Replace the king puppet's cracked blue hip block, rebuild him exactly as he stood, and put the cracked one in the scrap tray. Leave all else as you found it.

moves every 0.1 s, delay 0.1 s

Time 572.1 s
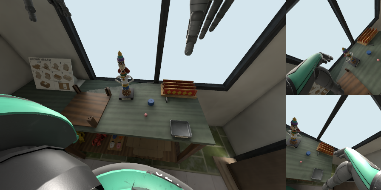C546 R532521315499600500538500593096t515488623i521606624m504606625r487607622l472604602e597497256 L424513357500600499462499407096t515512623i521394624m504394625r487393622l472396602e385518277 E522545

hold
E490490
E466466
E439439
E425425
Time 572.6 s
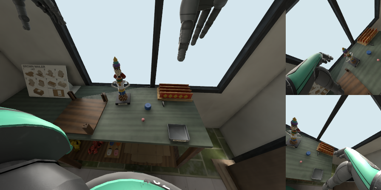C539 R522523317499600500527500596096t515488623i521606624m504606625r487607622l472604602e593500266 L410516346500600499473499404096t515512623i521394624m504394625r487393622l472396602e381520263 E515538

E433433
hold
hold
hold
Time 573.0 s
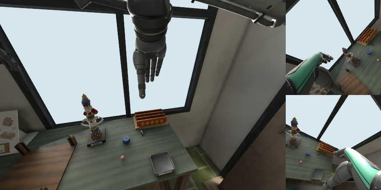C526 R501528318499600500504500600096t515488623i521606624m504606625r487607622l472604602e582504285 L386520321500600499496499400096t515512623i521394624m504394625r487393622l472396602e376525233 E502525

hold
hold
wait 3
Li499500500m500513500r500505501
Li496500500m500539491r500528499l501515506
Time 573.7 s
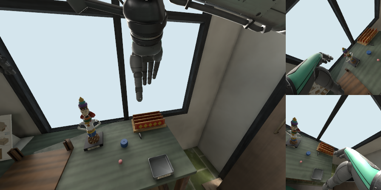C526 R501528318499600500503500600096t515488623i521606624m504606625r487607622l472604602e582504285 L386521321500600499497499400096t515512623i521394624m504397625r487394622l472396602e376525232 E502525

Li495500500m501556468r501559478l505546502
Li496500500m502544454r502557452l507562477
Lm502520462r503531449l505545453
Ll502516461
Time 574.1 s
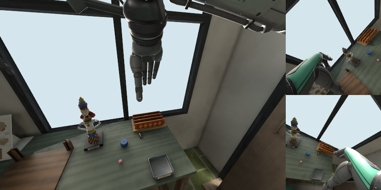C526 R501528318499600500503500600096t515488623i521606624m504606625r487607622l472604602e582504285 L386521321500600499497499400072t515512623i516395624m506456581r490460577l478461581e376525232 E502525

Lm500501494l500500480
hold
Lr500500499
Ri498500500m500487500r500495501 Ll501500498
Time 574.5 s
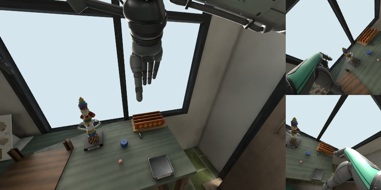C526 R501528318499600500503500600096t515488623i521606624m504606625r487607622l472604602e582504285 L386521321500600499497499400072t515512623i516395624m506456575r490460567l478461561e376525232 E502525

Ri496500500m500461491r500472499l501485506 Ll501500499
Ri495500500m501444468r501440477l505454502
Rm502456454r502443452l507438477
Ri498500500m502479462r506470449l506455454
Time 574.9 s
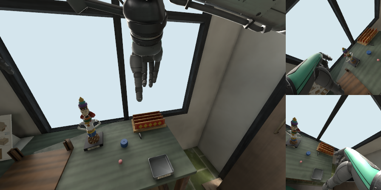C526 R501528318499600500503500600073t515488623i516604624m505548594r489546597l474555602e582504285 L386521321500600499497499400072t515512623i516395624m506456575r490460566l479461560e376525232 E502525

Rm501495481r502494471l504484459
Rr500500490
Rm500500498r500500497l501500495
Rl501501498 B500501500
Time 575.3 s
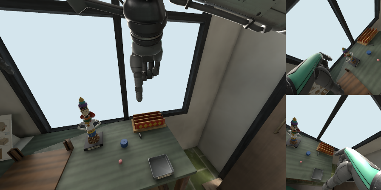C526 R501528318499600500503500600072t515488623i515606624m506543575r490540567l478538561e582504285 L386521321500600499497499400072t515512623i516395624m506456575r490460566l479461560e376525232 E502525

B499505501
B499511501
B498517502
B497524503
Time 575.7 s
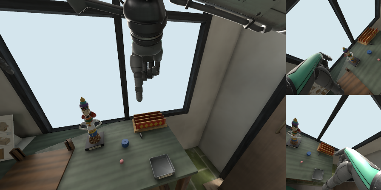C526 R501528318499600500503500600072t515488623i515606624m506544574r490540567l479539560e581504285 L386520321500600499497499400072t515512623i516395624m506456575r490460566l479461560e375525232 E502525

B496530504
L496501499 B496534504
B496538504
B495542505
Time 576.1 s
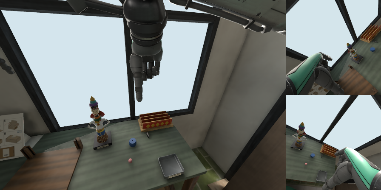C526 R501528318499600500503500600072t515488623i515606624m506544574r490540567l479539560e582504285 L386521321500600499497499400072t515512623i516395624m506456575r490460566l479461560e376525232 E502525

B495545505
B495546505
B495547506
B494547506
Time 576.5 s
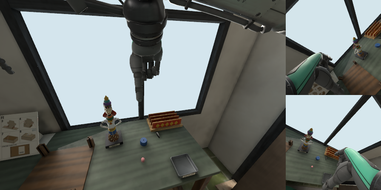C526 R501528318499600500503500600072t515488623i515606624m506544574r490540567l479539560e582504285 L386521321500600499497499400072t515512623i516395624m506456575r490460566l479461560e376525232 E502525

B494547506
B494545505
B495542505
B496539504
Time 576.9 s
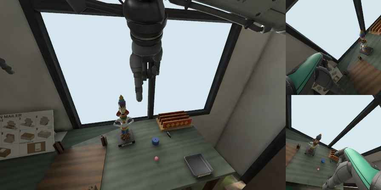C526 R501528318500600500503500600072t515488623i515606624m506544574r490540567l479539560e582504285 L386521321500600499497499400072t515512623i516395624m506456575r490460566l479461560e377525232 E502525

B496535504
B497529504
B497524503
B498518502
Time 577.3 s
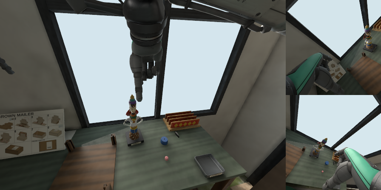C526 R501528318500600500503500600072t515488623i515606624m506544574r490540567l479539560e583504285 L386521321500600499497499400072t515512623i516395624m506456575r490460566l479461560e377525232 E502525

B499512501
hold
hold
hold
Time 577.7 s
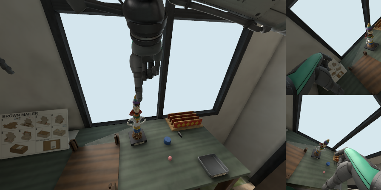C526 R501528318500600500503500600072t515488623i515606624m506544574r490540567l479539560e582504285 L386521321500600499497499400072t515512623i516395624m506456575r490460566l479461560e377525232 E502525

hold
hold
hold
hold
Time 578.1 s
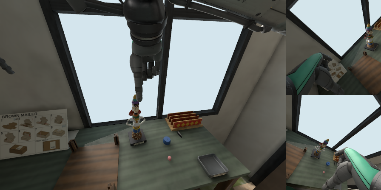C526 R501528318499600500503500600072t515488623i515606624m506544574r490540567l479539560e582504285 L386521321500600499497499400072t515512623i516395624m506456575r490460566l479461560e376525232 E502525

hold
hold
hold
R501504500e499507503 L501504500e500505501
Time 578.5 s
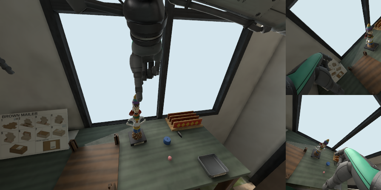C526 R501528318499600500503500600072t515488623i515606624m506544574r490540567l479539560e582504285 L386521321500600499497499400072t515512623i516395624m506456575r490460566l479461560e376525232 E502525

R500512500e498518507 L500512500e499514503
R499520501e498527509 L499521501e498525506
R499524502e498529508 L499525502e498531507
R500524501e499528507 L500524501e499530506
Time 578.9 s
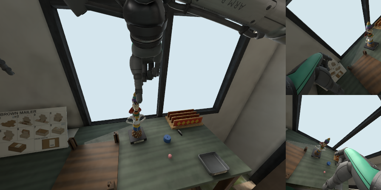C527 R501530317499600500503500600072t515488623i515606624m506544574r490540567l479539560e582508287 L386522320500600499497499400072t515512623i516395624m506456575r490460566l479461560e375528233 E502525

R500521500e498526507 L500521499e499526505
R500515499e498522506 L501515498e500520503
R501507498e497516504 Le502509500
L500500498
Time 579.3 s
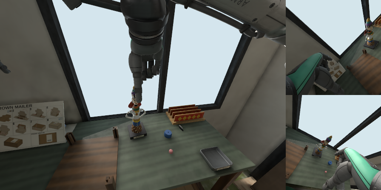C528 R501528315499600500503500600072t515488623i515606624m506544574r490540567l479539560e581508287 L386520317500600499497499400072t515512623i516395624m506456575r490460566l479461560e375528232 E502525

hold
R500499499
hold
Rt500501500i500499500 Lt500499500i499505501
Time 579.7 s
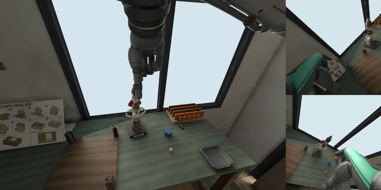C528 R501527314499600500503500600072t515488623i515606624m506544574r490540567l479539560e580508287 L385519317500600499497499400072t515512623i516395624m506456575r490460566l479461560e375527232 E502525

R503503502497503501500t500506502i500494502e503499498 L503503504501501497500t500494501i499511501
R508506504493506502500t500511501i500489501e506496495 L508507508503503494500t500489501i500515501
R514510507487512504500t500515501i500485501e511494492 L515511514505505488500t500485501i500513500
R520515510481517506500i500489500e515493489 L522514520507508483500t500487500i500513500
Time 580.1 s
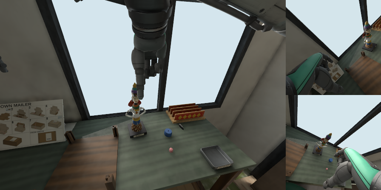C528 R504529315496599490513511599054t515499625i515593626m506544574r490540567l479539560e583507285 L389522320510599503493504400052t515501624i515411625m506456575r490460566l479461560e374533235 E502525

R525519512476521508500t500510500i500496500e517494488 L529516525509510479500t500488500i500506500
R528521513472525510500t500504500i500495500e517504494 L536516529510511475500t500494500i500506500
R528520511471527510500t500504500e515515501 L540512531510511475500t500495500i500503500
R527521509470526510500t500499500i499500500e515523505 L542508531509510476500t500496500
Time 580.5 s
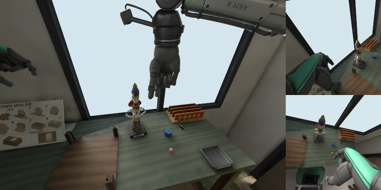C528 R514538319472586457540551576042t515508625i515585626m506544574r490540567l479539560e590508283 L405528333544589512482522404037t515490624i515420625m506456575r490460566l479461560e376553247 E502525

R525519507470526510500t500509500i500493500m500500499r500500498l500500499e515524505 L543504532507509479500i500504500m500500499r500500499e512527526
R522517506470526510500t500502500i500498500m500500499r499500500e515523503 L542500534506508483500t500501500i500501500e515521531
R520515507470526510500t500506500i501493500r500500499 L540499536505506489500t500499500i500499500
R518513508471526510500t500497500i500502500m500500501r500500501 L539500539503504494500
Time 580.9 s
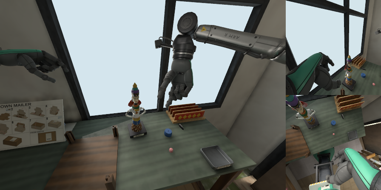C528 R523544321440555442550582526035t515512625i515581626m506544574r490540566l479539559e597519284 L424529347567574513478536409034t515488624i515421625m506456574r490460566l479461560e382561260 E502525

R517511508471526510500 L538501541501503499500
R515509509470526511500l500500501 L537502542499502504500
R513507512470526511500 L538504542498501509500
R512505514471526510500 L539506541498502512500
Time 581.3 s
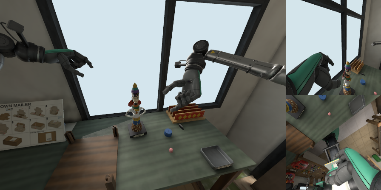C528 R527547325415523452538589475039t515510625i515583626m506544575r490540566l479539560e601527283 L439529363565575509473534410033t515487624i515420625m506456574r490460566l479461560e390560274 E502525

R511503516471526510500e513517493 L540509538498502515500
R510502518471526511500e513517492 L542511536498503517500
R510501522470526511500e512519491 L544514532499504519500
R510501525469525511500 L547516528499506520500
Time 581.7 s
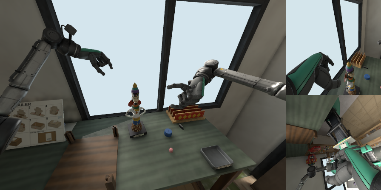C528 R532547336401491491501566425039t515510625i515583626m506544575r490540567l479539560e608537280 L460535380544590502459522411033t515487624i515420625m506456574r490460566l479461560e411548294 E502525

R510499527470525511500 L549517523500507521500
R510500529469525511500 L550520519501508522500
R510500531468524511500 L545519514502509521500
R510501533468523511500 L538516509503509518500
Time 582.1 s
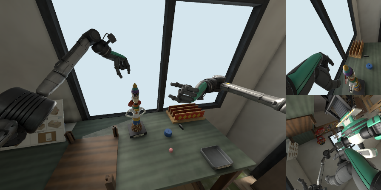C528 R537546351408481535462523410039t515510625i515583626m506544575r490540567l479539560e612544276 L481543388515599498443507418033t515487624i515420625m506456574r490460566l479461560e432537302 E502525

R510503534468522511500 L527513505502507514500
R509505534467521512500 L517508502502504509500
R509508534467520512500e505505493 L508504501501502505500
R508510534467520512500e504503495
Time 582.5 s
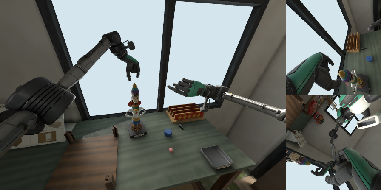C528 R542549367427493568436471429039t515510625i515583626m506544575r490540567l479539560e614547274 L489547390500600500436500423033t515487624i515420625m506456574r490460566l479461560e442534303 E502525

R507513534466519512500e502504498 L500500500
R506515532465518513500e501504499
R504518530466518513500e501503498
R503521528466518513500e499502501
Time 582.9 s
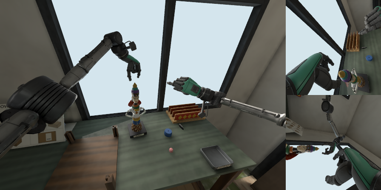C528 R547557382447521582432431474039t515510625i515583626m506544575r490540567l479539560e614549273 L489547390500600500436500423033t515487624i515420625m506456574r490460566l479461560e442534303 E502525

R500524525465517514500
R497524522466517514500
R494526518466517513500
R491526516466518513500
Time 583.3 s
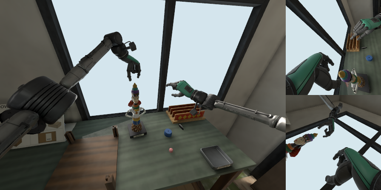C528 R547570392459553574450419530039t515510625i515583626m506544575r490540567l479539560e612550275 L489548390500600500436500423033t515487624i515420625m506456574r490460566l479461560e442534303 E502525

R488524513467519513500
R486522510468519512500
R486520507469520512500
R486516506471523512500
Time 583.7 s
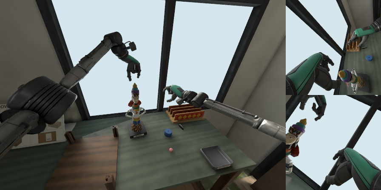C528 R542582396464577552480439577039t515510625i515583626m506544575r490540567l479539560e606561279 L489548390500600500436500423033t515487624i515420625m506456574r490460566l479461560e442534303 E502525

R486510506473527512500
R485504507475530513500
R485498507478532513500e465498524
R487492508482533513500e463491525
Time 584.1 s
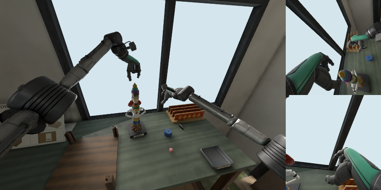C528 R537586398465587535528474592039t515510625i515583626m506544575r490540567l479539560e593566287 L489547390500600500436500423033t515487624i515420625m506456574r490460566l479461560e442534303 E502525

R490490507486532512500e464490521
R493491506489528510500e468490516
R495493504493521508500
R497495503496514505500
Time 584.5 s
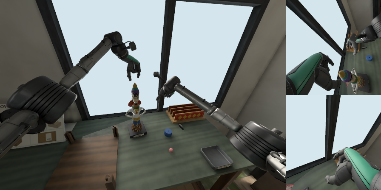C528 R534583400464587534565497576039t515510625i515583626m506544575r490540567l479539560e580562294 L489547390500600500436500423033t515487624i515420625m506456574r490460566l479461560e442534303 E502525

R499497502498508502500
hold
hold
R499499499500500500500
hold
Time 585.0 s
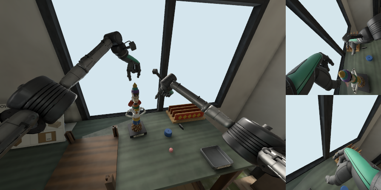C528 R533582401465587535571500571039t515510625i515583626m506544575r490540567l479539560e577561295 L489547390500600500436500423033t515487624i515420625m506456574r490460566l479461560e442534303 E502525

hold
L500501500
L501507499t500495500i500505500
L501513498
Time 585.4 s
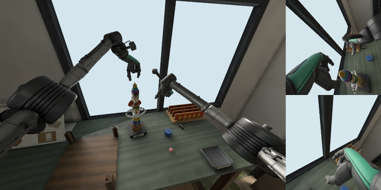C528 R533582401465587535571500571039t515510625i515583626m506544575r490540567l479539560e577561295 L489548390500600500436500423033t515486624i515420625m506456574r490460566l479461560e442535303 E502525

L501519498500500499500t499500500i500501500
L501521499t500493499i501507499l500500499
L500519500t500499500i500501500l500499500
L500515499t500495500i500505500
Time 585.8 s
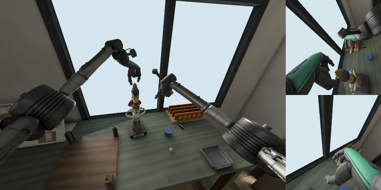C528 R533582401465587535571500571039t515510625i515583626m506544575r490540567l479539560e577561295 L490556389501600500436500423024t515481624i516427625m506457574r490460566l478461559e438541303 E502525

L500508499t500501500i499498500r500500501
Lt500501500m500500501l501500500
Li500498500
hold
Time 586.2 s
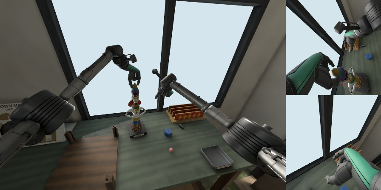C528 R533582401465587535571500571039t515510625i515583626m506544575r490540567l479539560e577561295 L490559389501600500436500423024t515480624i515425625m506457574r490460566l479460560e437543303 E502525

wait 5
Lt500495500i500504500
Lt500489500i500510500
Lt500489500i500511500
Lt500490500i500511500
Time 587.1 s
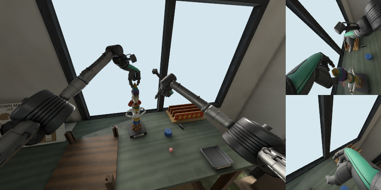C528 R533582401465587535571500571039t515510625i515583626m506544575r490540567l479539560e577561295 L490559389501600500436500423013t515473624i515433625m506457575r490460566l479461560e438543303 E502525

Lt500499500i500500499
Lt501494498i501504498m500500498r500500498l500500498
Lt501488496i501510496m500500497r500500497
Lt501486495i501512496m500500497r500500497l501500497
L500499500t501484496i501513497m500500497r500500497
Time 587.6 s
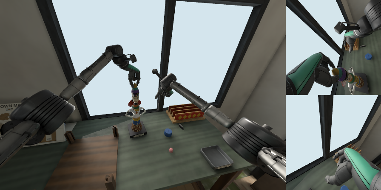C528 R533582401465587535571500571039t515510625i515583626m506544575r490540567l479539560e577561295 L490559389501600500436500423011t515472624i515436624m506456572r490460564l479460557e438543303 E502525

Li502513497m500500497r500500497l501500498
Lm500500497r500500497l500500498
Lm500500497r500500497l500500498
hold
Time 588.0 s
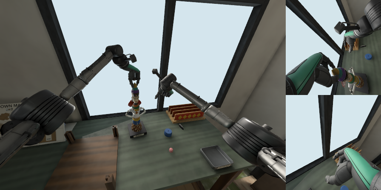C528 R533582401465587535571500571039t515510625i515583626m506544575r490540567l479539560e577561296 L489559389501600500436500423011t515472624i515436625m506456568r490460560l479460554e438543303 E502525

Lm500500497r500499497l500499498
hold
Lm500500497l500499498
hold
L499500499m500499498r500499499l500499499
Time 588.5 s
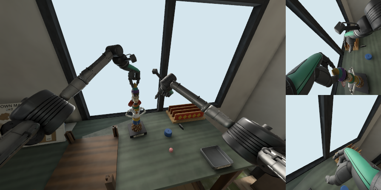C528 R533582401465587535571500571039t515510625i515583626m506544575r490540567l479539560e577561296 L489559389501600500436500423011t515472624i515436625m506456564r490459557l478459552e437543303 E502525

hold
hold
Lr500499499l500500499
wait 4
Lt501494498i501506498m500500501r500500501l500500501
Lt500504500i500496500m500500502r500501502l500501502
Lt498505500i502496500m500500503r500501503
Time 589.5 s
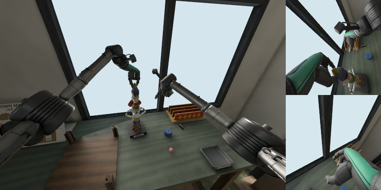C528 R533582401465587535571500571039t515510625i515583626m506544575r490540567l479539560e577561295 L489559389501600500436500423013t515472624i515434625m506455564r490458557l478459552e437543303 E502525

Lt493502500i507498500m500500503l501501502
Lt487498500i512502500r500500502
Lt485493500i513506500m500500502
Lt491492500i509507500r500500501l500500501
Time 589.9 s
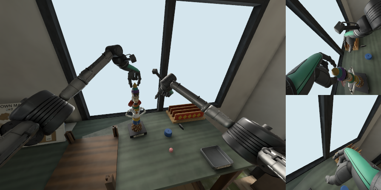C528 R533582401465587535571500571039t515510625i515583626m506544575r490540567l479539560e577561295 L489559389501600500436500423013t502473625i528434625m506455567r490459560l478460554e437543303 E502525

Lt499491500i501509499r500500501
Lt507489499i495511497m500500501r500500501l500500501
Lt510488499i493512497r500500501
Lt511493500i495509498m500500501
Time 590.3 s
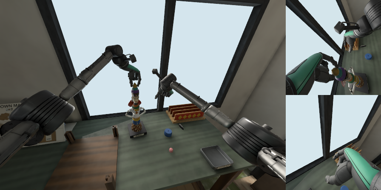C528 R533582401465587535571500571039t515510625i515583626m506544575r490540567l479539560e577561295 L489559389501600500436500423002t501465624i529441625m506455568r490459561l478460555e437543303 E502525

Lt511493499i495509497r500500501l500500501
Li494509496
Lt512493498i493509496m500500501
Lt513492497i493509496
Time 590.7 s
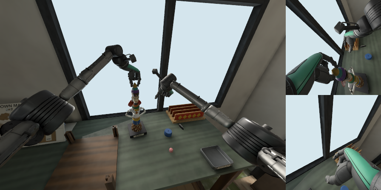C528 R533582401465587535571500571039t515510625i515583626m506544575r490540567l479539560e577561295 L489559389501600500436500423005t504468625i526439625m506455569r490459562l478460556e437543303 E502525

Lt513490497i493509496
Lt513489497i494511496
Lt511487496i495512496
Lt509486496
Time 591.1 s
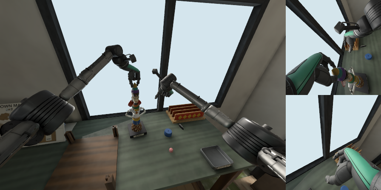C528 R533582401465587535571500571039t515510625i515583626m506544575r490540567l479539560e577561295 L489559389501600500436500423011t513471625i516435625m506455570r490459562l478460556e437543303 E502525

Lt503501500i498499500
Lt501504500i499496500
Lt500504500
Lt496503499i504498499
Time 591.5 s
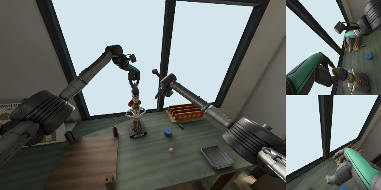C528 R533582401465587535571500571039t515510625i515583626m506544575r490540567l479539560e577561295 L489559389501600500436500423016t516474625i515432625m506455570r490459562l478460556e437543303 E502525

Lt489499500i511501500
Lt484495500i515505500
Lt486492500i513507500
Lt495491499i505508499
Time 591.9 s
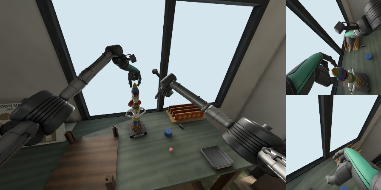C528 R533582401465587535571500571039t515510625i515583626m506544575r490540567l479539560e577561295 L489559389501600500436500423013t502473625i528434625m506455570r490459562l478460556e437543303 E502525

Lt504489499i497510498
Lt510488499i493512497
Lt511492500
hold
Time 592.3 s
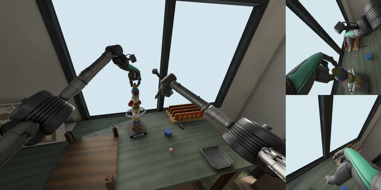C528 R533582401465587535571500571039t515510625i515583626m506544575r490540567l479539560e577561295 L489559389501600500436500423002t502465625i529441625m506455570r490459562l478460556e437543303 E502525

Lt510493499i494508497
Lt511492498i493509496
Lt512492497i493509496
Lt512491497i493510496
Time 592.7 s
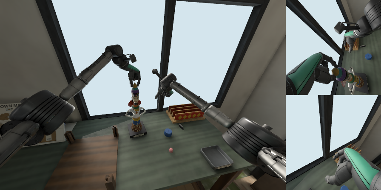C528 R533582401465587535571500571039t515510625i515583626m506544575r490540567l479539560e577561295 L489559389501600500436500423007t505469625i524438625m506455570r490459562l478460556e437543303 E502525

Lt513489496i494510496
Li495511496
Lt509486496
Lt504500500i497500500
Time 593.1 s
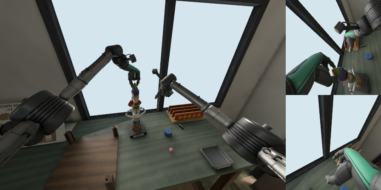C528 R533582401465587535571500571039t515510625i515583626m506544575r490540567l479539560e577561295 L489559389501600500436500423011t514471625i516435625m506455570r490459562l478460556e437543303 E502525

Lt502503500i498498500
Lt501504500i499496500
Lt499503499i502497499
Lt492501500i508499500
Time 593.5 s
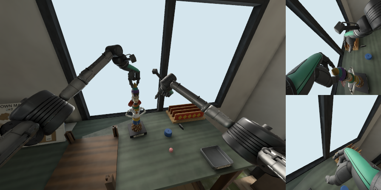C528 R533582401465587535571500571039t515510625i515583626m506544575r490540567l479539560e577561295 L489559389501600500436500423017t516475625i515431625m506455570r490459562l478460556e437543303 E502525

Lt485496500i513504500
Lt484493500i514507500
Lt491491499i509508499
Lt501490500i501509499
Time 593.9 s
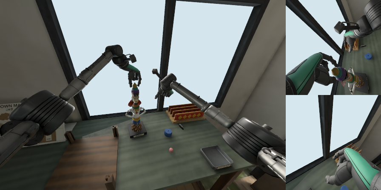C528 R533582401465587535571500571039t515510625i515583626m506544575r490540567l479539560e577561295 L489559389501600500436500423008t499469624i531437625m506455570r490459562l478460556e437543303 E502525

Lt508488499i494512497
Lt510488499i493512497
Lt510493499i494509497
Lt511493499
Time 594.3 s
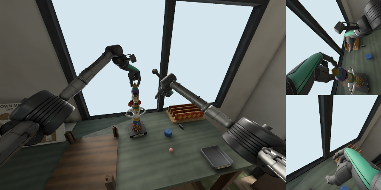C528 R533582401465587535571500571039t515510625i515583626m506544575r490540567l479539560e577561296 L489559389501600500436500423002t501465625i529441625m506455570r490459562l478460556e437543303 E502525

Lt512493498i494508496
Lt512492498i493509496
Lt512491497i493509496
Lt511489496i493510496
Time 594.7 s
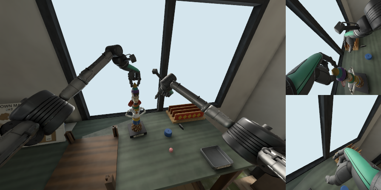C528 R533582401465587535571500571039t515510625i515583626m506544575r490540567l479539560e577561295 L489559389501600500436500423008t507470625i523437625m506455570r490459562l478460556e437543303 E502525

Lt511488496i494511496
Lt510487496
hold
Lt503501500i499499500
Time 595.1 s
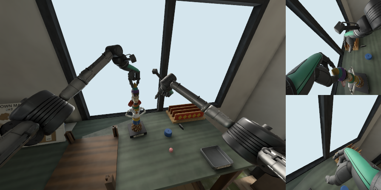C528 R533582401465587535571500571039t515510625i515583626m506544575r490540567l479539560e577561295 L489559389501600500436500423011t516471625i516435625m506455570r490459562l478460556e437543303 E502525

Lt501504500i499496500
Lt499504500i499496500
Lt494502500i505498500
Lt487498500i511502500
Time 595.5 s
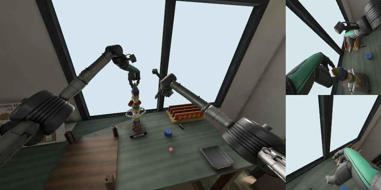C528 R533582401465587535571500571039t515510625i515583626m506544575r490540567l479539560e577561296 L489559389501600500436500423017t514475625i516431625m506455570r490459562l478460556e437543303 E502525

Lt484494500i515506500
Lt488492500i511508500
Lt497491499i504508499
Lt505489499i496511498
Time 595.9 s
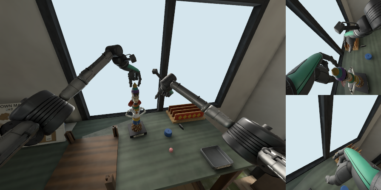C528 R533582401465587535571500571039t515510625i515583626m506544575r490540567l479539560e577561295 L489559389501600500436500423005t499468625i531439625m506455570r490459562l478460556e437543303 E502525

Lt510488498i493512496
Lt511493499i494509497
hold
Lt511493499i494508497
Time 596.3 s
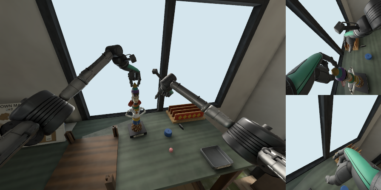C528 R533582401465587535571500571039t515510625i515583626m506544575r490540567l479539560e577561295 L489559389501600500436500423003t503466624i528440625m506455570r490459562l478460556e437543303 E502525

Lt511492498i493509496
Lt512491497i493509496
Lt512490497i494510496
Lt511488496i494511496
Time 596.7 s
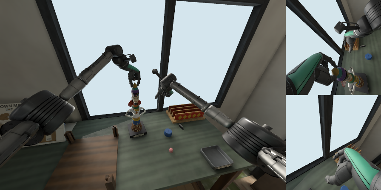C528 R533582401465587535571500571039t515510625i515583626m506544575r490540567l479539560e577561295 L489559389501600500436500423009t509470625i522436626m506455570r490459562l478460556e437543303 E502525

Lt510487496i495512496
hold
Lt503500500i499500500
Lt501503500i499497500
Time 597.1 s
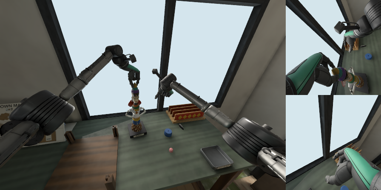C528 R533582401465587535571500571039t515510625i515583626m506544575r490540567l479539560e577561295 L489559389501600500436500423011t516471625i515435625m506455570r490459562l478460556e437543303 E502525

Lt501504500i500496500
Lt497503499i503497499
Lt490500500i509500500
Lt485496500i514504500
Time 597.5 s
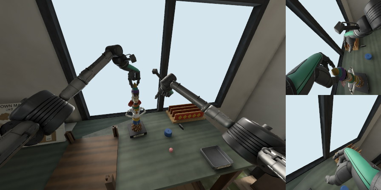C528 R533582401465587535571500571039t515510625i515583626m506544575r490540567l479539560e577561296 L489559389501600500436500423017t512475624i519431625m506455570r490459562l478460556e437543303 E502525

Lt485492500i513507500
Lt493491499i507508499
Lt502490499i499510498
Lt509488499i494512497
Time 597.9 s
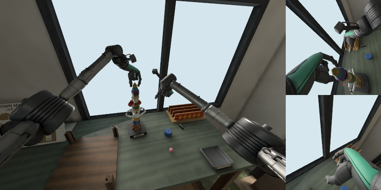C528 R533582401465587535571500571039t515510625i515583626m506544575r490540567l479539560e577561295 L489559389501600500436500423003t500466624i531440624m506455570r490459562l478460556e437543303 E502525

Lt509489499i493512497
Lt510493500i494509498
Lt511493499
Lt512493498i494508496
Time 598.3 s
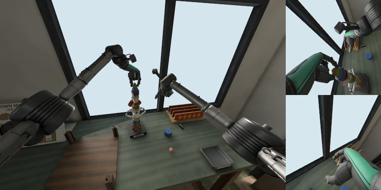C528 R533582401465587535571500571039t515510625i515583626m506544575r490540567l479539560e577561296 L489559389501600500436500423003t503466625i528440626m506455570r490459562l478460556e437543303 E502525

Lt512492498i493509496
Lt512491497i492509496
Lt512489497i493510496
Lt512488496i495511496
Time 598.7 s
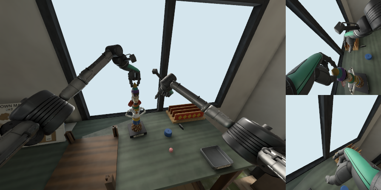C528 R533582401465587535571500571039t515510625i515583626m506544575r490540567l479539560e577561295 L489559389501600500436500423010t510471625i520436626m506455570r490459562l478460556e437543303 E502525

Li497512496
Lt507486496
Lt502502500i499498500
Lt500505500i499495500
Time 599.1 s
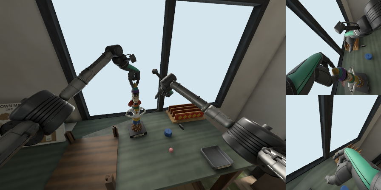C528 R533582401465587535571500571039t515510625i515583626m506544575r490540567l479539560e577561295 L489559389501600500436500423012t517472625i515434625m506455570r490459562l478460556e437543303 E502525

Lt498504500i500496500
Lt492502500i506499500
Lt486497500i513503500
Lt484493500i515507500
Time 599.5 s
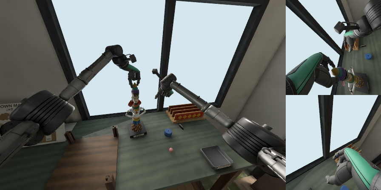C528 R533582401465587535571500571039t515510625i515583626m506544575r490540567l479539560e577561295 L489559389501600500436500423016t508475625i522432626m506455570r490459562l478460556e437543303 E502525

Lt490492499i510508499
Lt499491499i502509499
Lt507489499i495511498
Lt510488499i493512497
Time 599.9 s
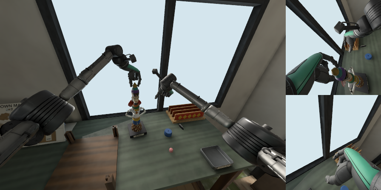C528 R533582401465587535571500571039t515510625i515583626m506544575r490540567l479539560e577561295 L489559389501600500436500423003t500466624i531441625m506455570r490459562l478460556e437543303 E502525

Lt510492500i494509497
Lt511493499
Li494508496
Lt512492498i494509496
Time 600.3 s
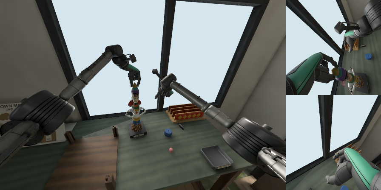C528 R533582401465587535571500571039t515510625i515583626m506544575r490540567l479539560e577561295 L489559389501600500436500423004t504467625i527439626m506455570r490459562l478460556e437543303 E502525

Lt512491497i493509496
Lt512490497i493510496
Lt512489496i494511496
Lt511487496i496512496
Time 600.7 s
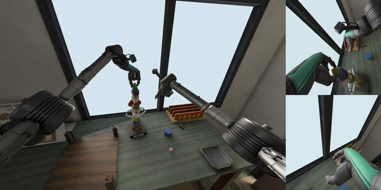C528 R533582401465587535571500571039t515510625i515583626m506544575r490540567l479539560e577561295 L489559389501600500436500423011t512471625i519435626m506455570r490459562l478460556e437543303 E502525

Li498513496
Lt502501500i498499500
Lt501504500i499496500
Lt499504500i499496500
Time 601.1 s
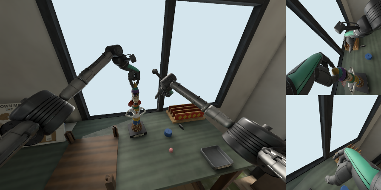C528 R533582401465587535571500571039t515510625i515583626m506544575r490540567l479539560e577561295 L489559389501600500436500423014t517473625i515433626m506455570r490459562l478460556e437543303 E502525

Lt495503499i503498499
Lt488499500i510501500
Lt484495500i515505500
Lt486492500i513507500
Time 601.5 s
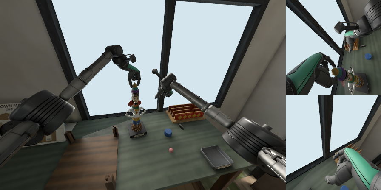C528 R533582401465587535571500571039t515510625i515583626m506544575r490540567l479539560e577561295 L489559389501600500436500423015t505474625i525433625m506455570r490459562l478460556e437543303 E502525

Lt495491499i505508499
Lt504489499i497510498
Lt510487499i493513497
Lt511492500i494510498
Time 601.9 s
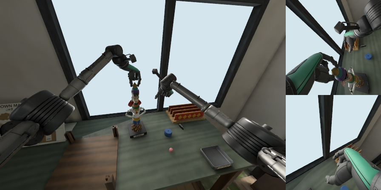C528 R533582401465587535571500571039t515510625i515583626m506544575r490540567l479539560e577561295 L489559389501600500436500423001t501465624i529441625m506455570r490459562l478460556e437543303 E502525

Li495509497
Lt511493499i495509497
Lt511493498i494509496
Lt512492497i493509496
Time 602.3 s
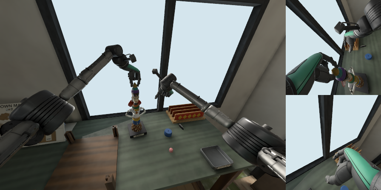C528 R533582401465587535571500571039t515510625i515583626m506544575r490540567l479539560e577561295 L489559389501600500436500423005t504467625i527439626m506455570r490459562l478460556e437543303 E502525

Lt513491497i493510496
Lt512489497i493510496
Lt511488496
Lt510486496
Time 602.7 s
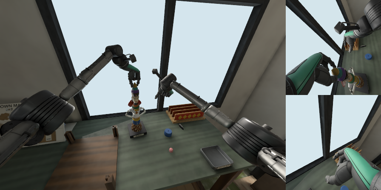C528 R533582401465587535571500571039t515510625i515583626m506544575r490540567l479539560e577561295 L489559389501600500436500423011t512471625i517435626m506455570r490459562l478460556e437543303 E502525

Lt504500499i498500499
Lt502503500i498498500
Lt501504500i498496500
Lt498503500i501497500
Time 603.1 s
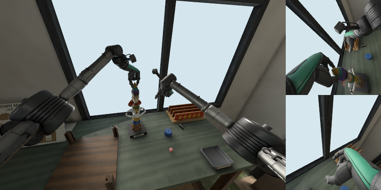C528 R533582401465587535571500571039t515510625i515583626m506544575r490540567l479539560e577561295 L489559389501600500436500423015t516474625i515432626m506455570r490459562l478460556e437543303 E502525

Lt492501500i508499500
Lt486497500i514504500
Lt485493500i515507500
Lt490491499i508508499
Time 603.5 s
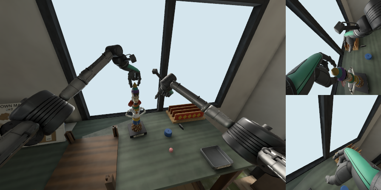C528 R533582401465587535571500571039t515510625i515583626m506544575r490540567l479539560e577561295 L489559389501600500436500423013t502473625i529434626m506455570r490459562l478460556e437543303 E502525

Lt500490499i500509498
Lt508488499i494512497
Lt510488499i493512497
Lt511493500i495509498
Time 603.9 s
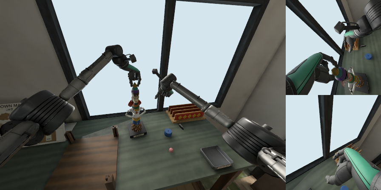C528 R533582401465587535571500571039t515510625i515583626m506544575r490540567l479539560e577561295 L489559389501600500436500423001t501465624i529441625m506455570r490459562l478460556e437543303 E502525

Lt511493499i495508497
Lt511493498i494508496
Lt512492498i493509496
Lt512491497i493509496
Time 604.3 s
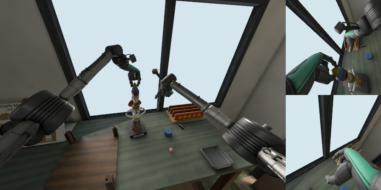C528 R533582401465587535571500571039t515510625i515583626m506544575r490540567l479539560e577561295 L489559389501600500436500423006t505468625i525438625m506455570r490459562l478460556e437543303 E502525

Lt512490497i494510496
Lt511488496i494511496
Lt510487496
hold
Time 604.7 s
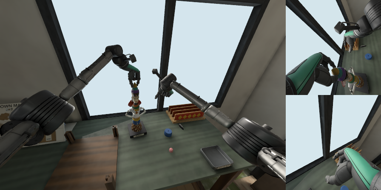C528 R533582401465587535571500571039t515510625i515583626m506544575r490540567l479539560e577561295 L489559389501600500436500423011t514471625i516435625m506455570r490459562l478460556e437543303 E502525

Lt503501500i499499500
Lt502504500i499496500
Lt500504500i499496500
Lt494502500i505498500
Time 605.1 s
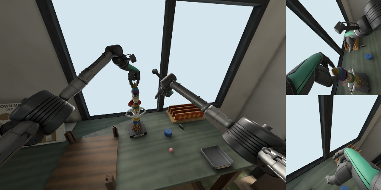C528 R533582401465587535571500571039t515510625i515583626m506544575r490540567l479539560e577561295 L489559389501600500436500423016t517475625i515432625m506455570r490459562l478460556e437543303 E502525

Lt487498500i512502500
Lt484494500i515506500
Lt488492499i511508499
Lt496491499i503508499
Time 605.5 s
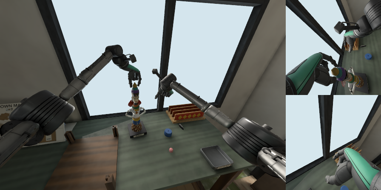C528 R533582401465587535571500571039t515510625i515583626m506544575r490540567l479539560e577561295 L489559389501600500436500423009t500470625i531436625m506455570r490459562l478460556e437543303 E502525

Lt505489499i496510498
Lt510488499i493512497
Lt511493500i494510498
Li495509497
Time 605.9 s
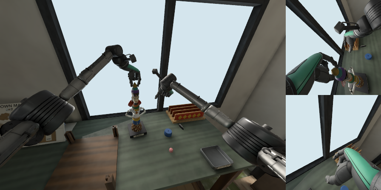C528 R533582401465587535571500571039t515510625i515583626m506544575r490540567l479539560e577561295 L489559389501600500436500423002t501465625i529441625m506455570r490459562l478460556e437543303 E502525

Lt511493499i494509497
Lt511492498i493509496
Lt512491497i493509496
Lt512490496i493510495
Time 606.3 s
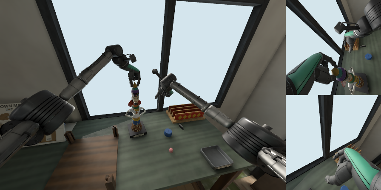C528 R533582401465587535571500571039t515510625i515583626m506544575r490540567l479539560e577561295 L489559389501600500436500423008t506469625i523437626m506455570r490459562l478460556e437543303 E502525

Lt512488496
Lt510487496i496512496
Lt508487496
Lt503500500i498500500
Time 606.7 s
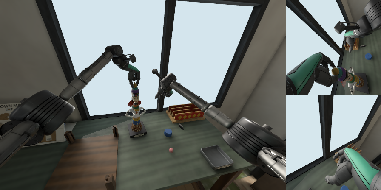C528 R533582401465587535571500571039t515510625i515583626m506544575r490540567l479539560e577561295 L489559389501600500436500423011t515471625i516435625m506455570r490459562l478460556e437543303 E502525

Lt502504500i499497500
Lt501505500i499496500
Lt497503500i502497500
Lt490500500i509500500
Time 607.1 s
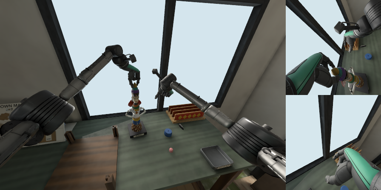C528 R533582401465587535571500571039t515510625i515583626m506544575r490540567l479539560e577561295 L489559389501600500436500423017t516476625i515431625m506455570r490459562l478460556e437543303 E502525

Lt484495500i514505500
Lt485492500i514508500
Lt493491499i507508499
Lt503489499i499510498
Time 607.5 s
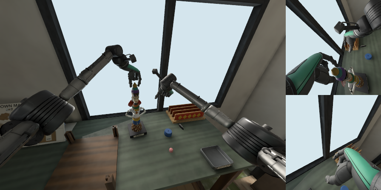C528 R533582401465587535571500571039t515510625i515583626m506544575r490540567l479539560e577561295 L489559389501600500436500423007t499469625i532438625m506455570r490459562l478460556e437543303 E502525

Lt509488499i494512497
Lt509489499i493512497
Lt511493499i494509497
Li494508497
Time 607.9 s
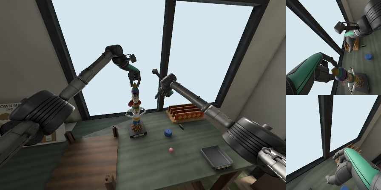C528 R533582401465587535571500571039t515510625i515583626m506544575r490540567l479539560e577561295 L489559389501600500436500423002t502465625i529441625m506455570r490459562l478460556e437543303 E502525

Lt512493498i494508496
Lt512492498i493509496
Lt513491497i493509496
Lt512489497i493510496
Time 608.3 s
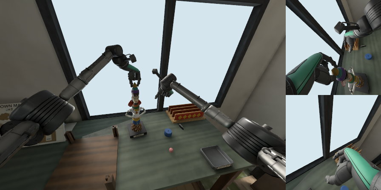C528 R533582401465587535571500571039t515510625i515583626m506544575r490540567l479539560e577561295 L489559389501600500436500423009t507470625i523437626m506455570r490459562l478460556e437543303 E502525

Lt511488496i494512496
Lt509487496
Li499513496
Lt501502500i499498500
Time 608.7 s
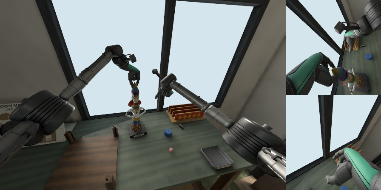C528 R533582401465587535571500571039t515510625i515583626m506544575r490540567l479539560e577561295 L489559389501600500436500423011t516471625i515435625m506455570r490459562l478460556e437543303 E502525

Lt500505500i499495500
Lt498504500i500496500
Lt493502500i507499500
Lt486497500i513503500
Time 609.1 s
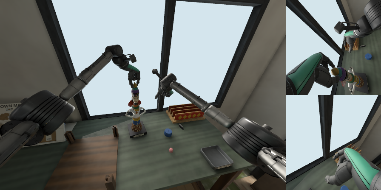C528 R533582401465587535571500571039t515510625i515583626m506544575r490540567l479539560e577561296 L489559389501600500436500423017t514476625i517431626m506455570r490459562l478460556e437543303 E502525

Lt484493499i515507499
Lt490491499i510508499
Lt499491500i502509499
Lt507489500i495511498
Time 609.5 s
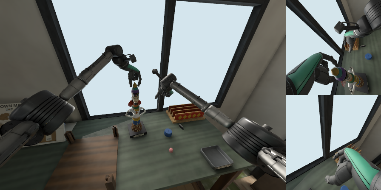C528 R533582401465587535571500571039t515510625i515583626m506544575r490540567l479539560e577561295 L489559389501600500436500423004t499467624i531440625m506455570r490459562l478460556e437543303 E502525

Lt510488499i493512497
Lt511493499i494509497
Li494509497
Lt511493498i494508496
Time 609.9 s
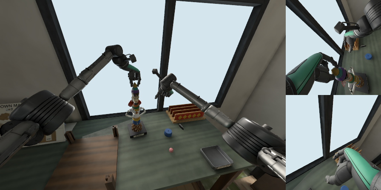C528 R533582401465587535571500571039t515510625i515583626m506544575r490540567l479539560e577561295 L489559389501600500436500423003t503466625i528440625m506455570r490459562l478460556e437543303 E502525

Lt511492498i493509496
Lt512491497i493509496
Lt512489497i493510496
Lt512488496i495511496
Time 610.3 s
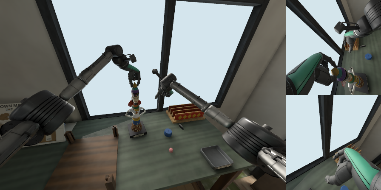C528 R533582401465587535571500571039t515510625i515583626m506544575r490540567l479539560e577561295 L489559389501600500436500423010t509471625i521436626m506455570r490459562l478460556e437543303 E502525

Lt510487496i496512496
Lt508486496
Lt502501500i498499500
Lt500504500i499496500
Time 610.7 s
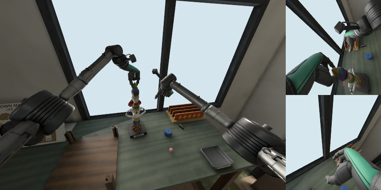C528 R533582401465587535571500571039t515510625i515583626m506544575r490540567l479539560e577561295 L489559389501600500436500423012t517472625i515434625m506455570r490459562l478460556e437543303 E502525

Lt499504500i499496500
Lt495503500i504498500
Lt488499500i510501500
Lt484495500i515505500
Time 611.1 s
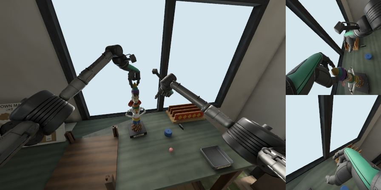C528 R533582401465587535571500571039t515510625i515583626m506544575r490540567l479539560e577561295 L489559389501600500436500423017t511475625i520431625m506455570r490459562l478460556e437543303 E502525

Lt486492499i513507499
Lt495491499i505508499
Lt504489499i497510498
Lt509488499i493512497
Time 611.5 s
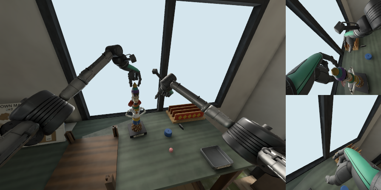C528 R533582401465587535571500571039t515510625i515583626m506544575r490540567l479539560e577561295 L489559389501600500436500423002t500465624i530440625m506455570r490459562l478460556e437543303 E502525

Lt511492500
hold
Lt511493499i495508497
Lt511492498i493509497
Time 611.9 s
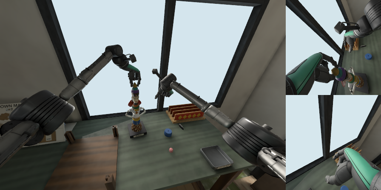C528 R533582401465587535571500571039t515510625i515583626m506544575r490540567l479539560e577561295 L489559389501600500436500423003t503466625i528440625m506455570r490459562l478460556e437543303 E502525

Lt512492497i493509496
Lt512491497i493510496
Lt512489497i494511496
Lt512487496i495511496
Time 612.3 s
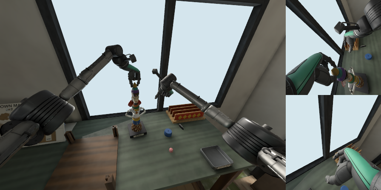C528 R533582401465587535571500571039t515510625i515583626m506544575r490540567l479539560e577561295 L489559389501600500436500423010t509471625i519436626m506455570r490459562l478460556e437543303 E502525

hold
Lt505487496
Lt501493498i500507498
Lt501502499i500499499
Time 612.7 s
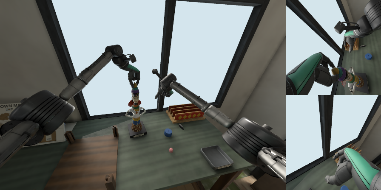C528 R533582401465587535571500571039t515510625i515583626m506544575r490540567l479539560e577561295 L489559389501600500436500423011t516471625i515435625m506455570r490459562l478460556e437543303 E502525

Lt501505500i499496500
hold
hold
Lt499501500i500499500
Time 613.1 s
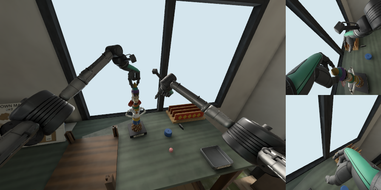C528 R533582401465587535571500571039t515510625i515583626m506544575r490540567l479539560e577561295 L489559389501600500436500423018t516476625i515430625m506455570r490459562l478460556e437543303 E502525

Li501499500
Lt500499500i500501500
Lt499500500i500500501m500500502r500500502l500500501
Li499500500r500502504l500500502
Li500500499m500500502
L500499499m500500502r500500502l501501503
L500498499
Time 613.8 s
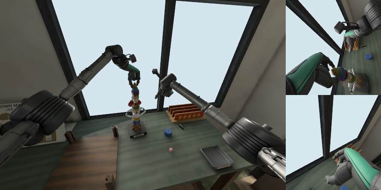C528 R533582401465587535571500571039t515510625i515583626m506544575r490540567l479539560e577561295 L489559389501600500436500423018t515476625i515431625m506456572r490460565l478460558e437543303 E502525

L500498500i500500501
Lm500501501
hold
hold
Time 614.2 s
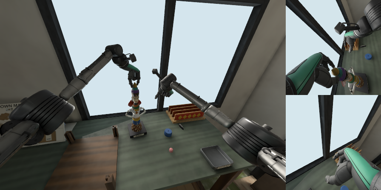C528 R533582401465587535571500571039t515510625i515583626m506544575r490540567l479539560e577561295 L489559389501600500436500423017t515476625i515430626m506457574r490460566l479461560e437543303 E502525

Lt500498500i500503500
Lt500494500i500507500
hold
Lt500495500i500502500
Lt500497499i501506498
Lt501492498i502511497m500500498r500500498l500500498
Lt501488497i502515496m500500497r500500497
Lm500500497l501500497
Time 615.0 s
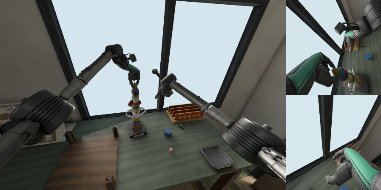C528 R533582401465587535571500571039t515510625i515583626m506544575r490540567l479539560e577561295 L489559389501600500436500423011t515472625i516435626m506457573r491459565l479461558e437543303 E502525

Li501513496m500500497r500500497
Lm500500497r499500497l501499498
Lm500500497l500500498
Lm500500497r500500497l500500498
hold
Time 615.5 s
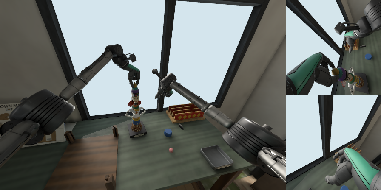C528 R533582401465587535571500571039t515510625i515583626m506544575r490540567l479539560e577561295 L489559389501600500436500423011t515472625i515435626m507456567r490460559l479461554e437543303 E502525

Lt501488497m500500497r500499497l500499498
hold
hold
Lm500499498r500499499l500499498
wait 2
Lr499499499
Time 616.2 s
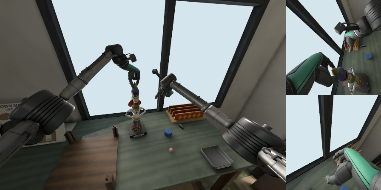C528 R533582401465587535571500571039t515510625i515583626m506544575r490540567l479539560e577561295 L489559389501600500436500423011t515472625i515435626m507455563r490458556l478459551e437543303 E502525

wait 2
Lt501491498i502509498m500500501r500500501l500500501
Lt500502500i500498500m500500502r500501502
Lt499505500i500495500m500500503r500501503l500501502
Lt495504500i505497500l501501502
Lt489500500i511501500m500500502r500500502
Lt485494500i514506500m500500502l501500501
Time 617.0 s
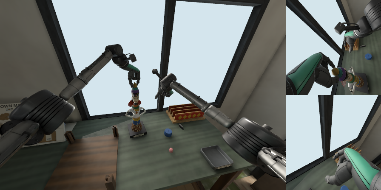C528 R533582401465587535571500571039t515510625i515583626m506544575r490540567l479539560e577561295 L489559389501600500436500423017t512476625i518431626m507455566r490459559l478460553e437543303 E502525

Lt487492500i511507500r500500502l500500501
Lt496491500i504508499m500500502l500500501
Lt506489499i497510498l500500501
Lt510487499i493513497
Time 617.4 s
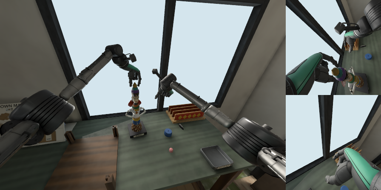C528 R533582401465587535571500571039t515510625i515583626m506544575r490540567l479539560e577561295 L489559389501600500436500423004t499467625i531440625m507455568r490459561l478460555e437543303 E502525

Lt511493499i494510497l501500501
Li494509497r500500501
Lt511493499m500500501
Lt511492498i494509496
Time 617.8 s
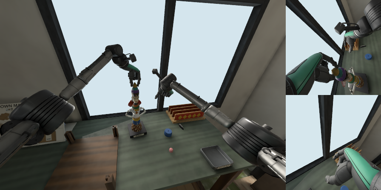C528 R533582401465587535571500571039t515510625i515583626m506544575r490540567l479539560e577561295 L489559389501600500436500423004t503467625i527440626m507455569r490459562l479460556e437543303 E502525

Lt512491498i494509496
Lt512490497i493509496
Lt512489497i494510496
Li495512496
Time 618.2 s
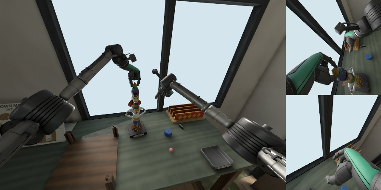C528 R533582401465587535571500571039t515510625i515583626m506544575r490540567l479539560e577561295 L489559389501600500436500423009t509470625i521436626m507455570r490458562l479460556e437543303 E502525

Lt509487496
Lt503501500i497500500
Lt502503500i499497500
Lt500504500i499496500
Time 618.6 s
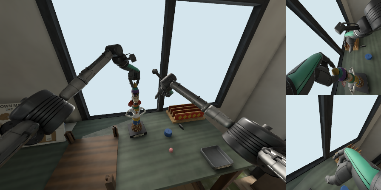C528 R533582401465587535571500571039t515510625i515583626m506544575r490540567l479539560e577561295 L489559389501600500436500423013t514473625i515434626m507455570r490458562l479460556e437543303 E502525

Lt498503499i503497499
Lt491500499i508500499
Lt486496500i513504500
Lt486493500i513507500
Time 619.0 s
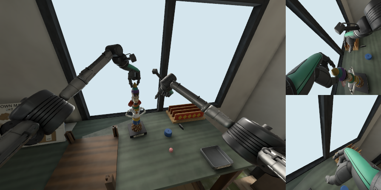C528 R533582401465587535571500571039t515510625i515583626m506544575r490540567l479539560e577561296 L489559389501600500436500423017t511476625i519431625m507455570r490458562l479460556e437543303 E502525

Lt492492500i507508500
Lt502490500i500509499
Lt509487499i494512497
Lt510488499i493512497
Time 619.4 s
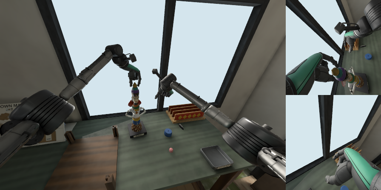C528 R533582401465587535571500571039t515510625i515583626m506544575r490540567l479539560e577561295 L489559389501600500436500423004t499467625i531440625m507455570r490458562l479460556e437543303 E502525

Lt510493499i494509497
Lt511493499
Lt511493498i494509496
Lt512492498i494509496
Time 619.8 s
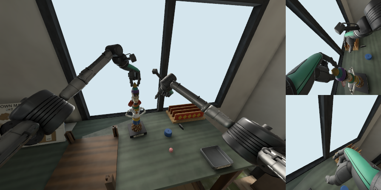C528 R533582401465587535571500571039t515510625i515583626m506544575r490540567l479539560e577561295 L489559389501600500436500423004t503467625i527440626m507455570r490458562l479460556e437543303 E502525

Li493509496
Lt511489497i494510496
Lt511488496i495511496
Li496512496
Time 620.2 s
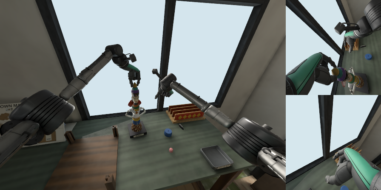C528 R533582401465587535571500571039t515510625i515583626m506544575r490540567l479539560e577561295 L489559389501600500436500423010t509470625i520436626m507455570r490458562l479460556e437543303 E502525

hold
Lt501502500i498498500
Lt500505500i500495500
Lt498504500i501496500
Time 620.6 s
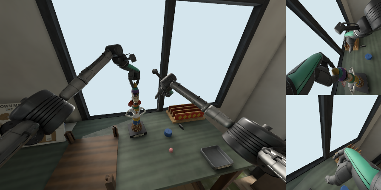C528 R533582401465587535571500571039t515510625i515583626m506544575r490540567l479539560e577561295 L489559389501600500436500423013t515473625i515434626m507455570r490458562l479460556e437543303 E502525

Lt493502500i506498500
Lt487498500i512503500
Lt485493500i514506500
Lt490492500i510508500
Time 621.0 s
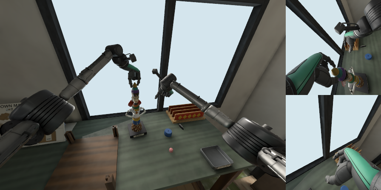C528 R533582401465587535571500571039t515510625i515583626m506544575r490540567l479539560e577561295 L489559389501600500436500423016t505475625i525433626m507455570r490458562l479460556e437543303 E502525

Lt498490499i502508499
Lt507488499i496511498
Lt510488499i493513497
Lt511493500i494510498
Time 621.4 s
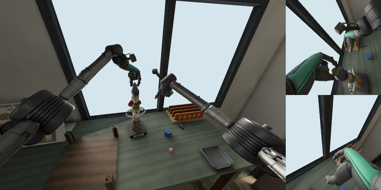C528 R533582401465587535571500571039t515510625i515583626m506544575r490540567l479539560e577561295 L489559389501600500436500423001t500465625i530441626m507455570r490458562l479460556e437543303 E502525

Li495509497
Lt511493499i494509496
Lt512492498i494509496
Lt512492497i493509495
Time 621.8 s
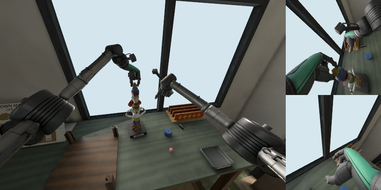C528 R533582401465587535571500571039t515510625i515583626m506544575r490540567l479539560e577561295 L489559389501600500436500423004t502467625i527440626m507455570r490458562l479460556e437543303 E502525

Lt513490497i494510496
Lt512489497i494511496
Lt511488496i496512496
Li497512496
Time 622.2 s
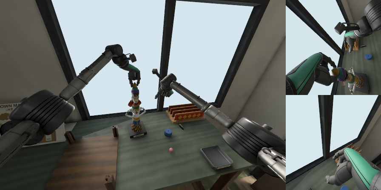C528 R533582401465587535571500571039t515510625i515583626m506544575r490540567l479539560e577561295 L489559389501600500436500423011t511471625i518436626m507455570r490458562l479460556e437543303 E502525

Lt502501500i497499500
Lt500504500i499496500
Lt499505500i500496500
Lt496503500i504498500
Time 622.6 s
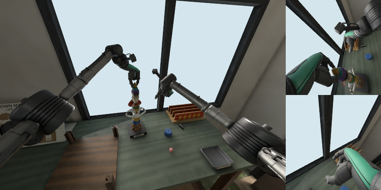C528 R533582401465587535571500571039t515510625i515583626m506544575r490540567l479539560e577561295 L489559389501600500436500423015t515474625i515432626m507455570r490458562l479460556e437543303 E502525

Lt490499500i510501500
Lt486495500i514505500
Lt487492500i512507500
Lt494491499i505508499
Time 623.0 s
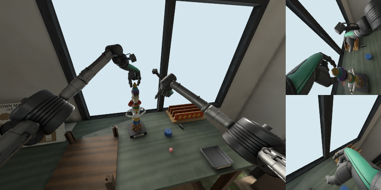C528 R533582401465587535571500571039t515510625i515583626m506544575r490540567l479539560e577561295 L489559389501600500436500423013t502473625i528434626m507455570r490458562l479460556e437543303 E502525

Lt503489499i498510498
Lt510488499i494512497
Lt512492500i494510497
hold
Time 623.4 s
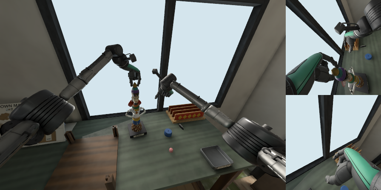C528 R533582401465587535571500571039t515510625i515583626m506544575r490540567l479539560e577561295 L489559389501600500436500423001t501465625i529441625m507455570r490458562l479460556e437543303 E502525

Li494509497
Lt511493498i494509496
Lt512492498i493509496
Lt512491497i493509496
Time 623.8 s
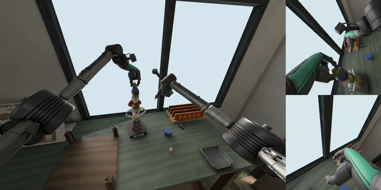C528 R533582401465587535571500571039t515510625i515583626m506544575r490540567l479539560e577561295 L489559389501600500436500423006t504468625i526439626m507455570r490458562l479460556e437543303 E502525

Lt512490497i494510496
Lt511488496i495511496
Lt510487496
Lt504500500i497500500
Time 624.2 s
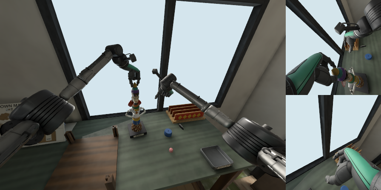C528 R533582401465587535571500571039t515510625i515583626m506544575r490540567l479539560e577561295 L489559389501600500436500423011t512471625i517435626m507455570r490458562l479460556e437543303 E502525

Lt502503500i499498500
Lt500505500i499496500
Lt498503500i501497500
Lt492501500i507499500
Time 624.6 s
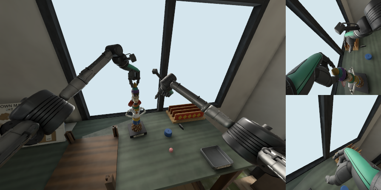C528 R533582401465587535571500571039t515510625i515583626m506544575r490540567l479539560e577561295 L489559389501600500436500423017t515475625i515432626m507455570r490458562l479460556e437543303 E502525

Lt487496500i513504500
Lt486493500i514507500
Lt491492499i508508499
Lt500490499i501509498
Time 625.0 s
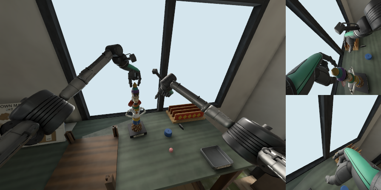C528 R533582401465587535571500571039t515510625i515583626m506544575r490540567l479539560e577561295 L489559389501600500436500423011t499472625i530436626m507455570r490458562l479460556e437543303 E502525

Lt508488499i495511497
Lt510488499i493512497
Lt511493500i494509498
hold
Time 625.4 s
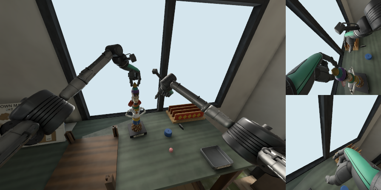C528 R533582401465587535571500571039t515510625i515583626m506544575r490540567l479539560e577561295 L489559389501600500436500423002t501465625i528441626m507455570r490458562l479460556e437543303 E502525

Lt511493499i494509497
Lt511492498i494509496
Lt512491497i494509496
Lt512490497i494510496
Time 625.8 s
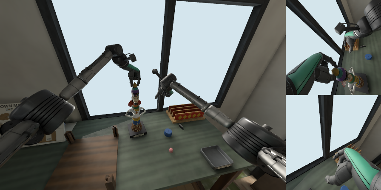C528 R533582401465587535571500571039t515510625i515583626m506544575r490540567l479539560e577561295 L489559389501600500436500423007t505469625i524438626m507455570r490458562l479460556e437543303 E502525

Lt511489496i494511496
Lt510488496i495512496
Lt508487496
Lt502501500i498499500
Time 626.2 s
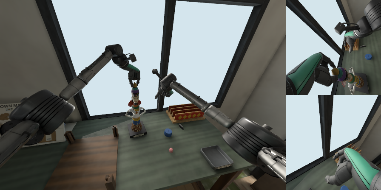C528 R533582401465587535571500571039t515510625i515583626m506544575r490540567l479539560e577561295 L489559389501600500436500423011t514472625i516436626m507455570r490458562l479460556e437543303 E502525

Lt500504500i499496500
Lt499504500i500496500
Lt495502500i505498500
Lt489499500i511501500
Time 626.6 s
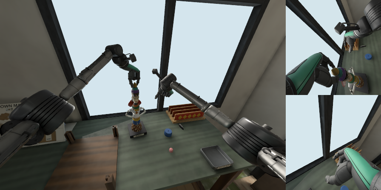C528 R533582401465587535571500571039t515510625i515583626m506544575r490540567l479539560e577561296 L489559389501600500436500423017t514475625i515432626m507455570r490458562l479460556e437543303 E502525

Lt485494500i514505500
Lt488492500i512507500
Lt496491499i504508499
Lt505489499i496511498
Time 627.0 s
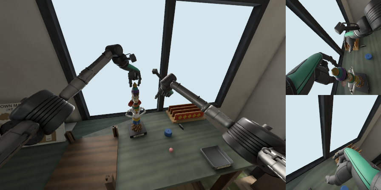C528 R533582401465587535571500571039t515510625i515583626m506544575r490540567l479539560e577561295 L489559389501600500436500423009t498470625i531437626m507455570r490458562l479460556e437543303 E502525

Lt510487499i493513497
Lt511493500i494510497
Li495509497
Lt511493499i495509496
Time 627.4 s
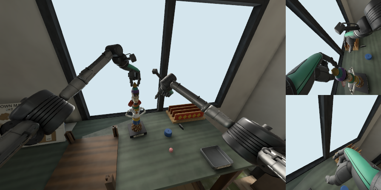C528 R533582401465587535571500571039t515510625i515583626m506544575r490540567l479539560e577561295 L489559389501600500436500423002t502465625i528441626m507455570r490458562l479460556e437543303 E502525

Lt511493498i494509496
Lt511492498i493509496
Lt512491497i493510496
Lt511489497i494511496
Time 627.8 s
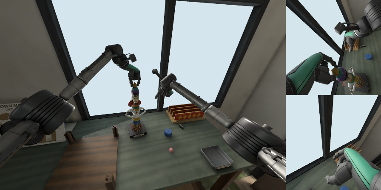C528 R533582401465587535571500571039t515510625i515583626m506544575r490540567l479539560e577561295 L489559389501600500436500423008t507469625i523437626m507455570r490458562l479460556e437543303 E502525

Lt510488496i495512496
Lt509487496
Lt503501500i497500500
Lt501503500i499497500
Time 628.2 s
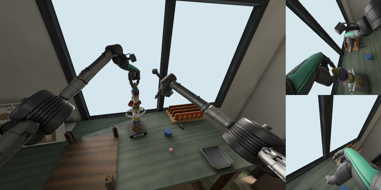C528 R533582401465587535571500571039t515510625i515583626m506544575r490540567l479539560e577561295 L489559389501600500436500423011t515472625i516435626m507455570r490458562l479460556e437543303 E502525

Lt500504500i500496500
Lt497503499i503497499
Lt491500500i509500500
Lt486496500i513504500
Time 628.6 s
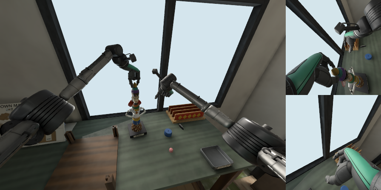C528 R533582401465587535571500571039t515510625i515583626m506544575r490540567l479539560e577561296 L489559389501600500436500423017t514475625i516432626m507455570r490458562l479460556e437543303 E502525

Lt486493500i513507500
Lt493492499i507508499
Lt502490499i499509498
Lt509488499i494512497
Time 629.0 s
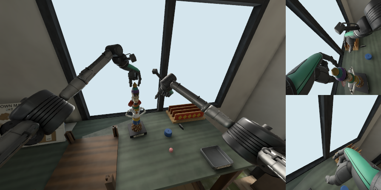C528 R533582401465587535571500571039t515510625i515583626m506544575r490540567l479539560e577561295 L489559389501600500436500423006t499468625i531439625m507455570r490458562l479460556e437543303 E502525

Lt510488499i493512497
Lt510493500i494509498
Lt510493499
Lt511493499i494509497
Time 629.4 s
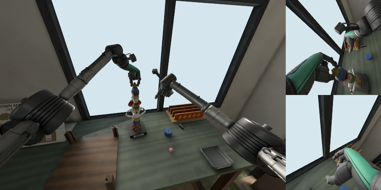C528 R533582401465587535571500571039t515510625i515583626m506544575r490540567l479539560e577561296 L489558389501600500436500423003t502466625i528440626m507455570r490458562l479460556e437543303 E502525

Lt512492498i494509496
Lt512491497i494509495
Lt512489497i494510496
Lt511488496i494511496
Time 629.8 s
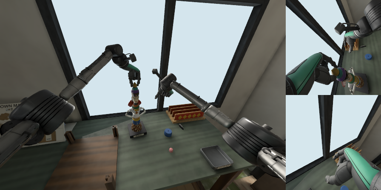C528 R533582401465587535571500571039t515510625i515583626m506544575r490540567l479539560e577561295 L489559389501600500436500423009t508470625i523437626m507455570r490458562l479460556e437543303 E502525

Lt510487496
Li498513496
Lt502502500i498499500
Lt499505500i499496500
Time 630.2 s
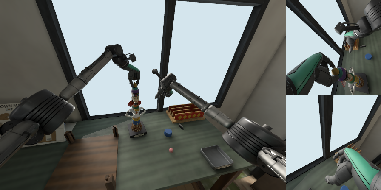C528 R533582401465587535571500571039t515510625i515583626m506544575r490540567l479539560e577561295 L489559389501600500436500423011t516472625i515435626m507455570r490458562l479460556e437543303 E502525

Lt498504500i502496500
Lt493502500i506498500
Lt488498500i512502500
Lt485493500i513506500
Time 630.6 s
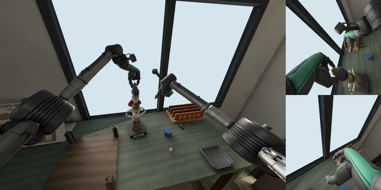C528 R533582401465587535571500571039t515510625i515583626m506544575r490540567l479539560e577561296 L489559389501600500436500423017t511476625i519431626m507455570r490458562l479460556e437543303 E502525

Lt490492500i510508500
Lt498490499i502509499
Lt507488499i496511498
Lt510488498i493512496
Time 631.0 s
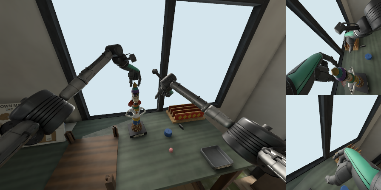C528 R533582401465587535571500571039t515510625i515583626m506544575r490540567l479539560e577561295 L489559389501600500436500423003t500466625i530440626m507455570r490458562l479460556e437543303 E502525

Lt511493500i494509497
hold
Lt511493499i495509497
Lt511492498i494509496
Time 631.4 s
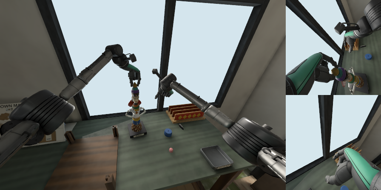C528 R533582401465587535571500571039t515510625i515583626m506544575r490540567l479539560e577561295 L489559389501600500436500423004t503467625i527440626m507455570r490458562l479460556e437543303 E502525

Lt512492497i494509496
Lt512490497i494510496
Lt511489497i494511496
Lt511488496i495512496
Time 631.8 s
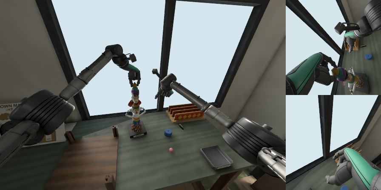C528 R533582401465587535571500571039t515510625i515583626m506544575r490540567l479539560e577561295 L489559389501600500436500423009t509470625i521436626m507455570r490458562l479460556e437543303 E502525

Li497512496
Lt503501500i498499500
Lt501504500i499496500
Lt500504500i500496500
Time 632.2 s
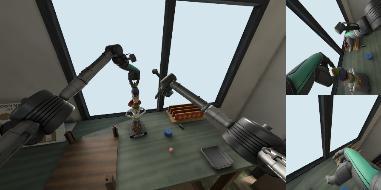C528 R533582401465587535571500571039t515510625i515583626m506544575r490540567l479539560e577561295 L489559389501600500436500423013t515473625i515434626m507455570r490458562l479460556e437543303 E502525

Lt496503500i504498500
Lt490499500i510501500
Lt485495500i513505500
Lt487492500i512507500
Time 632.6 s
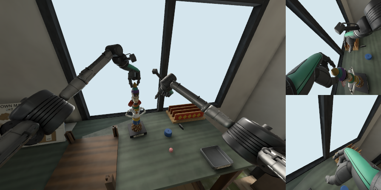C528 R533582401465587535571500571039t515510625i515583626m506544575r490540567l479539560e577561295 L489559389501600500436500423016t507475625i523432626m507455570r490458562l479460556e437543303 E502525

Lt494491499i505508499
Lt504489499i498510498
Lt510488499i494512497
Lt512493500i494510497
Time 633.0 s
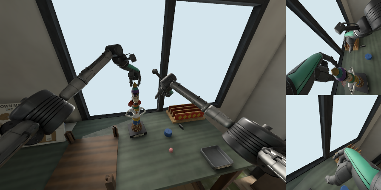C528 R533582401465587535571500571039t515510625i515583626m506544575r490540567l479539560e577561295 L489559389501600500436500423001t500465625i530441625m507455570r490458562l479460556e437543303 E502525

hold
Lt510493499i494509497
Lt511492498i494509496
Lt511492498i493509496
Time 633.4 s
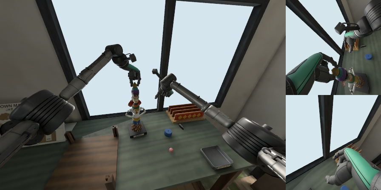C528 R533582401465587535571500571039t515510625i515583626m506544575r490540567l479539560e577561295 L489559389501600500436500423005t503467625i527440626m507455570r490458562l479460556e437543303 E502525

Lt512491497i494509496
Lt512489497i494510496
Lt511488496i495511496
Li496512496
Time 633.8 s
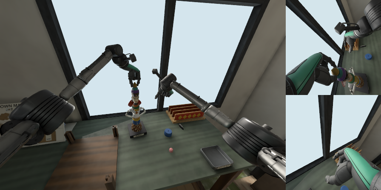C528 R533582401465587535571500571039t515510625i515583626m506544575r490540567l479539560e577561295 L489559389501600500436500423010t509470625i521436626m507455570r490458562l479460556e437543303 E502525

Lt503501500i496500500
Lt501503500i498498500
Lt501505500i500496500
Lt498503500i502497500
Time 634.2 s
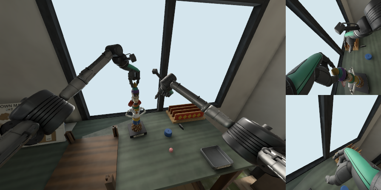C528 R533582401465587535571500571039t515510625i515583626m506544575r490540567l479539560e577561295 L489559389501600500436500423014t514474625i515433626m507455570r490458562l479460556e437543303 E502525

Lt492501500i507499500
Lt487496500i513503500
Lt486493500i514507500
Lt491492499i508508499
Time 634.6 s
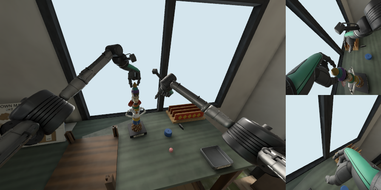C528 R533582401465587535571500571039t515510625i515583626m506544575r490540567l479539560e577561295 L489559389501600500436500423015t504474625i526433626m507455570r490458562l479460556e437543303 E502525

Lt500490499i500509498
Lt508488499i495511497
Lt510488499i493512497
Lt510493500i494509498
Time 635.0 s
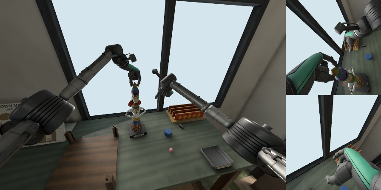C528 R533582401465587535571500571039t515510625i515583626m506544575r490540567l479539560e577561295 L489559389501600500436500423002t501465625i529441625m507455570r490458562l479460556e437543303 E502525

Lt511493499
Lt511493499i495509497
Lt511492498i494509496
Lt512491498i494509496
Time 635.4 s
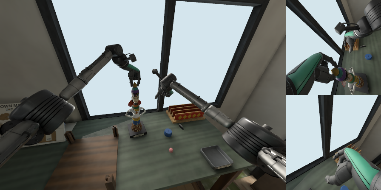C528 R533582401465587535571500571039t515510625i515583626m506544575r490540567l479539560e577561295 L489559389501600500436500423005t504468625i526439626m507455570r490458562l479460556e437543303 E502525

Lt512490497i494510496
Lt511489496i494511496
Lt511488496i495512496
hold
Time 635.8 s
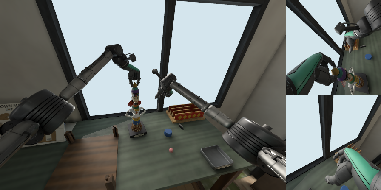C528 R533582401465587535571500571039t515510625i515583626m506544575r490540567l479539560e577561295 L489559389501600500436500423011t511471625i518435626m507455570r490458562l479460556e437543303 E502525

Lt502501500i498499500
Lt500504500i500496500
Lt499504500i501496500
Lt494502500i505498500
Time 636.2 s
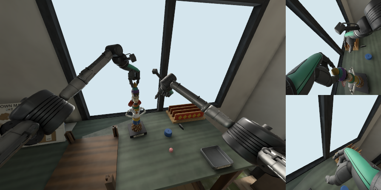C528 R533582401465587535571500571039t515510625i515583626m506544575r490540567l479539560e577561295 L489559389501600500436500423015t515474625i515432626m507455570r490458562l479460556e437543303 E502525

Lt488499500i510501500
Lt485494500i513506500
Lt488493500i511507500
Lt496491499i504508499
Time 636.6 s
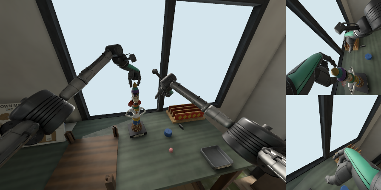C528 R533582401465587535571500571039t515510625i515583626m506544575r490540567l479539560e577561295 L489559389501600500436500423014t503474625i526433626m507455570r490458562l479460556e437543303 E502525

Lt505489499i497510498
Lt510487499i493513497
Lt511493500i494510497
Li495509497
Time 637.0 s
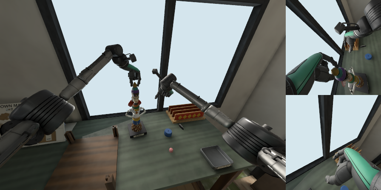C528 R533582401465587535571500571039t515510625i515583626m506544575r490540567l479539560e577561295 L489559389501600500436500423001t500465625i529441626m507455570r490458562l479460556e437543303 E502525

Lt511493499i495509497
Lt511492498i494509496
Lt512492498i494509496
Lt512491497i493510496
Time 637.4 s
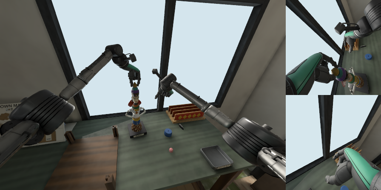C528 R533582401465587535571500571039t515510625i515583626m506544575r490540567l479539560e577561295 L489559389501600500436500423006t504468625i525439626m507455570r490458562l479460556e437543303 E502525

Lt512489497i494510496
Lt511488496i495511496
Lt509487496i497512496
Lt504501500i497500500
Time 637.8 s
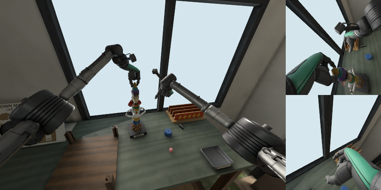C528 R533582401465587535571500571039t515510625i515583626m506544575r490540567l479539560e577561295 L489559389501600500436500423011t512471625i517435626m507455570r490458562l479460556e437543303 E502525

Lt502503500i499497500
Lt501505500i500496500
Lt497503499i503497499
Lt491500500i509500500
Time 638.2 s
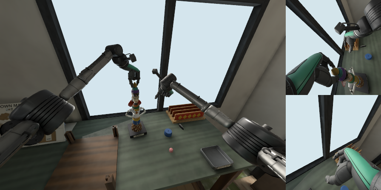C528 R533582401465587535571500571039t515510625i515583626m506544575r490540567l479539560e577561295 L489559389501600500436500423017t515475625i515432626m507455570r490458562l479460556e437543303 E502525

Lt486496500i513504500
Lt486493500i513507500
Lt493492500i507508500
Lt502490500i499510499
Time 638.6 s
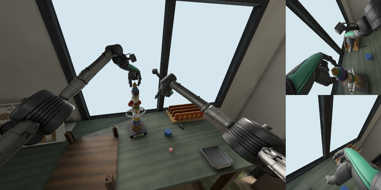C528 R533582401465587535571500571039t515510625i515583626m506544575r490540567l479539560e577561295 L489559389501600500436500423011t499471625i531436626m507455570r490458562l479460556e437543303 E502525

Lt509487499i494512497
Lt510488498i493512496
Lt510493499i494509497
Lt510493499
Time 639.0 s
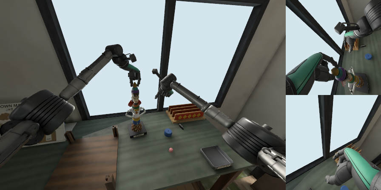C528 R533582401465587535571500571039t515510625i515583626m506544575r490540567l479539560e577561295 L489559389501600500436500423002t502465625i529441626m507455570r490458562l479460556e437543303 E502525

Lt511493499i494509497
Lt511492498i494509496
Lt512491497i493509496
Lt512489497i494510496
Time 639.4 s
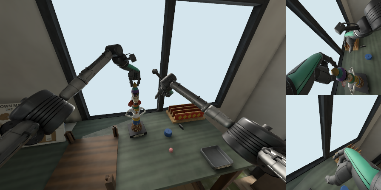C528 R533582401465587535571500571039t515510625i515583626m506544575r490540567l479539560e577561295 L489559389501600500436500423008t506469625i524438626m507455570r490458562l479460556e437543303 E502525

Lt510488496i494511496
Lt508487496
Lt506487496
Lt501490497i500509497
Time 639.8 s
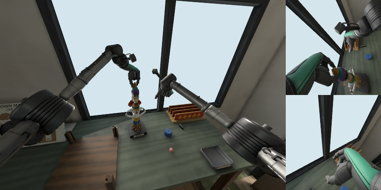C528 R533582401465587535571500571039t515510625i515583626m506544575r490540567l479539560e577561295 L489559389501600500436500423011t515472625i516435626m507455570r490458562l479460556e437543303 E502525

Lt500499499i500501499
Lt499505500i500495500
hold
hold
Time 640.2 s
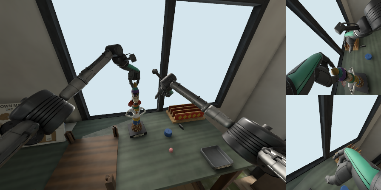C528 R533582401465587535571500571039t515510625i515583626m506544575r490540567l479539560e577561295 L489559389501600500436500423015t515474625i515432626m507455570r490458562l479460556e437543303 E502525

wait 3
Lm500500502r500501501l500500501
Lm500501504r500500502l500501503
Lr500500502
Lr500500502l501501503
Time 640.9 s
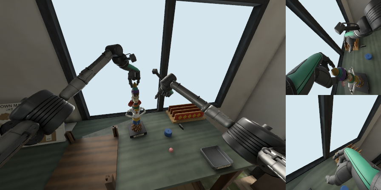C528 R533582401465587535571500571039t515510625i515583626m506544575r490540567l479539560e577561295 L489559389501600500436500423018t515477625i515430626m507456573r490459564l478461558e437543303 E502525

L500498500m499500501
Lr500501501
L500498499r500501501
hold
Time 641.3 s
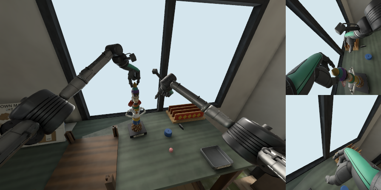C528 R533582401465587535571500571039t515510625i515583626m506544575r490540567l479539560e577561295 L489558389501600500436500423018t515477625i515430626m506456574r490460566l479461560e437543303 E502525

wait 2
Lt501493500i500507500
L500500500t500488500i500512500
Lt500493499i500506499l500500499
Lt501490496i502510496m500500498r500500498l500500498
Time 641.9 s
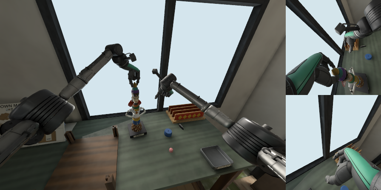C528 R533582401465587535571500571039t515510625i515583626m506544575r490540567l479539560e577561295 L489558389501600500436500423011t515472626i515434627m506456574r490460566l479461560e437543303 E502525

Lt502484494i503515494m500500497r500500497l501500497
Li502516495r500500497
L500499499501491500500m500500497r500500497l501499497e493501499
L500499499500473500500m500500497r500500497
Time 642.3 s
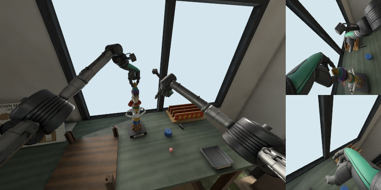C528 R533582401465587535571500571039t515510625i515583626m506544575r490540567l479539560e577561295 L489558389501600500436500423010t515471624i516435625m506456571r490460563l479461557e437543303 E502525

L500500499500459500500m500500497r500500497l500500498
L500500500500454499500m500500497r500500497l500500498
L500498500500463499500
L500496500500481500500m500500497r500499497l500499498
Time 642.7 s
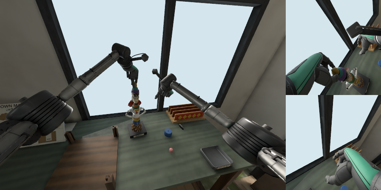C528 R533582401465587535571500571039t515510625i515583626m506544575r490540567l479539560e577561296 L489558389500600500490500400010t516471624i515435626m506456567r490460559l479460554e437542303 E502525

L500497500
L499499500500499500500m500500497l500499498
hold
Lt500485496m500499498r500499499l500499499
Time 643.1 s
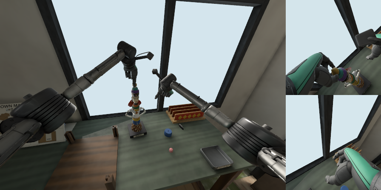C528 R533582401465587535571500571039t515510625i515583626m506544575r490540567l479539560e577561295 L489557389500600501501501400010t516471624i515435625m506456564r490459557l478459552e439542303 E502525

hold
hold
Lr499498499
L501499500
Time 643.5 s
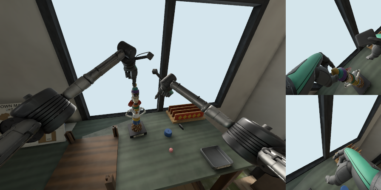C528 R533582401465587535571500571039t515510625i515583626m506544575r490540567l479539560e577561295 L489557389500600501501501400011t514471624i515435625m506455562r490458556l478459551e439542303 E502525

hold
hold
hold
L500490499
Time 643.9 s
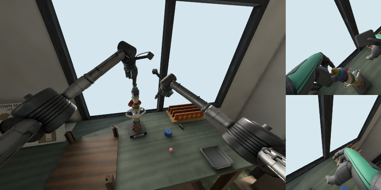C528 R533582401465587535571500571039t515510625i515583626m506544575r490540567l479539560e577561295 L489557389500600500501500400011t514471624i515435625m506455562r490457556l478458551e439541303 E502525

L500481498
L499477493
L497480487e493491499
L494490475500501500500e479501498
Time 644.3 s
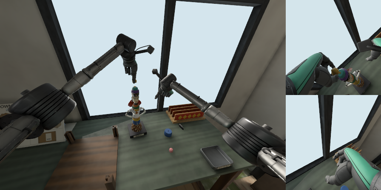C528 R533582401465587535571500571039t515510625i515583626m506544575r490540567l479539560e577561295 L489549386500600501501501400011t514471624i515435625m506455562r490457556l478458551e438537303 E502525

L492503464500502500500e467514495
L491518460500503500500
R499498499 L491530461499503500500
R495494497 L493542470499503500500
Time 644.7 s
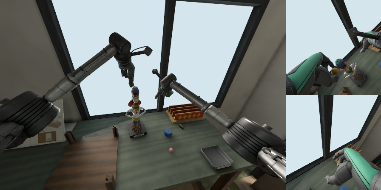C528 R533582401465587535571500571039t515510625i515583626m506544575r490540567l479539560e577561296 L485555371500600502497502400011t514471624i515435625m506455562r490457556l478458551e424546300 E502525

R489488493 L496548479499503500500
R480480487 L498552485499503500500
R473473483 L498552487499503500500e482524487
R469469480 L497552487499503500500
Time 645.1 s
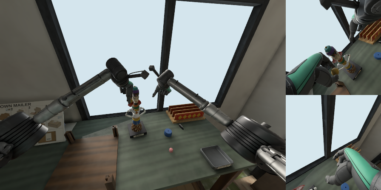C528 R525574396465587535571500571039t515510625i515583626m506544575r490540567l479539560e574559296 L484577363500600501493501400011t514471624i515435625m506455562r490457556l478458551e414558294 E502525

R467466479 L497552486499503500500
R466466478 L497552487500503500500
R467466478e483482505 L497551488500503500500t503485496
R469468480e482480505 L498551487499503500500
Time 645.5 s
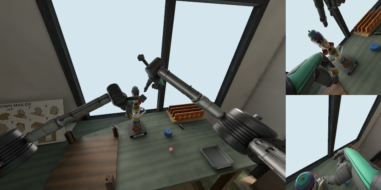C528 R512561388465587535571500571039t515510625i515583626m506544575r490540567l479539560e570555298 L483596358500600501489501401011t514471624i515435625m506455562r490457556l478458551e410566290 E502525

R471472483 L498551487500503499500
R473485490 L497552487500503500500
R476495497 L497550488500503500500e493514486
R482505503 L498549489500503500500e494512487
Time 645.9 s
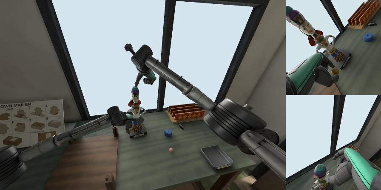C528 R499552382465587535571500571039t515510625i515583626m506544575r490540567l479539560e559548300 L481622352500600500484500401011t516471624i515435625m506455562r490457556l478458551e405576281 E502525

R489510506 L498546490500503500500
R495508505 L498540492
R499503502 L499533494t500485496
L500530496
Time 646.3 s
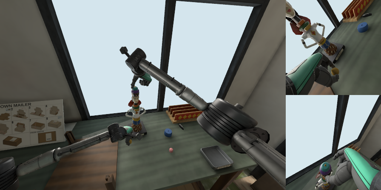C528 R495555384465587535571500571039t515510625i515583626m506544575r490540567l479539560e556548300 L481640348500600500481500402011t516471624i515435625m506455562r490457556l478458551e405581277 E502525

L500529498
L500526499
L500520500
L500511500
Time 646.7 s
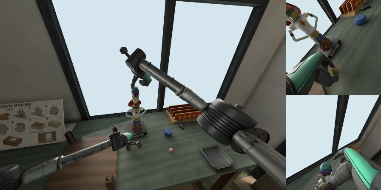C528 R495555384465587535571500571039t515510625i515583626m506544575r490540567l479539560e556548300 L480651347500600500481500402011t515471624i515435625m506455562r490457556l478458551e407586275 E502525

hold
hold
hold
L500500500
L500502500
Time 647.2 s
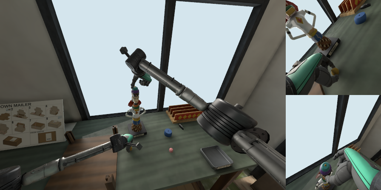C528 R495555384465587535571500571039t515510625i515583626m506544575r490540567l479539560e556548300 L480652348500600500481500402011t515471624i515435625m506455562r490457556l478458551e407586275 E502525

L500503500
L500504500
L500504500
L500504499
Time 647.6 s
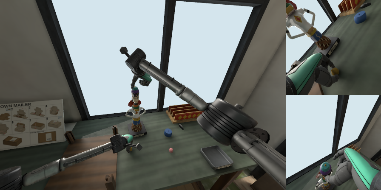C528 R495555384465587535571500571039t515510625i515583626m506544575r490540567l479539560e556548300 L480654348500600500481500402011t514471624i515435625m506455562r490457556l478458551e407586275 E502525

L500500500
hold
L500500500
hold
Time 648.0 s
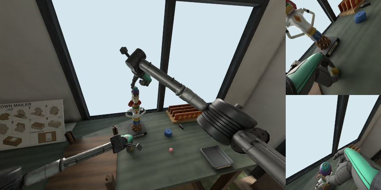C528 R495555384465587535571500571039t515510625i515583626m506544575r490540567l479539560e556548300 L480654348500600500481500402011t514471624i515435625m506455562r490457556l478458551e407586275 E502525

hold
hold
R498503504t500502500i500498500 Lt502488497i502512497
R497507509t500504500i500495500 Lt501496499i501504499
R494511511 Lt500501500i500499500
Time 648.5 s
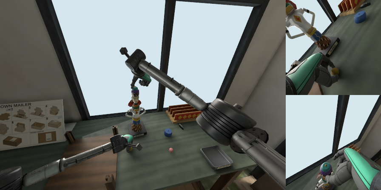C528 R495557386465587535571500571036t515511625i515581626m506544575r490540567l479539560e555548300 L480654348500600500481500402011t515471624i515435626m506455562r490457556l478458551e407587275 E502525

R493513511r500500499l500500499 Lt500501500i500499500
R492512509t500512499i501489499m500500498r500500498l500500498 Lt500502500i500499500
R494509506t500499500i500499500m500500499r500500499l500499500e495497500 Lt500503500i500498500
R497504503t500499500i500503500r500500501l500500501 Lt500506500i500495500m500500502r500501501l500501501
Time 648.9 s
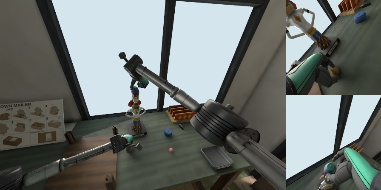C528 R492562389465587535571500571025t515519624i516573625m506544573r490540565l478539559e551548300 L480654348500600500481500402014t515473624i515432626m506455562r490457556l478458551e407586275 E502525

Rm500500501r500500501 Lt500512500i500489499m500501506r500501502
Lt501513500i500489499m500502507r500502506l501502505
R500500499 Lt501511500i500495500m500501507r500501504l501501504
Rt500504500i500497500 Li500500501m500500506r501503504l501502504
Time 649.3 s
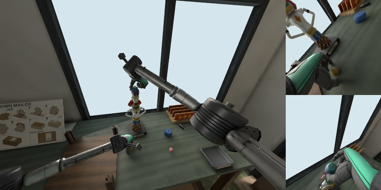C528 R492562390465587535571500571031t515515625i515579625m506544574r490540566l478539560e551547300 L480653347500600500481500402032t515486624i515421625m506457570r490459561l478461555e407586275 E502525

Rt500510500i500491500 Lt500501500i500502500r500502503l501500504
Rt500513500i500488500 Lr500501503
Rt500512500i500488500 Lt500498500l500500502
Rt500499499i500490500 Lt500497500r500499502l500500501
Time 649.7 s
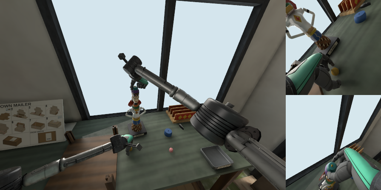C528 R491562390465587535571500571019t515523625i515570626m506544574r490540566l478539560e551547300 L480653348500600500481500402032t515487624i515423625m506457574r490461564l479461559e407586275 E502525

Rt500506498i500494498m500500499r500500499l501500499 Lt500496500
Rt501514496i502489496m500500497r500500497l501500497
Rt501521495i502487495 Lr500500501
Rm500500497r500500497l501500497 Lt500498500
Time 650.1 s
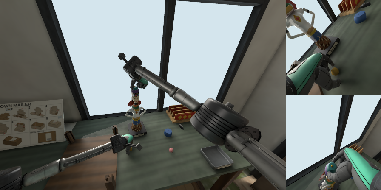C528 R492562390465587535571500571019t515522624i516568625m506544572r490540564l479539558e551548300 L480653347500600500481500402029t515484624i515423625m506457574r490460566l479461559e407586275 E502525

Rt501518496i501486496m500500497r500500497 Lt499498500
Ri502485496m500500497r500500497l500500498
Rm500500497r500500497l500500498
hold
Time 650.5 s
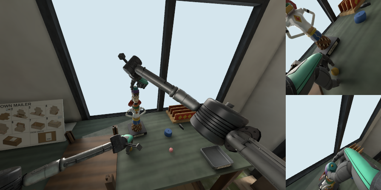C528 R491562390465587535571500571018t515523624i515569625m506544568r491540560l479539555e551548300 L480653347500600500481500402028t515483624i515423625m506457574r490460566l479461559e407586275 E502525

Rm500500497r500501497l500501498
hold
R501498500m500500497l500501498 Lt500503500i500497500
R501492500m500501498r499501499l500501498e500491501 Lt500510500i500491500
R500485500e501483500 Lt500516500i500488500
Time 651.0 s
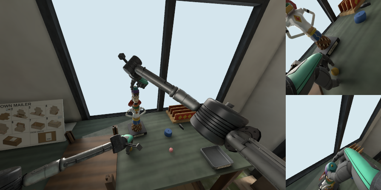C528 R491561390465587535571500571018t515523624i516569625m506544564r491541557l479541552e551546300 L480653347500600500481500402030t515484624i515421625m506457574r490460566l479461559e407586275 E502525

R501476500e501475500 Lt500514500
R502472499m500501499r500501499e500472500 Lt500505500
R505473497e504477499
R510478493e513486499 Lt501498500
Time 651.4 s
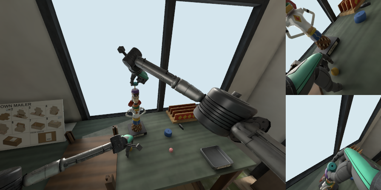C528 R492553390465587535571500571019t515523624i516569625m506545563r490542557l478541551e551538300 L480654348500600500481500402050t515498624i515411625m506457574r490460566l479461559e407587275 E502525

R520490485e528500501 Lt500499500
R529503478500499500500e544509500 Lt500499500
R533518475e548517498
R532529476499499500500
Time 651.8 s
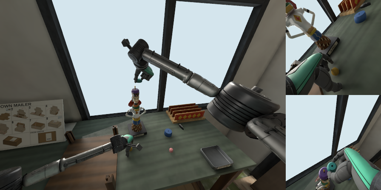C528 R501549382464586536570500571019t515523624i516569625m506546563r490542556l478541551e568539299 L480654347500600500481500402048t515497624i515411625m506457574r490460566l479461559e407586275 E502525

R524541481499498500500
R516548487 L499498499
R511551491 L499490500
R509552493499499500500 L500480500
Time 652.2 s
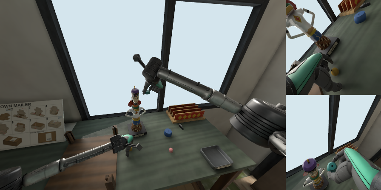C528 R511567375464586535569500572019t515523624i516569625m506546563r490542556l478541551e581551296 L480653347500600500481500402048t515496624i515411625m506457574r490460566l479461559e407586275 E502525

R509552493 L500472500
R510552492500499500500 L500466502500499499500
R510551492500498500500 L500463505501496498500
R510551492 L499462508501492496500
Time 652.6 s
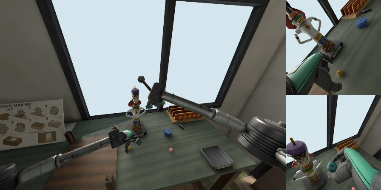C528 R515590372463587534568500573019t515523624i516569625m506546563r490542556l478541551e587563291 L480640348501600501483501402048t515496624i515411625m506457574r490460566l479461559e404582276 E502525

R510551492500499500500e511519488 L499460512502488494500e499491507
R509551492e509517488 L499458514503485493500e501491508
R510551493500499500500e507518488 L499457514503483492500e504493508
R509551493e506518488 L499456514503483492500e506494509
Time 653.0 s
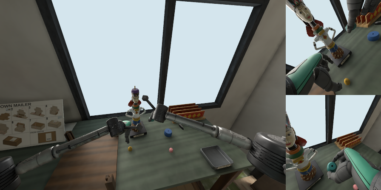C528 R519613369463587533567500575019t515523624i516569625m506546563r490542556l478541551e591571286 L480623354510599506502506400048t515496624i515411625m506457574r490460566l479461559e405579279 E502525

R509549493500499500500e504517489 L499457514503483492500e508494511
R508545494e502515490 L499457514503483492500
R506539495e500513492 L499457514503484492500
R504533496e498512494 L499456514503484492500
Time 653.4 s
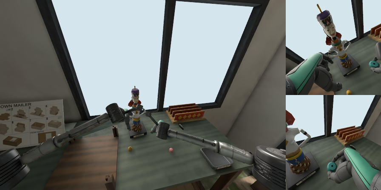C528 R523634366462587533566500575019t515523624i516569625m506546563r490542556l478541551e592578282 L480604360519597514529508405048t515496624i515411625m506457574r490460566l479461559e408576284 E502525

R502531497e496511496 L499457513502483492500
R502529499 L500457513503483492500
R501525500 L500457514503483493500
R500520500 L499457514503483493500
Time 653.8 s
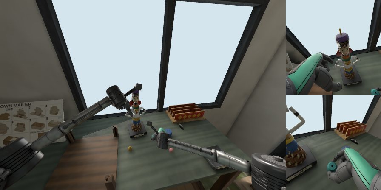C528 R524647365463587533566500575019t515523624i516569625m506546563r490542556l478541551e590582280 L480585367526594524553507415048t515496624i515411625m506457574r490460566l479461559e416572291 E502525

R500510500 L500457513503484492500
L500457513503484492500e519481515
L500459513503484493500e520478515
L501463513503486494500e519480512
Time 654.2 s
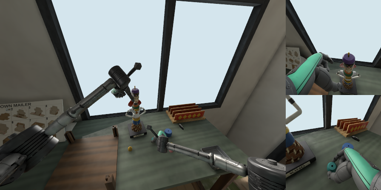C528 R524651365463587533566500575019t515523624i516569625m506546563r490542556l478541551e589584280 L480566373529589535573503431048t515496624i515411625m506457574r490460566l479461559e424564297 E502525

L503475514502491496500
R500500500 L506487516501496498500
L507501515
L508508512501500500500
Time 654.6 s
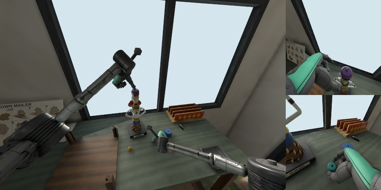C528 R524651365463587533566500575019t515523624i516569625m506546563r490542556l478541551e589584280 L482557380530587540580500440048t515496624i515411625m506457574r490460566l479461559e431559301 E502525

L505508507
hold
hold
hold
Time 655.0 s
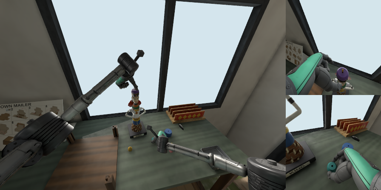C528 R524651365463587533566500575019t515523624i516569625m506546563r490542556l478541551e589584280 L484560383529587540580501440048t515496624i515411625m506457574r490460566l479461559e432560301 E502525

hold
hold
R500501500
R500503500t503517496r500501499
R500504499
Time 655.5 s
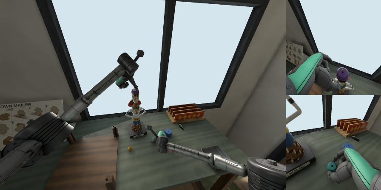C528 R524652365463587533566500575019t515523624i516569625m506546563r490542556l478541551e588584280 L484560383529587540580501440048t515496624i515411625m506457574r490460566l479461559e432560301 E502525

R500503499
R499503500
R499504500
R500500500t500517496
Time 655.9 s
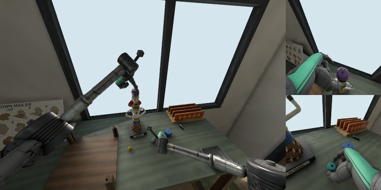C528 R524653365463587533566500575019t517523624i516569625m506546563r490543556l478541551e588584280 L484560383529587540580501440048t515496624i515411625m506457574r490460566l479461559e432560301 E502525

hold
hold
hold
hold
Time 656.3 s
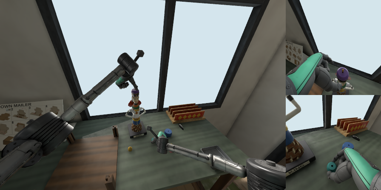C528 R524653365463587533566500575019t516523624i516569625m506546563r490543556l478541551e588584280 L484560383529587540580501440048t515496624i515411625m506457574r490460566l479461559e432560301 E502525

hold
Rt500511498i501490498 L503505503t500496500i500504500
Rt500503500i500498500 L506510507t500495500
Rt500499500i500501500 L508514510t500498500
R500500500t500499500i500501500 L509516511t500493500i500508500m500500499r500499499l500500499
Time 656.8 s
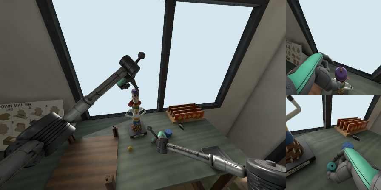C528 R524653365463587533566500575021t516522625i515570625m506546563r490543556l478541551e588584280 L486563385529587540580501440042t515493624i515414625m506457574r490460566l479461559e434561301 E502525

Rt500498500i500502500 L508515510t500499500i500502500m500500501r500499500l501500500
Rt500498500i500503500 L506511508i500499500m500500501
Rt500493500i500508500m500499503r500499502l500499501 L504506504r500500501l500500501
Rt499490500i500512500m500499506r500497503l501497503
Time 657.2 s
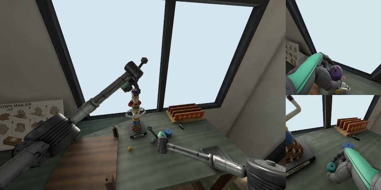C528 R524653365463587533566500575024t516520625i516572625m506545563r490543556l478541551e588584280 L489568388529587540580501440040t515491624i515416625m506457574r490459566l479461559e437562301 E502525

Rt498490499i499512500r500498506l500498505
Rt499496499m500500506r500499504
Ri499504500m500499505l500500502 Lt500497500i500503500
Rt500502500m500499505r500500502l501500502 Lt500491500i500509500
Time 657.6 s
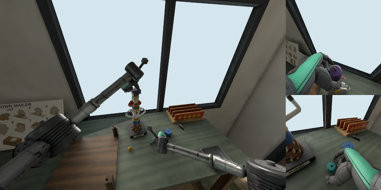C528 R524653365463587533566500575038t515511624i515584625m506544571r490540561l478539556e588584280 L489568389529587540580501440040t515491624i515416625m506457574r490460566l479461560e437562301 E502525

Ri500501500 Lt500488500i500513500
Ri500500499r500500502l501500502 Lt500489500i500512500
Ri500499499r500500502l500500502 Lt500500499i500501500
Rt500501500i500498500r500500502 Lt501494499i501507499m500500498r500500498l500500498
Rt500505500i501495500r500500502 Lt501488498i502513498m500500497r500500497l501500497
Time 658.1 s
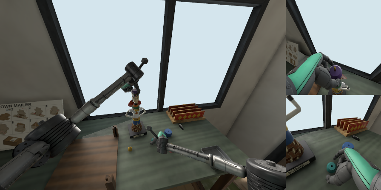C528 R524653365463587533566500575037t515512624i515584625m506543574r490540564l479539559e588584280 L489568389529587540580501440030t515485624i515423626m506457574r490460566l479461560e437562301 E502525

Rt500511499i501489500m500500497r500500499l500501498 Lt501485498i502515497m500500497r500500497
Rt500515499i501485499r500500497l501501497 Lt501483498i501517497m500500497r500500497l501499497
Rt499496501i499502501m500500501r500500501l500500501 Lm500500497r500500497
Ri499508501l500500502 Lm500500497r500500497l500500498
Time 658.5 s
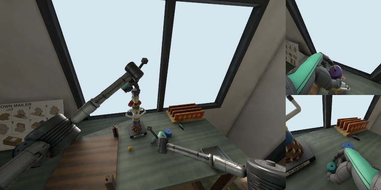C528 R524653365463587533566500575019t515523623i516572625m506543572r490540563l479540557e588584280 L489568389529587540580501440028t515484624i515425625m506456570r490460562l479460556e437562301 E502525

Rt499488501 Lm500500497r500500497l500500498
Rt500492500i500504500
Lm500500497r500499497l500499498
hold
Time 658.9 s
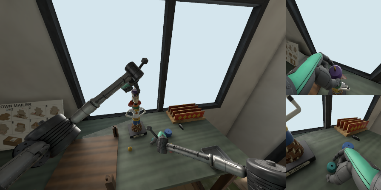C528 R524652365463587533566500575036t515511625i515581626m506543574r490540566l478539559e588584280 L489568389529587541580501440028t515484624i515425625m506456567r490460559l479460553e437562301 E502525

R501499499t500498500i500504500 L500499500m500500497l500499498
R504493496t500494500i500511500 L500495500m500499498r499499499
R509486492t500489500i500514500 L500488500
R514479489t500489500i500512500 L500480500
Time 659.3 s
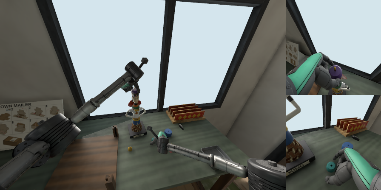C528 R525651364463587533566500575045t515506625i515589626m506543574r490540566l478539559e591583278 L489567388529587540580501440029t515484624i514425625m506456564r490458557l478459551e438561301 E502525

R514473488500499501500i500506500 L500474499t500484497m500499499r500499499
R508468493501499502500e519486495 L500472499
R499463500503500504500e512487500 L499472499
R491458505505500506500e508489502 L494475501
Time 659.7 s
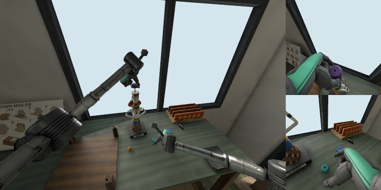C528 R529638360461585534565500576059t515497625i515598626m506543574r490540566l478539559e599578277 L489556389529587540580501440029t514484624i514425625m506455563r490458556l478459551e439555303 E502525

R487454509506499508500e505490503 L486480502
R486452510507499508500e503490504 L474489503500499500500
R486452510507499508500e501490504 L463501504500498500500
R485452510507499509500e500491505 L457515504500497500500
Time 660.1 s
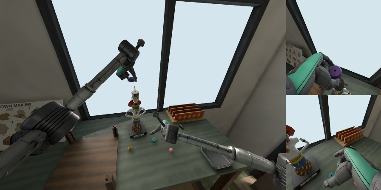C528 R524618364451577541565500576059t515497625i515598626m506543574r490540566l478539559e601574278 L480549390529587540581501441029t514484624i514425625m506455563r490458556l478459551e434553302 E502525

R485451511507500509500e499491506 L456525505500497500500
R485452510507500509500e497493507 L461535505500497500500
R486451511508499509500e496492507 L467540504501497500500e474521486
R486452510508499509500e495492508 L471545503500497500500e477521485
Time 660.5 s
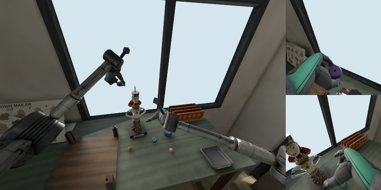C528 R517596369441565548564501577059t515497625i515598626m506543574r490540566l478539559e600570281 L463562392527587542583501445029t514484624i514425625m506455563r490458556l478459551e422562297 E502525

R486452510507499509500e493492509 L473545503500497500500e481520485
R486454510507499508500e492492509 L474545503500497500500
R485456511507500508500e490492510 L473545503500497500500
R482467513505500505500 L473546503500497500500
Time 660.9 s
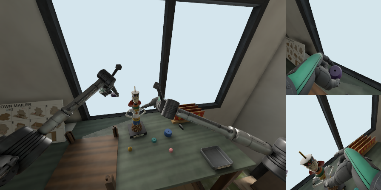C528 R510575374433551554563500578059t515497625i515598626m506543574r490540566l478539559e596567285 L451582393525587543586501448029t514484624i514425625m506455563r490458556l478459551e415570291 E502525

R480480515502500502500 L473546504500497500500
R481491515501500501500 L473545504500498500500
R485500512 L472545503500497500500
R492502506 L473545503500497500500
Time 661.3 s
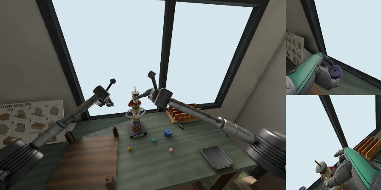C528 R502568380431547555563500578059t515497625i515598626m506543574r490540566l478539559e588566290 L439602394524587544587501452029t514484624i514425625m506455563r490458556l478459551e411577285 E502525

L473545503500497500500e495509491
L473545503500497500500e497508493
L474545503501497500500e501509495
L476544503501497500500e504509496
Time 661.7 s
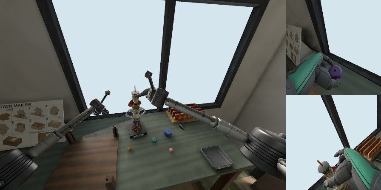C528 R501568381431547556563500578059t515497625i515598626m506543574r490540566l478539559e587566290 L426622396522587545590500456029t514484624i514425625m506455563r490458556l478459551e410581282 E502525

L477540503500497500500
L482536502
L488531502
L493529501
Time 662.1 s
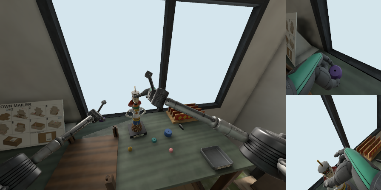C528 R501568381432547556563500578059t515497625i515598626m506543574r490540566l478539559e587566290 L418640397521587545591500458029t514484624i514425625m506455563r490458556l478459551e414584282 E502525

L495529500
L498526500
L499520500
L500510500
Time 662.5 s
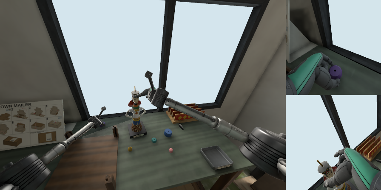C528 R501568381432547556563500578059t515497625i515598626m506543574r490540566l478539559e587566290 L416651397520587545591501458029t514484624i514425625m506455563r490458556l478459551e419586283 E502525

L500503500
hold
hold
hold
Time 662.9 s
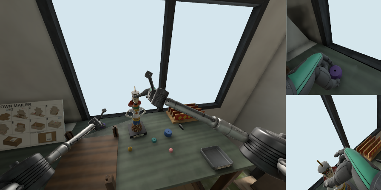C528 R501568381432547556563500578059t515497625i515598626m506543574r490540566l478539559e587566290 L416653397520587546591501458029t514484624i514425625m506455563r490458556l478459551e420586284 E502525

hold
L501500500
L500502500
L500503500
L500503500
L500503500
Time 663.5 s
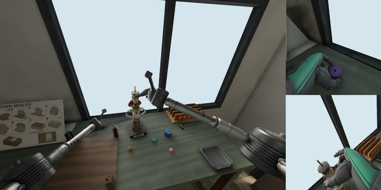C528 R501568381432547556563500578059t515497625i515598626m506543574r490540566l478539559e587566290 L416654397520587546591501458029t514484624i514425625m506455563r490458556l478459551e421586284 E502525

L500504500
L500500500
hold
hold
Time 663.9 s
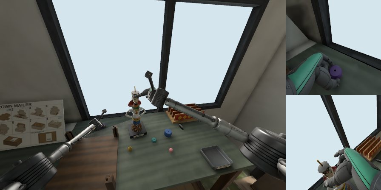C528 R501568381432547556563500578059t515497625i515598626m506543574r490540566l478539559e587566291 L416655397520587545591500458029t514484624i514425625m506455563r490458556l478459551e421586284 E502525

hold
hold
hold
R495502504t500501500i500499500 Lt500488499i502513498
R489504509t500507500i500493500 Lt500496500i501504500
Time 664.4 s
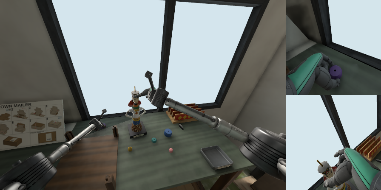C528 R501568382432547556563500578059t515497625i515598626m506543574r490540566l478539559e586566291 L416655397520587546591501458029t515484624i514425625m506455563r490458556l478459551e421586284 E502525

R484506513t500510500i500490500 L500500499t500501500i500499500
R483506514t500501500i500499500 Lt500501500
R485506512t500504500i500497500m500500499r500500499 L500500500t500502500i500499500
R489504509t500500499i500500499m499500500r499500500 Lt500502500i500498500
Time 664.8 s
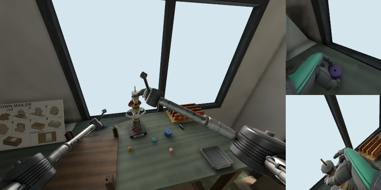C528 R495571386431547555563500578048t515504625i515590626m506543574r490540566l478539559e580566293 L416655397520587546591501458032t515485624i515423626m506455563r490458556l478459551e420586284 E502525

R494502505t500502499i500498499m499500500 Lt500506500i500494500m500501502r500501501l500501501
Ri500501500m500500501r500500501 Lt500511500i500491500m500501505r500503503l501502503
Rt500507500i500493500m501500499r500500499 Lt500511500m500500506r500501506l500502505
Rt500514500i501486500m501500497r500500497l501500498 Lm500500506r500501505
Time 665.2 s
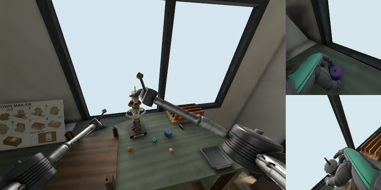C528 R492572389431547556563500578046t515505624i515589625m506543574r490540566l478540559e576567294 L416655397520587545591501458043t515493625i515415626m506456566r490460558l479460553e421586284 E502525

Ri501487500r500500497 Lt500501500m500500506l500500502
Rt499500500i499500500m500500501r500500501l500499501 Lt500496500m500501505r500500502l501500502
Rt500497500i499500500 Lr500500502
Rt500504500i500493499m500500501r500500501l500500501 Lr500500502
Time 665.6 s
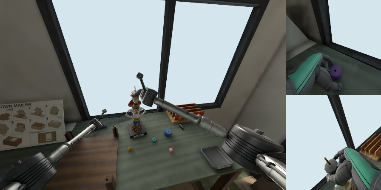C528 R492572389432547556563500578032t515514624i515579626m506543573r490540565l479539559e576567294 L416655397520587546591501458045t515495624i515413626m506456573r490460563l479461557e421586284 E502525

Rt501512499i501486498m500500497r500501498l501501498 Lr500500502l500500502
R500500500t500501500i500500501m500500501r500500501l501500500 Lr500500502
Rt500505500i500496500m500500501r500500501
Rt500511498i501489498m500500499r500500498l500500499
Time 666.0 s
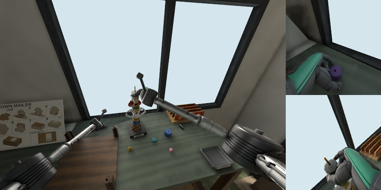C528 R492572389432547556563500578030t515515624i515576626m506543573r490540565l479539559e576567294 L416655397520587546591501458044t515494624i515413626m506456574r490460566l478461559e421586284 E502525

Rt501516498i502484497m500500497l500500497
Rm500500497r500500497
Rt501517498i502483497m500500497r500500497l501501498
Rt501517497m500500497l501501498
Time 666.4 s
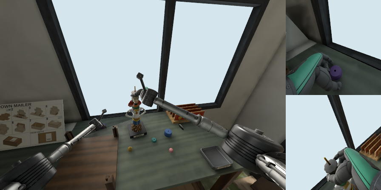C528 R492572389432547556563500578028t515516624i515575625m507543570r490540562l479539556e576567294 L416655397520587546591501458044t515494624i515413626m506456574r490460566l478461559e421586284 E502525

Rm500500497r500500497l501501498
hold
Rm500500497r500501497l500500498
R500498500
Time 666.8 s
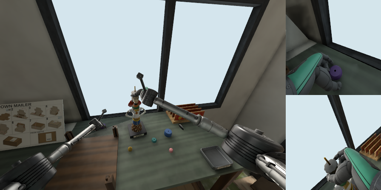C528 R492572389432547556563500578028t515516624i515575626m507543566r490540559l479540553e576567294 L416655397520587546591501458044t515494624i515413626m506456574r490460566l478461559e421586284 E502525

R500492500
R500484500m500501498r500501498l500501499e501490503
R500474500e500484505
R500465500
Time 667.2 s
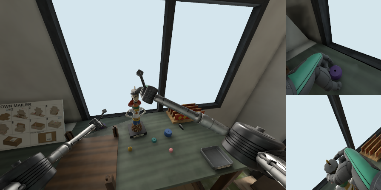C528 R492567389432547556563500578028t515516624i515575626m507544564r490541557l479541552e576565295 L416655397520587546591501458044t515494624i515413626m506456574r490460566l478461559e421586284 E502525

R500459500m500501499r499502499l500501499
R500458500
R500457500e496478505
R500457500e495476505
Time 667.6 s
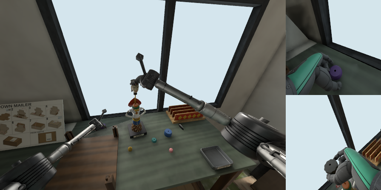C528 R492548389431547556563500578029t515516624i515575626m507545563r490543556l478542551e575555297 L416655397520587546591501458044t515494624i515413626m506456574r490460566l478461559e421586284 E502525

R500460500e494479504
R501464499e495482503
R506470500
R513477502
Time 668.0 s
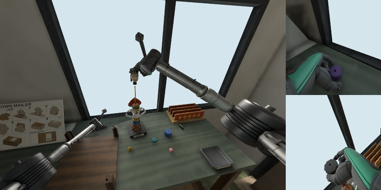C528 R493532389431547555563500578029t515516624i515575626m507545563r490543556l478542551e573546299 L416654397520587546591501458044t515494624i515413626m506456574r490460566l478461559e421586284 E502525

R526489504
R536503506
R540518507e529513490
R538529506e531516487
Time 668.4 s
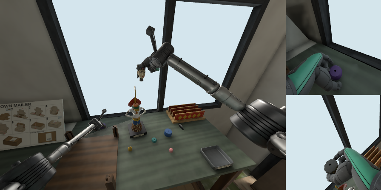C528 R507532391431547556563500578029t515516624i515575626m507545563r490543556l478542551e582549296 L416654397520587546591501458044t515493624i515413626m506456574r490460566l478461559e421586284 E502525

R529540504
R518548502
R512551502500499500500
R510551502e512522488
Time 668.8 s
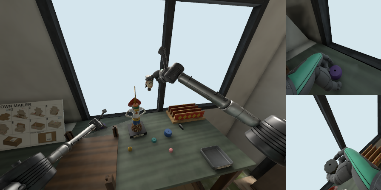C528 R516552393431547555563500578029t515516624i515575626m507545563r490543556l478542551e591559291 L416655397520587546591501458044t515494624i515413626m506456574r490460566l478461559e421586284 E502525

R510551501e510520488
R511551501e508521488
R511551501e506521489
R511552501e504521489
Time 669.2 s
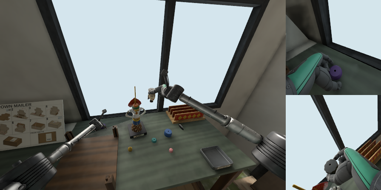C528 R521575394431547555562500578029t515516624i515575626m507545563r490543556l478542551e594568286 L416655397520587546591501458044t515493624i515413626m506456574r490460566l478461559e421586284 E502525

R510551502e502520489
R510550502e500519490
R510551501e498520490
R510551501e496520490
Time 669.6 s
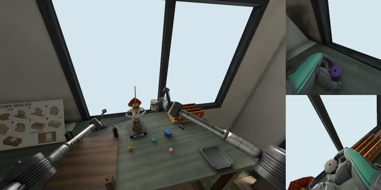C528 R525597394431547555562500578029t515516624i515575626m507545563r490543556l478542551e594577281 L416654397520587546591501458044t515493624i515413626m506456574r490460566l478461559e421586284 E502525

R510549501e493519491
R509545501500499500500e492518492
R506539501e491516494
R504533501e490514496
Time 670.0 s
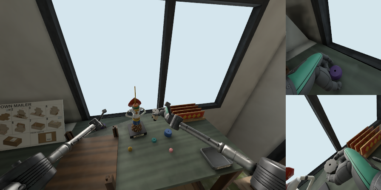C528 R529618395430547554561500579029t515516624i515575626m507545563r490543556l478542551e591584278 L416655397520587546591501458043t515493624i515413626m506456574r490460566l478461559e421586284 E502525

R503530500500501500500e489513496
R502529500t503517497
R501525500
R501519499
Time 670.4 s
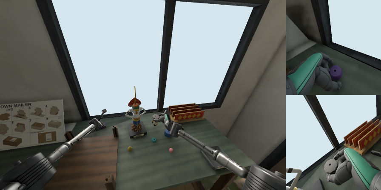C528 R530630395431547554562500579029t516516624i515575626m507545563r490543556l478542551e586590276 L416655397520587546591501458044t515493624i515413626m506456574r490460566l478461559e421586284 E502525

R500511499
hold
hold
hold
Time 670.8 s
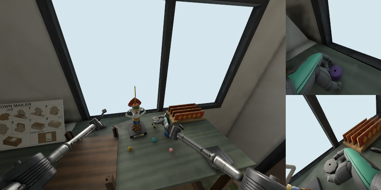C528 R530633395431547554562500579029t516516624i515575626m507545563r490543556l478542551e584591276 L416655397520587546591501458044t515493624i515413626m506456574r490460566l478461559e421586284 E502525

Rt500517497
R500499500
R500498500
hold
hold
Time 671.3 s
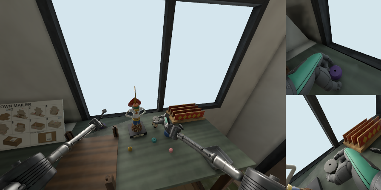C528 R530633395431547555562500579029t515516624i515575626m507545563r490543556l478542551e584591276 L416655397520587546591501458044t515493624i515413626m506456574r490460566l478461559e421586284 E502525

hold
R500500500
R500502500
R500503500
R500503500
R500503500
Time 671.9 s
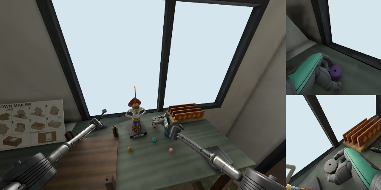C528 R530634395431547554562500579029t515516624i515575626m507545563r490543556l478542551e583592276 L416655397520587546591501458044t515493624i515413626m506456574r490460566l478461559e421586284 E502525

R500504499
R501504499
R500503500
R500499500
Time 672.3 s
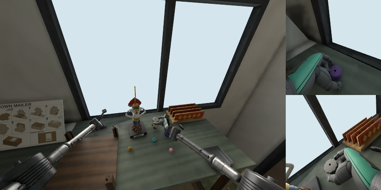C528 R530635395431547555562500579029t515516624i515575626m507545563r490543556l478542551e583593275 L416654397520587546591501458044t515493624i515413626m506456574r490460566l478461559e421586284 E502525

hold
hold
hold
hold
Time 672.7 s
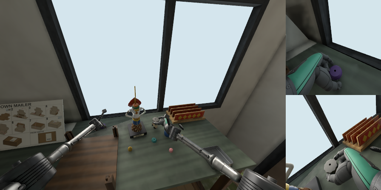C528 R530635395431547555562500579029t515516624i515575626m507545563r490543556l478542551e583592276 L416655397520587546591501458044t515493624i515413626m506456574r490460566l478461559e421586284 E502525

hold
R500500500t501514498i502486497
Rt500506499i500494499
Rt500499500i500501500
Rt500499500i500501500
Rt500499500i500502500
Rt500498500i500502500
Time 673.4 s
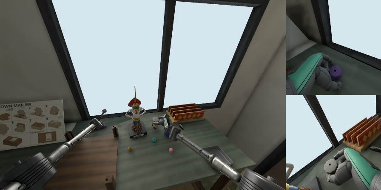C528 R530635395431547555562500579032t515514624i515577626m507545563r490543556l478542551e583592276 L416655397520587546591501458044t515493624i515413626m506456574r490460566l478461559e421586284 E502525

Rt500496500i500505500m500500501
Rt500494500i500507500m500499505r500499502l500500503
Rt500496500m500499506r500498506l501498505
Rm500500506r500499504l501498506
Rm500500506r500498506l500499503
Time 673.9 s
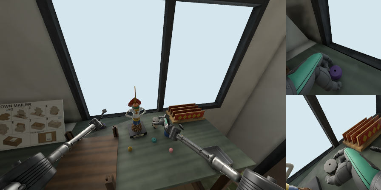C528 R530635395431547554562500579040t515509624i515584626m507544568r490542560l478541555e583592276 L416655397520587546591501458044t515493624i515413626m506456574r490460566l478461559e421586284 E502525

R506497495m500499505r500499505l500500502
R513494490t500501500r500498503l500500502
R520491485r500500502
R522489481m500500501
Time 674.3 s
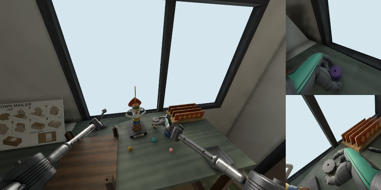C528 R534633392431547555562500579040t515509624i515585626m507543573r490540565l478540558e589592272 L416655397520587546591501458044t515494624i515413626m506456574r490460566l478461559e421586284 E502525

R513484483499501500500
R499478488498502499500l501499501
R484471492496504496500e507487507
R473465493493507494500e498486516
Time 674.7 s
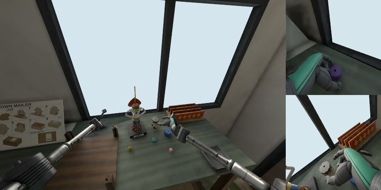C528 R537626386433550555564501577040t515509624i515585626m506543574r490540566l478539559e597588270 L416654397520587546591501458044t515494624i515413626m506456574r490460566l478461559e420586284 E502525

R466459494492509493500e487488523
R463458493491510492500e478489527
R463457493491510492500e470487530
R463456494491510492500
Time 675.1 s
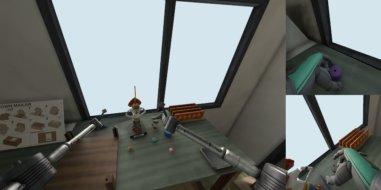C528 R525611383445561557573502568040t515509624i515585626m506543574r490540566l479539559e592584277 L416654397520587546591501458044t515494624i515413626m506456574r490460566l478461559e420586284 E502525

R463456495491510492500
R463456495491510492500
R465458494491509492500e452473527
R467461494492508493500e453470522
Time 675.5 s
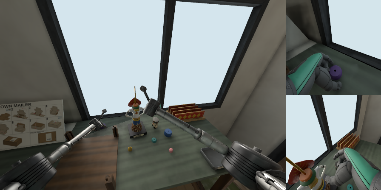C528 R508591380463575554584502555040t515509624i515585626m506543574r490540566l479539559e569574293 L416654397520587546591501458044t515494624i515413626m506456574r490460566l478461559e421586284 E502525

R471473499495506495500e459476514
R476487505498503498500e468484507
R484501509499501499500
R490508511
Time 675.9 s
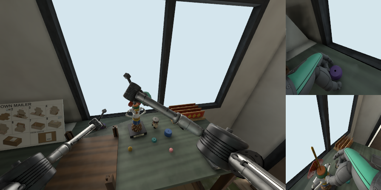C528 R498582380471581551587500549040t515509624i515585626m506543574r490540566l479539559e557567297 L416654397520587546591501458044t515494624i515413626m506456574r490460566l478461559e421586284 E502525

R495508508
hold
hold
R500500499
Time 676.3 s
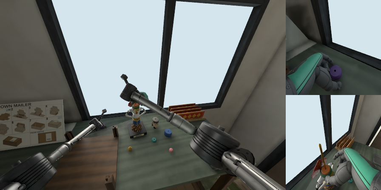C528 R495585383472581551587500549040t515509624i515585626m506543574r490540566l479539559e553566297 L416655397520587545591501458044t515493624i515413626m506456574r490460566l478461559e421586284 E502525

hold
hold
R498505504t500501500i500499500
R496510507t500505500i500496500
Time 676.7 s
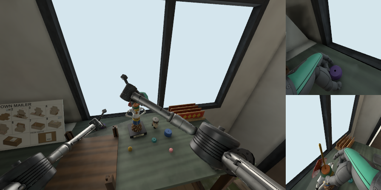C528 R495585384472581551587500549039t515510624i515584626m506543574r490540566l479539559e552566297 L416654397520587546591501458044t515493624i515413626m506456574r490460566l478461559e421586284 E502525

R494515510e491496501
R493516511t500504500i500495500e491492502
R494514509t500503500i500495500e491492502
R496510507t500501500i500497500e493495500
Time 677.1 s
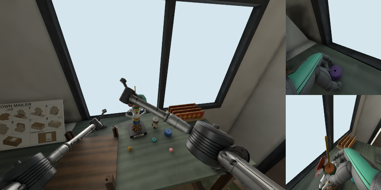C528 R492592388472581551587500549031t515515624i515578626m506543574r490540566l479539559e548564297 L416655397520587546591501458044t515494624i515413626m506456574r490460566l478461559e421586284 E502525

R498505504t500507499i500493499m500500498r500500499l500500499e495497501
R499502501500501501500t500501500i500498500m499500500r500500501l501500500
Ri500501500m500500501l500500501
Rm500500501l500500501
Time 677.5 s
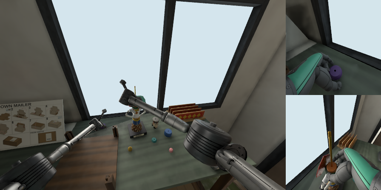C528 R491594389472581552588500548028t515517624i515576625m506543574r490540567l479539560e547563297 L416654397520587546591501458044t515494624i515413626m506456574r490460566l478461559e421586284 E502525

Rt500502500i500497500
Rt500508500i500490500r500500499
Rt500512500i500488500
Rt500511500i501488500
Rt500502499i500496499l500500499
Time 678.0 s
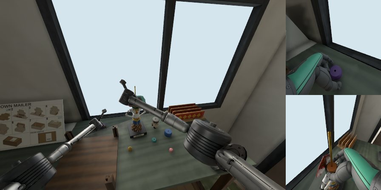C528 R491594389472581552588500548020t515521625i515570626m506543574r490540566l478539560e547563297 L416654397520587546591501458044t515493624i515413626m506456574r490460566l478461559e421586284 E502525

Rt501508498i502490497m500500497r500500498l500500498
R500500500t501515496i502485495r500500497l501500497
Rt501516496m500500497r500500497
Rt501518496i502484496m500500497r500500497l501501497
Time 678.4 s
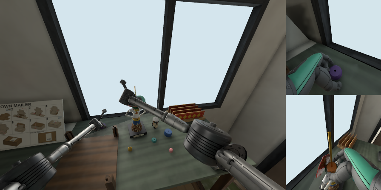C528 R491594389472581552588500548019t515522624i515569625m506543572r490540564l479539557e547563297 L416654397520587546591501458044t515494624i515413626m506456574r490460566l478461559e421586284 E502525

Rm500500497r500500497
Rm500500497r500500497l500500498
Ri502483495m500500497r500501497l500500498
hold
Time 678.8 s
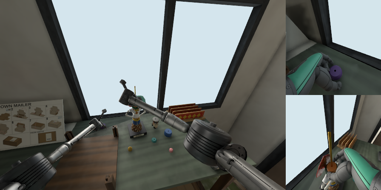C528 R491594389472581552588500548019t515522624i516569626m506544567r490540559l479540554e547563297 L416654397520587546591501458044t515494624i515413626m506456574r490460566l478461559e421586284 E502525

Rt502517496m500500497r500501497l500501498
hold
R500498500
R500491500m500501498r500501499l500501499e502492502
R500482500e504484504
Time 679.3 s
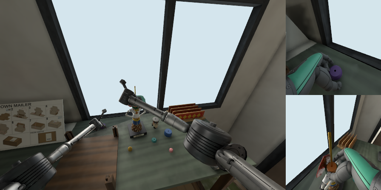C528 R491592389472581552588500548019t515522624i515569625m506544564r490541557l478541552e547562297 L416654397520587546591501458044t515494624i515413626m506456574r490460566l478461559e421586284 E502525

R500471500e505476505
R500463499r499501499l500500499e504470506
R500457499e503463505
R501455500500500499500e501460503
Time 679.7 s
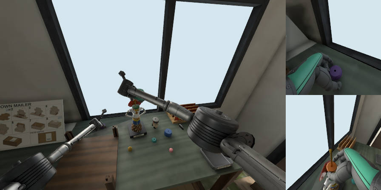C528 R491577389471581552588500548020t515522624i515569625m506545563r490542556l478542551e549550300 L416655397520587546591501458044t515494624i515413626m506456574r490460566l478461559e421586284 E502525

R501454500e501457500
R500455500e497464498
R500456500
R500461499
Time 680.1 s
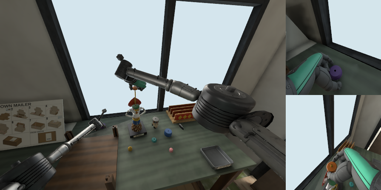C528 R491557389472581552588500548020t515522624i515569625m506545563r489542556l478542551e548534299 L416654397520587546591501458044t515494624i515413626m506456574r490460566l478461559e420586284 E502525

R502469494
R504477488500499500500
R507490477500497500500
R510503466500495500500
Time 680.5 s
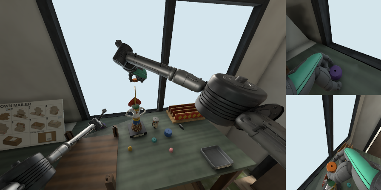C528 R493547384471581551587500550020t515522624i515569625m506545563r489542556l478542551e552530299 L416654397520587546591501458044t515494624i515413626m506456574r490460566l478461559e420586284 E502525

R512518462500493500500
R511530464499492500500e543518499
R508541473499492500500e533519498
R505549483499492500500
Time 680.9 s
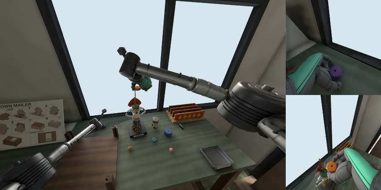C528 R497559369466581548581499559020t515522624i515569625m506545563r489542556l478542551e569538299 L416654397520587546591501458044t515493624i515413626m506456574r490460566l478461559e420586284 E502525

R503553489499492500500
R503553491499492500500
R503552492500492501500e518523494
R503552492500491501500e516520494
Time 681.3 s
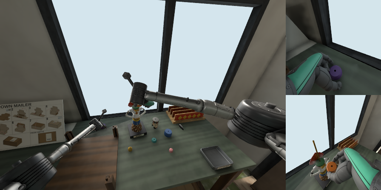C528 R498582365460581544573500568020t515522624i515569625m506545563r489542556l478542551e578549297 L416655397520587546591501458044t515494624i515413626m506456574r490460566l478461559e421586284 E502525

R503551492500491500500e514521493
R503552492499492500500e511522493
R502551492500492500500e510521492
R502552491500492500500e509521492
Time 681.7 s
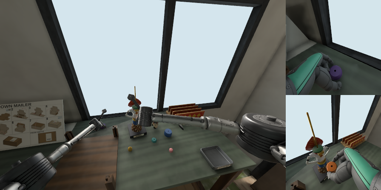C528 R499602362455581538565500576020t515522624i515569625m506545563r489542556l478542551e582556295 L416655397520587546591501458044t515493624i515413626m506456574r490460566l478461559e421586284 E502525

R503551492500492500500e508520491
R503551492500492500500e506520491
R503548492500493500500e504519492
R503546493500494500500e502518493
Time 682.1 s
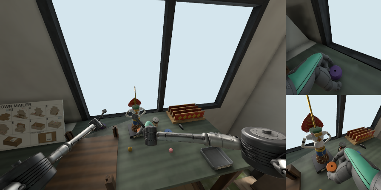C528 R500627358451581532555500584020t515522624i515569625m506545563r489542556l478542551e586567291 L416655397520587546591501458044t515493624i515413626m506456574r490460566l478461559e421586284 E502525

R502539495500496501500e499516494
R501532497
R500530497
R500529498
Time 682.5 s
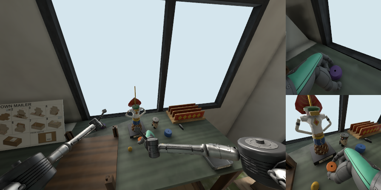C528 R500641356449581530551500586020t515522624i515569625m506545563r489542556l478542551e585572289 L416655397520587546591501458043t515493624i515413626m506456574r490460566l478461559e421586284 E502525

R500525499500500500500
R500519500e494507499
R500511500
hold
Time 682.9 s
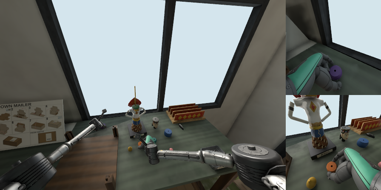C528 R500651356449581530551500586020t515522624i515569625m506545563r489542556l478542551e582578287 L416654397520587546591501458044t515493624i515413626m506456574r490460566l478461559e420586284 E502525

hold
hold
R501500500
R501502500
R500503500
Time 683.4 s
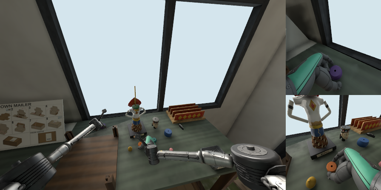C528 R501652356449581530551500586020t515522624i515569625m506545563r489542556l478542551e581578287 L416654397520587546591501458044t515493624i515413626m506456574r490460566l478461559e421586284 E502525

R499503500
R500503500
R500500500
hold
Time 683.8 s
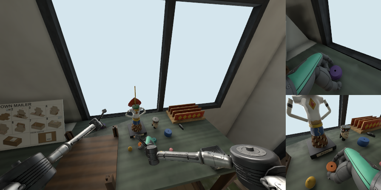C528 R501652356449581530551500586020t516522624i516568625m506545563r489542556l478542551e581579287 L416654397520587546591501458043t515493624i515413626m506456574r490460566l478461559e421586284 E502525

hold
R500499499
hold
R500500500
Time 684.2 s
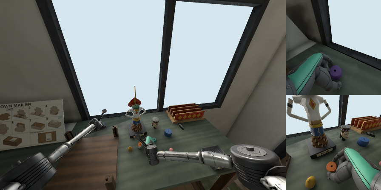C528 R500652356449581530551500586020t516522624i515568625m506545563r489542556l478542551e581579287 L416654397520587546591501458044t515493624i515413626m506456574r490460566l478461559e420586284 E502525

Rt501513497i501488497
Rt500504499i500496499
Rt500499500i500501500
Rt500499500i500501500
Rt500499500i500502500
Rt500498500i500502500
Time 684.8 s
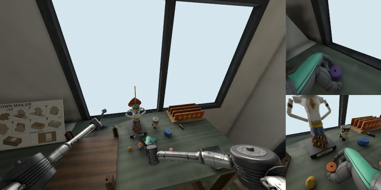C528 R500652356449581530551500586023t516519624i515570625m506545563r489542556l478542551e581579287 L416654397520587546591501458043t515493624i515413626m506456574r490460566l478461559e421586284 E502525

Rt500495500i500507500m500500502r500499502l500499501
Rt500490500i500514500m500499506r501497503
Rt499488500i500520499r500499506l501498505
Rt499492500i500517499m500500506r500499504l501499504
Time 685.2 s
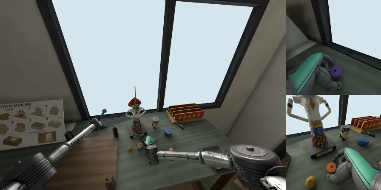C528 R500652356449581530551500586035t515512624i515580625m506544567r490540558l477541552e581579287 L416654397520587546591501458043t515493624i515413626m506456574r490460566l478461559e421586284 E502525

Rt500497500i500508500m500500506l501498504
Rt500499500i500498501r500500502l501499503
R501498499i500494501r500500502
R505493496i500495500r500500502l501500502
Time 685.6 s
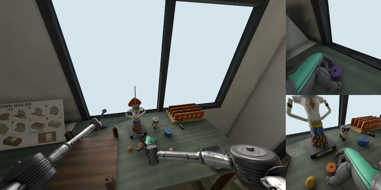C528 R501652356449581530551500586045t515507624i515590625m506543574r490540563l479538557e581579287 L416654397520587546591501458044t515493624i515413626m506456574r490460566l478461559e420586284 E502525

R510486494r500500502
R515480492r500500502l500500501
R516475492r500500502
R511470497500502500500l500501501e515483501
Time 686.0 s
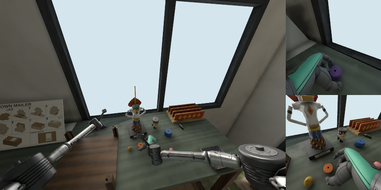C528 R505646353449581530552500586044t515506625i515587625m506543574r490540565l479538559e590575285 L416654397520587546591501458043t515493624i515413626m506456574r490460566l478461559e421586284 E502525

R504465505500505500500
R497461513500509500500
R492457518499511500500e486486513
R490454520499512500500e481484516
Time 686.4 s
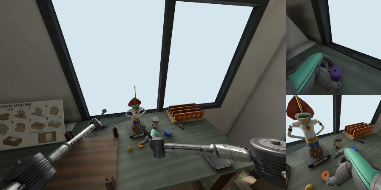C528 R507630356452580535560500580044t515506624i515587625m506543574r490540566l479539560e589568289 L416654397520587546591501458043t515493624i515413626m506456574r490460566l478461559e420586284 E502525

R490453520500513499500e478483516
R491454519500513499500e476485515
R491453520500513500500e474483514
R491454520500514500500e472483513
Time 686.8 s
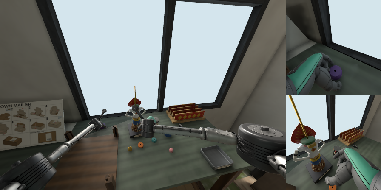C528 R503610365460581543574500567044t515506625i515587625m506543574r490540566l479539560e579561295 L416654397520587546591501458043t515493624i515413626m506456574r490460566l478461559e420586284 E502525

R490454520501513500500e470482512
R490458519501512499500e471482509
R491462518500511499500e470483507
R491475518500507500500e473488505
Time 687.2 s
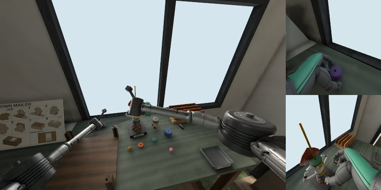C528 R499591374469581550585500552044t515506625i515587625m506543574r490540566l479539560e566553299 L416654397520587546591501458043t515493624i515413626m506456574r490460566l478461559e421586284 E502525

R491490519e478494503
R492503517
R494508513
R497507506
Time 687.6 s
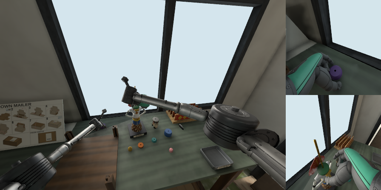C528 R496588382472581551588500548044t515506625i515587625m506543574r490540566l479539560e558552300 L416654397520587546591501458043t515493624i515413626m506456574r490460566l478461559e421586284 E502525

hold
hold
R500500500
R500500500500501500500
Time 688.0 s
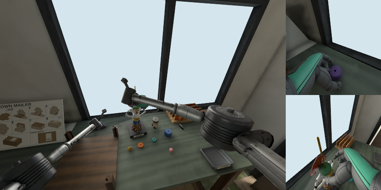C528 R495589383471581551587500549044t515506625i515587625m506543574r490540566l479539560e558553300 L416654397520587546591501458043t515493624i515413626m506456574r490460566l478461559e420586284 E502525

hold
hold
R498504504i500499500
R496509508t500505500i500494500r500500499l500500499
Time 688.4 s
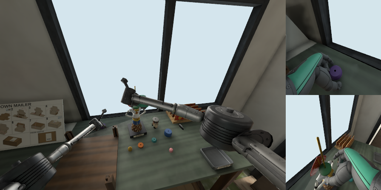C528 R495589383472581552588500548044t515506625i515587625m506543574r490540566l479539560e557553300 L416654397520587546591501458043t515493624i515413626m506456574r490460566l478461559e421586284 E502525

R494514511500499500500t500501500i500498500r500501500l500499500
R494515513t500503500i500496500r500501500l501500500
R494513511t500501500i500501500r500500501l500500501
R496509508
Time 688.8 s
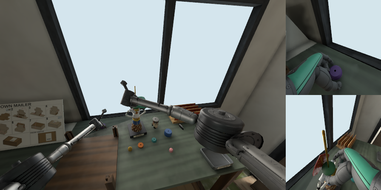C528 R493594387472581551587500549039t515509625i515583625m506543574r490541566l479539559e552555299 L416654397520587546591501458043t515493624i515413626m506456574r490460566l478461559e421586284 E502525

R498505504
Rt500499500
hold
hold
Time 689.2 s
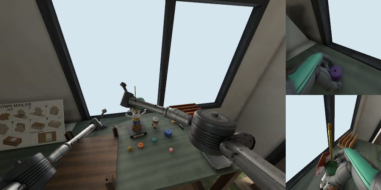C528 R492597389471581551587500549039t515509625i515584625m506543574r490540567l478539560e549556299 L416654397520587546591501458043t515493624i515413626m506456574r490460566l478461559e420586284 E502525

Rt500505500i500494500
Rt500511500i500489500
Rt500511500i500488500
Rt500499500i500495500
Rt501504499i501494499r500500499l501500499
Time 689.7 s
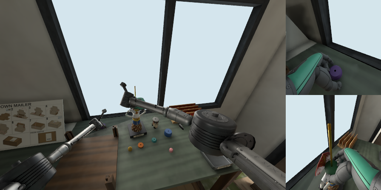C528 R492597390471581551587500549032t515514625i515578626m506543574r490540567l478539560e549556299 L416654397520587546591501458043t515493624i515413626m506456574r490460566l478461559e421586284 E502525

Rt501512498i501489498m500500497r500500497l501500497
Rt501518497i502486497
Rm500500497r500500497l501500497
Rt500518497i501484497m500500497r500500497l501500497
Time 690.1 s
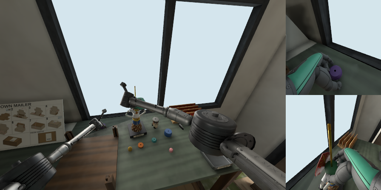C528 R492597390471581551587500548031t515514624i515576625m506544571r490540564l479539557e549556299 L416654397520587546591501458043t515493624i515413626m506456574r490460566l478461559e421586284 E502525

Rt500517498i501483497m500500497r500500497
Rm500500497r500500497l500500498
Rt501517498m500500497r500500497l500500498
hold
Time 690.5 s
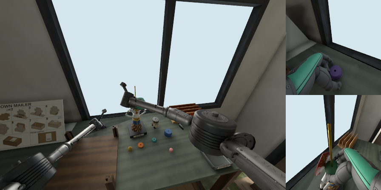C528 R492597390471581551587500548031t515514624i515576625m506544566r490540559l479539553e549556299 L416654397520587546591501458043t515493624i515413626m506456574r490460566l478461559e421586284 E502525

Rm500500497r500501497l500501498
hold
R500495500
R500486500m500501498r500501499l500501499
R500474500
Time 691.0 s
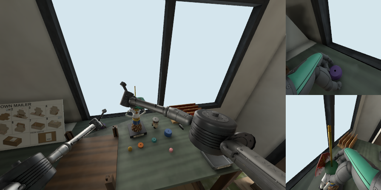C528 R492594390471581551587500548031t515514624i515576625m506544563r490541557l479540552e549555299 L416654397520587546591501458043t515493624i515413626m506456574r490460566l478461559e421586284 E502525

R500464500e502482502
R500456500r499502499l500501500e501471503
R500452500e501468501
R500451500e498471500
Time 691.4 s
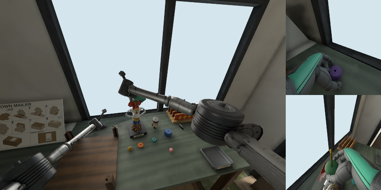C528 R491576390471581551587500549031t515514624i515576625m506545562r490543556l478542551e550544300 L416654397520587546591501458043t515493624i515413626m506456574r490460566l478461559e420586284 E502525

R500451500e495478499
R500453500
R501456500
R501462497
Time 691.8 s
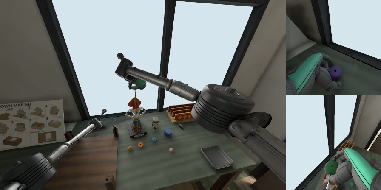C528 R492556390471581551587500549031t515514624i515576625m506545562r490543556l478542551e547535299 L416654397520587546591501458043t515493624i515413626m506456574r490460566l478461559e420586284 E502525

R502472492
R504484483501498500500
R508495472501496500500
R512509465500494500500e543507502
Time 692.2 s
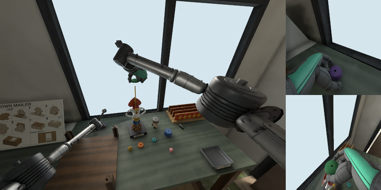C528 R493548382470580551586500551031t515514624i515576625m506545562r490543556l478542551e555533300 L416654397520587546591501458044t515493624i515413626m506456574r490460566l478461559e421586284 E502525

R512522462499493500500
R510535467499492500500
R507544478499492500500
R504550486499492500500
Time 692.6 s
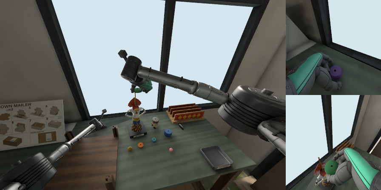C528 R497561369464580548580500560031t515514624i515576625m506545562r490543556l478542551e570541299 L416654397520587546591501458043t515493624i515413626m506456574r490460566l478461559e420586284 E502525

R503551490499491500500e522524495
R503552491499491500500e520521494
R503551491500492500500e516521494
R503550491500492500500e515523493
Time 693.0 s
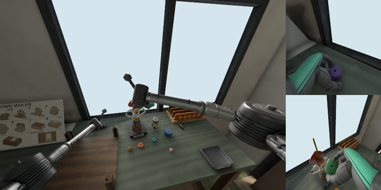C528 R498584365459581542571500570031t515514624i515576625m506545562r490543556l478542551e579551297 L416654397520587546591501458043t515493624i515413626m506456574r490460566l478461559e420586284 E502525

R503550491500492500500e514522492
R502550492500492500500e513522491
R502550492500492501500e511520491
R503551492500492501500e510519491
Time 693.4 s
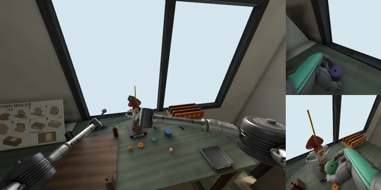C528 R499606361454581537562500578031t515514624i515576625m506545562r490543556l478542551e584560293 L416654397520587546591501458043t515493624i515413626m506456574r490460566l478461559e421586284 E502525

R503550492500492500500e508519491
R503548492500492500500e506519491
R503545492500493500500e504517492
R502540494500495500500
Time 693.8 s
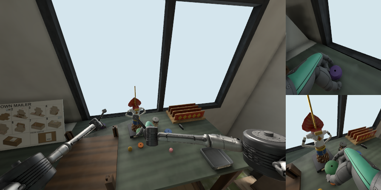C528 R500627358450581531553500585031t515514624i515576625m506545562r490543556l478542551e587568290 L416654397520587546591501458043t515493624i515413626m506456574r490460566l478461559e420586284 E502525

R502534496
R501530497500499500500
R500529498e493512497
R500526499e493510498
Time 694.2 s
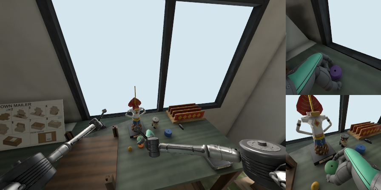C528 R500642356449581530550500586031t515514624i515576625m506545562r490543556l478542551e585575287 L416654397520587546591501458043t515493624i515413626m506456574r490460566l478461559e420586284 E502525

R500521499e494509498
R500515499
hold
hold
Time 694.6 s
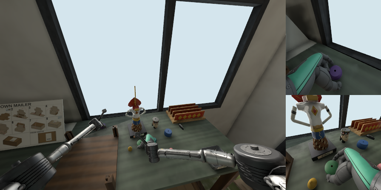C528 R500648356449581530550500586031t515514624i515576625m506545562r490543556l478542551e583578287 L416654397520587546591501458043t515493624i515413626m506456574r490460566l478461559e420586284 E502525

hold
R500500500
R500502500
R500504500
R500504500
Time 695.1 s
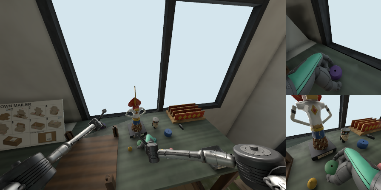C528 R500649356449581530551500586031t515514624i515576625m506545562r490543556l478542551e583578287 L416654397520587546591501458043t515493624i515413626m506456574r490460566l478461559e420586284 E502525

R500503500
R500503500
R500503500
R500503499
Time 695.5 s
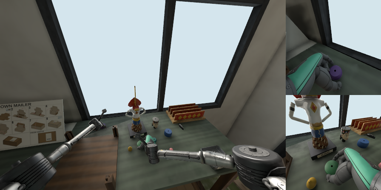C528 R500651356449581530551500586031t515514624i515576625m506545562r490543556l478542551e582579286 L416654397520587546591501458043t515493624i515413626m506456574r490460566l478461559e420586284 E502525

R500505499
R500499500
hold
hold
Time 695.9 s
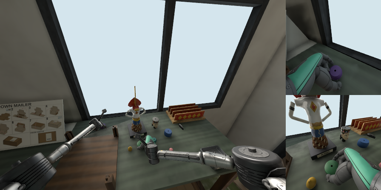C528 R500650356449581530551500586031t515514624i515576625m506545562r490543556l478542551e582579286 L416654397520587546591501458043t515493624i515413626m506456574r490460566l478461559e420586284 E502525

hold
hold
hold
hold
Rt500509499i501492499
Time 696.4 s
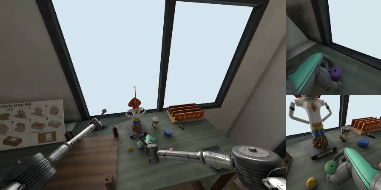C528 R500651356449581530551500586031t515514624i515576625m506545562r490543556l478542551e582579286 L416654397520587546591501458043t515493624i515413626m506456574r490460566l478461559e420586284 E502525

Rt501500500i500499500
Rt500499500i500501500
Rt500499500i500501500
Rt500498500i500502500
Rt500498500i500503500
Rt500493500i500509500m500499504r500498504l501498502
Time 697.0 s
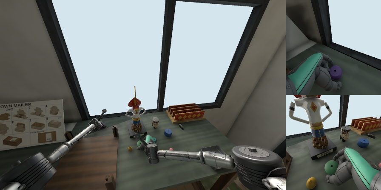C528 R500650356449581530551500586035t515511625i515579625m506545562r490543556l478542551e582579286 L416654397520587546591501458043t515493624i515413626m506456574r490460566l478461559e420586284 E502525

Rt500494500m500499506r500499503l500499503
Rt500496500m500500506r500498506l500498505
Rt500499500m500500506r500499505l500500504
R503497498m500500506r500500504
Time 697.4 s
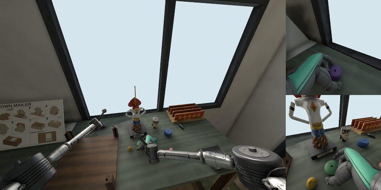C528 R500650356449581530551500586045t515505625i515587625m506544569r490541561l478540555e582579286 L416654397520587546591501458043t515493624i515413626m506456574r490460566l478461559e420586284 E502525

R507491495r500500502l501500502
R512484493r500500502
R516478491l500500501
R515473494500501500500r500500502l500500501e520485498
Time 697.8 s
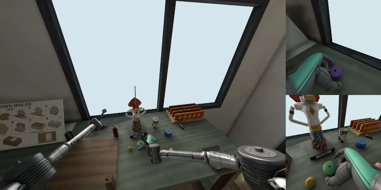C528 R504646354449581530551500586045t515505625i515587625m506544574r490541565l479540558e589576285 L416654397520587546591501458043t515493624i515413626m506456574r490460566l478461559e420586284 E502525

R508469500500503500500e511484502
R501465508500506500500e501486506
R495460516500510500500l501499501e491487511
R491458519499513500500e483487515
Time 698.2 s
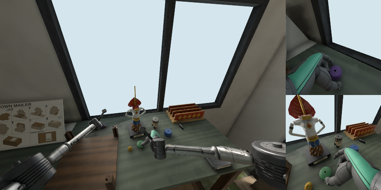C528 R507631355451581534557500582045t515505625i515587625m506544574r490541566l478540559e590570287 L416654397520587546591501458043t515493624i515413626m506456574r490460566l478461559e420586284 E502525

R490456520500514500500e479486516
R490455520500513500500e477486515
R491455520500513500500e475485515
R491456520500513499500e472484514
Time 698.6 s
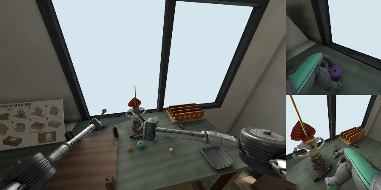C528 R504615363458580541570500571045t515505625i515587625m506544574r490541566l479539560e584565292 L416654397520587546591501458043t515493624i515413626m506456574r490460566l478461559e420586284 E502525

R490456520500514499500e469483513
R490457520500513500500e469482511
R491461519500512500500e470483509
R491471519501509500500e472486507
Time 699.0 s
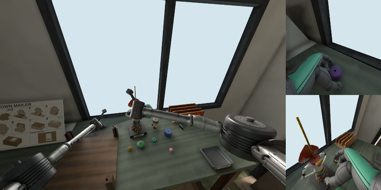C528 R500594373468581549584500554045t515505625i515587625m506544574r490541566l479539560e568556299 L416655397520587546591501458043t515493624i515413626m506456574r490460566l478461559e421586284 E502525

R491486519
R491498517500501500500
R493506514
R495508509
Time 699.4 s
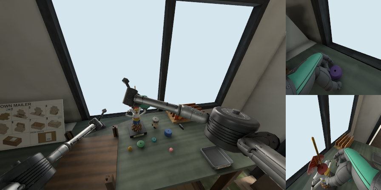C528 R496589381471581551587500549045t515505625i515587625m506544574r490541566l479539560e559554300 L416654397520587546591501458043t515493624i515413626m506456574r490460566l478461559e420586284 E502525

R498504504501500500500
hold
hold
hold
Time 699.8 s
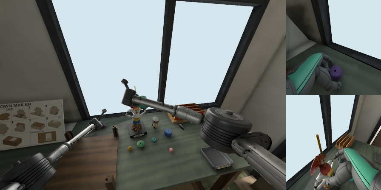C528 R495590383471581552587500549045t515505625i515587625m506544574r490541566l479539560e558555300 L416654397520587546591501458043t515493624i515413626m506456574r490460566l478461559e420586284 E502525

hold
R498505503t500504500i500495500
R496510507
R493513510t500504500i500495500
R493515512t500503500
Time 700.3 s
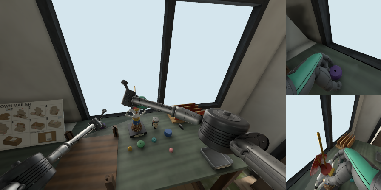C528 R494593385471581552587500549040t515509625i515583625m506544574r490541566l479539560e554556299 L416654397520587546591501458043t515493624i515413626m506456574r490460566l478461559e420586284 E502525

R494513511t500503500
R496510508t500501500i500498500
R498505504t500506500i501492500m500500499r500500498l500500499
Rt500500499i500499500m500500501r500499500l500501500
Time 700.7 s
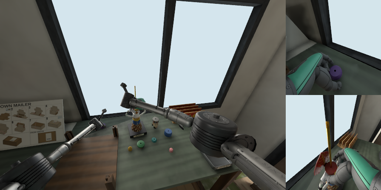C528 R492599389471581551587500549036t515511625i515580625m506544574r490541566l479539560e549557298 L416654397520587546591501458043t515493624i515413626m506456574r490460566l478461559e420586284 E502525

Rt500501500i500502500m500500501l500500501
Rt500499500r500500501l500500501
Rt500503500i500497500
Rt500508500i500490500
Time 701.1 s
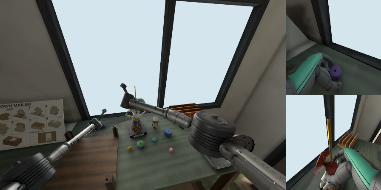C528 R491599389471581552587500549034t515513624i515580625m506544575r490540566l479539560e549557299 L416654397520587546591501458043t515493624i515413626m506456574r490460566l478461559e420586284 E502525

Rt500512500i500488500
Rt500511500i500491500
Rt500504499i500495499m500500499r500500499l500500499
Rt501509498i501489497m500500497r500500497l501500497
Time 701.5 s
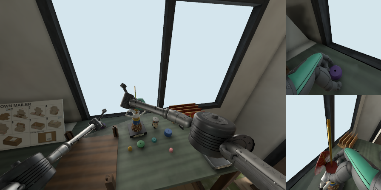C528 R491598389471581552587500549026t515518625i515574626m506544575r490540567l478539560e549557299 L416654397520587546591501458043t515493624i515413626m506456574r490460566l478461559e420586284 E502525

Rt501507499i501491498
Rt501506499i501494499m500500497r500500497l501501497
Rt501507499i501494499m500500497r500500497
Rt500509499i501492499m500500497r500500497l500500498
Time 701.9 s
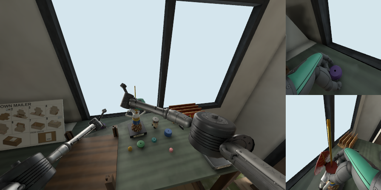C528 R492599389471581552587500549026t515517624i515573625m507544570r490540562l479540556e549557299 L416654397520587546591501458043t515493624i515413626m506456574r490460566l478461559e420586284 E502525

Rt500511498i501490498m500500497r500500497l500500498
Rt500512498i501488498m500500497r500500497l500500498
Rt501513498i501487497m500500497r500501497l500501498
Rt501515498i501485497m500500497l500501498
Rt501515497i502485497m500500497r500501498l500501498
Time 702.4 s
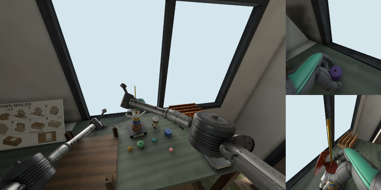C528 R492599389471581552587500549025t515518624i515573625m507544566r490540558l478540553e549557299 L416654397520587546591501458043t515493624i515413626m506456574r490460566l478461559e420586284 E502525

R500501500t501512498i502488498m500501498r500501498l500501498
R499501500t501507499i501493499m500501498
Rt500505499i500494499m500501499r499502499
Rt500507499i500492499
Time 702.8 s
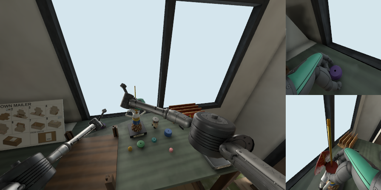C528 R491599389471581552587500549026t515518624i516573625m507545563r490541556l478542551e549558299 L416654397520587546591501458043t515493624i515413626m506456574r490460566l478461559e420586284 E502525

R500501500t501509499i501491499
Rt501511498i501489498
R500497500t501514498i501487497 Lt500506500i501493500
R500490500t501515498i501485497 Lt500512500i501488500
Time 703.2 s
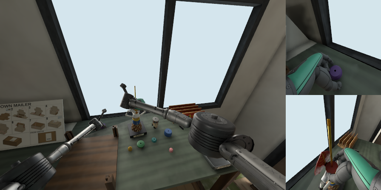C528 R491599389471581552587500549026t515518624i515573625m507545563r490543556l478542551e549557299 L416654397520587546591501458044t515494624i515413626m506456574r490460566l478461559e420586284 E502525

R500479500e501487503 Li500489500
R500469500t501512498i502488498e501481503
R500461500t500507499i501493499e502475503
R501458500t500505499i501494499e501475503
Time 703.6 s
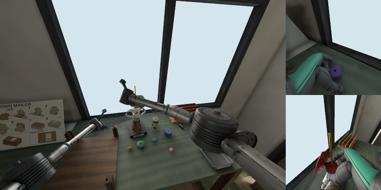C528 R491589389471581552587500549026t515518624i515573625m507545563r490543556l478542551e550550300 L416655397520587546591501458062t515505624i515400626m506456574r490460566l478461559e421586284 E502525

R501458500m500500501l501500501e500477502
R500457500t501506499r500500501e497482501
R499457499t501508499i501493499
R500456500t501510499i501491499
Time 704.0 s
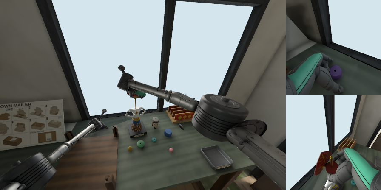C528 R491570389471581552587500549027t515517624i515573625m507545564r490543557l478542552e549541300 L416654397520587545591501458062t515505624i515400626m506456574r490460566l478461559e420586284 E502525

R500458500t501512498i501490498m500500499r500500499l500500499
R500462500t501513498i501488498
R501468497t501514498i501486497 L499496497
R504474492t501515498i502485497 L496489491
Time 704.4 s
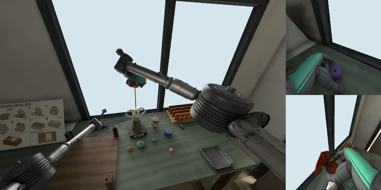C528 R491553389471581551587500549026t515518624i515573625m507545563r490543556l478542551e547534299 L416654397520587546591501458062t515505624i515400626m506456574r490460566l478461559e419586283 E502525

R508483483500499499500t501510499i502490498e518492501 L494482485
R514496472500497499500t500506499i501495499e535499503 L493475481
R518508464500495500500t501507499i501494499m500500501 L498470480501500500500
R521521461499494500500t501508499i501492499 L508469481503499499500
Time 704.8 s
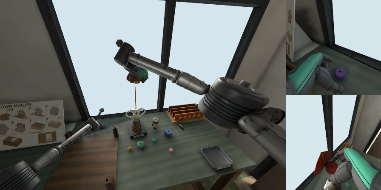C528 R496548380470581551586499551027t515518624i515574625m507545563r490543556l478542551e560535300 L413646390520587546591501459062t515505624i515400626m506456574r490460566l478461559e408587275 E502525

R520530463499494500500t501510498i501490498 L518464484506498498500
R516540469499494500500t501512498i501488498m500500499 L524461484508498497500
R513546474499493500500t501513498i501487497e534524493 L527458484509497496500e487498489
R511548476499493500500t501515498i501485497e531522491 L528457485510497496500e491498492
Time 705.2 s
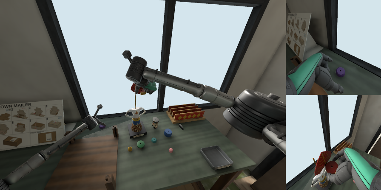C528 R503562366466581548581500559026t515518624i515573625m507545563r490543556l478542551e577544298 L421629384521581555592502462062t515505624i515400626m506456574r490460566l478461559e401586268 E502525

R511547477499494500500e528523489 L529457485510497496500e495500495
R511546477499494500500e526522488 L530456485510497496500e499500497
R511547477500493500500t501512498i502488498e525521486 L532460484510497497500e503503500
R511546478500493501500t501510498i502489498e524520485 L535462484511496497500e507505504
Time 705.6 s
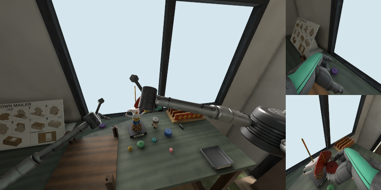C528 R507580357462581544576500566026t515518624i515573625m507545562r490543556l478542551e586552294 L432613378522572566594502466062t515505624i515400626m506456574r490460566l478461559e399586267 E502525

R511547478499494501500t500505499i501494499e522520484 L540471484510496496500
R511546478499494500500m500500501e520518484 L546481486510497496500
R511546478500494500500t501508499i501493499e519516483 L550497488511497496500
R511547478500494500500t501510499i501491499e518517482 L549514489510497496500
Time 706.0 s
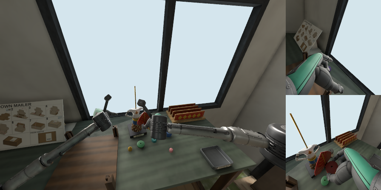C528 R512603346457581540568500573027t515517624i515573625m507545563r490543556l478542551e598562285 L452599371521558578596503472062t515505624i515400626m506456574r490460566l478461559e408592270 E502525

R511546478500493500500t501512498i501490498e517515482 L546526492510497497500
R511546478499493500500t501513498i501488498e515515482 L542534494510496497500
R511544479499494500500t501514498i501486497m500500499e513514482 L539538496510496496500
R510542481500495500500t501515498i501485497e510512484 L537539496510497496500
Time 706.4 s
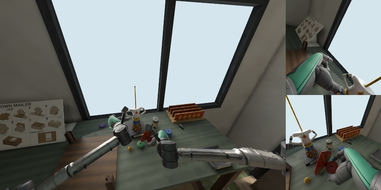C528 R516623336453581535560500580026t515518624i515573625m507545563r490543556l478542551e605568277 L471610368519545587598502478062t515505624i515400626m506456574r490460566l478461559e423600270 E502525

R508538484501496500500e506512487 L533535501508498497500e538517493
R505533488t501509498i502490498e502512491 L527528510505499499500e538512497
R504530492500499500500t500505499i501494499e499511495 L519518516502499499500e529503506
R502529495m500500501e496511497 L510508519
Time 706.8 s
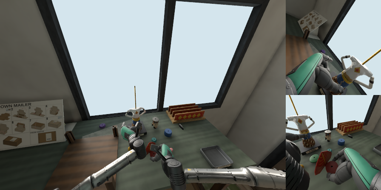C528 R519639330452581533556500583026t515518624i515573625m507545562r490543556l478542551e606574274 L484624371517535592598501481062t515505624i515400626m506456574r490460566l478461559e438605270 E502525

R501528497t500507499l500500501e495512497 L504503515500500500500
R500522499t501509499i501492499e494510499 L501500507
R500515499t501511498i501490498 L500499501
Rt501512498i502489498l501500500
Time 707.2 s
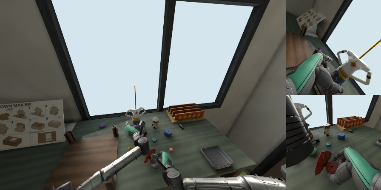C528 R520649329451581533556500583027t515518624i515573625m507545563r490543556l478542551e604577273 L487625375517534592598501481062t515505624i515400626m506456574r490460566l478461559e441604272 E502525

Rt501513498i502487497m500500499
Rt501515498i502485497
hold
R500501500i501486497
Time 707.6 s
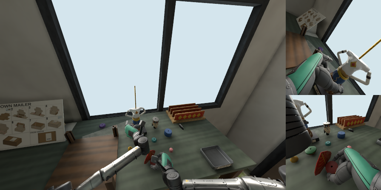C528 R520651328451581533556500583026t515518624i516573625m507545563r490543556l478542551e603578273 L486625376517534592598501481062t515505624i515400626m506456574r490460566l478461559e440604272 E502525

R500502500
R500503500
R500503500t501512498i501488498l500500499
R500504500t501507499i501493499r500501499
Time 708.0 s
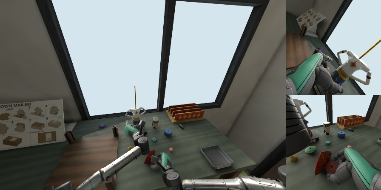C528 R520652329451581533556500583026t515518624i515573625m507545562r490543556l478542551e603578273 L486625376517534592598501481062t515505624i515400626m506456574r490460566l478461559e440604272 E502525

R500504500t501506499i501495499m500500501
R500500500t500507499i501494499r500500501l500500501
R500499500t499508499i500493499r500500501
hold
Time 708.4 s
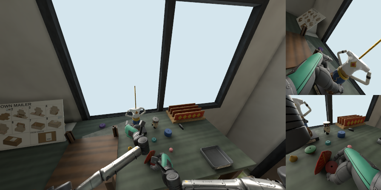C528 R520652329451581533556500583027t516518624i515574625m507545563r490543556l478542551e603579273 L486625376517534592598501481062t515505624i515400626m506456574r490460566l478461559e440604272 E502525

Rr500500499l501500500
Ri501492499m500500499
hold
Rt501506499i501494499 L500500501t500497500
Rt500502500i500498500m500500501 L501500507t500492500i500506500
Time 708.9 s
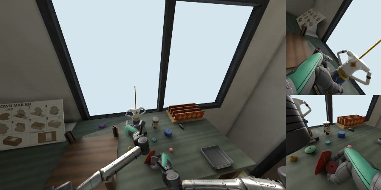C528 R520652329451581533556500583026t515518624i515574625m507545563r490543556l478542551e603579273 L486625376517534592598501481062t515505624i515400626m506456574r490460566l478461559e441604272 E502525

Rt500499500i500501500m500500501 L503500513t500490500i500509500
Rt500499500i500501500 L504500518t500496500i500509499
Rt500498500i500502500 L504500521t500497500i500502500
Rt500497500i500502500 L504501519
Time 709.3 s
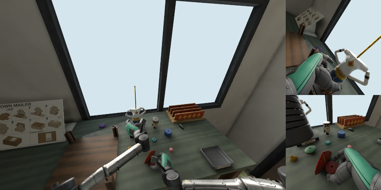C528 R520652329452581533556500583029t515516624i515575625m507545563r490543556l478542551e603579272 L488625382517534592598501481048t515497625i515411625m506456574r490460566l478461559e446601276 E502525

Rt500495500i500504500 L503500514t500493500i500504500m500500499r500500499
R500500499 L501500507t500499500i500500499m500500501r500499500
Rt500498500 L500499502t500499500i500499500m500500501r500500501
Lt500502500i500499500r500500501
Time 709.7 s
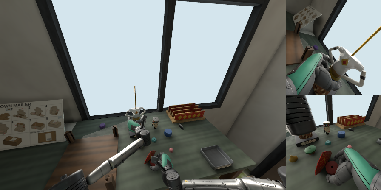C528 R520652328451581533556500583035t515512624i515579625m507545563r490543556l478542551e603579272 L489626387517534592598501481044t515493625i515411625m506456574r490460566l478461559e448599278 E502525

hold
Lt499499500
Lt499492500i500506500
Lt500489500i500511500
L500500500t500490500i500511500
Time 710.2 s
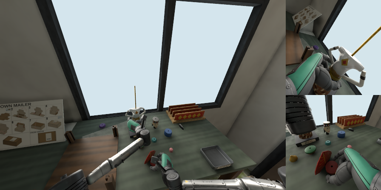C528 R520652328451581533556500583035t515512624i515579625m507545563r490543556l478542551e603579272 L489626387517534592598501481036t515488625i515417626m506456575r490460566l478461559e448599278 E502525

Lt500503500i500511500
Lt500499500i500504500
Lt501488498i501511498m500500497r500500497l501500498
Ri499500500 Lt501476496i502518496
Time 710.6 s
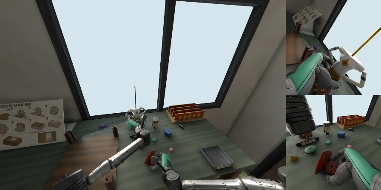C528 R520652328452581533556500583035t515512624i515579625m507545563r490543556l478542551e603579272 L489626387517534592598501481034t515488625i515422626m506456574r490460566l479461559e449599278 E502525

Lt502474495i503521495m500500497r500500497l501500497
Lt502473495i503525495m500500497r500500497
Rt500501500i500501500 Lm500500497r500500497l501500497
Lm500500497r500500497
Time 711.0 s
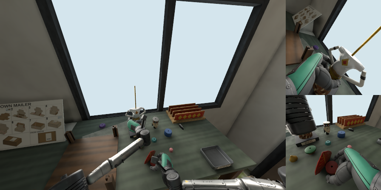C528 R520652328452581533556500583035t515512624i514579625m507545563r490543556l478542551e603579272 L489626387517534592598501481032t515486624i516422625m506456569r490460562l479461555e449599278 E502525

Lm500500497r500500497l500500498
hold
Lm500500497r500499497l500499498
Rt500498500i500504500m500499502r500499502l500499501 L500498500
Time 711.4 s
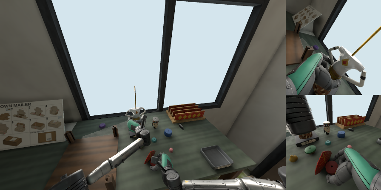C528 R520652328452581533556500583035t515512624i515580625m507545563r490543556l478542551e603579272 L489626387517534592598501481032t515486624i515422625m506456566r491460559l479461553e449599278 E502525

Rt500492500i500511499m500499505r500499504l500498504 L500492500m500500497
Rt500487500i500518499m500498507l500499503 L500482500m500499498r499499499l500499499
Rt500484500i500518499m500499507r500499506l501499506 L500471499e492496504
R501498499t500488500i500509500m500500505l501499504 L500462499
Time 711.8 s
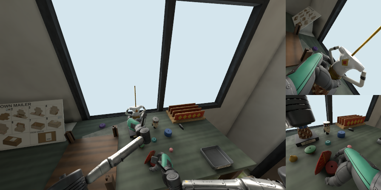C528 R520652328452581533556500583056t515500625i515598625m507543571r490541561l478540555e603579272 L489619387517534592598501481032t515486624i515422625m506455563r490459557l479459551e447599279 E502525

R505492496t500494500i500502501m500501503r500499504l501499504 L500456500r500499499l500499499
R510485493t500499500r500500502 L499454499
R514479491r500500502l500500501 L500454499e496492509
R515475493m500500501 L500454499e497490511
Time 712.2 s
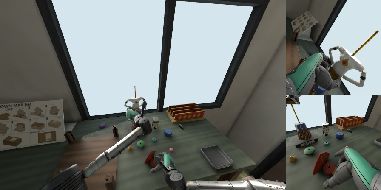C528 R524647326452581533556500583063t515494624i515600625m507544574r490541565l479539559e608575269 L489600387517535592598500481032t515486625i515422625m506455563r490458556l478458551e444596282 E502525

R508473503 L500453499e499489510
R498474515 L499453499e501488510
R489472527500500501500 L499453498e502487511
R485471536 L499454498e503486512
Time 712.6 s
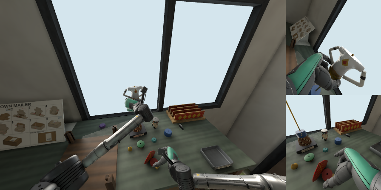C528 R524635332451581533556500583063t515494624i515600626m507544574r490541566l479539559e610570271 L489580387517535592598500481032t515486625i515422626m506455563r490458556l478458551e444591287 E502525

R482471540 L500453498e504485512
R481472542501501500500 L500453498e505484512
R480474543 L499456498e505483512
R480476544501501501500 L498460498
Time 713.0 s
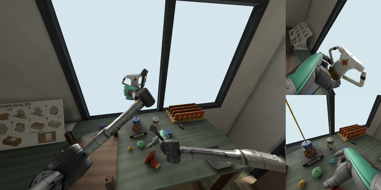C528 R516623350451580534557500582063t515494624i515600626m507544574r490541566l479539559e601566281 L489560387518535592598500481032t515486625i515422626m506455563r490458556l478458551e447583292 E502525

R480480545e474492522 L495468498
R480483546501500501500e470492522 L491477499501501500500
R480487548e468494520 L483488501501504500500
R479491546e465497518 L475497501500508500500e468504495
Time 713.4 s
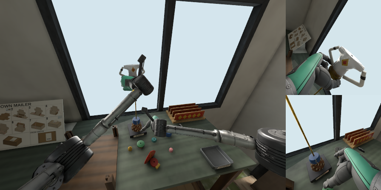C528 R507616371449579534557501582063t515494624i515600626m507544574r490541566l479539559e589563291 L485550387520534592598500479032t515486625i515422626m506455563r490458556l478458551e444580294 E502525

R479500538501501500500e465501514 L465504501500512501500e454508489
R480508530e467504510 L459505501500516501500e448511481
R484514519 L455507501500518500500e446511475
R489513510 L454508501501518500500e446507471
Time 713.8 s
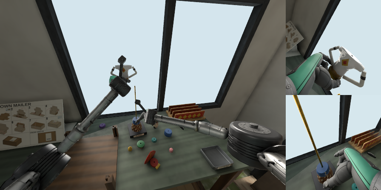C528 R499618384450579535557501582063t515494624i515600626m507544574r490541566l479539559e575564295 L469553388539535585591500458032t515486625i515422626m506455563r490458556l478458551e423584287 E502525

R495509504 L455509501501518500500
L457509501500518501500
L463508501500515501500
L470506501500512500500
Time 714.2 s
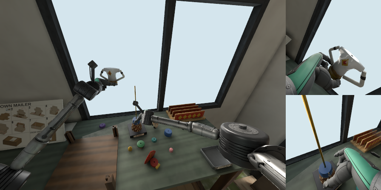C528 R498620385450579535558500582063t515494624i515600626m507544574r490541566l479539559e572565296 L451557388559534573577501436032t515486625i515422626m506455563r490458556l478458551e404584274 E502525

L478505501500509500500
L484503501500506500500
L492501501500503500500
L498500500
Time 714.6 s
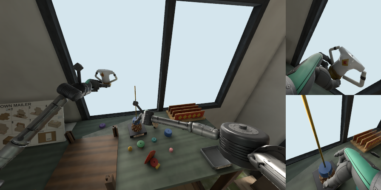C528 R498621385450579535558500582063t515494624i515600626m507544574r490541566l479539559e572565296 L444558388567534566570501429032t515486625i515422626m506455563r490458556l478458551e398581270 E502525

hold
hold
hold
R496504503t500505500i500497500
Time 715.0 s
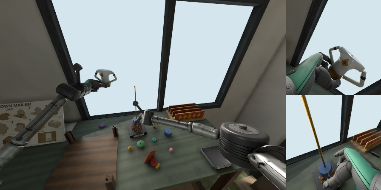C528 R498621385450579535558500582063t515494624i515600626m507544574r490541566l479539559e572565296 L444558388567534566570501429032t515486625i515422626m506455563r490458556l478458551e398581270 E502525

R493510506i500491500 Lt503473494r500499500
R490514507t500504500
R488515508t500504500i500498500
R489513507t500504500i500499500 Lt503475495i502525494
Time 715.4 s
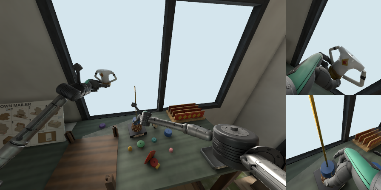C528 R494626389450579535557500582053t515500625i515592626m507544574r490541566l479539559e565568296 L444558388566534566570501429032t515486624i515422626m506455563r490457556l478458551e398581270 E502525

R492510505i501496500m500500499
R496505502t500501500i501500500m499500500
Rt500503500i500499500m500500501
Rt500509500i500493500m500500499r500500498l500500499
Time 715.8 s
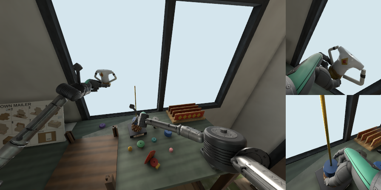C528 R492629390450579535558500582049t515503625i515590626m506544573r490541566l479539559e561569296 L444558388566534566570501429032t516486624i514422625m506455563r490457556l478458551e397581270 E502525

Rt500514500i500487500m500500497r500500497l501500497
Rt500500499i500501500m500500501r500499501l501500500
Rt500497500i500500499l500500501 Lt501474495
Rt500501500i500496499r500500502
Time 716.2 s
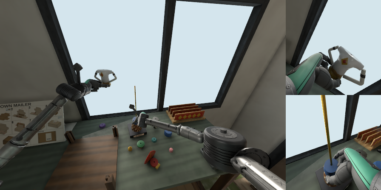C528 R492629390450579535558500582040t515509624i515584626m506544571r490540565l479539558e561569296 L444558388566534566570501429032t516486624i514422625m506455563r490457556l478458551e398581270 E502525

Rt500510500i500487499m500500501r500501499l500500499
Rt501516499i501484499m500500497r500500497l501500497
Rt500515498i501485498r500500497 Lt500474495
Rt501517498i502484498m500500497r500500497l501501497
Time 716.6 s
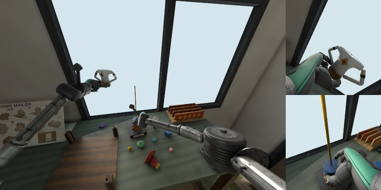C528 R492629390450579535558500582035t515511624i515579625m506544570r490540563l479539557e561569296 L444558388566534566570501429032t516486624i514422625m506455563r490457556l478458551e398581270 E502525

Rm500500497r500500497
Rm500500497r500500497l500500498
Rm500500497r500500497l500500498
hold
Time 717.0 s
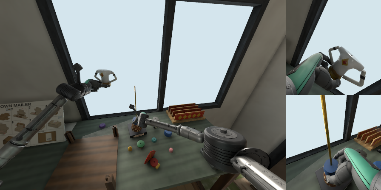C528 R492629390450579535558500582035t515512624i516579625m506544566r491540559l479540553e561569296 L444558388566534566570501429032t515486624i514422625m506455563r490457556l478458551e398581270 E502525

Ri501483497m500500497r500501497l500501498
hold
R500499501
R500492501m500501499r499501499l500501499
R500483500
R500471500e509485504
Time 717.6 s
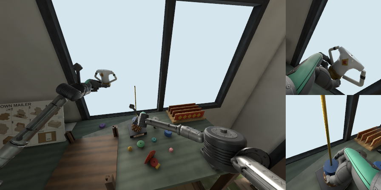C528 R492627390450579535558500582035t515511624i515578625m506544563r490541557l478541551e562568296 L444558388566534566570501429032t515486624i514422625m506455563r490457556l478458551e398581270 E502525

R500462500i502484498r500501499e510481505
R500457500e510480505
R500455500e509480504
R500454501e508480503
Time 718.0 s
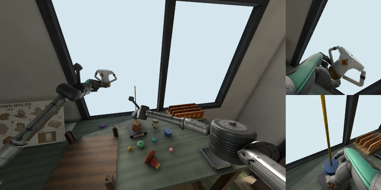C528 R492611390450579535558500582035t515511624i515578625m506545563r490542556l478542551e566560298 L444558388566534566570501429032t515486624i514422625m506455563r490457556l478458551e398581270 E502525

R500454501e506479503
R500454500e504480503
R500453500e503479502
R500454500e501479502 Lt500474495i504525494
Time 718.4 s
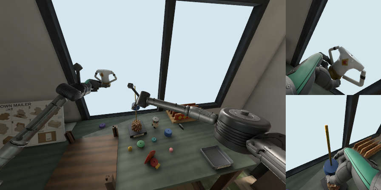C528 R492591390450579535558500582035t515511624i515578625m506545563r490542556l478542551e568551299 L444558388566534566570501429032t515486624i514422625m506455563r490457556l478458551e398581270 E502525

R500454500e501480501
R500455500e499480501
R500455500e497479501
R500454500e496480500 Lt503474495
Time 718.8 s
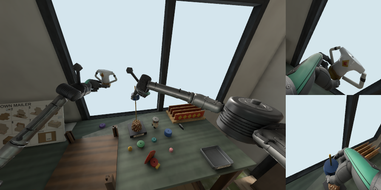C528 R492571390450579535558500582035t515511624i515578625m506545563r490542556l478542551e568542300 L444558388566534566570501429032t512486624i516422625m506455563r490457556l478458551e398581270 E502525

R500455500e494480500
R500458500e494481499 Lt504474495
R501463500e494482499
R505469498
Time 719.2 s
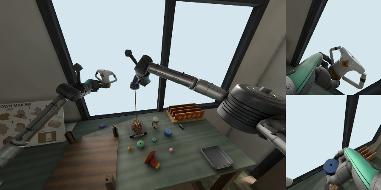C528 R492553390449579535558500582035t515511624i515578625m506545563r490542556l478542551e566534299 L444559388566534566570501429032t513486624i516422625m506455563r490457556l478458551e398581270 E502525

R512477494
R523489489501503500500
R533500485500506500500 Lt505474495
R541510481499507500500
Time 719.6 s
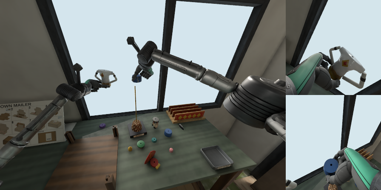C528 R499545387451579537560500580035t515511624i515578625m506545563r490542556l478542551e574532298 L444558388567534566570501429032t513486624i516422625m506455563r490457556l478458551e398581269 E502525

R544517479499507500500e542507488
R543523480500508500500
R541528481499508499500
R539531481499508499500
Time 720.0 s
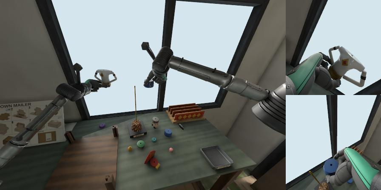C528 R515551379454579542568500574035t515511624i515578625m506545563r490542556l478542551e587535293 L444558388567534566570501429032t515486625i516423625m506455563r490457556l478458551e397581270 E502525

R538533481499508500500
R538533481499508500500
R539532482499508500500t503517498r500501500e528510479
R538531482499508500500
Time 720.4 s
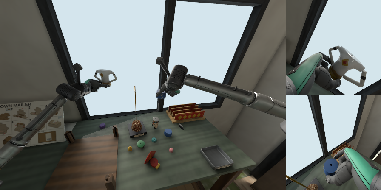C528 R534567370461579547577500564035t515511624i515578625m506545563r490542556l478542551e605543283 L444558388567534566570501429032t516486625i516423625m506455563r490457556l478458551e398581270 E502525

R537531482499508500500
R537531482499508499500
R538532482499508499500
R538532482500508500500
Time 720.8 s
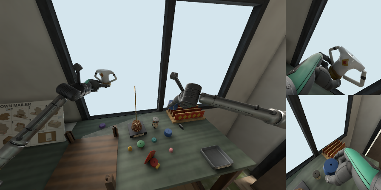C528 R549578364466580550583500555035t517511624i515578625m506545563r490543556l478542551e612547276 L444558388567534566570501429032t516486625i516423625m506455563r490457556l478458551e398581270 E502525

R538531482500508500500e518505474
R538531481499508500500t500517498e516503474
R537530482499508500500e514503475
R537531482499508499500
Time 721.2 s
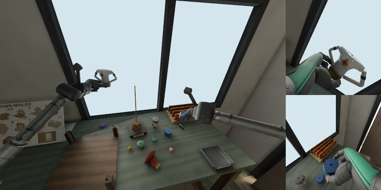C528 R568594355473580554590501543035t516511624i515578625m506545563r490543556l478542551e622550261 L444558388567534566570501429032t516486625i516423625m506455563r490457556l478458551e398581270 E502525

R537531482499508499500
R537531482500508500500
R538531482500508500500
R538531482499508500500
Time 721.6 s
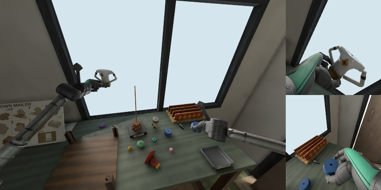C528 R584608347480580556595500532035t516512624i515578626m506545563r490543556l478542551e627552250 L444558388567534566570501429032t516486625i516423625m506455563r490457556l478458551e398581270 E502525

R538531482499509500500
R537531483500509499500
R536530483500508499500
R531528485500506500500
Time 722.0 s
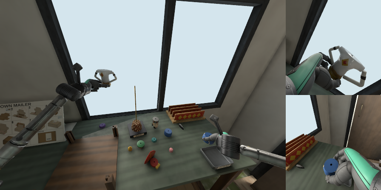C528 R601622340488581558598500520035t516512624i515578626m506545563r490543556l478542551e628553243 L444558388566534566570501429032t516486625i516423625m506455563r490457556l478458551e398581270 E502525

R524526488500504500500
R517526491
R511527494
R505524498
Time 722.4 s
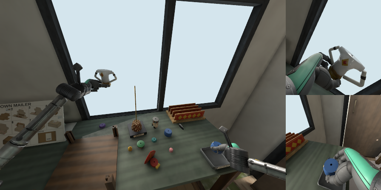C528 R611634335491581558599500515035t516512624i515578626m506545563r490543556l478542551e629554241 L444558388566534566570501429032t516486625i516423625m506455563r490457556l478458551e398581270 E502525

R502519499
R500511499
hold
hold
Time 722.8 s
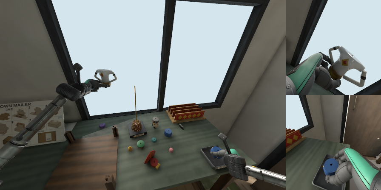C528 R612641334491581558599500515035t516512624i515578626m506545563r490543556l478542551e628556243 L444558388566534566570501429032t516486625i516423625m506455563r490457556l478458551e398581270 E502525

hold
hold
R501507500e499500505
R502514500
R502516501
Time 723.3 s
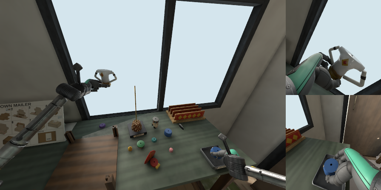C528 R612642334491581558599500515035t516512624i515578626m506545563r490543556l478542551e628556244 L444558388566534566570501429032t516486625i516423625m506455563r490457556l478458551e398581270 E502525

R502515500
R501512500
R500509499
R500505499
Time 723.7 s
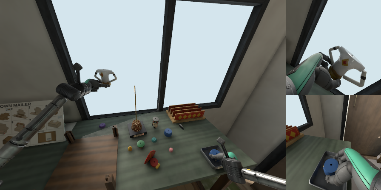C528 R613648335491581558599500515035t516512624i515578626m506545563r490543556l478542551e626559246 L444558388566534566570501429032t516486625i516423625m506455563r490457556l478458551e398581270 E502525

hold
hold
hold
R500500500500500500500
hold
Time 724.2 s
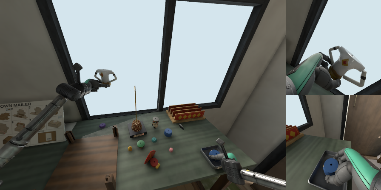C528 R613649335492580559599499515035t516511624i516578626m506545563r490543556l478542551e626559247 L444558388566534566570501429032t516486625i516423625m506455563r490457556l478458551e398581270 E502525

hold
hold
R500500500
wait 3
Rt500511499i501488498
Rt500503500i500497500
Rt500499500i500501500
Rt500499500i500501500
Rt500499500i500502500
Rt500498500i500502500
Rt500494500i500507500m500499502r500499502l500499501
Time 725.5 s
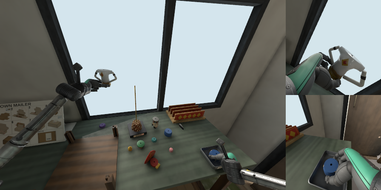C528 R613649335492581559599499515039t516509624i516581626m506545563r490543556l478542551e626559247 L444558388566534566570501429032t516486625i516423625m506455563r490457556l478458551e398581270 E502525

Rt500495500i500507500m500499506r500498503l500499503
Rt499498500m500498507r500497504l500499503
Rm500499507r500499506l501499505
R500498499m500500505
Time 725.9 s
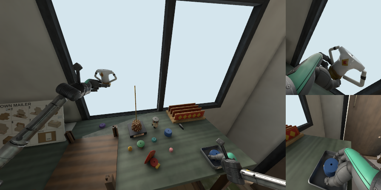C528 R613649335492581559599499515046t515505624i516588626m506543569r490540560l478540554e626559247 L444558388566534566570501429032t516486625i516423625m506455563r490457556l478458551e398581270 E502525

R500492497499500501500m500500502r500500504l500500503
R501484496m500501502r500500503l500500502
R500476496
R495474497
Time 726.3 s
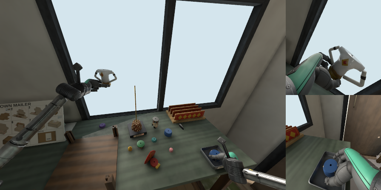C528 R613644334491581558599500515046t515505624i516588626m506543573r490540565l478540558e628556243 L444558388566534566570501429032t516486625i516423625m506455563r490457556l478458551e398581270 E502525

R487480504501498500500m500500501l500499501
R478489513501495500500
R468495521500491500500
R462497526501488500500
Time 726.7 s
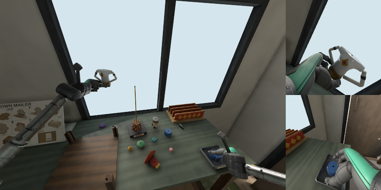C528 R606637337488581558598500520046t515505624i516588626m506543574r490540566l478539559e627556246 L444558388566534566570501429032t516486625i516423625m506455563r490457556l478458551e398581270 E502525

R459498528501487501500
R459498527501487501500e489507526
R459498527501487500500
R459498528501488500500
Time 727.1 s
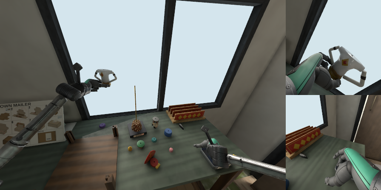C528 R587636349476580555592500539046t515505624i516588626m506543574r490540566l478539559e623560256 L444558388566534566570501429032t516486625i516423625m506455563r490457556l478458551e398581270 E502525

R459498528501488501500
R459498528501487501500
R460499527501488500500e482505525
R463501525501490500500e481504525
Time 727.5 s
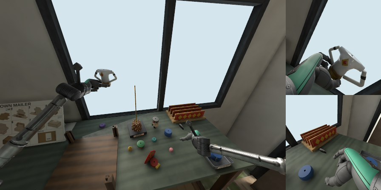C528 R569636361466579551583501555046t515505624i516588626m506543574r490540566l478539559e615564267 L444558388566534566570501429032t516486625i516423625m506455563r490457556l478458551e398581270 E502525

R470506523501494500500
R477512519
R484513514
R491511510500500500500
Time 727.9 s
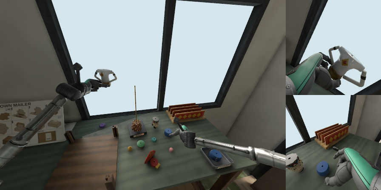C528 R557639371462579549579500561046t515505624i516588626m506543574r490540566l478539559e607568276 L444558388566534566570501429032t516486625i516423625m506455563r490457556l478458551e398581270 E502525

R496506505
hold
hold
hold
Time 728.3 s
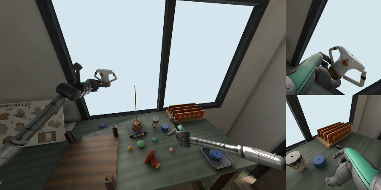C528 R555642373462579549579500561046t515505624i516588626m506543574r490540566l478539559e605569277 L444558388566534566570501429032t516486625i516423625m506455563r490457556l478458551e398581270 E502525

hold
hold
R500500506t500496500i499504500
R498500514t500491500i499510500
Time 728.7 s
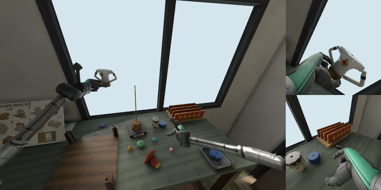C528 R555642373462579549579500561046t515505624i515588626m506543574r490540566l478539559e604569277 L444558388566534566570501429032t516486625i516423625m506455563r490457556l478458551e398581270 E502525

R496499521500499500500t500490500i500510500
R496499525e484498514
R496499522
R497499515
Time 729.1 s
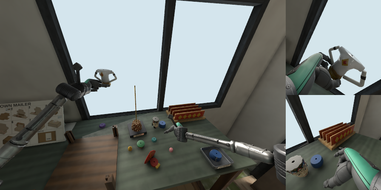C528 R554642381462579548578500562061t515495624i515599626m506543574r490540566l478539559e600569281 L444558388566534566570501429032t516486625i516423625m506455563r490457556l478458551e398581270 E502525

R499499508
hold
hold
hold
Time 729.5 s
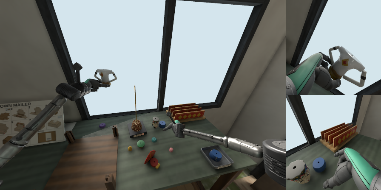C528 R553641385462579548578500562062t515494624i515599626m506543574r490540566l478539559e596569284 L444558388566534566570501429032t516486625i516423625m506455563r490457556l478458551e398581270 E502525

hold
R500500502500497500500
R500500506500493500500
R500500510500490500500
R499500512500487500500
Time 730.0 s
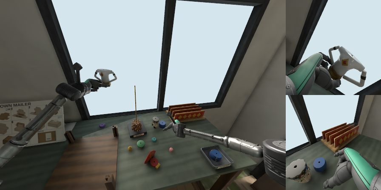C528 R553642387459579545574500567062t515494624i515599626m506543574r490540566l478539559e596569284 L444558388566534566570501429032t516486625i516423625m506455563r490457556l478458551e398581270 E502525

R499500514500485500500
R499500516500484500500
R499500515500485500500e487488512
R499500513500486500500
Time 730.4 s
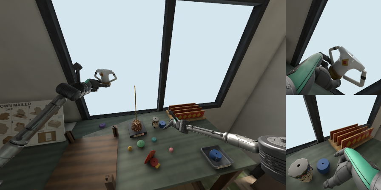C528 R552642392450579536559500581062t515494624i515599626m506543574r490540566l478539559e594567286 L444558388566534566570501429032t516486625i516423625m506455563r490457556l478458551e398581270 E502525

R500499510500489500500
R501498507500493500500
R501498504
hold
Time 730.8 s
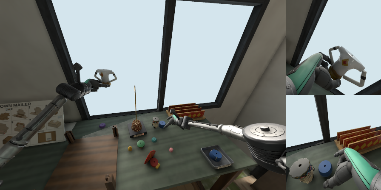C528 R552642397445579527544500590062t515494624i515599626m506543574r490540566l478539559e586560292 L444558388566534566570501429032t516486625i516423625m506455563r490457556l478458551e398581270 E502525

R500500500500500500500
hold
hold
hold
R497502499500503500500t500506500i500495500
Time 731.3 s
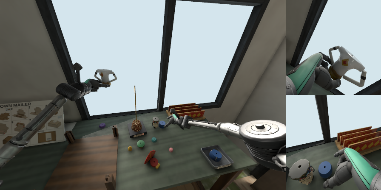C528 R552642397445579527544500590062t515494624i515599626m506543574r490540566l478539559e586560292 L444558388566534566570501429032t516486625i516423625m506455563r490457556l478458551e398581270 E502525

R495504499500506500500t500511500i500490500
R494506499500509500500t500504500i500495500
R492506501501511500500t500505500i500496500m500500499r500500499l501501499
R491509503501510500500t500501500i500500499m499500500r499500500l501500500
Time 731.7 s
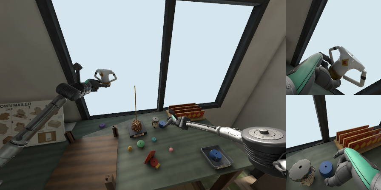C528 R550644397448579532553500585050t515502625i515592626m506543574r490540566l478539559e586568290 L444558388566534566570501429032t516486625i516423625m506455563r490457556l478458551e397581270 E502525

R489512505500507501500t500504500i500497500m499500500r500500501
R490513506m500500501r500500501
R491510506t500509500i500491501m501500498r500500498l500500499
R495506503t500501500i500499500m501500500r500500499l500501500
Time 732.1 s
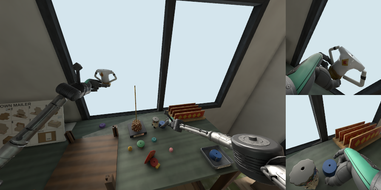C528 R546649399450579537560501580045t515506625i515588626m506543574r490540566l479539560e578573291 L444558388566534566570501429032t516486625i516423625m506455563r490457556l478458551e398581270 E502525

R498501501501500499500t500506500i500494500m500500499r500500499l500500499
Rt500497500i500503499m500500501r500500501l500500501
hold
hold
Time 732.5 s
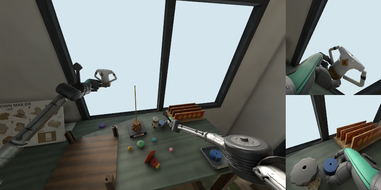C528 R545650400451579537560500580040t515509625i515585626m506543574r490540566l479539559e577574291 L444558388566534566570501429032t516486625i516423625m506455563r490457556l478458551e398581270 E502525

Rt500502500i500497500
Rt500508500i500490500
Rt500511500i500487500
Rt500510500i500488500
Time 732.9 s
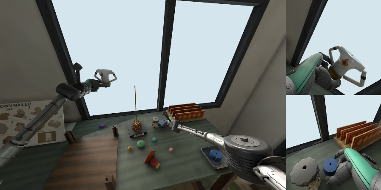C528 R545650400451579537560500580036t515511625i515581625m506543574r490540566l479539560e577573291 L444558388566534566570501429032t516486625i516423625m506455563r490457556l478458551e398581270 E502525

Rt500501500i500497500
Rt501508499i501492499m500500498r500500498l500500498
Rt501515498i501486498m500500497r500500497l501500497
Rt501516498m500500497r500500497
Rt501518497i502483497m500500497r500500497l501501497
Rm500500497r500500497
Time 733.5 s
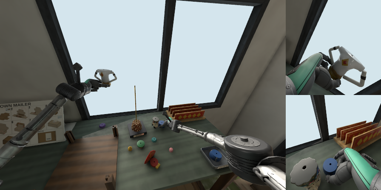C528 R545650400451579537560500580034t515512625i515579625m506543571r490540563l479539557e577573291 L444558388566534566570501429032t516486625i516423625m506455563r490457556l478458551e398581270 E502525

Rm500500497r500500497l500500498
Rm500500497r500500497l500500498
hold
Rm500500497r500501497l500501498
hold
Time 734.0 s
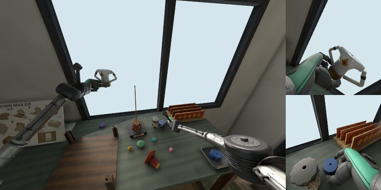C528 R545650400451579537560500580034t515512624i515579625m506544566r490540558l479540553e577574291 L444558388566534566570501429032t516486625i516423625m506455563r490457556l478458551e398581270 E502525

R501498499
R501491499m500501498r500501499l500501499
R502481500
R505469500
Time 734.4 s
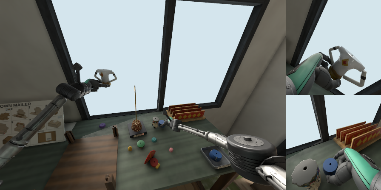C528 R545646400451579538560499580034t515512624i515579625m506544563r490542557l478541552e580571291 L444558388566534566570501429032t516486625i516423625m506455563r490457556l478458551e398581270 E502525

R507460500m500501499r499501499
R506452503e521471501
R504449505e516469502
R500449508e509471503
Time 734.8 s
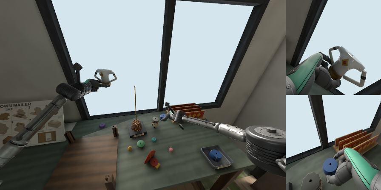C528 R548627401451579538560499580035t515512624i515579625m506545562r490542556l478542551e589560291 L444558388566534566570501429032t516486625i516423625m506455563r490457556l478458551e397581270 E502525

R495450510
R492449510
R490449508500499500500
R487449505e497476504
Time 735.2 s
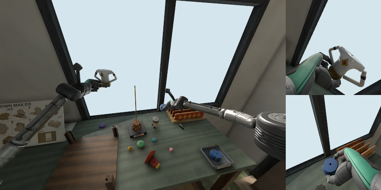C528 R545605405451579537560500580035t515512624i515579625m506545562r490542556l478542551e590550292 L444558388566534566570501429032t516486625i516423625m506455563r490457556l478458551e398581270 E502525

R484450502e496476504
R482451499e495478504
R480453496e495481503
R476453494500499500500e494478501
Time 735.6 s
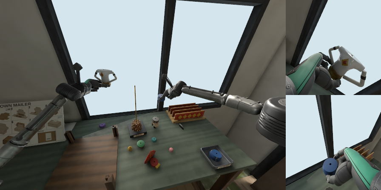C528 R537583405450578537560500580035t515512624i515579625m506545562r490542556l478542551e588540293 L444558388566534566570501429032t516486625i516423625m506455563r490457556l478458551e398581270 E502525

R474457490
R472458487
R471460485
R469460485500499500500
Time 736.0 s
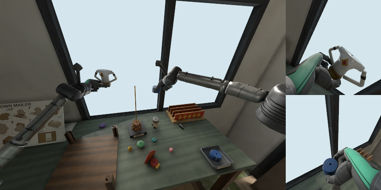C528 R525565400450579537559500581035t515512624i515579625m506545562r490542556l478542551e585532294 L444558388566534566570501429032t516486625i516423625m506455563r490457556l478458551e398581270 E502525

R469462484
R470470485e486481501
R470478487
R469486490
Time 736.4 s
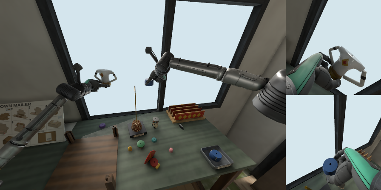C528 R511552394450578536558500581035t515512624i515578625m506545562r490542556l478542551e579525295 L444558388566534566570501429032t516486625i516423625m506455563r490457556l478458551e398581270 E502525

R469492491
R469498492500499500500
R470502493
R475503495
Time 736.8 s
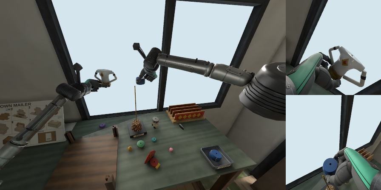C528 R498550391450579536558500582035t515512624i515578625m506545562r490542556l478542551e571524296 L444558388566534566570501429032t516486625i516423625m506455563r490457556l478458551e398581270 E502525

R482503496
R489502497
R494501498e495497500
R498500499
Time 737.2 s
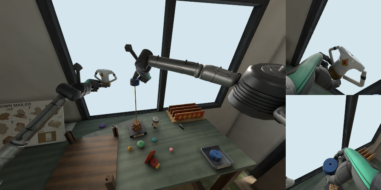C528 R492552390450579536558500582035t515512624i515578625m506545562r490542556l478542551e567524297 L444558388566534566570501429032t516486625i516423625m506455563r490457556l478458551e398581270 E502525

hold
hold
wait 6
R501500499
R502502498
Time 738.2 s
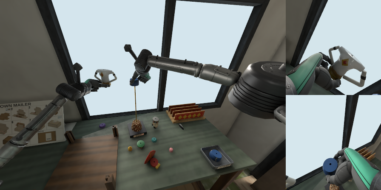C528 R492552389450579536558500582035t515512624i515578625m506545562r490542556l478542551e567524297 L444558388566534566570501429032t516486625i516423625m506455563r490457556l478458551e398581270 E502525

R502504498
R502504499
R501504500
R500505500
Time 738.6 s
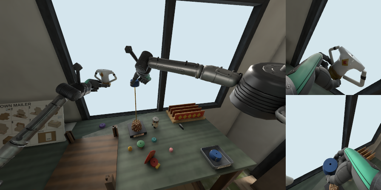C528 R492553389450579536558500582035t515512624i515578625m506545562r490542556l478542551e568524297 L444558388566534566570501429032t516486625i516423625m506455563r490457556l478458551e398581270 E502525

R500505499
R500505499
hold
R500501500
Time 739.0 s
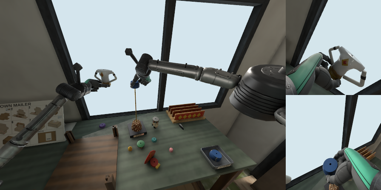C528 R492556389450579536558500582035t515512624i515578625m506545562r490542556l478542551e568525297 L444558388566534566570501429032t516486625i516423625m506455563r490457556l478458551e398581270 E502525

hold
R500500499
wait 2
R500508500
R500517500
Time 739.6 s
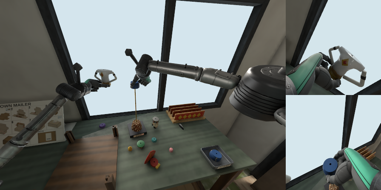C528 R492557389450579536558500582035t515512624i515578625m506545562r490542556l478542551e568526298 L444558388566534566570501429032t516486625i516423625m506455563r490457556l478458551e398581270 E502525

R500528500
R500535500e502512502
R500539499e502514502
R500540499e501515502
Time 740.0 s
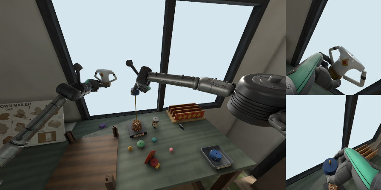C528 R492571389450579536558500582035t515512624i515578625m506545562r490542556l478542551e569532298 L444558388566534566570501429032t516486625i516423625m506455563r490457556l478458551e398581270 E502525

R500541499
R500540500
R500541500
R500541500e496518501
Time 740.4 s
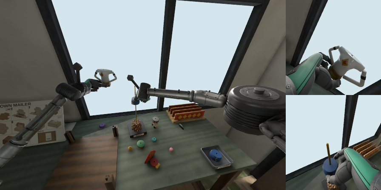C528 R492589389450579536558500582035t515512624i515578625m506545562r490542556l478542551e568540299 L444558388566534566570501429032t516486625i516423625m506455563r490457556l478458551e398581270 E502525

R500541499e494517501
R500540500e493520501
R500541500e493521500
R499541500e492521499
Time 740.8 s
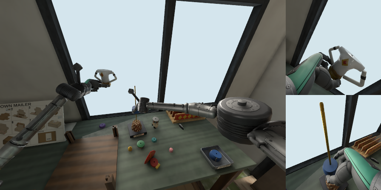C528 R492608389450579536558500582035t515512624i515578625m506545562r490542556l478542551e565548300 L444558388566534566570501429032t516486625i516423625m506455563r490457556l478458551e398581270 E502525

R499539500e491521498
R499537499e490521498
R500530499e491517498
R500523500e493513498
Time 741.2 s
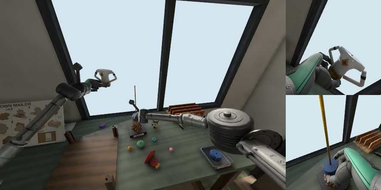C528 R492624389450579536558500582035t515512624i515579625m506545562r490542556l478542551e561557299 L444558388566534566570501429032t516486625i516423625m506455563r490457556l478458551e398581270 E502525

R499515500e494509498
R500511499t502517498i501483497e496506499
R500505500
hold
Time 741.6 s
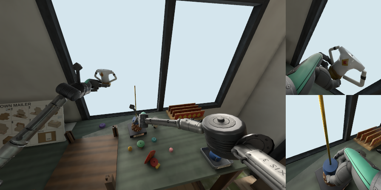C528 R492629389450579536558499582035t515512624i515578625m506545562r490542556l478542551e560560298 L444558388566534566570501429032t516486625i516423625m506455563r490457556l478458551e398581270 E502525

hold
Rt501513499i501487498
Rt500504500i500496500
Rt500499500i500501500
Rt500499500i500501500
Rt500498500i500502500
Rt500498500i500502500
Rt500495500i500506500m500499502r500499501l500499501
Ri500507500m500499505r500497503l500498504
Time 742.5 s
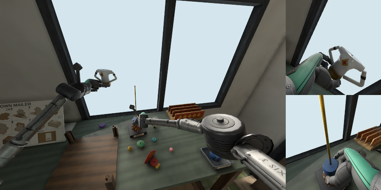C528 R492629389450579536558500582041t515508624i514583625m506545563r490542556l478541552e560560298 L444558388566534566570501429032t516486625i516423625m506455563r490457556l478458551e398581270 E502525

Rm500499506r500499506l500499503
Rm500500506r500499505l501498503
R501498499m500500506l501499504
R505492496m500499505r500500502l501500504
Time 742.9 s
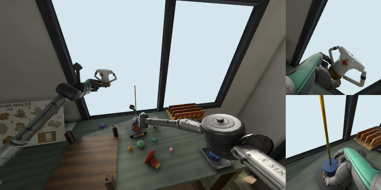C528 R492629389450579536558500582046t515505624i514588625m506544571r490540562l478539556e560560298 L444558388566534566570501429032t516486625i516423625m506455563r490457556l478458551e398581270 E502525

R511485493r500500502
R516479488t500501500r500500502
R519478483r500500502l500500501
R521482475r500500502e536484495
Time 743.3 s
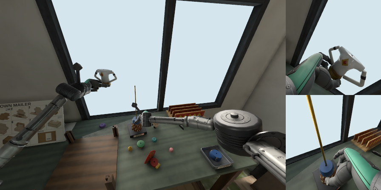C528 R498621384450579536558499581045t515505624i514588625m506543574r490540565l478539559e571554298 L444558388567534566570501429032t516486625i516423625m506455563r490457556l478458551e398581270 E502525

R522489467499499500500e537486492
R523497459e538491489
R524502453e538495486
R525507450499499499500e537499483
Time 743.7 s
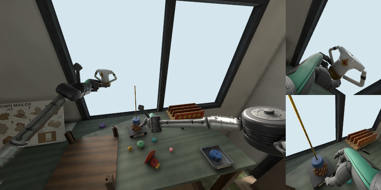C528 R508618367450579536557500582045t515505624i514588625m506543574r490540566l478539560e587550294 L444558388567534566570501429032t516486625i516423625m506455563r490457556l478458551e398581270 E502525

R525508451e533501482
R524512452e531503481
R524515452498500500500e531512477
R523517453e530518474
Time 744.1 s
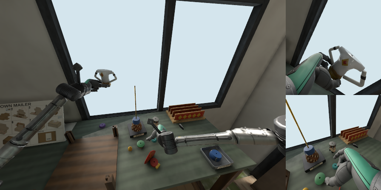C528 R519623347450580535557500582045t515505624i514588625m506543574r490540566l478539560e602552285 L444558388567534566570501429032t516486625i516423625m506455563r490457556l478458551e398581270 E502525

R523520454499499499500e527518473
R522523456e524520471
R519524460e520518473
R511525470e510517482
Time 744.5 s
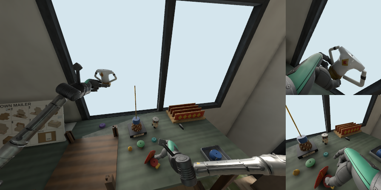C528 R528633328451581534556500583045t515505624i514588625m506543574r490540566l478539560e612561273 L444558388567534566570501429032t516486625i516423625m506455563r490457556l478458551e397581270 E502525

R503526482e502521488
R496522495e495519497
R492517502
R493509503
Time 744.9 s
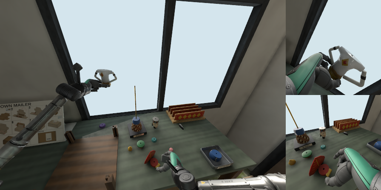C528 R527642324451581533556500583045t515505624i514588625m506543574r490540566l478539560e611568271 L444558388566534566570501429032t516486625i516423625m506455563r490457556l478458551e398581270 E502525

hold
hold
hold
hold
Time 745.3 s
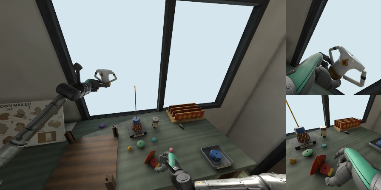C528 R526643324451581533556500583045t515505624i514588625m506543574r490540566l478539560e610569272 L444558388566534566570501429032t516486625i516423625m506455563r490457556l478458551e398581270 E502525

hold
R497506503499500499500t500503500i500497500
R494512506t500505500i500495500
R490516508t500505500i500495500
R489517509t500505500i500495500
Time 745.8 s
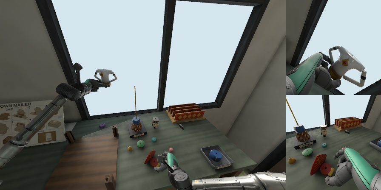C528 R525647326452581533556500583040t515509624i514585625m506543574r490540566l478539560e606571274 L444558388566534566570501429032t516486625i516423625m506455563r490457556l478458551e398581270 E502525

R489515508i501496500e489516501
R491511505t500508500i501491500m500500498r500501498l501500498e492514499
R495506502t500499500i500499500m500501501r500501500l501500500
Rt500499500i500502500r500500501
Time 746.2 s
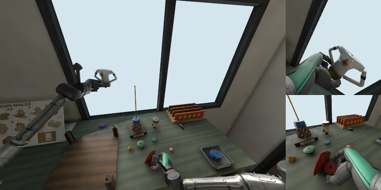C528 R521652329452581533556500583031t515515624i515578625m506543573r490540565l479539559e603576275 L444558388566534566570501429032t516486625i516423625m506455563r490457556l478458551e398581270 E502525

Rr500500501
Ri499504500
Rt499502500i499498500
Rt499508500i499492500
R501501500t500512500i500488500
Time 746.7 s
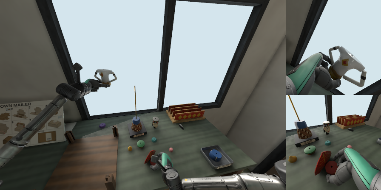C528 R520652329452581533556500583032t515514624i515578625m506544575r490540566l479539559e603576275 L444558388566534566570501429032t516486625i516423625m506455563r490457556l478458551e398581270 E502525

Rt500512500i500488500
Rt500501500i500497500
Rt500507498i501492498m500500498r500500498l500500499
Rt501513497i502486497m500500497r500500497l500500497
Rt501515497i502484497m500500497r500500497
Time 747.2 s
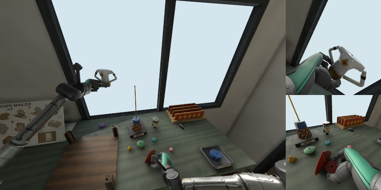C528 R520652329452581533556500583026t515519624i515575625m507544573r490540565l479539559e603576275 L444558388566534566570501429032t516486625i516423625m506455563r490457556l478458551e398581270 E502525

Rt501517497i502483497m500500497r500500497l501500497
R500500499m500500497r500500497 L501499500
R500492499m500500497r500500497l501501498 L507498499500498500500
R501482500i501483496m500500497r500500497l500500498 L514497499499495499500
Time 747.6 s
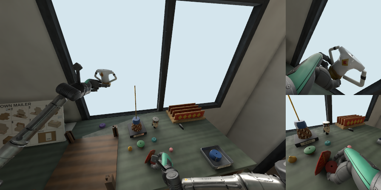C528 R520652329452581533556500583025t516519624i516574626m507544569r490540561l479540555e603576275 L444558388566534567571501429032t516486625i516423625m506455563r490457556l478458551e398581270 E502525

R502469502t500511498i500488498m500500497l500500498 L523495498500492499500
R502460506500499500500t500507499i500492499m500500497r500501497l500500498e511480501 L530494498500489500500
R505457516500496500500m500500497r500501498l500501498e513473502 L539493498500485500500
R506457525500493500500t500509498i501490498e514470500 L543493498500483499500
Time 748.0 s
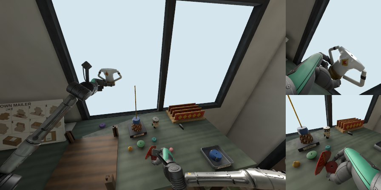C528 R521638331451581532555500583025t515519624i515574626m507544565r490541558l479540553e608568275 L455556388556535575580500440032t516486625i516423625m506455563r490457556l478458551e410586278 E502525

R508460531500490500500t500508499i501492499r499502499l500501499e514471498 L543495498500484499500
R509461535500488500500l500501500e512471497 L540497499500485500500
R510463535500488500500t501508499e509473498 L538501499500486500500
R510461535500488500500t501509499e507472499 L535501498500487499500
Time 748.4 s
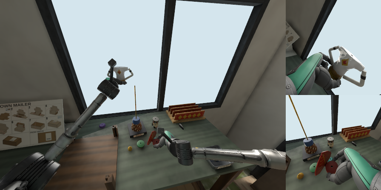C528 R524620345447581524542500591026t515519624i515574626m507544564r490542557l478541552e612555274 L472555388537534586592500460032t516486625i516423625m506455563r490457556l478458551e429586288 E502525

R509462535500487500500t501508499e504473501 L532505498499488499500
R509461536500488500500t501509499i501491498 L529503499500489500500
R510462535500488500500t501508499i501492498 L523503500500492500500
R509462535500488500500t500508499 L516503499500494500500
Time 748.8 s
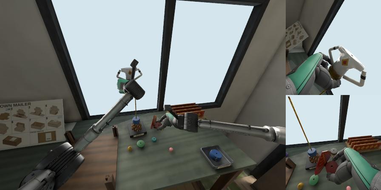C528 R528604360444581514525501597026t516519624i515574625m507544564r490543557l478542552e612544275 L485556387522534591597500477032t516487625i516423625m506455563r490457556l478458551e444583292 E502525

R509462535500488500500t500509499i501492499 L509501499e509495503
R508462535500488500500t500511499i501490499 L505500499e503496502
R507464533501489500500t501512498i501488498m500501499 L502500500
R506469528501490500500t501513498i501486498l500500499
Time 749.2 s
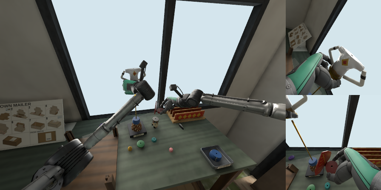C528 R532587375442581504507500600025t515519625i515574625m507544564r490543557l478542552e607537281 L489557387518534592598500481032t516487625i516423625m506455563r490457556l478458551e447582293 E502525

R505477521500492500500t501508499i501491499r500501499
R503483514500494500500t500507499i501492499
R502491506m500500501r500500501l501500501
hold
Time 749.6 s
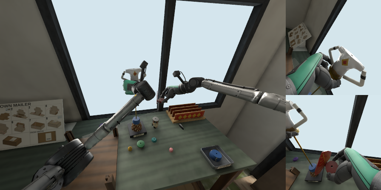C528 R534578383442581497496500600026t515519625i515574626m507545563r490543556l478542551e603538284 L489557387518534592598500480032t516487625i516423625m506455563r490457556l478458551e447582293 E502525

hold
R500500500
hold
hold
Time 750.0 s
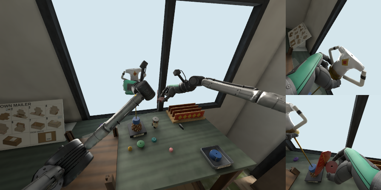C528 R535578383442581498496500600026t515519625i515574626m507545564r490543557l478542552e603538284 L489557387519534592598500480032t516487625i516423625m506455563r490457556l478458551e447582293 E502525

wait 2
L500501500
L500503501
L500504501
L500504501
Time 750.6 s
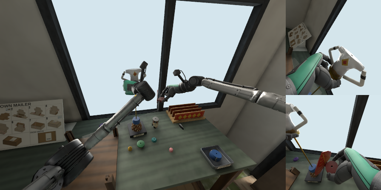C528 R534578383442581498496500600026t515519625i515574626m507545564r490543557l478542552e603538284 L489558387518534592598500480032t516487625i516423625m506455563r490457556l478458551e447582293 E502525

L500504500
L500503499
L500503499
L500504500
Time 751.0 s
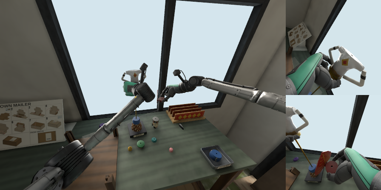C528 R534578383442581498496500600026t515519625i515574626m507545564r490543557l478542552e603538284 L489559388518534592598500480032t516487625i516423625m506455563r490457556l478458551e447583292 E502525

L499505500
L500506500t501473495i502524495
L500505499
L500505499
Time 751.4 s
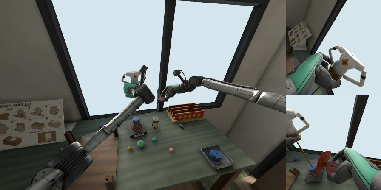C528 R534578383442581498496500600026t515519625i515574626m507545564r490543557l478542552e603538284 L489562388519534592598500480032t515486625i515423625m506455563r490457556l478458551e446584291 E502525

L500504499
hold
hold
hold
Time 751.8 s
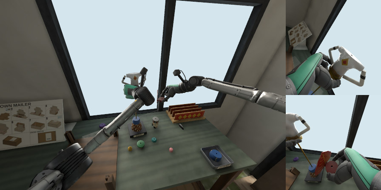C528 R534578383442581498496500600026t515519625i515574626m507545564r490543557l478542552e603538284 L489563388519534592598500480032t515486625i515422625m506455563r490457556l478458551e446585291 E502525

L500509500
L500520500
L499531500e495511492
L499539500e494512490
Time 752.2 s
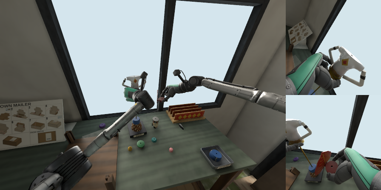C528 R534578383442581498496500600026t515519625i515574626m507545564r490543557l478542552e603538285 L489571388518534592598500480032t515486625i515422625m506455563r490457556l478458551e445588289 E502525

L500544500e495513489
L500545499e497513489
L500546499e498513489
L500545500e500511490
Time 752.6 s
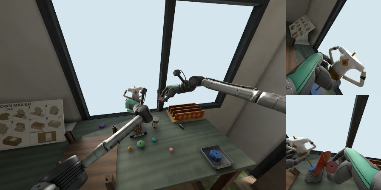C528 R534578383442581498496500600026t515519625i515574626m507545564r490543557l478542552e603538284 L489591387518534592598500481032t515486625i515422625m506455563r490457556l478458551e444594284 E502525

L500545500e502510491
L500544500e503508492
L500545500e504507493
L500543500499500499500e506506494
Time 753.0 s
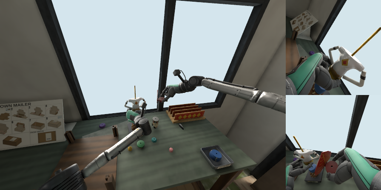C528 R534578383442581498496500600026t515519625i515574626m507545564r490543557l478542552e603538285 L489611388518534592598500480032t515486625i515422625m506455563r490457556l478458551e445597280 E502525

L500536500e506505495
L500528500e506503497
L500519500e504501498
L500512500
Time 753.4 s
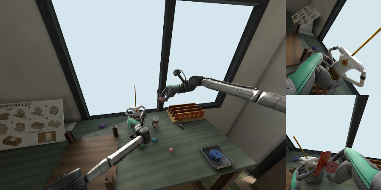C528 R534578383442581498496500600026t515519625i515574626m507545564r490543557l478542552e603538284 L489624387519534592598499480032t515486625i515422625m506455563r490457556l478458551e447599279 E502525

L500506500
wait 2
L500500500500500500500t501487498i501513498
Lt500501500i500501500
Li500499500
Lt500501500i500499500
Lt500501500i500498500
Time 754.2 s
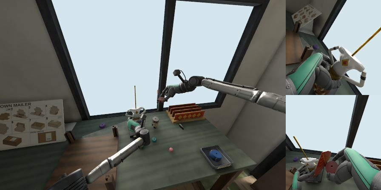C528 R534578383442581498496500600026t515519625i515574626m507545564r490543557l478542552e603538285 L489626387518534592598499480036t515489625i515420626m506455563r490457556l478458551e448599279 E502525

Lt500502500i500498500
Lt500506500i500493500m500501504r500500503l500501503
Lt500504500i500494500m500501507r500501504
Li500497500m500501507r500504505l501502506
Lm500500506r500502505l500501504
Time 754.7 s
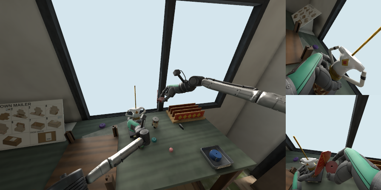C528 R534578383442581498496500600026t515519625i515574626m507545564r490543557l478542552e603538284 L489626387519534592598499480043t515493625i515414626m506457570r490459560l478460554e448599279 E502525

R498498500500501500500 L499499495m500500504r500500504l500500503
R496496501500504500500 L497499486m500500503r500499503l500500502
R492493503500509500500 L495499477t500499500r500500502
R488490504500513500500 L493498470r500500502l500500501
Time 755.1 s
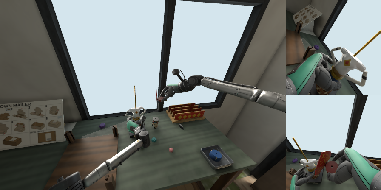C528 R533577384442581501503500600026t515519625i515574626m507545564r490543557l478542552e602536285 L488625382519535592598499480043t515493625i515414626m506457574r490459565l478460558e444601275 E502525

R484487504500516500500 L490493468500501500500l500500501
R483486505500517500500e486476505 L487484472500504501500r500500501e467505485
R483486506500518500500t500509499 L482473479499508501500e458498488
R483486507500519500500t500508499 L477463485498512501500l501501501e451492489
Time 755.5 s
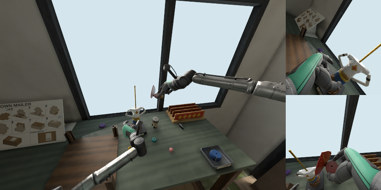C528 R526571387444581516527500596026t515519625i515574626m507545564r490543557l478542552e597527287 L482619370524536590597500474042t515493625i515414626m506457574r490460566l478460559e430604268 E502525

R482486507500519500500 L474455492498515502500e449485492
R482485507500518500500 L473452498499516502500e450478495
R482485507500518500500 L474452506499516502500e455473499
R482486506500519500500 L474455514498515502500e461469502
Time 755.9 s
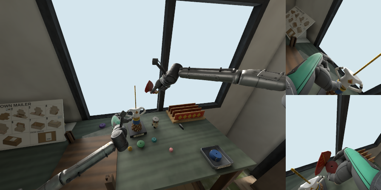C528 R520565390449581529549500587026t515519625i515574626m507545564r490543557l478542552e589522290 L473602368541539583590501456042t515493625i515414626m506457574r490460566l479461560e414598266 E502525

R483486507500519500500t501508499 L475458522498515502500e467467505
R483486507500518500500 L476460528498516502500
R482486507500518499500 L477464534497516502500
R481485507501518499500 L477466538497515502500
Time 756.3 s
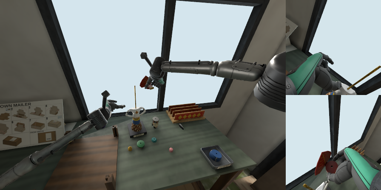C528 R511558394460581543574500567026t515519625i515574626m507545564r490543557l478542552e570517294 L462582380559543568575501434042t515493625i515414626m506457574r490460566l479461560e397581269 E502525

R482486507501518500500t500509498i501490498r500500499 L478469539498515502500
R484488506500517500500t501511498i502489498m500500499l500500499 L481472538498514501500
R486489505500513500500t500508499i501492499 L484477532498511501500
R490492504501509500500i501493499 L488483523499508501500
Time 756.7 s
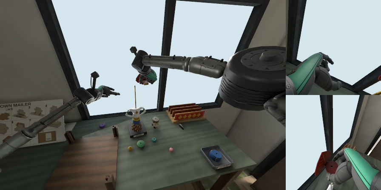C528 R505553397472581551588500548026t515518624i515574625m507545563r490543557l478542551e552518296 L455570395571546553560500420042t515493625i515414626m506457574r490460566l479461560e397570277 E502525

R495495502501506500500m500499501l500500501 L493490513500505501500
Rt501508499 L498497505
R500499499
L501500500
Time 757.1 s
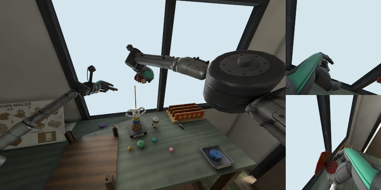C528 R503552398475581553590500543026t515518625i515574626m507544564r490543557l478542552e547519296 L453568399573547550556500417042t515493625i515414626m506457574r490460566l479461560e397567279 E502525

hold
hold
hold
R494500496
R488500492e497506502
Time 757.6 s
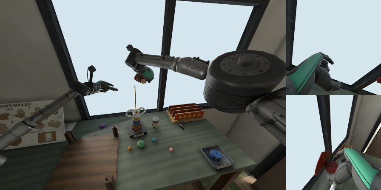C528 R503552398475581553590500543026t515518625i515574626m507544564r490543557l478542552e546519295 L453568399573547550556500417042t515493625i515414626m506457574r490460566l479461560e397567279 E502525

R482500487e497508502
R478501485e494510502 Le498497500
R479501486e492510502
R483501489e493508501
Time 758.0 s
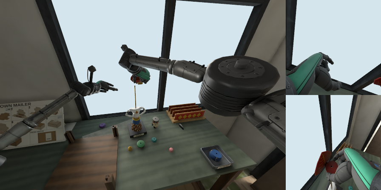C528 R495552392475581553590500543026t515518625i515574626m507544564r490543557l478542552e544523296 L453568399573547550556500417042t515493625i515414626m506457574r490460566l479461560e397566279 E502525

R489503493e496508501
R494505496
R498504498
R500501499
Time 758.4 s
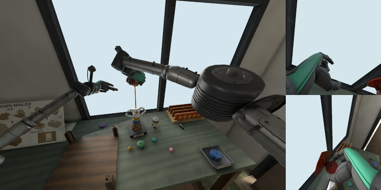C528 R491554390475581553590500543026t515518625i515574626m507544564r490543557l478542552e543526297 L453568399573547550556500417042t515493625i515414626m506457574r490460566l479461560e397566279 E502525

hold
hold
hold
R500500500
R499502499
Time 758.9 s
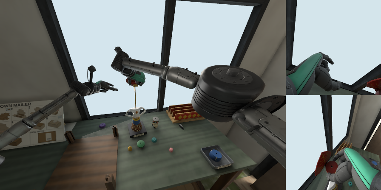C528 R491554390475581553590500543026t515518625i515574626m507544564r490543557l478542552e543526297 L453568399573547550556500417042t515493625i515414626m506457574r490460566l479461560e397566279 E502525

R499503499
R499503499
R500503500
R500503500
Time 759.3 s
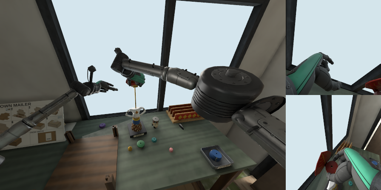C528 R491555389475581553590500543026t515518625i515574626m507544564r490543557l478542552e543526297 L453568399573547550556500417042t515493625i515414626m506457574r490460566l479461560e397566279 E502525

R500503500
R500505499
hold
R499502500
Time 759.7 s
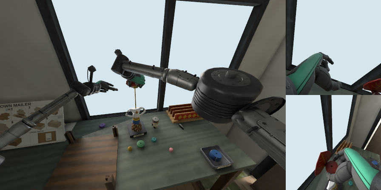C528 R491557389475581553590500543026t515519624i515574626m507544564r490543557l478542552e544527297 L453568399573547550556500417042t515493625i515414626m506457574r490460566l479461560e397566279 E502525

hold
hold
R500509500t502509498i501490498
R500520500t502508499i501492499e503516504 Le500500500
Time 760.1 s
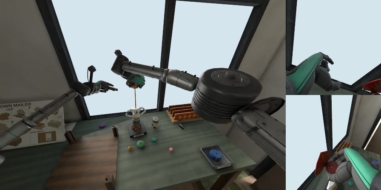C528 R491559389475581553590500543025t515519624i515575625m507544564r490543557l478542552e544528298 L453568399573547550556500417042t515493625i515414626m506457574r490460566l479461560e397566279 E502525

R500532500t502509499i501490499l501500500
R500539501t501510498i501488498m500501499l501500499
R500543501t501512498i501486497
R500544500t501510499i501488498r500500499e502527502
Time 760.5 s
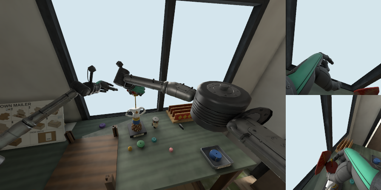C528 R491575389475581553590500543025t516519624i515574625m507545564r490543557l478542551e545537299 L453568399573547550556500417042t515493625i515414626m506457574r490460566l479461560e397566279 E502525

R499544500t501509499i501491499m500500499e500529501
R499542500t501508499i501493499e499529499
R499535500i501492499m500500501e498524498
R500526500r500500501l500500501
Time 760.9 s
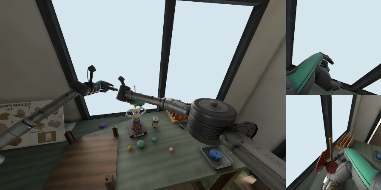C528 R491593389475581553590500543026t516519624i514575625m507545563r490543556l478542551e545549299 L453568399573547550556500417042t515493625i515414626m506457574r490460566l479461560e397566279 E502525

R500518499
R500512500
R500506500t500507499
hold
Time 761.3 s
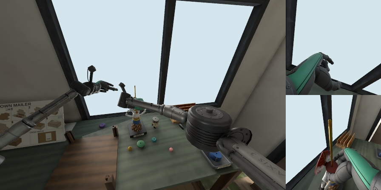C528 R491598389475581553590499543026t516519624i515575626m507545564r490543557l478542552e545552299 L453568399573547550556500417042t515493625i515414626m506457574r490460566l479461560e397566279 E502525

Rt500508499i501491499
Rt500510498i501489498
Rt500508499i501491499
Rt500503500i500497500
Rt500499500i500501500
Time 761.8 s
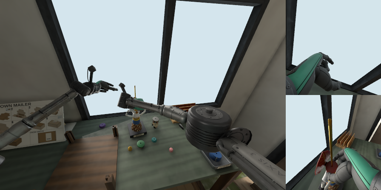C528 R491598389475581553590499543026t516519624i515575626m507545564r490543557l478542552e545552299 L453568399573547550556500417042t515493625i515414626m506457574r490460566l479461560e397566279 E502525

Rt500499500i500502500
Rt500498500i500502500
Rt500497500i500502500
Rt500494500i500506500m500500502r500499501l500499501
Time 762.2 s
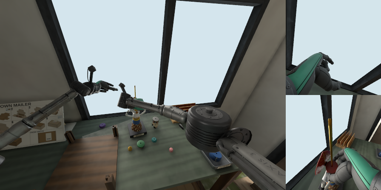C528 R491598389475581553590499543029t516517624i515577626m507545564r490543557l478542552e545552299 L453568399573547550556500417042t515493625i515414626m506457574r490460566l479461560e397566279 E502525

Rt500491500i500512500m500499505r500498503l500498504
Ri500512499m500499507r500497504l500500503
Ri500506500m500499506r500499506l500500503
R500498499i500499500m500499504l501500503
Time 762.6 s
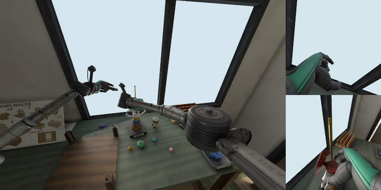C528 R491599389475581553590499543043t515508625i515588625m507544570r490540561l478541555e545552299 L453568399573547550556500417042t515493625i515414626m506457574r490460566l479461560e397566279 E502525

R503492494m500500503r500501503l501500502
R506485489r500500502l500500502
R509481483i500499500
R510481479499499500500r500500501l500499501
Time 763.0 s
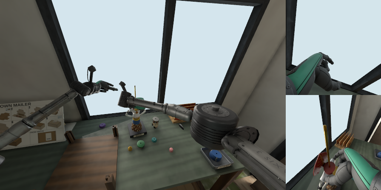C528 R493593385475581553590500543043t516507624i515586625m506544574r490540565l478540558e551550300 L453568399573547550556500417042t515493625i515414626m506457574r490460566l479461560e397566279 E502525

R511493479499497500500l501499501
R512510479500494500500e530501500
R514526477500489500500
R516536474499485500500
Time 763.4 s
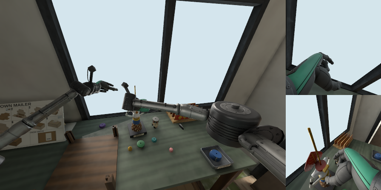C528 R498596375470581551586499552042t516507624i515586625m506544574r490540566l479539559e566551300 L453568399573547550556500417042t515493625i515414626m506457574r490460566l479461560e397566279 E502525

R518542472499484500500
R518542471499483501500e542513487
R517542471500482501500e540511485
R517542471500482500500e536512483
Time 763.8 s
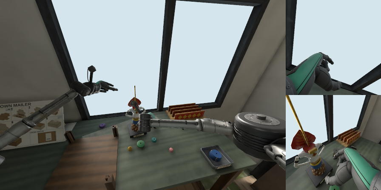C528 R505614363458581541570500571042t516507624i515586625m506544574r490540566l479539559e584557294 L453568399573547550556500417042t515493625i515414626m506457574r490460566l479461560e397566279 E502525

R516543472499483500500e532513482
R514540475499484500500e527511483
R508538481500489500500e514513489
R500534490500494500500e500515495
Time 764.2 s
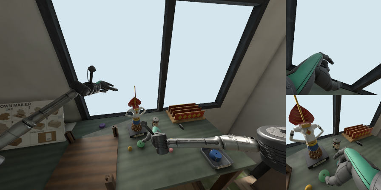C528 R510632352450581530552500585042t516507624i515586625m506544574r490540566l479539559e594563288 L453568399573547550556500417042t515493625i515414626m506457574r490460566l479461560e397566279 E502525

R493526499e491514500
R491518503e488510503
R494509503
R498502501
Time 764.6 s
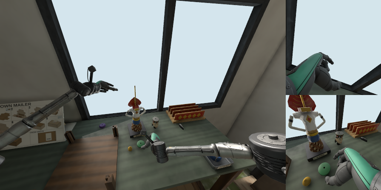C528 R507641352450581529551500586042t516507624i515586625m506544574r490540566l479539559e591567288 L453568399573547550556500417042t515493625i515414626m506457574r490460566l479461560e397566279 E502525

hold
hold
hold
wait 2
R496504503t499502500i500498500
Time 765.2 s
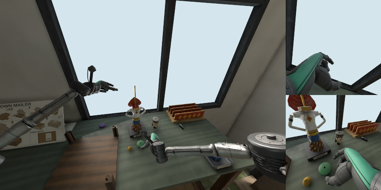C528 R507641352450581529551500586042t516507624i515586625m506544574r490540566l479539559e590567288 L453568399573547550556500417042t515493625i515414626m506457574r490460566l479461560e397566279 E502525

R492510506t499503500i500496500
R488514507t500501500i500499500
R487515508501500501500t500504500i500496500
R489514507t501500500i500501500
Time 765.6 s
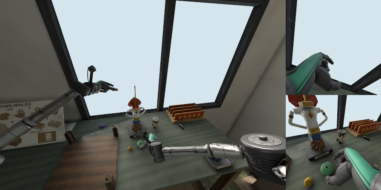C528 R503646354449581529551500586039t515509624i515583625m506544574r490540566l479539559e584571289 L453568399573547550556500417042t515493625i515414626m506457574r490460566l479461560e397566279 E502525

R491510505t500499500
R495505502
hold
hold
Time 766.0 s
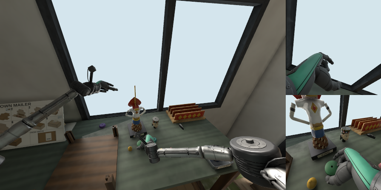C528 R500649356449581530551500586040t515509624i515584625m506544574r490540566l479539559e581574290 L453568399573547550556500417042t515493625i515414626m506457574r490460566l479461560e397566279 E502525

Rt500502500i500497500
Rt500508500i500492500
Rt500511500i500488500
Rt500511500i500488500
Rt500501500i500497500
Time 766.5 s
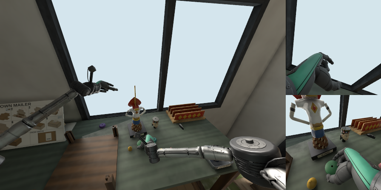C528 R500649356449581530551500586032t515514625i515577626m507544574r490540566l479539559e581574290 L453568399573547550556500417042t515493625i515414626m506457574r490460566l479461560e397566279 E502525

Rt500507499i501492499m500500498r500500498l500500499
Rt501514498i502486497m500500497r500500497l500500497
Rt501516497i502485497m500500497r500500497l501500497
R500500500t501518497i502483497m500500497r500500497
Rm500500497r500500497l501501498
Rm500500497r500500497l500500498
Rm500500497r500500497l500500498
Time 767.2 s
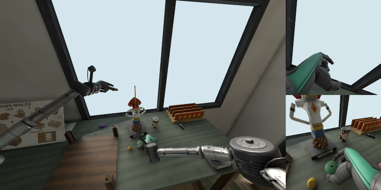C528 R500649356449581530551500586030t515515624i516576626m507544568r490540560l479540554e581574290 L453568399573547550556500417042t515493625i515414626m506457574r490460566l479461560e397566279 E502525

Rm500500497r500501497l500500498
hold
Rm500500497r500501498l500501498
R500498500e499496502
R500491500e502492503
R500480500m500501499r499501499l500501499e505489503
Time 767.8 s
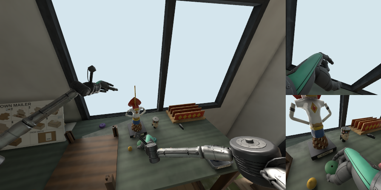C528 R500649356449581530551500586030t515515624i516576626m507544564r490541557l478541552e581572290 L453568399573547550556500417042t515493625i515414626m506457574r490460566l479461560e397567279 E502525

R501468501e509484503
R500457502e511478504
R501451503500502500500e509476505
R500448505500505500500e506476505
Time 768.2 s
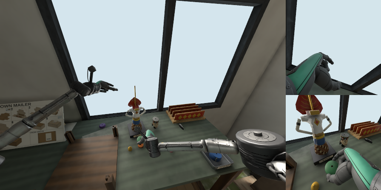C528 R500636357449581530551500586030t515515624i516576626m507545563r490542556l478542551e585566291 L453568399573547550556500417042t515493625i515414626m506457574r490460566l479461560e397567279 E502525

R500447507500507500500e502477505
R500447508500507500500e499477505
R500447508500507499500e498477505
R500448508500508499500e496477505
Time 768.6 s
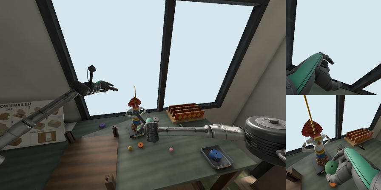C528 R501611360452580535560500580030t515515624i516576626m507545563r490542556l478542551e586553294 L453568399573547550556500417042t515493625i515414626m506457574r490460566l479461560e397567279 E502525

R500448508500508500500e494478505
R501447508500508500500e494477504
R501448508499508500500e491477504
R500447508500508500500e488476504
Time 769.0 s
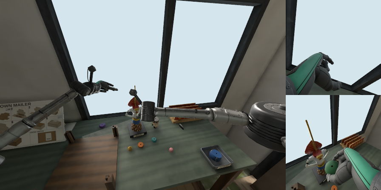C528 R501590363456581540568500574030t515515624i516576626m507545563r490542556l478542551e584546295 L453568399573547550556500417042t515493625i515414626m506457574r490460566l479461560e397566279 E502525

R500448510500508500500t502517497r500501499
R500449513500508499500
R501452520500508499500
R501456527501508500500e478480503
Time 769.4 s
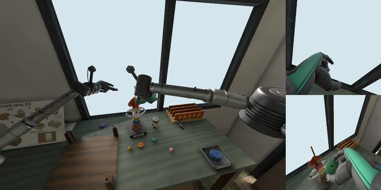C528 R501565369463581545577500564030t515515624i515576626m507545563r490543556l478542551e576534297 L453568399573547550556500417042t515493625i515414626m506457574r490460566l479461560e397567279 E502525

R501466537501508500500e472481504
R500475544500508500500
R500486546500507500500
R500496543501506500500
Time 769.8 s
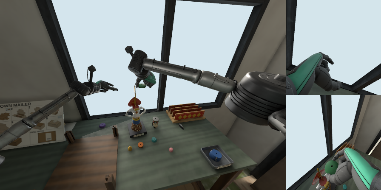C528 R502551386468581549584501554030t515515624i515576626m507545563r490543556l478542551e561529299 L453568399573547550556500417042t515493625i515414626m506457574r490460566l479461560e397566279 E502525

R501502534502505500500
R501503524502504500500
R501502512
R500501503
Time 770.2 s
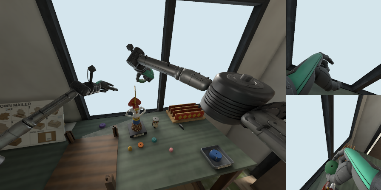C528 R503552399471581551587500549030t515515624i515576626m507545563r490543556l478542551e549530298 L453568399573547550556500417042t515493625i515414626m506457574r490460566l479461560e397566279 E502525

hold
hold
hold
hold
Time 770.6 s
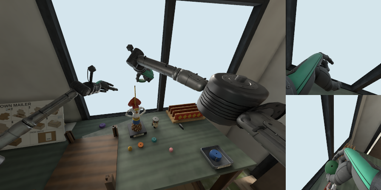C528 R502552399471581552587500548030t515515624i515576626m507545563r490543556l478542551e549530299 L453568399573547550556500417042t515493625i515414626m506457574r490460566l479461560e397566279 E502525

R495500496
R489500491
R483501485
R480501483
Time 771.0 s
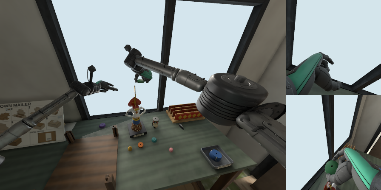C528 R499552396471581552587500548030t515515624i515576626m507545563r490543556l478542551e549530299 L453568399573547550556500417042t515493625i515414626m506457574r490460566l479461560e397566279 E502525

R481501484499500500500
R485501487e493496498 Le500500500
R490503492
R495505496
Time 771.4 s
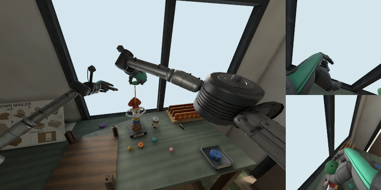C528 R491553390471581551587500548030t515515624i515576626m507545563r490543556l478542551e547529298 L453568399573547550556500417042t515493625i515414626m506457574r490460566l479461560e397566279 E502525

R499504498
hold
hold
hold
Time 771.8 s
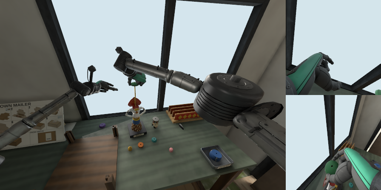C528 R491554390471581551587500549030t515515624i515576626m507545563r490543556l478542551e547530298 L453568399573547550556500417042t515493625i515414626m506457574r490460566l479461560e397566279 E502525

hold
R500501500
R501503499
R501504499
R500503499
R499502499
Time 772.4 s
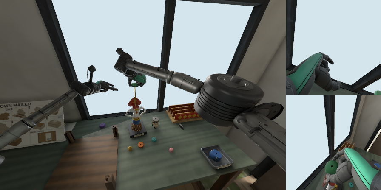C528 R491556389471581551587500548030t515515624i515576626m507545563r490543556l478542551e547530298 L453568399573547550556500417042t515493625i515414626m506457574r490460566l479461560e397566279 E502525

R500502499
R500502500
R500502500
R500502500
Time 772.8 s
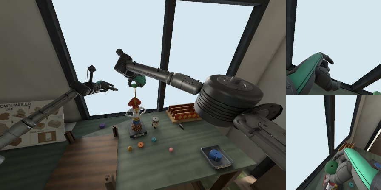C528 R491557389471581551587500549030t515515624i515576626m507545563r490543556l478542551e547531299 L453568399573547550556500417042t515493625i515414626m506457574r490460566l479461560e397566279 E502525

R500502499
R500503499
R500504500
R501503500
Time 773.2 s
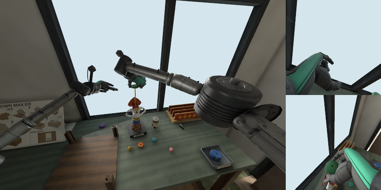C528 R491558389471581551587500549030t515515624i515576626m507545563r490543556l478542551e548532299 L453568399573547550556500417042t515493625i515414626m506457574r490460566l479461560e397566279 E502525

hold
R500500500
hold
hold
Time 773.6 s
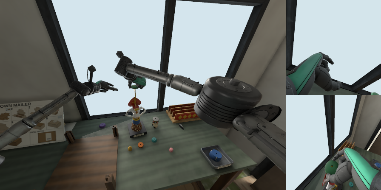C528 R491559389471581551587500549030t516515624i515576626m507545563r490543556l478542551e548532299 L453568399573547550556500417042t515493625i515414626m506457574r490460566l479461560e397566279 E502525

R500508499
R500517499
R500528500
R500536500
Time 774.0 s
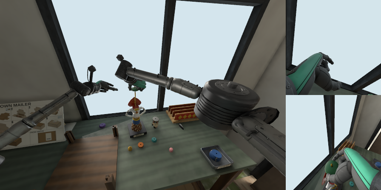C528 R491566389471581551587500549030t516515624i516576626m507545563r490543556l478542551e549535299 L453568399573547550556500417042t515493625i515414626m506457574r490460566l479461560e397566279 E502525

R501541500e502515502
R501541500
R501539499
R500538499
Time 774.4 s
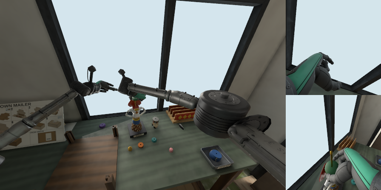C528 R491584389471581551587500548030t516515624i516576626m507545563r490543556l478542551e550543300 L453568399573547550556500417042t515493625i515414626m506457574r490460566l479461560e397566279 E502525

R500531500e498522499
R500523500e498519499
R500516499
R500511499
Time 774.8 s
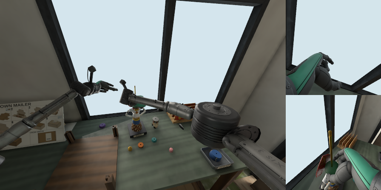C528 R491595389471581551587500549030t516515624i516576626m507545563r490543556l478542551e549551299 L453568399573547550556500417042t515493625i515414626m506457574r490460566l479461560e397566279 E502525

hold
R500501500
hold
R500501500
Rt501513499i501487498
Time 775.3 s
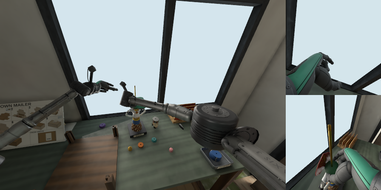C528 R491596389472581552587500548031t516515625i516577626m507545563r490543556l478542551e549551300 L453568399573547550556500417042t515493625i515414626m506457574r490460566l479461560e397566279 E502525

Rt500504500i500495500
Rt500499500i500501500
Rt500499500i500501500
Rt500499500i500502500
Rt500498500i500502500
Rt499495500i500506500m500500502r500499501l500499501
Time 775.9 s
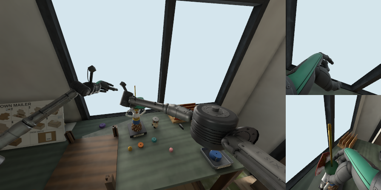C528 R491596389472581551587500548035t516513625i516580626m507545563r490543556l478542551e549551299 L453568399573547550556500417042t515493625i515414626m506457574r490460566l479461560e397566279 E502525

Rt499495500m500499505r500499502
Rt499497500m500498507r500498506l501498505
Rm500499507r500499504l501499503
R500499499m500500506l501499505
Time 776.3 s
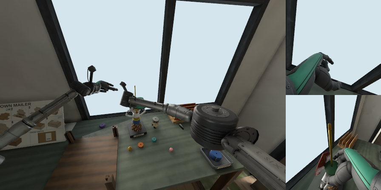C528 R491596389472581551587500548041t515508625i516585626m507543569r490541560l478540554e549551299 L453568399573547550556500417042t515493625i515414626m506457574r490460566l479461560e397566279 E502525

R503493495r500501504l500499504
R506487490t500501500
R509481485
R511480482r500500502l501500501
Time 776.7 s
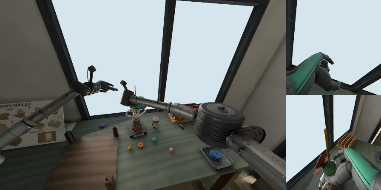C528 R493592385472581551587500549040t515509625i516585626m507544574r490541564l478539559e554549300 L453568399573547550556500417042t515493625i515414626m506457574r490460566l479461560e397566279 E502525

R511490481500499500500
R510504481500497500500r500499501e524499499
R511520480499493500500r500499501e529505497
R512531478499490500500e533511495
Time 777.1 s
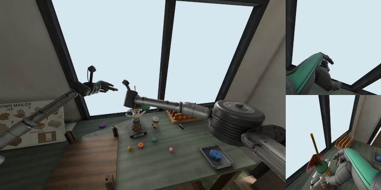C528 R498593377469581550585500553040t515509625i516585626m507544574r490541566l479539559e566549300 L453568399573547550556500417042t515493625i515414626m506457574r490460566l479461560e397567279 E502525

R514538476500487500500e535514493
R514540475500486500500
R514541474499486500500
R514541474500487500500
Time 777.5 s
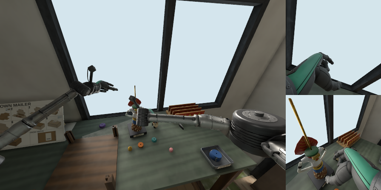C528 R503610366460581543573500569040t515509625i516585626m507544574r490540566l479539559e581556295 L453568399573547550556500417042t515493625i515414626m506457574r490460566l479461560e397566279 E502525

R514540474500487500500e529512486
R514540475499486500500e527510485
R513540476499486500500e523511485
R511538478500488501500e518512486
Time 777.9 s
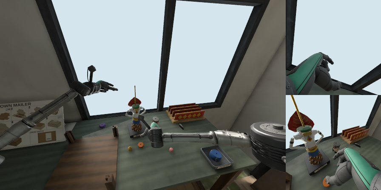C528 R509628355452581533557500582040t515509625i516585626m507544574r490540566l479539559e592562289 L453568399573547550556500417042t515493625i515414626m506457574r490460566l479461560e397566279 E502525

R504536485500493501500e506514492
R497531494500497500500
R491524500
R491516504
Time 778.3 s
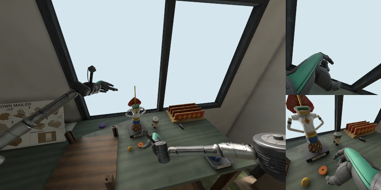C528 R508641351450581530551500586040t515509625i516585626m507544574r490540566l479539559e591568287 L453568399573547550556500417042t515493625i515414626m506457574r490460566l479461560e397567279 E502525

R494507503
R498501501
R501500500
hold
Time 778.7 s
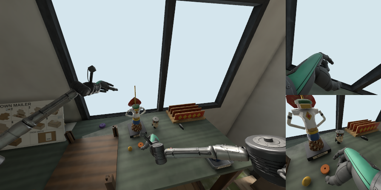C528 R507643352450581530551500586040t515509625i516585626m507544574r490540566l479539559e589569288 L453568399573547550556500417042t515493625i515414626m506457574r490460566l479461560e397566279 E502525

hold
hold
R496505502t500504500i500496500
R492510504
R489514506t500504500
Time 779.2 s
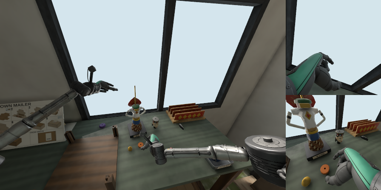C528 R506645353450581530551500586037t515511625i516583626m507544574r490540566l479539559e587571288 L453568399573547550556500417042t515493625i515414626m506457574r490460566l479461560e397566279 E502525

R488516507t500503500i500496500e483508504
R489515506t500503500i500496500e484506504
R491511505t500499500i499500500
R495505502t500505499i500495499r500500499
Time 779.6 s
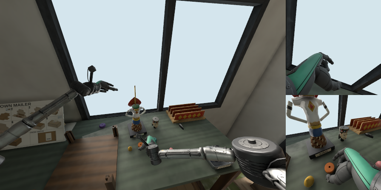C528 R501651355450581530551500586031t515515625i516578626m507544574r490540566l479539559e581574289 L453568399573547550556500417042t515493625i515414626m506457574r490460566l479461560e397566279 E502525

Rt500502500i500499500r499500500
Rt500503500i500495500r500500499
R500501500t500508499i501491499m500500498r500500498l500501498
Rt500513498i501485497m500500497r500500497l501500497
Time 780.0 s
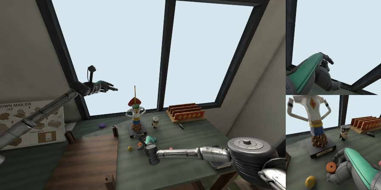C528 R500652356450581530551500586027t516517624i516575626m507544574r490540565l479539559e580574290 L453568399573547550556500417042t515493625i515414626m506457574r490460566l479461560e397566279 E502525

Rt500515497i501484496m500500497r500500497l501500497
Rt500514497m500500497r500500497l501500497
Rt500515497i501487497m500500497r500500497
Rm500500497r500500497l500500498
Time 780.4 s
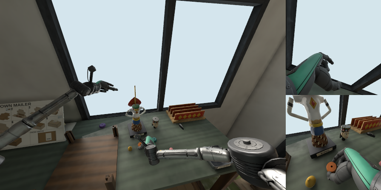C528 R500652356450581530551500586020t516522624i516569624m507544570r490540562l479539556e580574290 L453568399573547550556500417042t515493625i515414626m506457574r490460566l479461560e397566279 E502525

Rm500500497r500501497l500500498
Rm500500497l500501498
hold
Rm500500497r500501498l500501499
R501499500
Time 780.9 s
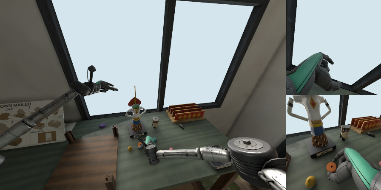C528 R500652356450581530551500586019t516522624i515569624m507544565r490541558l479540553e580574290 L453568399573547550556500417042t515493625i515414626m506457574r490460566l479461560e397566279 E502525

R501491500
R500480500t500512498i502489498m500501499r500501499l500501499
R500467501t500506499i501494499e510482504
R501457502t500505499i501495499m500501500e512476505
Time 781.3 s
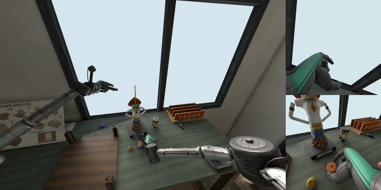C528 R501646356450581530551500586020t515522624i516569625m507544563r490542557l478541551e583570290 L453568399573547550556500417042t515493625i515414626m506457574r490460566l479461560e397566279 E502525

R501450505500502500500e510475505
R502448508500505500500t500508499i501492499e506476505
R502448510500508500500t501509498i501491498r499501500e502477506
R502448512500509500500t501511498i501489498e499477506
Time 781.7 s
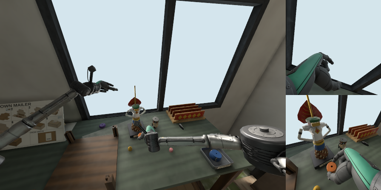C528 R501625358451581533556500583021t515522624i516570625m507545563r490542556l478542551e586560293 L453568399573547550556500417042t515493625i515414626m506457574r490460566l479461560e397567279 E502525

R501448515500508500500t501512498i501488497e496478506
R501448517500508500500t501511498i501489497r500500499e492478507
R501451519500509500500t500506499i500494499e490479507
R501452521500509500500t500505499i500496499e487480507
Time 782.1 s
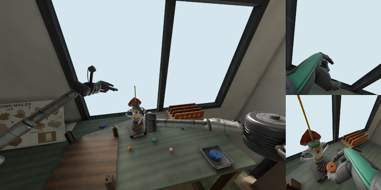C528 R502602365456581539566500575020t515522624i515569625m507545563r490543556l478542551e583550295 L453568399573547550556500417042t515493625i515414626m506457574r490460566l479461560e397567279 E502525

R501452524500509499500i501495499m500500501r500500501e484480507
R501453526500509499500l500500501e480480507
R500454528500509500500e478481506
R500455530500508500500e476480505
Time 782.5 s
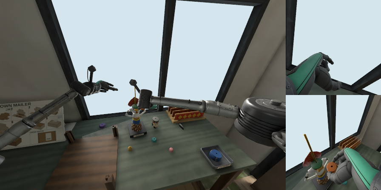C528 R503582376462581544576500565021t515522624i515570625m507545564r490543557l478542551e575542298 L453568399573547550556500417042t515493625i515414626m506457574r490460566l479461560e397566279 E502525

R500457531500508500500e471481505
R499458532501509500500e466483504
R499460531501509500500t501507499i501493499l501500500e464483501
R500464528501508500500t501508499i501491498m500500499r500500499e462484500
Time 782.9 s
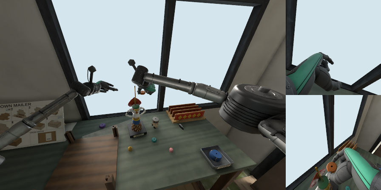C528 R503563390468581548583501555021t515522624i516570625m507545564r490543557l478542552e561534300 L453568399573547550556500417042t515493625i515414626m506457574r490460566l479461560e397566279 E502525

R500472521501506500500t501510499i501490498
R500482514501504499500t501512498i501489497l500500499
R500490508t501510498i501490498
Rt500505499i500495499
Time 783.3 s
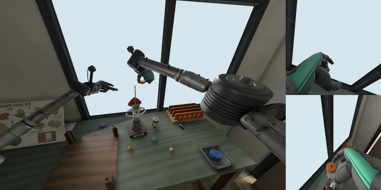C528 R503552398472581551588500548020t516522624i515569625m507545563r490543556l478542551e550530299 L453568399573547550556500417042t515493625i515414626m506457574r490460566l479461560e397566279 E502525

hold
Rm500500501l501500501
Rr500500501
R500499499
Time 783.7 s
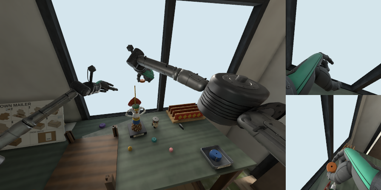C528 R503552399472581551588500548021t515521624i515570625m507545564r490543557l479542552e550530299 L453568399573547550556500417042t515493625i515414626m506457574r490460566l479461560e397566279 E502525

hold
hold
R495500496
R489500492500500501500
R483500486
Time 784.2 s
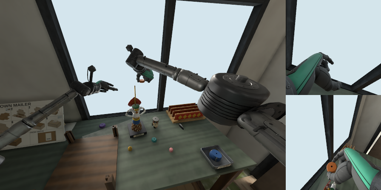C528 R501552397471581551588500548021t515521624i515570625m507545564r490543557l479542552e550530299 L453568399573547550556500417042t515493625i515414626m506457574r490460566l479461560e397566279 E502525

R479501483
R481501484
R485501488
R490503492
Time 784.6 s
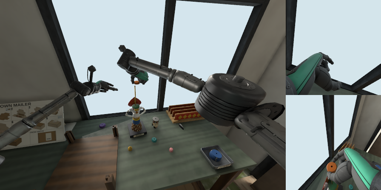C528 R493553391471581552588500548021t515521624i515570625m507545564r490543557l479542552e548530299 L453568399573547550556500417042t515493625i515414626m506457574r490460566l479461560e397566279 E502525

R495505496
R499504498
hold
hold
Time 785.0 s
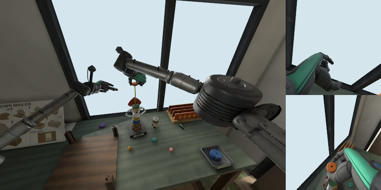C528 R491554389471581551588500548021t515521624i515570625m507545564r490543557l479542552e547531298 L453568399573547550556500417042t515493625i515414626m506457574r490460566l479461560e397566279 E502525

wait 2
R500500500
R500502500
R499504500
R500504500
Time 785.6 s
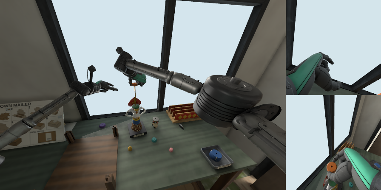C528 R491555389471581551588500548021t515521624i515570625m507545564r490543557l479542552e547531299 L453568399573547550556500417042t515493625i515414626m506457574r490460566l479461560e397566279 E502525

R500503499
R500503499
R500504500
R500504500
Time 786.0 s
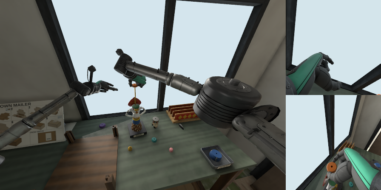C528 R491557389471581551588500548021t515521624i515570625m507545564r490543557l479542552e548532299 L453568399573547550556500417042t515493625i515414626m506457574r490460566l479461560e397566279 E502525

R500504500
hold
hold
hold
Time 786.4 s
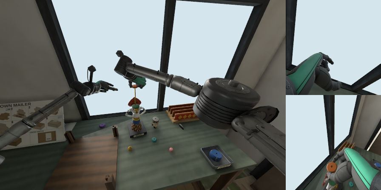C528 R491558389471581551588500548021t515521624i515570625m507545564r490543557l479542552e548533299 L453568399573547550556500417042t515493625i515414626m506457574r490460566l479461560e397566279 E502525

R501507500e503501500
R500516500e504504500
R500526500e504509501
R500533500
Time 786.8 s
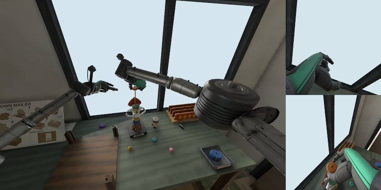C528 R491565389471581551588500548021t515521624i515570625m507545564r490543557l479542552e549535299 L453568399573547550556500417042t515493625i515414626m506457574r490460566l479461560e397566279 E502525

R501537500
R500539499
R500538499
R500535500
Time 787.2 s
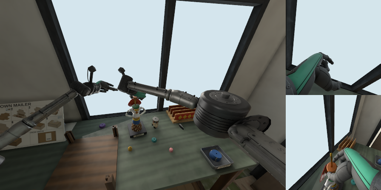C528 R491582389471581551588500548021t515521624i515570625m507545564r490543557l479542552e550543300 L453568399573547550556500417042t515493625i515414626m506457574r490460566l479461560e397566279 E502525

R500528500
R500520499
R500514499
R500510500
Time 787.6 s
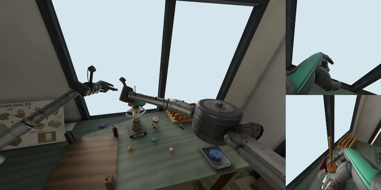C528 R491592389471581551588500548021t515521624i515570625m507545564r490543557l479542552e549548300 L453568399573547550556500417042t515493625i515414626m506457574r490460566l479461560e397566279 E502525

R500504500
hold
Rt499507499i501493499
R500501500t499509498i501492498r500500499
Rt499507499i501493499m500500499
Rt500502500i500498500m500500499
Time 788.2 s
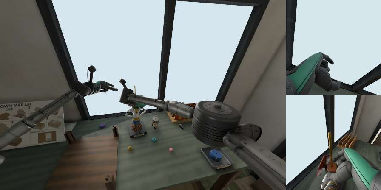C528 R491592389471581552588500548021t515521624i515570625m507545563r490543557l479542552e549549300 L453568399573547550556500417042t515493625i515414626m506457574r490460566l479461560e397567279 E502525

Rt500499500i500501500m500500501r500500501
Rt500498500i500501500m500500501
Rt500498500i500502500
Rt500497500i500502500
Rt500495500i500506500m500500501r500499501l500499501
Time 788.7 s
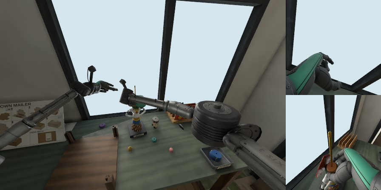C528 R491593389471581551588500548025t515519624i515572625m507545564r490543558l479542552e549549300 L453568399573547550556500417042t515493625i515414626m506457574r490460566l479461560e397566279 E502525

Rt500493500i500509500m500499505r500500503l500498503
Rm500500506r500501504
Rm500500506r500500504l500499505
Rm500499505
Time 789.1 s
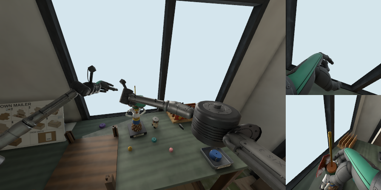C528 R491593389471581551588500548035t515512624i515581625m507545570r490543562l478539556e549549300 L453568399573547550556500417042t515493625i515414626m506457574r490460566l479461560e397566279 E502525

Ri500501500r500500502l501500504
R501499499r500500502
R503493494
R506486489m500500501r500499501
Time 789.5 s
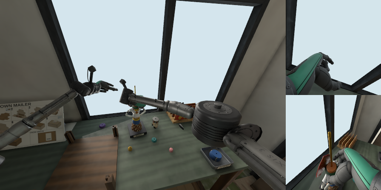C528 R492592388472581552588500548036t515512624i515582625m507543574r490542564l479539560e551548300 L453568399573547550556500417042t515493625i515414626m506457574r490460566l479461560e397566279 E502525

R509480485
R513480484r500499501
R517491487501498501500
R521505492502497502500r500499501
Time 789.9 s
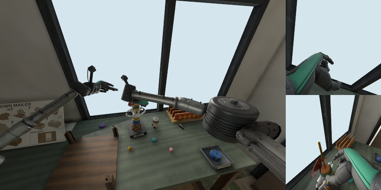C528 R497585382470580552587500549036t515512624i515582625m507543574r490541565l479539560e561546300 L453568399573547550556500417042t515493625i515414626m506457574r490460566l479461560e397566279 E502525

R528519498505495504500e540509495
R535529501507492506500e549515490
R539535501508490508500e554518484
R540537500508490508500e550519480
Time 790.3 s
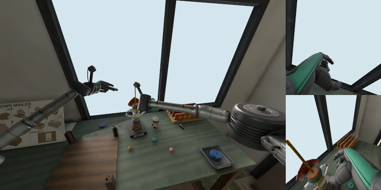C528 R511596382459572556581502558036t515512624i515582625m507543574r490540566l479539560e581552296 L453568399573547550556500417042t515493625i515414626m506457574r490460566l479461560e397566279 E502525

R540537500508490508500e545520477
R540537501509490508500
R540537502509490508500e535530470
R539537502509490508500e529538466
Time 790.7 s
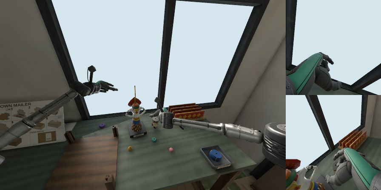C528 R527612383442559556571502570036t515512624i515582625m507543574r490540566l479539560e599562285 L453568399573547550556500417042t515493625i515414626m506457574r490460566l479461560e397566279 E502525

R538535502509491507500e521541465
R535533503508492506500e511540468
R523528507505494504500e498533479
R509524510503498503500e488526492
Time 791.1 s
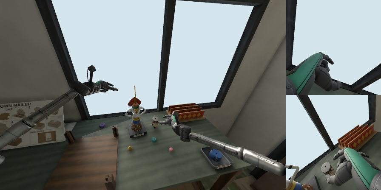C528 R541626384431548554562500579036t515512624i515582625m507543574r490540566l479539560e603578273 L453568399573547550556500417042t515493625i515414626m506457574r490460566l479461560e397566279 E502525

R496516512501500501500e482521500
R490510511e482516503
R492503507
hold
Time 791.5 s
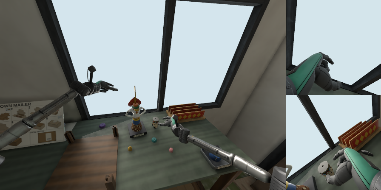C528 R539631388430547554561500579036t515512624i515582625m507543574r490540566l479539560e597584273 L453568399573547550556500417042t515493625i515414626m506457574r490460566l479461560e397566279 E502525

hold
hold
hold
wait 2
R495502504t500497500i500503500
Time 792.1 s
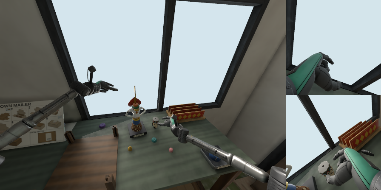C528 R538631388431547554562500579036t515512624i515582625m507543574r490540566l479539560e597584273 L453568399573547550556500417042t515493625i515414626m506457574r490460566l479461560e397567279 E502525

R490504508t500496500i500505500e485510503
R485505511501500501500i500504500e479512505
R484507512t500498500e478508508
R486505512e480506508
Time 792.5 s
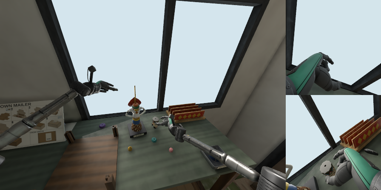C528 R534633392430546554561500579041t515508624i515586625m507543574r490540566l479539560e589588276 L453568399573547550556500417042t515493625i515414626m506457574r490460566l479461560e397566279 E502525

R489504509e483506505
R494503504
hold
hold
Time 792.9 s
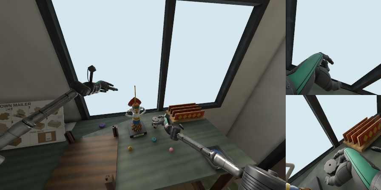C528 R530634395430546554561500579042t515508624i515586625m507543574r490540566l479539560e585589277 L453568399573547550556500417042t515493625i515414626m506457574r490460566l479461560e397566279 E502525

hold
Rt500504500i500496500
Rt500509500i500491500
Rt500512500i500487500
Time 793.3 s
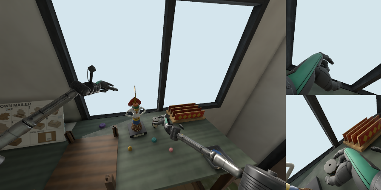C528 R530634395430546555562500579036t515511624i515582625m507543574r490540566l479539560e585590277 L453568399573547550556500417042t515493625i515414626m506457574r490460566l479461560e397566279 E502525

Rt500511500i500488500
Rt500501500i500495500
Rt500503499i501495499m500500499r500500499l500500499
Rt501510498i502490498m500500497r500500497l500500497
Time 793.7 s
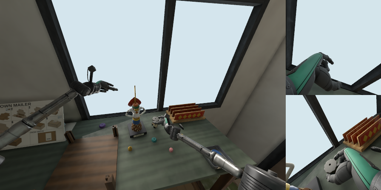C528 R530634395430546555562500579030t515515624i515576625m507543574r490540566l479539559e584590277 L453568399573547550556500417042t515493625i515414626m506457574r490460566l479461560e397566279 E502525

Rt501516498i502486498
Rm500500497r500500497l501500497
Rt501517497i501484497m500500497r500500497
Rm500500497l501500498
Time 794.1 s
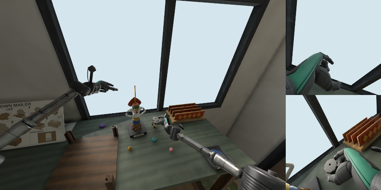C528 R530634395430546555562500579028t515517624i515575625m507543570r490540562l479539556e584590277 L453568399573547550556500417042t515493625i515414626m506457574r490460566l479461560e397566279 E502525

Rm500500497r500500497l500500498
Rm500500497l500500498
Rm500500497r500500497l500500498
hold
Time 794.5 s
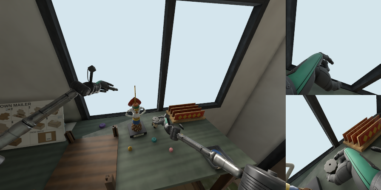C528 R530634395430546555562500579027t515517624i514575625m507543566r491540559l479540553e584590277 L453568399573547550556500417042t515493625i515414626m506457574r490460566l479461560e397566279 E502525

Rm500500497r499501498l500501498 L499501500499499500500t500504500i500496500
L496507498498498501500
L492514497497497502500t500503500
Rm500502499r500502499l500501499 L486524495496495504500
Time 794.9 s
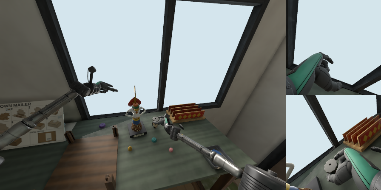C528 R530634395430546555562500579027t515517624i514575625m507543563r490541557l479541552e584589277 L451571398571549551559499419047t515496625i515410626m506457574r490460566l479461560e396567278 E502525

L481532493494492505500
L478538492493491506500
L476541492492490507500
L475542492492490507500
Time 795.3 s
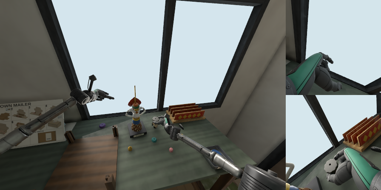C528 R530634395430546555561500579028t515517624i514575625m507545563r490542556l478541551e585590277 L441587395559560553569497427048t515496625i515410626m506457574r490460566l479461560e394570274 E502525

L476542492492490507500e497504494
L476542492492490507500e499503496
L476542493492490507500
L476542493492490506500
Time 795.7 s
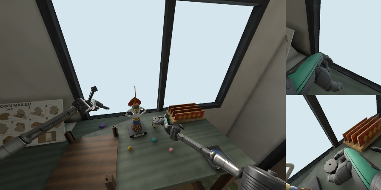C528 R530634395430546555562500579028t515517624i514575625m507545563r490542556l478541551e584590277 L431604392546571554578496437048t515496625i515410626m506457574r490460566l479461560e394572272 E502525

L477543492491490506500
L476542492492490507500
L476541493492491507500
L477540494492491507500e508507505
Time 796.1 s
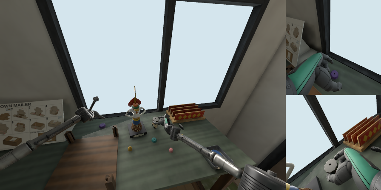C528 R530635395430546555562500579028t515517624i514575625m507545563r490542556l478541551e584590277 L419625388530582549587498451048t515496625i515410626m506457574r490460566l479461560e397577272 E502525

L480539496493491506500e510507507
L487535501496494504500e513509508
L493530507
L500523510
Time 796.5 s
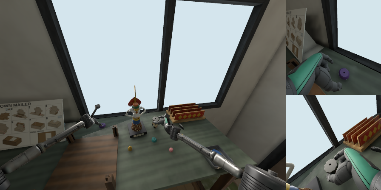C528 R530634395430546555562500579028t515517624i514575625m507545563r490542556l478541551e585589277 L412641388520587546591500459048t515496625i515410626m506457574r490460566l479461560e402580275 E502525

L503515509
L503507505
L501502502
hold
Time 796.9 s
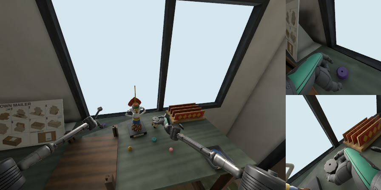C528 R530634395430546555562500579028t515517624i514575625m507545563r490542556l478541551e585589277 L413645390520587546591500459048t515496625i515410626m506457574r490460566l479461560e406582278 E502525

hold
hold
L501505504t500496500i500504500
L502511508
L504515512500501499500t500496500i500504500
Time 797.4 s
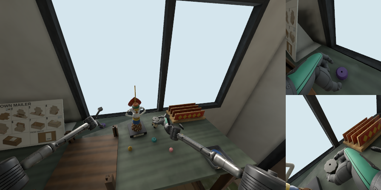C528 R530634395430546555562500579028t515517624i514575625m507545563r490542556l478541551e585589277 L413648392520587545591500459043t515493625i515413626m506457574r490460566l479461560e409583280 E502525

L504516514t500497500i500503500
L504514512500500500500t501489500i501511500m500500498r500500498l500499498
L504511509t500499500i500502500m500499500r499500500l500499500
L503505505t500502500i500497500m500500501
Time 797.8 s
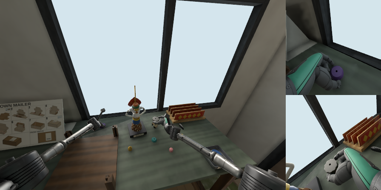C528 R530634395430546555562500579028t515517624i514575625m507545563r490542556l478541551e585589277 L415654397521587545591499458033t516486625i516421626m506456573r490460565l479461559e418583285 E502525

Lt499505500r500500501l500500501
Lt499504500i499495500
Li499496499
Lt499498500i499501500
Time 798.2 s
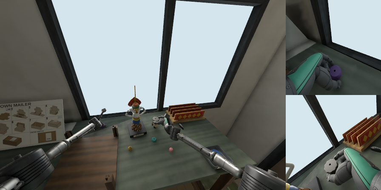C528 R530634395430546555562500579028t515517624i514575625m507545563r490542556l478541551e585589277 L415654398521586546591500458039t516491625i515416625m506457575r490460566l479460560e419583286 E502525

Lt500492500i500508500
Lt499489500i500512500
Lt499489500i500512500
Lt499490500i500512500
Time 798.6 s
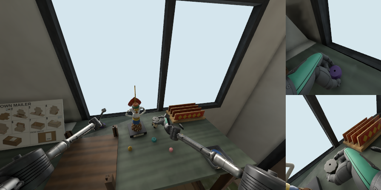C528 R530634395430546555562500579028t515517624i514575625m507545563r490542556l478541551e584589277 L415654398521586546591500458029t516484625i515423626m506457575r490460566l479460560e419583286 E502525

Lt499497499i500505499m500500499r500500499l500500499
Lt500492498i501511498m500500497r500500497l500500498
Lt501486497i502516497l501500497
L500502499m500500497r500500497
Lt500483497i501517497m500500497r500500497l501499498
Lm500500497r500500497l500500498
Lm500500497r500500497l500500498
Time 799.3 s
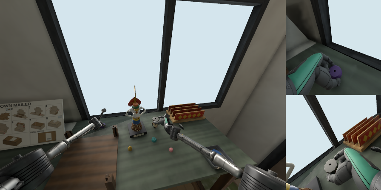C528 R530634395430546555562500579028t515517624i514575625m507545563r490542556l478541551e584589277 L415654398521586546591500458028t516483624i515424626m506457570r490460562l479460556e419583286 E502525

hold
Lm500500497r500499497l500499498
hold
R500498500 L500500499m500500497r500499498l500499498
R500491500 L500493499
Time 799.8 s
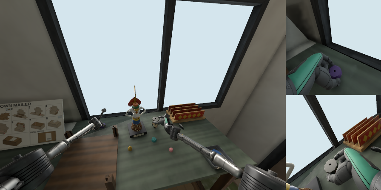C528 R530634395430546555562500579028t515517624i514575625m507545563r490542556l478541551e585589277 L415654398521586546591500458028t515483624i515424625m506456566r490459558l478459553e419583286 E502525

R500482500 L500482499t501484497m500499498r499499499l500499498
R499470499 L502467498
R498459499 L504457496500501500500e476488493
R496452498 L510453492501505499500m500499499r500499499e472486490
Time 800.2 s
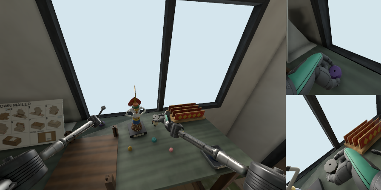C528 R530624395430546555562500579028t515517624i514575625m507545563r490542556l478541551e590584278 L416644397521587545591500458028t515483624i514424625m506456563r490458557l478458551e411580283 E502525

R493449498 L516453490502509497500
R491450498e511475509 L520454488503513496500
R490450499e508475510 L522454487503515496500
R490449498500500500500e506477509 L523454487503516496500
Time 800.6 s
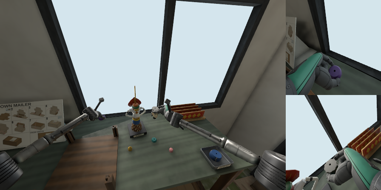C528 R527603395430546555562500579028t515517624i514575625m507545563r490542556l478541551e596574282 L423624393531584545584498446028t515483624i514424625m506455562r490457556l478458551e400575277 E502525

R490449498e503479509 L523454487504517496500
R490449498e501479509 L523454487504517496500
R489449498500500500500e499479509 L523454488504516495500
R489449498e496479510 L523454488504517495500
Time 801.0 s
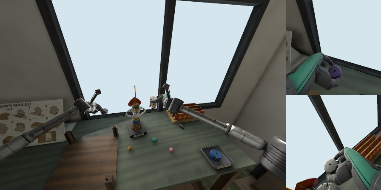C528 R522581394430546555562500578028t515517624i514575625m507545563r490542556l478541551e596564286 L434604388546579540569497427028t515483624i514424625m506455562r490457556l478458551e392569272 E502525

R489449498e495479510 L523454488503517496500
R489449498e493478510 L523454488503516496500
R490450499e491479510 L523455488504516496500
R490449499500501499500e489478510 L521456489504515496500
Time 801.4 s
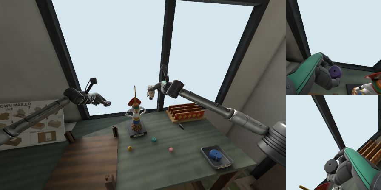C528 R518561393430546555562500578028t515517624i514575625m507545563r490542556l478541551e595557289 L443587383558575532552497414028t515483624i514424625m506455562r490457556l478458551e390565271 E502525

R489451498e489477509 L519463490503514496500
R486456497e487478509 L515470492502511497500
R483465497e484482509 L510480495501507498500
R477476496e481488509 L505490497
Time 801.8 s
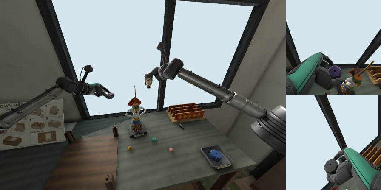C528 R512539392431547556563500578028t515517624i514575625m507545563r490542556l478541551e588546294 L452569379568570523532500405028t515483624i514424625m506455562r490457556l478458551e389561272 E502525

R472486495e482492507
R470496495e480494508
R470501495
R475503495
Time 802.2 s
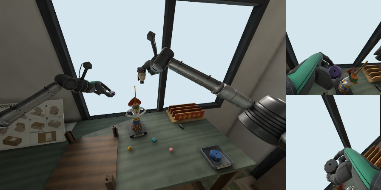C528 R500534390431547555563500578028t515517624i514575625m507545563r490542556l478541551e579543297 L453568378568570522531499405028t515483624i514424625m506455562r490457556l478458551e389561272 E502525

R481502496
R489502498
R495501499
R498500499
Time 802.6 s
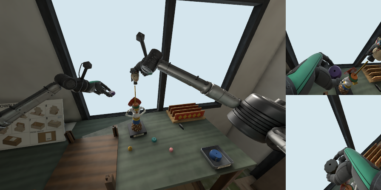C528 R493535389431547556563500578028t515517624i514575625m507545563r490542556l478541551e576543298 L453567378568570522531499405028t515483624i514424625m506455562r490457556l478458551e389560272 E502525

R499500499
hold
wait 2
R500500500
R500503500
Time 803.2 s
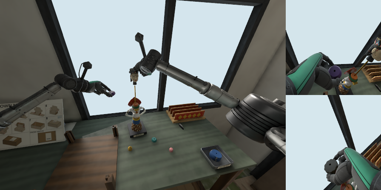C528 R492535389431547556563500578028t515517624i514575625m507545563r490542556l478541551e575543298 L453568378568570522531499405028t515483624i514424625m506455562r490457556l478458551e389560272 E502525

R499505499
R500504499
R500503500
R500504500
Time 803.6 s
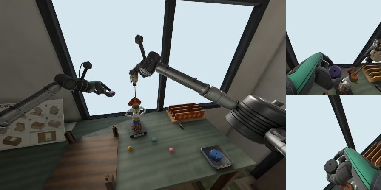C528 R492537389431547556563500578028t515517624i514575625m507545563r490542556l478541551e575545298 L453568378568570522531499405028t515483624i514424625m506455562r490457556l478458551e389560272 E502525

R500504500 Li503518496
R500504500
R500503499
R500502499
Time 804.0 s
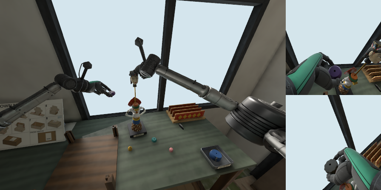C528 R492539389431547556563500578028t515517624i514575625m507545563r490542556l478541551e575546298 L453568378568570522531499405029t515484624i516425625m506455562r490457556l478458551e389560272 E502525

hold
hold
hold
R500509500
R500520500e504509498
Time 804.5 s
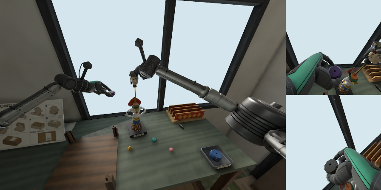C528 R492540389431547556563500578028t515517624i514575625m507545563r490542556l478541551e575547298 L453568378568570522531499405029t515484624i516425625m506455562r490457556l478458551e389560272 E502525

R500532500e504513498
R500539499e505517497
R501544499e505521496 L500500500
R500543500e503521496
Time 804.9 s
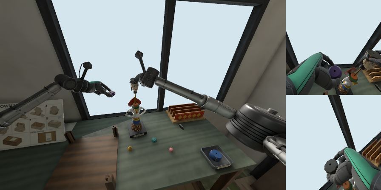C528 R492555389431547556563500578028t515517624i514575625m507545563r490542556l478541551e578554297 L453568378568570522531499405029t515484624i516425625m506455562r490457556l478458551e389561272 E502525

R499535500500500501500e501517497
R500527500e501512497
R500517500
R500512500
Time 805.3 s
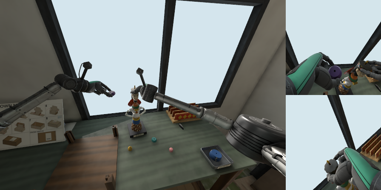C528 R492569389431546556563500578028t514517624i514575625m507545563r490542556l478541551e578560295 L453568378568570522531499405029t515484624i516425625m506455562r490457556l478458551e389560272 E502525

hold
R500502500
hold
Lt502483498i501517497
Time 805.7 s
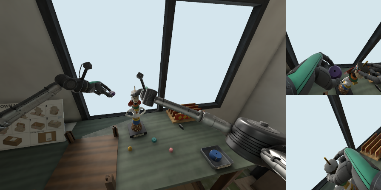C528 R492571389431546556563500578028t515517624i515575625m507545563r490542556l478541551e578561295 L453568378568570522531499405029t515484624i516425625m506455562r490457556l478458551e389561272 E502525

Rt501512499i501487498
Rt500504500i500496500
Rt500499500i500501500
Rt500499500i500501500
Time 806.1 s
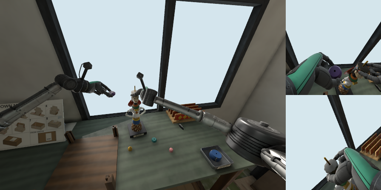C528 R492571389431546556563500578031t515515624i514577625m507545563r490542556l478541551e578561295 L453568378568570522531499405029t516483625i515425625m506455562r490457556l478458551e389561272 E502525

R499500500t500499500i500502500
Rt500498500i500502500
Rt500495500i500506500m500499502r500499501l500499501
Rt500495500i500506500m500499505r500497503l501498503
Rm500500506r500498506l500498505
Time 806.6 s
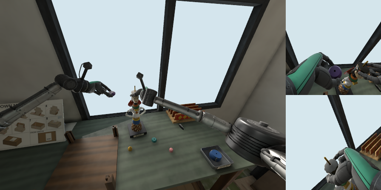C528 R492572389431546556563500578038t515511624i514582626m507544565r490541557l478540552e578561295 L453568378568570522531499405029t516483625i515425625m506455562r490457556l478458551e389561272 E502525

Ri501502500m500500506
R501499499m500500505r500500503l500500502 L501499500
R507497494m500499505r500500502l501500502 L504498502500498501500
R514494489r500500502 L508496503499495502500
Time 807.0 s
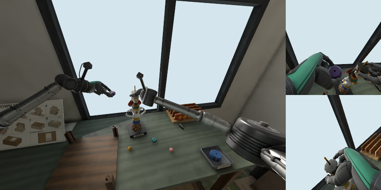C528 R493571388431546556563500578040t515509624i515584626m507544572r490540563l478539556e580561295 L454568379568570523532499405029t516483625i515425625m506455562r490457556l478458551e390561273 E502525

R522492484r500500502 L514492505498492503500
R526493481r500500502l500500502 L519490508497489504500
R524503481499500498500r500500502e526498489 L523488510496486505500
R521516483497500496500l500500502e522500489 L524487511496485506500
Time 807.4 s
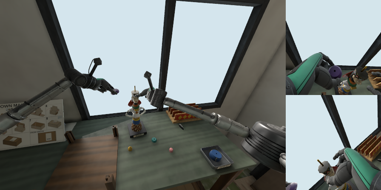C528 R502569380432547556563500578040t515509624i515584626m507544574r490540565l479539559e590561291 L461564382559575529547498412029t516483625i515425625m506455562r490457556l478458551e396559282 E502525

R520530485495500495500e517505489 L524487511496485506500
R519539486494501493500e515507489 L523487511497485506500
R520544485493501491500e513507489 L524488511497485506500
R520544484492501491500e512507489 L524487511496485505500
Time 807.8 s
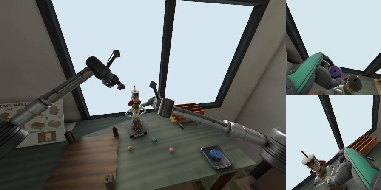C528 R511585374438559552564500577040t515509624i515584626m507544574r490540566l479539560e597563285 L470559387545581537565498424029t516483625i515425625m506455562r490457556l478458551e411554294 E502525

R520544484492500491500e511506490 L523487510496486505500
R520545484492500491500e509507491 L520490508497488505500
R520544485493501491500e508507491 L514493506498491504500t500483497
R519544485493501491500e506507492 L509495504499494502500
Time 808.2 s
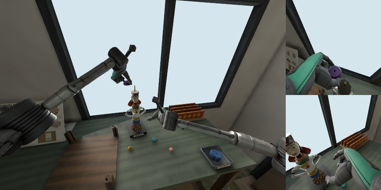C528 R520605366447572545565500576040t515509624i515584626m507544574r490540566l479539560e601566281 L478554391532586540578500437029t516483625i515425625m506455562r490457556l478458551e426547301 E502525

R519545485492501491500e505507492 L504497502500497501500
R519544485492500491500e504508493
R519543486493500491500e503508494
R517543487493501492500e500509496 L500501500500500500500
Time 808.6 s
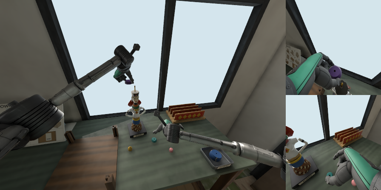C528 R529626360458583536565500576040t515509624i515584626m507544574r490540566l479539560e603570278 L480554392530586540580500439029t516483625i515425626m506455562r490457556l478458551e429546302 E502525

R510538493495501495500e495510498
R502533499e491511501
R495526503500500499500
R492518506
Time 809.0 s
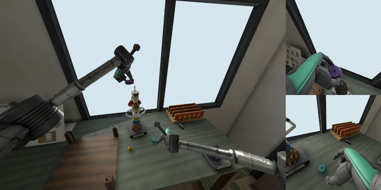C528 R531641358462586533566500575040t515509624i515584626m507544574r490540566l479539560e600574278 L480554392530586540580500440029t516483625i515425626m506455562r490457556l478458551e429546302 E502525

R495508505
hold
hold
hold
hold
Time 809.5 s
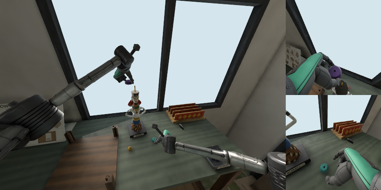C528 R530643360462586533566500575040t515509624i515584626m507544574r490540566l479539560e598576279 L480554392530586540580500440029t516483625i515425626m506455562r490457556l478458551e429546302 E502525

hold
L507499498
L514499495499499500500
L519499494
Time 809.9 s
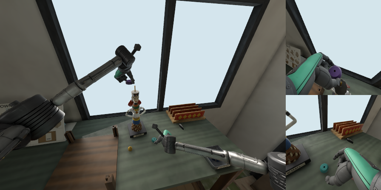C528 R530643360462586533566500575040t515509624i515584626m507544574r490540566l479539560e598576279 L482554391530586540580500440029t516483625i515425626m506455562r490457556l478458551e430546302 E502525

L519500494
L514503495
R499500500 L508505497
L502504499
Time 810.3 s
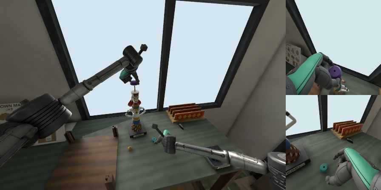C528 R530643360462586533566500575040t515509624i515584626m507544574r490540566l479539560e598576279 L489555389530587540580500440029t516483625i515425626m506455562r490457556l478458551e434546303 E502525

hold
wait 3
L500501500
L500502500
L500503500
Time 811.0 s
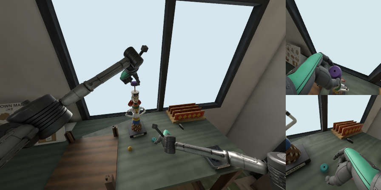C528 R530643360462586533566500575040t515509624i515584626m507544574r490540566l479539560e598576279 L489556389530587540580500440029t516483625i515425626m506455562r490457556l478458551e434546303 E502525

L500503500
L500503500
L500503500
L500504500
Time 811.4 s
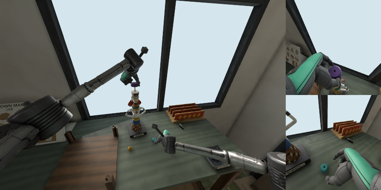C528 R530643360462586533566500575040t515509624i515584626m507544574r490540566l479539560e598576279 L489557389530587540580500440029t516483625i515425626m506455562r490457556l478458551e434547303 E502525

L500505499
L500505499
L500505500
L500505500
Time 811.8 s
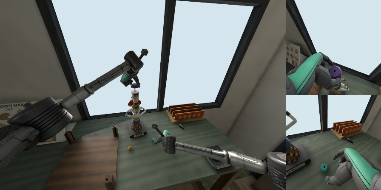C528 R530643360462586533566500575040t515509624i515584626m507544574r490540566l479539560e598576279 L489559389530587540580500440029t516483625i515425626m506455562r490457556l478458551e434548303 E502525

L500505500
L500505500
L500505500e498499500
L500506500
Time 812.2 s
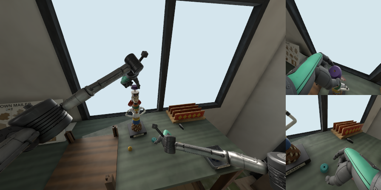C528 R530643360462586533566500575040t515509624i515584626m507544574r490540566l479539560e598576279 L489562389530587540580500440029t515483625i515425626m506455562r490457556l478458551e433549302 E502525

L500505499
L500505499
L500505500
L500506500
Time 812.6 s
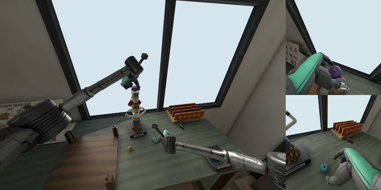C528 R530643360462586533566500575040t515509624i515584626m507544574r490540566l479539560e598576279 L489564389530587540580500440029t515483625i515425626m506455562r490457556l478458551e433550302 E502525

L500506500
L500505500
L500505500
L500504500
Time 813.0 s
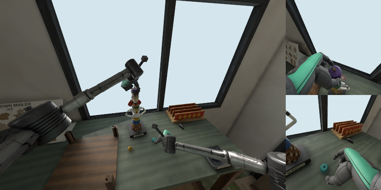C528 R530643360462586533566500575040t515509624i515584626m507544574r490540566l479539560e598576279 L489567389530587540580500440029t515483625i515425626m506455562r490457556l478458551e432551302 E502525

hold
Lt500484497
L500502500
hold
L500500500500500500500
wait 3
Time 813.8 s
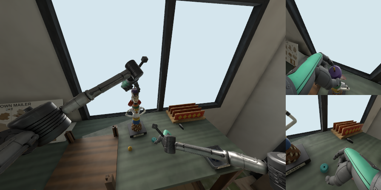C528 R530643360462586533566500575040t515509624i515584626m507544574r490540566l479539560e598576279 L489567389530586540580500440029t515483625i515425626m506455562r490457556l478458551e432552302 E502525

R497505503t500504500i500496500 Lt500490498i501511498
R493511507t500505500 Lt500498500i500502500
R490515509i500495500 Lt500501500i500499500
R489517510499500500500i500498500 Lt500501500i500498500
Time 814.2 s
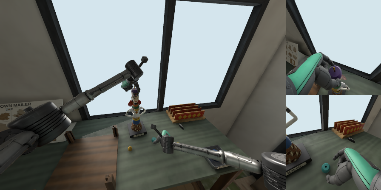C528 R527647362462586533566500575034t515513624i515580626m507544574r490540566l479539560e594578280 L489567389530587540580500440031t515485625i514424626m506455562r490457556l478458551e432552302 E502525

R490515510t500507499i500493499m500500499r500500499l500500499 Lt500501500i500498500
R493511508t501500500i500499500m499500500r500501500l501500500 Lt500502500i500498500
R496506503t500499500i500501500r500500501 Lt500507500i500493500m500501503r500501502l500501502
Rm500500501r500500501 Lt500508500i500491500m500502507r500501504l500501503
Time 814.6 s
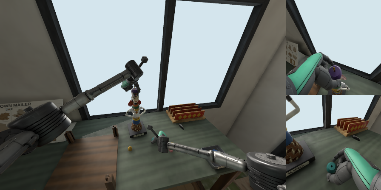C528 R524652365462587533566501575030t515515624i515577625m506544574r490540566l479539560e589581282 L489567389530587540580500440036t515488625i514420626m506455563r490458556l478458551e432552302 E502525

Ri500503500 Lt500505500m500502507r500503505l501502506
Ri499502500 Lm500501507r500501506l500501504
Rt500503500i499498500 Lm500500505l500500503
Rt500509500i500492500 Li501500500r500499503l500500502
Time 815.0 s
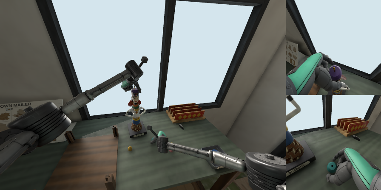C528 R524652365462587533566500576030t515515624i515578625m506544574r490540566l479539560e589581282 L489567389530587540580500440043t515493625i514413626m506457572r490460563l478460557e432552302 E502525

R501501500t500512500i500489500 Lr500500502
Rt500511500i500488500 Lr500500502
Rt500510500i500488500 Lm500500501l501500501
Rt500502499i500495499m500500499r500500499 Lr500500501
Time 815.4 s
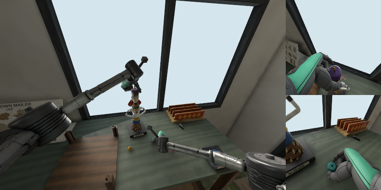C528 R524652366462586533566500575018t515524625i515570626m506544574r490540566l479539560e589581282 L489567389530587540580500440043t515493625i515413626m506457574r490459566l478460558e432552302 E502525

Rt501508497i502489496m500500497r500500497l500500498
Rt501514496i502485495l500500497 Ll500501501
Rm500500497r500500497
Rt501516496i501485496m500500497r500500497l501500497
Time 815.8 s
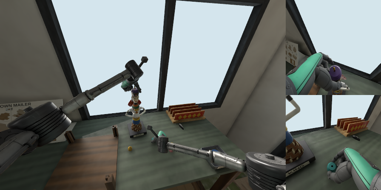C528 R524652365462587533566500575018t516524624i516569625m506544571r490540563l479539557e589581282 L489567389530587540580500440043t515493625i515413626m506457574r490460566l479461559e432552302 E502525

Rm500500497r500500497
Rm500500497r500500497l501501498
Rm500500497r500500497l500500498
hold
Rm500500497r499501498l500500498
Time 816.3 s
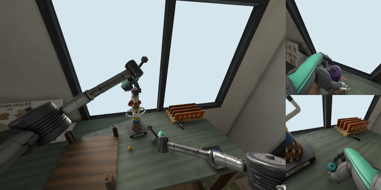C528 R524652366462586533566500575017t516524624i515569625m507544566r491540559l479539553e589581282 L489567389530587540580500440043t515493625i515413626m506457574r490460566l478461560e432552302 E502525

L499499499t500498500i500502500
L496494495t500499500i500501500
Rm500501498r500501498l500501499 L493488490499500500500t500493500i500507500m500500498r500500499l501500499
L490482486t500497500i500503500m500499500r500501500l501500500
L488481483t500495500i500505500m500500499r500500499
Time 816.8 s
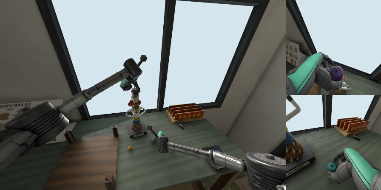C528 R524652366462586533566500575018t516524624i515569625m507544563r490541557l479540552e588581282 L487564386530587540580500440037t515489625i515417626m506457573r490460566l479461559e429551301 E502525

Rr500502499l500501499 L490492484500502501500t500501500i500499500m500500501r500500501
L494505486499504502500
L497518487498508504500
R500500500 L498527487498512506500
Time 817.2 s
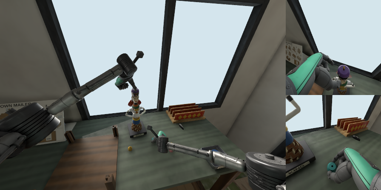C528 R524652366462586533566500575018t516524624i515569625m507545563r490543556l478541551e589581282 L483562380530588538578501437037t515489625i515418626m506457574r490460567l479461560e422553299 E502525

R500492500 L499533487497514507500r500500499e480511490
R500481500 L499535486497515507500
R500467501t500511498i502490498e509484504 L500536485497516508500
R499457501500500499500t499507499i501494499e510480506 L500536484497517508500
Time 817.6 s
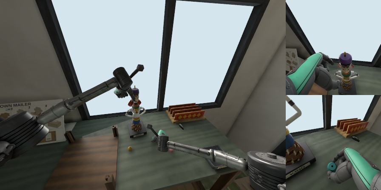C528 R524647365462587532566501575018t516524624i515569625m507545563r490543556l478541551e591577283 L482577373528592528562506422037t515489625i515417626m506457574r490460566l479461560e414558294 E502525

R496450504i501493499l500500501e507480507 L499535485497516507500
R493449507t500509498i501491498e503481508 L499536485496516507500
R492448509500501500500t501511498i502489498e499480510 L500535485497516508500
R492448509t501510498i502491498e497481510 L500536485497516508500
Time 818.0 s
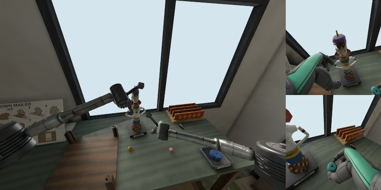C528 R522628367463587533566500575019t514523624i515569625m507545563r490543556l478541551e593571285 L482591367523595519543507410037t515489625i515417626m506457574r490460566l479461560e409562291 E502525

R491448509500501500500t501507499i501493499e495481510 L499535485497516507500
R491448509500501500500m500500501r500500501e492480511 L500535485497516507500
R491448509500501500500e491479511 L500536484497516508500
R491448510500502500500e489479511 L499535485497516508500
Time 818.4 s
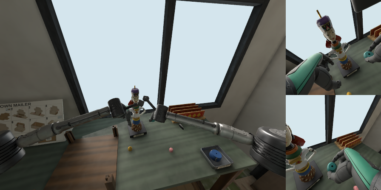C528 R518602372463587534567500574019t515523624i515570626m507545563r490543556l478541551e590560291 L482608359514599509515506401037t515489625i515417626m506457574r490460566l479461560e404566286 E502525

R491448511e486479511 L500535485497516507500
R490449512500501500500e484478511 L500535485497516507500
R488450514500501500500e480477511 L500535486498515507500
R485452515500501500500e476477511 L500534487498513506500
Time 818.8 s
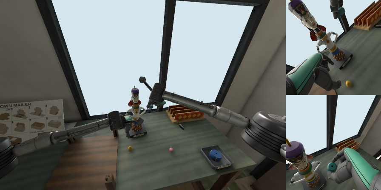C528 R515583376464587534569500573019t515523624i515570626m507545564r490543557l478541552e585553294 L481622353505600502493503400037t515489625i515417626m506457574r490460566l479461560e403568284 E502525

R482453519500501500500e471475510 L499532490
R480457522 L499533492499502501500
R478461523501502500500i501492498 L500527496
R478469523t501510498i501491498 L500520499
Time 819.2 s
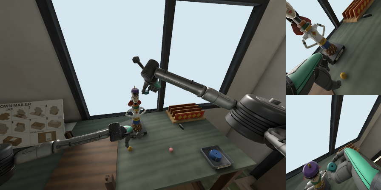C528 R506560385464587534570501572019t515523624i515570626m507545564r490543557l478541552e568540300 L481639348500600500481500402037t515489625i515417626m506457574r490460566l479461560e403573282 E502525

R482478520t501511498i501489498 L500510500
R488486514t501513497i501488497m500500499r499500499 L500503500
R495494507501501500500t502515497i502486497l501500499
R499498502t502513497i502488497
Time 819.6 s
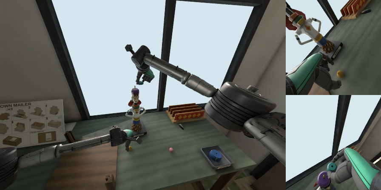C528 R499552393465587535571501571018t515524624i515569625m507545563r490543556l478541552e556535300 L481643348500600500481500402037t515489625i515417626m506457574r490460566l479461560e404574281 E502525

Rt501508498i501493498
Rt500506499
Rm500500501r500500501l500500501
Rt501507499i501493499
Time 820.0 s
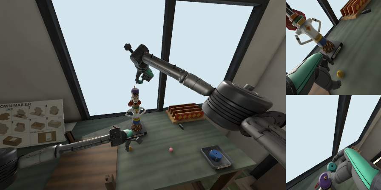C528 R499552393465587535571500570019t515523624i515569625m507545563r489543556l478541551e556535300 L481643348500600500481500402037t515489625i515417626m506457574r490460566l479461560e404574281 E502525

hold
hold
R494500497
R488501495
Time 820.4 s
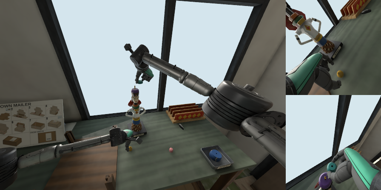C528 R499552393465587535571500570019t515523624i515570625m507545564r490543557l478541552e555535300 L481643348500600500481500402037t515489625i515417626m506457574r490460566l479461560e404574281 E502525

R483501493
R483501492500499500500
R488503494
R493505497
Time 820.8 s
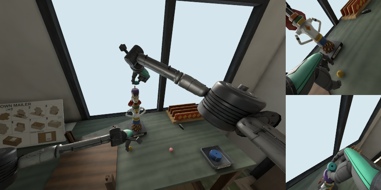C528 R492553390465587535571500571019t515523624i515570625m507545564r490543557l478541552e552536300 L481643348500600500481500402037t515489625i515417626m506457574r490460566l479461560e404574281 E502525

hold
R500501500
hold
hold
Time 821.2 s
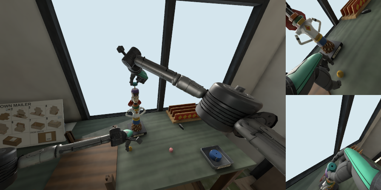C528 R491554390464587535570500571019t515523624i515570625m507545564r490543557l478541552e552536300 L481643348500600500481500402037t515489625i515417626m506457574r490460566l479461560e404574281 E502525

hold
R500500499
R501502499
R501504499
R500504500
R500503500
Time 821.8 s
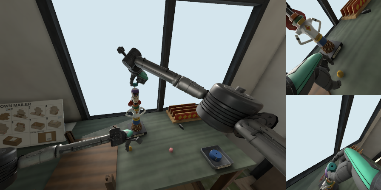C528 R491555389464587535571500571019t515523624i515570625m507545564r490543557l478541552e552537300 L481643348500600500481500402037t515489625i515417626m506457574r490460566l479461560e404574281 E502525

R500503500
R500503500
R500504499
R500505499
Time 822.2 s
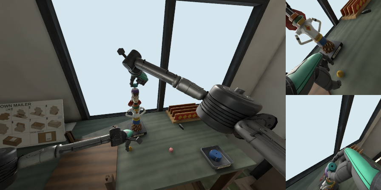C528 R491557390464587535571500571019t515523624i515570625m507545564r490543557l478541552e553538300 L481643348500600500481500402037t515489625i515417626m506457574r490460566l479461560e404574281 E502525

R500505500
R500505500
R500505499e501500501
R500505499e501499501
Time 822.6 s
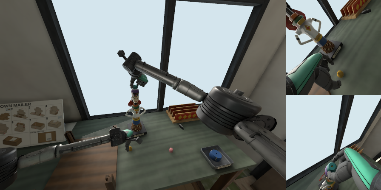C528 R491559390464587535570500571019t516523624i516570625m507545564r490543557l478541552e553539300 L481643348500600500481500402037t515489625i515417626m506457574r490460566l479461560e404574281 E502525

R500505500
R500505500
R500505500
R500504500t500508498
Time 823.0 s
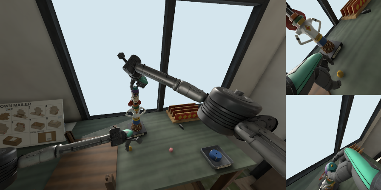C528 R491561390464587535571500571019t516523624i516570625m507545564r490543557l478541552e554539300 L481642348500600500481500402037t515489625i515417626m506457574r490460566l479461560e404574281 E502525

R500500500t500510498i501490498
Rt499511498i501489498r500500499
Ri501489497m500500499l500500499
R500500500
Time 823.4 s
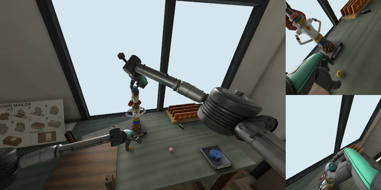C528 R491561390464587535571500571018t516524624i516570626m507545564r490543557l478541552e553539300 L481642348500600500481500402037t515489625i515417626m506457574r490460566l479461560e404574281 E502525

hold
hold
Rt500509498i501491498 L500506500t500498500i500502500
Rt500503499i500497499 L500513501t500495500i500504500
Rt500499500i500501500 L500518501i500504500
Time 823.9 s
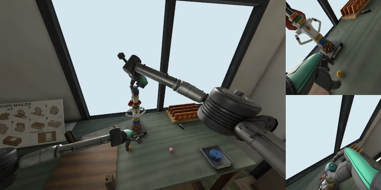C528 R491561389464587535571500571018t516524624i515570625m507545563r490543556l478541551e553539300 L481644348500600500481500402036t515489625i515418626m506457574r490460566l479461560e404575281 E502525

Rt500499500i500501500 L499520501t500496500i500505500
Rt500498500i500501500 L499518500t500496500i500505500
Rt500498500i500502500 L500514500t499500500i500501500
Rt500495500i500505500m500500501r500500501l500500501 L500507501t500495499i500506499m500500499l500500499
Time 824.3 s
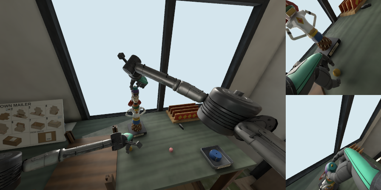C528 R491561389465587535571500571022t516521624i515572625m507545563r490543556l478541551e553539300 L480652348500600500481500402028t515483625i515424626m506457574r490460566l479461560e406578281 E502525

Rt500492500i500509500m500499505r500500503l501499504 L500502500t500498500i500501500m500499500l499500500
Rm500498507r500499503l501499503 Lt500496499i500504499
Rm500499507r500498506l501498505 L500501500t500499500i500498500m500500501l500500501
Rm500500506r500499504l500500503 Ll501500500
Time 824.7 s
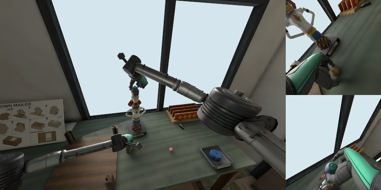C528 R491561390465587535571500571032t516514624i515580625m507543569r490542559l478540554e553539300 L480653348500600500481500402024t515481624i516427625m506456574r490460566l478461559e406579281 E502525

Rr500500504l500500503 Lt500498500i499501500
Rr500500502l501500502 Lt500492500i499508500
Rm500500501r500500502 Lt500488500i500511500
Rl501500501 Li501511500
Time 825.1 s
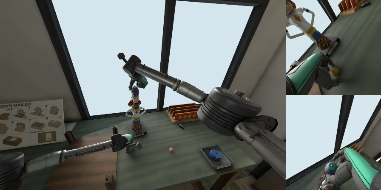C528 R491561390464587535571500571034t516513624i515581625m507543573r490541564l478540558e553539300 L480653348500600500481500402023t515480624i515428625m506456575r490460566l479461559e406579281 E502525

Rr500500501l500500501 Lt500489500i500505500
Rr500499501 Lt500498499
Lt501492497i501508497m500500498r500500499l500499499
Lt501487496i502514495m500500497r500500497l500500497
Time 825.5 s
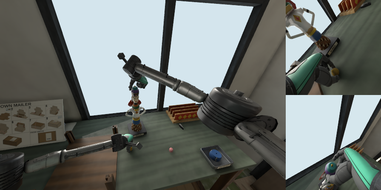C528 R491561390464587535571500571034t516513624i515581625m507543574r490541565l478539559e553539300 L481653348500600500481500402013t515473625i515435626m506456574r490460566l479461559e406579281 E502525

Lt501485496i502515495m500500497l501500497
Lt501484496i502514496m500500497r500500497l501500497
Lm500500497r500500497
Lm500500497r500500497l500500498
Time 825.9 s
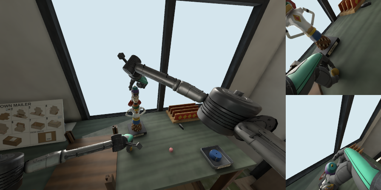C528 R491561390464587535571500571034t516513624i515581625m507543574r490540566l478539559e553539300 L481653348500600500481500402011t515473624i515437625m506456571r490460562l479461556e406579281 E502525

hold
Lm500500497r500499497l500499498
hold
R501499500t500497500i500503500 L500499500m500500497r500499498l500499498
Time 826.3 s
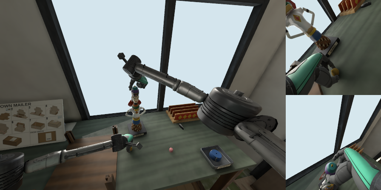C528 R491561390465587535571500571034t516513624i515581625m507543574r490540566l478539559e553539300 L481653348500600500481500402011t515473624i515437625m506456567r490460559l479460553e406579281 E502525

R504494496t500496500i500504500 L500492500
R508487492 L500482500t502485496m500500497r499499498
R513481488 L500469500m500499498l500499499e492486503
R515479487 L501458501500501500500e491481504
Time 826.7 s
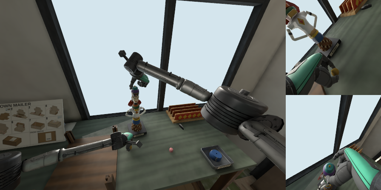C528 R494556386464587535571500571039t515509624i515584625m507543574r490540566l478539559e558538300 L481646348500600500481500402012t515473624i515437625m507456563r490458557l478459552e405576281 E502525

R517487491500499500500 L501452505500502500500m500499499r500498499e492480505
R518497496500496501500 L502450508500504500500e495480506
R519509502501492503500 L502450510500506500500e496479507
R521516507502489505500 L503449512500507500500
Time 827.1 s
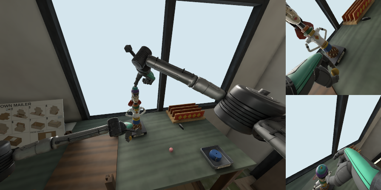C528 R502554384461585534566500575039t515509624i515584625m507543574r490540566l478539559e569539300 L481624352500600501476501403012t515473624i515437625m507455563r490457556l478458551e402567283 E502525

R524522509503486506500 L503450512499507501500
R526522509503485507500 L503449512500508500500
R526523509503485507500 L503449511500508500500
R525522510503484507500 L503449511500507500500
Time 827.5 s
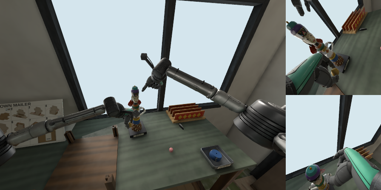C528 R512564388446580528548502587039t515509624i515584625m507543574r490540566l478539559e584549295 L482602357500600500465500406012t515473624i515437625m507455563r490457556l478458551e402559287 E502525

R525523510503484507500e526517486 L503450512500507500500e507479510
R525523511504485507500 L502450512500507500500e508478510
R524521510503486506500 L502449512500507500500e510479510
R521519508503488505500 L503449512500508500500e512480510
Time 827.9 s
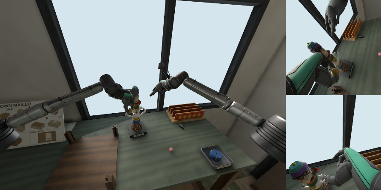C528 R522573392434573517527502596039t515509624i515584625m507543574r490540566l478539559e593556290 L484580362500600500455500411012t515473624i515437625m507455563r490457556l478458551e405550291 E502525

R516513506503491504500 L502449512500508500500
R510510504502494503500 L502451512500507500500
R505504502 L503458515500506500500
R501501500500499500500 L504466518500505500500
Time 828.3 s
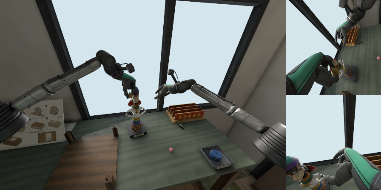C528 R527578394429569513517500599039t515509624i515584625m507543574r490540566l478539559e594560289 L485560368500600500445500416012t515473624i515437625m507455563r490457556l478458551e412541295 E502525

L505477523501505500500
R500500500 L506486528501505500500
L507495530500504500500
L507500530501504500500
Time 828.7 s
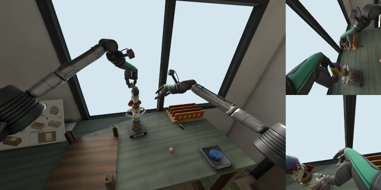C528 R527578394429570512517500599039t515509624i515584625m507543574r490540566l478539559e594560289 L487553380500600499439500421012t515473624i515437625m507455563r490457556l478458551e424537300 E502525

L506504526501504500500
R500499500 L504504519
L502502512501501501500
L501500507
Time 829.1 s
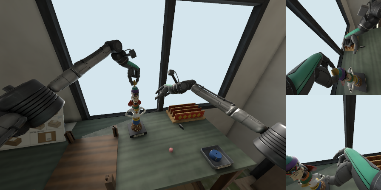C528 R527578394429570512517500599039t515509624i515584625m507543574r490540566l478539559e594560288 L489555388500600499436499423012t515473624i515437625m507455562r490457556l478458551e434535302 E502525

hold
hold
hold
hold
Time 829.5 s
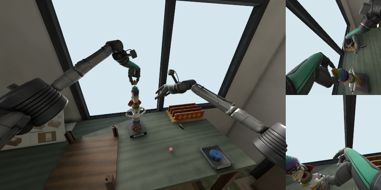C528 R527578394429570512517500599039t515509624i515584625m507543574r490540566l478539559e594560289 L489555389500600500436500423012t515473624i515437625m507455562r490457556l478458551e435534302 E502525

hold
L500501500
L499503501
L499504502
L499504502
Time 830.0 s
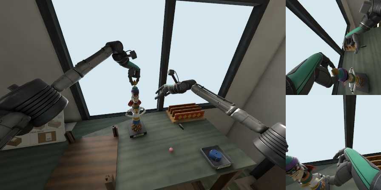C528 R527578394429570512517500599039t515509624i515584625m507543574r490540566l478539559e594560289 L489556390500600500436500423012t515473624i515437625m507455562r490457556l478458551e435535303 E502525

L500504501
L500504500
L500503499
L499503499
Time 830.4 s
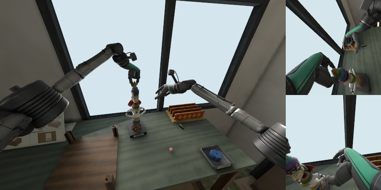C528 R527578394429570512517500599039t515509624i515584625m507543574r490540566l478539559e594560289 L489558390500600500436500423012t515473624i515437625m507455562r490457556l478458551e435536303 E502525

L500504500t500485496
L500504500
L500500500
hold
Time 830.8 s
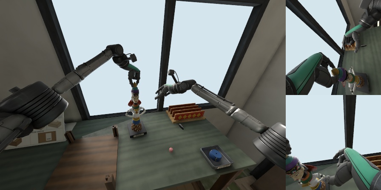C528 R527578394429570512517500599039t515509624i515584625m507543574r490540566l478539559e594560289 L489558390500600500436500423012t515473624i515437625m507455562r490457556l478458551e435536303 E502525

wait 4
Lt501487497i502512497
L499500501t501497499i501503499m500500501r500500501l500500501
Lt500505500i500495500m500500502r500501502l500501502
Lm500500503r500501502
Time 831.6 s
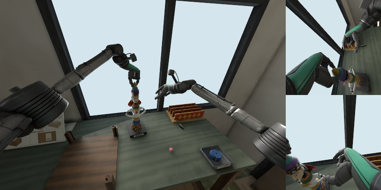C528 R527578394429570512517500599039t515509624i515584625m507543574r490540566l478539559e594560289 L489558390500600500436500423014t516475624i516435625m507455563r490457557l478459552e435536303 E502525

Lm500500503r500501502l501501502
Lr500500502
Lm500500502l501500502
Lt500498500i500502500r500500501
Lt500493499i501508499r500500501l500500501
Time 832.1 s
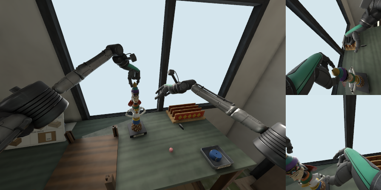C528 R527578394429570512517500599039t515509624i515584625m507543574r490540566l478539559e594560289 L489558390500600500436500423019t515478624i515432625m507455567r490458560l479460555e435536303 E502525

Lt500486498i501514498m500500501
Lt501484497i502515496r500500501l500500501
Lt497486497i502514496m500500501
Li503514496
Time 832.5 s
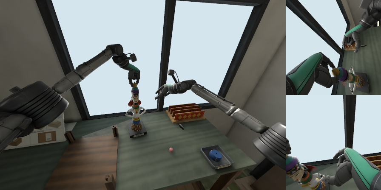C528 R527578394429570512517500599039t515509624i515584625m507543574r490540566l478539559e594560289 L489558390500600500436500423012t515473624i515437625m507455568r490458561l478460556e435536303 E502525

Lt497485497i504514496m500500501
Lt497485497
Lt498484496i504515495
Lt499483496i503515495
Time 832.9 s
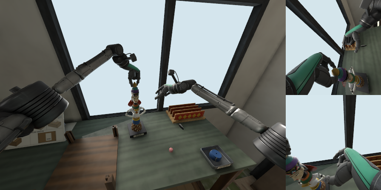C528 R527578394429570512517500599039t515509624i515584625m507543574r490540566l478539559e594560289 L489558390500600500436500423011t510472624i520437626m507455569r490458561l478460556e435536303 E502525

Lt500483497i502516495
Lt501483498i499516496
Lr500500501
Lt496498500i503502500
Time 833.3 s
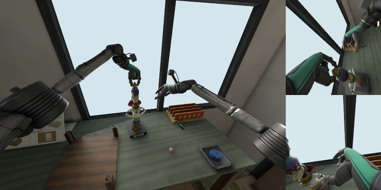C528 R527578394429570512517500599039t515509624i515584625m507543574r490540566l478539559e594560289 L489558390500600500436500423005t503468624i527441626m507455569r490458561l478460556e435536303 E502525

Lt495501500i505499499
Lt497502500i504498499
Lt502506500i498495500
Lt509508500i491493500
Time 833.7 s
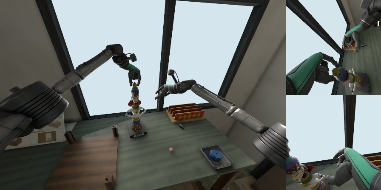C528 R527578394429570512517500599039t515509624i515584625m507543574r490540566l478539559e594560289 L489558390500600500436500423006t498469624i532440625m507455569r490458562l478460556e435536302 E502525

Lt514508500i486493500
Lt513504499i488497499
Lt508497499i493503499
Lt503490498i498511498
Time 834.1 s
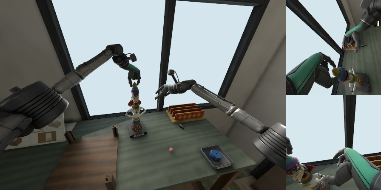C528 R527578394429570512517500599039t515509624i515584625m507543574r490540566l478539559e594560289 L489558390500600500436500423017t514476624i517433625m507455569r490458562l478460556e435536303 E502525

Lt502485497i501515497
Lt498486497i502514497
Lt498486497
Lt498486497i504514496
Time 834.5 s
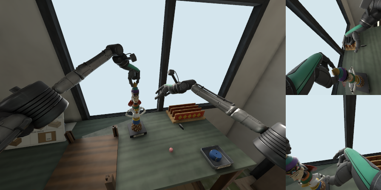C528 R527578394429570512517500599039t515509624i515584625m507543574r490540566l478539559e594560289 L489558390500600500436500423012t514473624i516437625m507455569r490458562l478460556e435536303 E502525

Lt498485497
Lt498484497i504515495
Lt499483497i503515495
Lt500483497i503516495
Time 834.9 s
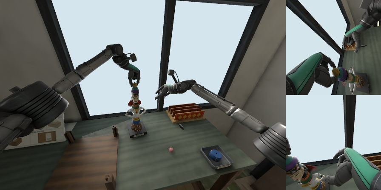C528 R527578394429570512517500599039t515509624i515584625m507543574r490540566l478539559e594560289 L489558390500600500436500423010t508471624i521438625m507455569r490458562l478460556e435536303 E502525

Lt502483497
Lt503484498i499516496
Lt497498500i502502500
Lt496501500i503499500
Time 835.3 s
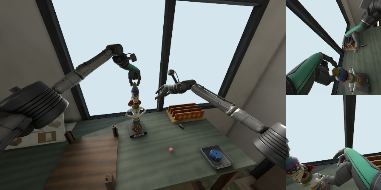C528 R527578394429570512517500599039t515509624i515584625m507543574r490540566l478539559e594560289 L489558390500600500436500423003t501466624i529442626m507455569r490458562l478460556e435536303 E502525

Lt496503500i503498499
Lt500505500i500496500
Lt507507500i494493500
Lt513508500i488493500
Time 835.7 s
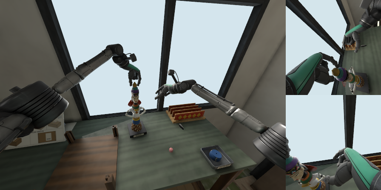C528 R527578394429570512517500599039t515509624i515584625m507543574r490540566l478539559e594560289 L489558390500600500436500423009t499470624i530438625m507455569r490458562l478460556e435536302 E502525

Lt514506500i486495500
Lt510501500i491500500
Lt505493499i497508499
Lt502486497i500514497
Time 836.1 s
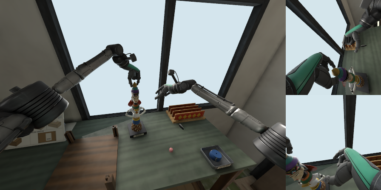C528 R527578394429570512517500599039t515509624i515584625m507543574r490540566l478539559e594560289 L489558390500600500436500423018t514477624i516432625m507455569r490458562l478460556e435536303 E502525

Lt501485497i501514497
Lt498486497i502514496
Li503514496
Lt497485497i504514496
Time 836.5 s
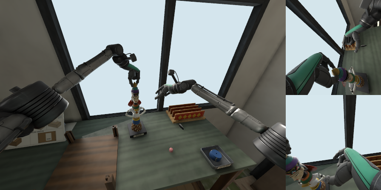C528 R527578394429570512517500599039t515509624i515584625m507543574r490540566l478539559e594560289 L489558390500600500436500423012t514473624i515437625m507455569r490458562l478460556e435536303 E502525

Lt497484497i504514496
Li504515495
Lt499483497i504515495
Lt500483497i502516495
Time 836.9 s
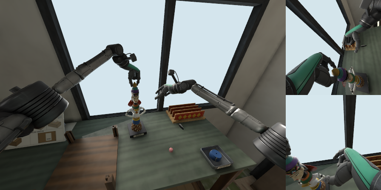C528 R527578394429570512517500599039t515509624i515584625m507543574r490540566l478539559e594560289 L489558390500600500436500423010t508472624i521438626m507455569r490458562l478460556e435536303 E502525

Lt502483497i500516495
Lt503484497
Lt496499500i503501500
Lt495502500i503498500
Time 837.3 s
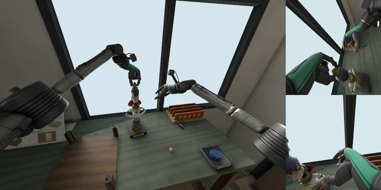C528 R527578394429570512517500599039t515509624i515584625m507543574r490540566l478539559e594560289 L489558390500600500436500423003t502466624i529442625m507455569r490458562l478460556e435536303 E502525

Lt498504500i502497500
Lt503507500i496494500
Lt510508500i490493500
Lt514507500i486494500
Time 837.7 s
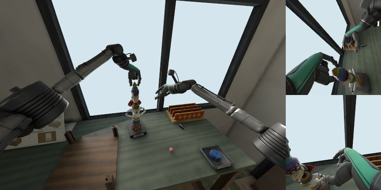C528 R527578394429570512517500599039t515509624i515584625m507543574r490540566l478539559e594560289 L489558390500600500436500423011t501472624i528437625m507455569r490458562l478460556e435536303 E502525

Lt512503500i489498500
Lt507496499i494505499
Lt503488498i499512497
Lt502485497i502515496
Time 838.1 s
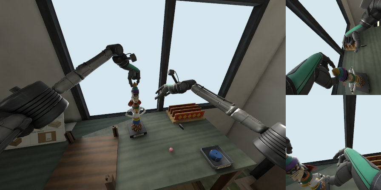C528 R527578394429570512517500599039t515509624i515584625m507543574r490540566l478539559e594560289 L489558390500600500436500423014t514474624i515435625m507455569r490458562l478460556e435536303 E502525

Lt498486497i502514496
Li503514496
Lt497486497
Lt498485497i504514496
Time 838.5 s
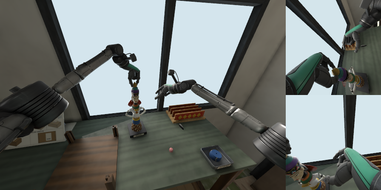C528 R527578394429570512517500599039t515509624i515584625m507543574r490540566l478539559e594560289 L489558390500600500436500423012t512473624i516437625m507455569r490458562l478460556e435536303 E502525

Lt498484497i504514496
Lt499483497i504515496
Lt500483497
Lt502483498i500516496
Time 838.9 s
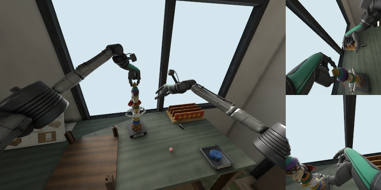C528 R527578394429570512517500599039t515509624i515584625m507543574r490540566l478539559e594560289 L489558390500600500436500423009t506470624i523438625m507455569r490458562l478460556e435536303 E502525

hold
Lt497498500i503502500
Lt496501500i505499499
Lt496503500i504498499
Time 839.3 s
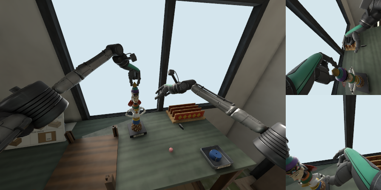C528 R527578394429570512517500599039t515509624i515584625m507543574r490540566l478539559e594560289 L489558390500600500436500423004t501467624i528441626m507455569r490458562l478460556e435536303 E502525

Lt501505500i499496500
Lt508507500i493493500
Lt514508500i487493500
Lt514506500i487495500
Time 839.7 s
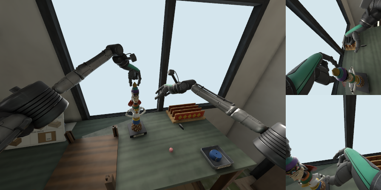C528 R527578394429570512517500599039t515509624i515584625m507543574r490540566l478539559e594560289 L489558390500600500436500423013t504473624i526435625m507455569r490458562l478460556e435536303 E502525

Lt509499499i492502499
Lt504491498i497510498
Lt502485497i501515497
Lt498485497i502514497
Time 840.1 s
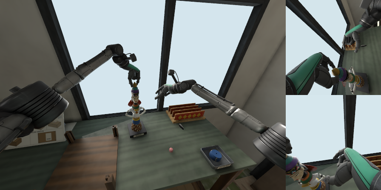C528 R527578394429570512517500599039t515509624i515584625m507543574r490540566l478539559e594560289 L489558390500600500436500423013t515474624i515436625m507455569r490458562l478460556e435536303 E502525

hold
Lt497486497i503514496
Lt498485497i504514496
Lt498484497i504514496
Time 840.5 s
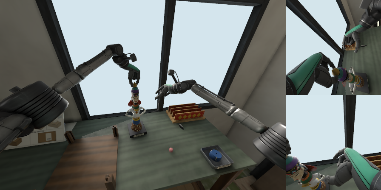C528 R527578394429570512517500599039t515509624i515584625m507543574r490540566l478539559e594560289 L489558390500600500436500423012t512473624i517437625m507455569r490458562l478460556e435536303 E502525

Lt499483497i504515496
Lt499483497i502515495
Lt501483497i501516495
Lt502483497i499516495
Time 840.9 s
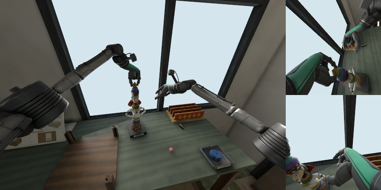C528 R527578394429570512517500599039t515509624i515584625m507543574r490540566l478539559e594560289 L489558390500600500436500423007t505469624i525439626m507455569r490458562l478460556e435536303 E502525

Lt497497500i503503500
Lt496500500i503500500
Lt496502500i504498500
Lt499504500i501497499
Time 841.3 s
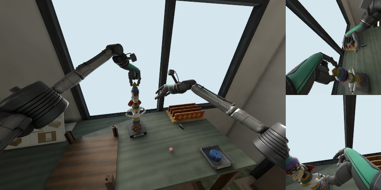C528 R527578394429570512517500599039t515509624i515584625m507543574r490540566l478539559e594560289 L489558390500600500436500423004t499467624i530441626m507455569r490458562l478460556e435536303 E502525

Lt505507500i495494500
L500500499t512508500i489493500
Lt514507500i486494500
Lt511502499i490499499
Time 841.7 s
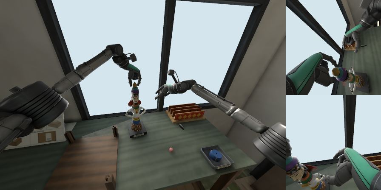C528 R527578394429570512517500599039t515509624i515584625m507543574r490540566l478539559e594560289 L489558390500600500436500423015t507475624i523434625m507455569r490458562l478460556e435537303 E502525

Lt506494499i495506499
Lt503487498i500513498
Lt501485497i501515497
Lt498486497i502514496
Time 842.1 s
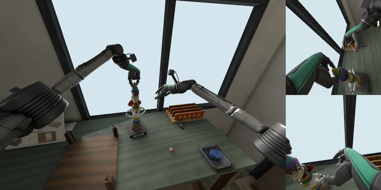C528 R527578394429570512517500599039t515509624i515584625m507543574r490540566l478539559e594560289 L489558390500600500436500423013t515473624i516436625m507455569r490458562l478460556e435537303 E502525

Li503514496
Lt497486497i504514496
Lt498485497i504515496
Lt498484497i503515495
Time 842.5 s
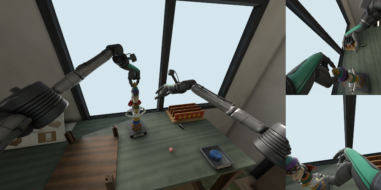C528 R527578394429570512517500599039t515509624i515584625m507543574r490540566l478539559e594560289 L489558390500600500436500423011t511472624i519437626m507455569r490458562l478460556e435536303 E502525

L500500500t499483497i503516495
hold
Lt502483497i500516495
Lt504484498
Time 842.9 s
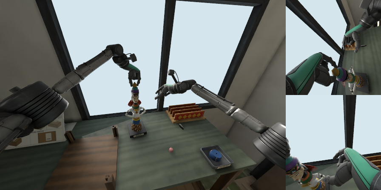C528 R527578394429570512517500599039t515509624i515584625m507543574r490540566l478539559e594560289 L489558390500600500436500423006t504469624i526440625m507455569r490458562l478460556e435536303 E502525

Lt497499500i503502500
Lt496502500i504498500
Lt497503500
Lt502506500i498495500
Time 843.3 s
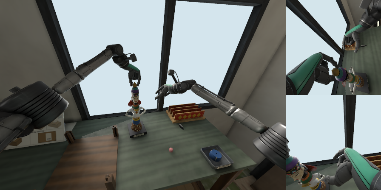C528 R527578394429570512517500599039t515509624i515584625m507543574r490540566l478539559e594560289 L489558390500600500436500423005t499468624i531441625m507455569r490458562l478460556e435536303 E502525

Lt509508500i491493500
Lt514507500i486493500
Lt513504500i488497500
Lt508498499i494503499
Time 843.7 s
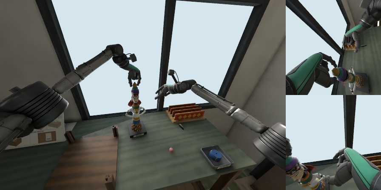C528 R527578394429570512517500599039t515509624i515584625m507543574r490540566l478539559e594560289 L489558390500600500436500423017t510476624i520433625m507455569r490458562l478460556e435536303 E502525

Lt504490498i499511498
Lt502485497i501515497
Lt498486497i501514496
Li502513496
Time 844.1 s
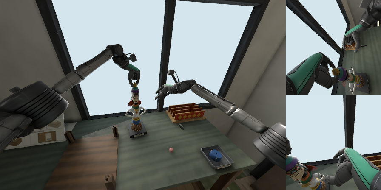C528 R527578394429570512517500599039t515509624i515584625m507543574r490540566l478539559e594560289 L489558390500600500436500423012t515473624i516437625m507455569r490458562l478460556e435536303 E502525

Lt497486497i503514496
Lt497485497i504514496
Lt498484497i505514496
Lt498483497i504515495
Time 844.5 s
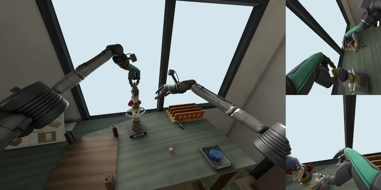C528 R527578394429570512517500599039t515509624i515584625m507543574r490540566l478539559e594560289 L489558390500600500436500423011t510473624i519437625m507455569r490458562l478460556e435536303 E502525

Lt499483497i502515495
Lt501483497i500516495
Lt503483498
Lt497498500i502503500
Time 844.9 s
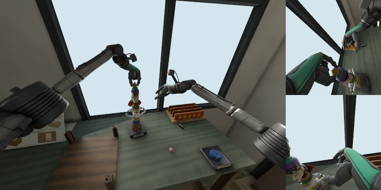C528 R527578394429570512517500599039t515509624i515584625m507543574r490540566l478539559e594560289 L489558390500600500436500423005t503468624i527441625m507455569r490458562l478460556e435536303 E502525

Lt496501500i503499500
Lt496502500i504498500
Lt500504500i501497500
Lt506507500i494494500
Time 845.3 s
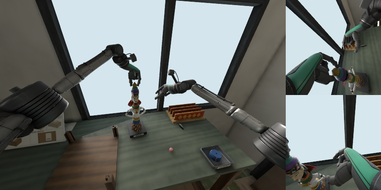C528 R527578394429570512517500599039t515509624i515584625m507543574r490540566l478539559e594560289 L489558390500600500436500423006t499468624i531440625m507455569r490458562l478460556e435536303 E502525

Lt513508500i488493500
Lt514506500i486494500
Lt510501499i491500499
Lt505493498i496508498
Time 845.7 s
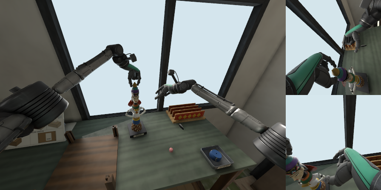C528 R527578394429570512517500599039t515509624i515584625m507543574r490540566l478539559e594560289 L489558390500600500436500423018t513476624i518432626m507455569r490458562l478460556e435536303 E502525

Lt502486498i500514497
Lt501485497i501514497
Lt498486497i502514496
Li504514496
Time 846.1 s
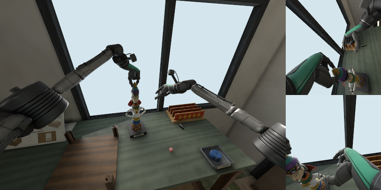C528 R527578394429570512517500599039t515509624i515584625m507543574r490540566l478539559e594560289 L489558390500600500436500423012t514473624i515436625m507455569r490458562l478460556e435536303 E502525

Lt497485497
Li504515496
Lt498484497i503515496
Lt499483497i503515495
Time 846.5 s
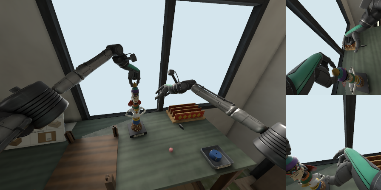C528 R527578394429570512517500599039t515509624i515584625m507543574r490540566l478539559e594560289 L489558390500600500436500423011t509472624i519437625m507455569r490458562l478460556e435536303 E502525

Lt501483497i502516495
Lt503483497i500516495
Lt504484498
Lt497500501i503500500
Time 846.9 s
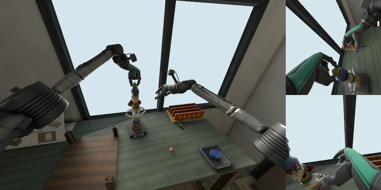C528 R527578394429570512517500599039t515509624i515584625m507543574r490540566l478539559e594560289 L489558390500600500436500423003t502467624i528442625m507455569r490458562l478460556e435536303 E502525

Lt496503500i504498500
Lt498504500i502496500
Lt503507500i496494500
Lt510508500i490492500
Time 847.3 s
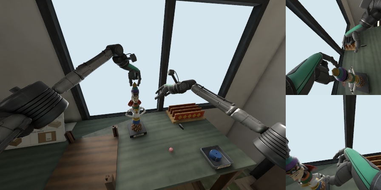C528 R527578394429570512517500599039t515509624i515584625m507543574r490540566l478539559e594560289 L489558390500600500436500423007t499469624i531439625m507455569r490458562l478460556e435537303 E502525

Lt514507500i486494500
Lt512503500i489498500
Lt507496499i494505499
Lt503488498i499512498
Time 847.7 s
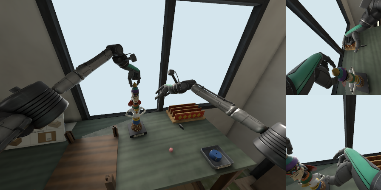C528 R527578394429570512517500599039t515509624i515584625m507543574r490540566l478539559e594560289 L489558390500600500436500423018t512476624i517433625m507455569r490458562l478460556e435536303 E502525

Lt502485497i501515497
Lt498486497i502514496
Lt498486497i503514496
Lt498486497i504514496
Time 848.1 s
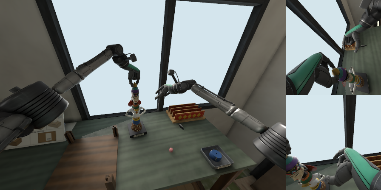C528 R527578394429570512517500599039t515509624i515584625m507543574r490540566l478539559e594560289 L489558390500600500436500423012t514473624i515437625m507455569r490458562l478460556e435536303 E502525

Lt498485497i504514496
Lt498484496i504515495
Lt499483497i503515495
Lt500483497i502516495
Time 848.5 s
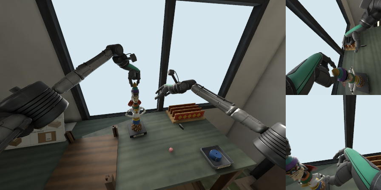C528 R527578394429570512517500599039t515509624i515584625m507543574r490540566l478539559e594560289 L489558390500600500436500423010t508471624i522438626m507455569r490458562l478460556e435536303 E502525

Lt501483498
Lt503483498i498515496
Lt497498500i503502500
Lt495501500i504500500
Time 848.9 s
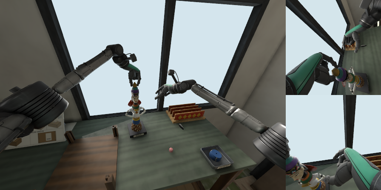C528 R527578394429570512517500599039t515509624i515584625m507543574r490540566l478539559e594560289 L489558390500600500436500423004t502467624i528441626m507455569r490458562l478460556e435536303 E502525

Lt496503500i503498500
Lt501505500i499496500
Lt508507500i493493500
Lt514508500i488493500
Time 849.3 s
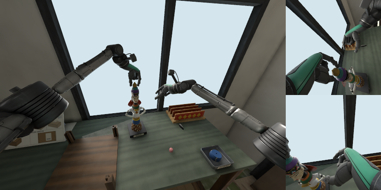C528 R527578394429570512517500599039t515509624i515584625m507543574r490540566l478539559e594560289 L489559390500600500436500423009t500471624i530438626m507455569r490458562l478460556e435536302 E502525

Lt514506500i487495500
Lt509499499i492502499
Lt504491498i497509498
Lt502485497i501515497
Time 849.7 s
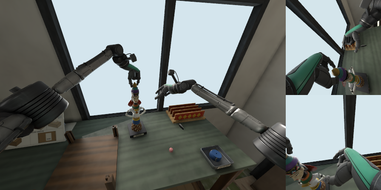C528 R527578394429570512517500599039t515509624i515584625m507543574r490540566l478539559e594560289 L489558390500600500436500423015t515475624i516434625m507455569r490458562l478460556e435536303 E502525

Lt498485497i502515496
hold
Lt498486497i503514496
Lt498485497
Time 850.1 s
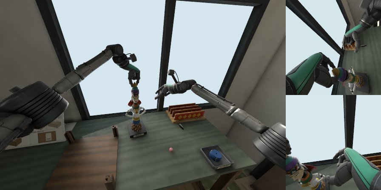C528 R527578394429570512517500599039t515509624i515584625m507543574r490540566l478539559e594560289 L489558390500600500436500423012t512473624i516437625m507455569r490458562l478460556e435536303 E502525

Li504515495
Lt499483497i504515495
Lt499483497i503516495
Lt501483497
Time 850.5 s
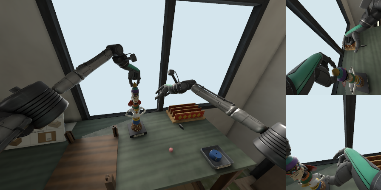C528 R527578394429570512517500599039t515509624i515584625m507543574r490540566l478539559e594560289 L489558390500600500436500423009t506471624i523438625m507455569r490458562l478460556e435536303 E502525

Lt503483497i499516495
Lt497497500i503503500
Lt496500500i503500500
Lt496502500i503498500
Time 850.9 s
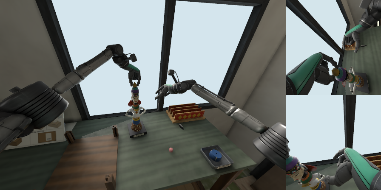C528 R527578394429570512517500599039t515509624i515584625m507543574r490540566l478539559e594560289 L489558390500600500436500423004t501467624i529441626m507455569r490458562l478460556e435536303 E502525

Lt499503500i501497500
Lt505507500i496494500
Lt512508500i489493500
Lt514507500i486494500
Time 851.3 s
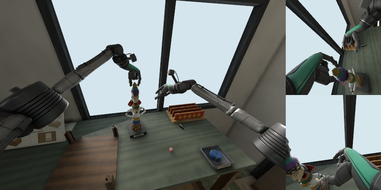C528 R527578394429570512517500599039t515509624i515584625m507543574r490540566l478539559e594560289 L489558390500600500436500423009t500471624i530438625m507455569r490458562l478460556e435536303 E502525

Lt511502500i490499500
Lt506494499i496506499
Lt503487498i500513497
Lt501484497i501515496
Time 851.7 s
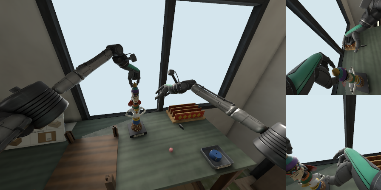C528 R527578394429570512517500599039t515509624i515584625m507543574r490540566l478539559e594560289 L489558390500600500436500423014t515474624i516436625m507455569r490458562l478460556e435536303 E502525

Lt498486497i502514496
hold
L500500500t497485497i503514496
Li504514496
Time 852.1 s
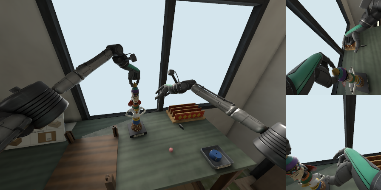C528 R527578394429570512517500599039t515509624i515584625m507543574r490540566l478539559e594560289 L489558390500600500436500423012t512473624i517437625m507455569r490458562l478460556e435537303 E502525

Lt498483497i504515496
Lt499483497i503515496
Lt500483497i501516495
Lt502483497i500516495
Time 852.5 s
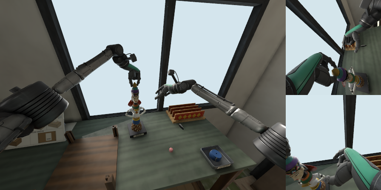C528 R527578394429570512517500599039t515509624i515584625m507543574r490540566l478539559e594560289 L489558390500600500436500423008t506470624i524439626m507455569r490458562l478460556e435537303 E502525

hold
Lt497498500i503501500
Lt495502500i504498500
Lt497503500
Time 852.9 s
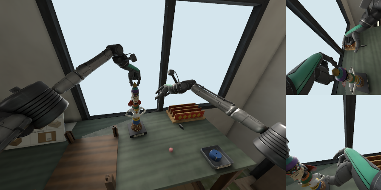C528 R527578394429570512517500599039t515509624i515584625m507543574r490540566l478539559e594560289 L489558390500600500436500423004t501467624i530441626m507455569r490458562l478460556e435537303 E502525

Lt502506500i498495500
Lt509508500i491493500
Lt514507500i486493500
Lt513504500i488497500
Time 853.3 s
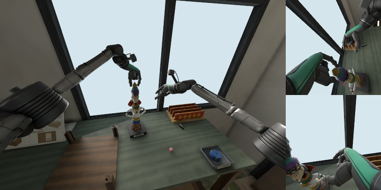C528 R527578394429570512517500599039t515509624i515584625m507543574r490540566l478539559e594560289 L489559390500600500436500423014t505474624i525435626m507455569r490458562l478460556e435537303 E502525

Lt507497499i493503499
Lt503490498i498511498
Lt502485497i501515496
Lt498486497i502514496
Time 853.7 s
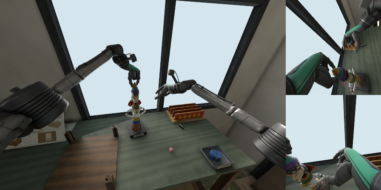C528 R527578394429570512517500599039t515509624i515584625m507543574r490540566l478539559e594560289 L489559390500600500436500423013t515474624i515436625m507455569r490458562l478460556e435537303 E502525

Lt498486497i503514496
Lt498486497i504514496
Lt498485497i504514496
Lt498484497i504515496
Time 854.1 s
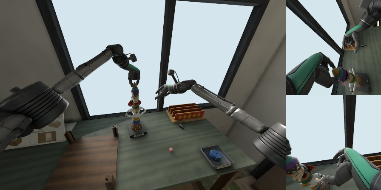C528 R527578394429570512517500599039t515509624i515584625m507543574r490540566l478539559e594560289 L489559390500600500436500423012t511473624i518437625m507455569r490458562l478460556e435537303 E502525

Lt499483497
Lt500483497i502516495
Lt502483497
Li499516495
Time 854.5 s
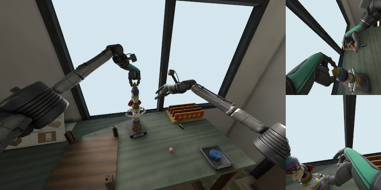C528 R527578394429570512517500599039t515509624i515584625m507543574r490540566l478539559e594560289 L489558390500600500436500423006t504469624i525440626m507455569r490458562l478460556e435537303 E502525

Lt498498500i503503500
Lt496501501i504500500
Lt496502500i504498499
Lt500504500i500496500
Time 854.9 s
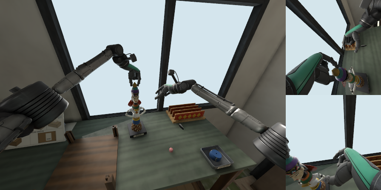C528 R527578394429570512517500599039t515509624i515584625m507543574r490540566l478539559e594560289 L489558390500600500436500423005t499468624i531441626m507455569r490458562l478460556e435537303 E502525

Lt507507500i494493500
Lt513508500i488493500
Lt514506500i486495500
Lt510501499i491500499
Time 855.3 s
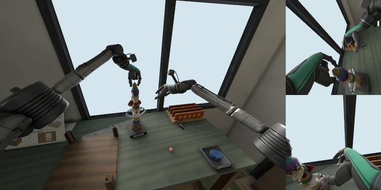C528 R527578394429570512517500599039t515509624i515584625m507543574r490540566l478539559e594560289 L489559390500600500436500423016t509475624i522433625m507455569r490458562l478460556e435537303 E502525

Lt505493498i497508498
Lt502486497i500514497
Lt501485497i501514497
Lt498486497i502514497
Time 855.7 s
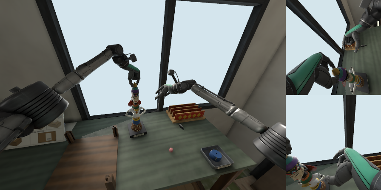C528 R527578394429570512517500599039t515509624i515584625m507543574r490540566l478539559e594560289 L489559390500600500436500423013t515474624i516437625m507455569r490458562l478460556e435537303 E502525

Lt497486497i503514496
Lt497485497i504514496
Lt497484497i504514496
Lt498483497i504515496
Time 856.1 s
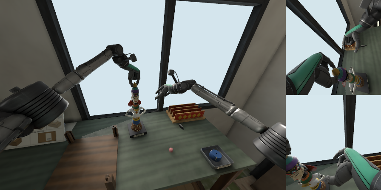C528 R527578394429570512517500599039t515509624i515584625m507543574r490540566l478539559e594560289 L489558390500600500436500423012t511473624i518437625m507455569r490458562l478460556e435537303 E502525

Lt500483497i503515495
Lt501483497i501515495
Lt502483497i499515495
Li497515496
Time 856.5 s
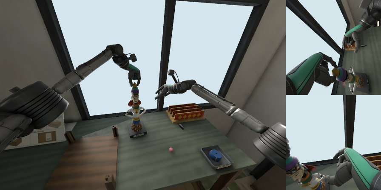C528 R527578394429570512517500599039t515509624i515584625m507543574r490540566l478539559e594560289 L489558390500600500436500423006t504469624i526441625m507455569r490458562l478460556e435537303 E502525

Lt496499500i503501500
Lt495502500i504498500
Lt498503500i503496499
Lt504506500i497494500
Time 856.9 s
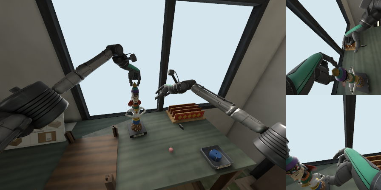C528 R527578394429570512517500599039t515509624i515584625m507543574r490540566l478539559e594560289 L489558390500600500436500423005t498468624i531441625m507455569r490458562l478460556e435537303 E502525

Lt511508500i490493500
Lt514507500i486494500
Lt512503500i489498500
Lt506496499i494504499
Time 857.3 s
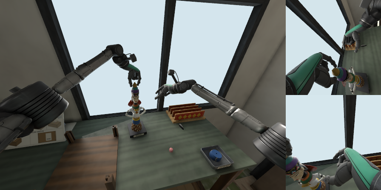C528 R527578394429570512517500599039t515509624i515584625m507543574r490540566l478539559e594560289 L489559390500600500436500423017t511476624i519433625m507455569r490458562l478460556e435537303 E502525

Lt503489498i499512498
Lt502485497i501515497
Lt498486497i502514496
Lt498486497i503514496
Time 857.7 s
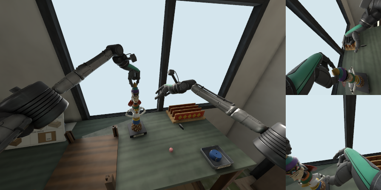C528 R527578394429570512517500599039t515509624i515584625m507543574r490540566l478539559e594560289 L489559390500600500436500423012t515473624i515437625m507455569r490458562l478460556e435537303 E502525

Lt498486497i504514496
Lt498485497i504514496
Lt498484497i503515496
Lt499483497i503515495
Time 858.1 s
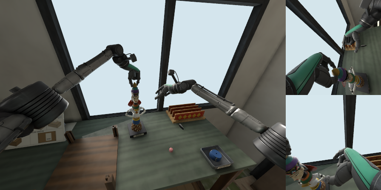C528 R527578394429570512517500599039t515509624i515584625m507543574r490540566l478539559e594560289 L489558390500600500436500423011t510472624i520437626m507455569r490458562l478460556e435537303 E502525

Lt500483497i502516495
Lt502483497
Lt503484498i498515496
Lt497498500i503502500
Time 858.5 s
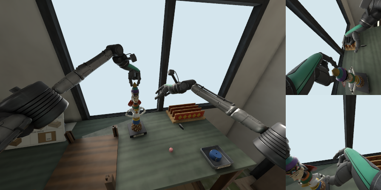C528 R527578394429570512517500599039t515509624i515584625m507543574r490540566l478539559e594560289 L489558390500600500436500423005t503468624i527441625m507455569r490458562l478460556e435537303 E502525

Lt496501500i505499499
Lt497503500i504498499
Lt501505500i499496500
Lt508508500i492493500
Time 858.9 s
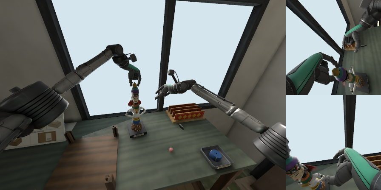C528 R527578394429570512517500599039t515509624i515584625m507543574r490540566l478539559e594560289 L489559390500600500436500423006t498469624i532440625m507455569r490458562l478460556e435537303 E502525

Lt514508500i487493500
Lt514505500i487495500
Lt508499500i492502500
Lt504491498i497509498
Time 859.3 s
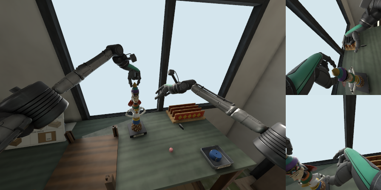C528 R527578394429570512517500599039t515509624i515584625m507543574r490540566l478539559e594560289 L489559390500600500436500423018t512477624i519432625m507455569r490458562l478460556e435537303 E502525

Lt502485497i501515497
Lt499485497i502514497
Lt498486497
Lt498486497i503514496
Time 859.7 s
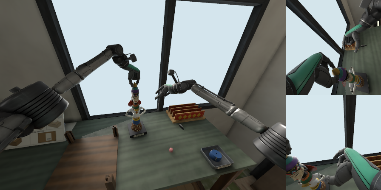C528 R527578394429570512517500599039t515509624i515584625m507543574r490540566l478539559e594560289 L489559390500600500436500423012t514473624i516437625m507455569r490458562l478460556e435537303 E502525

Lt498485496i504514495
Lt498484496i504514495
Lt498483497i503515495
Lt499483498i502515496
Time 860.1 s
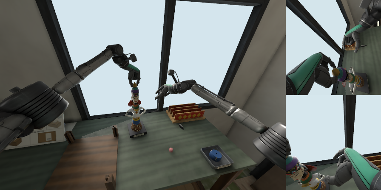C528 R527578394429570512517500599039t515509624i515584625m507543574r490540566l478539559e594560289 L489559390500600500436500423010t508472624i521438625m507455569r490458562l478460556e435537303 E502525

Lt501482498i501515496
Li500515496
Lt497497500i503503500
Lt496500500i503500500
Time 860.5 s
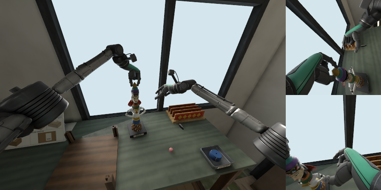C528 R527578394429570512517500599039t515509624i515584625m507543574r490540566l478539559e594560289 L489558390500600500436500423004t502467624i528441626m507455569r490458562l478460556e435537303 E502525

Lt496502500i504498500
L500501500t499504499i501497499
Lt505507499i495494499
Lt512508500i489493500
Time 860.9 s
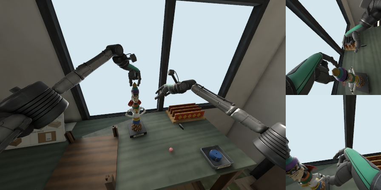C528 R527578394429570512517500599039t515509624i515584625m507543574r490540566l478539559e594560289 L489559390500600500436500423008t499470624i531439625m507455569r490458562l478460556e435537303 E502525

Lt514507500i486494500
Lt511502500i490499500
Lt506494499i496506499
Lt503487498i500513498
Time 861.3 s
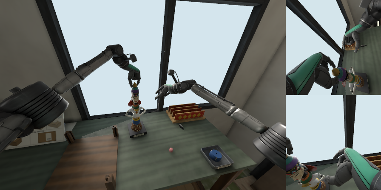C528 R527578394429570512517500599039t515509624i515584625m507543574r490540566l478539559e594560289 L489559390500600500436500423017t514476624i516433625m507455569r490458562l478460556e435537303 E502525

Lt501484497i501515496
Lt498486497i502514496
hold
Lt497485497i504514496
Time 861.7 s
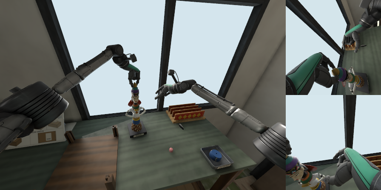C528 R527578394429570512517500599039t515509624i515584625m507543574r490540566l478539559e594560289 L489559390500600500436500423012t514473624i516437625m507455569r490458562l478460556e435537303 E502525

Li504514496
Lt497483497i504515496
Li503515496
Lt500482497i502516495
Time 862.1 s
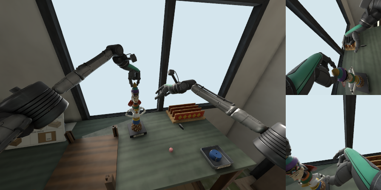C528 R527578394429570512517500599039t515509624i515584625m507543574r490540566l478539559e594560289 L489559390500600500436500423010t508471624i522438626m507455569r490458562l478460556e435537303 E502525

Lt501483497i500516495
Lt503483497
Lt497499500i503501500
Lt496502500i504498500
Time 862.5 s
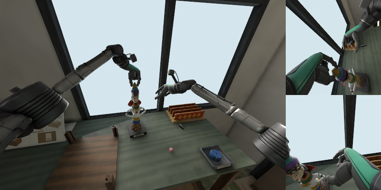C528 R527578394429570512517500599039t515509624i515584625m507543574r490540566l478539559e594560289 L489559390500600500436500423003t501467624i528442625m507455569r490458562l478460556e435537303 E502525

Lt497503500
Lt502505500i498495499
Lt509508500i491493500
Lt514507500i486493500
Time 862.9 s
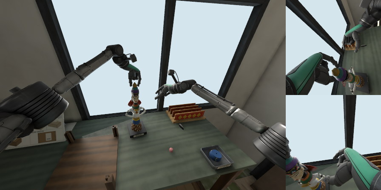C528 R527578394429570512517500599039t515509624i515584625m507543574r490540566l478539559e594560289 L489559390500600500436500423010t500471624i529438625m507455569r490458562l478460556e435537303 E502525

Lt513504500i488497500
Lt508497499i494503499
Lt504490498i499510498
Lt502485497i501515497
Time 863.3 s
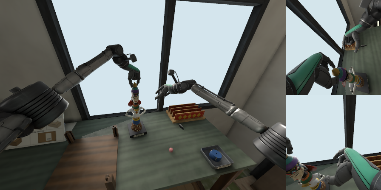C528 R527578394429570512517500599039t515509624i515584625m507543574r490540566l478539559e594560289 L489559390500600500436500423015t514475624i516435625m507455569r490458562l478460556e435537303 E502525

Lt499485497i502514497
Lt498486497
Lt498486497i503514496
Lt498485497i503514496
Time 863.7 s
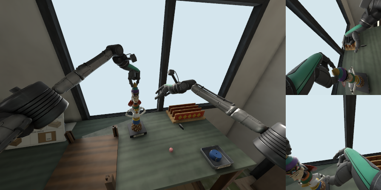C528 R527578394429570512517500599039t515509624i515584625m507543574r490540566l478539559e594560289 L489559390500600500436500423012t512473624i517437625m507455569r490458562l478460556e435537303 E502525

Lt498484497i504514495
Lt499483497i504515495
Lt500482497
Li500515495
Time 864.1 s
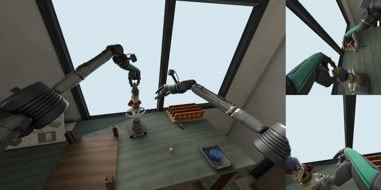C528 R527578394429570512517500599039t515509624i515584625m507543574r490540566l478539559e594560289 L489559390500600500436500423008t506471624i524439625m507455569r490458562l478460556e435537303 E502525

Lt503483498i499515496
Lt497497500i503503500
Lt496500500i504500500
Lt496502500i503498500
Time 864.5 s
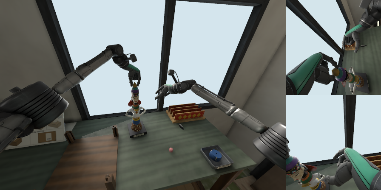C528 R527578394429570512517500599039t515509624i515584625m507543574r490540566l478539559e594560289 L489559390500600500436500423004t501467624i529442626m507455569r490458562l478460556e435537303 E502525

Lt500504500i500496500
Lt506507500i494493500
Lt513508500i488492500
Lt514506500i486494500
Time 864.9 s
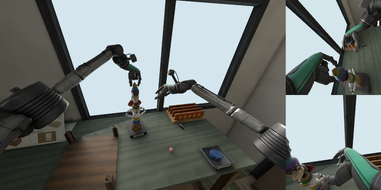C528 R527578394429570512517500599039t515509624i515584625m507543574r490540566l478539559e594560289 L489559390500600500436500423012t503472624i527436625m507455569r490458562l478460556e435537303 E502525

Lt510501499i491500499
Lt505493498i497508498
Lt502486497i500514497
Lt501485497i501514497
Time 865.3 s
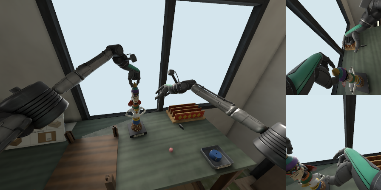C528 R527578394429570512517500599039t515509624i515584625m507543574r490540566l478539559e594560289 L489559390500600500436500423013t515474624i516436624m507455569r490458562l478460556e435537303 E502525

Lt498486497i502514497
Lt498486497i503514496
Lt497485497i504514496
Li504514496
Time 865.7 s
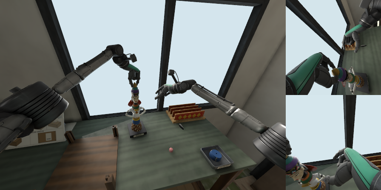C528 R527578394429570512517500599039t515509624i515584625m507543574r490540566l478539559e594560289 L489559390500600500436500423012t512473624i517437625m507455569r490458562l478460556e435537303 E502525

Lt498483497i504515496
Lt499483497i503515495
Lt500482497i502516495
hold
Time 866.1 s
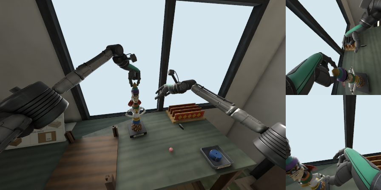C528 R527578394429570512517500599039t515509624i515584625m507543574r490540566l478539559e594560289 L489559390500600500436500423008t505470624i525439625m507455569r490458562l478460556e435537303 E502525

Lt503484497i497515495
Lt497499500i503500500
Lt496502500i504498500
Lt498504500i502497500
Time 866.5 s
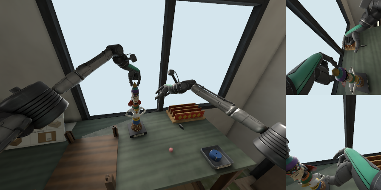C528 R527578394429570512517500599039t515509624i515584625m507543574r490540566l478539559e594560289 L489559390500600500436500423004t500467624i530442625m507455569r490458562l478460556e435537303 E502525

Lt503506500i496494500
Lt510508500i490493500
Lt514507500i486493500
Lt512503500i489498500
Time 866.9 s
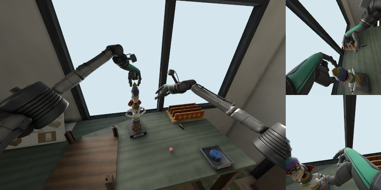C528 R527578394429570512517500599039t515509624i515584625m507543574r490540566l478539559e594560289 L489559390500600500436500423012t503473624i526436625m507455569r490458562l478460556e435537303 E502525

Lt507496499i494505499
Lt503488498i499512497
Lt502485497i502515496
Lt499486497
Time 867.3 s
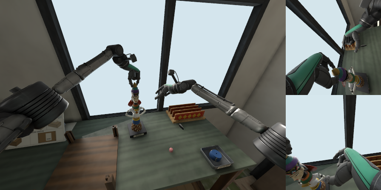C528 R527578394429570512517500599039t515509624i515584625m507543574r490540566l478539559e594560289 L489559390500600500436500423013t514474624i515436625m507455569r490458562l478460556e435537303 E502525

Lt498486497i503514497
Li503514496
Lt498485497i504514496
Lt498484497i504515495
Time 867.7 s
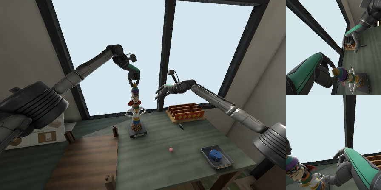C528 R527578394429570512517500599039t515509624i515584625m507543574r490540566l478539559e594560289 L489559390500600500436500423012t511473624i518437625m507455569r490458562l478460556e435537303 E502525

Lt499483497
Lt500483497i501515495
Lt502483498i501515496
Lt503483498i499515496
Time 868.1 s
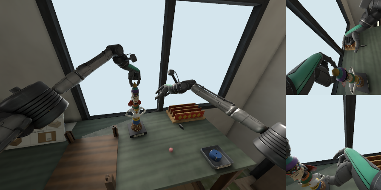C528 R527578394429570512517500599039t515509624i515584625m507543574r490540566l478539559e594560289 L489559390500600500436500423007t504469624i525440625m507455569r490458562l478460556e435537303 E502525

Lt497498500i503502500
Lt496501500i504499500
Lt497503500i504498500
Lt501505500i499496500
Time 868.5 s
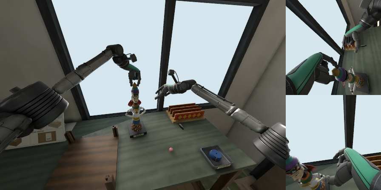C528 R527578394429570512517500599039t515509624i515584625m507543574r490540566l478539559e594560289 L489559390500600500436500423005t499468624i531441626m507455569r490458562l478460556e435537303 E502525

Lt508507500i493493500
Lt513508500i487493500
Lt513506500i487495500
Lt509499499i492501499
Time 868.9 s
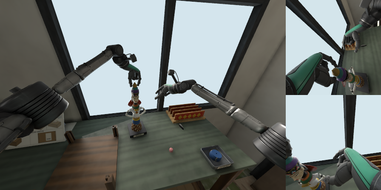C528 R527578394429570512517500599039t515509624i515584625m507543574r490540566l478539559e594560289 L489559390500600500436500423016t509476624i521433626m507455569r490458562l478460556e435537303 E502525

Lt504491498i497509498
Lt502485497i501515497
Lt499485497i502514496
Lt498486497
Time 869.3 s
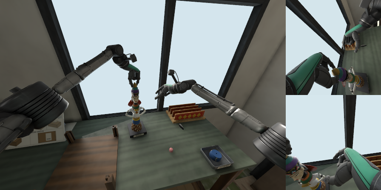C528 R527578394429570512517500599039t515509624i515584625m507543574r490540566l478539559e594560289 L489559390500600500436500423012t515473624i516437625m507455569r490458562l478460556e435537303 E502525

Lt498486497i503514496
Lt498485497i504514496
Lt498484497i504514496
Lt498483497i503515496
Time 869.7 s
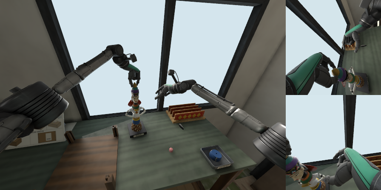C528 R527578394429570512517500599039t515509624i515584625m507543574r490540566l478539559e594560289 L489559390500600500436500423011t510473624i519437625m507455569r490458562l478460556e435537303 E502525

Lt499483497i502515495
Lt501483497i501516495
Lt502483497
Lt497497500i502503500
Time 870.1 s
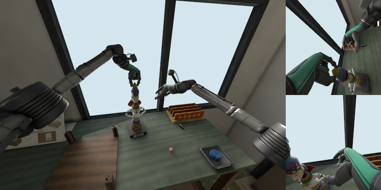C528 R527578394429570512517500599039t515509624i515584625m507543574r490540566l478539559e594560289 L489559390500600500436500423005t503468624i527441625m507455569r490458562l478460556e435537303 E502525

Lt496500500i503500500
Lt496502500i504499500
Lt499503500i501497499
Lt505507500i495494500
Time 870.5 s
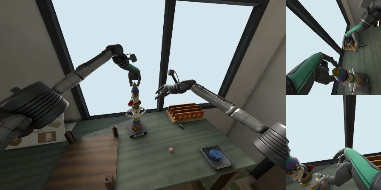C528 R527578394429570512517500599039t515509624i515584625m507543574r490540566l478539559e594560289 L489559390500600500436500423005t498468624i531441625m507455569r490458562l478460556e435537303 E502525

Lt512508500i489492500
Lt515507500i487494500
Lt511502500i490499500
Lt506494499i495506499
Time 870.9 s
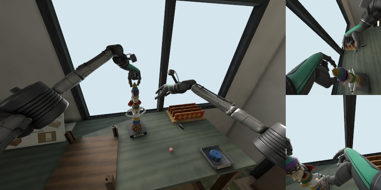C528 R527578394429570512517500599039t515509624i515584625m507543574r490540566l478539559e594560289 L489559390500600500436500423018t512477624i519432625m507455569r490458562l478460556e435537303 E502525

Lt503487498i500513498
Lt502484497i502515497
Lt498486497i502514496
Li502514496
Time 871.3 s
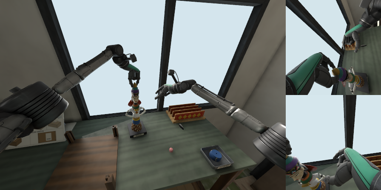C528 R527578394429570512517500599039t515509624i515584625m507543574r490540566l478539559e594560289 L489559390500600500436500423012t515473624i516437626m507455569r490458562l478460556e435537303 E502525

Lt497485496i503514495
Lt498484496i504514495
Lt498483497i504515496
Lt499483497i503515495
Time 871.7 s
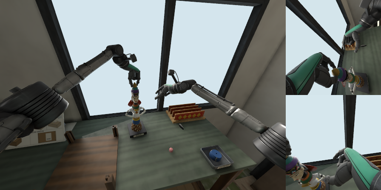C528 R527578394429570512517500599039t515509624i515584625m507543574r490540566l478539559e594560289 L489559390500600500436500423011t509472624i520438625m507455569r490458562l478460556e435537303 E502525

Lt500482497i502515495
Li500515495
Lt504484498i498515496
Lt497499500i503501500
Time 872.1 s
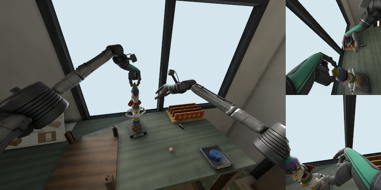C528 R527578394429570512517500599039t515509624i515584625m507543574r490540566l478539559e594560289 L489559390500600500436500423004t502468624i527441625m507455569r490458562l478460556e435537303 E502525

Lt495501500i504499500
Lt496503500i503497500
Lt502505500i498495500
Lt510508500i492493500
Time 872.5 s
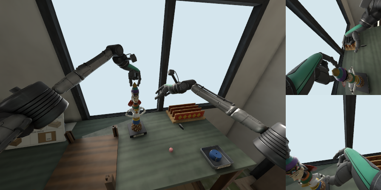C528 R527578394429570512517500599039t515509624i515584625m507543574r490540566l478539559e594560289 L489559390500600500436500423007t498469624i531440625m507455569r490458562l478460556e435537303 E502525

L500500499t515507500i487493500
Lt513504500i488497500
Lt508498499i493503499
Lt503490498i498511498
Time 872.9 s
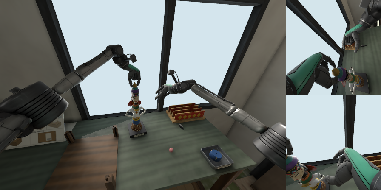C528 R527578394429570512517500599039t515509624i515584625m507543574r490540566l478539559e594560289 L489559390500600500436500423017t514476624i517433625m507455569r490458562l478460556e435537303 E502525

Lt502485497i501515497
Lt498486497i502514496
Lt498486497
Lt497486497i503514496
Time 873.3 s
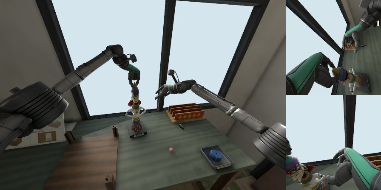C528 R527578394429570512517500599039t515509624i515584625m507543574r490540566l478539559e594560289 L489559390500600500436500423012t514473624i516437625m507455569r490458562l478460556e435537303 E502525

Lt498485497i504514496
Lt497484497i504514496
Lt498483497i503515495
Lt499483497i502516495
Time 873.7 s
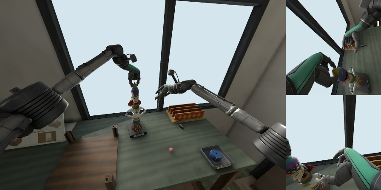C528 R527578394429570512517500599039t515509624i515584625m507543574r490540566l478539559e594560289 L489559390500600500436500423010t508472624i521438626m507455569r490458562l478460556e435537303 E502525

Lt501483497i501516495
Lt502483497i499516495
Lt497497500i503503500
Lt496500500i504500500
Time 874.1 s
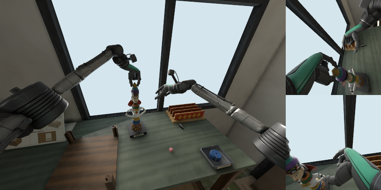C528 R527578394429570512517500599039t515509624i515584625m507543574r490540566l478539559e594560289 L489559390500600500436500423004t502467624i528442625m507455569r490458562l478460556e435537303 E502525

Lt496502500i503498500
Lt500504500i500496499
Lt506507500i493493500
Lt513508500i488493500
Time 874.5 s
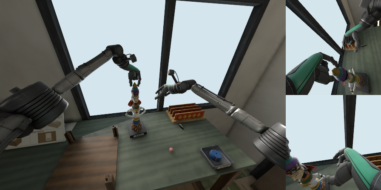C528 R527578394429570512517500599039t515509624i515584625m507543574r490540566l478539559e594560289 L489559390500600500436500423008t499470624i530439625m507455569r490458562l478460556e435537303 E502525

Lt514507500i486495500
Lt510501499i491500499
Lt505493499i497508499
Lt502486498i500514498
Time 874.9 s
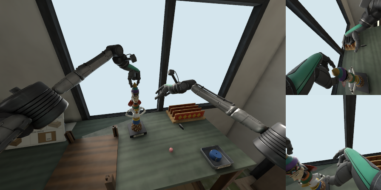C528 R527578394429570512517500599039t515509624i515584625m507543574r490540566l478539559e594560289 L489559390500600500436500423017t514476624i516433625m507455569r490458562l478460556e435537303 E502525

Lt502485497i502515497
Lt498486497
Li503514496
Lt497485496i504514495
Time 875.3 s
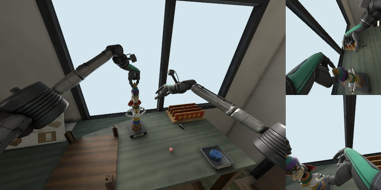C528 R527578394429570512517500599039t515509624i515584625m507543574r490540566l478539559e594560289 L489559390500600500436500423012t514473624i516437626m507455569r490458562l478460556e435537303 E502525

Lt498484497
Lt498484497i504515495
Lt499483497i503515495
Lt501483497i502516495
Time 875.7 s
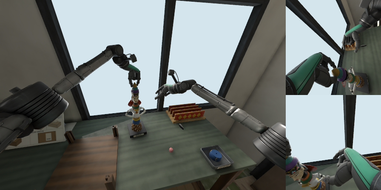C528 R527578394429570512517500599039t515509624i515584625m507543574r490540566l478539559e594560289 L489559390500600500436500423010t508471624i521438625m507455569r490458562l478460556e435537303 E502525

Lt503483498i500516496
Lt504484498
Lt497500500i503501500
Lt496503500i504498500
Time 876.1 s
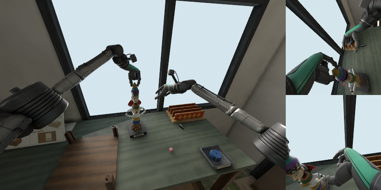C528 R527578394429570512517500599039t515509624i515584625m507543574r490540566l478539559e594560289 L489559390500600500436500423002t501466624i529442626m507455569r490458562l478460556e435537303 E502525

Lt498504500i502496500
Lt503507500i496494500
Lt510508500i489492500
Lt514507500i486494500
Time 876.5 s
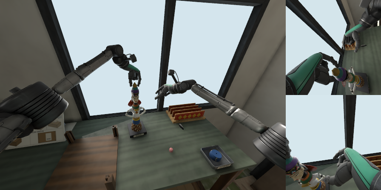C528 R527578394429570512517500599039t515509624i515584625m507543574r490540566l478539559e594560289 L489559390500600500436500423011t501472624i529437626m507455569r490458562l478460556e435537302 E502525

Lt512503500i489498500
Lt507496499i495505499
Lt503488498i499512497
Lt502485497i501515496
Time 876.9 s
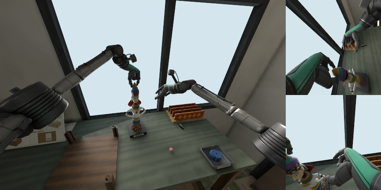C528 R527578394429570512517500599039t515509624i515584625m507543574r490540566l478539559e594560289 L489559390500600500436500423014t514474624i516435625m507455569r490458562l478460556e435537303 E502525

Lt498486497i502514496
Li503514496
Lt498486497i504514496
Lt498485497i504514496
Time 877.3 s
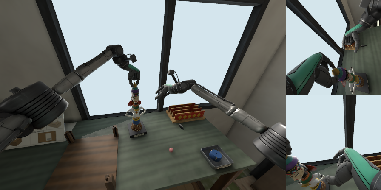C528 R527578394429570512517500599039t515509624i515584625m507543574r490540566l478539559e594560289 L489559390500600500436500423012t512473624i517437625m507455569r490458562l478460556e435537303 E502525

Lt498484497i504515496
Lt499483497i503515496
Lt500483497i502516495
Lt502483497i500516495
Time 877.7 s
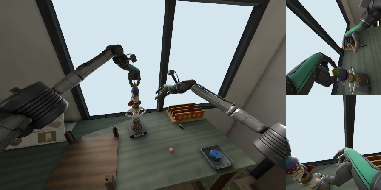C528 R527578394429570512517500599039t515509624i515584625m507543574r490540566l478539559e594560289 L489559390500600500436500423008t506470624i524439626m507455569r490458562l478460556e435537303 E502525

Lt503484497
Lt497498500i502502500
Lt496502501i504499500
Lt496503500
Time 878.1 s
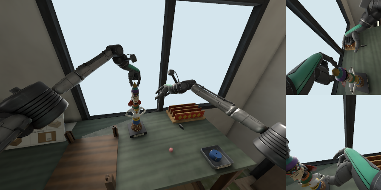C528 R527578394429570512517500599039t515509624i515584625m507543574r490540566l478539559e594560289 L489559390500600500436500423004t500467624i530441626m507455569r490458562l478460556e435537303 E502525

Lt501505500i499496500
Lt508507500i492493500
Lt514508500i487492500
Lt514506500i487495500
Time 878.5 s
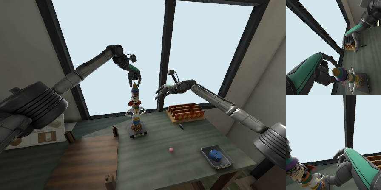C528 R527578394429570512517500599039t515509624i515584625m507543574r490540566l478539559e594560289 L489559390500600500436500423011t502472624i528437626m507455569r490458562l478460556e435537303 E502525

Lt509499499i492501499
Lt504491498i497509498
Lt502485497i501515497
Lt498485497i502515496
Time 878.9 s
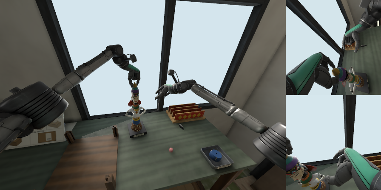C528 R527578394429570512517500599039t515509624i515584625m507543574r490540566l478539559e594560289 L489559390500600500436500423013t515474624i516436625m507455569r490458562l478460556e435537303 E502525

hold
Lt498486497i503514496
Lt498485497i504514496
Lt498484497i504515496
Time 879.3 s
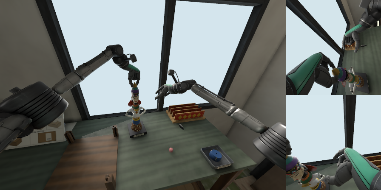C528 R527578394429570512517500599039t515509624i515584625m507543574r490540566l478539559e594560289 L489559390500600500436500423012t512473624i517437625m507455569r490458562l478460556e435537303 E502525

Lt498483497i503515496
Lt499483497i502516495
Lt501483497i501516495
Lt503483497
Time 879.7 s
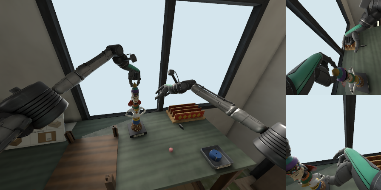C528 R527578394429570512517500599039t515509624i515584625m507543574r490540566l478539559e594560289 L489559390500600500436500423007t504470624i524439626m507455569r490458562l478460556e435537303 E502525

Lt497497500i503503500
Lt496500500i504500500
Lt496501500i505499500
Lt498503500i501497499
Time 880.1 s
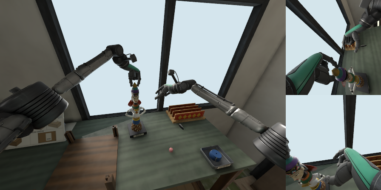C528 R527578394429570512517500599039t515509624i515584625m507543574r490540566l478539559e594560289 L489559390500600500436500423005t500468624i530441626m507455569r490458562l478460556e435537303 E502525

Lt505506500i495494500
Lt512508500i489493500
Lt515507500i487494500
Lt511502499i490499499
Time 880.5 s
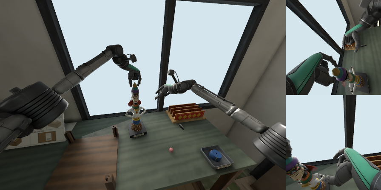C528 R527578394429570512517500599039t515509624i515584625m507543574r490540566l478539559e594560289 L489559390500600500436500423015t507475624i523434626m507455569r490458562l478460556e435537303 E502525

Lt505494499i495506499
L500500500t502487498i499513498
Lt501485497i501515497
Lt498486497i502514496
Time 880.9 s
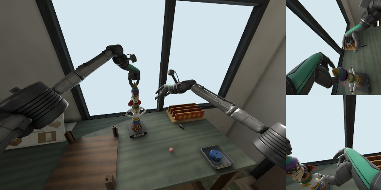C528 R527578394429570512517500599039t515509624i515584625m507543574r490540566l478539559e594560289 L489559390500600500436500423013t515473624i515436625m507455569r490458562l478460556e435537303 E502525

Li503514496
Lt497485497i504514496
Li504514496
Lt497484496i504515495
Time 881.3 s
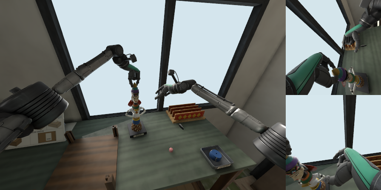C528 R527578394429570512517500599039t515509624i515584625m507543574r490540566l478539559e594560289 L489559390500600500436500423012t511473624i518437625m507455569r490458562l478460556e435537303 E502525

Lt498483497i503515495
Lt499483497i502516495
Lt501483498i500516496
Lt503483498
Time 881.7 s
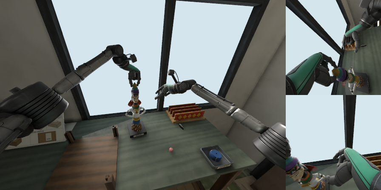C528 R527578394429570512517500599039t515509624i515584625m507543574r490540566l478539559e594560289 L489559390500600500436500423007t504469624i525440625m507455569r490458562l478460556e435537303 E502525

Lt496498500i503502500
Lt495501499i505499499
Lt496502499i504498499
Lt501505500i498495500
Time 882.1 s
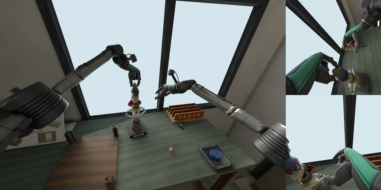C528 R527578394429570512517500599039t515509624i515584625m507543574r490540566l478539559e594560289 L489559390500600500436500423005t499468624i531440625m507455569r490458562l478460556e435537303 E502525

Lt509508500i492493500
Lt514508500i486494500
Lt513504500i488497500
Lt508497499i493503499
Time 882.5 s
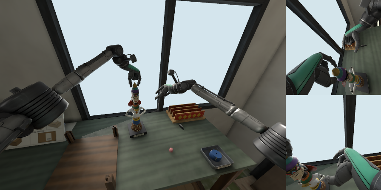C528 R527578394429570512517500599039t515509624i515584625m507543574r490540566l478539559e594560289 L489559390500600500436500423017t510476624i520433625m507455569r490458562l478460556e435537303 E502525

Lt504489498i499511498
Lt502485497i501515497
Lt498486497i502514496
Lt498486497
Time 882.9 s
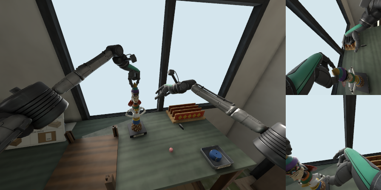C528 R527578394429570512517500599039t515509624i515584625m507543574r490540566l478539559e594560289 L489559390500600500436500423012t515473624i516437625m507455569r490458562l478460556e435537303 E502525

Lt497486497i503514496
Lt497485497i504514496
Lt497484497i504514496
Lt498483497i504515496
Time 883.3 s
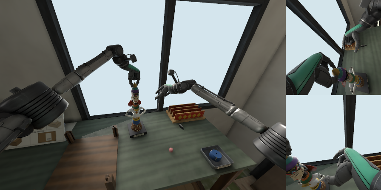C528 R527578394429570512517500599039t515509624i515584625m507543574r490540566l478539559e594560289 L489559390500600500436500423012t512473624i518437625m507455569r490458562l478460556e435537303 E502525

Lt498483497i502516495
Lt499482497i501516495
Li499516495
Lt495497499i503503499
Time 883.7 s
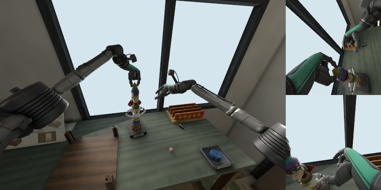C528 R527578394429570512517500599039t515509624i515584625m507543574r490540566l478539559e594560289 L489559390500600500436500423006t505469625i527440626m507455569r490458562l478460556e435537303 E502525

Lt494500499i503500499
Lt495501500i504499500
Lt499504500i500497500
Lt506507500i494494500
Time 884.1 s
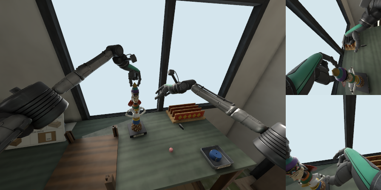C528 R527578394429570512517500599039t515509624i515584625m507543574r490540566l478539559e594560289 L489559390500600500436500423006t498469624i532440625m507455569r490458562l478460556e435537303 E502525

Lt513508500i488493500
Lt514506500i486494500
Lt510500500i491500500
Lt505492499i496508499
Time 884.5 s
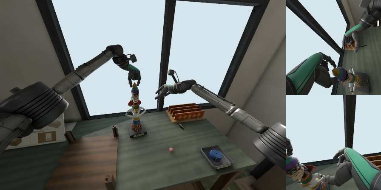C528 R527578394429570512517500599039t515509624i515584625m507543574r490540566l478539559e594560289 L489559390500600500436500423017t511476624i520433625m507455569r490458562l478460556e435537303 E502525

Lt502486497i500514497
Lt502485497i502514497
Lt498486496i503514496
hold
Lt497485496i503514495
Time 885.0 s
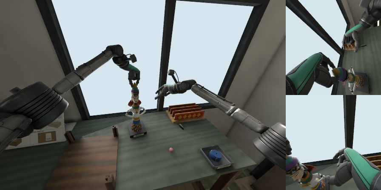C528 R527578394429570512517500599039t515509624i515584625m507543574r490540566l478539559e594560289 L489559390500600500436500423012t514473624i516437625m507455569r490458562l478460556e435537303 E502525

Lt497484497i504514496
Lt497484497i505515496
Lt498483497
Lt499483497i502516495
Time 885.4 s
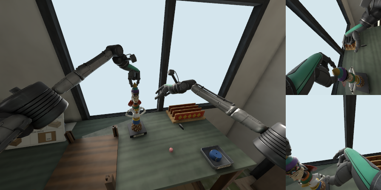C528 R527578394429570512517500599039t515509624i515584625m507543574r490540566l478539559e594560288 L489559390500600500436500423009t509471624i523438626m507455569r490458562l478460556e435537302 E502525

Lt500484497i500517495
hold
Lt502494499i499509497
Lt498503501i502501499
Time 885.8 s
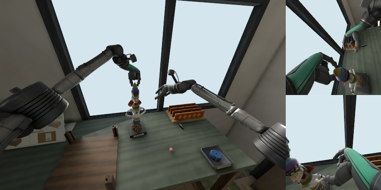C528 R527578394429570512517500599039t515509624i515584625m507543574r490540566l478539559e594560288 L489559390500600500436500423000t503461623i528443625m507455569r490458562l478460556e435537302 E502525

Lt494508501i504496500
Lt497509501i502495500
Lt504509500i495493500
Lt512509500i489492500
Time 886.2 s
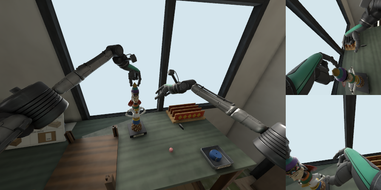C528 R527578394429570512517500599039t515509624i515584625m507543574r490540566l478539559e594560289 L489559390500600500436500423007t499470624i531439625m507455569r490458562l478460556e435537303 E502525

Lt514507500i486494500
Lt498499500i501501500
Lt501499501i499499501m500501503r500501501l500500501
Lt505500500i496498500m499501505r500500502l500500502
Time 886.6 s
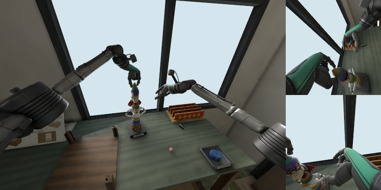C528 R527578394429570512517500599039t515509624i515584625m507543574r490540566l478539559e594560289 L489559390500600500436500423016t507475624i523434625m507455569r490458562l478460556e435537303 E502525

Li493497500r500500502
Lt505505500i496495500r500500502
Lt502510500i498490500m500500501l500500501
Lr500501501
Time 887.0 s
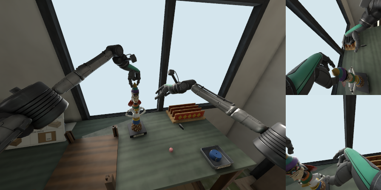C528 R527578394429570512517500599039t515509624i515584625m507543574r490540566l478539559e594560289 L489559390500600500436500423021t515478624i516428626m506456574r490458565l478460558e435537303 E502525

Ll500501501
Lt500502500r500501501
Ll501501501
L500495500
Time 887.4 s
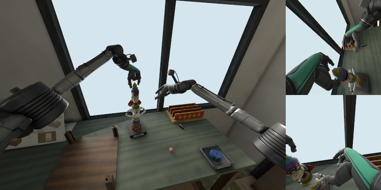C528 R527578394429570512517500599039t515509624i515584625m507543574r490540566l478539559e594560289 L489559390500600500436500423032t515486624i515421625m506456574r490460566l478461559e435537303 E502525

L500488500
L500480498
L498474496
L493474491
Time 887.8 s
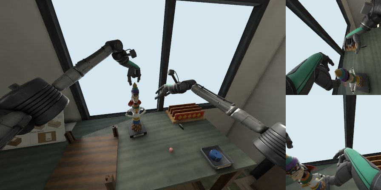C528 R527578394429570512517500599039t515509624i515584625m507543574r490540566l478539559e594560289 L489551389500600500436500423032t515486624i515421625m506456574r490460566l479461560e437533302 E502525

L486482483
L478490475
L472496468
L471498465e454511484
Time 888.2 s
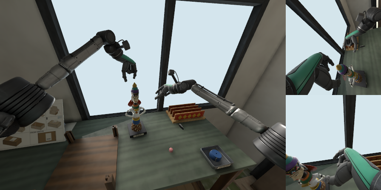C528 R527578394429570512517500599039t515509624i515584625m507543574r490540566l478539559e594560289 L480546380500600501436500423032t515486624i515421625m506456574r490460566l479461560e423535299 E502525

L474499466e460509483
L479499472e470504486
L485500480
L491499489
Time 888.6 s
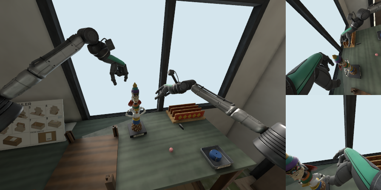C528 R527578394429570512517500599039t515509624i515584625m507543574r490540566l478539559e594560289 L471545368500600501436500423032t515486624i515421625m506456574r490460566l479461560e409537293 E502525

hold
hold
hold
hold
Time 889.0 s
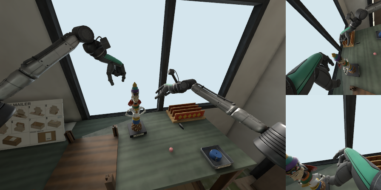C528 R527577394429570512517500599039t515509624i515584625m507543574r490540566l478539559e594560289 L470545367500600500436500423032t515486624i515421625m506456574r490460566l479461560e408537292 E502525

hold
hold
hold
hold
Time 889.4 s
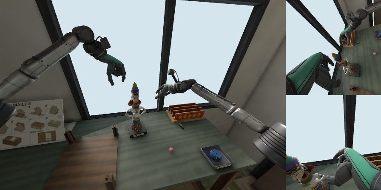C528 R527577394429570512517500599039t515509624i515584625m507543574r490540566l478539559e594560289 L470545367500600500436500423032t515486624i515421625m506456574r490460566l479461560e408537292 E502525

hold
hold
hold
hold
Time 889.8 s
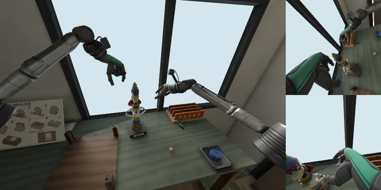C528 R527577394429570512517500599039t515509624i515584625m507543574r490540566l478539559e594560289 L470545367500600500436500423032t515486624i515421625m506456574r490460566l479461560e408537292 E502525

done
